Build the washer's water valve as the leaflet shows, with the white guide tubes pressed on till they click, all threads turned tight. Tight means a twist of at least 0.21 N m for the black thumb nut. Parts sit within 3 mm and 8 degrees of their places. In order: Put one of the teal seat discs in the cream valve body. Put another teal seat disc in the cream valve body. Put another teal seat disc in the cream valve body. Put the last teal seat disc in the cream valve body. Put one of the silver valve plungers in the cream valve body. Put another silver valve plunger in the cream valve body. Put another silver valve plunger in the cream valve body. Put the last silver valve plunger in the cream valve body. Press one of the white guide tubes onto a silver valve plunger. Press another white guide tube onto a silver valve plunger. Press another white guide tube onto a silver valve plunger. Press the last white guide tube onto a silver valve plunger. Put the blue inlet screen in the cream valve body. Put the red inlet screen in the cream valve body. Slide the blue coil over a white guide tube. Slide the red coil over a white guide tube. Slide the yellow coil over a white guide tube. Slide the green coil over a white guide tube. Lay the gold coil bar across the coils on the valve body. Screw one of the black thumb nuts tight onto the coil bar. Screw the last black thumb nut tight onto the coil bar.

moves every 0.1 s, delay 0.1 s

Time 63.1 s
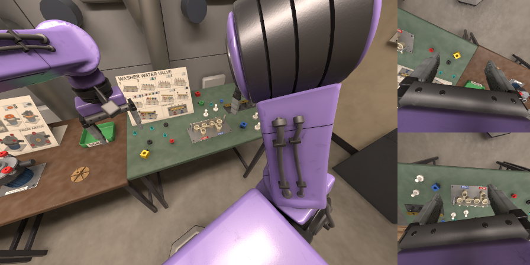C549 R547591363500600500418500443094e521512287 L444579317500600500418500443094e433514235 E466549

hold
B500500497
B500500489
B500500478
R501500500 B500500467
R502500500 L502500501 B500500456
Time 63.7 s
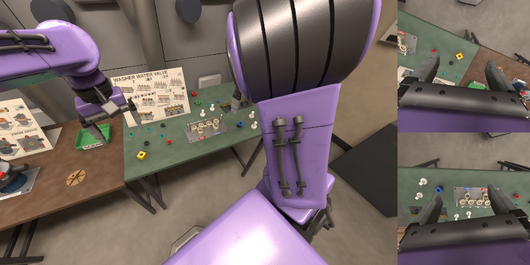C549 R547591363500600500418500443094e521512288 L444579317500600500418500443094e433514234 E466549

B500500446
R502500500 B500500438
B500500431
R502500499 L501499500 B500500425
B500500421
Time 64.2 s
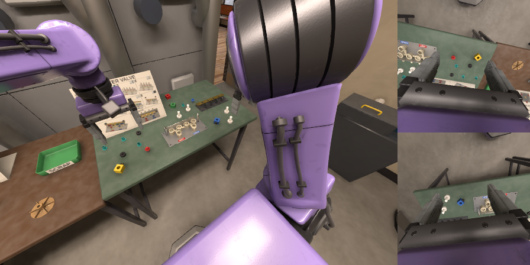C549 R548591363500600500418500443094e520512288 L444579318500600500418500443094e432514233 E466549

B500500418
B500500416
B500500416
B500500418
L500500499 B500500422
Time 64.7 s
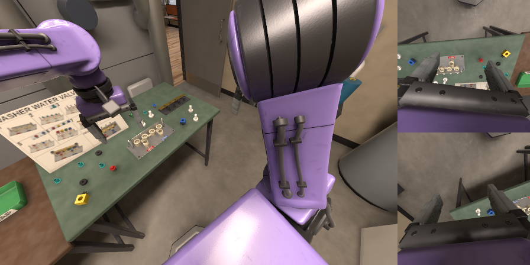C549 R548591363500600500418500443094e519512288 L444579318500600500418500443094e432514233 E466549

B500500426
B500500432
B500500440
R499499500 B500500449
B500500458
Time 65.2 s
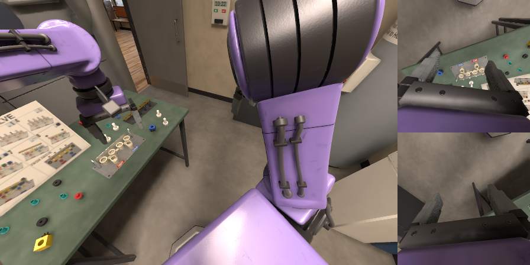C549 R548591363500600500418500443094e520512287 L444579318500600500418500443094e432514233 E466549

R498499500 B500500468
R498500500 L498500499 B500500480
hold
R498500500 B505500502
B515500512
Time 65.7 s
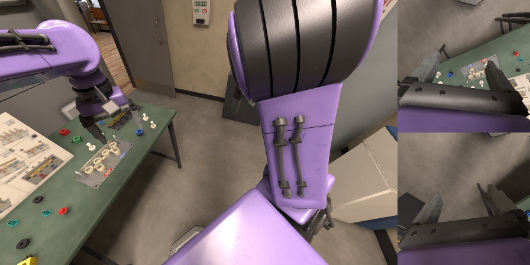C549 R547591363500600500418500443094e521512287 L444579317500600500418500443094e432514235 E466549

B528501523
R496501504 L496502503 B540501533
B550502539
R495501503 B558502545
B564503550
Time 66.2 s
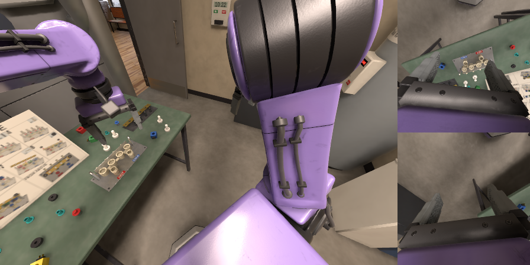C549 R547591364500600500418500443094e524512285 L444579317500600500418500443094e434514233 E466549

B567503553
L498500499 B569503554
B568503553
B564503550
B558503546
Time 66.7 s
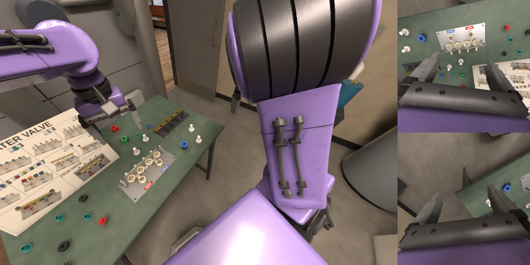C549 R547591363500600500418500443094e524512284 L444579317500600500418500443094e435514233 E466549

B550502539
L502498497 B540502531
B529501521
B517501512
R504499497 L504499498
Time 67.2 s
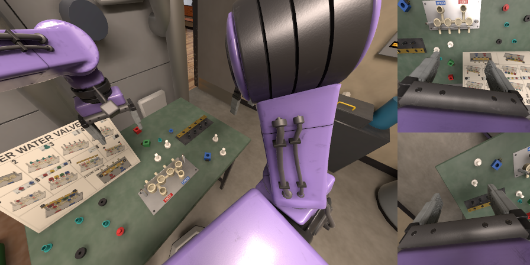C549 R547591363501600500418500443094e523512286 L444579317500600500418500443094e434514233 E466549

hold
hold
hold
hold
hold
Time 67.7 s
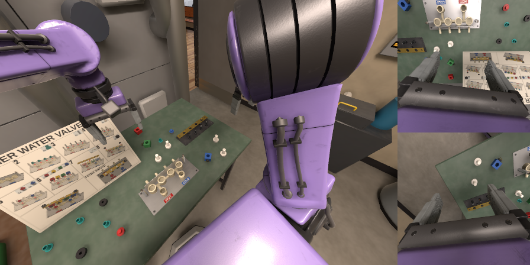C549 R547591363500600500418500443094e521512288 L444579317500600500418500443094e432514235 E466549

R500500501
hold
hold
hold
hold
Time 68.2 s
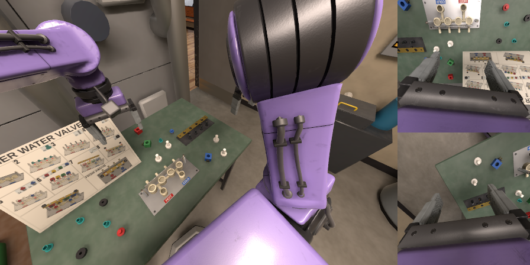C549 R547591364500600500418500443094e521512288 L444579317500600500418500443094e432514235 E466549

B500500500 E501500
E517503
E546509
E579516
E602520
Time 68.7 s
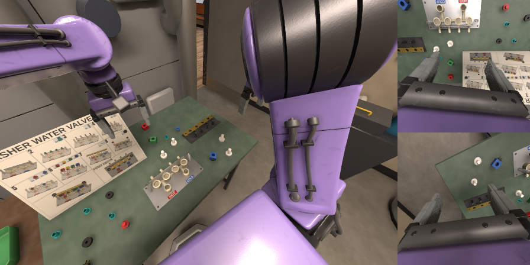C550 R560591359500600500413500451094e526512286 L452579323500600500413500451094e433514242 E471550

E606521
E588517
hold
hold
hold
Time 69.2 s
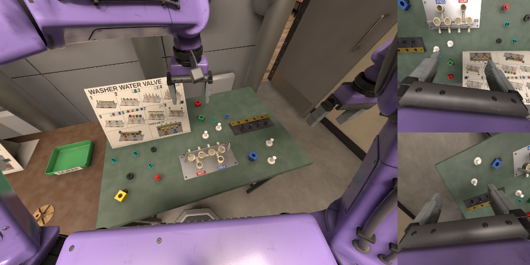C555 R609589322500600500400500494094e547510271 L496577336500600500400500494094e444512271 E497555

hold
hold
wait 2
L490508499500501500460
L479516498500502500460
L462529497500503500460
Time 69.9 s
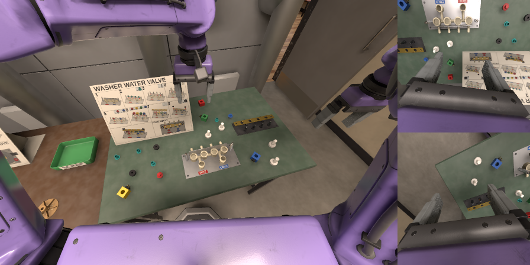C555 R610589320500600500400500496094e547510270 L497578336500600500400500496067e444512272 E498555

L450538496500504500477
L441544495500505500500
L438547494500506500500e454505497
L437547494500508500500
L438548494500508500500
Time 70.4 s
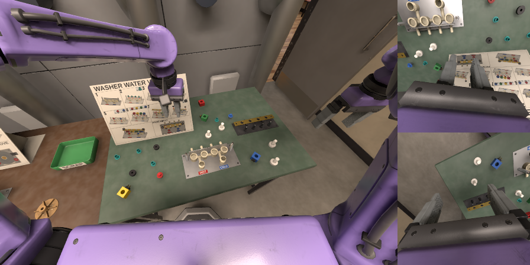C555 R610589320500600500400500496094e548510270 L475595334500600500400500503031e430512271 E498555

L438548494500508500500
L438548494500508500500
L438548493500509501500e459518499
L438548494500509501500e459521499
L440550494500508501500e462523500
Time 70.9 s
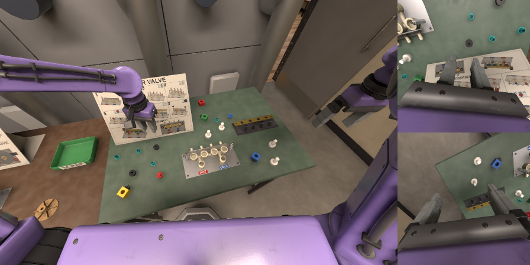C555 R610589320500600500400500496094e548510270 L449615332501600500401501515031e411518270 E498555

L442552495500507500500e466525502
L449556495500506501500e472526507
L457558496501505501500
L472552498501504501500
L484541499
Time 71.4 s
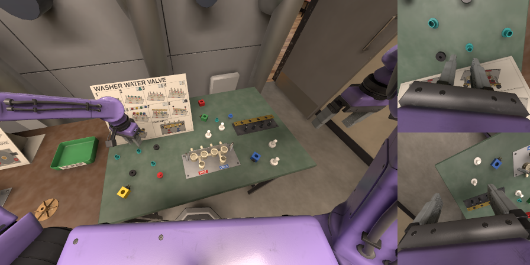C555 R610589320500600500400500496094e548510270 L427639329500600500403501525031e397529272 E498555

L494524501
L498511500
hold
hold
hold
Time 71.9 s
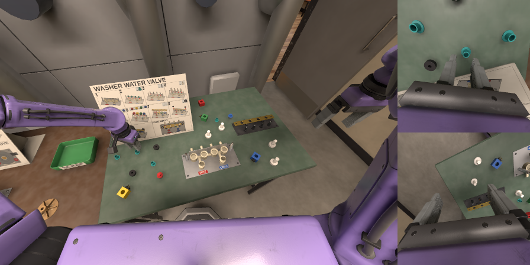C555 R610589320500600500400500496094e548510270 L424647329500600500404500526031e396533276 E498555

hold
hold
L499490499
L497481497
L489479490
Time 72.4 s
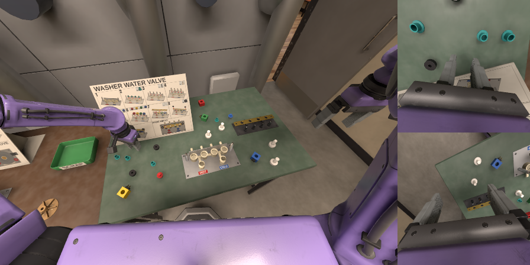C555 R610589320500600500400500496094e548510270 L424646329500600500404500526031e396533275 E498555

L481485484e484496474
L476496479499500500500e482500475
L476505480e483504480
L483515485e490506492
L491520492e495508502
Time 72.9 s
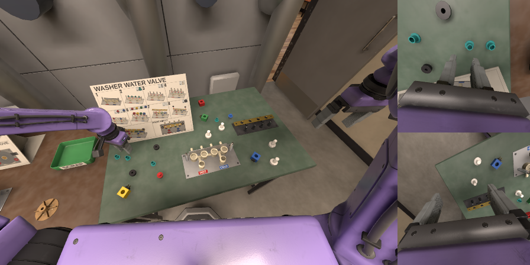C555 R610589321500600500400500496094e548510270 L416642323500600500404500526031e391531266 E498555

L497517496
hold
hold
hold
hold
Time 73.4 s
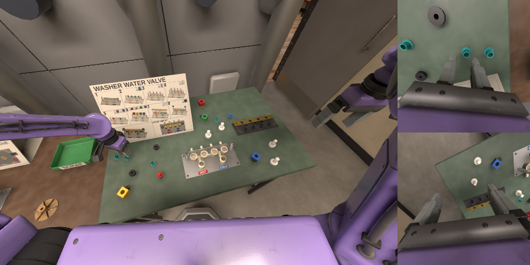C555 R610589320500600500400500496094e548510270 L415647321500600500404500526031e389533266 E498555

L497503498
L495506496
L495511495
L497514497
L499516498
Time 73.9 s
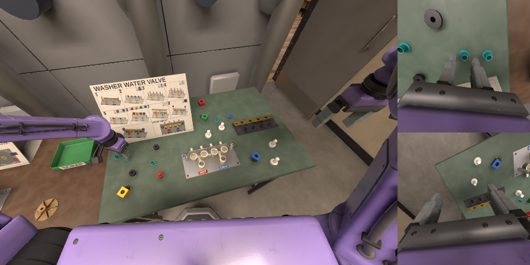C555 R610589320500600500400500496094e548510270 L413649320500600500404500526031e389534266 E498555

L499515500
L500511500
hold
hold
hold
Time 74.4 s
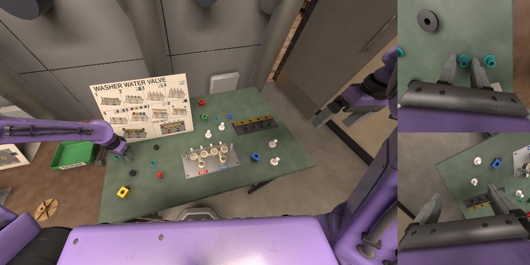C555 R610589320500600500400500496094e548510270 L413654320500600500404500526031e389536270 E498555

L500499500500500500469
hold
hold
hold
L500498500
L500487500
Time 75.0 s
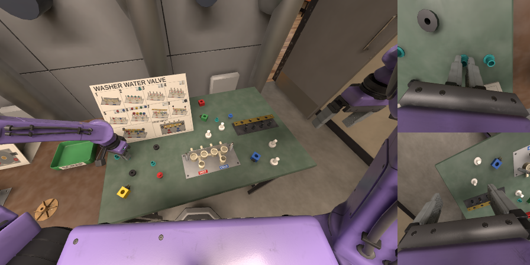C555 R610589320500600500400500496094e548510270 L413654320500600500404500526013e389536270 E498555

L502473500e498489483
L509458500500498500500e501481477
L520450499500495500500e508476478
L539452499500492500500e521471490
L558460499500490500500e533470503
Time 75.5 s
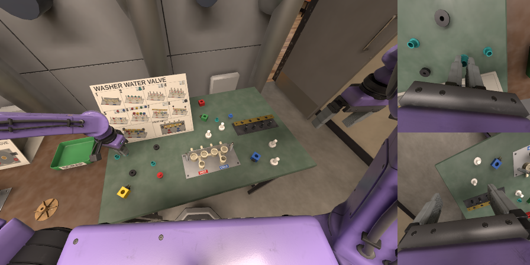C555 R610589321500600500400500496094e548510270 L417640320500600501403500523013e390530263 E498555

L572471500499488500500e543472516
L579480500499486500500e549476522
L581485499499485499500e553480523
L582487499500485499500e555483521
L582487498500484498500e556486518
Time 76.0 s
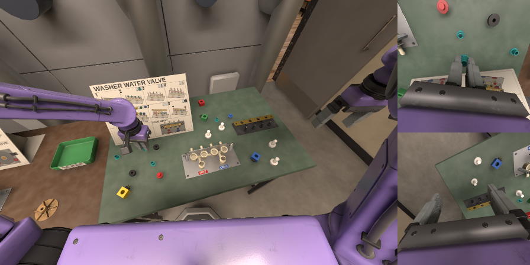C555 R610589320500600500400500496094e547510270 L446629320499600500400499505013e408519268 E498555

L582487499500484499500e557490516
L583488499500485499500
L582492499500486499500
L576503499500488498500
L566516498500490498500
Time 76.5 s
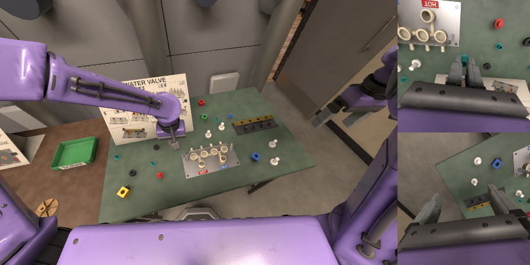C555 R610589320500600500400500496094e547510270 L480624320498600500402499483013e433514275 E498555

L545535498500493498500e543518522
L526549499e535523525
L511551500500498499500e525524524
L504544500
L501527500
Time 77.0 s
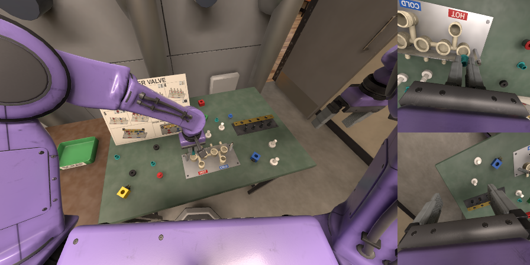C555 R610589320500600500400500496094e547510270 L495640320499600500403499475013e451521283 E498555

L501513499
hold
L500501499
hold
hold
L500501500
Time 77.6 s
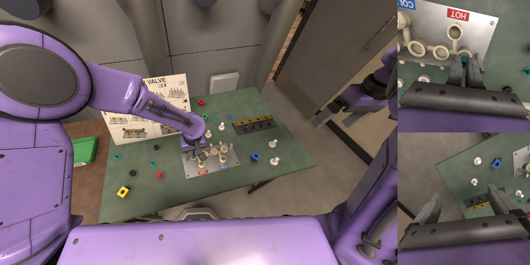C555 R610589321500600500400500496094e548510270 L495644320500600500403500475013e454525286 E498555

L500503499
L499506499
L499507500
L500507500
L500507500
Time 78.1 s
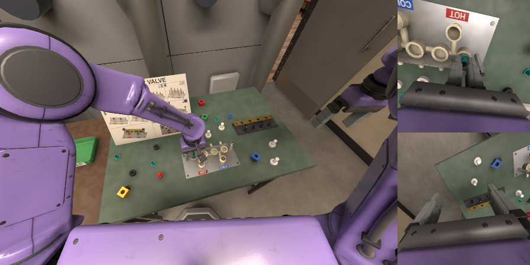C555 R610589321500600500400500496094e548510270 L495646320500600500403500475013e454525287 E498555

L500507500
L500508500
L500507500
L500505500
hold
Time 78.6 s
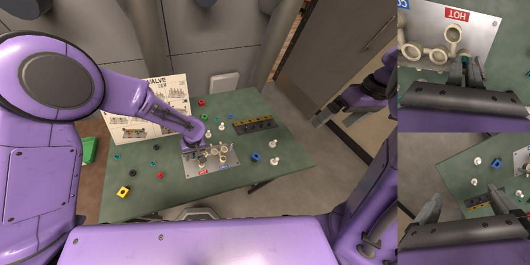C555 R610589320500600500400500496094e548510270 L495649320500600500403500475013e456527288 E498555

L500501500
hold
hold
L500501500500500499510
L500501500500500499506
hold
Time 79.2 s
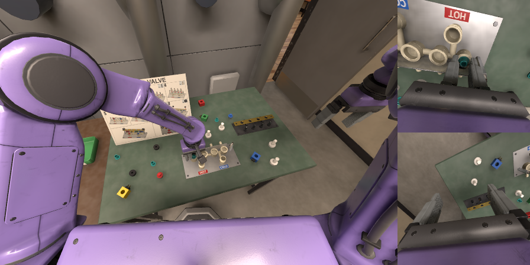C555 R610589320500600500400500496094e548510270 L495650320500600500403500475023e456527288 E498555

hold
L500495500
L500484500
L500469500500500501500
L499452500
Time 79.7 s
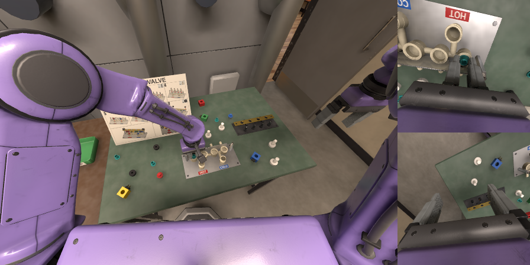C555 R610589320500600500400500496094e547510270 L495647320501600500403501475019e455527288 E498555

L495444499e473474477
L486449498
L472463495
L454483493
L439498492
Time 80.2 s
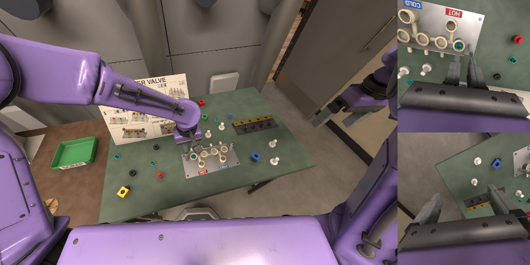C555 R610589321500600500400500496094e547510270 L490628319500600501403500475019e445517279 E498555

L430510491e456494487
L428515490e456498488
L427518489e457500489
L431522489e464503492
L441531491e475508502
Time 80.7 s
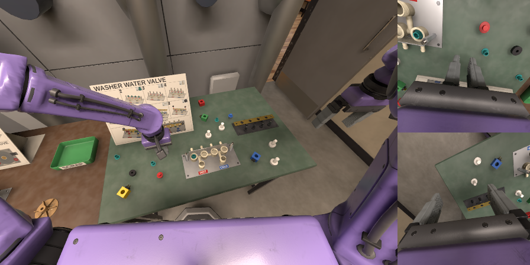C555 R610589321500600500400500496094e548510270 L461632315500600500403500475019e427514273 E498555

L456538493e488512513
L473538496e501513521
L487531498
L495519499
hold
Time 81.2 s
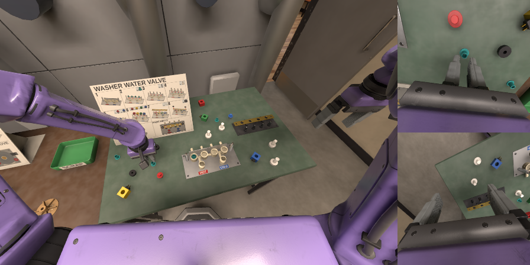C555 R610589320500600500400500496094e548510270 L447646312500600500403500475019e421518277 E498555

hold
L500500500
hold
L500500501500500500512
L500505500
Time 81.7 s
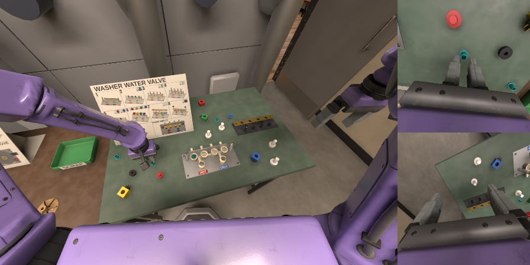C555 R610589320500600500400500496094e548510270 L446647313500600500403500475020e423519279 E498555

L500511500
L499517499
L500520500
L500516500
L500509500
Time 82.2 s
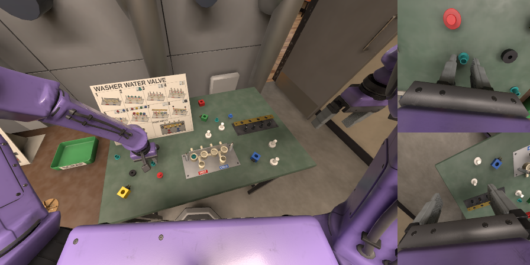C555 R610589320500600500400500496094e548510270 L446653313500600500403500475031e425522283 E498555

hold
hold
hold
hold
L500500500500500500469
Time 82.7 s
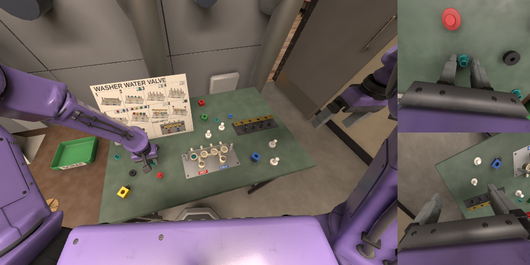C555 R610589321500600500400500496094e548510270 L446654313500600500403500475031e426523284 E498555

hold
hold
hold
L500495500
L501484500
L507470501
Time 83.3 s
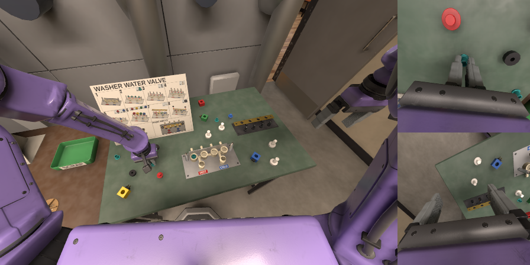C555 R610589320500600500400500496094e548510270 L446654313500600500403500475013e426523284 E498555

L519456502e488481471
L535450503
L551452505
L563460506
L571470508
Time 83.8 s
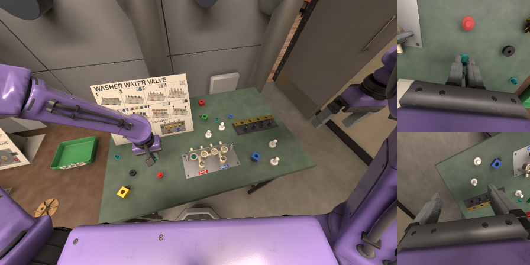C555 R610589321500600500400500496094e548510270 L456637314500600501403500475013e425515274 E498555

L574478510e536501509
L576485512e540507515
L577493513e544512519
L576503515
L570515515
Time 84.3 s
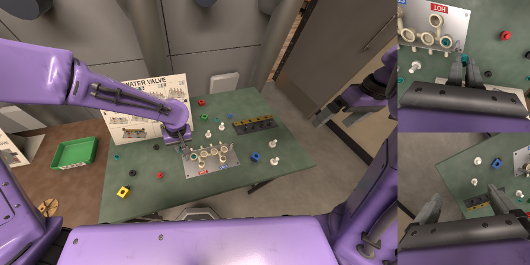C555 R610589320500600500400500496094e548510270 L485628318499600500403499475013e441515277 E498555

L557531512
L540540508
L521542504
L508534502
L502521500
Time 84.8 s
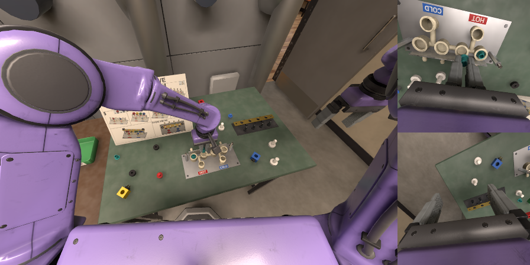C555 R610589320500600500400500496094e547510270 L507639323499600499403499475013e459526286 E498555

hold
hold
hold
hold
hold
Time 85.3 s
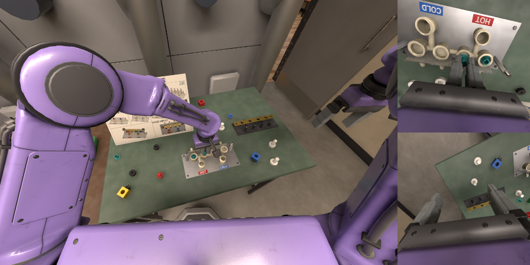C555 R610589320500600500400500496094e547510270 L508644323500600500403500475013e461529288 E498555

L499502500e496503504
L500504500e495505506
L500506500e496506507
L500507501e498505505
L500507500e499505505
L500507500e500505504
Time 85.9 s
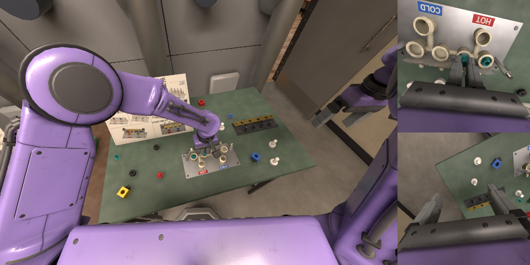C555 R610589320500600500400500496094e548510270 L508646323500600500403500475013e460531290 E498555

L500507500e500505504
L500508500
L500507500
hold
L500502500
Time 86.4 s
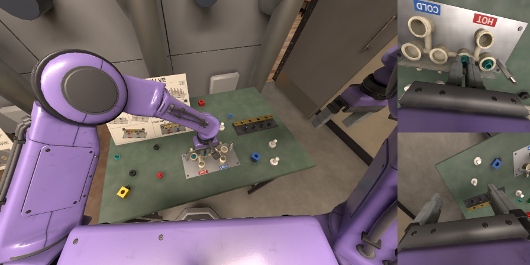C555 R610589320500600500400500496094e548510270 L508649323500600500403500475013e461533291 E498555

hold
hold
hold
L500500500500500500510
L500500500500500500506
L500497500
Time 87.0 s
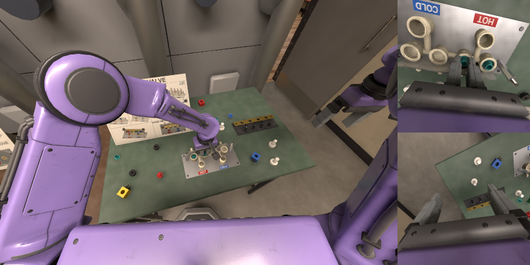C555 R610589320500600500400500496094e548510270 L508650323500600500403500475023e461533291 E498555

L500486500
L498473500
L491461500500498499500
L478458499500497500500
L458463499500495500500
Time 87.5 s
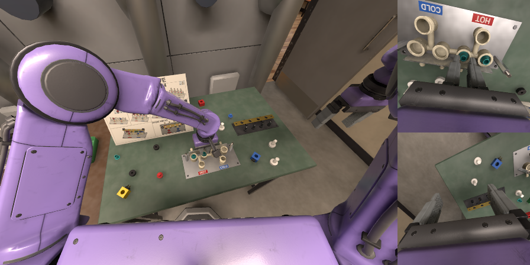C555 R610589320500600500400500496094e547510270 L507643323500600500403500474019e458529289 E498555

L440473499500493500500e452475483
L427485499499491500500e447480484
L421494498499490500500e448485484
L420500498499489500500e452489483
L420503498500488501500e454492482
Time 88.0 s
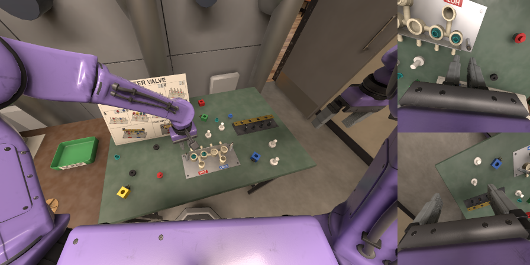C555 R610589320500600500400500496094e548510270 L484632323501600500407501464019e439518281 E498555

L420503498500488501500
L419504497500488501500
L419503498499487501500
L419504498499487501500e459502479
L419503498499487501500e459504479
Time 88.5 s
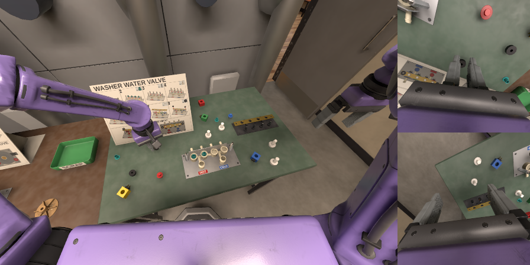C555 R610589321500600500400500496094e548510270 L450632322501600501414501449019e420516273 E498555

L419505497500488501500e460507479
L420507498500489501500e464509481
L421511498500490501500e467513485
L427520498500491501500e470517493
L436529498500493501500e475520501
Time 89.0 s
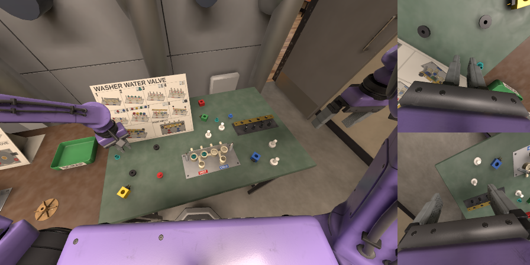C555 R610589321500600500400500496094e548510270 L417635321501600500424501435019e403520264 E498555

L456534498499495501500e483520511
L475532499499497502500e491517515
L489521500500498502500e497510512
L497510500
hold
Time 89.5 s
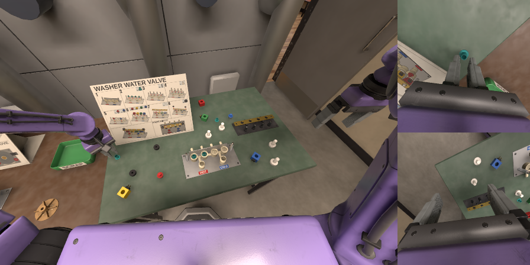C555 R610589320500600500400500496094e548510270 L400647321501600500429500430019e395527267 E498555

hold
hold
L499502500500500500512
L499507500
L499513500
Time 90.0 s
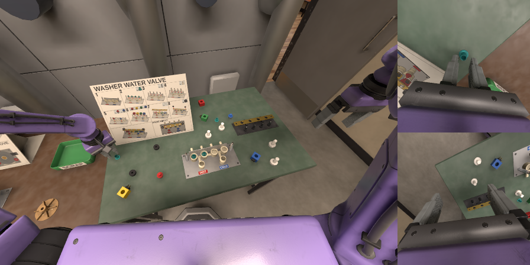C555 R610589320500600500400500496094e548510270 L400647321500600500429500429031e396527268 E498555

L500518500
L500520500
L500515500
hold
hold
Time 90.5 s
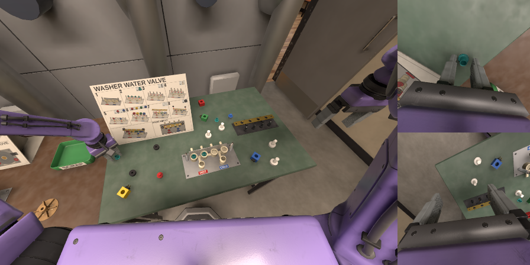C555 R610589320500600500400500496094e548510270 L400654321500600500429500429031e396531272 E498555

hold
L500500499500500500469
hold
L500500500
hold
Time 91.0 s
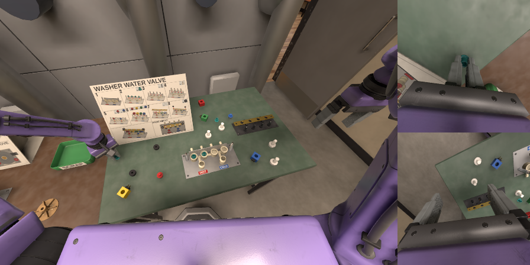C555 R610589320500600500400500496094e548510270 L400654321500600500429500429013e395531272 E498555

L500498500
L501488500
L505476500500501500500
L519466501500502500500e508481484
L537462501500504500500e516477487
L556466502500506500500e525478496
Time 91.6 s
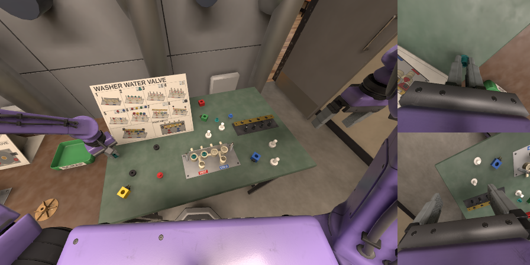C555 R610589320500600500400500496094e548510270 L402648321500600500429500430013e397527269 E498555

L568474503499508500500e531480504
L575482503499509500500e535485512
L577488503499509499500e537489516
L579491503500510499500e538492518
L579493503500510499500e538495518
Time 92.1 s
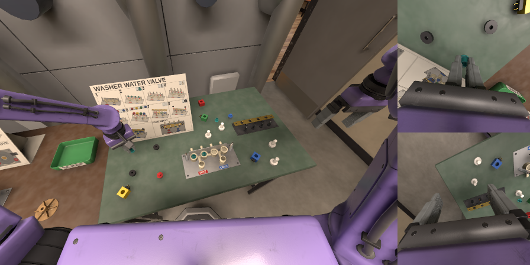C555 R610589320500600500400500496094e547510270 L428637322499600500422499438013e410519270 E498555

L580493503500511499500e539498518
L580492503500511499500e540500518
L580492503500511499500e540502517
L580493503500511499500
L580493503500511498500
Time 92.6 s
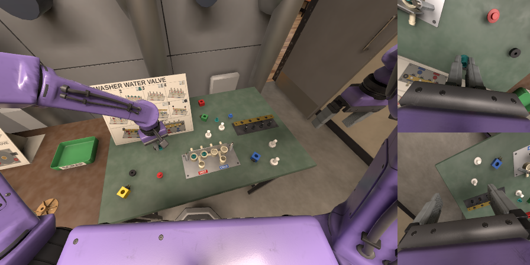C555 R610589320500600500400500496094e547510270 L461634324499600500413499451013e427517278 E498555

L580493503500511498500
L580493504500511498500
L580495504500510499500e544516514
L580500503500509499500e546521515
L577507503501508499500e547525514
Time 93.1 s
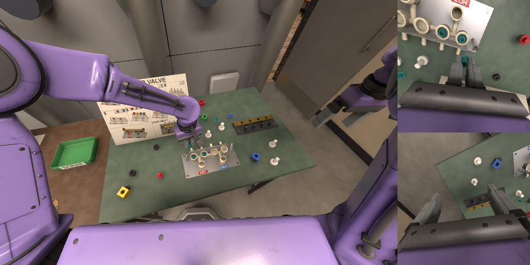C555 R610589320500600500400500496094e547510270 L494631325499600500406499465013e446521284 E498555

L565518502501507499500e542530516
L550528502501505499500e531534519
L530534502e516534521
L514533502e505529519
L504523502
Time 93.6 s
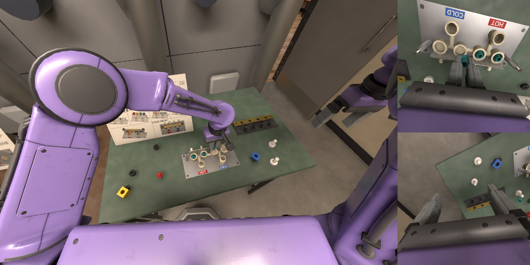C555 R610589321500600500400500496094e547510270 L519639326499600500404499474013e462534291 E498555

hold
L500503500500500499500
hold
hold
hold
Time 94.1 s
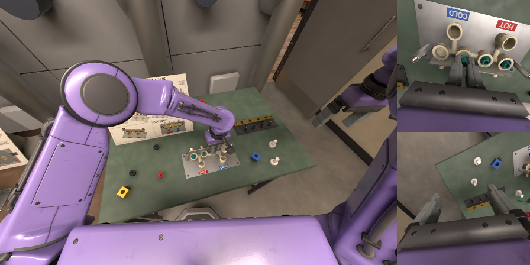C555 R610589321500600500400500496094e547510270 L520645326500600500403500474013e462538295 E498555

L500501500
L500503500
L501505499e498505504
L501507499e497507505
L500507499e497507505
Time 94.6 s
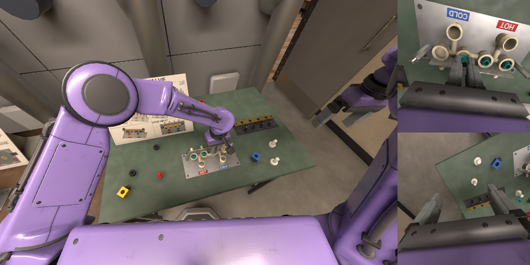C555 R610589320500600500400500496094e548510270 L520645326500600500403500474013e462539295 E498555

L500507500e499506504
L500507500e499506504
L500508500
L500507500
L500505500
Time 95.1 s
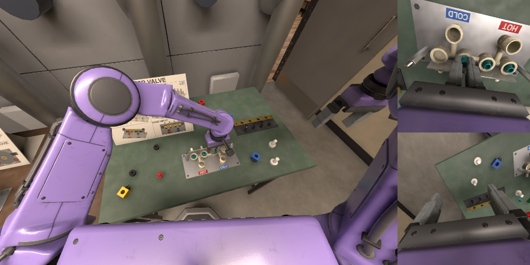C555 R610589320500600500400500496094e548510270 L521649326500600500403500474013e461542297 E498555

L500503500
hold
hold
R500500500500500500460 L500500500500500500518
R500500500500500500460
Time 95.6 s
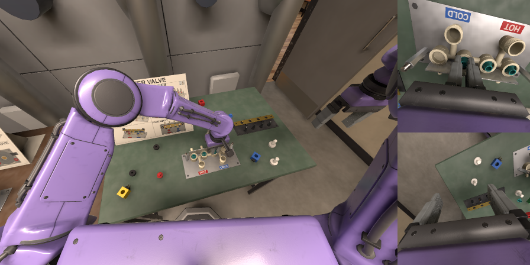C555 R610589321500600500400500496094e548510270 L521650326500600500403500474013e462543297 E498555

R500500500500500500460
R500500500500500500470
hold
hold
R499500500 L499499500
R492504506 L500489500
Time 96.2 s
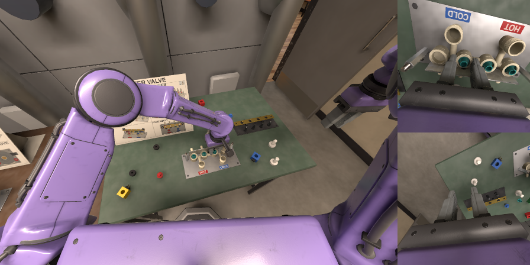C555 R610589321500600500400500496031e548510270 L521650326500600500403500474031e462543297 E498555

R482509513500499500500 L499476500
R467518525500498500500 L493462500
R454525534500497500500e490506507 L482454500
R445530541500497500500e499503506 L462457499e460469488
R441531544500496500500e507501506 L443465498e447469487
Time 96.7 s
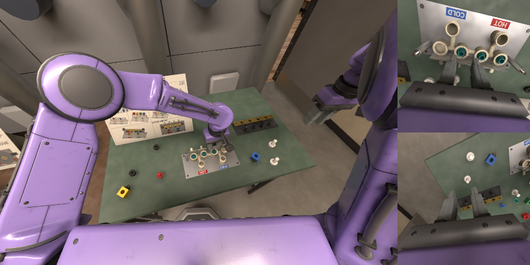C555 R599596329500600500400500494031e544512272 L517638326501600500403501474031e457536295 E498555

R440531545500496500500e511502510 L428477498e439474486
R439531545501495500500e512506516 L421485497e436479484
R439532545501495501500e508511522 L418492497e436485482
R439532545501495501500e506516527 L417495497e436490479
R440533545501495501500e504521531 L417496497e437494476
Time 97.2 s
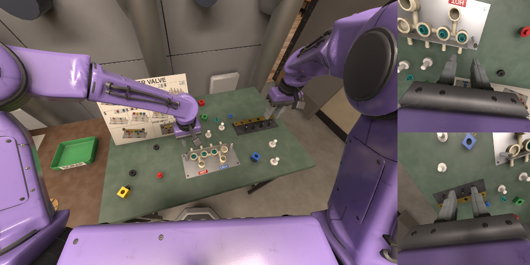C555 R574609348501600499401500487031e547514278 L487629325501600501403501474031e433525288 E498555

R440533546501495500500e501526534 L418496496e438498472
R440533546501495500500e501530536 L418496496e439502468
R440533545501495501500 L418496496e441506464
R441535545501495501500e495543537 L417497497e444511461
R443537544501495501500e492550536 L418497496e447514459
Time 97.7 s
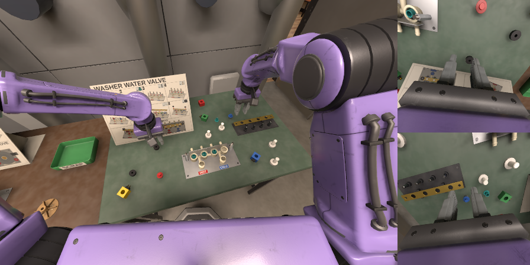C555 R549623366500600499402500480031e548526292 L453627324501600500403501474031e406524276 E498555

R447543541501496500500e490556534 L419497496e452517458
R454549536501497500500 L421497496e458519458
R467549525 L433497497e468518465
R481543515502498501500 L447498498e477515473
R492528507 L468499498e488509485
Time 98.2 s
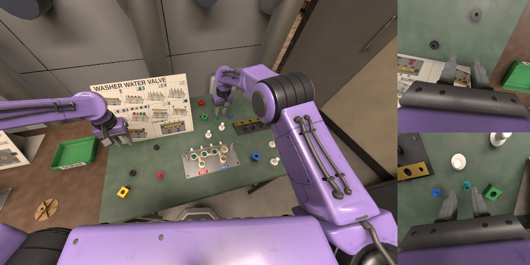C555 R530642381501600498403500475031e544549306 L422625323502600500403502474031e386532257 E498555

Le495504494
R501505501501500500500 L495500499
hold
L499500500500500501500
hold
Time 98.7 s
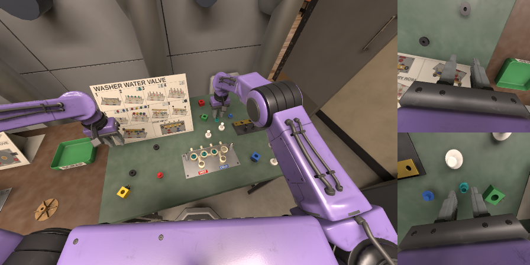C555 R528647382500600500403500474031e543555308 L416625322501600500403501474031e383534254 E498555

R500502500
R500507500
R500514500
R500520500
R500519500
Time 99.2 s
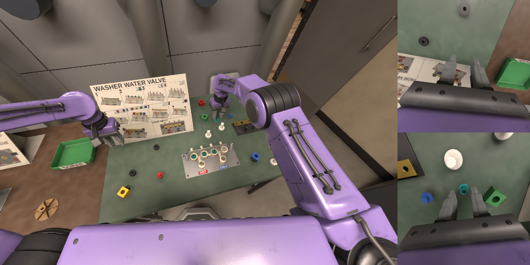C555 R528650382500600500403500474031e543557308 L416625322500600500403500474031e383534254 E498555

R500513500
hold
hold
hold
hold
R500500500500500500469
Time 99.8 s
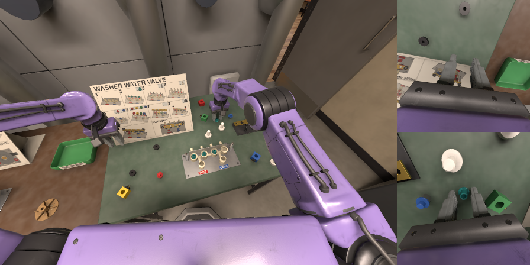C555 R528654382500600500403500474031e543560309 L416625322500600500403500474031e383534254 E498555

hold
hold
hold
R500499500
R500490499
R500477498
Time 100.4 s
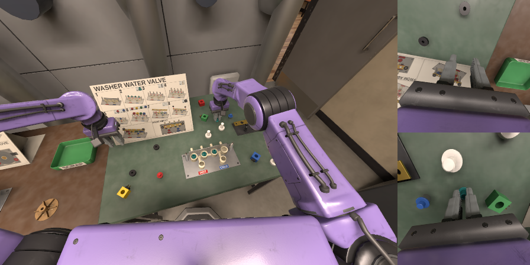C555 R528654382500600500403500474013e543560309 L416625322500600500403500474031e383534254 E498555

R501462487e503460489
R503451473e505442480
R505452454e510429470
R506458439e510429462
R506466429
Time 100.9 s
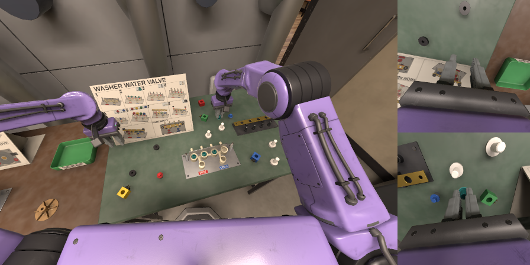C555 R529638373500600501403500475013e544543303 L416625322500600500403500474031e383534254 E498555

R506470426
R506473425
R507476425
R507488433
R506503444
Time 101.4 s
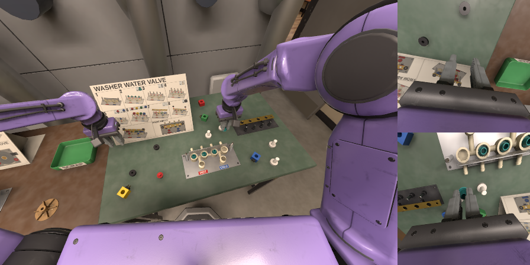C555 R532626342500600501403500474013e547518282 L416625322500600500403500474031e383534254 E498555

R504526462 L500500500
R502545479
R501551492
R500545498
R500528499
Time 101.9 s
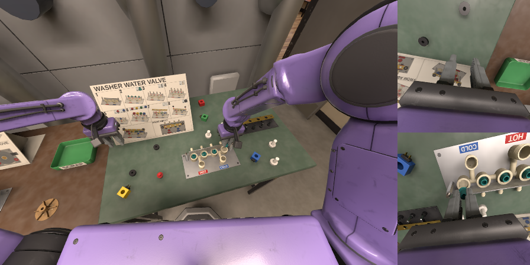C555 R533639330500600499403500474013e546516280 L416625322500600500403500474031e383534254 E498555

R500514499
hold
hold
hold
hold
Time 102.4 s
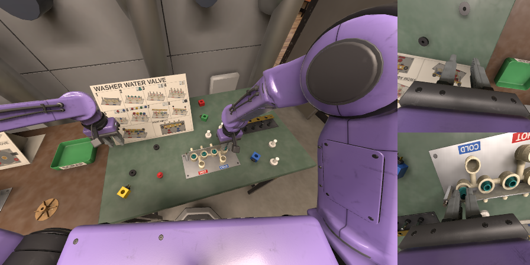C555 R533645330500600500403500474013e544520284 L415625322500600500403500474031e383534254 E498555

R501501500
R501503500
R501506500
R500507500
R500508500
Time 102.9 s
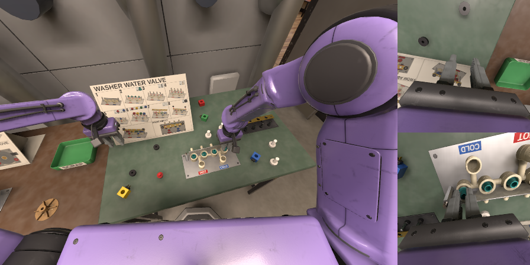C555 R533646330500600500403500474013e544520285 L415625322500600500403500474031e383534254 E498555

R500507500
R500507500
R500507500
R500507500
hold
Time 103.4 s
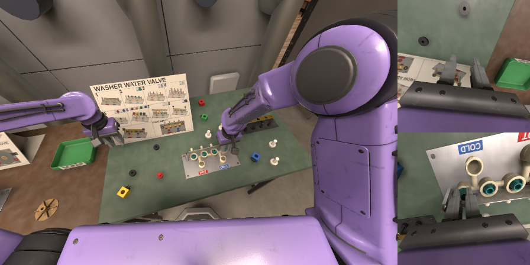C555 R533649330500600500403500474013e544522287 L415625322500600500403500474031e383534254 E498555

hold
hold
R500500499500500500510
R500500499500500500506
hold
R500490500
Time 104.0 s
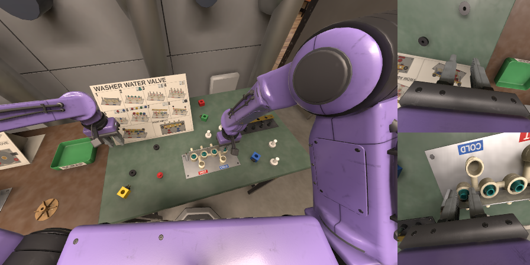C555 R533650329500600500403500474020e544523288 L415625322500600500403500474031e383534254 E498555

R500476501
R501456502
R503441502
R511442510
R523454521
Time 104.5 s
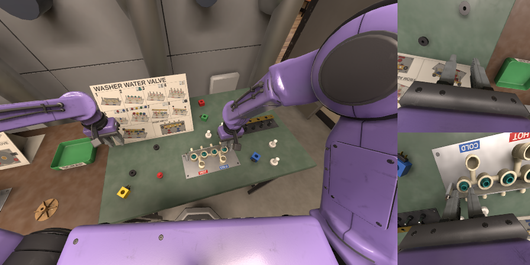C555 R533638330500600500403500474019e546516280 L416625322500600500403500474031e383534254 E498555

R537475537
R550493549
R557505556
R560510558
R557518554
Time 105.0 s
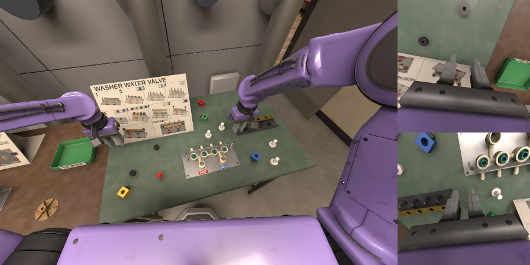C555 R548627345500600500403500474019e557516283 L416625322500600500403500474031e383534254 E498555

R550528547
R536535533
R521538520
R509529509
hold
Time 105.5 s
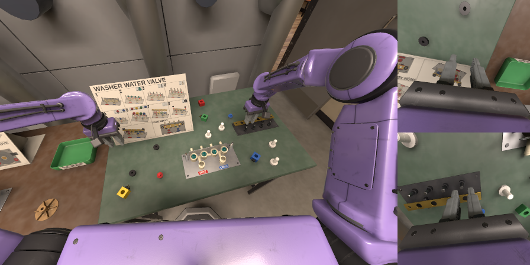C555 R566638363500600499403500474019e566530298 L415625322500600500403500474031e383534253 E498555

hold
hold
hold
R500501500
R500503500500500500507
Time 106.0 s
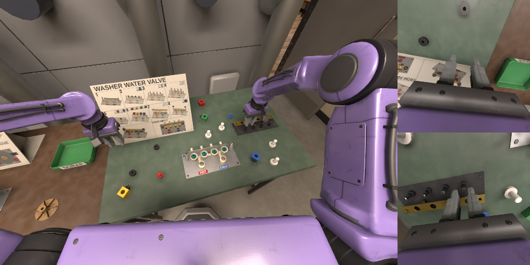C555 R567642364500600500403500474019e567532300 L416625322500600500403500474031e383534254 E498555

R500511500
R500519500
R500526500
R500526500
R500518500
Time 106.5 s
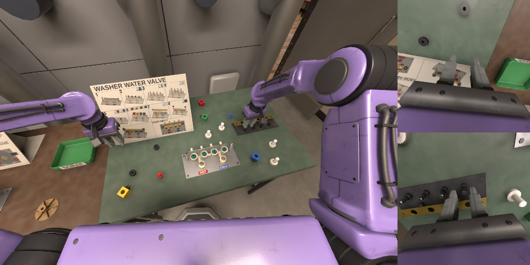C555 R567647364500600500403500474026e567535302 L416625322500600500403500474031e383534254 E498555

hold
hold
hold
R500500500500500500474
R500500500
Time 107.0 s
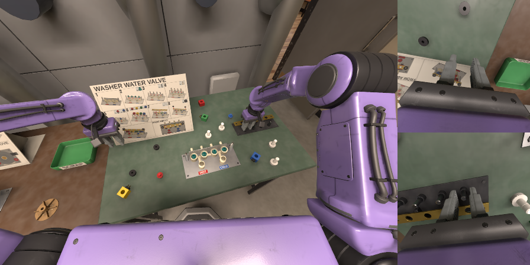C555 R567652364500600500403500474026e567538304 L416625322500600500403500474031e383534254 E498555

hold
hold
R500496500
R500486500
R499472499
R495457495
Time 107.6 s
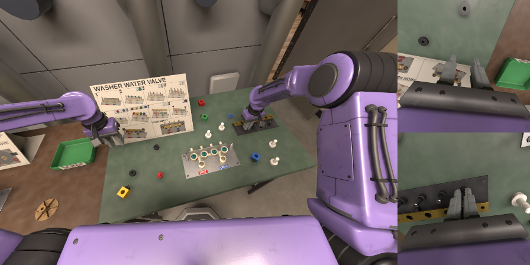C555 R567650364500600500403500474009e566537303 L415625322500600500403500474031e383534254 E498555

R487449486
R473452474e483461467
R461460462e476462463
R452470453e472465461
R449475449e472468459
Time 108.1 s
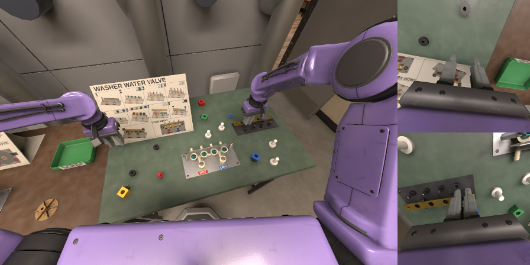C555 R560632357500600501403500474009e562523292 L415625322500600500403500474031e383534254 E498555

R448479448e473472458
R450484449499500501500e475478460
R455495455
R464510463
R476531476
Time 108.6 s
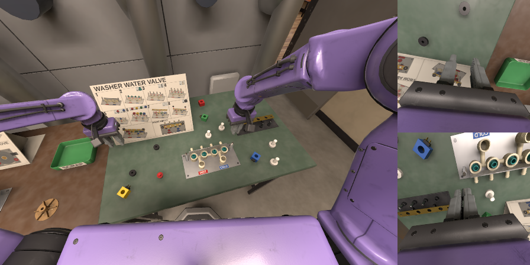C555 R539624336500600501403500474009e551512275 L416625322500600500403500474031e383534254 E498555

R487544487
R495546495
R499536499
R500521500
hold
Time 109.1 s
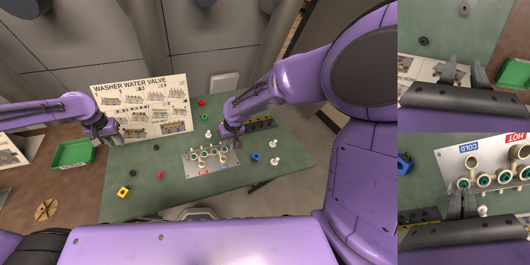C555 R533639329500600499403500474009e545517280 L415625322500600500403500474031e383534253 E498555

hold
R500500499
hold
hold
R500501500
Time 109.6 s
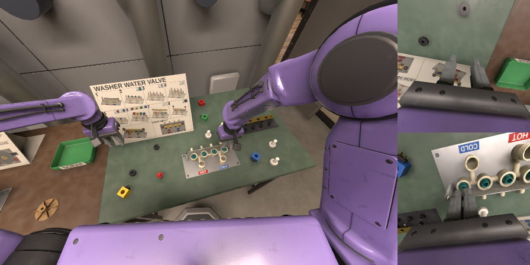C555 R533641330500600500403500474009e545518282 L416625322500600500403500474031e383534254 E498555

R500504500
R500506500
R500507500
R500507500
R500507500
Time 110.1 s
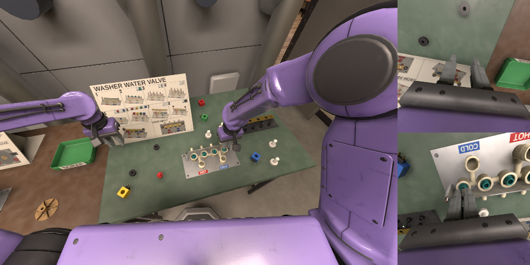C555 R533643330500600500403500474009e545519283 L416625322500600500403500474031e383534254 E498555

R500507500
R500507500
R501507500
R501507500
R500506500
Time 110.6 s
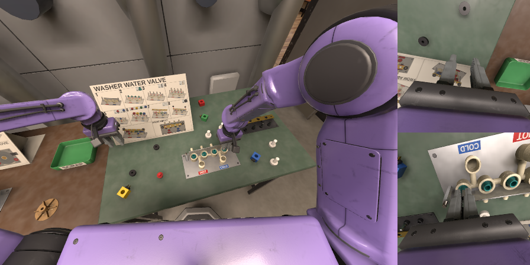C555 R533646330500600500403500474009e544520285 L416625322500600500403500474031e383534254 E498555

hold
hold
hold
R500500500500500499510
R500500500500500499506
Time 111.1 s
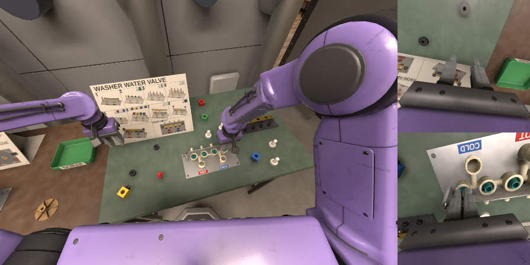C555 R533647330500600500403500474009e544521286 L416625322500600500403500474031e383534254 E498555

hold
R500500500
R500493500
R501481500500500501500
R502464501500499501500
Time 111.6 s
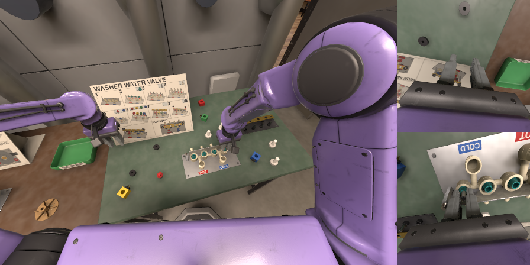C555 R533646330501600500403501474015e543521285 L416625322500600500403500474031e383534254 E498555

R503448502500496501500
R511446508500491500500
R524454518500484500500
R539471530500477500500
R552488541499470500500
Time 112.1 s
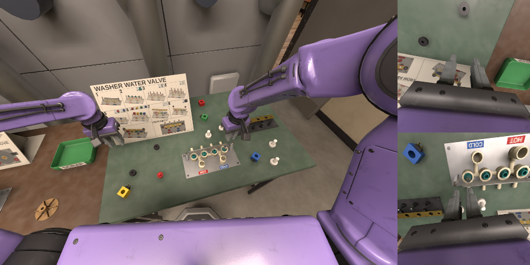C555 R538627334500600501407500463015e551513276 L416625322500600500403500474031e383534254 E498555

R560501547499465499500
R563507549500462499500
R563509549501461499500
R563510548501461499500
R559517545501464499500
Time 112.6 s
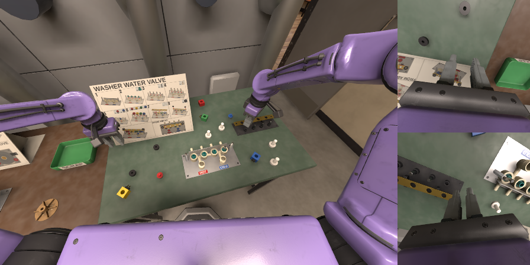C555 R562627353499600500438499422015e571519286 L415625322500600500403500474031e383534254 E498555

R552528540501469499500
R538536529500476500500
R522538518501484500500
R509530508501491500500
R502517502501496499500
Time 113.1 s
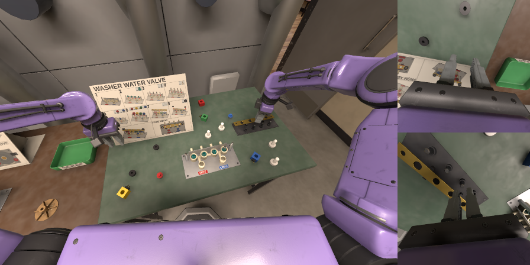C555 R579639366499600499472499404015e585535297 L415625322500600500403500474031e383534253 E498555

hold
R499501500
hold
hold
R500509500501500500512
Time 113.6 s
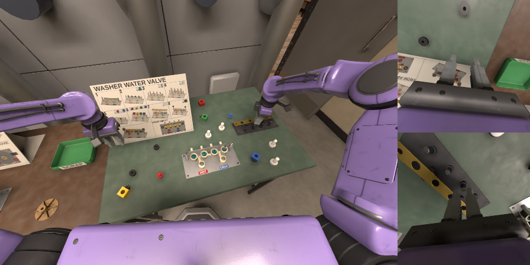C555 R579642367500600500474500404015e585537299 L415625322500600500403500474031e383534254 E498555

R500518500
R500526500
R500526501
R500519500
hold
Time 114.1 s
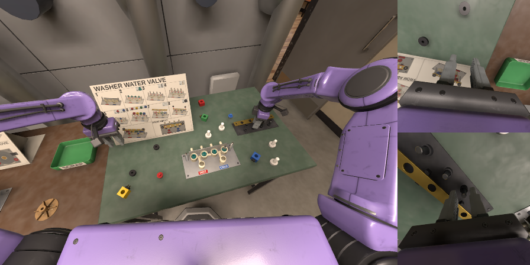C555 R579650367500600500474500403027e585541301 L415625322500600500403500474031e383534254 E498555

hold
hold
hold
R500501500
R500501500500500500474
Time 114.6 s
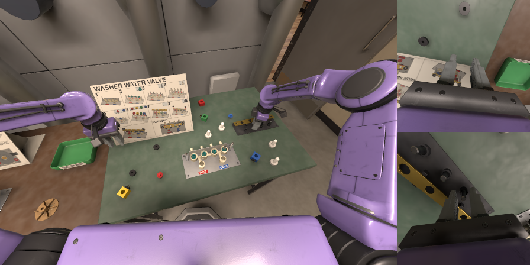C555 R579651367500600501474501404027e585542302 L416625322500600500403500474031e383534254 E498555

hold
hold
hold
R500493500
R500481500
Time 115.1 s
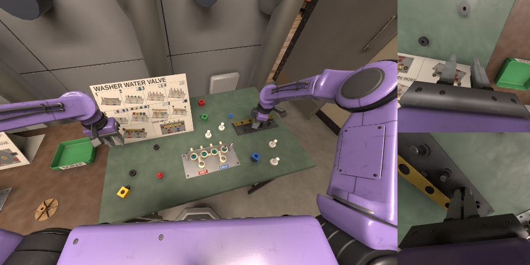C555 R579652367500600500474501403009e585542302 L415625322500600500403500474031e383534254 E498555

R497466498500495500500
R491454493499487500500
R480453486499477500500
R468461478499468500500
R459474473499462500500
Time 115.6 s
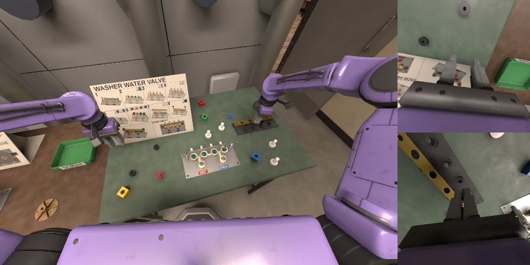C555 R575637364500600500490500401009e586534297 L415625322500600500403500474031e383534254 E498555

R456485471499459500500
R457491471499458500500
R459494472500458501500
R460495473500458501500
R461496473500458501500
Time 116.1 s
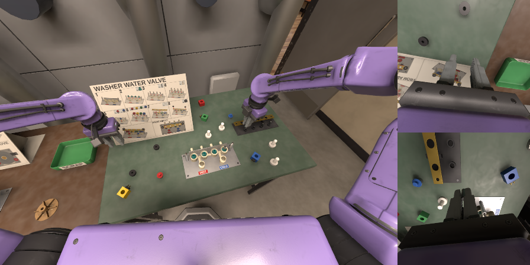C555 R558631352500600500548500412009e586527290 L416625322500600500403500474031e383534254 E498555

R461496473500458500500
R461496473500458500500
R460496473500459500500
R460496473499459500500
R458498472499459500500
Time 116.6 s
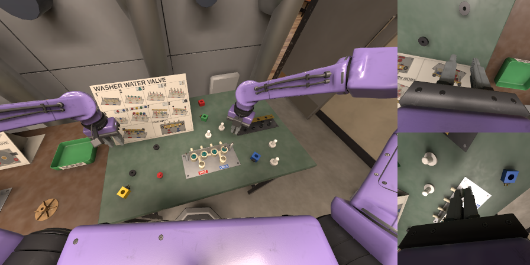C555 R541629341500600501590500456009e586525289 L416625322500600500403500474031e383534254 E498555

R456500470499458500500
R456508470500460501500
R460519473500464501500
R469529479500471501500
R482533487500481501500
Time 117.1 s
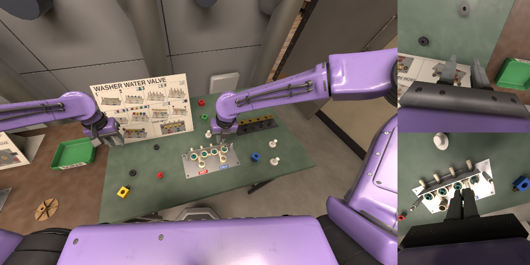C555 R524632329500600500599500512009e582526292 L416625322500600500403500474031e383534254 E498555

R492527494500489501500
R498517498
hold
hold
hold
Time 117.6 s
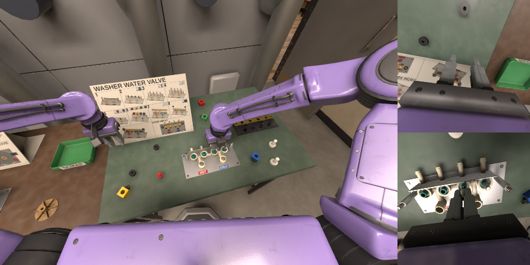C555 R520641326500600500597500526009e577531297 L415625322500600500403500474031e383534254 E498555

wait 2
R501502500
R501504500
R500506500
R500507500
R500507500
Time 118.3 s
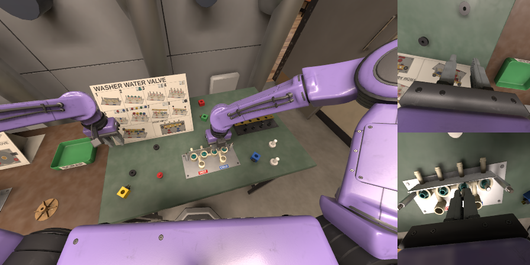C555 R520642326500600500597500526009e577532298 L415625322500600500403500474031e383534254 E498555

R500507499
R500507499
R500507500
R500508500
R500507500
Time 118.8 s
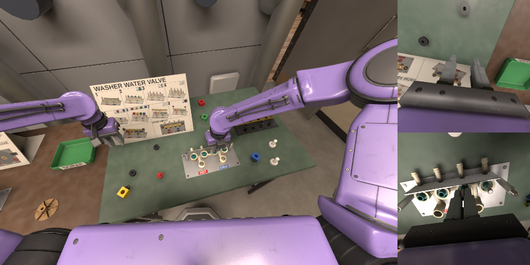C555 R520645326500600500597500526009e576533299 L415625322500600500403500474031e383534254 E498555

R500505500
hold
hold
hold
R500500500500500500517
hold
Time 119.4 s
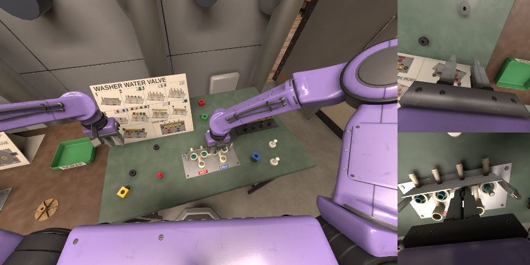C555 R520647326500600500597500526009e575534300 L415625322500600500403500474031e383534254 E498555

hold
hold
R501495500
R500483500
R503469502500501500500
R511458506500503500500
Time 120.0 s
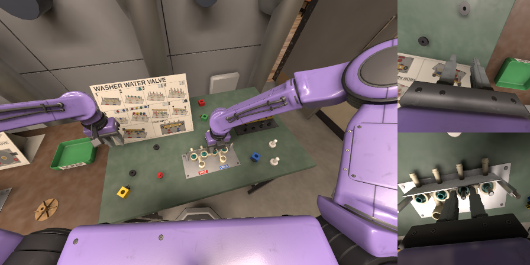C555 R520645326500600500597500526026e576533299 L416625322500600500403500474031e383534254 E498555

R524457514500505500500
R542465525500508500500
R557477534500511499500e541503484
R566489539499513499500e540511489
R569497541499514499500e535514492
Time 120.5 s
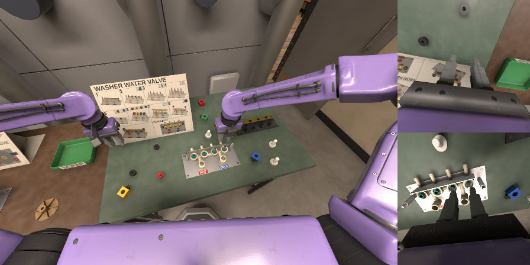C555 R532630334499600501598500518026e588528291 L416625322500600500403500474031e383534254 E498555

R570500542500515500500
R570501542500516500500
R570501542500516499500
R571502542500515499500
R571504542500515499500
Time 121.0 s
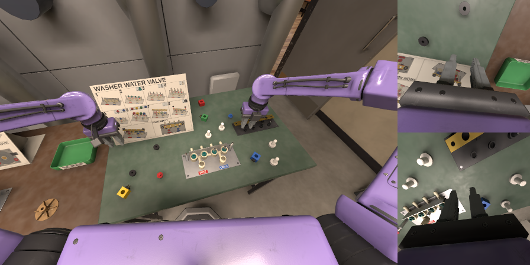C555 R561629351499600500600501496026e601535288 L415625322500600500403500474031e383534254 E498555

R568509541500514499500
R561520537501512499500
R550529530501509499500
R532534519501506499500
R517530510501504499500
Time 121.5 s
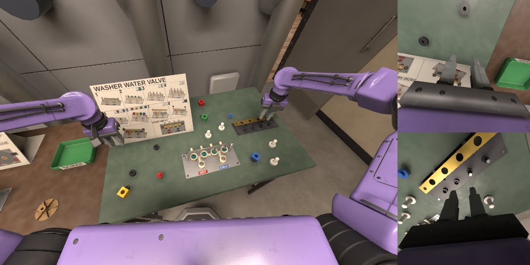C555 R587634367499600499597501477026e604545293 L415625322500600500403500474031e383534254 E498555

R506520504
hold
hold
hold
hold
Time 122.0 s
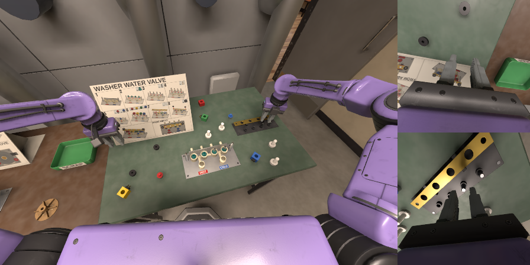C555 R592642370500600500597500474026e604550296 L416625322500600500403500474031e383534254 E498555

R499509500
R499518500
R499526499
R500526500
R500519500
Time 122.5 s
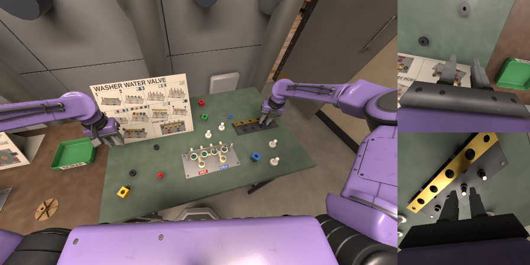C555 R591648370500600500596500474026e603552297 L416625322500600500403500474031e383534254 E498555

hold
hold
R500500499
hold
hold
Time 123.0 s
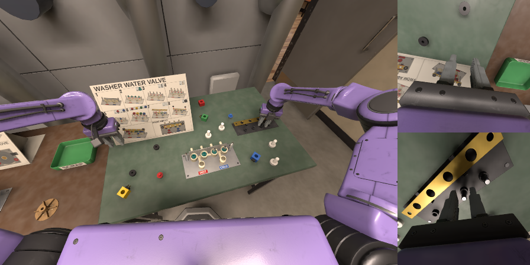C555 R591651370500600500597500474026e603554298 L416625322500600500403500474031e383534254 E498555

R500500500500500500474
R500500500
hold
hold
R500493500
R500480500
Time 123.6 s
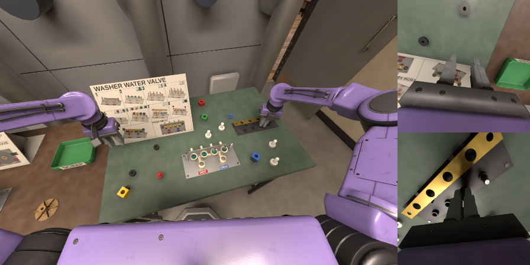C555 R591651370500600500597500474009e603554298 L415625322500600500403500474031e383534254 E498555

R495466498500499500500
R487455493500497500500e505477486
R472455484499495500500
R455462475499493500500
R441473467499491500500
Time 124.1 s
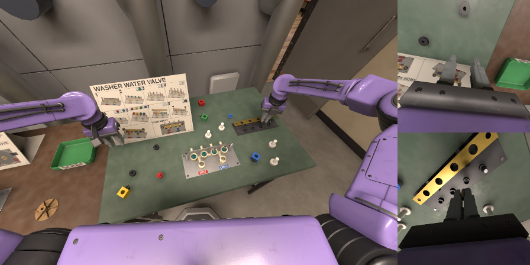C555 R588639368500600501597500476009e604547294 L415625322500600500403500474031e383534254 E498555

R433483463499489500500
R430490461499487500500
R428493460499486501500
R428495460499486501500
R428495459500486501500e476485503
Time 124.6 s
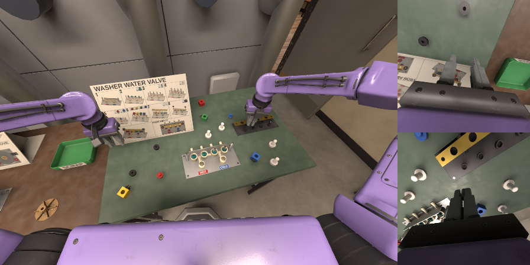C555 R561631353501600500600499492009e599535290 L416625322500600500403500474031e383534254 E498555

R428495460500486500500
R428495460500486500500
R428497460499487501500
R428500460499488501500
R433508462499489501500
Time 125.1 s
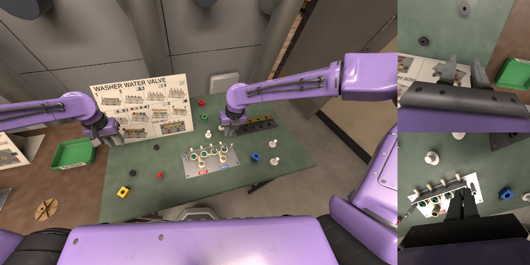C555 R531628337501600500599499512009e586528292 L415625322500600500403500474031e383534254 E498555

R440520466500490501500
R455529474500493501500
R472534484500495501500
R488528493
R496518498
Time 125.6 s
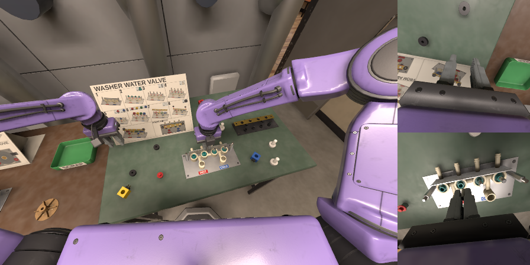C555 R509636324501600500597499525009e569529297 L416625322500600500403500474031e383534254 E498555

hold
hold
R500500499
hold
hold
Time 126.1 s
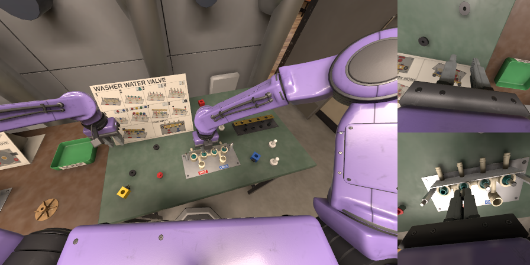C555 R508641323500600500597500526009e567531299 L415625322500600500403500474031e383534254 E498555

R500502500
R500505500
R500507499
R500507499
R500507500
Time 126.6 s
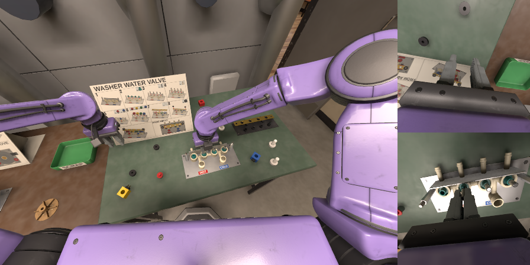C555 R508642323500600500597500526009e566531299 L415625322500600500403500474031e383534254 E498555

R500507500
R500507500
R500507500
R500507500
R500507500
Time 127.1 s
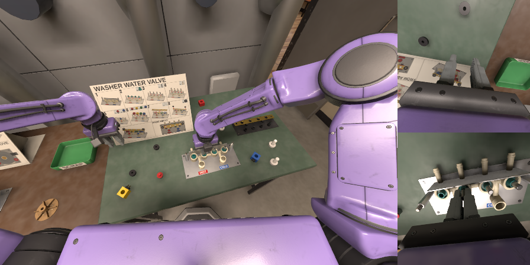C555 R508645323500600500597500526009e565533300 L415625322500600500403500474031e383534254 E498555

R500506500
hold
hold
hold
R501500500500500500510
R501500500500500500505
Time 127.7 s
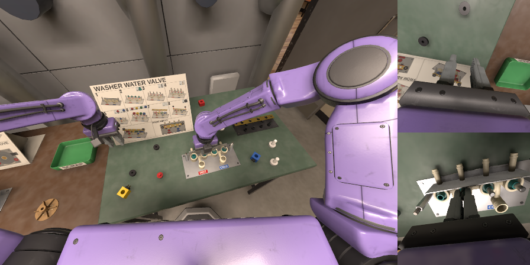C555 R508647323500600500597500526009e564534301 L416625322500600500403500474031e383534254 E498555

hold
hold
R500495499
R499483500
R502470501
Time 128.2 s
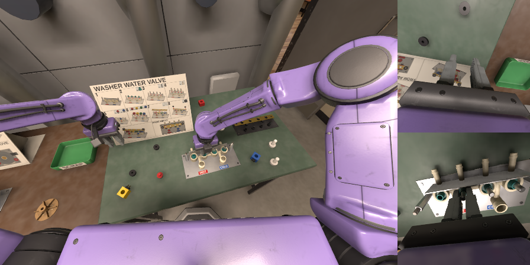C555 R508647323500600500597500526014e564533301 L415625322500600500403500474031e383534254 E498555

R510460505500502500500
R523459512500504500500
R541465521500506500500
R557476529499508500500
R566486534499509500500e550505488
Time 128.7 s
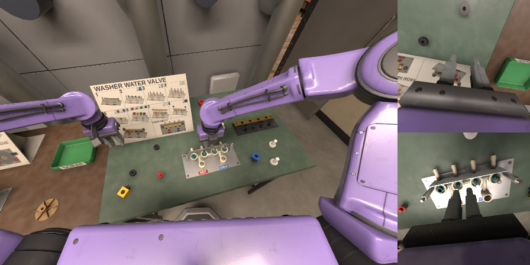C555 R514632327500600501598500522014e574527295 L416625322500600500403500474031e383534254 E498555

R570494536499510499500e547510490
R571498536500511499500
R571500536500512499500
R571501536500512499500
R571501536500512499500
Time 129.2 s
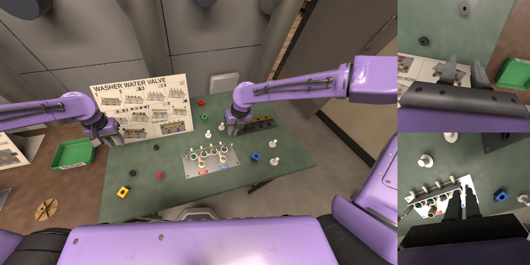C555 R542629341499600500600501508014e593531290 L415625322500600500403500474031e383534254 E498555

R572501536500512499500
R572501537501512499500
R572501536501512499500
R571503536500512499500
R571505536500511499500
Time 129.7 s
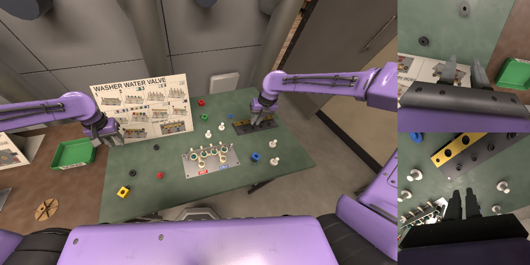C555 R572629357499600500600501490014e604537288 L415625322500600500403500474031e383534254 E498555

R569511535500510499500
R563520533501509499500
R552528527501507499500
R534532518501505499500
R518529509
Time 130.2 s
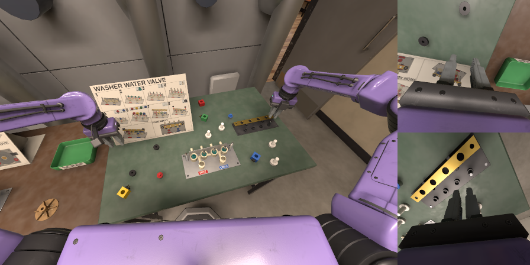C555 R599634371499600499597500476014e606548293 L415625322500600500403500474031e383534254 E498555

R506519504
hold
hold
hold
R500500500
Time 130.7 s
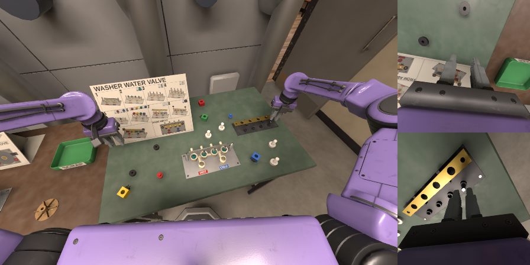C555 R604642373500600500597500474014e605553296 L416625322500600500403500474031e383534254 E498555

R500500500500500500512
R500507500
R500516500
R500524500
R500527500
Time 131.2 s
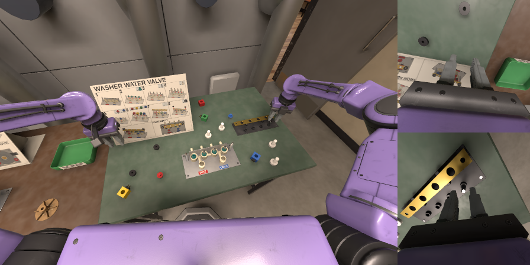C555 R604645373500600500597500474026e605554297 L416625322500600500403500474031e383534254 E498555

R500521500
hold
hold
hold
R500500500500500500474
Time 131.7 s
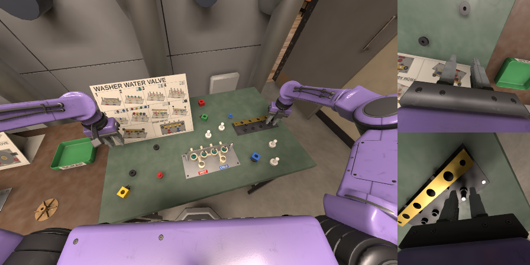C555 R604651373500600500597500474026e604558298 L415625322500600500403500474031e383534254 E498555

hold
hold
hold
R500499500
R500490500
R500477500e505491493
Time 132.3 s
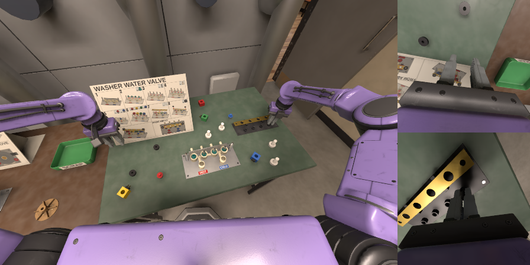C555 R604651373500600500597500474009e604558298 L415625322500600500403500474031e383534254 E498555

R494464497500499500500
R485455492500498500500
R468456484500496500500
R452462476500494500500
R439472470499492500500
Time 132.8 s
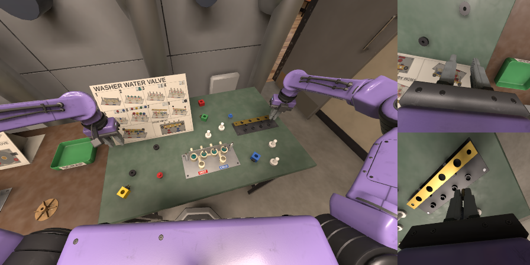C555 R597636370500600501597500477009e606550294 L415625322500600500403500474031e383534254 E498555

R433480467499492501500
R431486466499491501500
R430489466499490501500
R429491465499490500500
R429491465499489500500e479481501
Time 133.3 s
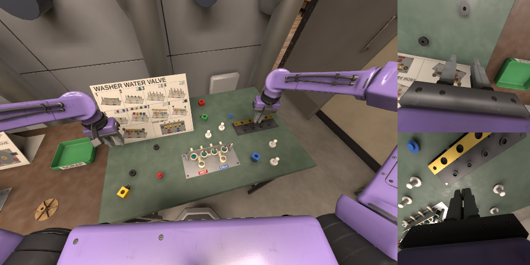C555 R570628357500600501599500489009e603537288 L415625322500600500403500474031e383534254 E498555

R429492465499489500500e477483502
R429491465500489501500e475485504
R429492465500489501500
R429491465500489501500
R429492465499489500500
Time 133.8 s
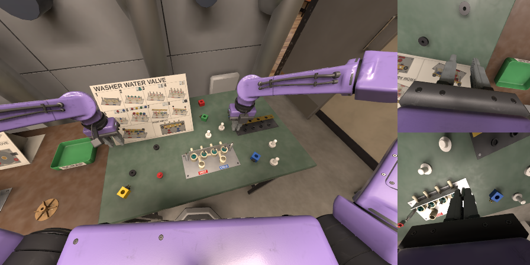C555 R540625342500600501600500505009e593529289 L415625322500600500403500474031e383534254 E498555

R429492465499490500500
R429494465499490500500
R429497465500491501500
R433505467500492501500
R438515470500493501500
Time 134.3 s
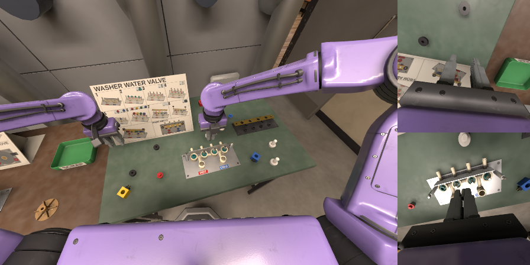C555 R511622327501600500598499520009e575524291 L416625322500600500403500474031e383534254 E498555

R453529477
R471541486499497501500
R487544494
R496540498500499501500
R499527500
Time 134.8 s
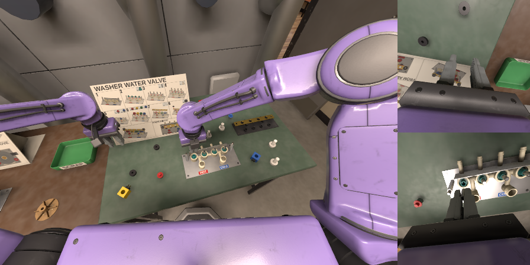C555 R496636320501600499597500525009e558528296 L416625322500600500403500474031e383534254 E498555

hold
R500504500
hold
hold
hold
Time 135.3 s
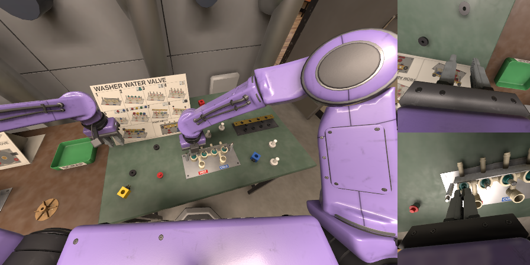C555 R495641320500600500597500525009e555531298 L416625322500600500403500474031e383534254 E498555

R500501500
R500503500
R500505499
R500507500
R500507500
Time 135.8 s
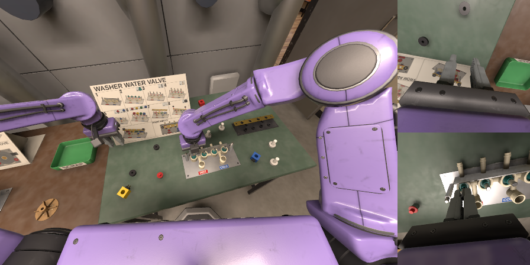C555 R495642320500600500597500525009e555531298 L416625322500600500403500474031e383534254 E498555

R500507500
R500507500
R501507500
R501507500
R501507500
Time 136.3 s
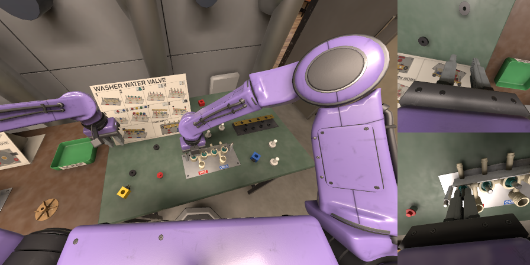C555 R495645320500600500597500525009e554533299 L416625322500600500403500474031e383534254 E498555

R500507500
R500505500
hold
hold
R500500499
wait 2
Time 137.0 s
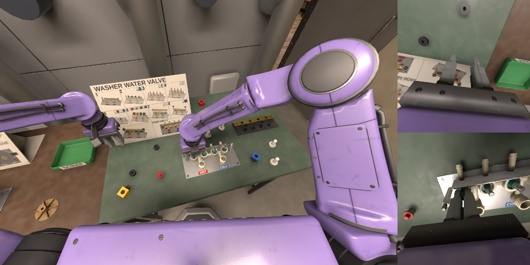C555 R495647320500600500597500525009e553534300 L416625322500600500403500474031e383534254 E498555

R500500500500500500510
R500500500500500500505
hold
hold
R500494500
R500483500
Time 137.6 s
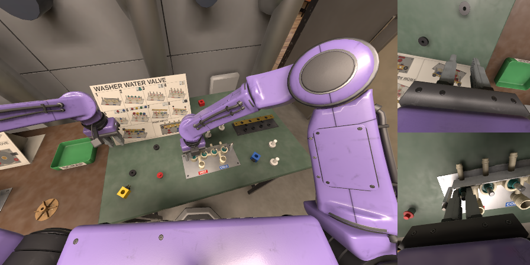C555 R495647320500600500597500525014e553534300 L416625322500600500403500474031e383534254 E498555

R501467501
R501453502
R505450509
R511458519
R519474533
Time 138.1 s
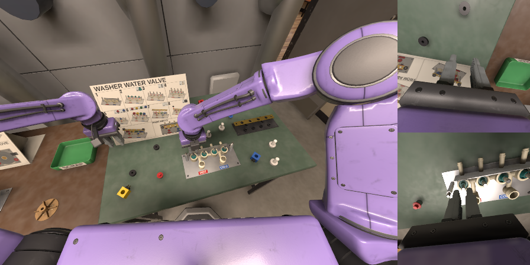C555 R496634321500600501597500525014e558528296 L416625322500600500403500474031e383534254 E498555

R527490548
R533502558
R536507563
R534514559
R529522549
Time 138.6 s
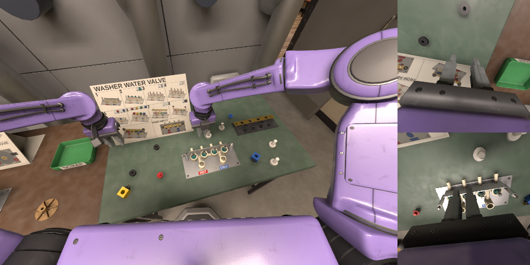C555 R506628340500600500597500525014e567532299 L415625322500600500403500474031e383534254 E498555

R521529535
R511531520
R504526509
hold
R500506500
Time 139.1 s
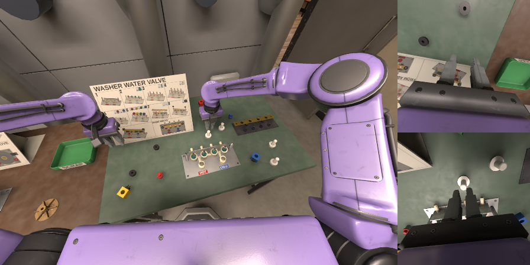C555 R514639354500600500597500525014e569542305 L415625322500600500403500474031e383534254 E498555

hold
hold
hold
R500500500500500500518
hold
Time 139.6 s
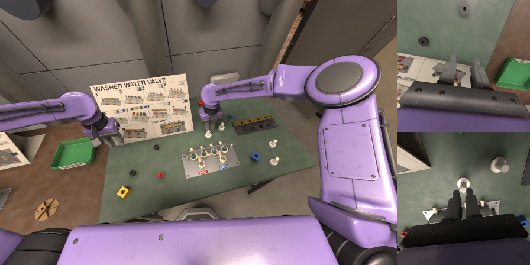C555 R514640354500600500597500525014e568543306 L415625322500600500403500474031e383534254 E498555

hold
hold
R500502500
R500511499
R500522499e499513506
R500530499
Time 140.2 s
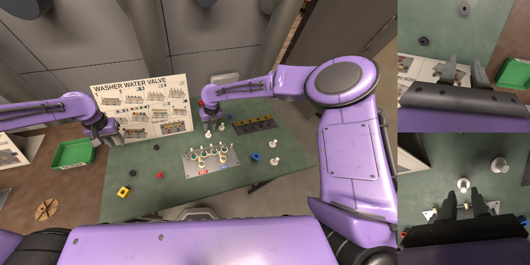C555 R514641354500600500597500525032e568543306 L415625322500600500403500474031e383534254 E498555

R500531500
R500522500
hold
hold
hold
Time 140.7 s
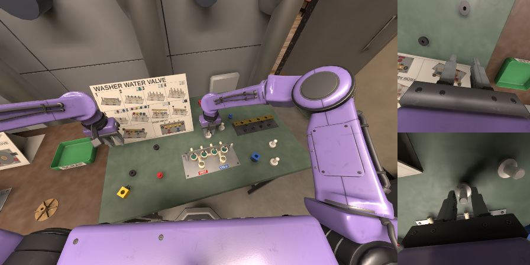C555 R514651354500600500597500525032e567549309 L415625322500600500403500474031e383534254 E498555

R500500499500500500468
hold
hold
hold
R500498500
R501488500
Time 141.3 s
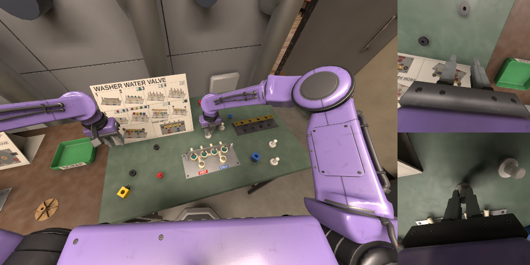C555 R514651354500600500597500525015e567549309 L416625322500600500403500474031e383534254 E498555

R502475498
R510461488
R518453476
R528452463
R534455454
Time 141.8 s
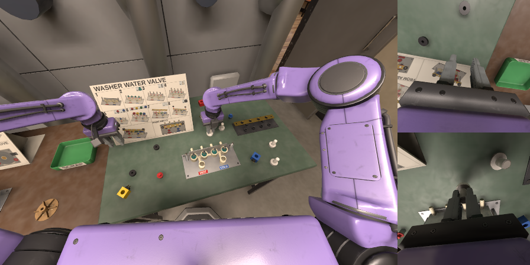C555 R517641351500600501597500526015e572541304 L416625322500600500403500474031e383534254 E498555

R536462451
R534471454
R527490464
R518509475
R510524487
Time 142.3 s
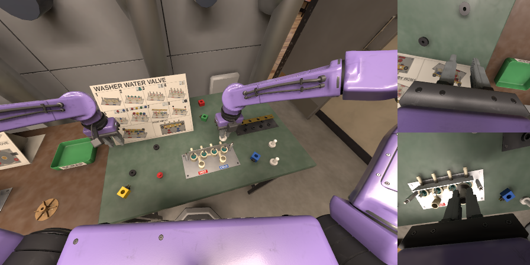C555 R530626333499600501597500525015e588527290 L415625322500600500403500474031e383534254 E498555

R504528495e501511510
R502521498e500510509
R501511499e501506505
Re500501501
hold
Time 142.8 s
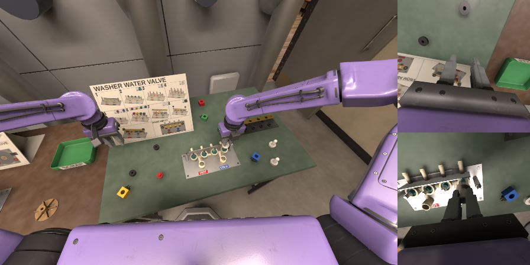C555 R533635329500600500597500526015e589530291 L416625322500600500403500474031e383534253 E498555

hold
hold
R500501501
R500503500
R500505499
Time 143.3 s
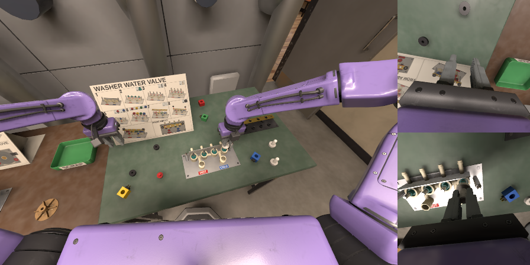C555 R533635329500600500597500525015e589530292 L416625322500600500403500474031e383534254 E498555

R500507499
R500507500
R500508500
R500507500
R500507500
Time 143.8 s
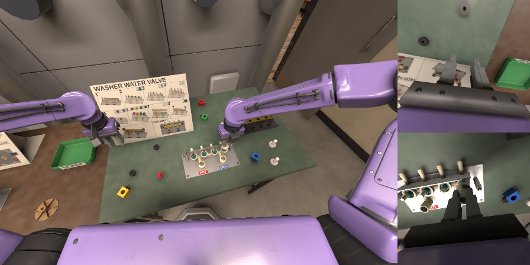C555 R533637329500600500597500525015e588531293 L416625322500600500403500474031e383534254 E498555

R500507500
R500507500
R500508499
R500507500
R501507500
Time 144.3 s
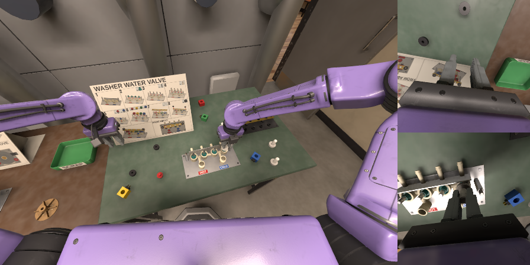C555 R533641329500600500597500525015e587532294 L415625322500600500403500474031e383534254 E498555

R501507500
R500507500
R500507500
R500507500
R500507499
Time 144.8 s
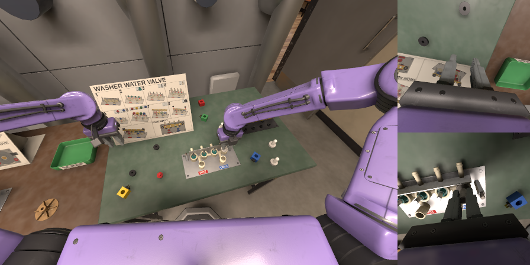C555 R533644329500600500597500525015e586533296 L415625322500600500403500474031e383534254 E498555

R500510499
R500511499
hold
R500509499
R500507499
R500504499
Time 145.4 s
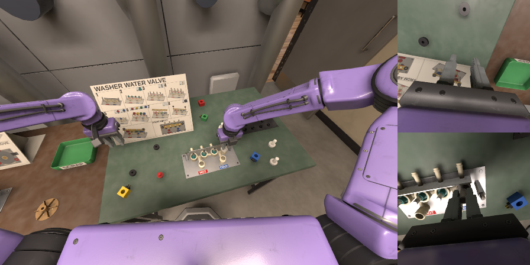C555 R533644330500600501597500525015e586533297 L415625323500600500403500474031e383534255 E498555

R500502499
R500500499
R500499499
hold
hold
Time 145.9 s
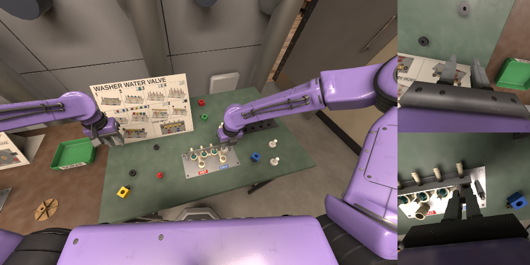C555 R533644329500600501597500525015e586533296 L415625322500600500403500474031e383534254 E498555

R500499499499500500510
R500499499499500500505
hold
hold
R500498500
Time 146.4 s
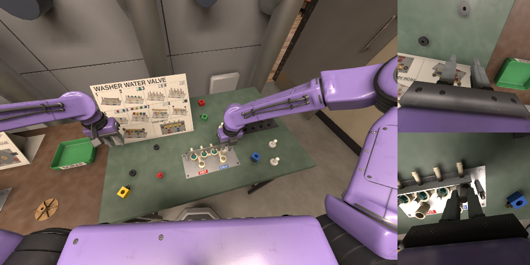C555 R533644329500600500597500525020e586533296 L415625322500600500403500474031e383534254 E498555

R500487501
R500473502
R500460506
R501455513
R501465531
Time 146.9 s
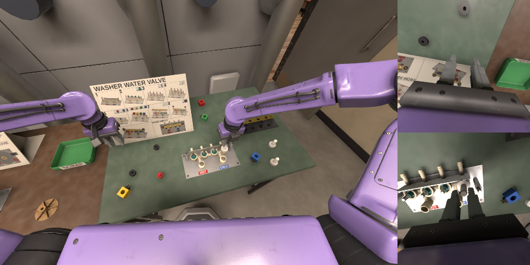C555 R533635330500600500597500525020e588530293 L416625322500600500403500474031e383534254 E498555

R501480550
R502496568
R502506576
R503516572
R502525560
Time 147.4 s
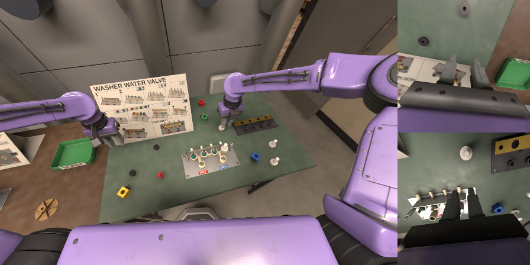C555 R534629354500600499597500525020e585534297 L416625322500600500403500474031e383534254 E498555

R502531540
R501532522
R501524508
R500513502
hold
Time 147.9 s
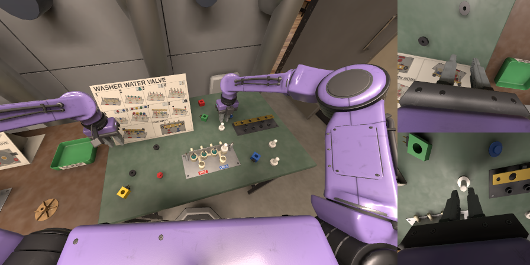C555 R534640367500600499597500525020e578547306 L416625322500600500403500474031e383534254 E498555

hold
hold
hold
R500511500500500500512
R500522500
R500531499
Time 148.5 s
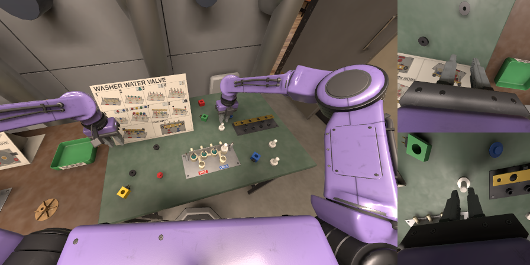C555 R534641367500600500597500525031e578548307 L415625322500600500403500474031e383534254 E498555

R500531500
R500522500
R500512500
hold
hold
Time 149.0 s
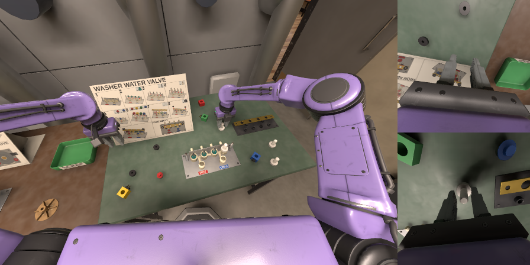C555 R534651367500600499597500525032e576553309 L415625322500600500403500474031e383534254 E498555

hold
hold
R500499500500500500468
hold
hold
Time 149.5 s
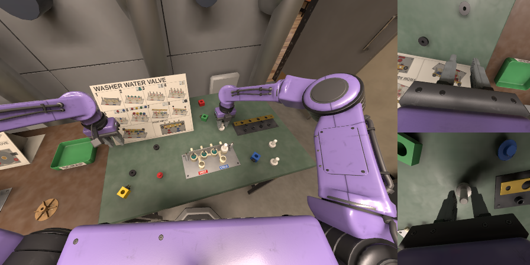C555 R534652367500600500597500525018e576553309 L415625322500600500403500474031e383534254 E498555

hold
R500493499
R500481499e507491495
R497467490
R492456475
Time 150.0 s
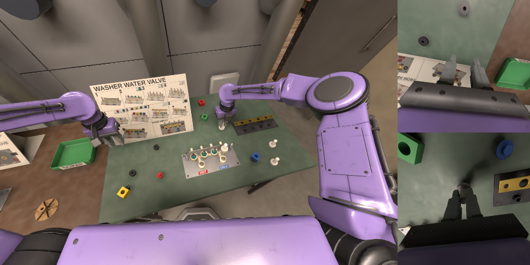C555 R534648367500600500597500525015e577552308 L416625322500600500403500474031e383534254 E498555

R486454458500500500500
R480460442
R477467432
R476472427499500500500
R478481431
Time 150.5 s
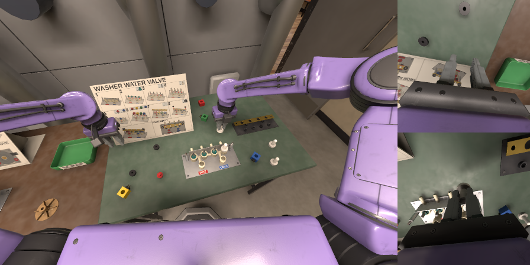C555 R527631347500600501597500525015e581536300 L416625322500600500403500474031e383534254 E498555

R481494440
R487509456
R492522473
R496524487
R499517495
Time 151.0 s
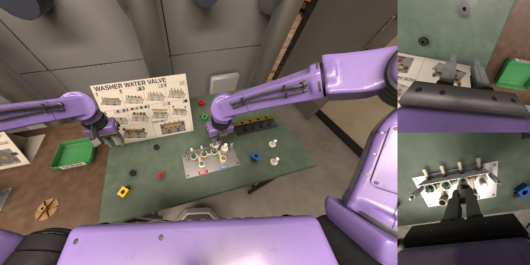C555 R521632327500600500597500525015e579526293 L416625322500600500403500474031e383534254 E498555

hold
hold
hold
hold
hold
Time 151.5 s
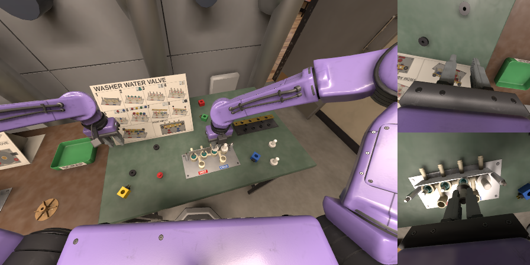C555 R521635326500600500597500525015e578527294 L415625322500600500403500474031e383534254 E498555

R500502501
R500505500
R500507500
R500507500
R500507500
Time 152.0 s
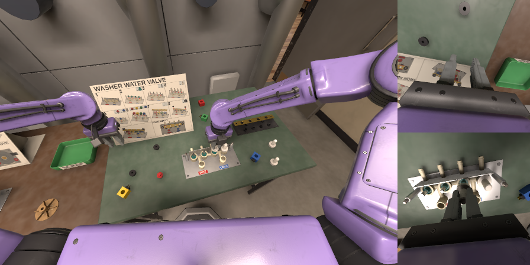C555 R520636326500600500597500525015e577528295 L415625322500600500403500474031e383534254 E498555

R500507500
R500507500
R500507500
R500507500
R500508500
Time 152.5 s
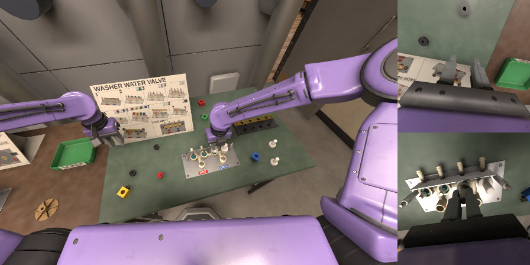C555 R520639326500600500597500525015e576529296 L415625322500600500403500474031e383534254 E498555

R500507500
R500507500
R500507500
R500507499
R500507499e500507505
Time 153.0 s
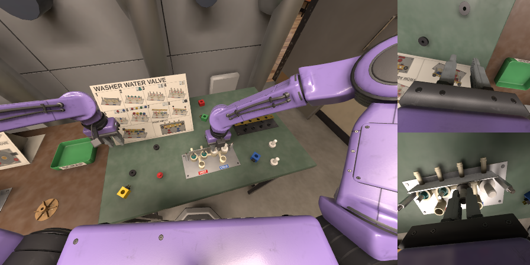C555 R520643326500600500597500525015e575530297 L416625322500600500403500474031e383534254 E498555

R500507500e500506504
R500507500
R500509500
R500511500
R500511500499500500500
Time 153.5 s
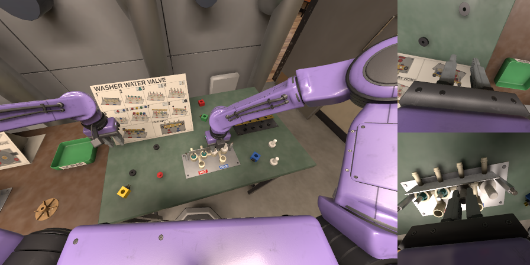C555 R520644327500600501597500525015e575532299 L415625323500600500403500474031e383534254 E498555

hold
R500508499
R500505499
R500503499
R500500499
R500499499
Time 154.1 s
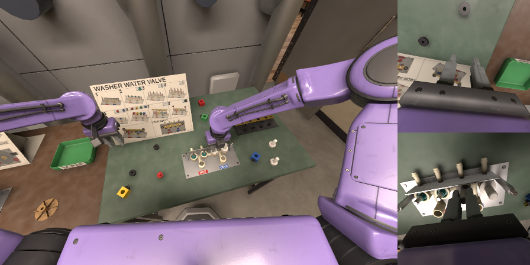C555 R520644326500600500597500526015e575532298 L416625322500600500403500474031e383534254 E498555

hold
hold
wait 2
R500499499499500500517
hold
hold
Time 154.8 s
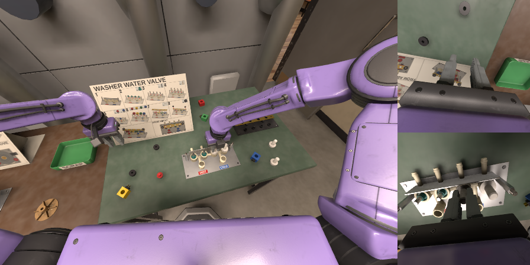C555 R520644326500600500597500526021e575531298 L415625322500600500403500474031e383534254 E498555

R500500500
R500494501500500500500
R500482501
R503467501501500500500
R509455501
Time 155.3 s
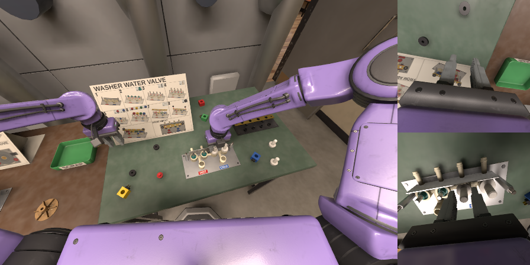C555 R520642326500600499597500526032e576531297 L415625322500600500403500474031e383534254 E498555

R524454504
R544463507
R562477511
R573491512
R578499513
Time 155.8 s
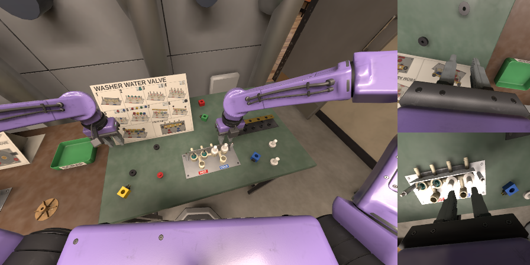C555 R533625329500600501597500526032e591525287 L416625322500600500403500474031e383534254 E498555

R580503513
R580504513e549523472
R580504513e545526472
R580506513
R580508513
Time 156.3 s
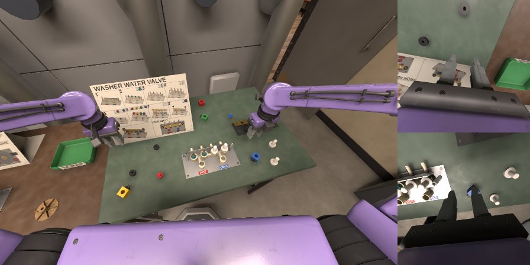C555 R565625334499600500597501526032e612533275 L416625322500600500403500474031e383534254 E498555

R576515512
R568525511
R552534508
R532537505
R516530502
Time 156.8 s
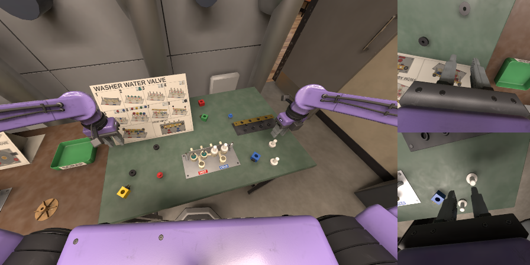C555 R594632340499600500597501526032e623545268 L415625322500600500403500474031e383534254 E498555

R506518500
hold
hold
hold
hold
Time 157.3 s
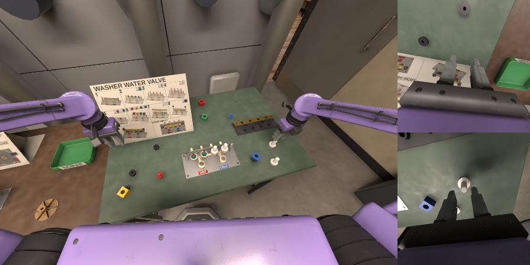C555 R598640340500600500597500526032e624548269 L416625322500600500403500474031e383534254 E498555

R500511500
R500522500
R500531500e500512511
R501531500
R501522500
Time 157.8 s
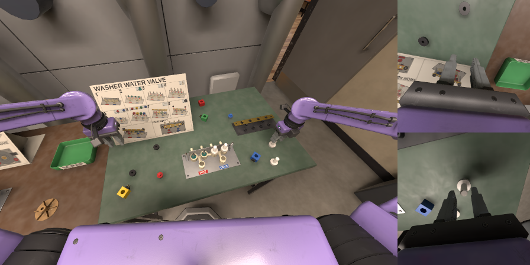C555 R598646340500600500597500526032e624549272 L416625322500600500403500474031e383534254 E498555

hold
R500503500
hold
hold
hold
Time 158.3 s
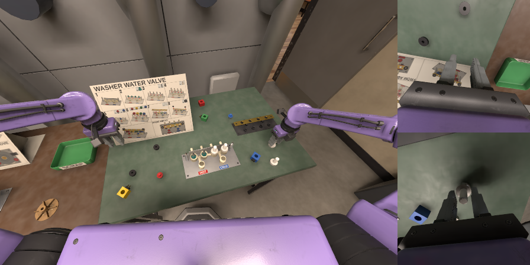C555 R598652340500600500597500526032e624552274 L415625322500600500403500474031e383534254 E498555

R500500500500500500468
hold
hold
hold
hold
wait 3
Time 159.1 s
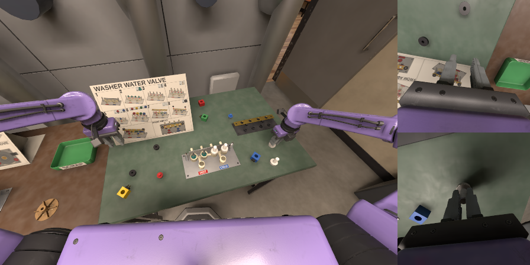C555 R598652340500600500597500526015e624552274 L415625322500600500403500474031e383534254 E498555

R499493500
R498480499
R487466498
R469457495
R449458491
R433466488499500500500e479471510
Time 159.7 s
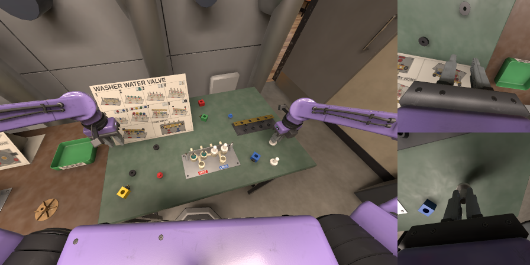C555 R594643339500600501597500525015e623548271 L415625322500600500403500474031e383534254 E498555

R424475486
R420482485
R419485484
R418487484
R417487484
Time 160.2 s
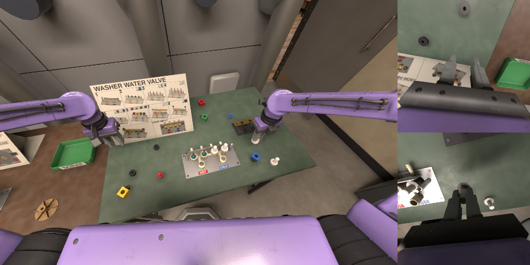C555 R565631334501600500597499525015e611535278 L415625322500600500403500474031e383534254 E498555

R416487484
R416487485
R416489485e444488522
R420496485
R426508485
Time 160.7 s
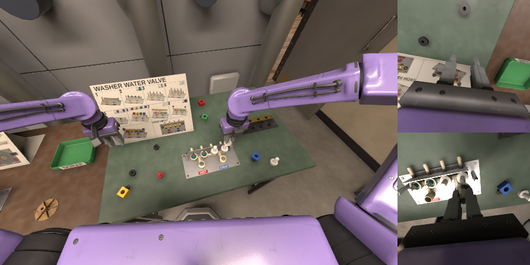C555 R530626327501600500597499525015e588525288 L416625322500600500403500474031e383534254 E498555

R442520488
R462528493
R481526497
R494517499
hold
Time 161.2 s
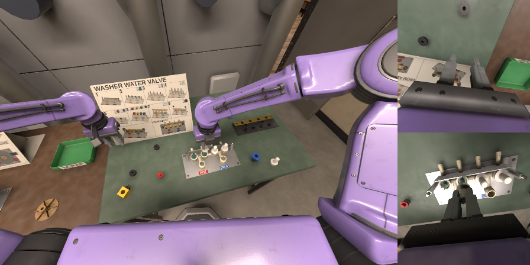C555 R509633323501600500597499525015e570527295 L416625322500600500403500474031e383534254 E498555

R500502499
hold
hold
hold
R500503500
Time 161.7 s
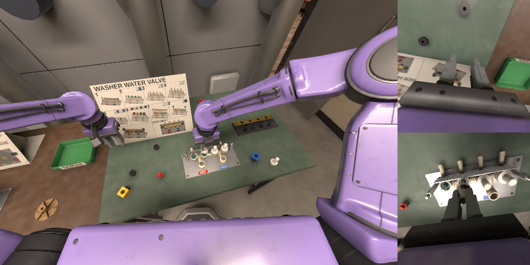C555 R508635323500600500597500525015e569528296 L416625322500600500403500474031e383534254 E498555

R500505500
R500507500
R499507500
R499507500
R500507500501500500500
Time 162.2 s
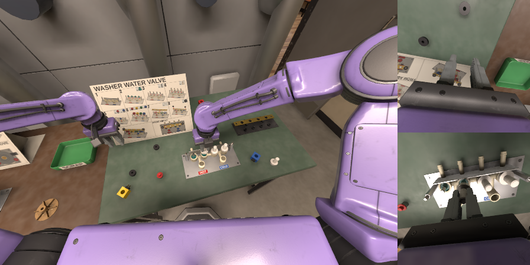C555 R508637323500600500597500525015e568529297 L416625322500600500403500474031e383534254 E498555

R501507500
R501507500
R500507500
R500507500
R500507500
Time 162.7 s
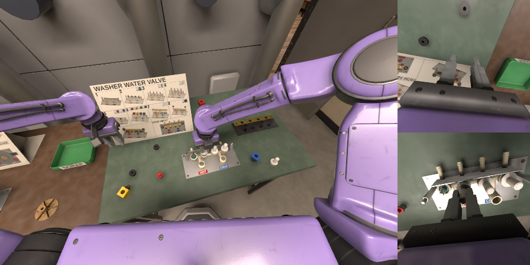C555 R508640323500600500597500525015e566530298 L415625322500600500403500474031e383534254 E498555

R500507500
R500507500
R500507500
R500508500
R500508500
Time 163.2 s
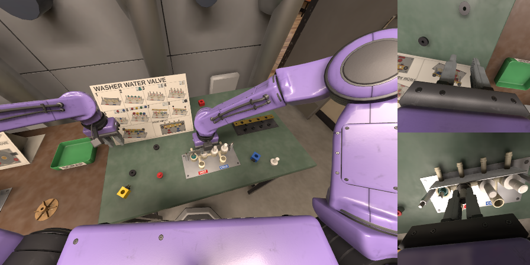C555 R508643323500600500597500525015e565531299 L415625322500600500403500474031e383534254 E498555

R500508500
R500508500
R500510500
R500511500
hold
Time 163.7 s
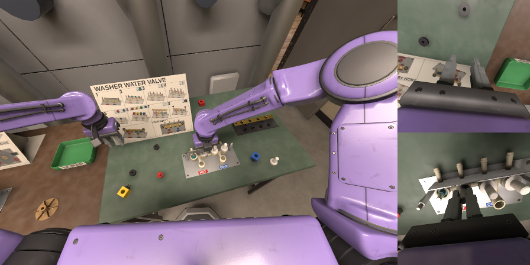C555 R508644324500600501597500525015e564532300 L415625323500600500403500474031e383534254 E498555

R500508500
R500505500
R500503500
R500500500
R500499500
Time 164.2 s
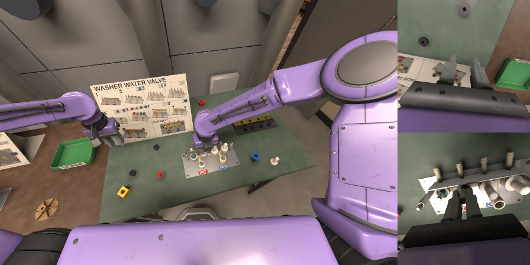C555 R508644323500600501597500525015e565532300 L415625322500600500403500474031e383534254 E498555

hold
hold
R500499500499500500517
hold
hold
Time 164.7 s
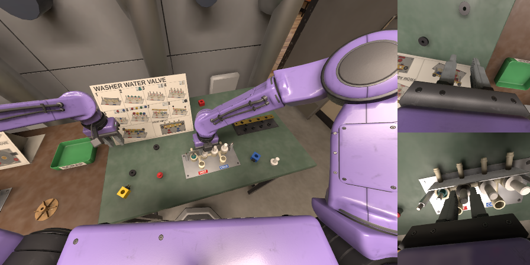C555 R508644323500600500597500525032e565531299 L415625322500600500403500474031e383534254 E498555

R500500499
R500498499
R500488499
R501474500
R507460500500501500500
R517453499500503500500
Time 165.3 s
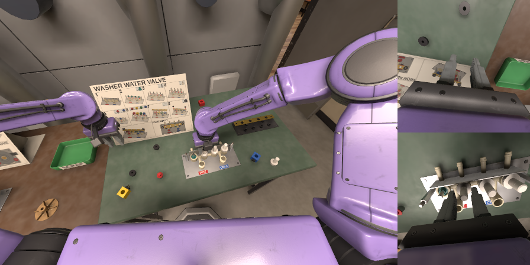C555 R508641323500600500597500525032e566530298 L416625322500600500403500474031e383534254 E498555

R537458496500506500500
R557469494500509500500
R573484493499512500500
R581495492499514500500
R584501492499515499500
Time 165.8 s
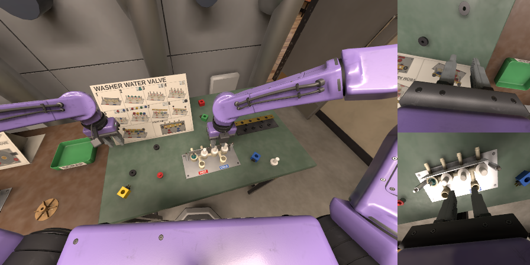C555 R524625322499600501599501516032e584522286 L416625322500600500403500474031e383534254 E498555

R584504492499515499500e559508458
R580504491499515499500e554512457
R574504491499514499500e547514457
R563504492499512499500e535512462
R550504494500510499500e525511470
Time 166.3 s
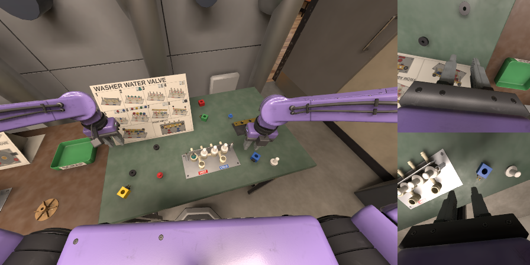C555 R558626319499600500600501495032e609526269 L415625322500600500403500474031e383534254 E498555

R536503496500507498500e520512478
R526502496499504499500e528528483
R521502497499503499500e545563485
R520502498499503499500e552590485
R523504499500504499500e546606483
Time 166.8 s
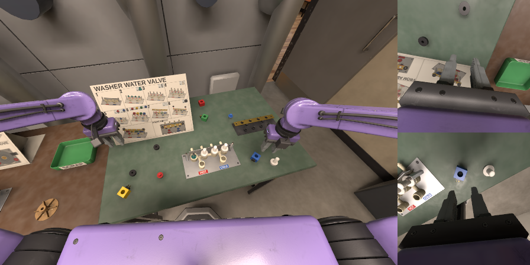C555 R574626317499600499599501485032e623536258 L416625322500600500403500474031e383534254 E498555

R528506499500505499500
R531509498501505499500e514617479
R534516498500506499500e502599477
R536525496500506498500e495570474
R530532496499506498500e495538478
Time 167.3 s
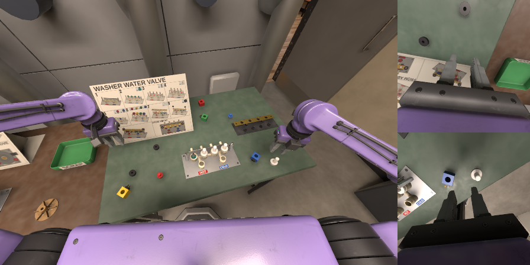C555 R584629317498600500598502479032e635583249 L415625322500600500403500474031e383534254 E498555

R520533496e498515483
R510525498e500504490
R504514499500501499500e500500496
Re500500498
hold
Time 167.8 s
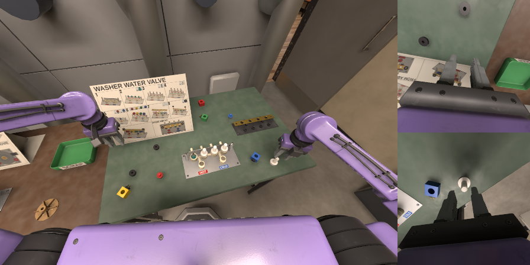C555 R592640316500600500597500474032e634593243 L415625322500600500403500474031e383534254 E498555

hold
hold
R500511500e501498499
R500522500e501497499
R501531499e501497498
R501530499e500501498
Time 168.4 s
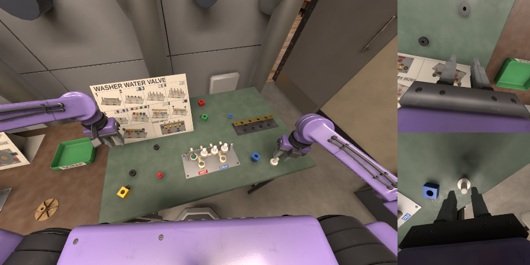C555 R593643316500600500596500474032e634592243 L416625322500600500403500474031e383534254 E498555

R500522499
hold
hold
hold
hold
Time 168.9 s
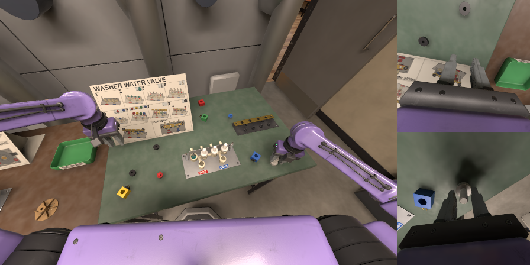C555 R593651315500600500597500474032e634592243 L415625322500600500403500474031e383534254 E498555

R501500500500500500468
hold
hold
hold
R499493500
R497480500500499500500
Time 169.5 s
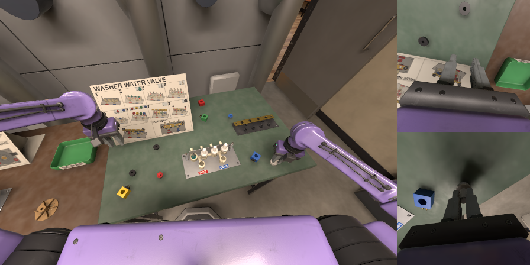C555 R593651315500600500597500474015e634592242 L415625322500600500403500474031e383534254 E498555

R487467501500497500500
R470457502500495500500
R451457503500493500500
R435463503500491500500e491408556
R426473503500490500500e477405562
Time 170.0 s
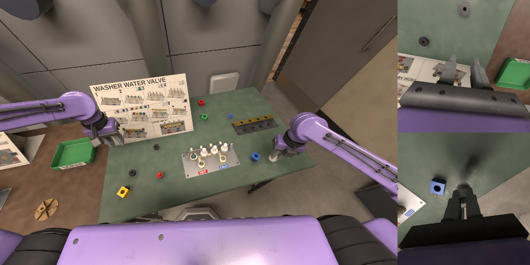C555 R585638316500600500598500478015e635580250 L415625322500600500403500474031e383534254 E498555

R420480503500488501500e461415565
R418483503500487502500
R418484503500486502500
R417484503500486502500
R417485503500486502500
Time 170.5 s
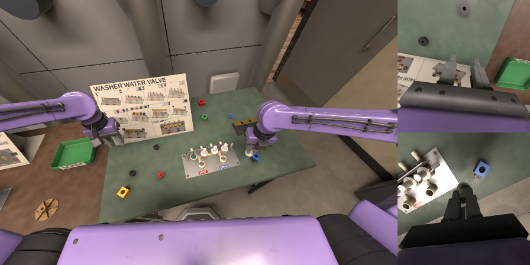C555 R553629317502600500600498495015e619544276 L416625322500600500403500474031e383534254 E498555

R417485503500486502500e436479543
R417485504500487502500e436486538
R418487504500487502500e434492534
R418492504500489502500e432497530
R426504503500490502500e436505527
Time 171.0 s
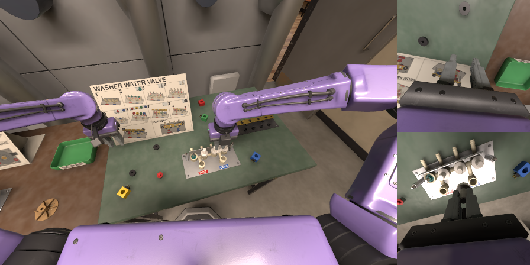C555 R519623319501600500599499515015e591534294 L416625322500600500403500474031e383534254 E498555

R440519502500492501500e446513523
R460530502
R479535502501497501500
R492529501
R499518501
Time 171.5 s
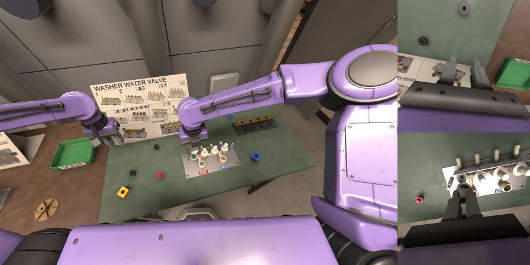C555 R496630319501600499597499525015e570538303 L416625322500600500403500474031e383534254 E498555

hold
hold
hold
R500500500
R500502500
R500504501
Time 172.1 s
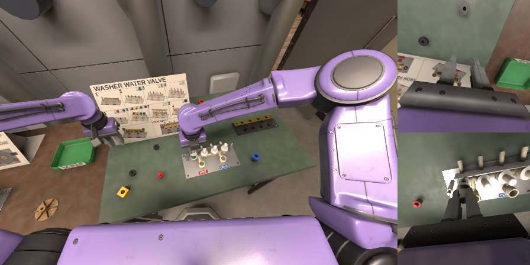C555 R495634319500600500597500526015e568540305 L416625322500600500403500474031e383534254 E498555

R500507501
R500507501
R500507500
R500507500
R500507500
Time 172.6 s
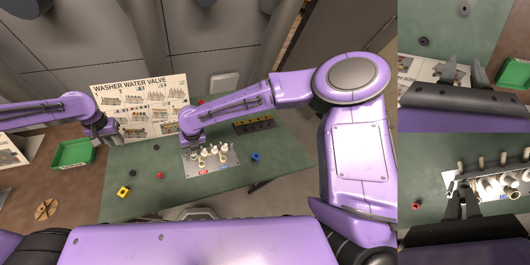C555 R495637320500600500597500526015e567541305 L416625322500600500403500474031e383534254 E498555

R500508500
R500507500
R501507500
R501507500
R501507500
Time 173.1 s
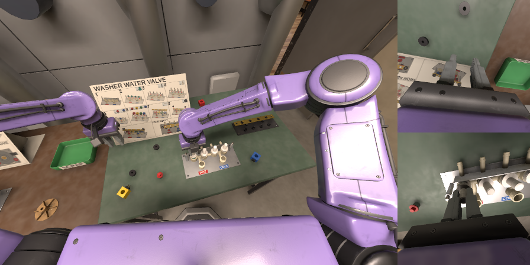C555 R495640320500600500597500525015e566543306 L416625322500600500403500474031e383534254 E498555

R500507500
R500507500
R500508499
R500509500
R500509500
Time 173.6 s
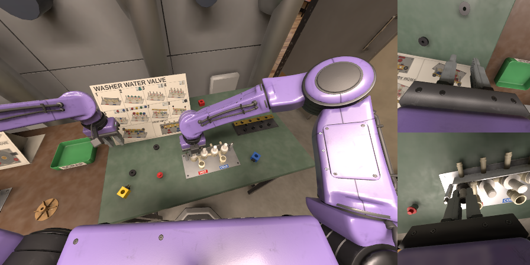C555 R495643320500600500597500526015e566544307 L415625322500600500403500474031e383534254 E498555

R500508501
R500510500
R500511500499500500500
R500510500
R500508500
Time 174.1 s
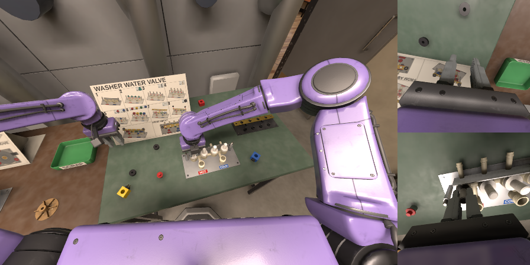C555 R495644320500600500597500525015e565545308 L415625323500600500403500474031e383534254 E498555

R500506500
R500503500
R500501500
R500499500e503502501
hold
hold
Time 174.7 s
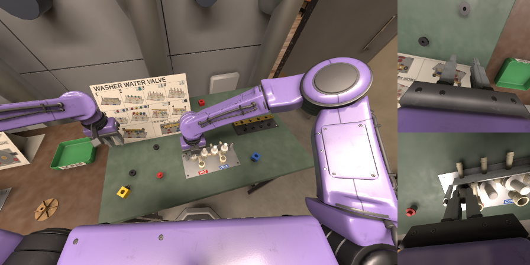C555 R495644320500600500597500525015e565544307 L415625322500600500403500474031e383534254 E498555

hold
R500499500500500500510
R500499500500500500509
R500498500
R500490500
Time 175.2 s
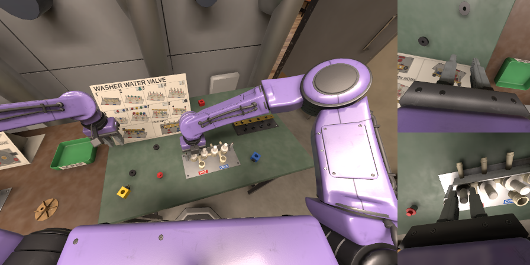C555 R495644320500600500597500525024e566545307 L416625322500600500403500474031e383534254 E498555

R500479500
R502465503
R506455506
R516457519
R527465533
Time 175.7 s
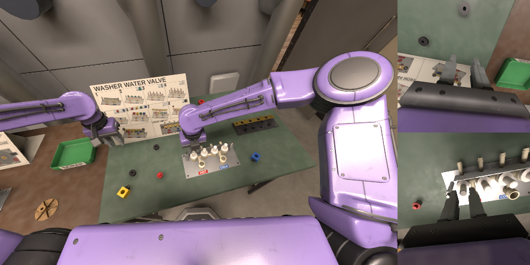C555 R496634320500600500597500525024e569540304 L416625322500600500403500474031e383534254 E498555

R538481547e532507498
R544493555e531515502
R547502558
R548505559
R548506559
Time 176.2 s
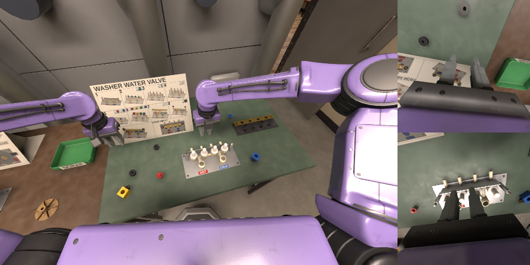C555 R510625339500600500597500525024e581542303 L415625322500600500403500474031e383534254 E498555

R548507559
R548507560
R548508560e504525508
R548510560e499528510
R547513558
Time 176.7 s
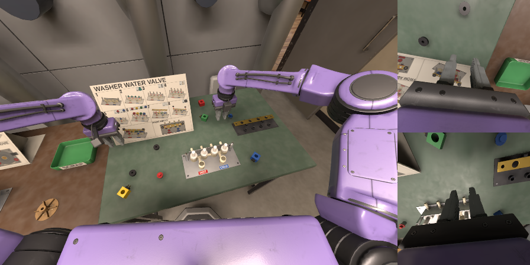C555 R530628364500600499597501525024e586551306 L415625322500600500403500474031e383534254 E498555

R543520554
R537530546
R525535533
R514534519
R505524508
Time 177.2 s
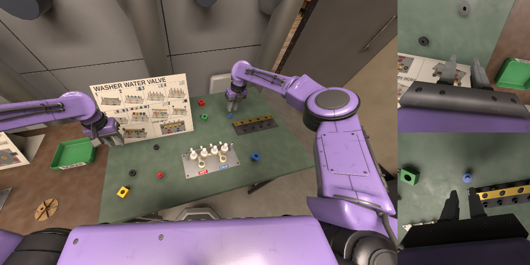C555 R548637385500600499597501525024e581564311 L415625322500600500403500474031e383534254 E498555

R501513502
hold
hold
hold
R499508500500500500505
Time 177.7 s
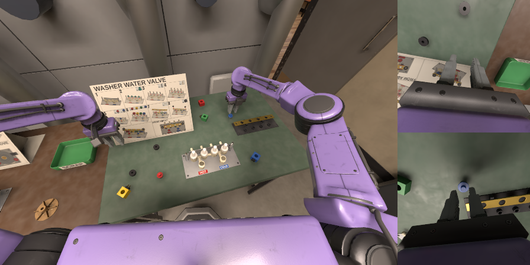C555 R549643387500600500597500525024e579568312 L415625322500600500403500474031e383534254 E498555

R499515499
R499522499
R500521500
R500516500
hold
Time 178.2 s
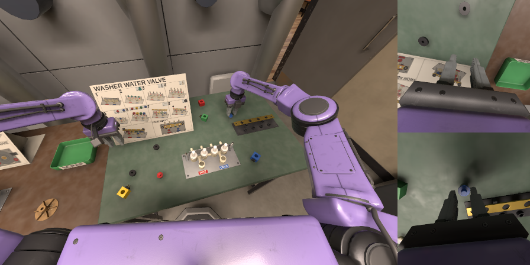C555 R549649387500600500597500525029e578571312 L415625322500600500403500474031e383534254 E498555

hold
hold
R500500500500500500471
hold
hold
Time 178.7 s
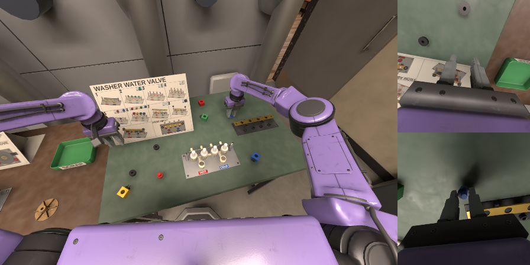C555 R549651387500600500597500525012e578572312 L415625322500600500403500474031e383534254 E498555

hold
R500498500
R500487500
R500473499
R499453495e513474494
R497439487e519465490
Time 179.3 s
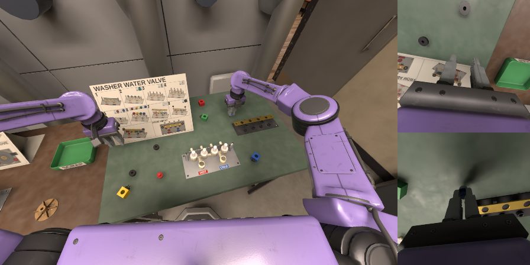C555 R549646387500600500597500525012e578570312 L415625322500600500403500474031e383534253 E498555

R492436473e527458484
R489443458e532457479
R485461442
R482478431
R480491424
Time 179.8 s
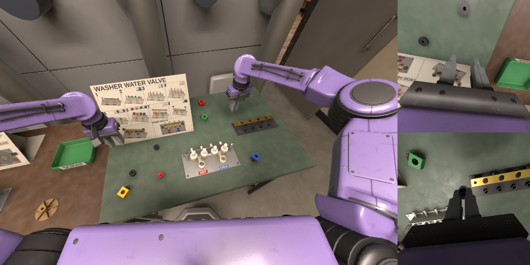C555 R545624372500600501597500525012e590554305 L415625322500600500403500474031e383534254 E498555

R479497421e528480474
R479500421
R479501421
R479504421
R480509423e510489486
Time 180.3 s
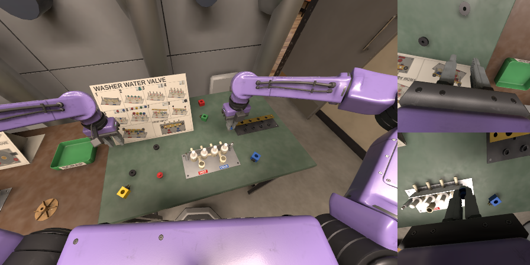C555 R536622340500600501597500525012e601544294 L415625322500600500403500474031e383534254 E498555

R483522433
R486534447
R491540466
R496537482
R499524493
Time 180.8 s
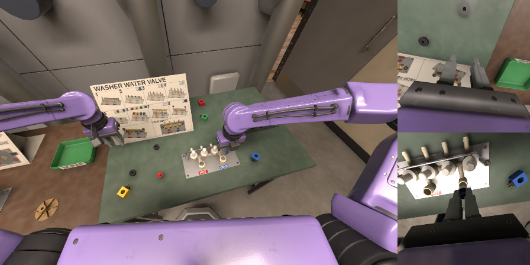C555 R530634317500600500597500525012e602542293 L415625322500600500403500474031e383534254 E498555

R500512497
hold
hold
hold
hold
R500501501
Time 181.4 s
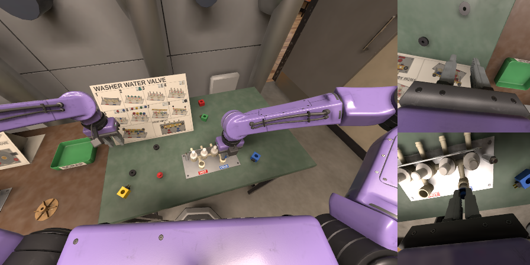C555 R530638316500600500597500525012e601544295 L415625322500600500403500474031e383534254 E498555

R500503501
R500505500
R500507500
R500507500
R500508500
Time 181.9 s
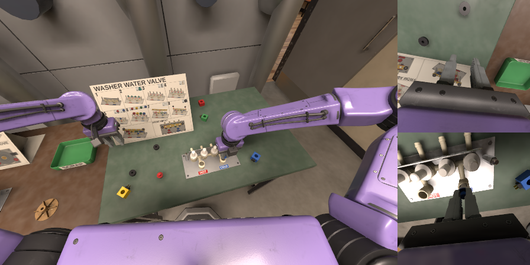C555 R530639316500600500597500525012e601545295 L415625322500600500403500474031e383534254 E498555

R500507500
R500507500
R500507500
R500507500
R500508500e501507503
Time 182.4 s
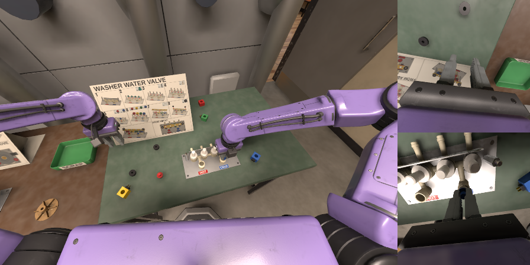C555 R530643316500600500597500525012e600546296 L415625322500600500403500474031e383534254 E498555

R500507500
R500506500
R500503500
hold
hold
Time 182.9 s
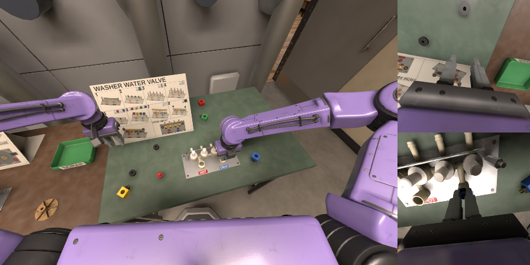C555 R530645316500600500597500525012e600548298 L415625322500600500403500474031e383534254 E498555

R500501500500500500517 L500500500500500500497
hold
hold
hold
R500495500 L503500498
R500483500 L511501493500502500500
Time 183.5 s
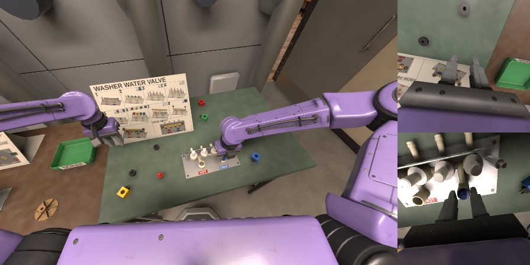C555 R530645316500600500597500526029e600548298 L415625322500600500403500474028e383534254 E498555

R504470501 L524503486500506500500
R516459505500501500500 L539505477500511500500e507493505
R532457508 L552507470500515500500e509492509
R552465514500503500500 L560509465500520500500e512491514
R567477518500503500500 L563510463500522500500e516490519
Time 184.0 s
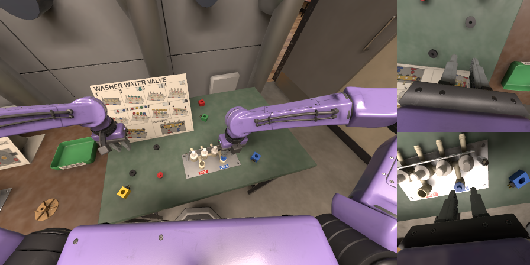C555 R534634317500600500597500525029e606544291 L427627316500600500401500484028e386532255 E498555

R576488521500504500500 L564511463500524500500e522489526
R579493522499504500500 L561515465500523500500e527490532
R579496522499504499500 L551525470500520499500
R579497521499504499500 L539533477499516499500
R579498521500504499500 L523535486499511498500
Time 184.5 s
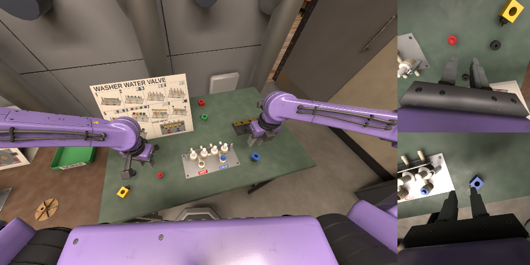C555 R564627326499600500598501520029e625553271 L452632302499600501401498516028e395527267 E498555

R579498521500504499500 L512530493
R578498521500504499500 L504519497500503499500
R573497519
R560498515 L500502500
R544498511500501498500
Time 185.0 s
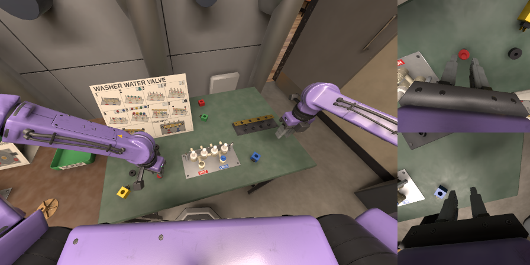C555 R596625335498600500599501514029e633565259 L458643298499600500403500526028e403529277 E498555

R525499507
R511500504500501499500
R503500501
hold
hold
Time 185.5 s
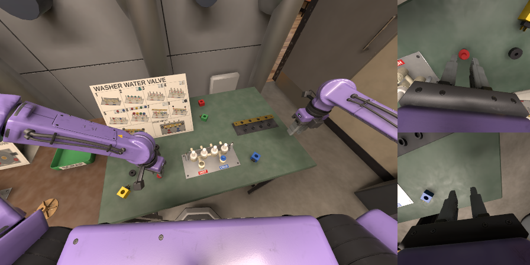C555 R607625338499600500599501513029e633566258 L458643298500600500403500526028e403529277 E498555

L500507500e499505505
L499515500
L499521500
L499522500
L500516499
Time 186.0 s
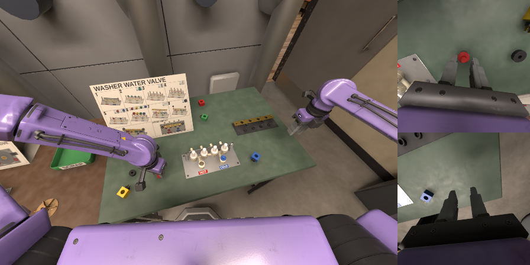C555 R608625338500600500599500513029e633566258 L458648298500600500403500526028e404531280 E498555

hold
hold
hold
L499500500500500500472
hold
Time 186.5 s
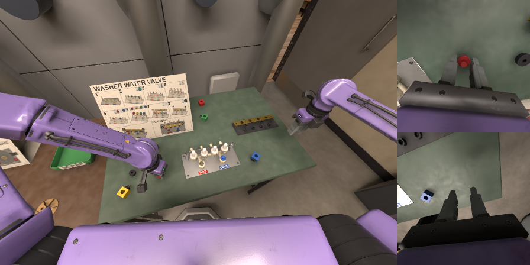C555 R608625338500600500599500513029e633566258 L458651298500600500403500526028e406532283 E498555

hold
hold
L500498500
L501488500
L502474501e489490482
L509457502e488484474
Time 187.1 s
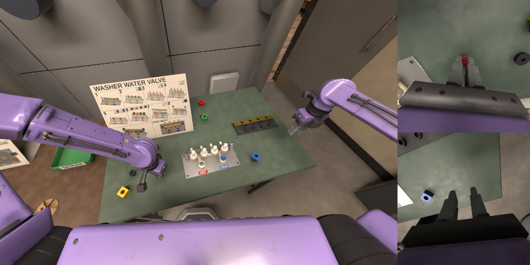C555 R608625338500600500599500513029e633566258 L458649298500600500403500526012e405532282 E498555

L517448504e493481474
L533452507500500500500e512481489
L549463512e531484507
L563477515e548489523
L572486517e557495529
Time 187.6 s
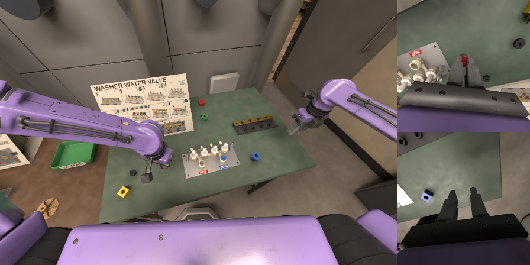C555 R608625338500600500599500513029e634566258 L469631301499600500403499526012e407524276 E498555

L576491517e560501529
L574495516e560506527
L565506513
L552518510
L533527507
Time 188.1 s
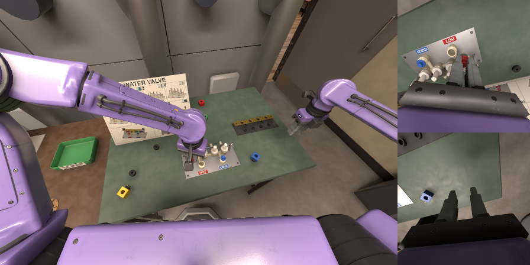C555 R607625338500600500599500513029e633566258 L498629308499600500403499526012e431525287 E498555

L517529504
L506521502
hold
hold
L500501499
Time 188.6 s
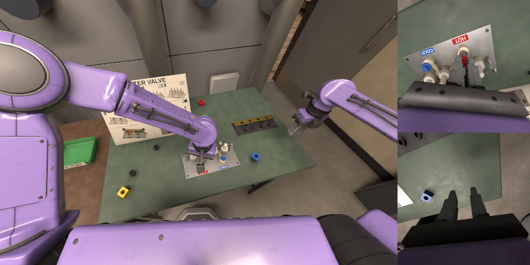C555 R608625338500600500599500513029e633566258 L505638309500600500403500526012e442529292 E498555

hold
hold
L500501500
L500503500
L500506500
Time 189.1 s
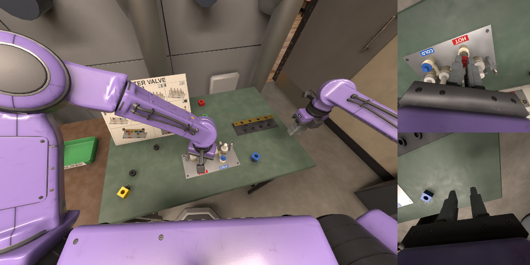C555 R608625338500600500599500513029e633566258 L505638309500600500403500526012e442529292 E498555

L500507500e501506504
L500508500
L500507499
L499507500
L500507499
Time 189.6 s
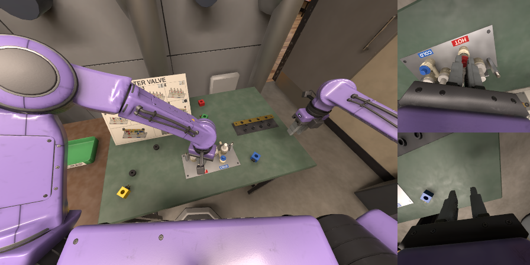C555 R608625338500600500599500513029e633566258 L505641309500600500403500526012e443531294 E498555

L500507500
L500507500
L500507500
L500507500
L500506500
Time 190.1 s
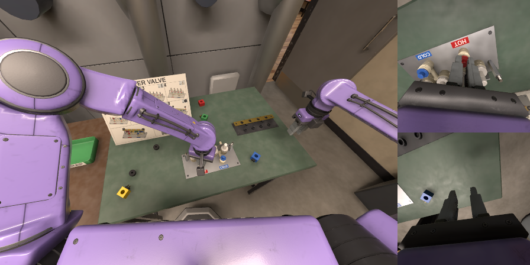C555 R607625338500600500599500513029e633566258 L505644309500600500403500526012e444532294 E498555

L500504500
hold
hold
R500500500500500500521 L499501500499500500517
hold
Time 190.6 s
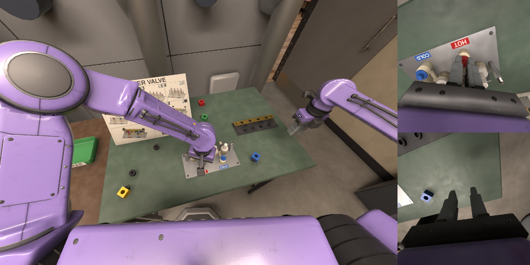C555 R608625338500600500599500513030e633566258 L505645309500600500403500526012e445533295 E498555

hold
hold
hold
L500500500
R497500499500503500500 L500494500
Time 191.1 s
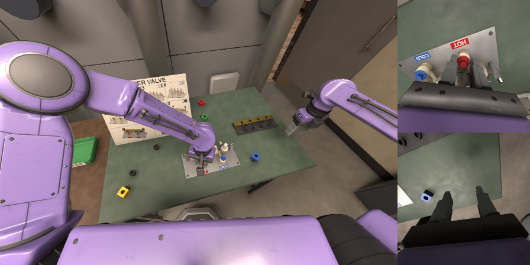C555 R608625338500600500599500513050e633566258 L505646309500600499403500526029e445533295 E498555

R491502496500509499500 L501482500501500500500
R483504492500518499500 L495469501e482485490
R476506489500528500500e501503498 L483459503
R473507488500536500500e501502498 L466459505
R473507488500540500500e500502501 L447467508
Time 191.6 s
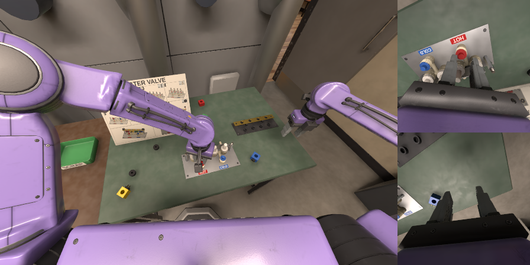C555 R602627335500600500600500490050e633566258 L502635310500600500403500526029e440529292 E498555

R474507488499542500500 L433478510
R476506489500542500500 L424488511e432499475
R477506490500543500500 L422493511e432505472
R478505490500543500500 L421496511e434511469
R479505490500543500500 L421497511e438514466
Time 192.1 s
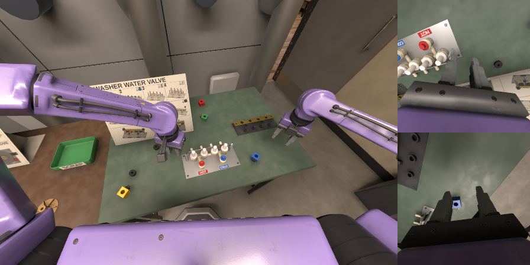C555 R592629331500600500576500435050e633566258 L474627314501600500403501526029e414526282 E498555

R479505490500542500500 L421498511e442518464
R479506490500542500500 L421498512e446521461
R479506491500542501500 L421498511e451524459
R479506491500542501500 L421498511e457527460
R479506490500542500500 L423498511e463528461
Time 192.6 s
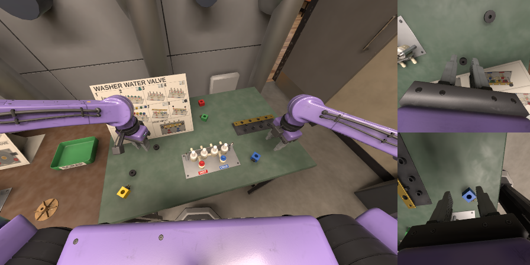C555 R583632327500600500524500403050e632563260 L441626319501600500403501526029e389534267 E498555

R479508490500543500500 L431498510e471527468
R478511490500543500500 L444499508
R480516491500542500500 L461500505
R483522492500541501500 L479500503
R488526494500536501500
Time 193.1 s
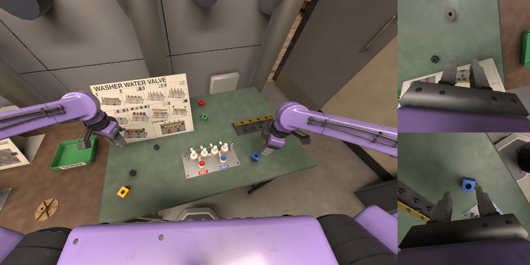C555 R574637323501600500463500407050e630558264 L417625322501600500403501526029e377545253 E498555

R493527496500527501500
R497521498500517500500
R499513499
hold
hold
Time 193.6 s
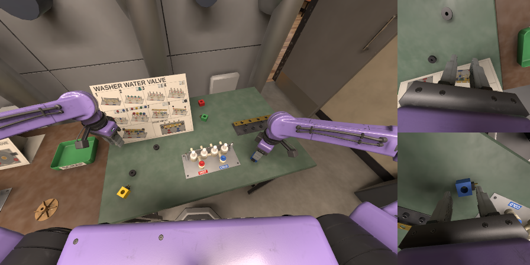C555 R571646321500600500435500424050e627555269 L416625322500600500403500526029e376545253 E498555

hold
R499506500
R499513500
R499519500
R500520500
R500514500
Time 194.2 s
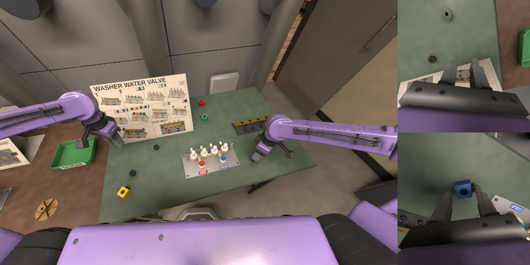C555 R571649321500600500435500424050e626555272 L416625322500600500403500526029e376545253 E498555

hold
hold
hold
R500500500500500501460
R500500500500500501460
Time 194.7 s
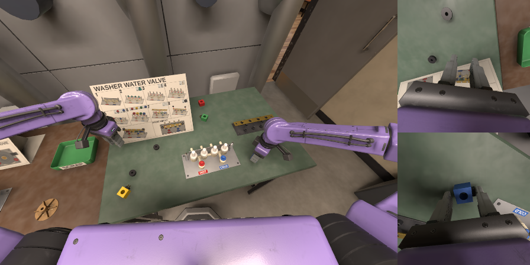C555 R571653321500600500436500424050e626556273 L416625322500600500403500526029e376545253 E498555

R500500500500500500460
R500500500500500500490
R500498500500500500490
R499486500500498500490e503500494
R495472501500494500500e503496491
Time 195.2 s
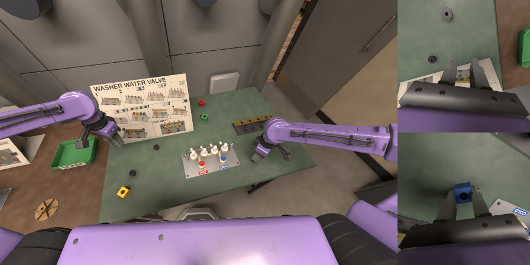C555 R571652321500600500436500424034e626556273 L416625322500600500403500526029e376545253 E498555

R482458504500483500500e496486499
R467451507500472500500e484474512
R452453511500463500500e473469526 L499500500
R443459513500459500500e466471534
R438465514500457500500e462477537
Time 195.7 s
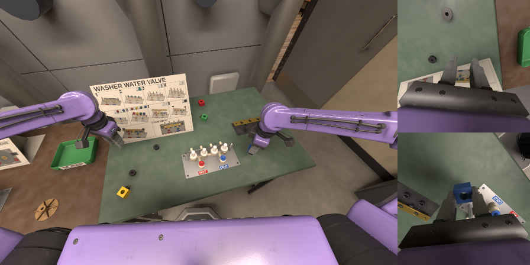C555 R560635324500600500464500407034e622549275 L415625322500600500403500526029e376545253 E498555

R437468514500457500500e459481537
R442479512500463501500
R451492510500471501500
R466509507500480501500
R481520504500487501500
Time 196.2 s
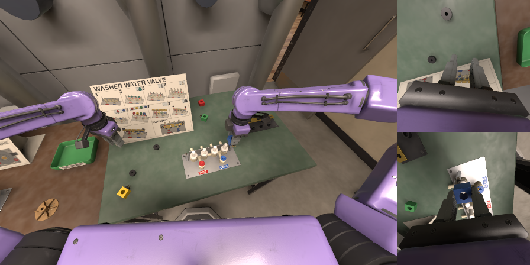C555 R536626329501600500517500401034e606541289 L416625322500600500403500526029e376545253 E498555

R493519502500493501500
R499512501
hold
R500501499
hold
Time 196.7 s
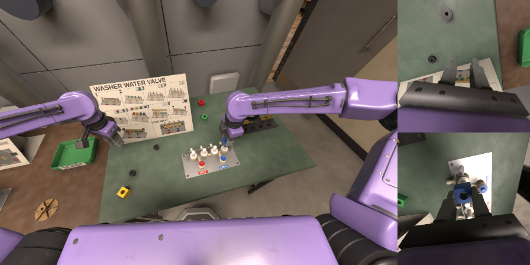C555 R533631330500600500526500403034e602544294 L415625322500600500403500526029e376545253 E498555

hold
R500501500
R500503500
R500505500500499499500
R500507500
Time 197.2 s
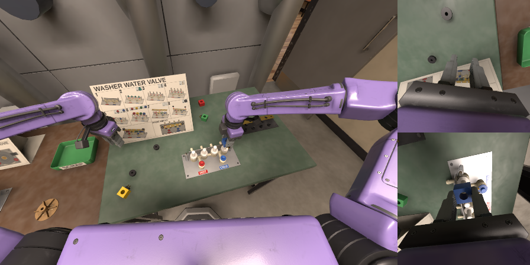C555 R533632329500600500525500403034e602544294 L415625322500600500403500526029e376545253 E498555

R500507500
R500507500
R500507500
R500507500e502506502
R500507500
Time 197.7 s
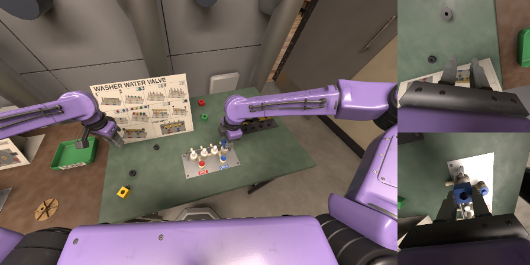C555 R533635330501600500526500404034e601544295 L415625322500600500403500526029e376545253 E498555

R500507500
R500507500
R500507499
R500507499
R500507500
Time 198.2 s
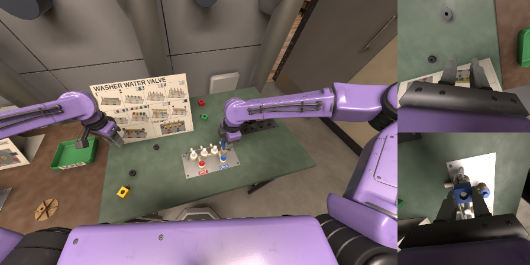C555 R533638330501600500526500403034e601546296 L415625322500600500403500526029e376545253 E498555

R500507500
R500507500
R500507500
R500507500
R500506500
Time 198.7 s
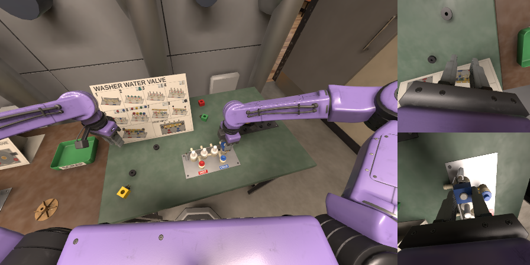C555 R533641330501600500526500404034e600548297 L415625322500600500403500526029e376545253 E498555

hold
hold
hold
R500500500500500500516
hold
hold
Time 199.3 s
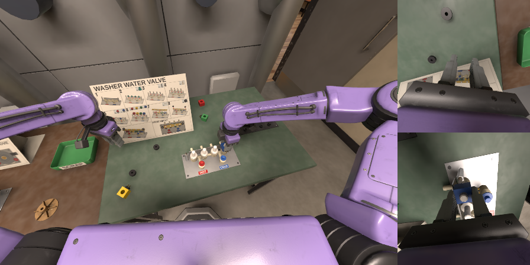C555 R533642330501600500526500404043e600548298 L415625322500600500403500526029e376545253 E498555

hold
R500499500
R500488500500500501500
R500474500
R500464500e508487488
R500462499e506486488
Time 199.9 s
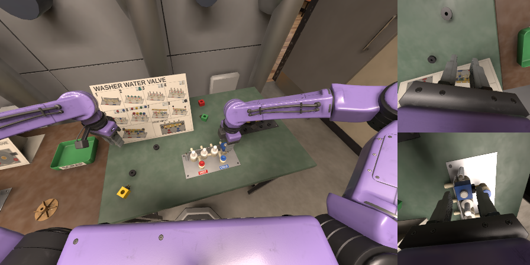C555 R533637330500600500526500403050e600547297 L415625322500600500403500526029e376545252 E498555

R500472499e504491492
hold
L500500500
hold
hold
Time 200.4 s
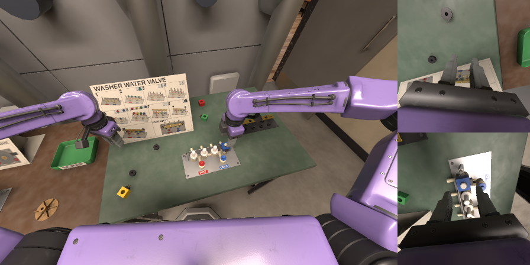C555 R533629330500600500526500404050e602543293 L416625322500600500403500526029e376545253 E498555

R500500500
B501500503
B505500514
B511500531
L498501501 B516501549
R497500502 L497502501 B520501561
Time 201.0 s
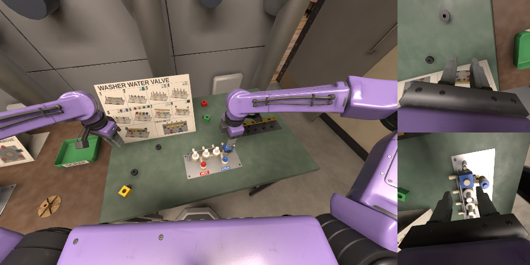C555 R532629330500600500526500404050e602543294 L415625323500600500403500526029e375545253 E498555

B523501567
B523501565
R500500500 B520501559
L501499499 B515501546
B510500528
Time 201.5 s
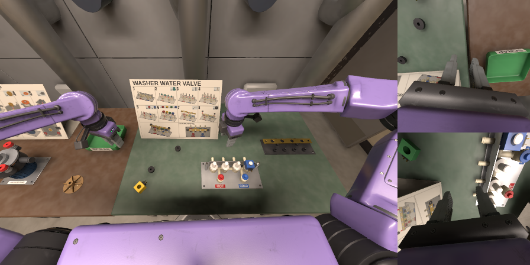C555 R532629329500600500526500404050e602543293 L415625322500600500403500526029e376545252 E498555

R502499498
L502499500
L503499500
R501500499
hold
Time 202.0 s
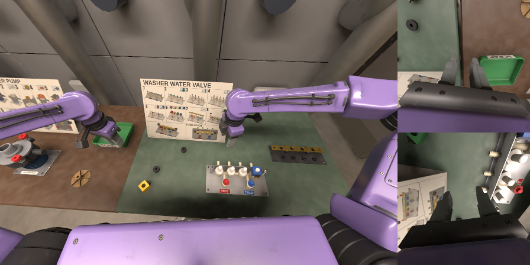C555 R533629330500600500526500404050e602543294 L415625322500600500403500526029e376545253 E498555

hold
R500500500
hold
hold
hold
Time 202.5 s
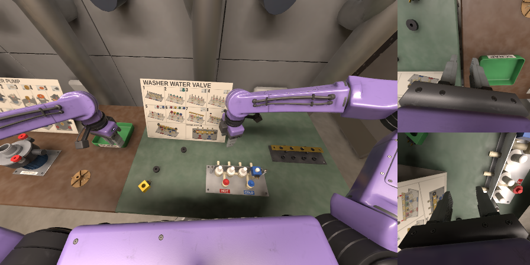C555 R533629330500600500526500404050e602543294 L416625322500600500403500526029e376545253 E498555

hold
R509500507
R521501514500501500500
R537502525500503500500
R548502534500504500500
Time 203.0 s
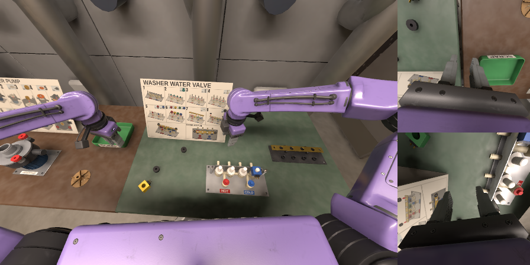C555 R535629331500600500526500403050e604544293 L416625322500600500403500526029e376545253 E498555

R554503543500505500500e519516492
R553503550500505500500e512517498
R545504557500506499500e500516508
R536504564501506499500
R524505570501506499500
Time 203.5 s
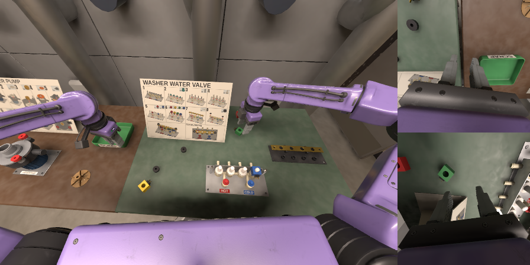C555 R555630350499600499519499402050e610550291 L415625322500600500403500526029e376545253 E498555

R515505573501506500500
R508509573501506500500
R504514569501506500500
R501522558502505500500
R500528545
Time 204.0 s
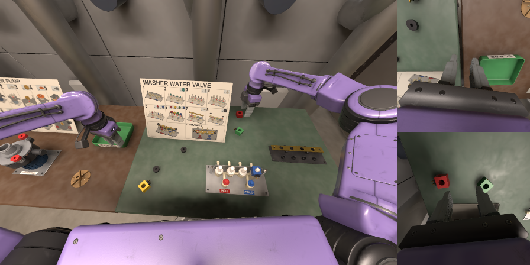C555 R563633379500600499511499401050e594557304 L416625322500600500403500526029e376545253 E498555

R499531528502502500500
R499529515
R498520506501501500500
hold
hold
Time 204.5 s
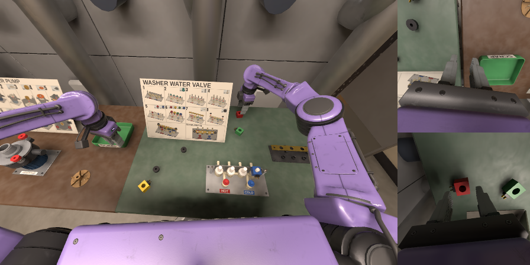C555 R563645391500600499507499400050e580570311 L416625322500600500403500526029e376545253 E498555

R499501500
hold
hold
R500507501
R500513501
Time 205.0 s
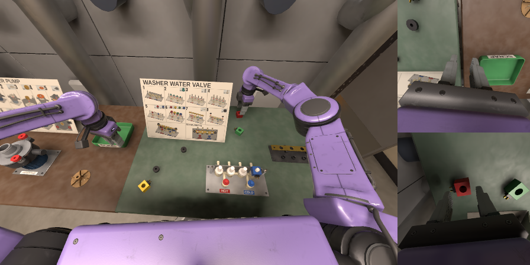C555 R563645391500600500507500400050e580570312 L416625322500600500403500526029e376545253 E498555

R500519501
R500519501
R500515500
hold
hold
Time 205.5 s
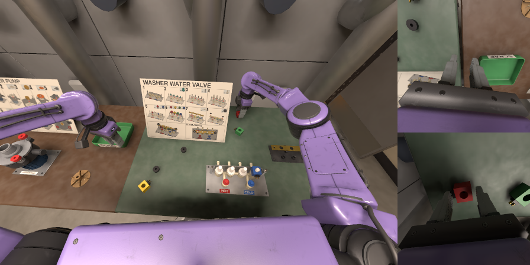C555 R563652392500600500507500400050e578575312 L416625322500600500403500526029e376545252 E498555

hold
hold
hold
R500500501500500499460
R500500500500500499460
R500500500500500500467
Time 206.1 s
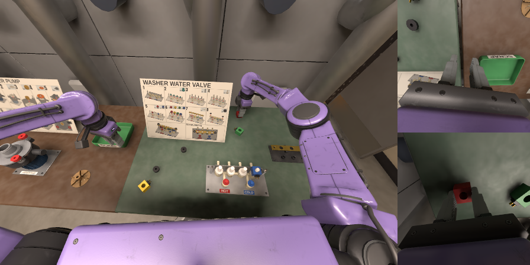C555 R563652392500600500507500400033e578575312 L416625322500600500403500526029e376545253 E498555

hold
R500493500500498500500e505499499
R500481499500496500500
R500463497500488500500
R501446493500478500500
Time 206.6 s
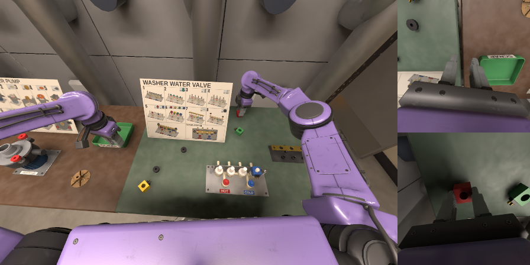C555 R563649391500600500510500400034e579574312 L416625322500600500403500526029e376545252 E498555

R500441485500469500500
R498448477500467500500
R493462468499465500500
R488474460499462500500e536479479
R483482455499459500500e535485478
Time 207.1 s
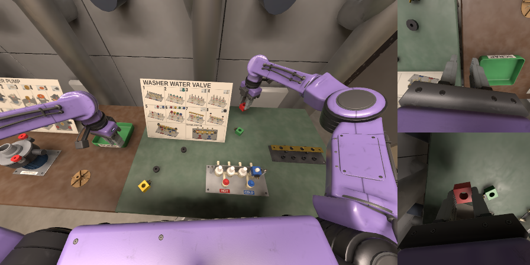C555 R562629384501600501551500414034e590560307 L416625322500600500403500526029e376545253 E498555

R480487452499457500500e532491480
R479489453499456500500
R479492453499456500500
R479493455499456500500
R479495456499456500500
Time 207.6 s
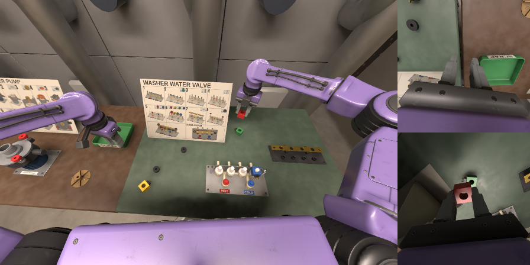C555 R554624364501600501592500460034e603556299 L416625322500600500403500526029e376545253 E498555

R479495456499456500500e515503489
R479496456499456500500e513505491
R479496456499457500500e511505492
R479497456499457500500e509504493
R479497456499457500500e506503495
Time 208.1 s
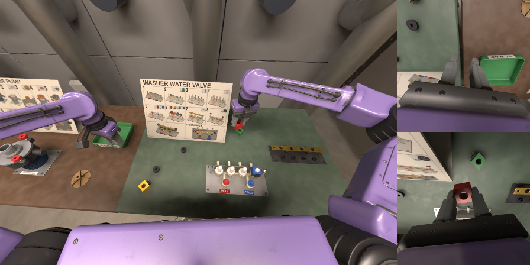C555 R545622346500600501598499522034e610556294 L416625322500600500403500526029e376545253 E498555

R478498455499456500500e504504497
R478498454499456500500e503504498
R477499452499456500500e501504500
R476500449499456500500e498503502
R474503446499456500500e496503505
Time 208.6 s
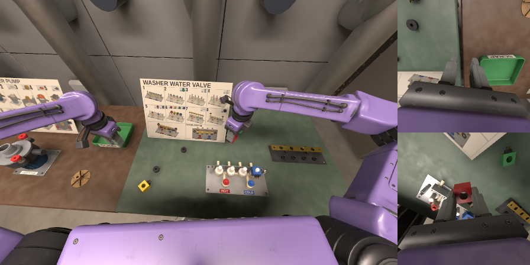C555 R536621327500600501565499576034e612558292 L416625322500600500403500526029e376545253 E498555

R473508444499458500500e491505509
R473515443499460500500
R477522451499467500500
R484527466499476500500
R491523482499486500500
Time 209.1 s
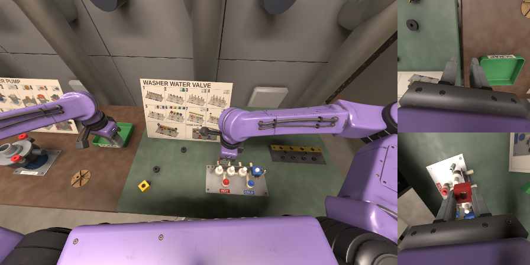C555 R526627305501600501514499599034e609560296 L416625322500600500403500526029e376545253 E498555

R497515493
hold
hold
hold
hold
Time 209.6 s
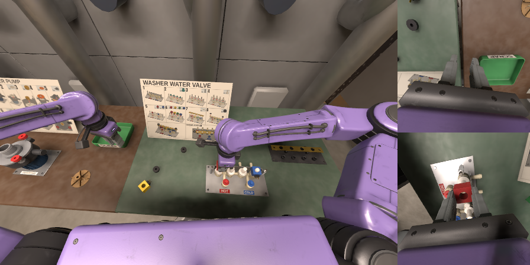C555 R524632302501600500505500600034e607563298 L416625322500600500403500526029e376545253 E498555

R500502500
R501504500
R501506500
R500507500
R500507500
R500507500
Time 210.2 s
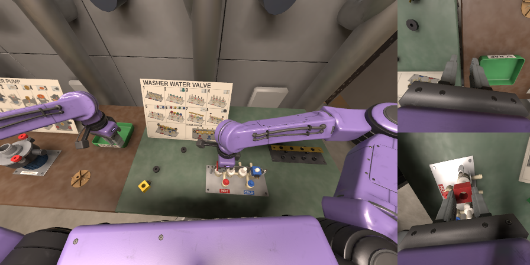C555 R524633302501600500505500600034e607564298 L416625322500600500403500526029e376545253 E498555

R500507500
R500507500
R500507499
R500507500
R500507500
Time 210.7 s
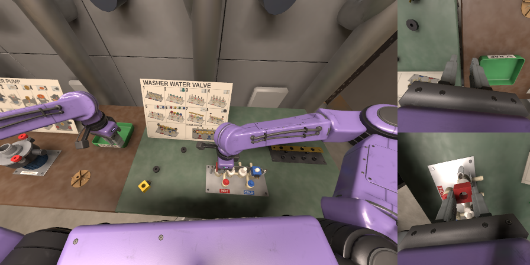C555 R524637302501600500505500600034e606565299 L416625322500600500403500526029e376545253 E498555

R500507500
R500507500e500507501
R500507500e500507501
R500507500e500507501
R501507500
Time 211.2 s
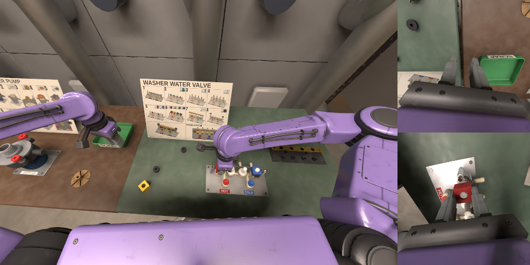C555 R524640302501600500505500600034e606568299 L416625322500600500403500526029e376545253 E498555

R501507499
R500507499
R500505500
hold
hold
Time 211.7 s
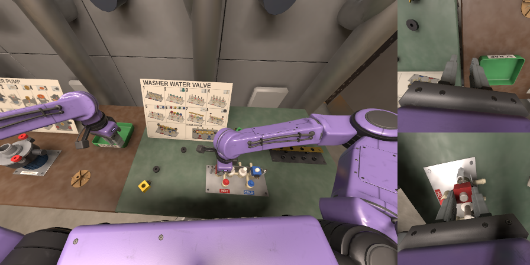C555 R524642302501600500505500600034e606569300 L416625322500600500403500526029e376545253 E498555

hold
R500500501
hold
hold
R500500500
R500500500500500500516
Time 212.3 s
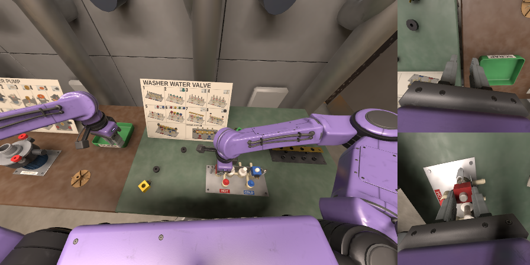C555 R524642302501600500505500600034e606569299 L416625322500600500403500526029e376545253 E498555

hold
hold
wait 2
R500491499
R500478499
R500467499
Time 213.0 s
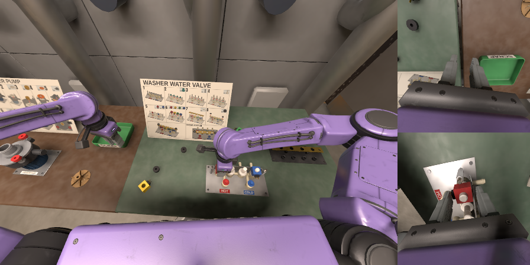C555 R524642302501600500505500600050e606569299 L416625322500600500403500526029e376545253 E498555

R500463499
R500470500
R500482500500500500500
R500493500
hold
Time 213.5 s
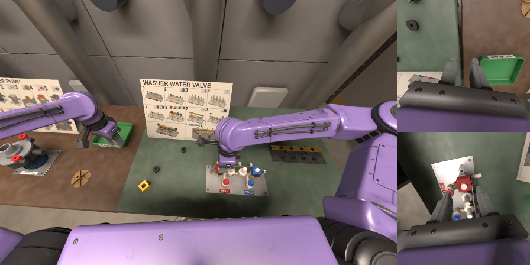C555 R524629302500600500505500600050e607561298 L416625322500600500403500526029e376545253 E498555

hold
hold
B495500505
B484500519
B469499536
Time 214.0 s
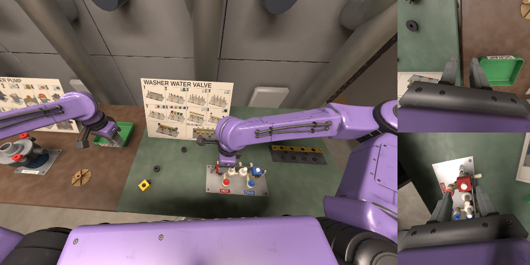C555 R524629301500600500505500600050e607561296 L415625322500600500403500526029e376545253 E498555

R498498495 L498498494 B455498550
B446498559
B443497563
B446497562
B454498553
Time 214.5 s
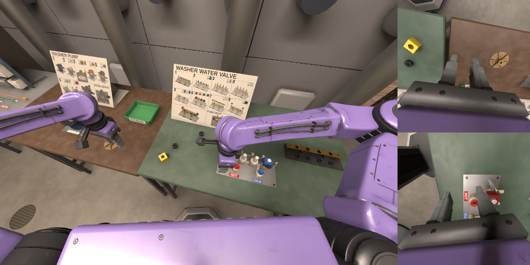C555 R524629302501600500505500600050e609561299 L416625322500600500403500526029e377545260 E498555

B466499537
B482500520
L501501504
R502502505 L502502506
hold
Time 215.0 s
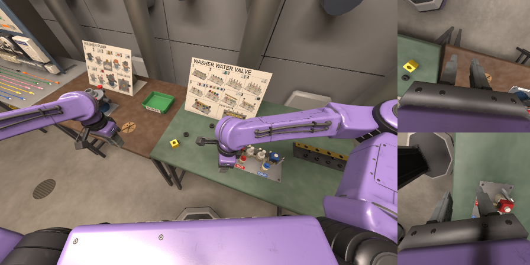C555 R524629302500600501505499600050e607561298 L415625323500600500403500526029e376545253 E498555

hold
hold
hold
R500500500
L500500501
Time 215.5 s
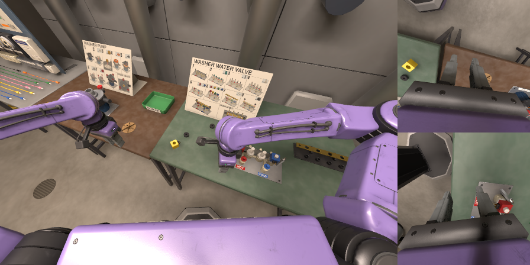C555 R524629302500600500505500600050e607561298 L416625323500600500403500526029e376545254 E498555

hold
hold
hold
hold
R490501507500503500500
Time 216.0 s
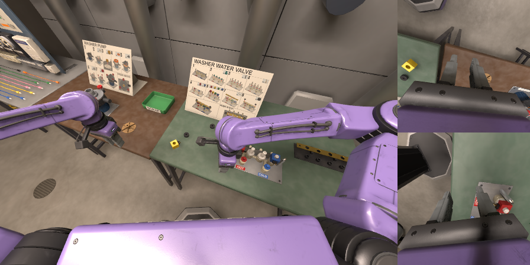C555 R524629302500600500505500600050e607561298 L416625322500600500403500526029e376545253 E498555

R479502515500507500500
R462503526500514500500
R449503534500520501500
R440503540500527501500e442495527
R437504543500532501500e436497524
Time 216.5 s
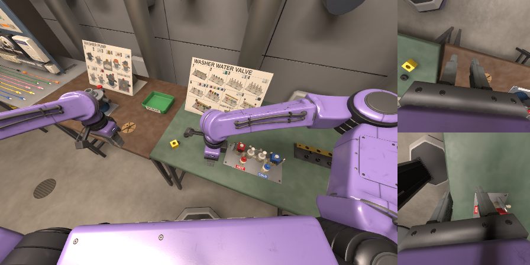C555 R512630310501600500522500598050e596559304 L415625322500600500403500526029e376545253 E498555

R436504543501535501500e434499519
R436504543501537501500e432500514
R436506543501536501500e430504509
R438509542501535501500e431507504
R445519538501530501500e435516501
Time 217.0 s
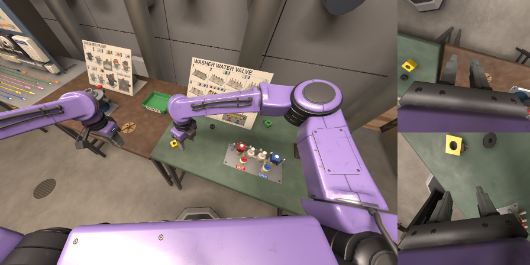C555 R485632328501600499566500575050e568559312 L416625322500600500403500526029e376545253 E498555

R455529531502525501500e446521498
R471534521502517501500e463523498
R485532511502511501500e479520499
R495522505
hold
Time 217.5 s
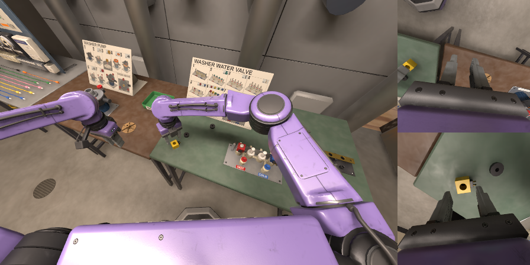C555 R470644338500600500585500552050e547566311 L416625322500600500403500526029e376545253 E498555

hold
hold
hold
R500507499500501500500
R500514499500502500500
R500520499
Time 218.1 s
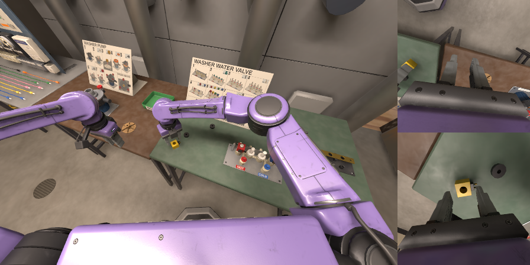C555 R470646339500600500586500551050e546568311 L416625322500600500403500526029e376545253 E498555

R500520500
R500514500
hold
hold
hold
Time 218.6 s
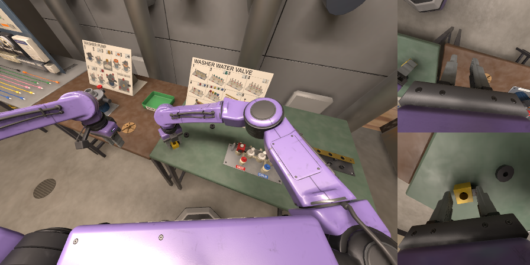C555 R470653338500600500587500550050e545571311 L416625322500600500403500526029e376545253 E498555

R500500500500500500460
R500500500500500500460
R500500500500500500462
hold
R500498500
R501488500500503500500
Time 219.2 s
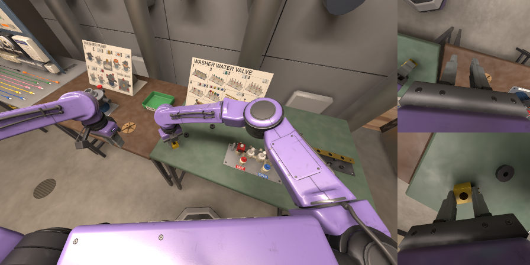C555 R470653338500600500587500550034e545571311 L416625322500600500403500526029e376545253 E498555

R505475499500506500500
R519462497500516500500e523472502
R535456494499525500500
R550460492499534500500
R558468491499539500500
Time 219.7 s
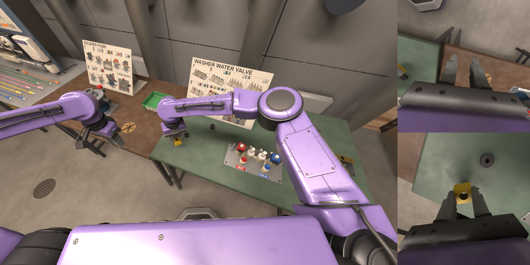C555 R477641337499600501595500532034e551563312 L416625322500600500403500526029e376545253 E498555

R560478490499542499500e552464490
R558484490499543500500
R556487490499543499500
R554488491499543499500
R553489491499543499500
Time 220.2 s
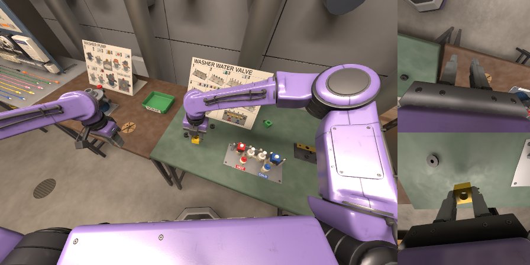C555 R500632334499600501596501472034e573548308 L416625322500600500403500526029e376545253 E498555

R552489491499543500500e539478477
R552489492499542500500e539481475
R551489492499542500500e538483473
R552489492499543499500e535483471
R552489491499543499500
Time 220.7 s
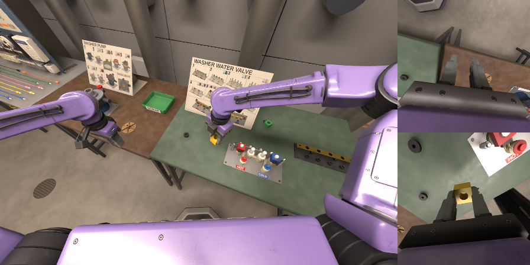C555 R522627331499600500562501422034e590538298 L415625322500600500403500526029e376545253 E498555

R554489491499543499500
R557489490500543499500
R561490490500543499500
R564493490499542499500e539499456
R562503490499538500500
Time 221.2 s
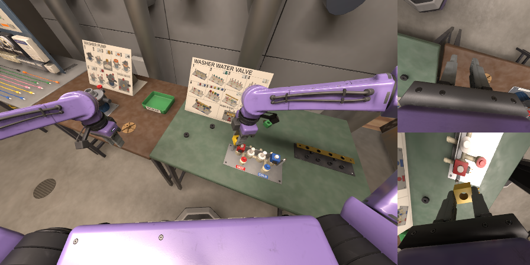C555 R546623327500600501505501400034e605532282 L416625322500600500403500526029e376545253 E498555

R555514490499533500500
R539524493499524499500
R522527496499516499500
R509521499
R503511500500504499500
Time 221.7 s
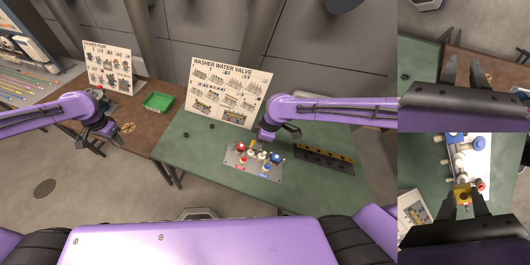C555 R563630324499600500466499406034e616535271 L415625322500600500403500526029e376545253 E498555

hold
hold
hold
hold
R500501500
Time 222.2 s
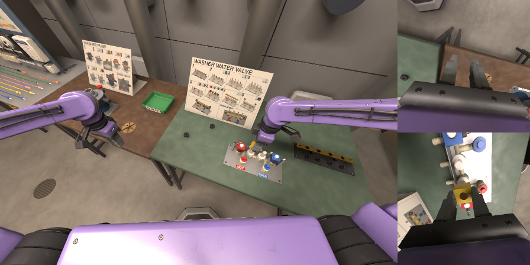C555 R564631324500600500464500407034e616536272 L415625322500600500403500526029e376545253 E498555

R500503500
R500505500500501500500
R501506500
R501507500
R500507500e503506503
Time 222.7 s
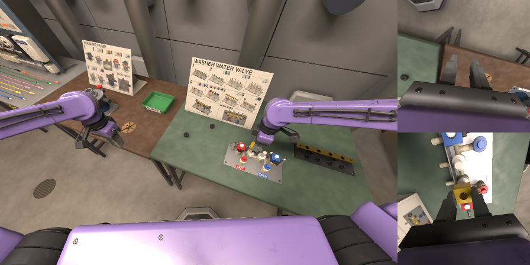C555 R564633324500600500464500407034e615536273 L415625322500600500403500526029e376545253 E498555

R500507500e503506503
R500507499e502505503
R500507500e500503503
R500507499e499502503
R500507500e499502504
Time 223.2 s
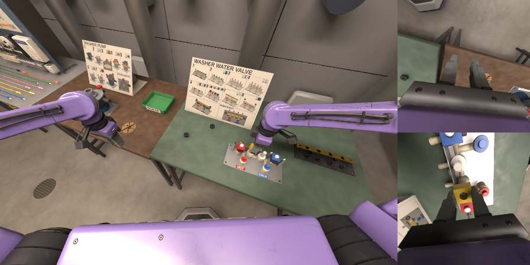C555 R564636324500600500463500407034e616538274 L415625322500600500403500526029e376545253 E498555

R500507500e499502504
R500507500e499502504
R500507500e499502504
R500507500e499502504
R500507500e499502504
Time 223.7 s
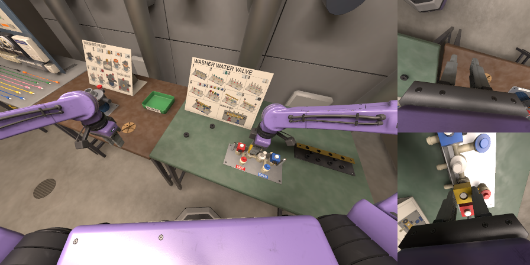C555 R564639324500600500463500407034e616539276 L415625322500600500403500526029e376545253 E498555

R500507500
R500507500
R500506499
hold
hold
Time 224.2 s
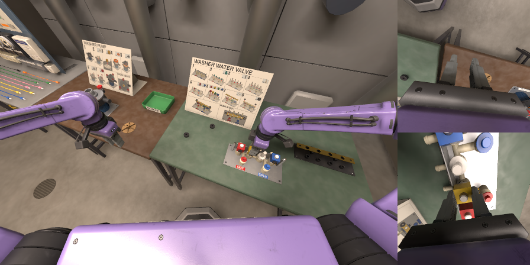C555 R564642324500600500463500407034e615540277 L415625322500600500403500526029e376545253 E498555

hold
R500501500500500500516
hold
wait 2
R500499500
R500490499
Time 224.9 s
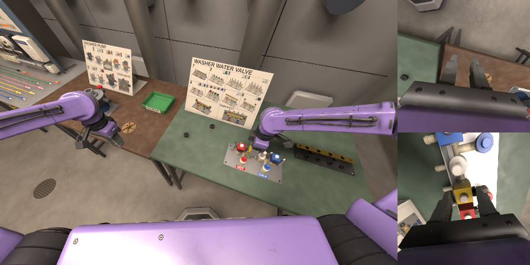C555 R564643324500600500464500407050e615540278 L415625322500600500403500526029e376545253 E498555

R500478500
R503464504500497500500
R508457510500493500500e508494480
R519463524500487500500
R530475538500482500500
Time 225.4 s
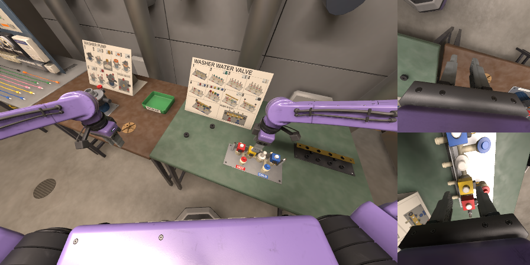C555 R566631326500600500468500405050e617537273 L416625322500600500403500526029e376545253 E498555

R540491552500476500500
R545502558500472500500
R547509561500470500500
R547511561500468500500
R547513561501469500500e491526532
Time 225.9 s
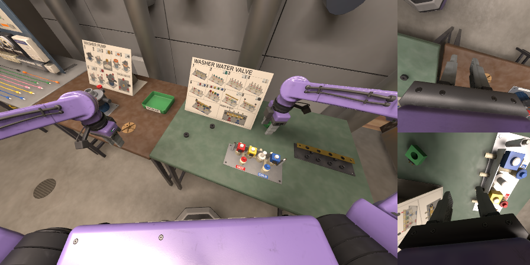C555 R582628348499600499504499400050e618543276 L415625322500600500403500526029e376545252 E498555

R547515560501469500500e487528534
R542524554502473499500e485531535
R535534546501477499500
R524538531502483499500
R513536517502489500500
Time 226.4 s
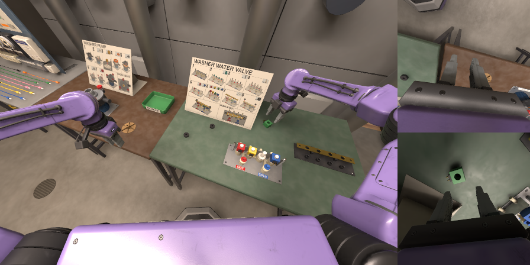C555 R599638370500600498543499410050e612555291 L415625322500600500403500526029e376545253 E498555

R505525507
R501514502
hold
hold
R500500500500500499500
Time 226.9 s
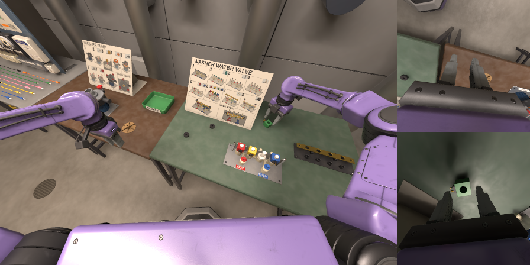C555 R602646373499600500549500413050e610561295 L415625322500600500403500526029e376545253 E498555

hold
hold
R500506500
R500513501500501500500
R500519501
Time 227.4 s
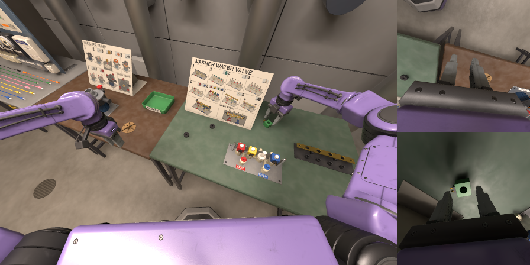C555 R602647373500600500549500413050e610561295 L415625322500600500403500526029e376545253 E498555

R500520501
R500515500
hold
hold
hold
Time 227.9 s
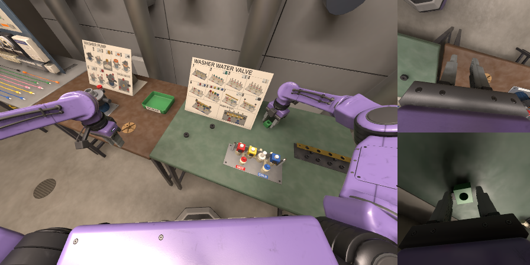C555 R602653374500600500548500412050e608564297 L415625322500600500403500526029e376545253 E498555

hold
R500500500500500500460
R500500500500500500460
R500500500500500500460
hold
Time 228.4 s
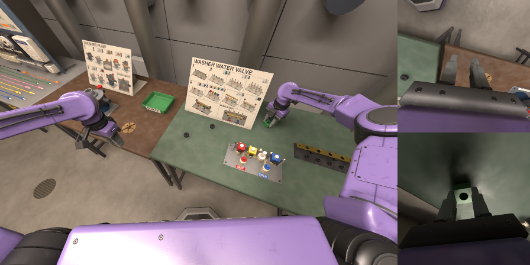C555 R602653374500600500548500412034e608564297 L415625322500600500403500526029e376545253 E498555

R500498500500499500500
R500488499500497500500
R500475498500493500500
R500458494500483500500
R500448489500472500500e517483479
R500447481500463500500
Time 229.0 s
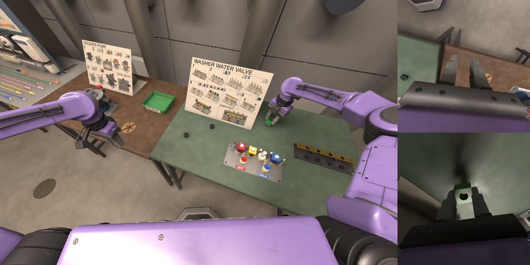C555 R602644372500600500558500419034e610561295 L415625322500600500403500526029e376545252 E498555

R499454474499459500500
R495465468499458500500
R490474465499458500500
R485481464499458500500
R482485463499458500500
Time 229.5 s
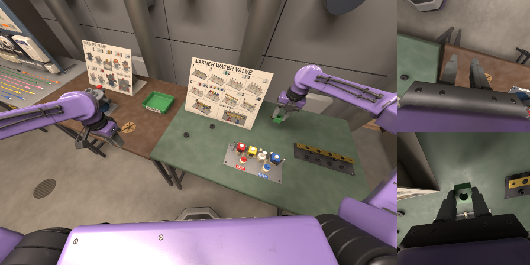C555 R600627361500600501594500465034e620556282 L415625322500600500403500526029e376545253 E498555

R481488463499457500500
R480491463499457500500
R480492464499457500500e515513477
R479493463499458501500
R478494463499458501500
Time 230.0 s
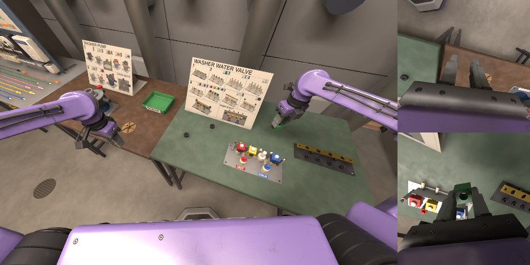C555 R592623346500600501597499526034e627558271 L415625322500600500403500526029e376545253 E498555

R477496461499458500500
R475498459499458500500
R474502458500458500500
R474510457499460500500
R476518460499463500500
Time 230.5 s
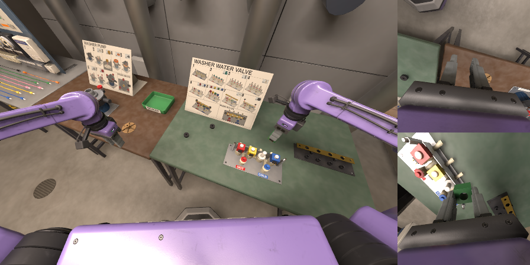C555 R582622329500600501565499576034e632564262 L416626322500600500403500526029e376545253 E498555

R483525470499472500500
R490527482499481501500
R496520493500490501500
R498511498
hold
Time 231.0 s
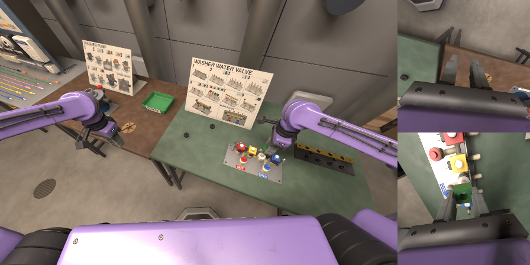C555 R576631320500600500536500593034e634569258 L415625322500600500403500526029e376545253 E498555

hold
hold
hold
R500501500
R500503500
R500505499
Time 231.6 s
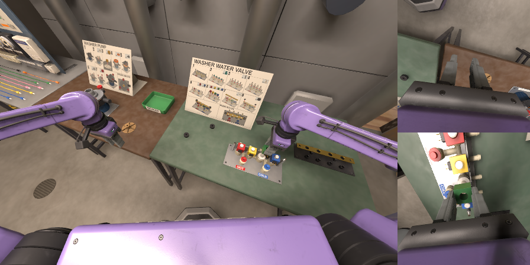C555 R576632320499600500535500593034e634570258 L415625322500600500403500526029e376545253 E498555

R500506500
R500507500
R500507500
R500507500
R500507500
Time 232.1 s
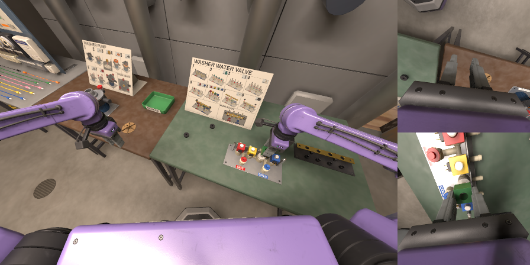C555 R576635319500600500536500593034e634570259 L415625322500600500403500526029e376545253 E498555

R500507500
R500507499
R500507499500499500500
R500507500
R500507500
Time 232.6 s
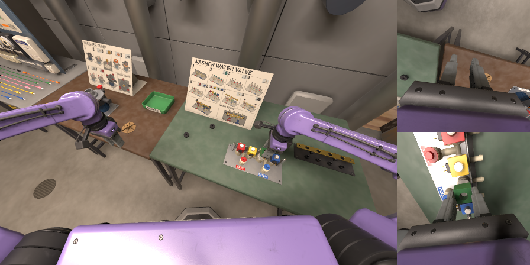C555 R576638319500600500535500594034e634570259 L415625322500600500403500526029e376545253 E498555

R500507500
R500507500
R500507500
R500507500
R500507500
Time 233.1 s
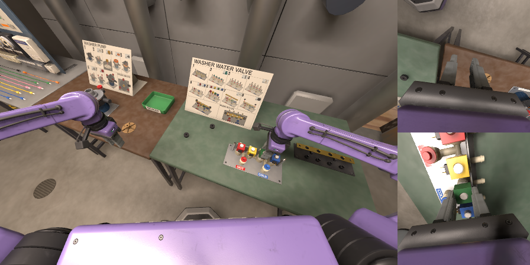C555 R576641319500600500535500594034e633570260 L415625322500600500403500526029e376545253 E498555

R500506500
hold
hold
hold
R500500499500500500510
hold
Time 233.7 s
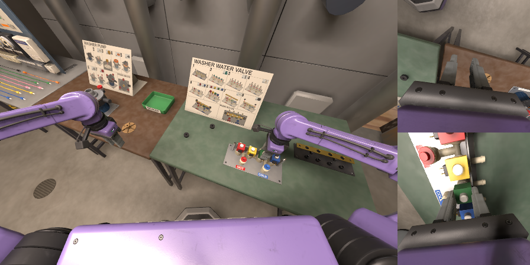C555 R576643320500600500535500594034e633570260 L415625322500600500403500526029e376545253 E498555

hold
hold
R500495500
R500483500
R504469501500504500500
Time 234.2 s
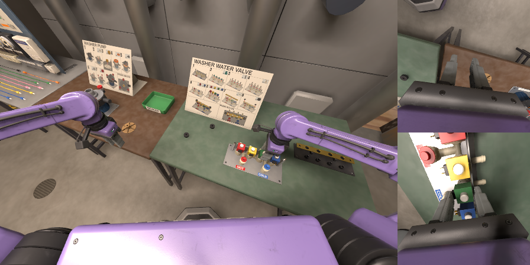C555 R576642319500600500535500594044e633570260 L415626322500600500403500526029e376545253 E498555

R512459501500515500500
R523459502500527500500
R536469503499536500500
R544482504499542499500
R547494504499544499500
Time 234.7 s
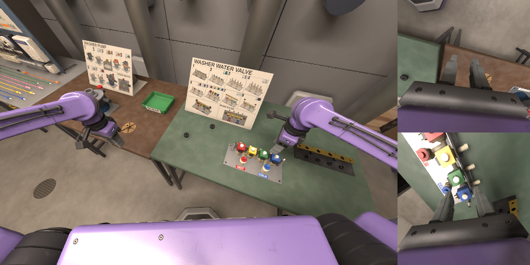C555 R584627320499600500561500579044e635573254 L416626322500600500403500526029e376545253 E498555

R546500504499545499500
R543503503500545499500
R542504503500545499500
R540505503500545499500
R539505503500545500500
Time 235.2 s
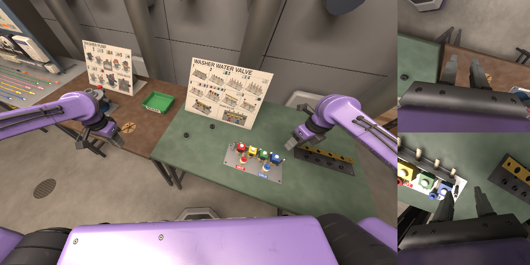C555 R603627322500600500597500526044e636581245 L415625322500600500403500526029e376545253 E498555

R538505503500545500500
R537505503500545500500
R537505503500544499500
R536505502499544499500
R536504503500544499500
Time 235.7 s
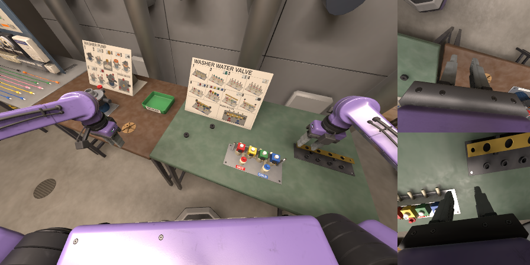C555 R619630323499600500592501461044e635584242 L415625322500600500403500526029e376545253 E498555

R537504503500544500500
R538504503500544500500
R539505503500544500500
R539505503500544499500
R541506503500544499500
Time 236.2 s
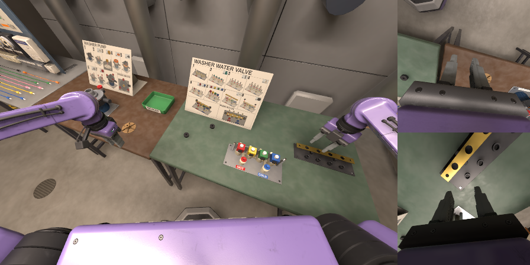C555 R635631325499600500550500413044e635583241 L415625322500600500403500526029e376545253 E498555

R542509503500544499500
R544514504500544499500
R543523503500543499500
R538530503500539499500
R527535501500530499500
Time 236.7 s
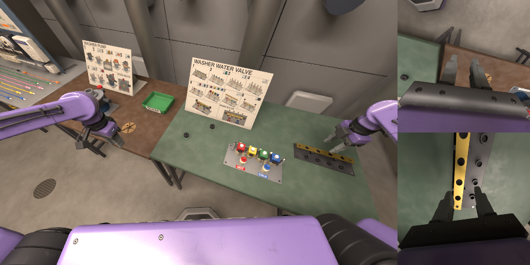C555 R652637326500600500487500401044e636581244 L415625322500600500403500526029e376545253 E498555

R514530501500520500500
R505520500
R501509500501504500500
hold
hold
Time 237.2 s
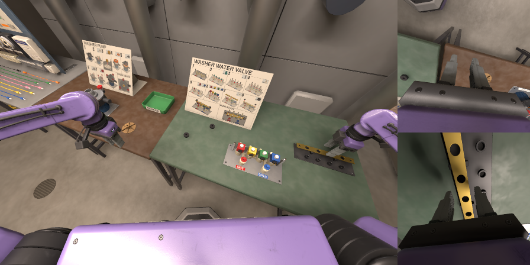C555 R658647327500600500464500407044e636579247 L415625322500600500403500526029e376545253 E498555

hold
hold
hold
R499499501
hold
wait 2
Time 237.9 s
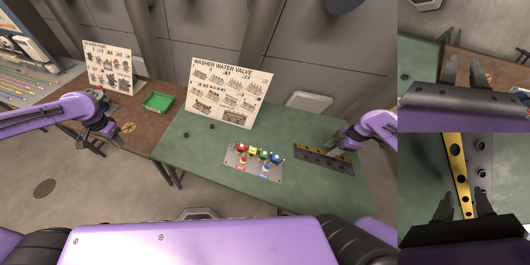C555 R658647327500600500464500407044e636579247 L415625322500600500403500526029e376545253 E498555

R500506500
R500512500
R500517500
R500518501
R500513501
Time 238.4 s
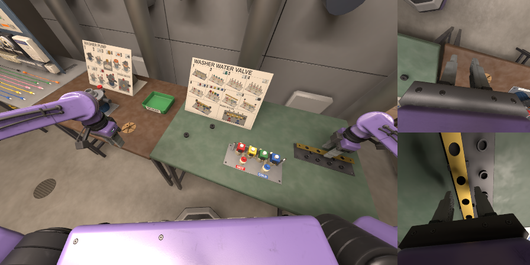C555 R658651327500600500464500407044e636579247 L415625322500600500403500526029e376545253 E498555

hold
hold
R500500499
hold
hold
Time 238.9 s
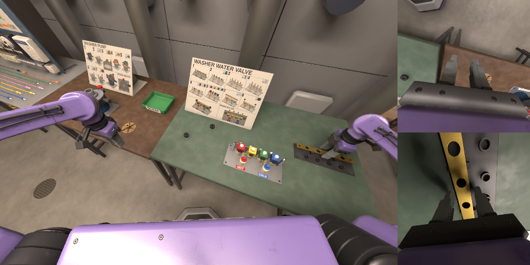C555 R658653327500600500464500407044e635579248 L415625322500600500403500526029e376545253 E498555

hold
R500500500500500500460
R500500500500500500460
R500500500500500500462
hold
R499498500
R498487500
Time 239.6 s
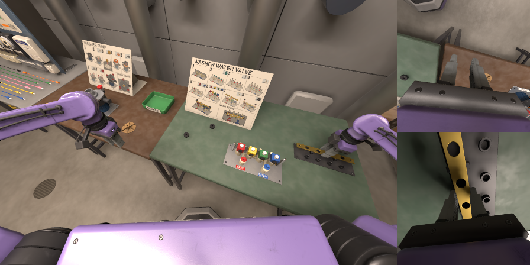C555 R658653327500600500464500407028e635579248 L415625322500600500403500526029e376545253 E498555

R494474500
R480461499
R462455498
R443459497
R431467496
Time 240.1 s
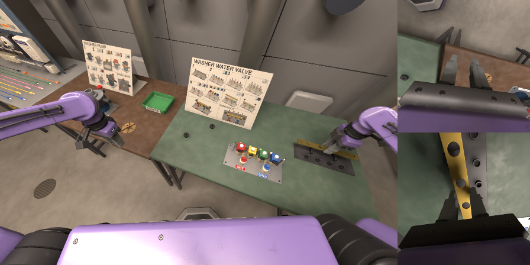C555 R650641326500600501464501407028e635581244 L415625322500600500403500526029e376545253 E498555

R423477496499500500500
R421482496
R419484496
R419484495
R418484495
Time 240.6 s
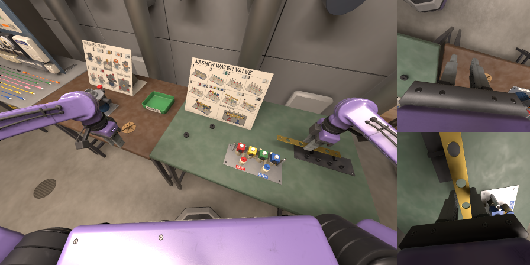C555 R618632325501600500464501407028e636581242 L415625322500600500403500526029e376545253 E498555

R419485495
R418487495
R419491495
R426501495
R436513496
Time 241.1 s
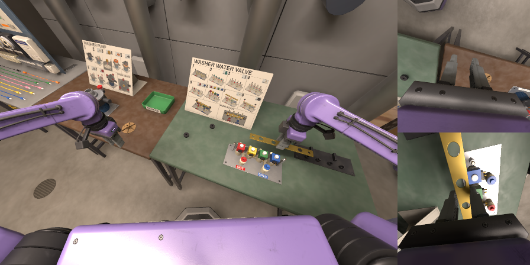C555 R585626323501600500464500407028e635573254 L415625322500600500403500526029e376545253 E498555

R456524497
R475528498
R490521498
hold
R499503499
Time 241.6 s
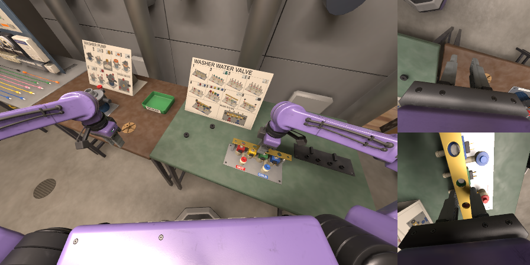C555 R570635322500600500464500407028e631567266 L415626322500600500403500526029e376545253 E498555

hold
hold
hold
R500501500
R500503500
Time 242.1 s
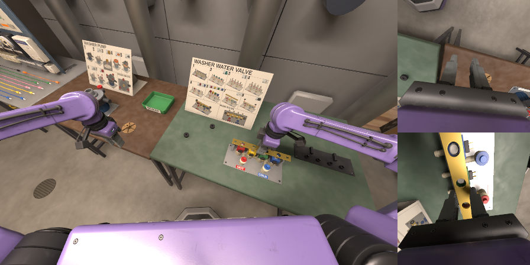C555 R570636322500600500464500407028e631567266 L416626322500600500403500526029e376545253 E498555

R500505500
R500506500
R500506500
R500507500
R500507500
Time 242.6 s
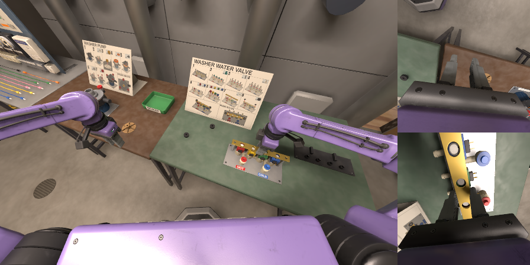C555 R570638322500600500464500407028e631568266 L415626322500600500403500526029e376545253 E498555

R500507499
R500506500
R500505500
hold
hold
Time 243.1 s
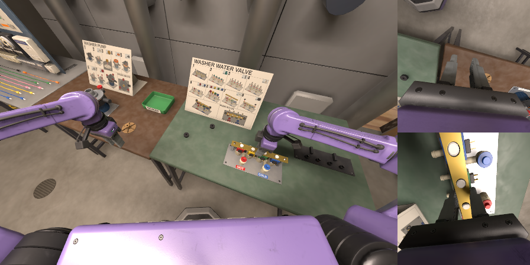C555 R570641322500600500464500407028e631568267 L415625322500600500403500526029e376545253 E498555

hold
R500501499500500500518
hold
hold
R500500500
R500492500
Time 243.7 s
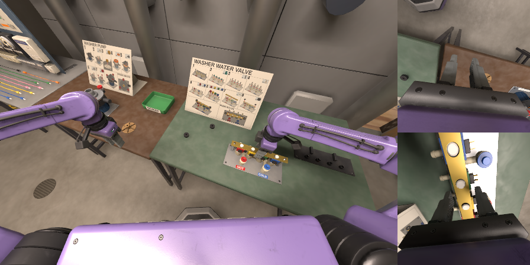C555 R570641322500600500464500407046e631568267 L415626322500600500403500526029e376545253 E498555

R500480501
R495468505500498500500e498495503
R488461512500496500500e493488513
R475466524500493500500
R462479538500489500500
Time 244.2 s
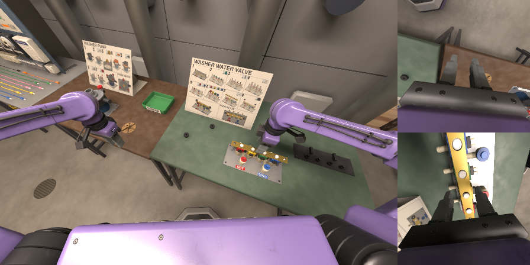C555 R568631324500600500467500406046e630567268 L415625322500600500403500526029e376545253 E498555

R450494549500486500500
R445505554500484500500
R442511555500483500500e445495561
R442513555500482500500
R442514554501482501500
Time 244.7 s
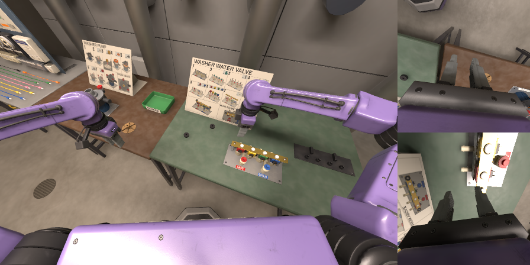C555 R547629344501600499487499401046e613557290 L416625322500600500403500526029e376545253 E498555

R443515555501482501500
R446522552501484501500
R452533546501486501500e440530530
R464540535502489501500e454533520
R479540521502493501500e472530511
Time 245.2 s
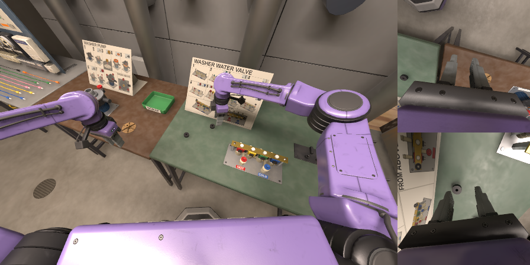C555 R524638366500600498511498401046e586563309 L416625322500600500403500526029e376545253 E498555

R492531510502496500500
R499519503
hold
hold
hold
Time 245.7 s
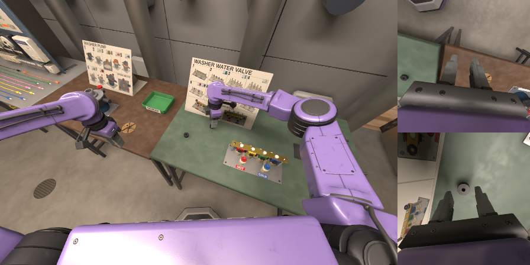C555 R520648369500600499516499401046e578572312 L415625322500600500403500526029e376545253 E498555

hold
hold
hold
R501499500
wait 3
R500507499
R500514499
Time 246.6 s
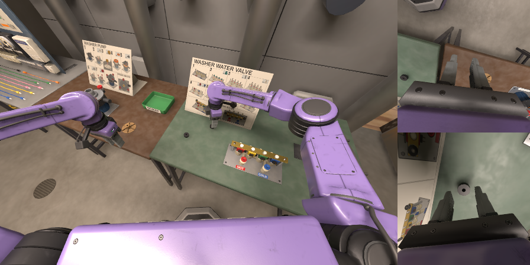C555 R521648369500600500516500401046e578572312 L416626322500600500403500526029e376545253 E498555

R500521499
R500521500
R500516500
hold
hold
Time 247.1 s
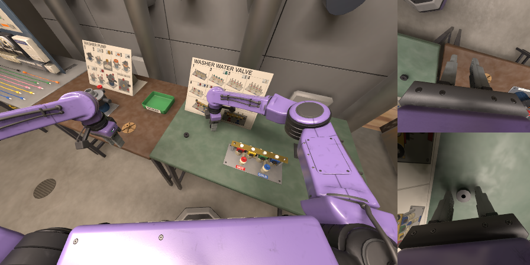C555 R521656369500600500516500401046e577575312 L416626322500600500403500526029e376545253 E498555

hold
hold
R500500500500500501460
R500500500500500501460
R500500500500500500472
hold
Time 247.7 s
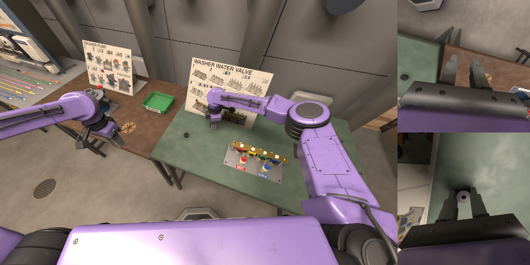C555 R521656369500600500516500401029e577575312 L416626322500600500403500526029e376545253 E498555

R501493499500499500500
R502482499500497500500
R509469493500491500500e519487495
R521459484500483500500
R535457473500474500500
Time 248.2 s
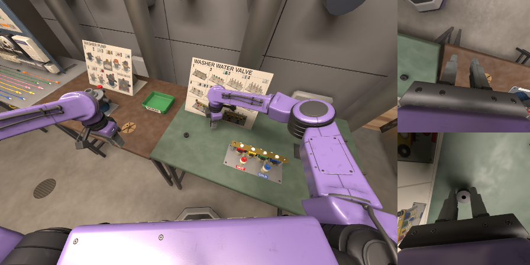C555 R522651369500600500519500402029e579573312 L416626322500600500403500526029e376545253 E498555

R546462465500466500500
R552471460499461500500
R553479459499459500500e558496465
R552484460499458499500e554503462
R549486461499458499500e549506460
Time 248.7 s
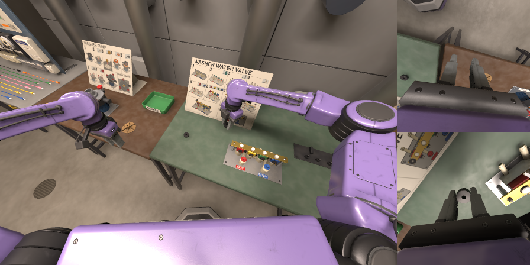C555 R539637356499600501562501421029e603566302 L415625322500600500403500526029e376545253 E498555

R548487463499458499500e544506458
R547487463499458499500e540506456
R547487463499458499500e537507453
R547487463499458500500e534509450
R549488462499458500500
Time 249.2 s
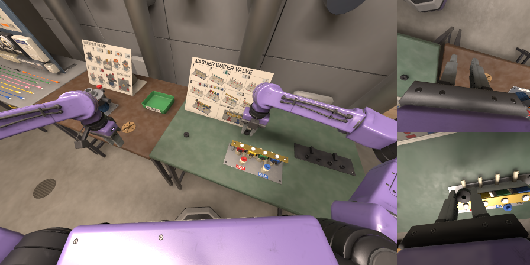C555 R560630340500600501596501471029e622568283 L415625322500600500403500526029e376545252 E498555

R550487462499458500500
R553488459499458499500
R555489457499458499500
R555497457499461499500
R550508461499467499500
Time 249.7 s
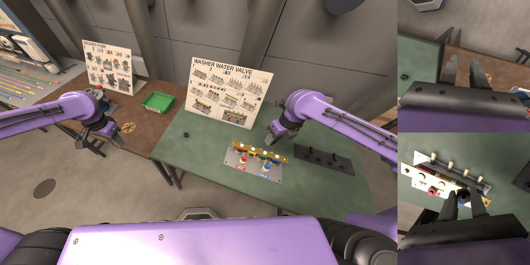C555 R581625324499600501595500531029e634573258 L415625322500600500403500526029e376545253 E498555

R539519469499475499500
R524526481499483500500
R512524491499490500500
R504516497
hold
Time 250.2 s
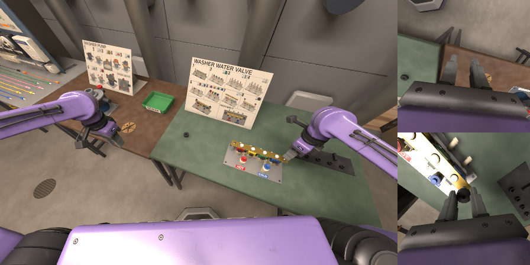C555 R596632312500600500578500562029e636579238 L415625322500600500403500526029e376545253 E498555

hold
hold
hold
hold
R500502500
R500504500
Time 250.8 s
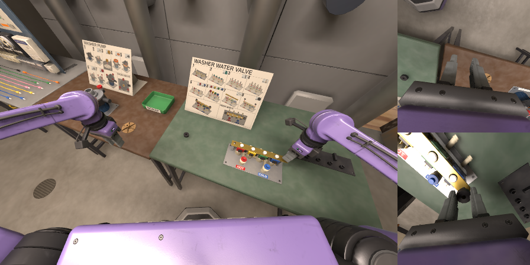C555 R596633312500600500578500563029e636579238 L415625322500600500403500526029e376545253 E498555

R500506500
R500506500
R501506500
R500505500501500500500
R500504500
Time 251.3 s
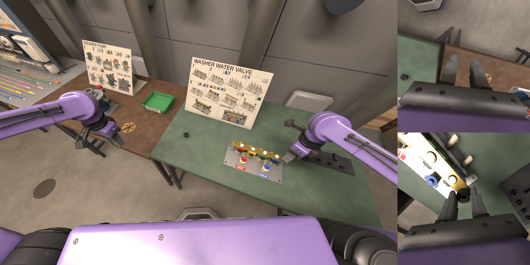C555 R596636312500600500578500563029e636579238 L415625322500600500403500526029e376545253 E498555

hold
hold
hold
R500500500500523500500
R500500500500547500500
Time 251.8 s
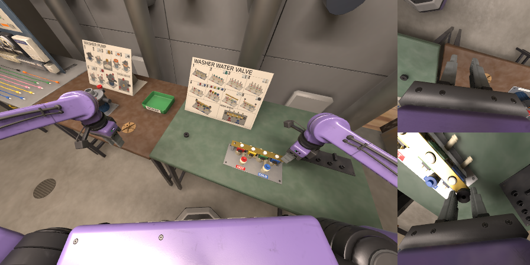C555 R596637312500600501578500563029e636579237 L416625322500600500403500526029e376545253 E498555

R500500500500566500500
R500500500500572500500
R500500500500573500500
R500500499500573500500
R500500499500573500500e501495500
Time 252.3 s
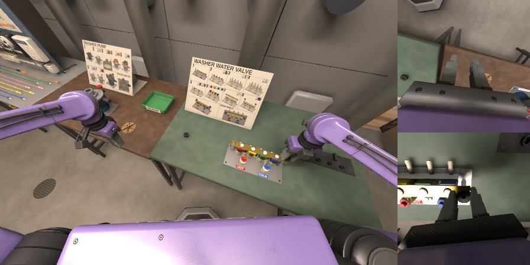C555 R596637312500600501596500474029e636578238 L415625322500600500403500526029e376545253 E498555

R500500499500573500500
R500500500500573500500
R500500500500573501500
R500500500500573501500
R500500500500573501500
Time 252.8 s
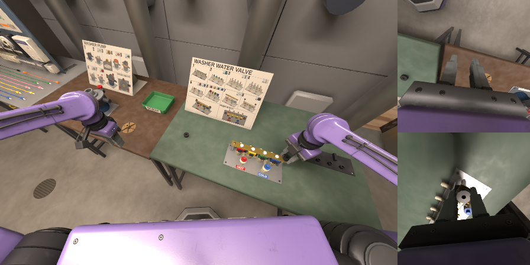C555 R596637312500600500524500403029e636577238 L415625322500600500403500526029e376545253 E498555

R500500500500573501500
R500500500500573501500
R500500500500574500500
R500500500500574500500
R500500500500573500500
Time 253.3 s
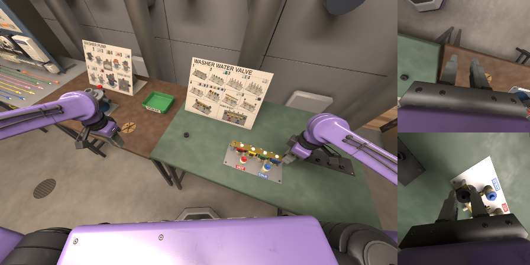C555 R597637312500600500426500433029e636577238 L416625322500600500403500526029e376545253 E498555

R500500500500573501500
R500501500500573501500
R500501500500573501500
R500501500500573500500
R500501500500573500500
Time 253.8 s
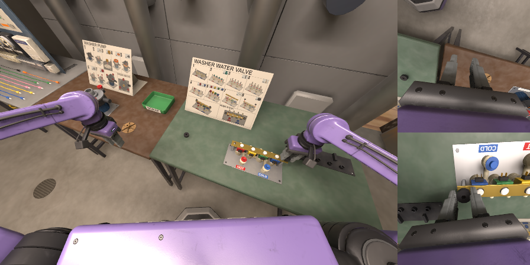C555 R597637312500600500405500532029e636576238 L416625322500600500403500526029e376545253 E498555

R500501500500574501500
R500501500501574500500
R501501500500573500500
R501501500500569500500e501496500
R501501500501549500500
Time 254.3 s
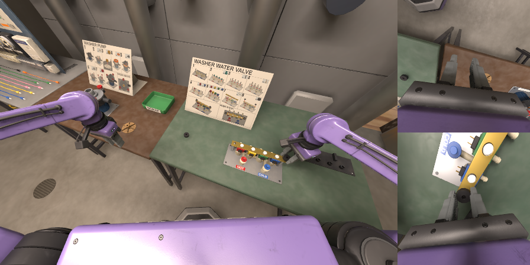C555 R596637312500600500482500598029e636576238 L416625322500600500403500526029e376545253 E498555

R501501500501527500500
hold
hold
hold
hold
R501501500500500500510
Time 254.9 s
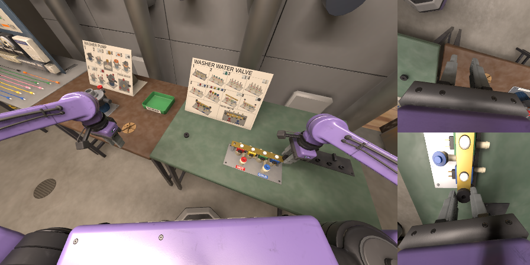C555 R596638312500600500516500599029e636576238 L416626322500600500403500526029e376545253 E498555

hold
hold
hold
R499499500501487500500
R499499500501463500500
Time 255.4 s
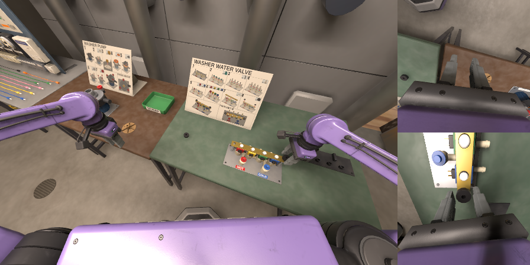C555 R596638312500600500516500599039e636576238 L415626322500600500403500526029e376545253 E498555

R500499500500442500500
R500500500500430499500
R500500500500426499500
R500500500500425500500
R500499500500425500500
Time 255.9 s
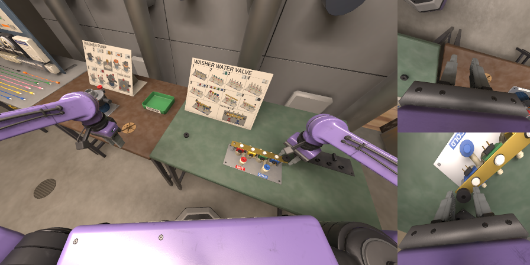C555 R596638312500600501436500576039e636576238 L415626322500600500403500526029e376545253 E498555

R500499500500425500500
R500499500500425499500
R500500500500425499500
R500500500500425499500
R500500500500425500500
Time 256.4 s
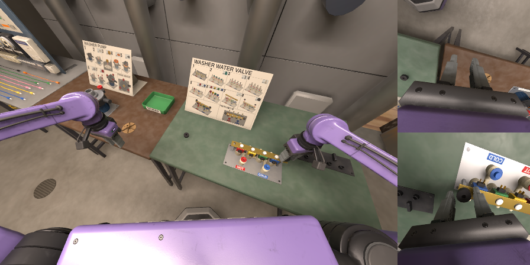C555 R596638312500600501403500478039e636577238 L415626322500600500403500526029e376545253 E498555

R500500500500426500500
R500500499500426500500
R500500500500425499500e501499501
R500499500500425499500
R500500500500425499500
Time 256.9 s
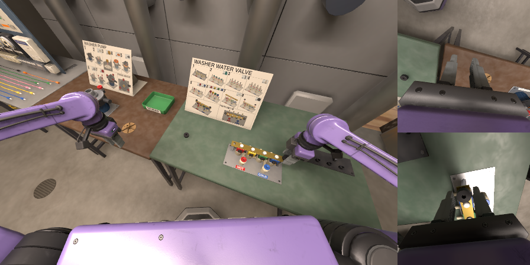C555 R596637312500600501475501403039e636578238 L415626322500600500403500526029e376545253 E498555

R500499500500425500500
R500500500500425500500
R500500500500425500500
R500500500500426500500
R500499500500425500500
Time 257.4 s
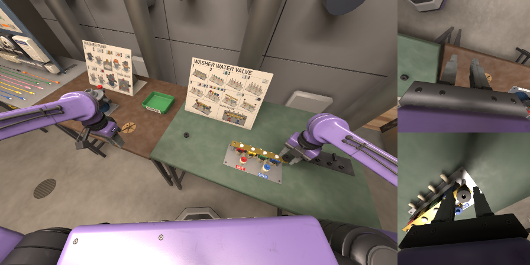C555 R596637312500600500574500433039e636578238 L415626322500600500403500526029e376545253 E498555

R500499500500425500500
R500499500500425500500
R500500500500426500500
R500500500500426500500
R500500500500438500500
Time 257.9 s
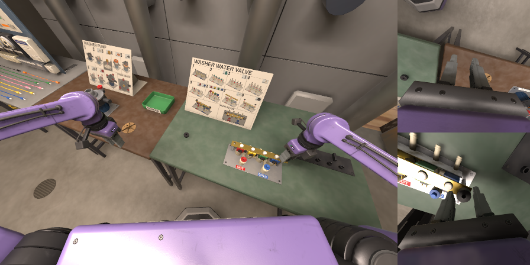C555 R596637312500600500594500535039e636579238 L415626322500600500403500526029e376545253 E498555

R500500500501461500500
hold
R500500499
hold
hold
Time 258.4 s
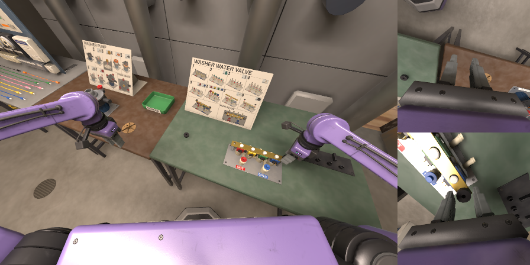C555 R596637312500600501569500572039e636580238 L415626322500600500403500526029e376545253 E498555

R500500500500524500461
R500500500500549500500
R500500500500568500500
R500500500500573500500
R500500500500574500500e501495502
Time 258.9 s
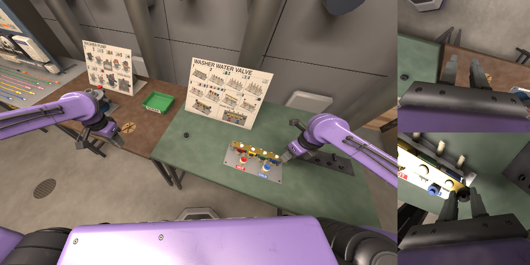C555 R596637312500600501596500527028e636579237 L416626322500600500403500526029e376545253 E498555

R500500500500575501500
R500500500500575501500
R500500500500575501500
R500500500500575501500
R500500500500575500500
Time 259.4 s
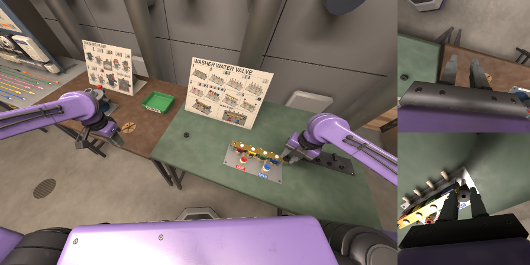C555 R596637312500600500568500427028e636578238 L416625322500600500403500526029e376545253 E498555

R500500500500575500500
R500500500500575500500
R500500500500575500500
R500500500500575500500
R500500500500575500500
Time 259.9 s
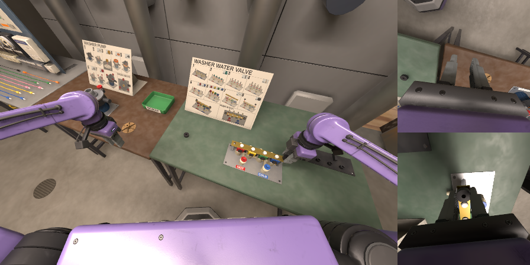C555 R596637312500600500467500406028e636577238 L415625322500600500403500526029e376545253 E498555

R500500500500575500500
R500500500500575500500
R500500500501575500500
R500500500501575500500
R500500500500575500500
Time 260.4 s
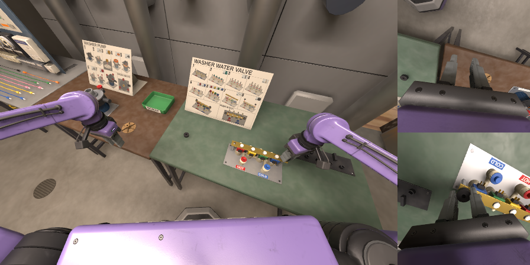C555 R596637312500600500401500486028e636577238 L415625322500600500403500526029e376545253 E498555

R500500500500575500500e501495501
R500500500500575500500
R500500500500575500500
R500500500500575501500
R500500500500574501500
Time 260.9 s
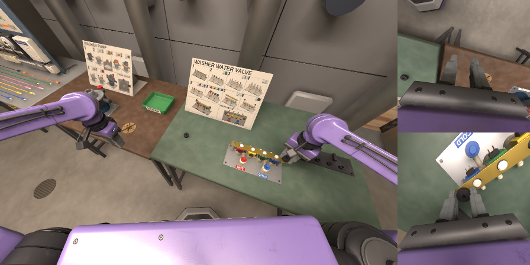C555 R596638312500600500443500582028e636576238 L415626322500600500403500526029e376545253 E498555

R500500500500571500500
R500500500500551500500
hold
hold
hold
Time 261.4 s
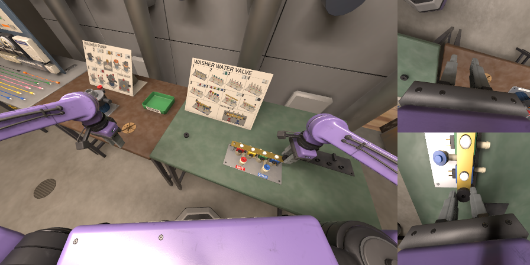C555 R596638312500600500516500599028e636576238 L415626322500600500403500526029e376545253 E498555

hold
R500500500500500500510
hold
hold
hold
R500500500500496500500
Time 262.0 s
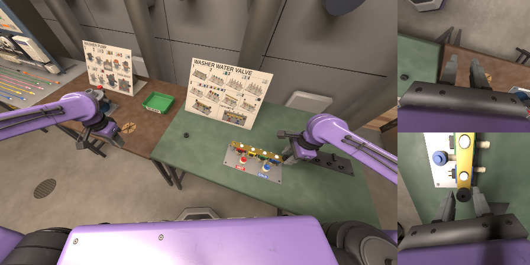C555 R596638312500600500516500599038e636576238 L415626322500600500403500526029e376545253 E498555

R500500500500476500500
R500500500500453500500
R500500500500435500500
R500500500500428500500
R500500500500425500500
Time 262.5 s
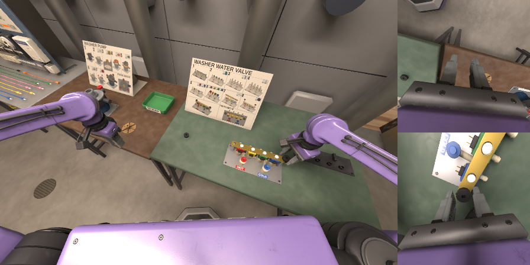C555 R596638312500600500464500593038e636576238 L415626322500600500403500526029e376545253 E498555

R500500500500425500500
R500500500500425500500
R500500500500426500500
R500500499500426500500
R500500500500425500500
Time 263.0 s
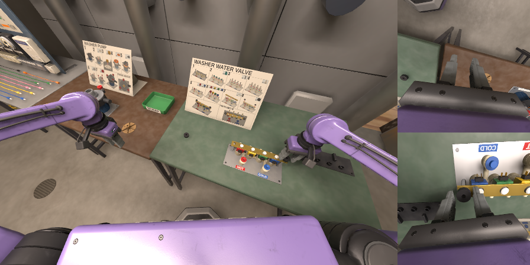C555 R596638312500600500401500511038e636577238 L415626322500600500403500526029e376545253 E498555

R500500500500425499500
R500500500500425499500
R500500500500425499500
R500500500500425500500e501499500
R500500500500426500500
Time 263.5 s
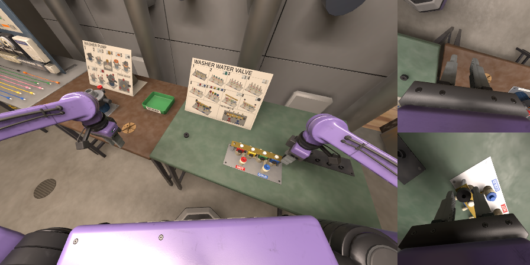C555 R596638312500600500445500417038e636578238 L415626322500600500403500526029e376545253 E498555

R500500499500426500500
R500500500500426500500
R500500500500425500500
R500500500500425500500
R500500500500425500500
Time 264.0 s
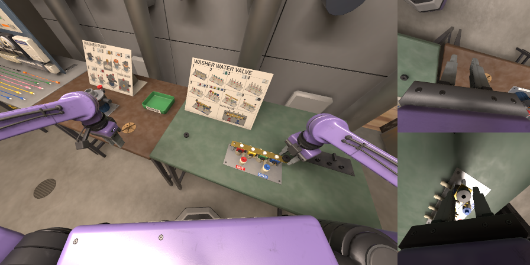C555 R596637312500600500548500412038e636578238 L415626322500600500403500526029e376545253 E498555

R500500500500426500500
R500500500500426500500
R500500500500425500500
R500500500500425500500
R500500500501425500500
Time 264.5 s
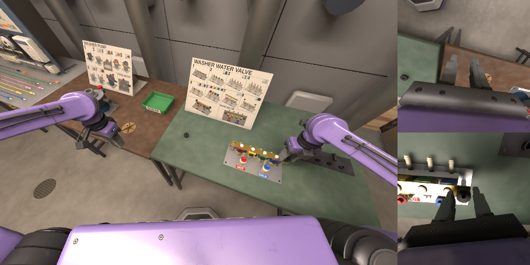C555 R596637312500600500600500502038e636579238 L415626322500600500403500526029e376545253 E498555

R500500500501430500500
R500500500500450500500
R500499499500473500500
hold
R500500500
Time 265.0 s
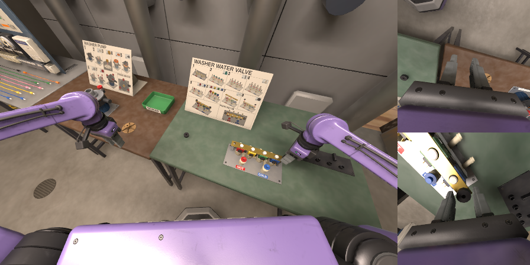C555 R596637312500600500570500571038e636580238 L415626322500600500403500526029e376545253 E498555

R500500500
hold
R500500500500513500462
R500500500500536500500
R500500500500558500500
R500500500500570500500
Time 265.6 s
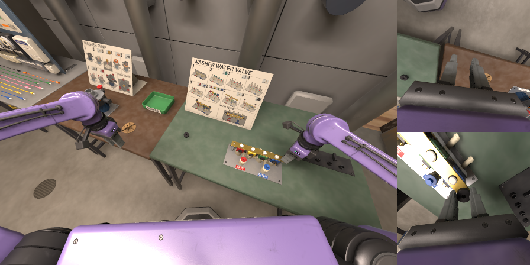C555 R596637312500600501579500561027e636580238 L415626322500600500403500526029e376545253 E498555

R500500500500574500500
R500500500500575500500e501495501
R500500500500575500500
R500500500500575500500
R500500500500575500500
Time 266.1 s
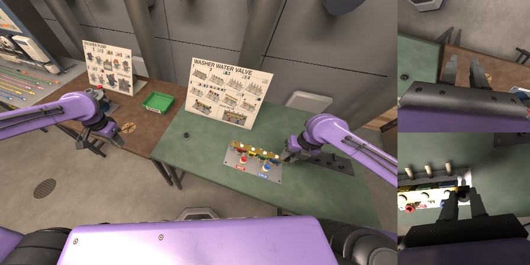C555 R596637312500600500592500462027e636578238 L416626322500600500403500526029e376545253 E498555

R500500500500575501500
R500500500500574501500
R500500500500574501500
R500500500501575500500
R500500500501575500500
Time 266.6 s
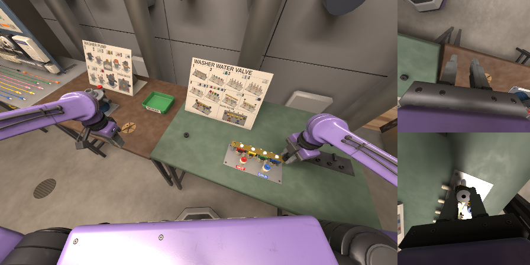C555 R596637312500600500509500400027e636578238 L416626322500600500403500526029e376545253 E498555

R500500500501575500500
R500500500501575500500
R500500500501575500500
R500500500501575500500
R500500500501575500500
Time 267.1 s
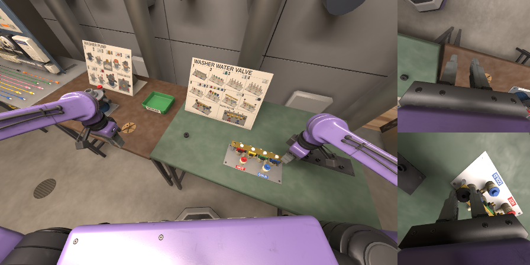C555 R596637312500600500416500446027e636577238 L415626322500600500403500526029e376545253 E498555

R500500500501575500500
R500500500501574500500
R500500500501574500500
R500500500501574500500
R500500500500575500500e500495500 Le500500499
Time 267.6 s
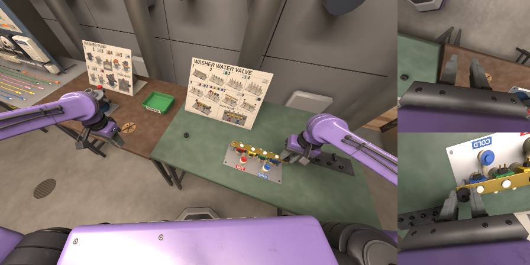C555 R596638312500600500413500550027e636577238 L415626322500600500403500526029e376545253 E498555

R500500500500575500500
R500500500500575500500
R500500500500562500500
R500500500500539500500
hold
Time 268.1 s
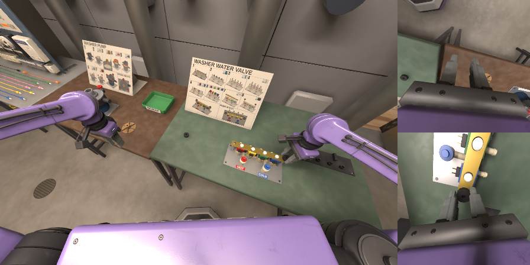C555 R596637312500600500502500600027e636575238 L415625322500600500403500526029e376545253 E498555

hold
hold
hold
R500500500500500500511
hold
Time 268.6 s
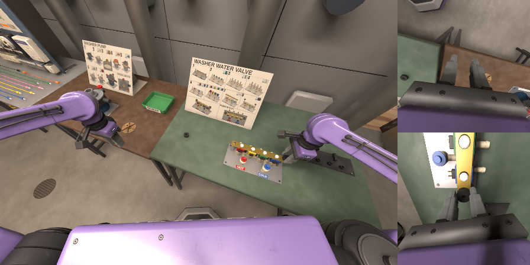C555 R596637312500600500517500599030e636575238 L415625322500600500403500526029e376545253 E498555

hold
hold
R500500500500487500500
R500500500500464500500
R500500500500442500500
R500500500500430500500
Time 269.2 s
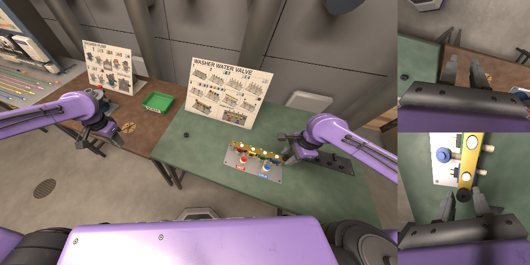C555 R596637312500600500494500600038e636575238 L415625322500600500403500526029e376545253 E498555

R500500500500427500500
R500500500500426500500
R500499500500426500500
R500500500500426500500
R500500500500426500500
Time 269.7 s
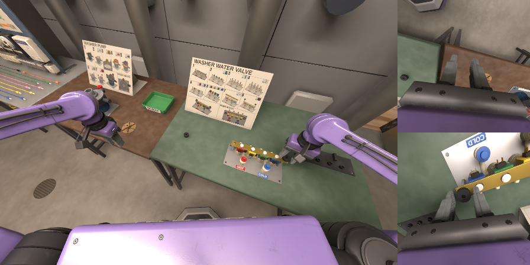C555 R596637312500600500410500543038e636576238 L415625322500600500403500526029e376545253 E498555

R500500500500425500500
R500500500500425500500
R500499500500426500500
R500500499500426499500
R500499500501426499500
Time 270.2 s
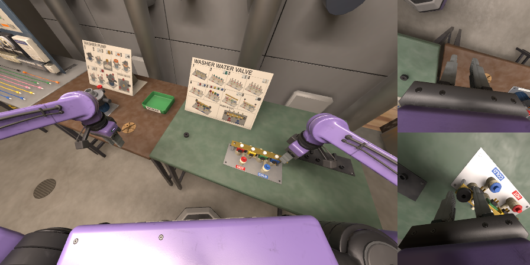C555 R596637312500600500420500440038e636577238 L415625322500600500403500526029e376545253 E498555

R500500500500426500500e501499499
R500499500500426500500
R500500500500426500500
R500500500500425500500
R500500500500425500500
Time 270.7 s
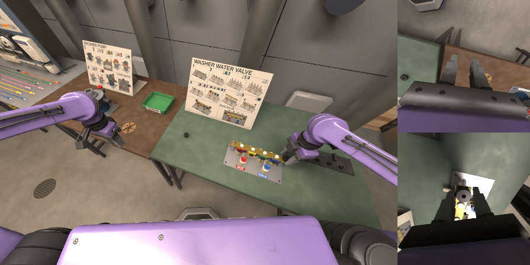C555 R596637312500600500515500401038e636577238 L415626322500600500403500526029e376545253 E498555

R500500500500426499500
R500499500501426500500
R500500500500426500500
R500500500500426500500
R500500500500426500500
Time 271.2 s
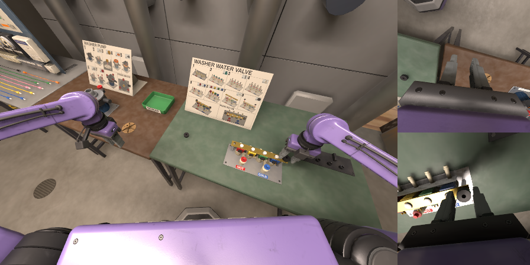C555 R596637312500600500595500467038e636578238 L415626322500600500403500526029e376545253 E498555

R500500500500426500500
R500499499500426500500
R500500499500438500500
R500500500500461500500
R500500500
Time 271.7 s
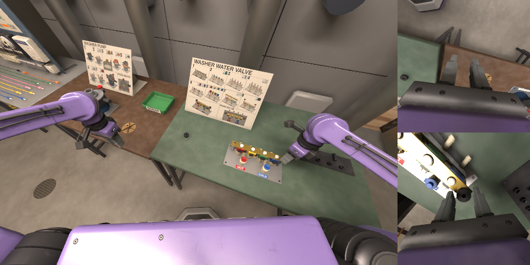C555 R596637312500600500577500563038e636579238 L415626322500600500403500526029e376545253 E498555

hold
hold
hold
R500500500500524500462
R500500500500549500500
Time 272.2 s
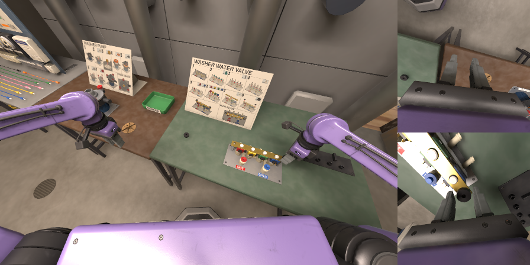C555 R596637312500600500572500569038e636580238 L415626322500600500403500526029e376545253 E498555

R500500500500568500500
R500500500500573500500
R500500500500574500500e501495500
R500500500500574500500
R500500500500574500500
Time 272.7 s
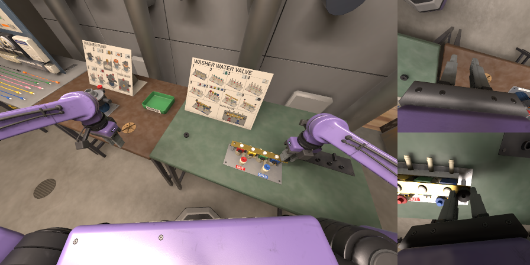C555 R596637312500600500598500480028e636579238 L415626322500600500403500526029e376545253 E498555

R500500500500574500500
R500500500500574500500
R500500500500575500500
R500500500500575500500
R500500500500575500500
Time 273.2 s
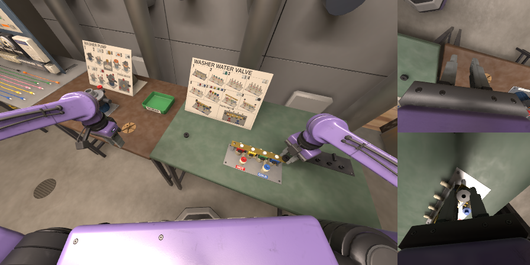C555 R596638312500600500528500404028e636578238 L415626322500600500403500526029e376545253 E498555

R500500500500574500500
R500500500500574500500
R500500500501574500500
R500500500501574500500
R500500500501575500500
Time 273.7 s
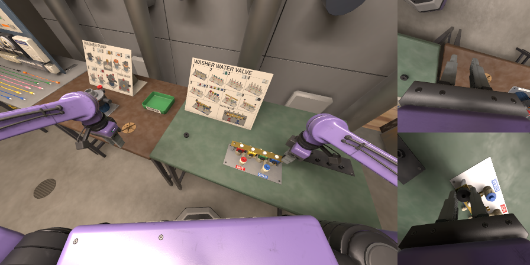C555 R596638312500600500428500430028e636577238 L415626322500600500403500526029e376545253 E498555

R500500500500575500500
R500500500500575500500
R500500500500574500500
R500500500500574500500
R500500500500574500500
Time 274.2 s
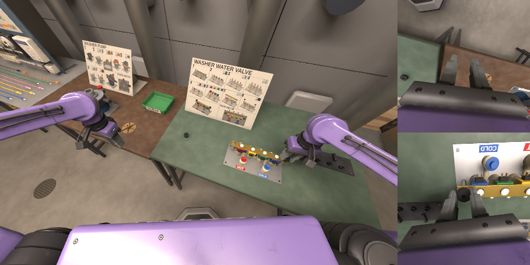C555 R596638312500600500405500531028e636577238 L415626322500600500403500526029e376545253 E498555

R500500500500574500500
R500500500500574500500
R500500500500575500500e500495500 Le501500500
R500500500500571500500
R500500500500550500500
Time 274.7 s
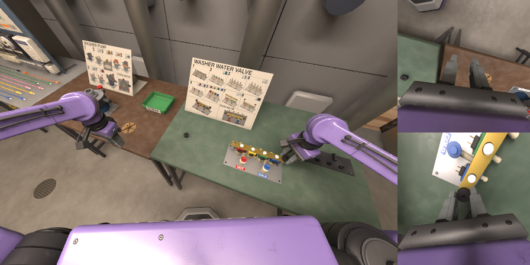C555 R596637312500600500483500599028e636576238 L415626322500600500403500526029e376545253 E498555

R500500500500527500500
hold
hold
hold
hold
R500500500500500500510
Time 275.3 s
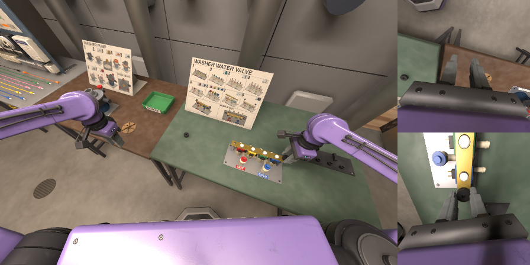C555 R596637312500600500517500599028e636575238 L415625322500600500403500526029e376544253 E498555

hold
hold
hold
R500500500500487500500
R500500500500464500500
R500500500500443500500
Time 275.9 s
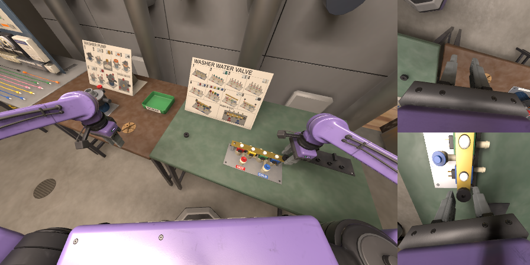C555 R596637312500600500514500599038e636575238 L415625322500600500403500526029e376544253 E498555

R500500500500431500500
R500500500500428500500
R500500500500427500500
R500500499500426500500
R500499500500426500500
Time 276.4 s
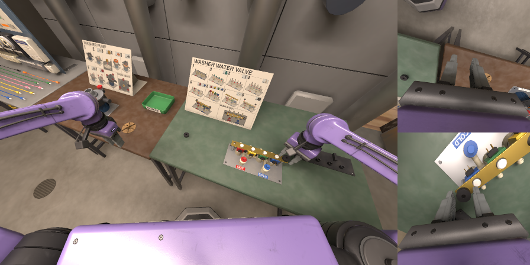C555 R596637312500600500429500571038e636576238 L415625322500600500403500526029e376544253 E498555

R500500499500426500500
R500499500500427499500
R500500500500427499500
R500500500500426500500
R500500500500426500500
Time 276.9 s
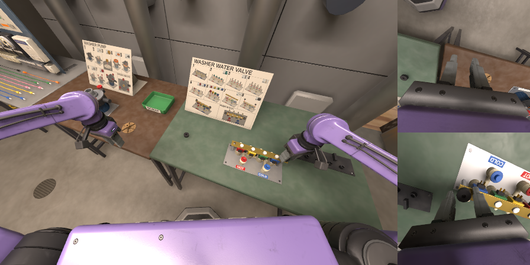C555 R596637312500600500404500471038e636577238 L415625322500600500403500526029e376544253 E498555

R500500500500426500500
R500500500500427500500
R500500500500427500500
R500499500500427500500e501498501
R500499500500426499500
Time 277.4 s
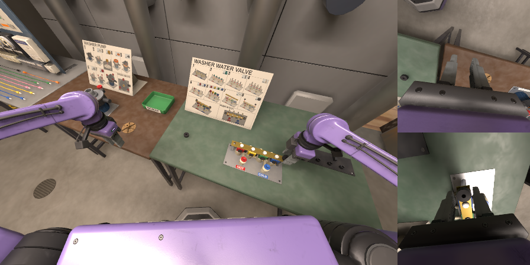C555 R596637312500600500480500402038e636578238 L415625322500600500403500526029e376544253 E498555

R500500500500426499500
R500500500501426500500
R500500500500427500500
R500500500500427500500
R500500500500427500500
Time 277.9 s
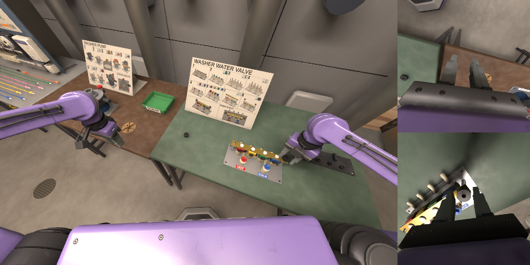C555 R596637312500600500577500436038e636578238 L415625322500600500403500526029e376544253 E498555

R500500500500426500500
R500499500500426500500
R500499500500426500500
R500500500500439500500
R500500500500462500500
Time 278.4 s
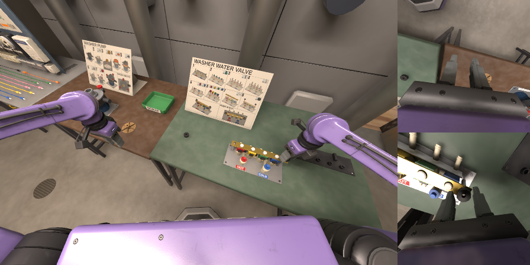C555 R596637312500600500593500537038e636579238 L415625322500600500403500526029e376544253 E498555

hold
hold
hold
hold
R500500500500525500462
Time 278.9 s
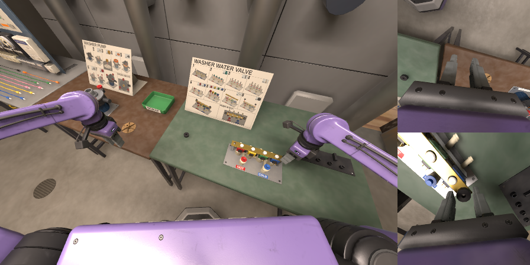C555 R596637312500600500576500565038e636579238 L415625322500600500403500526029e376544253 E498555

R500500500500549500500
R500500500500569500500
R500500500500574500500
R500500500500575500500
R500500500500576500500
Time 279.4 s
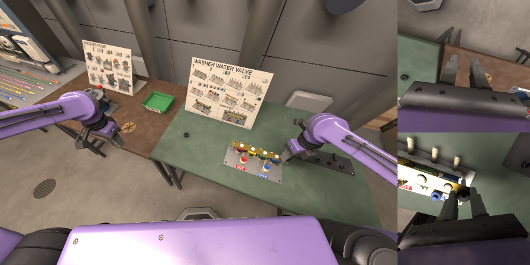C555 R596637312500600500600500506028e636578238 L415625322500600500403500526029e376544253 E498555

R500500500500576500500
R500500500500576500500
R500500500501575500500
R500500500501575500500
R500500500500576500500e501496499
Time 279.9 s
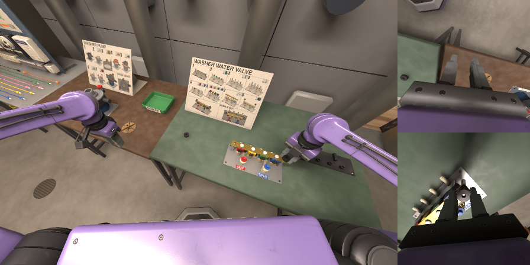C555 R596637312500600500550500414028e636578238 L415625322500600500403500526029e376544253 E498555

R500500500500576501500
R500500500500576501500
R500500500501575500500
R500500500500576500500
R500500500500574500500
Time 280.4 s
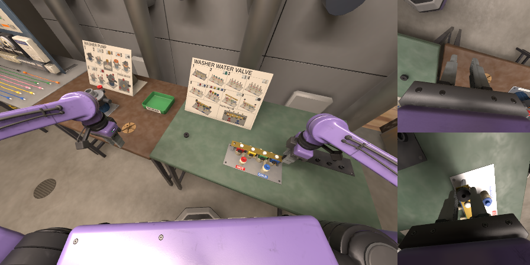C555 R596638312500600500446500416028e636577238 L415626322500600500403500526029e376545253 E498555

R500500500501563500500
R500500500501550500500
R500500500500541500500
R500500500500536500500
R500500500500531500500
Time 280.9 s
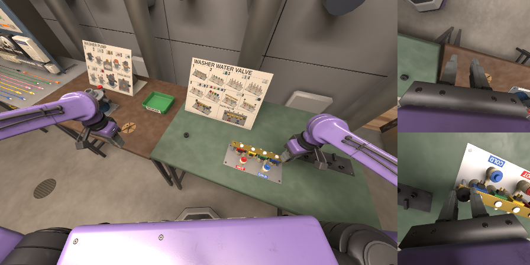C555 R596638312500600500401500488028e636577238 L415626322500600500403500526029e376545253 E498555

R500500500500525500500
R500500500500522500500
R500500500500520500500
R500500500500516500500
R500500500500512500500
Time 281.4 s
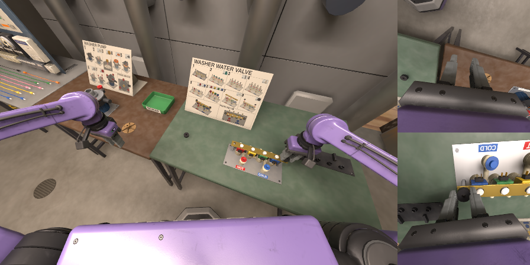C555 R596638312500600500403500525027e636577238 L415626322500600500403500526029e376545253 E498555

R500500500500509500500
R500500500500508500500
R500500500500508500500
R500500500500508500500
R500500500500508500500
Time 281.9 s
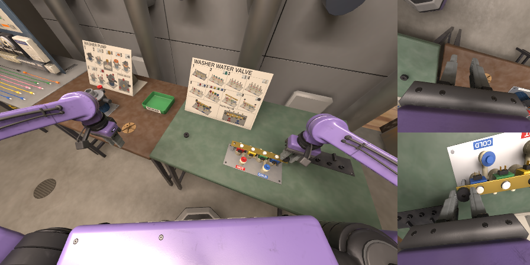C555 R596638312500600500407500538027e636577238 L415626322500600500403500526029e376545253 E498555

R500500500500508500500
R500500500500508500500
R500500500500508500500
R500500500500508500500
R500500500500508500500
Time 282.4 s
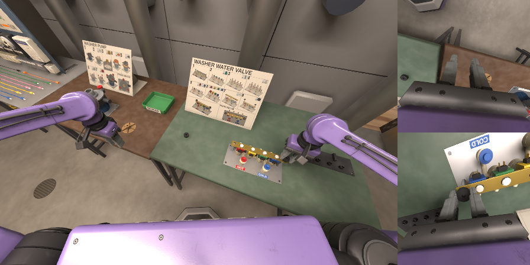C555 R596638312500600500411500546027e636577238 L415626322500600500403500526029e376545253 E498555

R500500500500508500500
R500500500500499500500
hold
hold
hold
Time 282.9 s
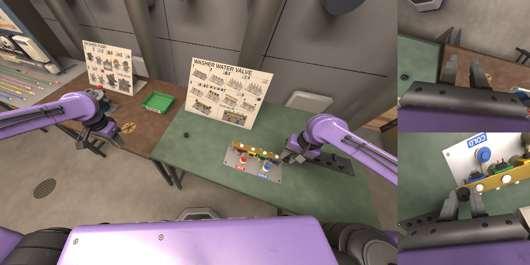C555 R596638312500600500414500551027e636577238 L415626322500600500403500526029e376545253 E498555

hold
R500500500500499500518
hold
R500500500500499500500
hold
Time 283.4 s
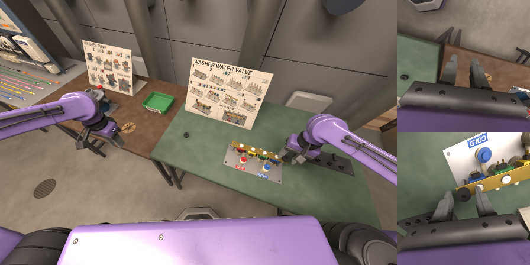C555 R596638312500600500413500550045e636577238 L415626322500600500403500526029e376545253 E498555

R500498500
R499487500500499500500
R496474501500498500500
R482466506500495500500
R465466513500491500500
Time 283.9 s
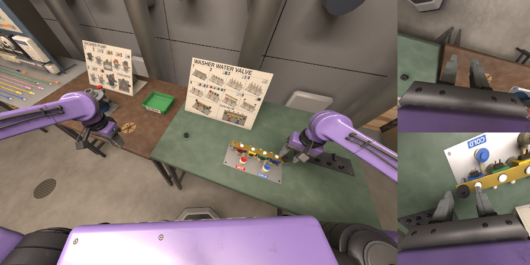C555 R596633312500600500412500548045e636577238 L415626322500600500403500526029e376545253 E498555

R446476520500486500500
R432487526500483500500
R425498528499480500500
R422505528499478500500
R421508528500475500500e466497579
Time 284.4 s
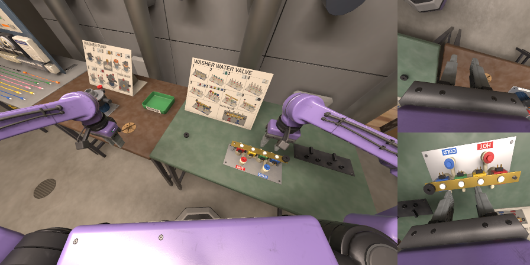C555 R571625321501600500404501528045e633573260 L415626322500600500403500526029e376545253 E498555

R421510528501474501500
R421510528501473501500
R421510529501473501500e444504564
R421510529500472501500e439508558
R421510529500472501500e434511551
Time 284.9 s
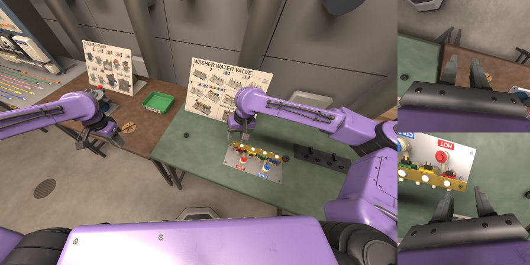C555 R538629333501600499401501490045e615572292 L415626322500600500403500526029e376544253 E498555

R421510529501473501500e431511544
R421511529501474501500e427513536 Le499502499
R421513529501476501500e424516528
R423516528501477501500e423519520
R428525526501480501500e424521512
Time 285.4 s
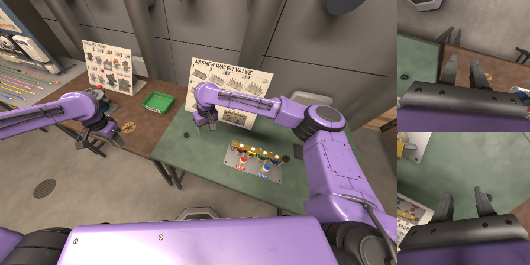C555 R505633345501600499412500453045e585577310 L416626322500600500403500526029e376545253 E498555

R436533524501483501500e429523504
R455537517501488501500e447523499
R474536510502492501500e470522496
R490525505e488515497
Re499508498
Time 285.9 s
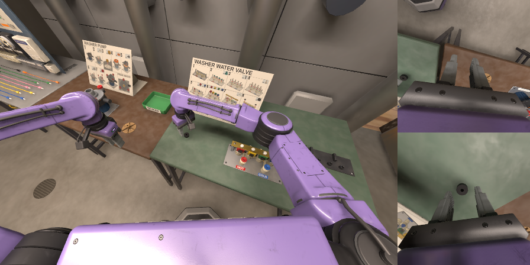C555 R484646352501600499423500436045e558586313 L416626322500600500403500526029e377545253 E498555

hold
hold
hold
hold
R502504503
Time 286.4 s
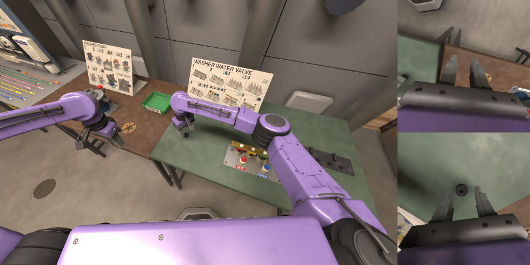C555 R483648353500600500423500436045e557587312 L416626322500600500403500526029e376545253 E498555

R503507506499500501500
R502512506
R501515503
R500517501
R501517500
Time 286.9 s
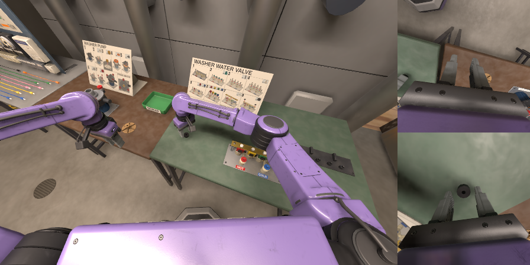C555 R484652354500600499423499436045e556589312 L416626322500600500403500526029e376545253 E498555

R500512500
hold
hold
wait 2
R501500500500500500460
R501500500500500500460
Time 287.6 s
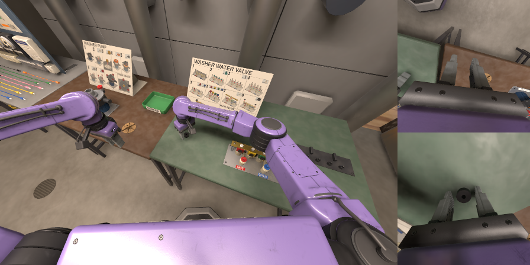C555 R484656354499600499423499436045e556591312 L416626322500600500403500526029e376545253 E498555

R500500500500500500460
hold
R500499500
hold
R501499500500500500472
R500500500
R500494500500499500500
R501483500501498499500e501494502
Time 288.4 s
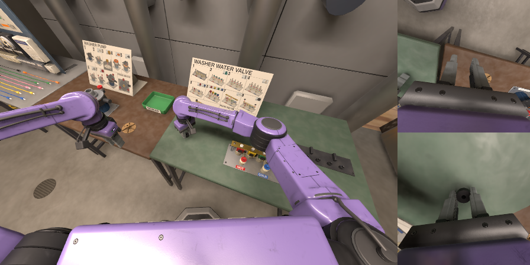C555 R484656354499600499423499436028e556591312 L416626322500600500403500526029e376545253 E498555

R508468497501494499500e513489503
R520455492500488500500
R536452487500481500500
R551458481499475500500e559483499
R562466477499470499500e565490493
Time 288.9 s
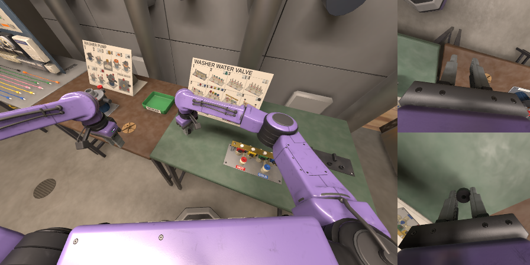C555 R489644352500600501431500427028e564586313 L416626322500600500403500526029e377545253 E498555

R567472474499467499500e569494486
R569475473499465499500e568495480
R570476473499464499500e566497474
R570478473499465499500e563495469
R570480473499467499500e561496463
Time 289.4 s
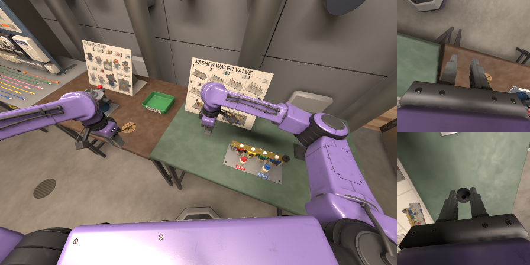C555 R516631342499600501471501404028e593582307 L415626322500600500403500526029e376545253 E498555

R564489475499471499500e553498462
R555503479498477499500e544506463
R540517484499483499500e529511471
R524526491499489499500e516515481
R511524496499493499500
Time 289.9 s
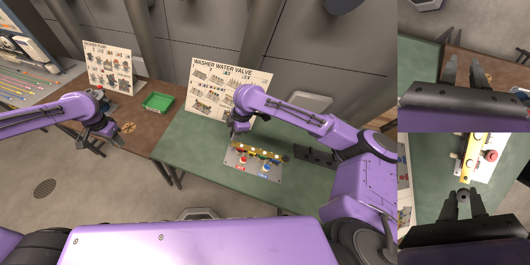C555 R541628333499600500510501401028e614583292 L415626322500600500403500526029e376545253 E498555

R503515499
hold
hold
hold
R500503499
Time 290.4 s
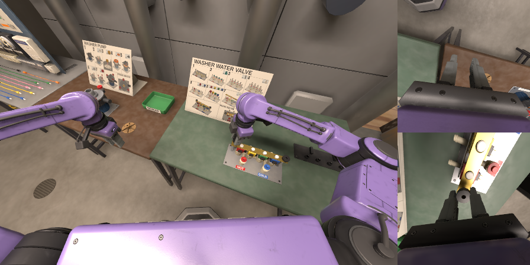C555 R544634332500600500516500401028e616586290 L416626322500600500403500526029e376545253 E498555

R500505500
R500507500
R500507500
R500507500
R500506500
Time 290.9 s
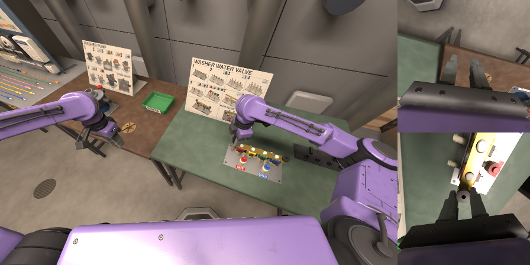C555 R544636332500600499516499401028e616587290 L416626322500600500403500526029e376545253 E498555

hold
hold
hold
hold
R500501500500523500500
R500501500500546500500e500494501
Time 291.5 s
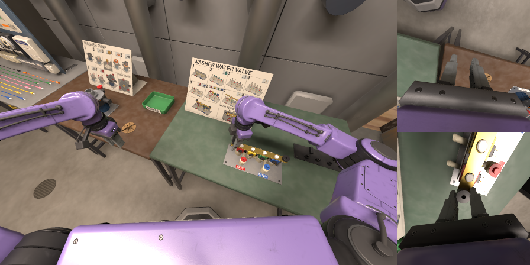C555 R544637332500600499516499401027e616588290 L415626322500600500403500526029e376545253 E498555

R500501500500564499500
R500501500500570499500e501492501
R500501500500571499500
R500501500500571500500e500492501
R500501500500571500500
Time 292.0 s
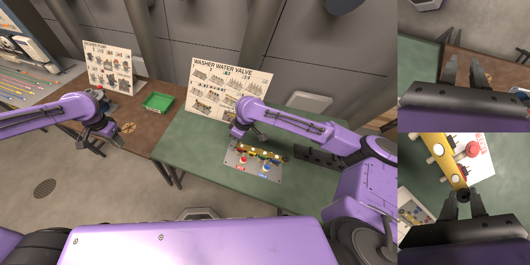C555 R544637332500600499431500427027e616584290 L415626322500600500403500526029e376545253 E498555

R500501500500571500500
R500501500500572499500e499490502
R500501500500572499500
R500501500500571499500e500491501
R500501500500571499500
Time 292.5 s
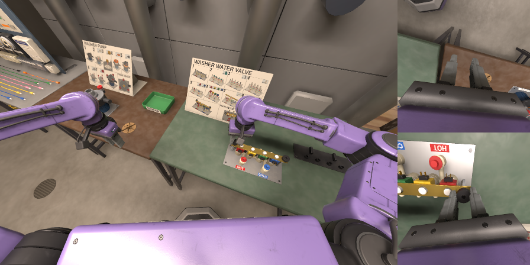C555 R544638332500600499403500523027e616580290 L415626322500600500403500526029e376545253 E498555

R500501500500571499500e498491502
R500501500500568499500
R500501500500548499500
R500501500500526499500
hold
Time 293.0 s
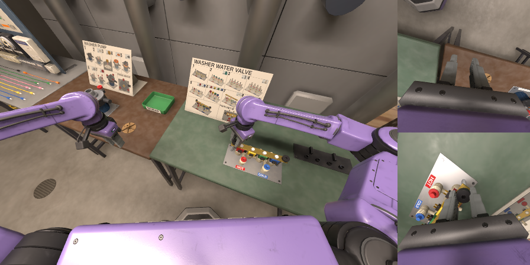C555 R544638332499600500458500591027e617575290 L415626322500600500403500526029e376545253 E498555

hold
hold
hold
R500500500500500500500
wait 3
R500500500500500500511
hold
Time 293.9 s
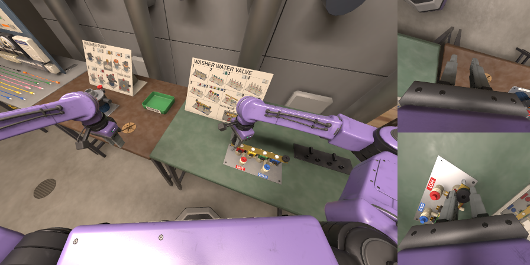C555 R544638332499600500463500593027e617575290 L415626322500600500403500526029e376545253 E498555

hold
hold
R500500500500490499500
R500500500499469499500
R500500500499448499500e498507501
R499500500499435500500
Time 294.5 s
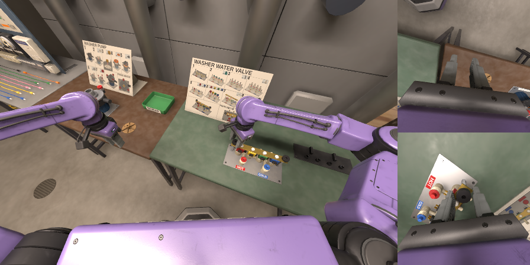C555 R544638332500600500452500588038e617575290 L415626322500600500403500526029e376545253 E498555

R500500500500430501500e500513499
R500500500500429501500
R500500500500429501500e500512499
R500499500500429500500
R500500500500429500500e500511499
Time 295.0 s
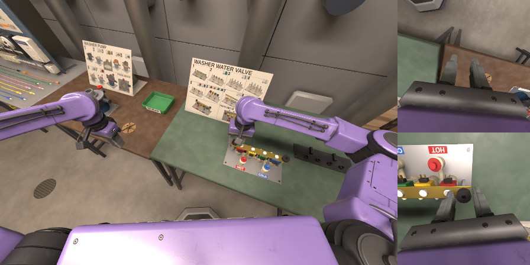C555 R544638332500600499400500509038e617579290 L415626322500600500403500526029e376545253 E498555

R500500500500429500500
R500500500500429500500e499514499
R500500500500429500500
R500500500500429500500
R500499500499430500500e499512499
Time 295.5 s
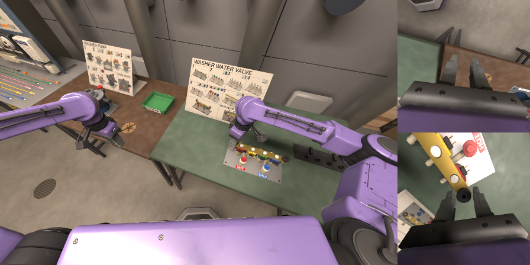C555 R544638332500600500442500419038e616584290 L415626322500600500403500526029e376545253 E498555

R500499500499430500500
R500500500499429501500
R500500500500429501500e499512498
R500500499500429501500
R500500499500429500500e498515498
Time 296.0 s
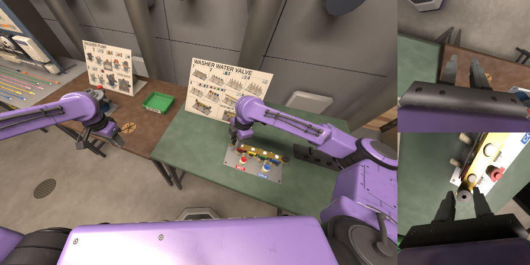C555 R544637332500600499540499408038e616588290 L416626322500600500403500526029e376545253 E498555

R500499500500429500500
R500500500500429501500e497514498
R500500500500429501500
R500500500500429501500e497514498
R500499500500429500500
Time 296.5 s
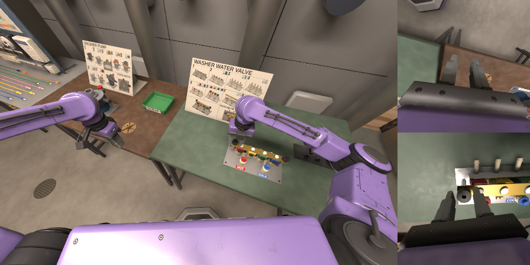C555 R544637332500600499599500488038e615593289 L416626322500600500403500526029e376545253 E498555

R500499500500438500500e496514498
R500500500500459500500
hold
hold
hold
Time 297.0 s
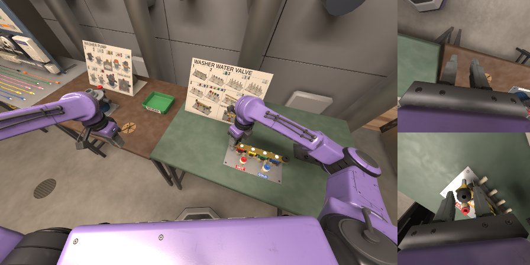C555 R544637332500600499580500561038e613598288 L416626322500600500403500526029e376545253 E498555

hold
R500499500500523500462
R500499500500546500500e504490501
R501500500500565500500
R500500500500570499500e504486502
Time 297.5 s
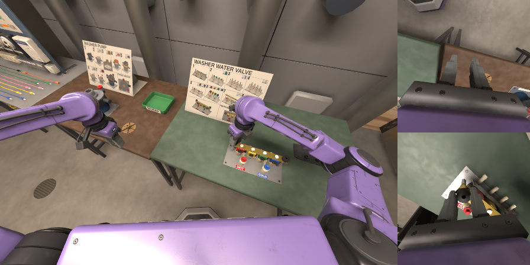C555 R544637332500600499590500544029e614597288 L415626322500600500403500526029e376545253 E498555

R500500500500571499500e503487502
R500500500500571499500
R500500500500571499500e503489501
R500500500500571499500
R500500500500571499500e501489502
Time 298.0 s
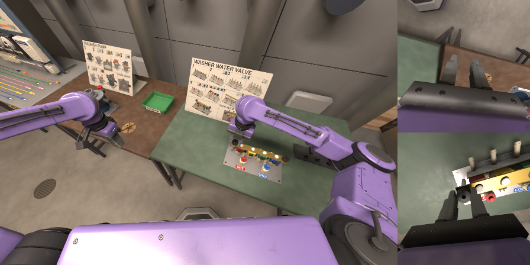C555 R544637332500600499584500445029e615591289 L415626322500600500403500526029e376545253 E498555

R499500500500571499500
R499500500500571499500e501488502
R499500500500571499500
R499500500500571499500e500490502
R499500500500571499500
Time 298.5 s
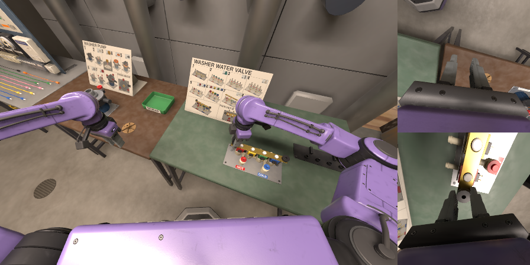C555 R544637332500600500496500400029e616586290 L415626322500600500403500526029e376545253 E498555

R499500500500571500500e499491502
R499500501500571500500
R499500501500571500500e499491502
R499500501500571500500
R500500501500571500500e499493501
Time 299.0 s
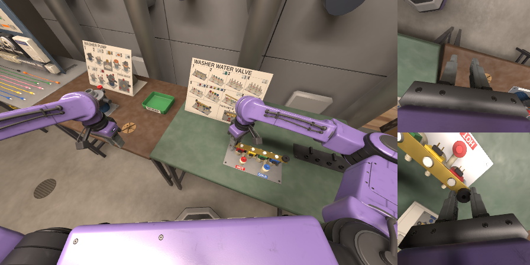C555 R544637332500600499412500453029e616581290 L415626322500600500403500526029e376545253 E498555

R500500501500571499500
R500500501500571499500
R500500501500571499500e500489501
R500500501500571499500
R500500501500568499500e499492501
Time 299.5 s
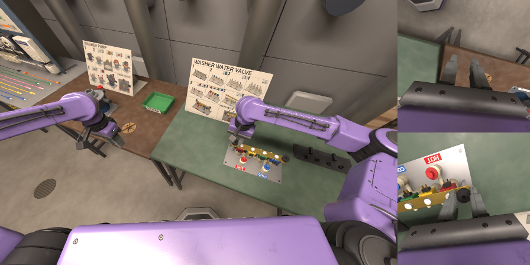C555 R544638332500600499415500552029e617577291 L415626322500600500403500526029e376545253 E498555

R500500501500548499500
R500500501500526499500
hold
hold
hold
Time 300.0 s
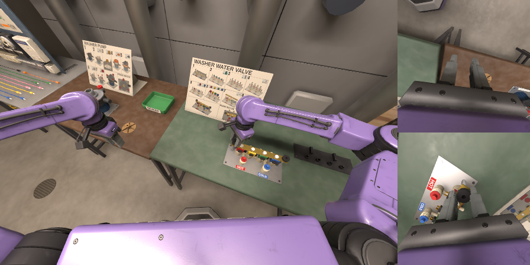C555 R544637332499600500462500593029e617574291 L415626322500600500403500526029e376545253 E498555

hold
R501500501500500499510
hold
hold
hold
R500500499500486500500
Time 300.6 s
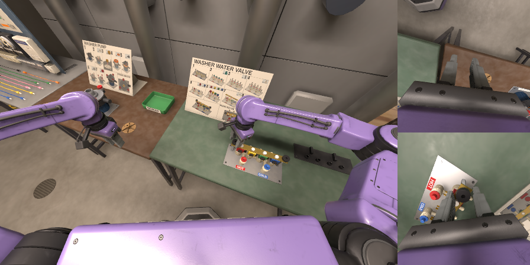C555 R544637332500600500463500593039e616574290 L416626322500600500403500526029e376545253 E498555

R500500499500463500500e500506501
R500500499499441500500
R500500500499429500500e501512499
R500500500499425501500
R500500500500424501500e501514498
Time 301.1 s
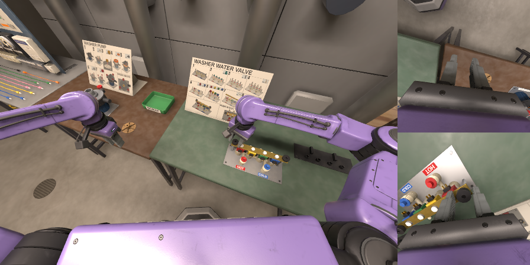C555 R544637332500600499420501560039e616576291 L415625322500600500403500526029e376545253 E498555

R500500500500424501500
R500500500500424500500e500513499
R500501500500424500500
R500500500500425500500e498513500
R500500500500425500500
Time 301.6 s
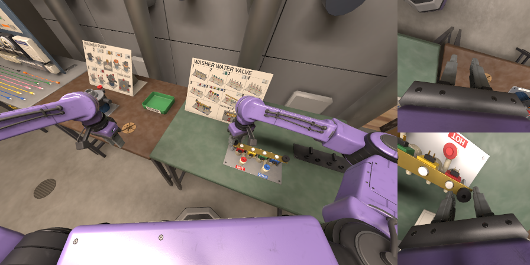C555 R544638332500600499411500455039e616581290 L415626322500600500403500526029e376545253 E498555

R500500500500425501500e498514499
R500500500500424501500
R500500500500424501500e499514498
R500500500500424500500
R500500500500424500500e498513499
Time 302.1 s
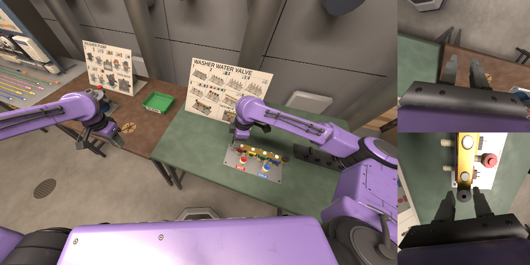C555 R544638332500600499500499400039e616586290 L415626322500600500403500526029e376545253 E498555

R500500500500424500500
R500501500500424500500e498514498
R500500500500424500500
R500500500500425501500e497515498
R500500500500425501500
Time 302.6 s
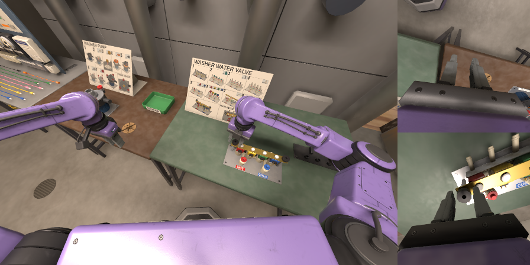C555 R544638332500600499590499456039e615592289 L415626322500600500403500526029e376545253 E498555

R500500499500425501500e496517497
R500500499500437500500
R500500500500461500500
R500500500500483500500
hold
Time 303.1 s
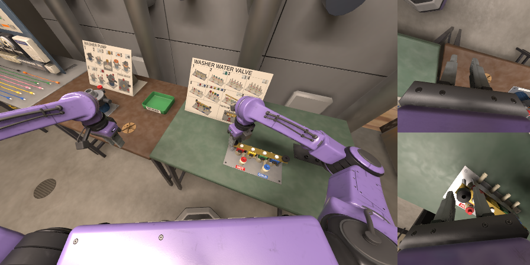C555 R544638332500600499587500548039e614597288 L415626322500600500403500526029e376545253 E498555

hold
hold
R500500500500525500462
R500500500500549499500e502491502
R500500500500569499500
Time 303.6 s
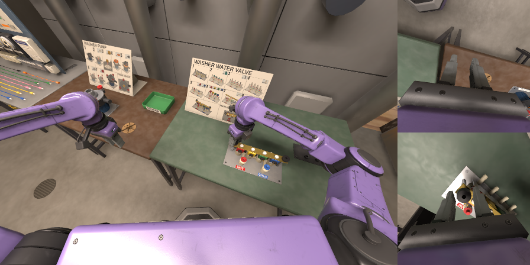C555 R544638332500600499588500547029e614597288 L415626322500600500403500526029e376545253 E498555

R500500500500574499500e503488502
R500500500500576499500
R500500500500576499500e502488502
R500500500500576499500
R500500500500576499500e501489502
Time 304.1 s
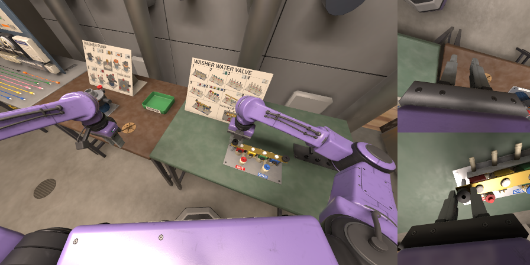C555 R544638332500600499585500447029e615591289 L415626322500600500403500526029e376545253 E498555

R500500500500576499500
R500500500500576499500e499489503
R500500500500576499500
R500500500499576499500e499489503
R500501500500576499500
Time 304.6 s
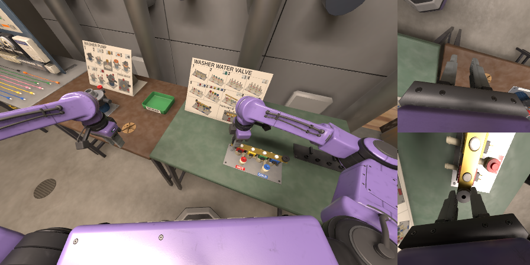C555 R544638332500600500491500400029e616586290 L415626322500600500403500526029e376545253 E498555

R499501500500576499500e500490502
R500501500500576500500
R500501501500576500500e500491501
R500501501500575499500
R500501501500576499500e499491502
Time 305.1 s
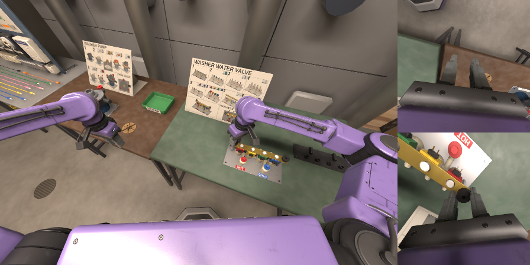C555 R544638332500600499407500464029e617581290 L415626322500600500403500526029e376545253 E498555

R500501501500576499500
R500501501500576499500e500489501
R500501501500576499500e500490501
R500501501500572499500
R500501501500551499500
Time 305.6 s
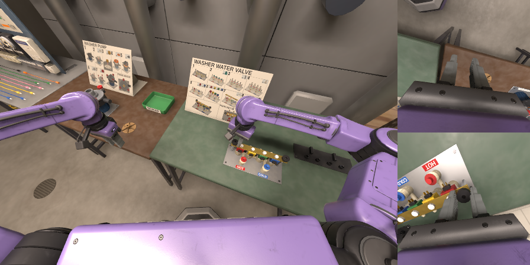C555 R544638332499600499426500567029e617576291 L415626322500600500403500526029e376545253 E498555

R500501500500527499500
hold
hold
hold
hold
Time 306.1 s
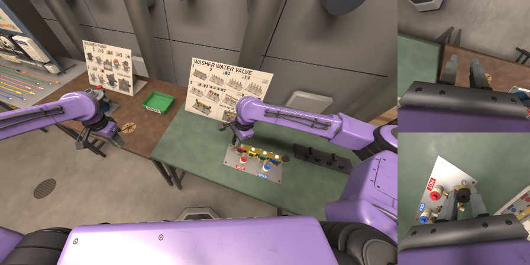C555 R544638332500600500463500593029e617574291 L415626322500600500403500526029e376545253 E498555

R500501500499500499510
R500501500499500499509
R500500501
hold
R500499500500487500500e502505500
R500499499500465501500
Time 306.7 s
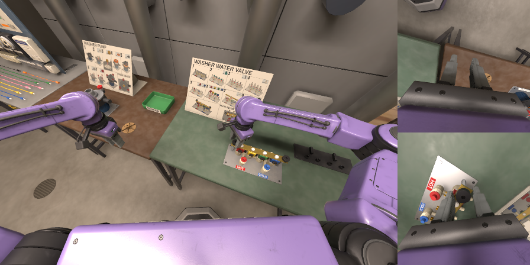C555 R544638332501600499463501593039e616574291 L416626322500600500403500526029e376545253 E498555

R500500499500444501500e503511497
R500500500500432501500
R500500500500429500500e499512500
R500499500500428500500
R500500500500428500500e500512499
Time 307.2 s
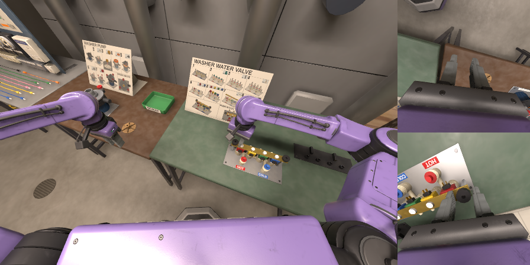C555 R544637332500600499411500545038e616577290 L415625322500600500403500526029e376545253 E498555

R500500500500428501500
R501500500499428500500e500512499
R501500500500428500500
R500500500500428500500e498512500
R500500500500428501500
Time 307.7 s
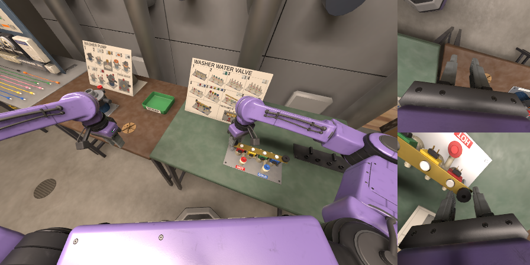C555 R544638332500600499417500444038e616582290 L415626322500600500403500526029e376545253 E498555

R500500500500428500500e499512499
R500500500500429500500
R500500500500428500500e497513500
R500499500499428500500
R500500500500428500500e499513498
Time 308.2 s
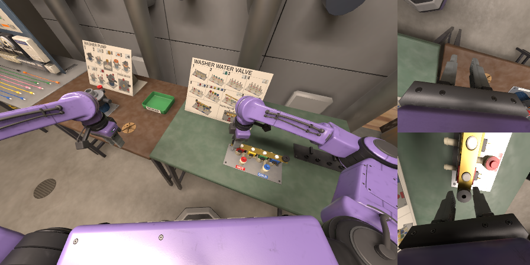C555 R544638332500600499507499400038e616586290 L415626322500600500403500526029e376545253 E498555

R500500500500428501500
R500500499500428501500e497515498
R500499500500428500500
R500500500500429500500e496514499
R500500500500429500500
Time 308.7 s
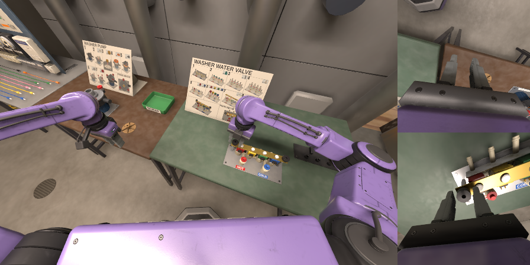C555 R544637332500600499590500457038e615592289 L415626322500600500403500526029e376545253 E498555

R500500500499428500500e497514498
R500500500499428501500
R500500500500441501500e496514498
R500500500500463501500
hold
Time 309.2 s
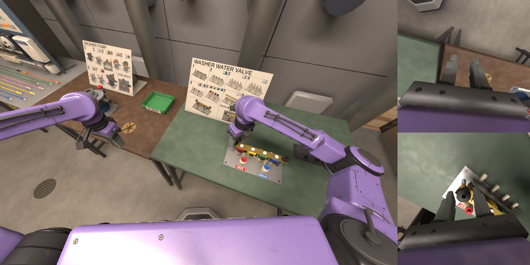C555 R544638332500600499584500554038e614597288 L415626322500600500403500526029e376545253 E498555

hold
hold
hold
R500500500500524499462
R500500500500547499500e504490501
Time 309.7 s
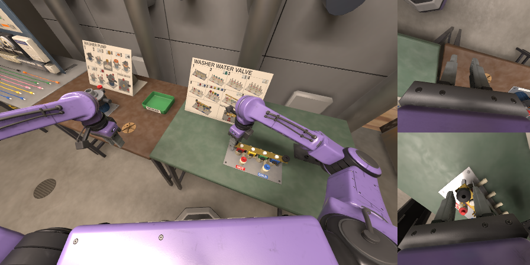C555 R544637332500600499576501565038e614598288 L416626322500600500403500526029e376545253 E498555

R500500500500565499500
R500500500501570500500e503488501
R500500500501571500500
R500500500500572500500e503489501
R500500500500572500500
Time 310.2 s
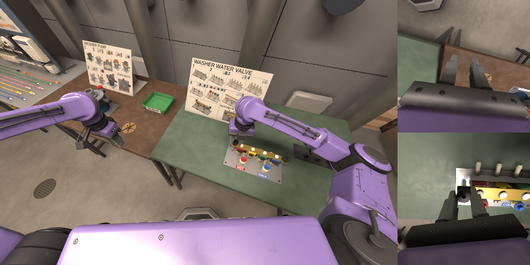C555 R544638332500600500598500478028e615593289 L415626322500600500403500526029e376545253 E498555

R500500500500572500500e502490501
R500500500500572499500
R499500500500572499500e501489502
R499500500500572499500
R499500500500572499500e502490501
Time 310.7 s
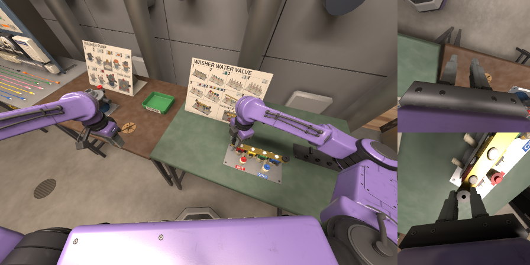C555 R544638332500600499530499404028e616588290 L415626322500600500403500526029e376545253 E498555

R499500500500572500500
R499500500500572500500e500492501
R499500500500572500500
R499500501500572499500
R499500501500572499500e501490501
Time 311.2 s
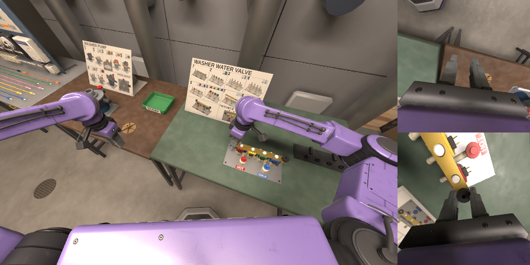C555 R544638332500600499432499427028e616584290 L415626322500600500403500526029e376545253 E498555

R499500501501572499500
R500500501501572499500e501491500
R500500501501572499500
R500500501500572499500e500490501
R500500501500572499500
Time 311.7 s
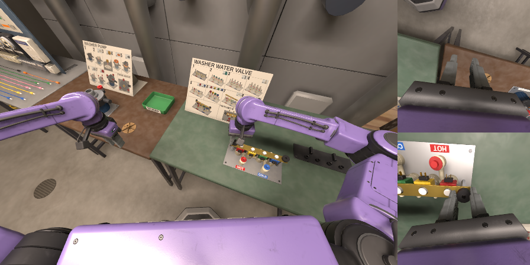C555 R544638332500600499403500523028e617579290 L415626322500600500403500526029e376545253 E498555

R500500501500572499500e499491502
R500500501500568499500
R500500501500549499500
hold
hold
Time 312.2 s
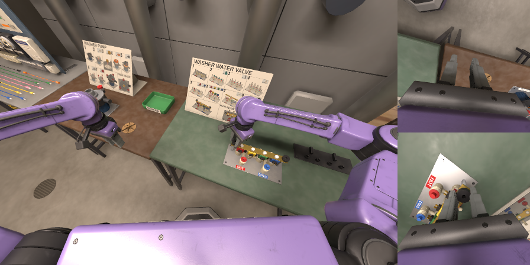C555 R544638332500600500459500591028e616574291 L415626322500600500403500526029e376545253 E498555

hold
hold
R500500501500500500510
hold
R500500500
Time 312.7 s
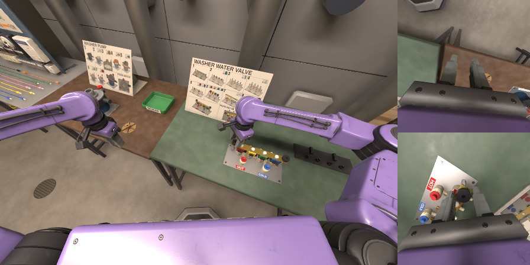C555 R544638332500600500463500593038e616573291 L415626322500600500403500526029e376545253 E498555

hold
R500500499499496500500
R500500500499477500500e501506500
R500500500500454500500
R500500500500436500500e501512499 Le500501501
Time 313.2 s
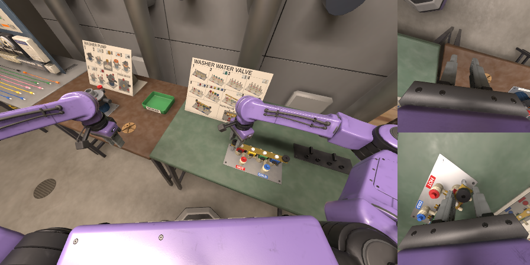C555 R544637332500600499451501587038e616574291 L416626322500600500403500526029e376545253 E498555

R501500499500430500500
R501500500499428500500e501511499
R500500500499428501500
R500500500499428501500e500512499
R500500500500428501500
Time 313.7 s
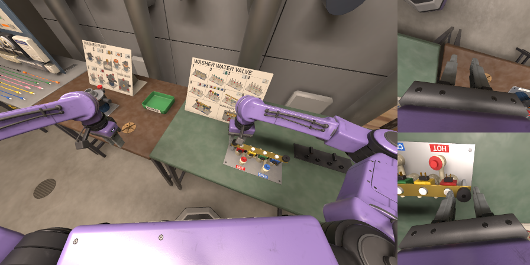C555 R544637332500600499400500504038e616578290 L415625322500600500403500526029e376545253 E498555

R500500500500428500500e500512499
R500500500500427500500
R500500500500427500500e499513499
R500500500500428501500
R500500500500428501500e498513499
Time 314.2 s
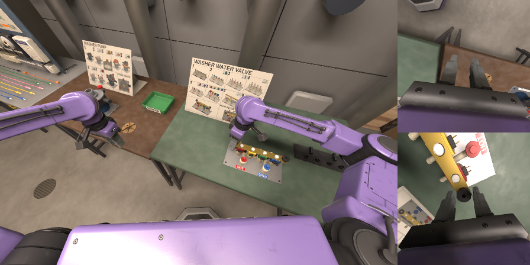C555 R544638332500600499448499415038e616583290 L416626322500600500403500526029e376545253 E498555

R500500500500428500500
R500500500500428500500e497513500
R500500500500428500500
R500500500500428501500e498514498
R500500500500428501500
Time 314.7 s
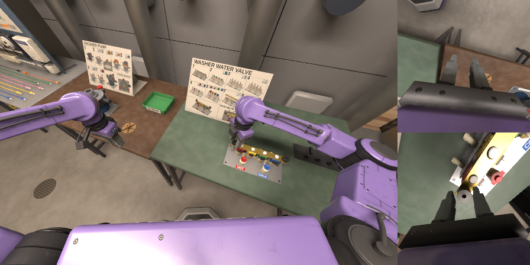C555 R544638332500600499548499412038e616588290 L416626322500600500403500526029e376545253 E498555

R500500499500428501500e497515498
R500500500500427500500
R500500499500427500500e497514498
R500500500500428500500
R500500500500428501500e496515498
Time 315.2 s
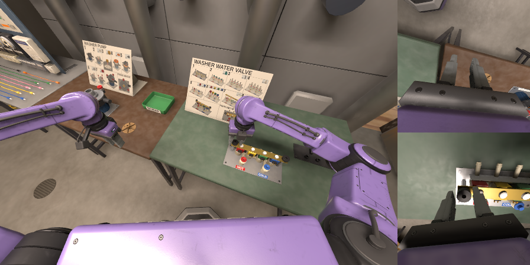C555 R544638332500600499600500499038e615593289 L415626322500600500403500526029e376545253 E498555

R500500500500432501500
R500500500500451500500
R500500500500474500500
hold
hold
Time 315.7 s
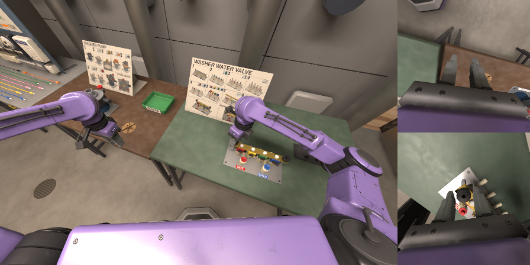C555 R544637332500600500574500567038e614597288 L415626322500600500403500526029e376545253 E498555

hold
hold
R500500500500524500462e501497500
R500500500500547500500
R500500500500566499500e504489501
R500500500500571499500
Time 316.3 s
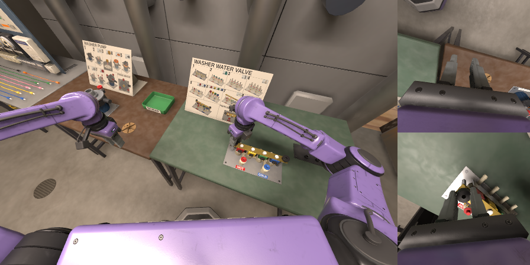C555 R544638332500600499591500541029e614597288 L415626322500600500403500526029e376545253 E498555

R500500500500572499500e503488502
R500500499500572499500
R500500499500572499500e502488502
R500500499500572499500
R500500500500572499500e501489502
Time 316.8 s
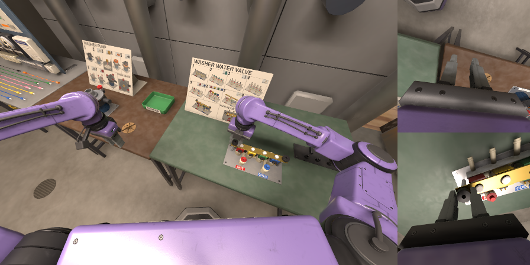C555 R544638332499600499581500442028e616591289 L415626322500600500403500526029e376545253 E498555

R499500500500572499500
R499500500500573499500e499490503
R499500500499573499500
R499500500499573499500e499490503
R499500500499572500500
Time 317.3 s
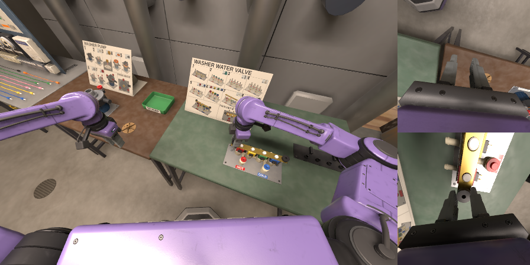C555 R544638332500600500489500401028e616586290 L415626322500600500403500526029e376545253 E498555

R499500500500572500500e499491502
R499500501500572500500
R499500501500572500500e501489501
R499500501500573500500e499490502
R500500501500573500500
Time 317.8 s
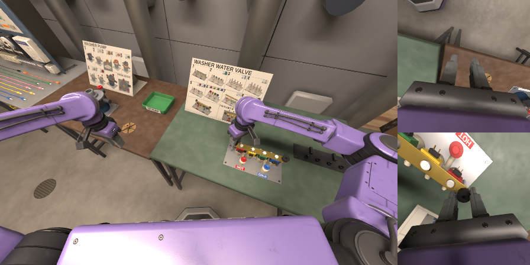C555 R544638332500600499408500460028e616581290 L415626322500600500403500526029e376545253 E498555

R500500501500573499500e500491501
R500500501500572499500
R500500501500572499500e500490501
R500500501500572499500
R500500501500569499500e500492501
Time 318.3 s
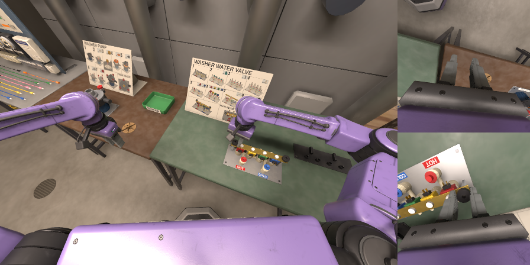C555 R544638332499600499421500561028e617577291 L415626322500600500403500526029e376545253 E498555

R500500501500549499500
R500500501500526499500
hold
hold
hold
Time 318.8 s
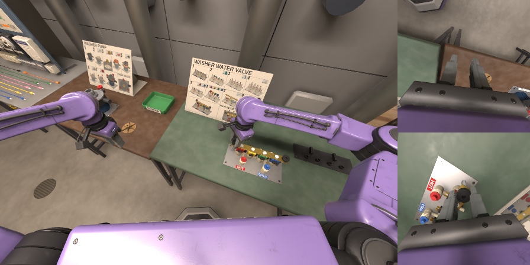C555 R544638332499600499463500593028e617575291 L415626322500600500403500526029e376545253 E498555

R501500501500500499510
hold
hold
hold
R500500499500496500500
R500500499500476500500
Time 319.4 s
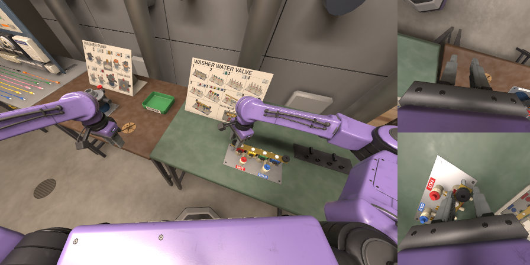C555 R544638332500600500463501593038e616574291 L416626322500600500403500526029e376545253 E498555

R500500499500452500500e499506499
R500500500499434500500
R500500500499427501500e499512500
R500500500499426501500
R500500500500426501500e501514498
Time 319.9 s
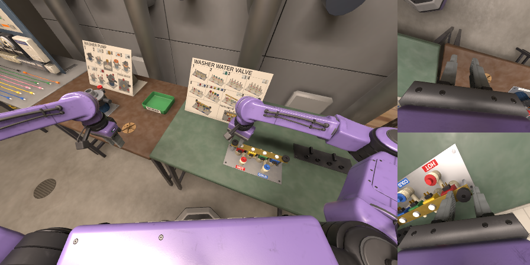C555 R544638332500600499415501552038e616577291 L415626322500600500403500526029e376545253 E498555

R500499500500425500500
R500500500500425500500e500512499
R500499500500425500500
R500500500500426501500e500513498
R500500500500425501500
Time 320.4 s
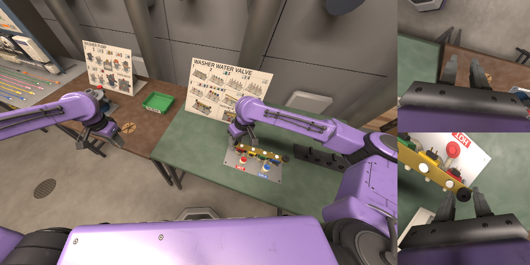C555 R544638332500600499414500448038e616582290 L415626322500600500403500526029e376545253 E498555

R500500500500425500500e499513499
R500500500500425500500
R500500500500426500500e498513499
R500500500500426500500
R500500500500425500500e499513498
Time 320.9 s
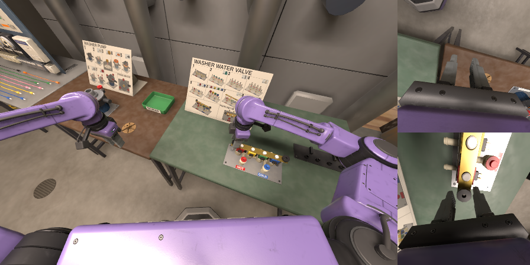C555 R544638332500600499507499400038e616586290 L415626322500600500403500526029e376545253 E498555

R500500500500425501500
R500500499499425500500e499514498
R500500500499425500500
R500500500500425500500e497516498
R500500500500425501500
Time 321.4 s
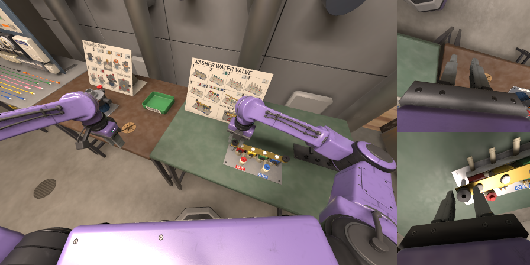C555 R544638332500600499592499460038e615591289 L415626322500600500403500526029e376545253 E498555

R500500499500426501500e497515497
R500499500500426501500e496514498
R500500500500430500500
R500500500500449500500e496512498
hold
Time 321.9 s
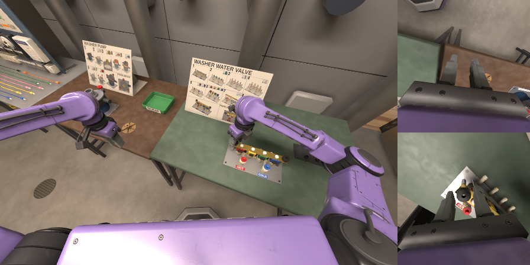C555 R544638332500600499578500562038e614597288 L415626322500600500403500526029e376545253 E498555

hold
hold
R500500500500500500500
hold
hold
R500500500500522500462
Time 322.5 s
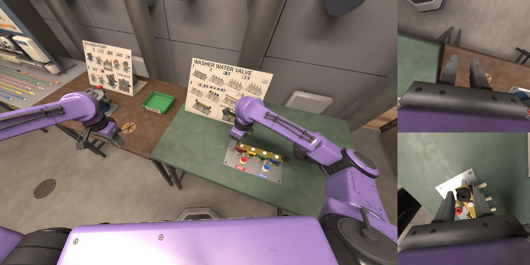C555 R544638332500600499561500579038e613599288 L415626322500600500403500526029e376545253 E498555

R500500500500544500500e503490502
R500500500500562500500
R500500500500567500500e503488502
R500500500500568500500
R500500500500568499500e504489501
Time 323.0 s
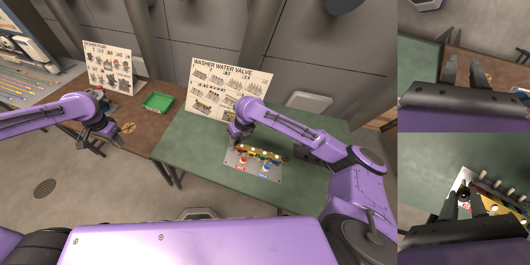C555 R544638332500600499598500522028e614595289 L415626322500600500403500526029e376545253 E498555

R500500500500568499500
R500500500500568499500e502489502
R500500500500568499500
R500500500500568499500e501489502
R500500500500568499500
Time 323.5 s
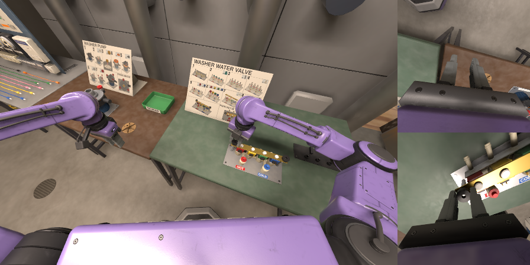C555 R544638332500600500572500430028e616590289 L415626322500600500403500526029e376545253 E498555

R499500500500569499500e501489502
R499500500500569499500
R499500500500569500500e501491501
R499500500500568500500
R499500500500566500500e500493501
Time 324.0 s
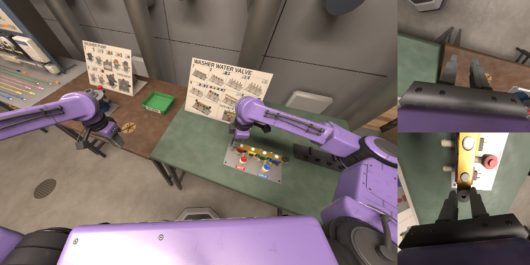C555 R544638332500600499480500402028e616585290 L415626322500600500403500526029e376545253 E498555

R499500500500558500500
R499500501500548500500
R499500501500540500500
R499500501500536499500e500496501
R500500501500531499500
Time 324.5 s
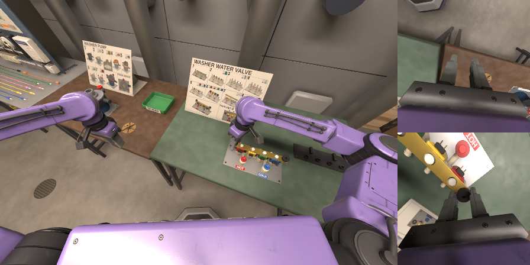C555 R544638332500600499418499442028e616582290 L415626322500600500403500526029e376545253 E498555

R500500501500526499500
R500500501501522499500
R500500501501520499500
R500500501501516499500
R500500501500512499500
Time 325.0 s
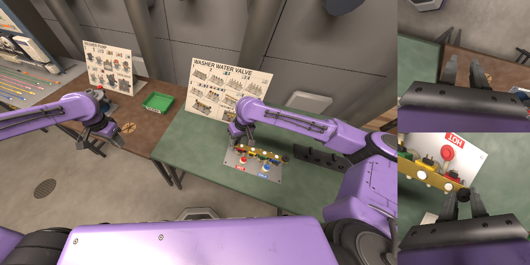C555 R544638332500600499403500474028e617580290 L415626322500600500403500526029e376545253 E498555

R500500501500508499500
R500500501500507499500
R500500501500507500500
R500500501500507499500
R500500501500507499500e499502501
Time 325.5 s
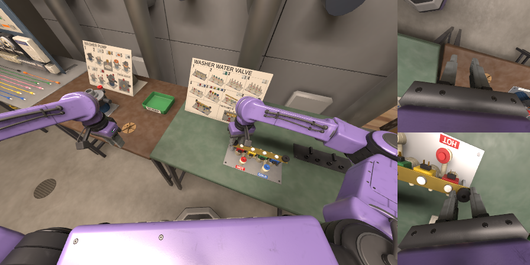C555 R544638332500600499401500486028e617579290 L415626322500600500403500526029e376545253 E498555

R500500501500507499500
R500500501500507499500
R500500501500507499500
R500500501500507499500
R500500501500508499500
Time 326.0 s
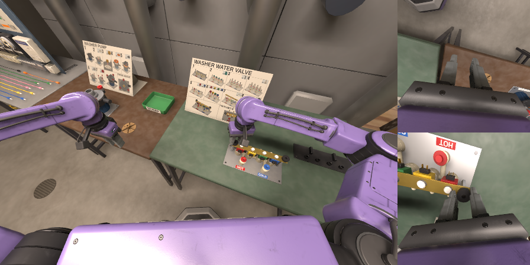C555 R544638332500600499400500495028e617580290 L415626322500600500403500526029e376545253 E498555

R500500501500512499500
R500500501500516499500
R500500501500519499500
R500500501500519499500
R500500501500516499500e499501501
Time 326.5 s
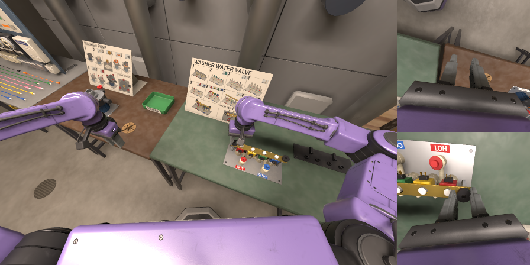C555 R544638332500600499401500514028e617578290 L415626322500600500403500526029e376545253 E498555

R500500501500512499500
R500500501500509499500
R500500501500507499500
R500500501500507499500
R500500501500508499500
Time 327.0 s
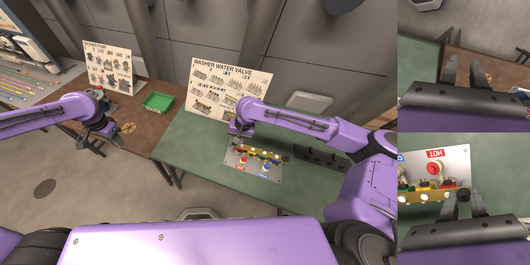C555 R544638332500600499404500529028e617578290 L415626322500600500403500526029e376545253 E498555

R500500501500511499500
R500500501500515499500
R500500501500519499500
R500500501500520499500
R500500501500516499500
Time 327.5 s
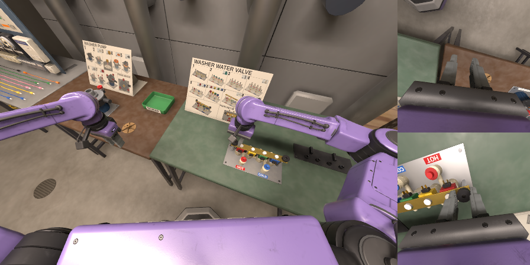C555 R544638332500600499411500546028e617577291 L415626322500600500403500526029e376545253 E498555

R500500501500512499500
R500499501500509499500
R500499501500508500500
R500499501500508500500
R500499501500508500500
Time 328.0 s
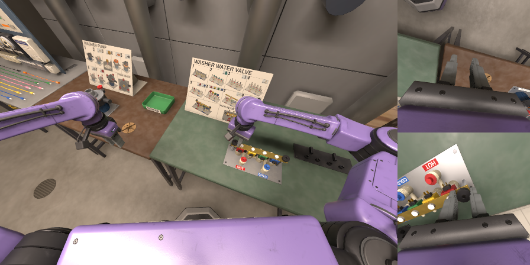C555 R544638332500600499419500559028e616576291 L415626322500600500403500526029e376545253 E498555

R500499501500508500500e499503500
R500500501500507500500
R500500501500508500500
R500500501500508499500
R500500501500508499500
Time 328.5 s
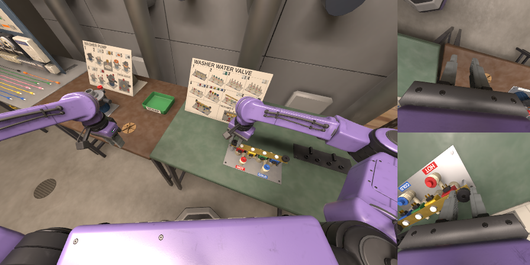C555 R544638332500600499425500566028e616577291 L415626322500600500403500526029e376545253 E498555

R500500501500508499500
R500500501500508500500
R500500501500508500500
R500500501500508500500
R500500500500499500500
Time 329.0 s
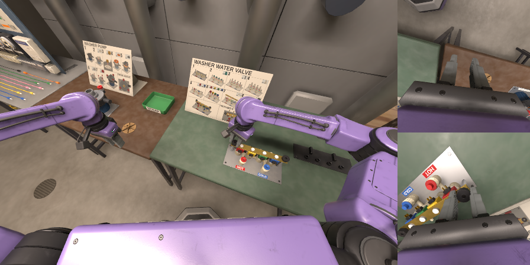C555 R544638332500600499431501573028e616576291 L415626322500600500403500526029e376545253 E498555

hold
hold
hold
hold
R500500500500499500522
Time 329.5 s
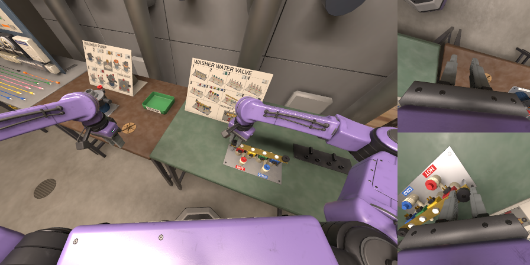C555 R544638332500600499430501572028e616576291 L415626322500600500403500526029e376545253 E498555

hold
hold
hold
R500495500
R500483500
R505470500501500500500
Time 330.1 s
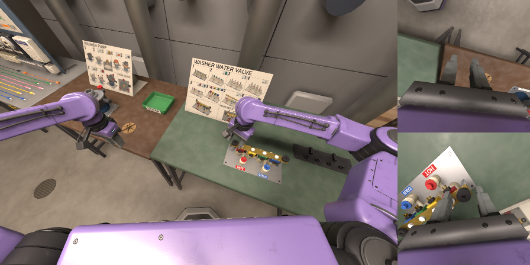C555 R544638332500600499430501571050e616576291 L415626322500600500403500526029e376545253 E498555

R517460501e511487487
R535460501e520489475
R555469502e527495463
R570481503e530500455
R578491503e529506451
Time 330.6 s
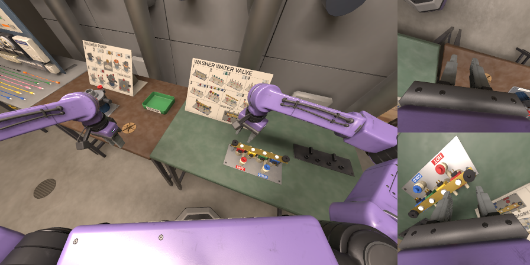C555 R553624332500600501430500571050e622571284 L416626322500600500403500526029e376545253 E498555

R581496504499500500500
R582499503
R582499503
R581499503
R574499503
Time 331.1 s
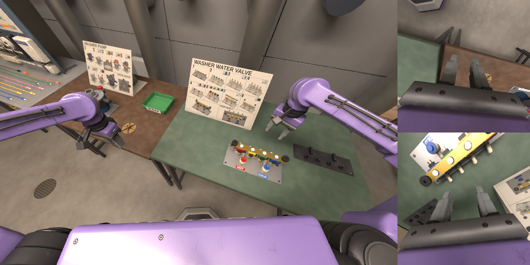C555 R586622334499600500430499571050e632573264 L415626322500600500403500526029e376545253 E498555

R560499502
R542499502
R523500501
hold
hold
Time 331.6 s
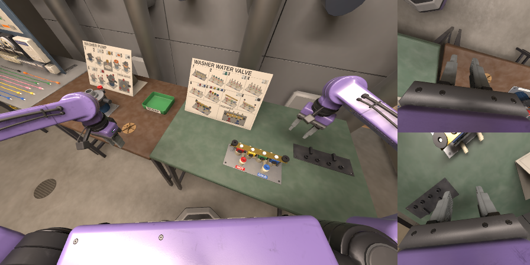C555 R610621335499600500430500571050e634574256 L415626322500600500403500526029e376545253 E498555

R501500500
hold
hold
hold
hold
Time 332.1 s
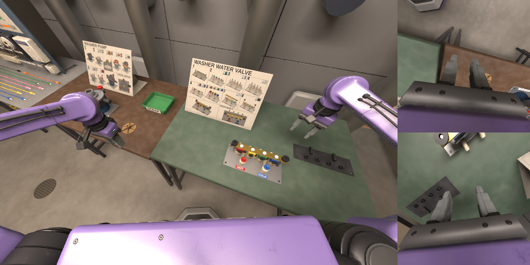C555 R610621335500600500430500571050e634574255 L415626322500600500403500526029e376545253 E498555

hold
hold
hold
hold
hold
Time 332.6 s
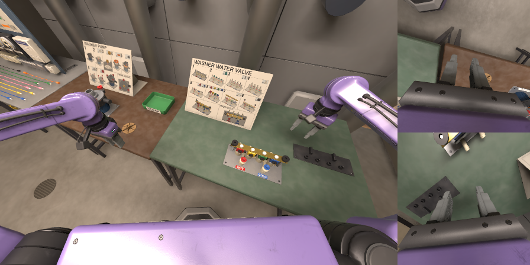C555 R610621335500600500430500571050e634574255 L415626322500600500403500526029e376545253 E498555

done
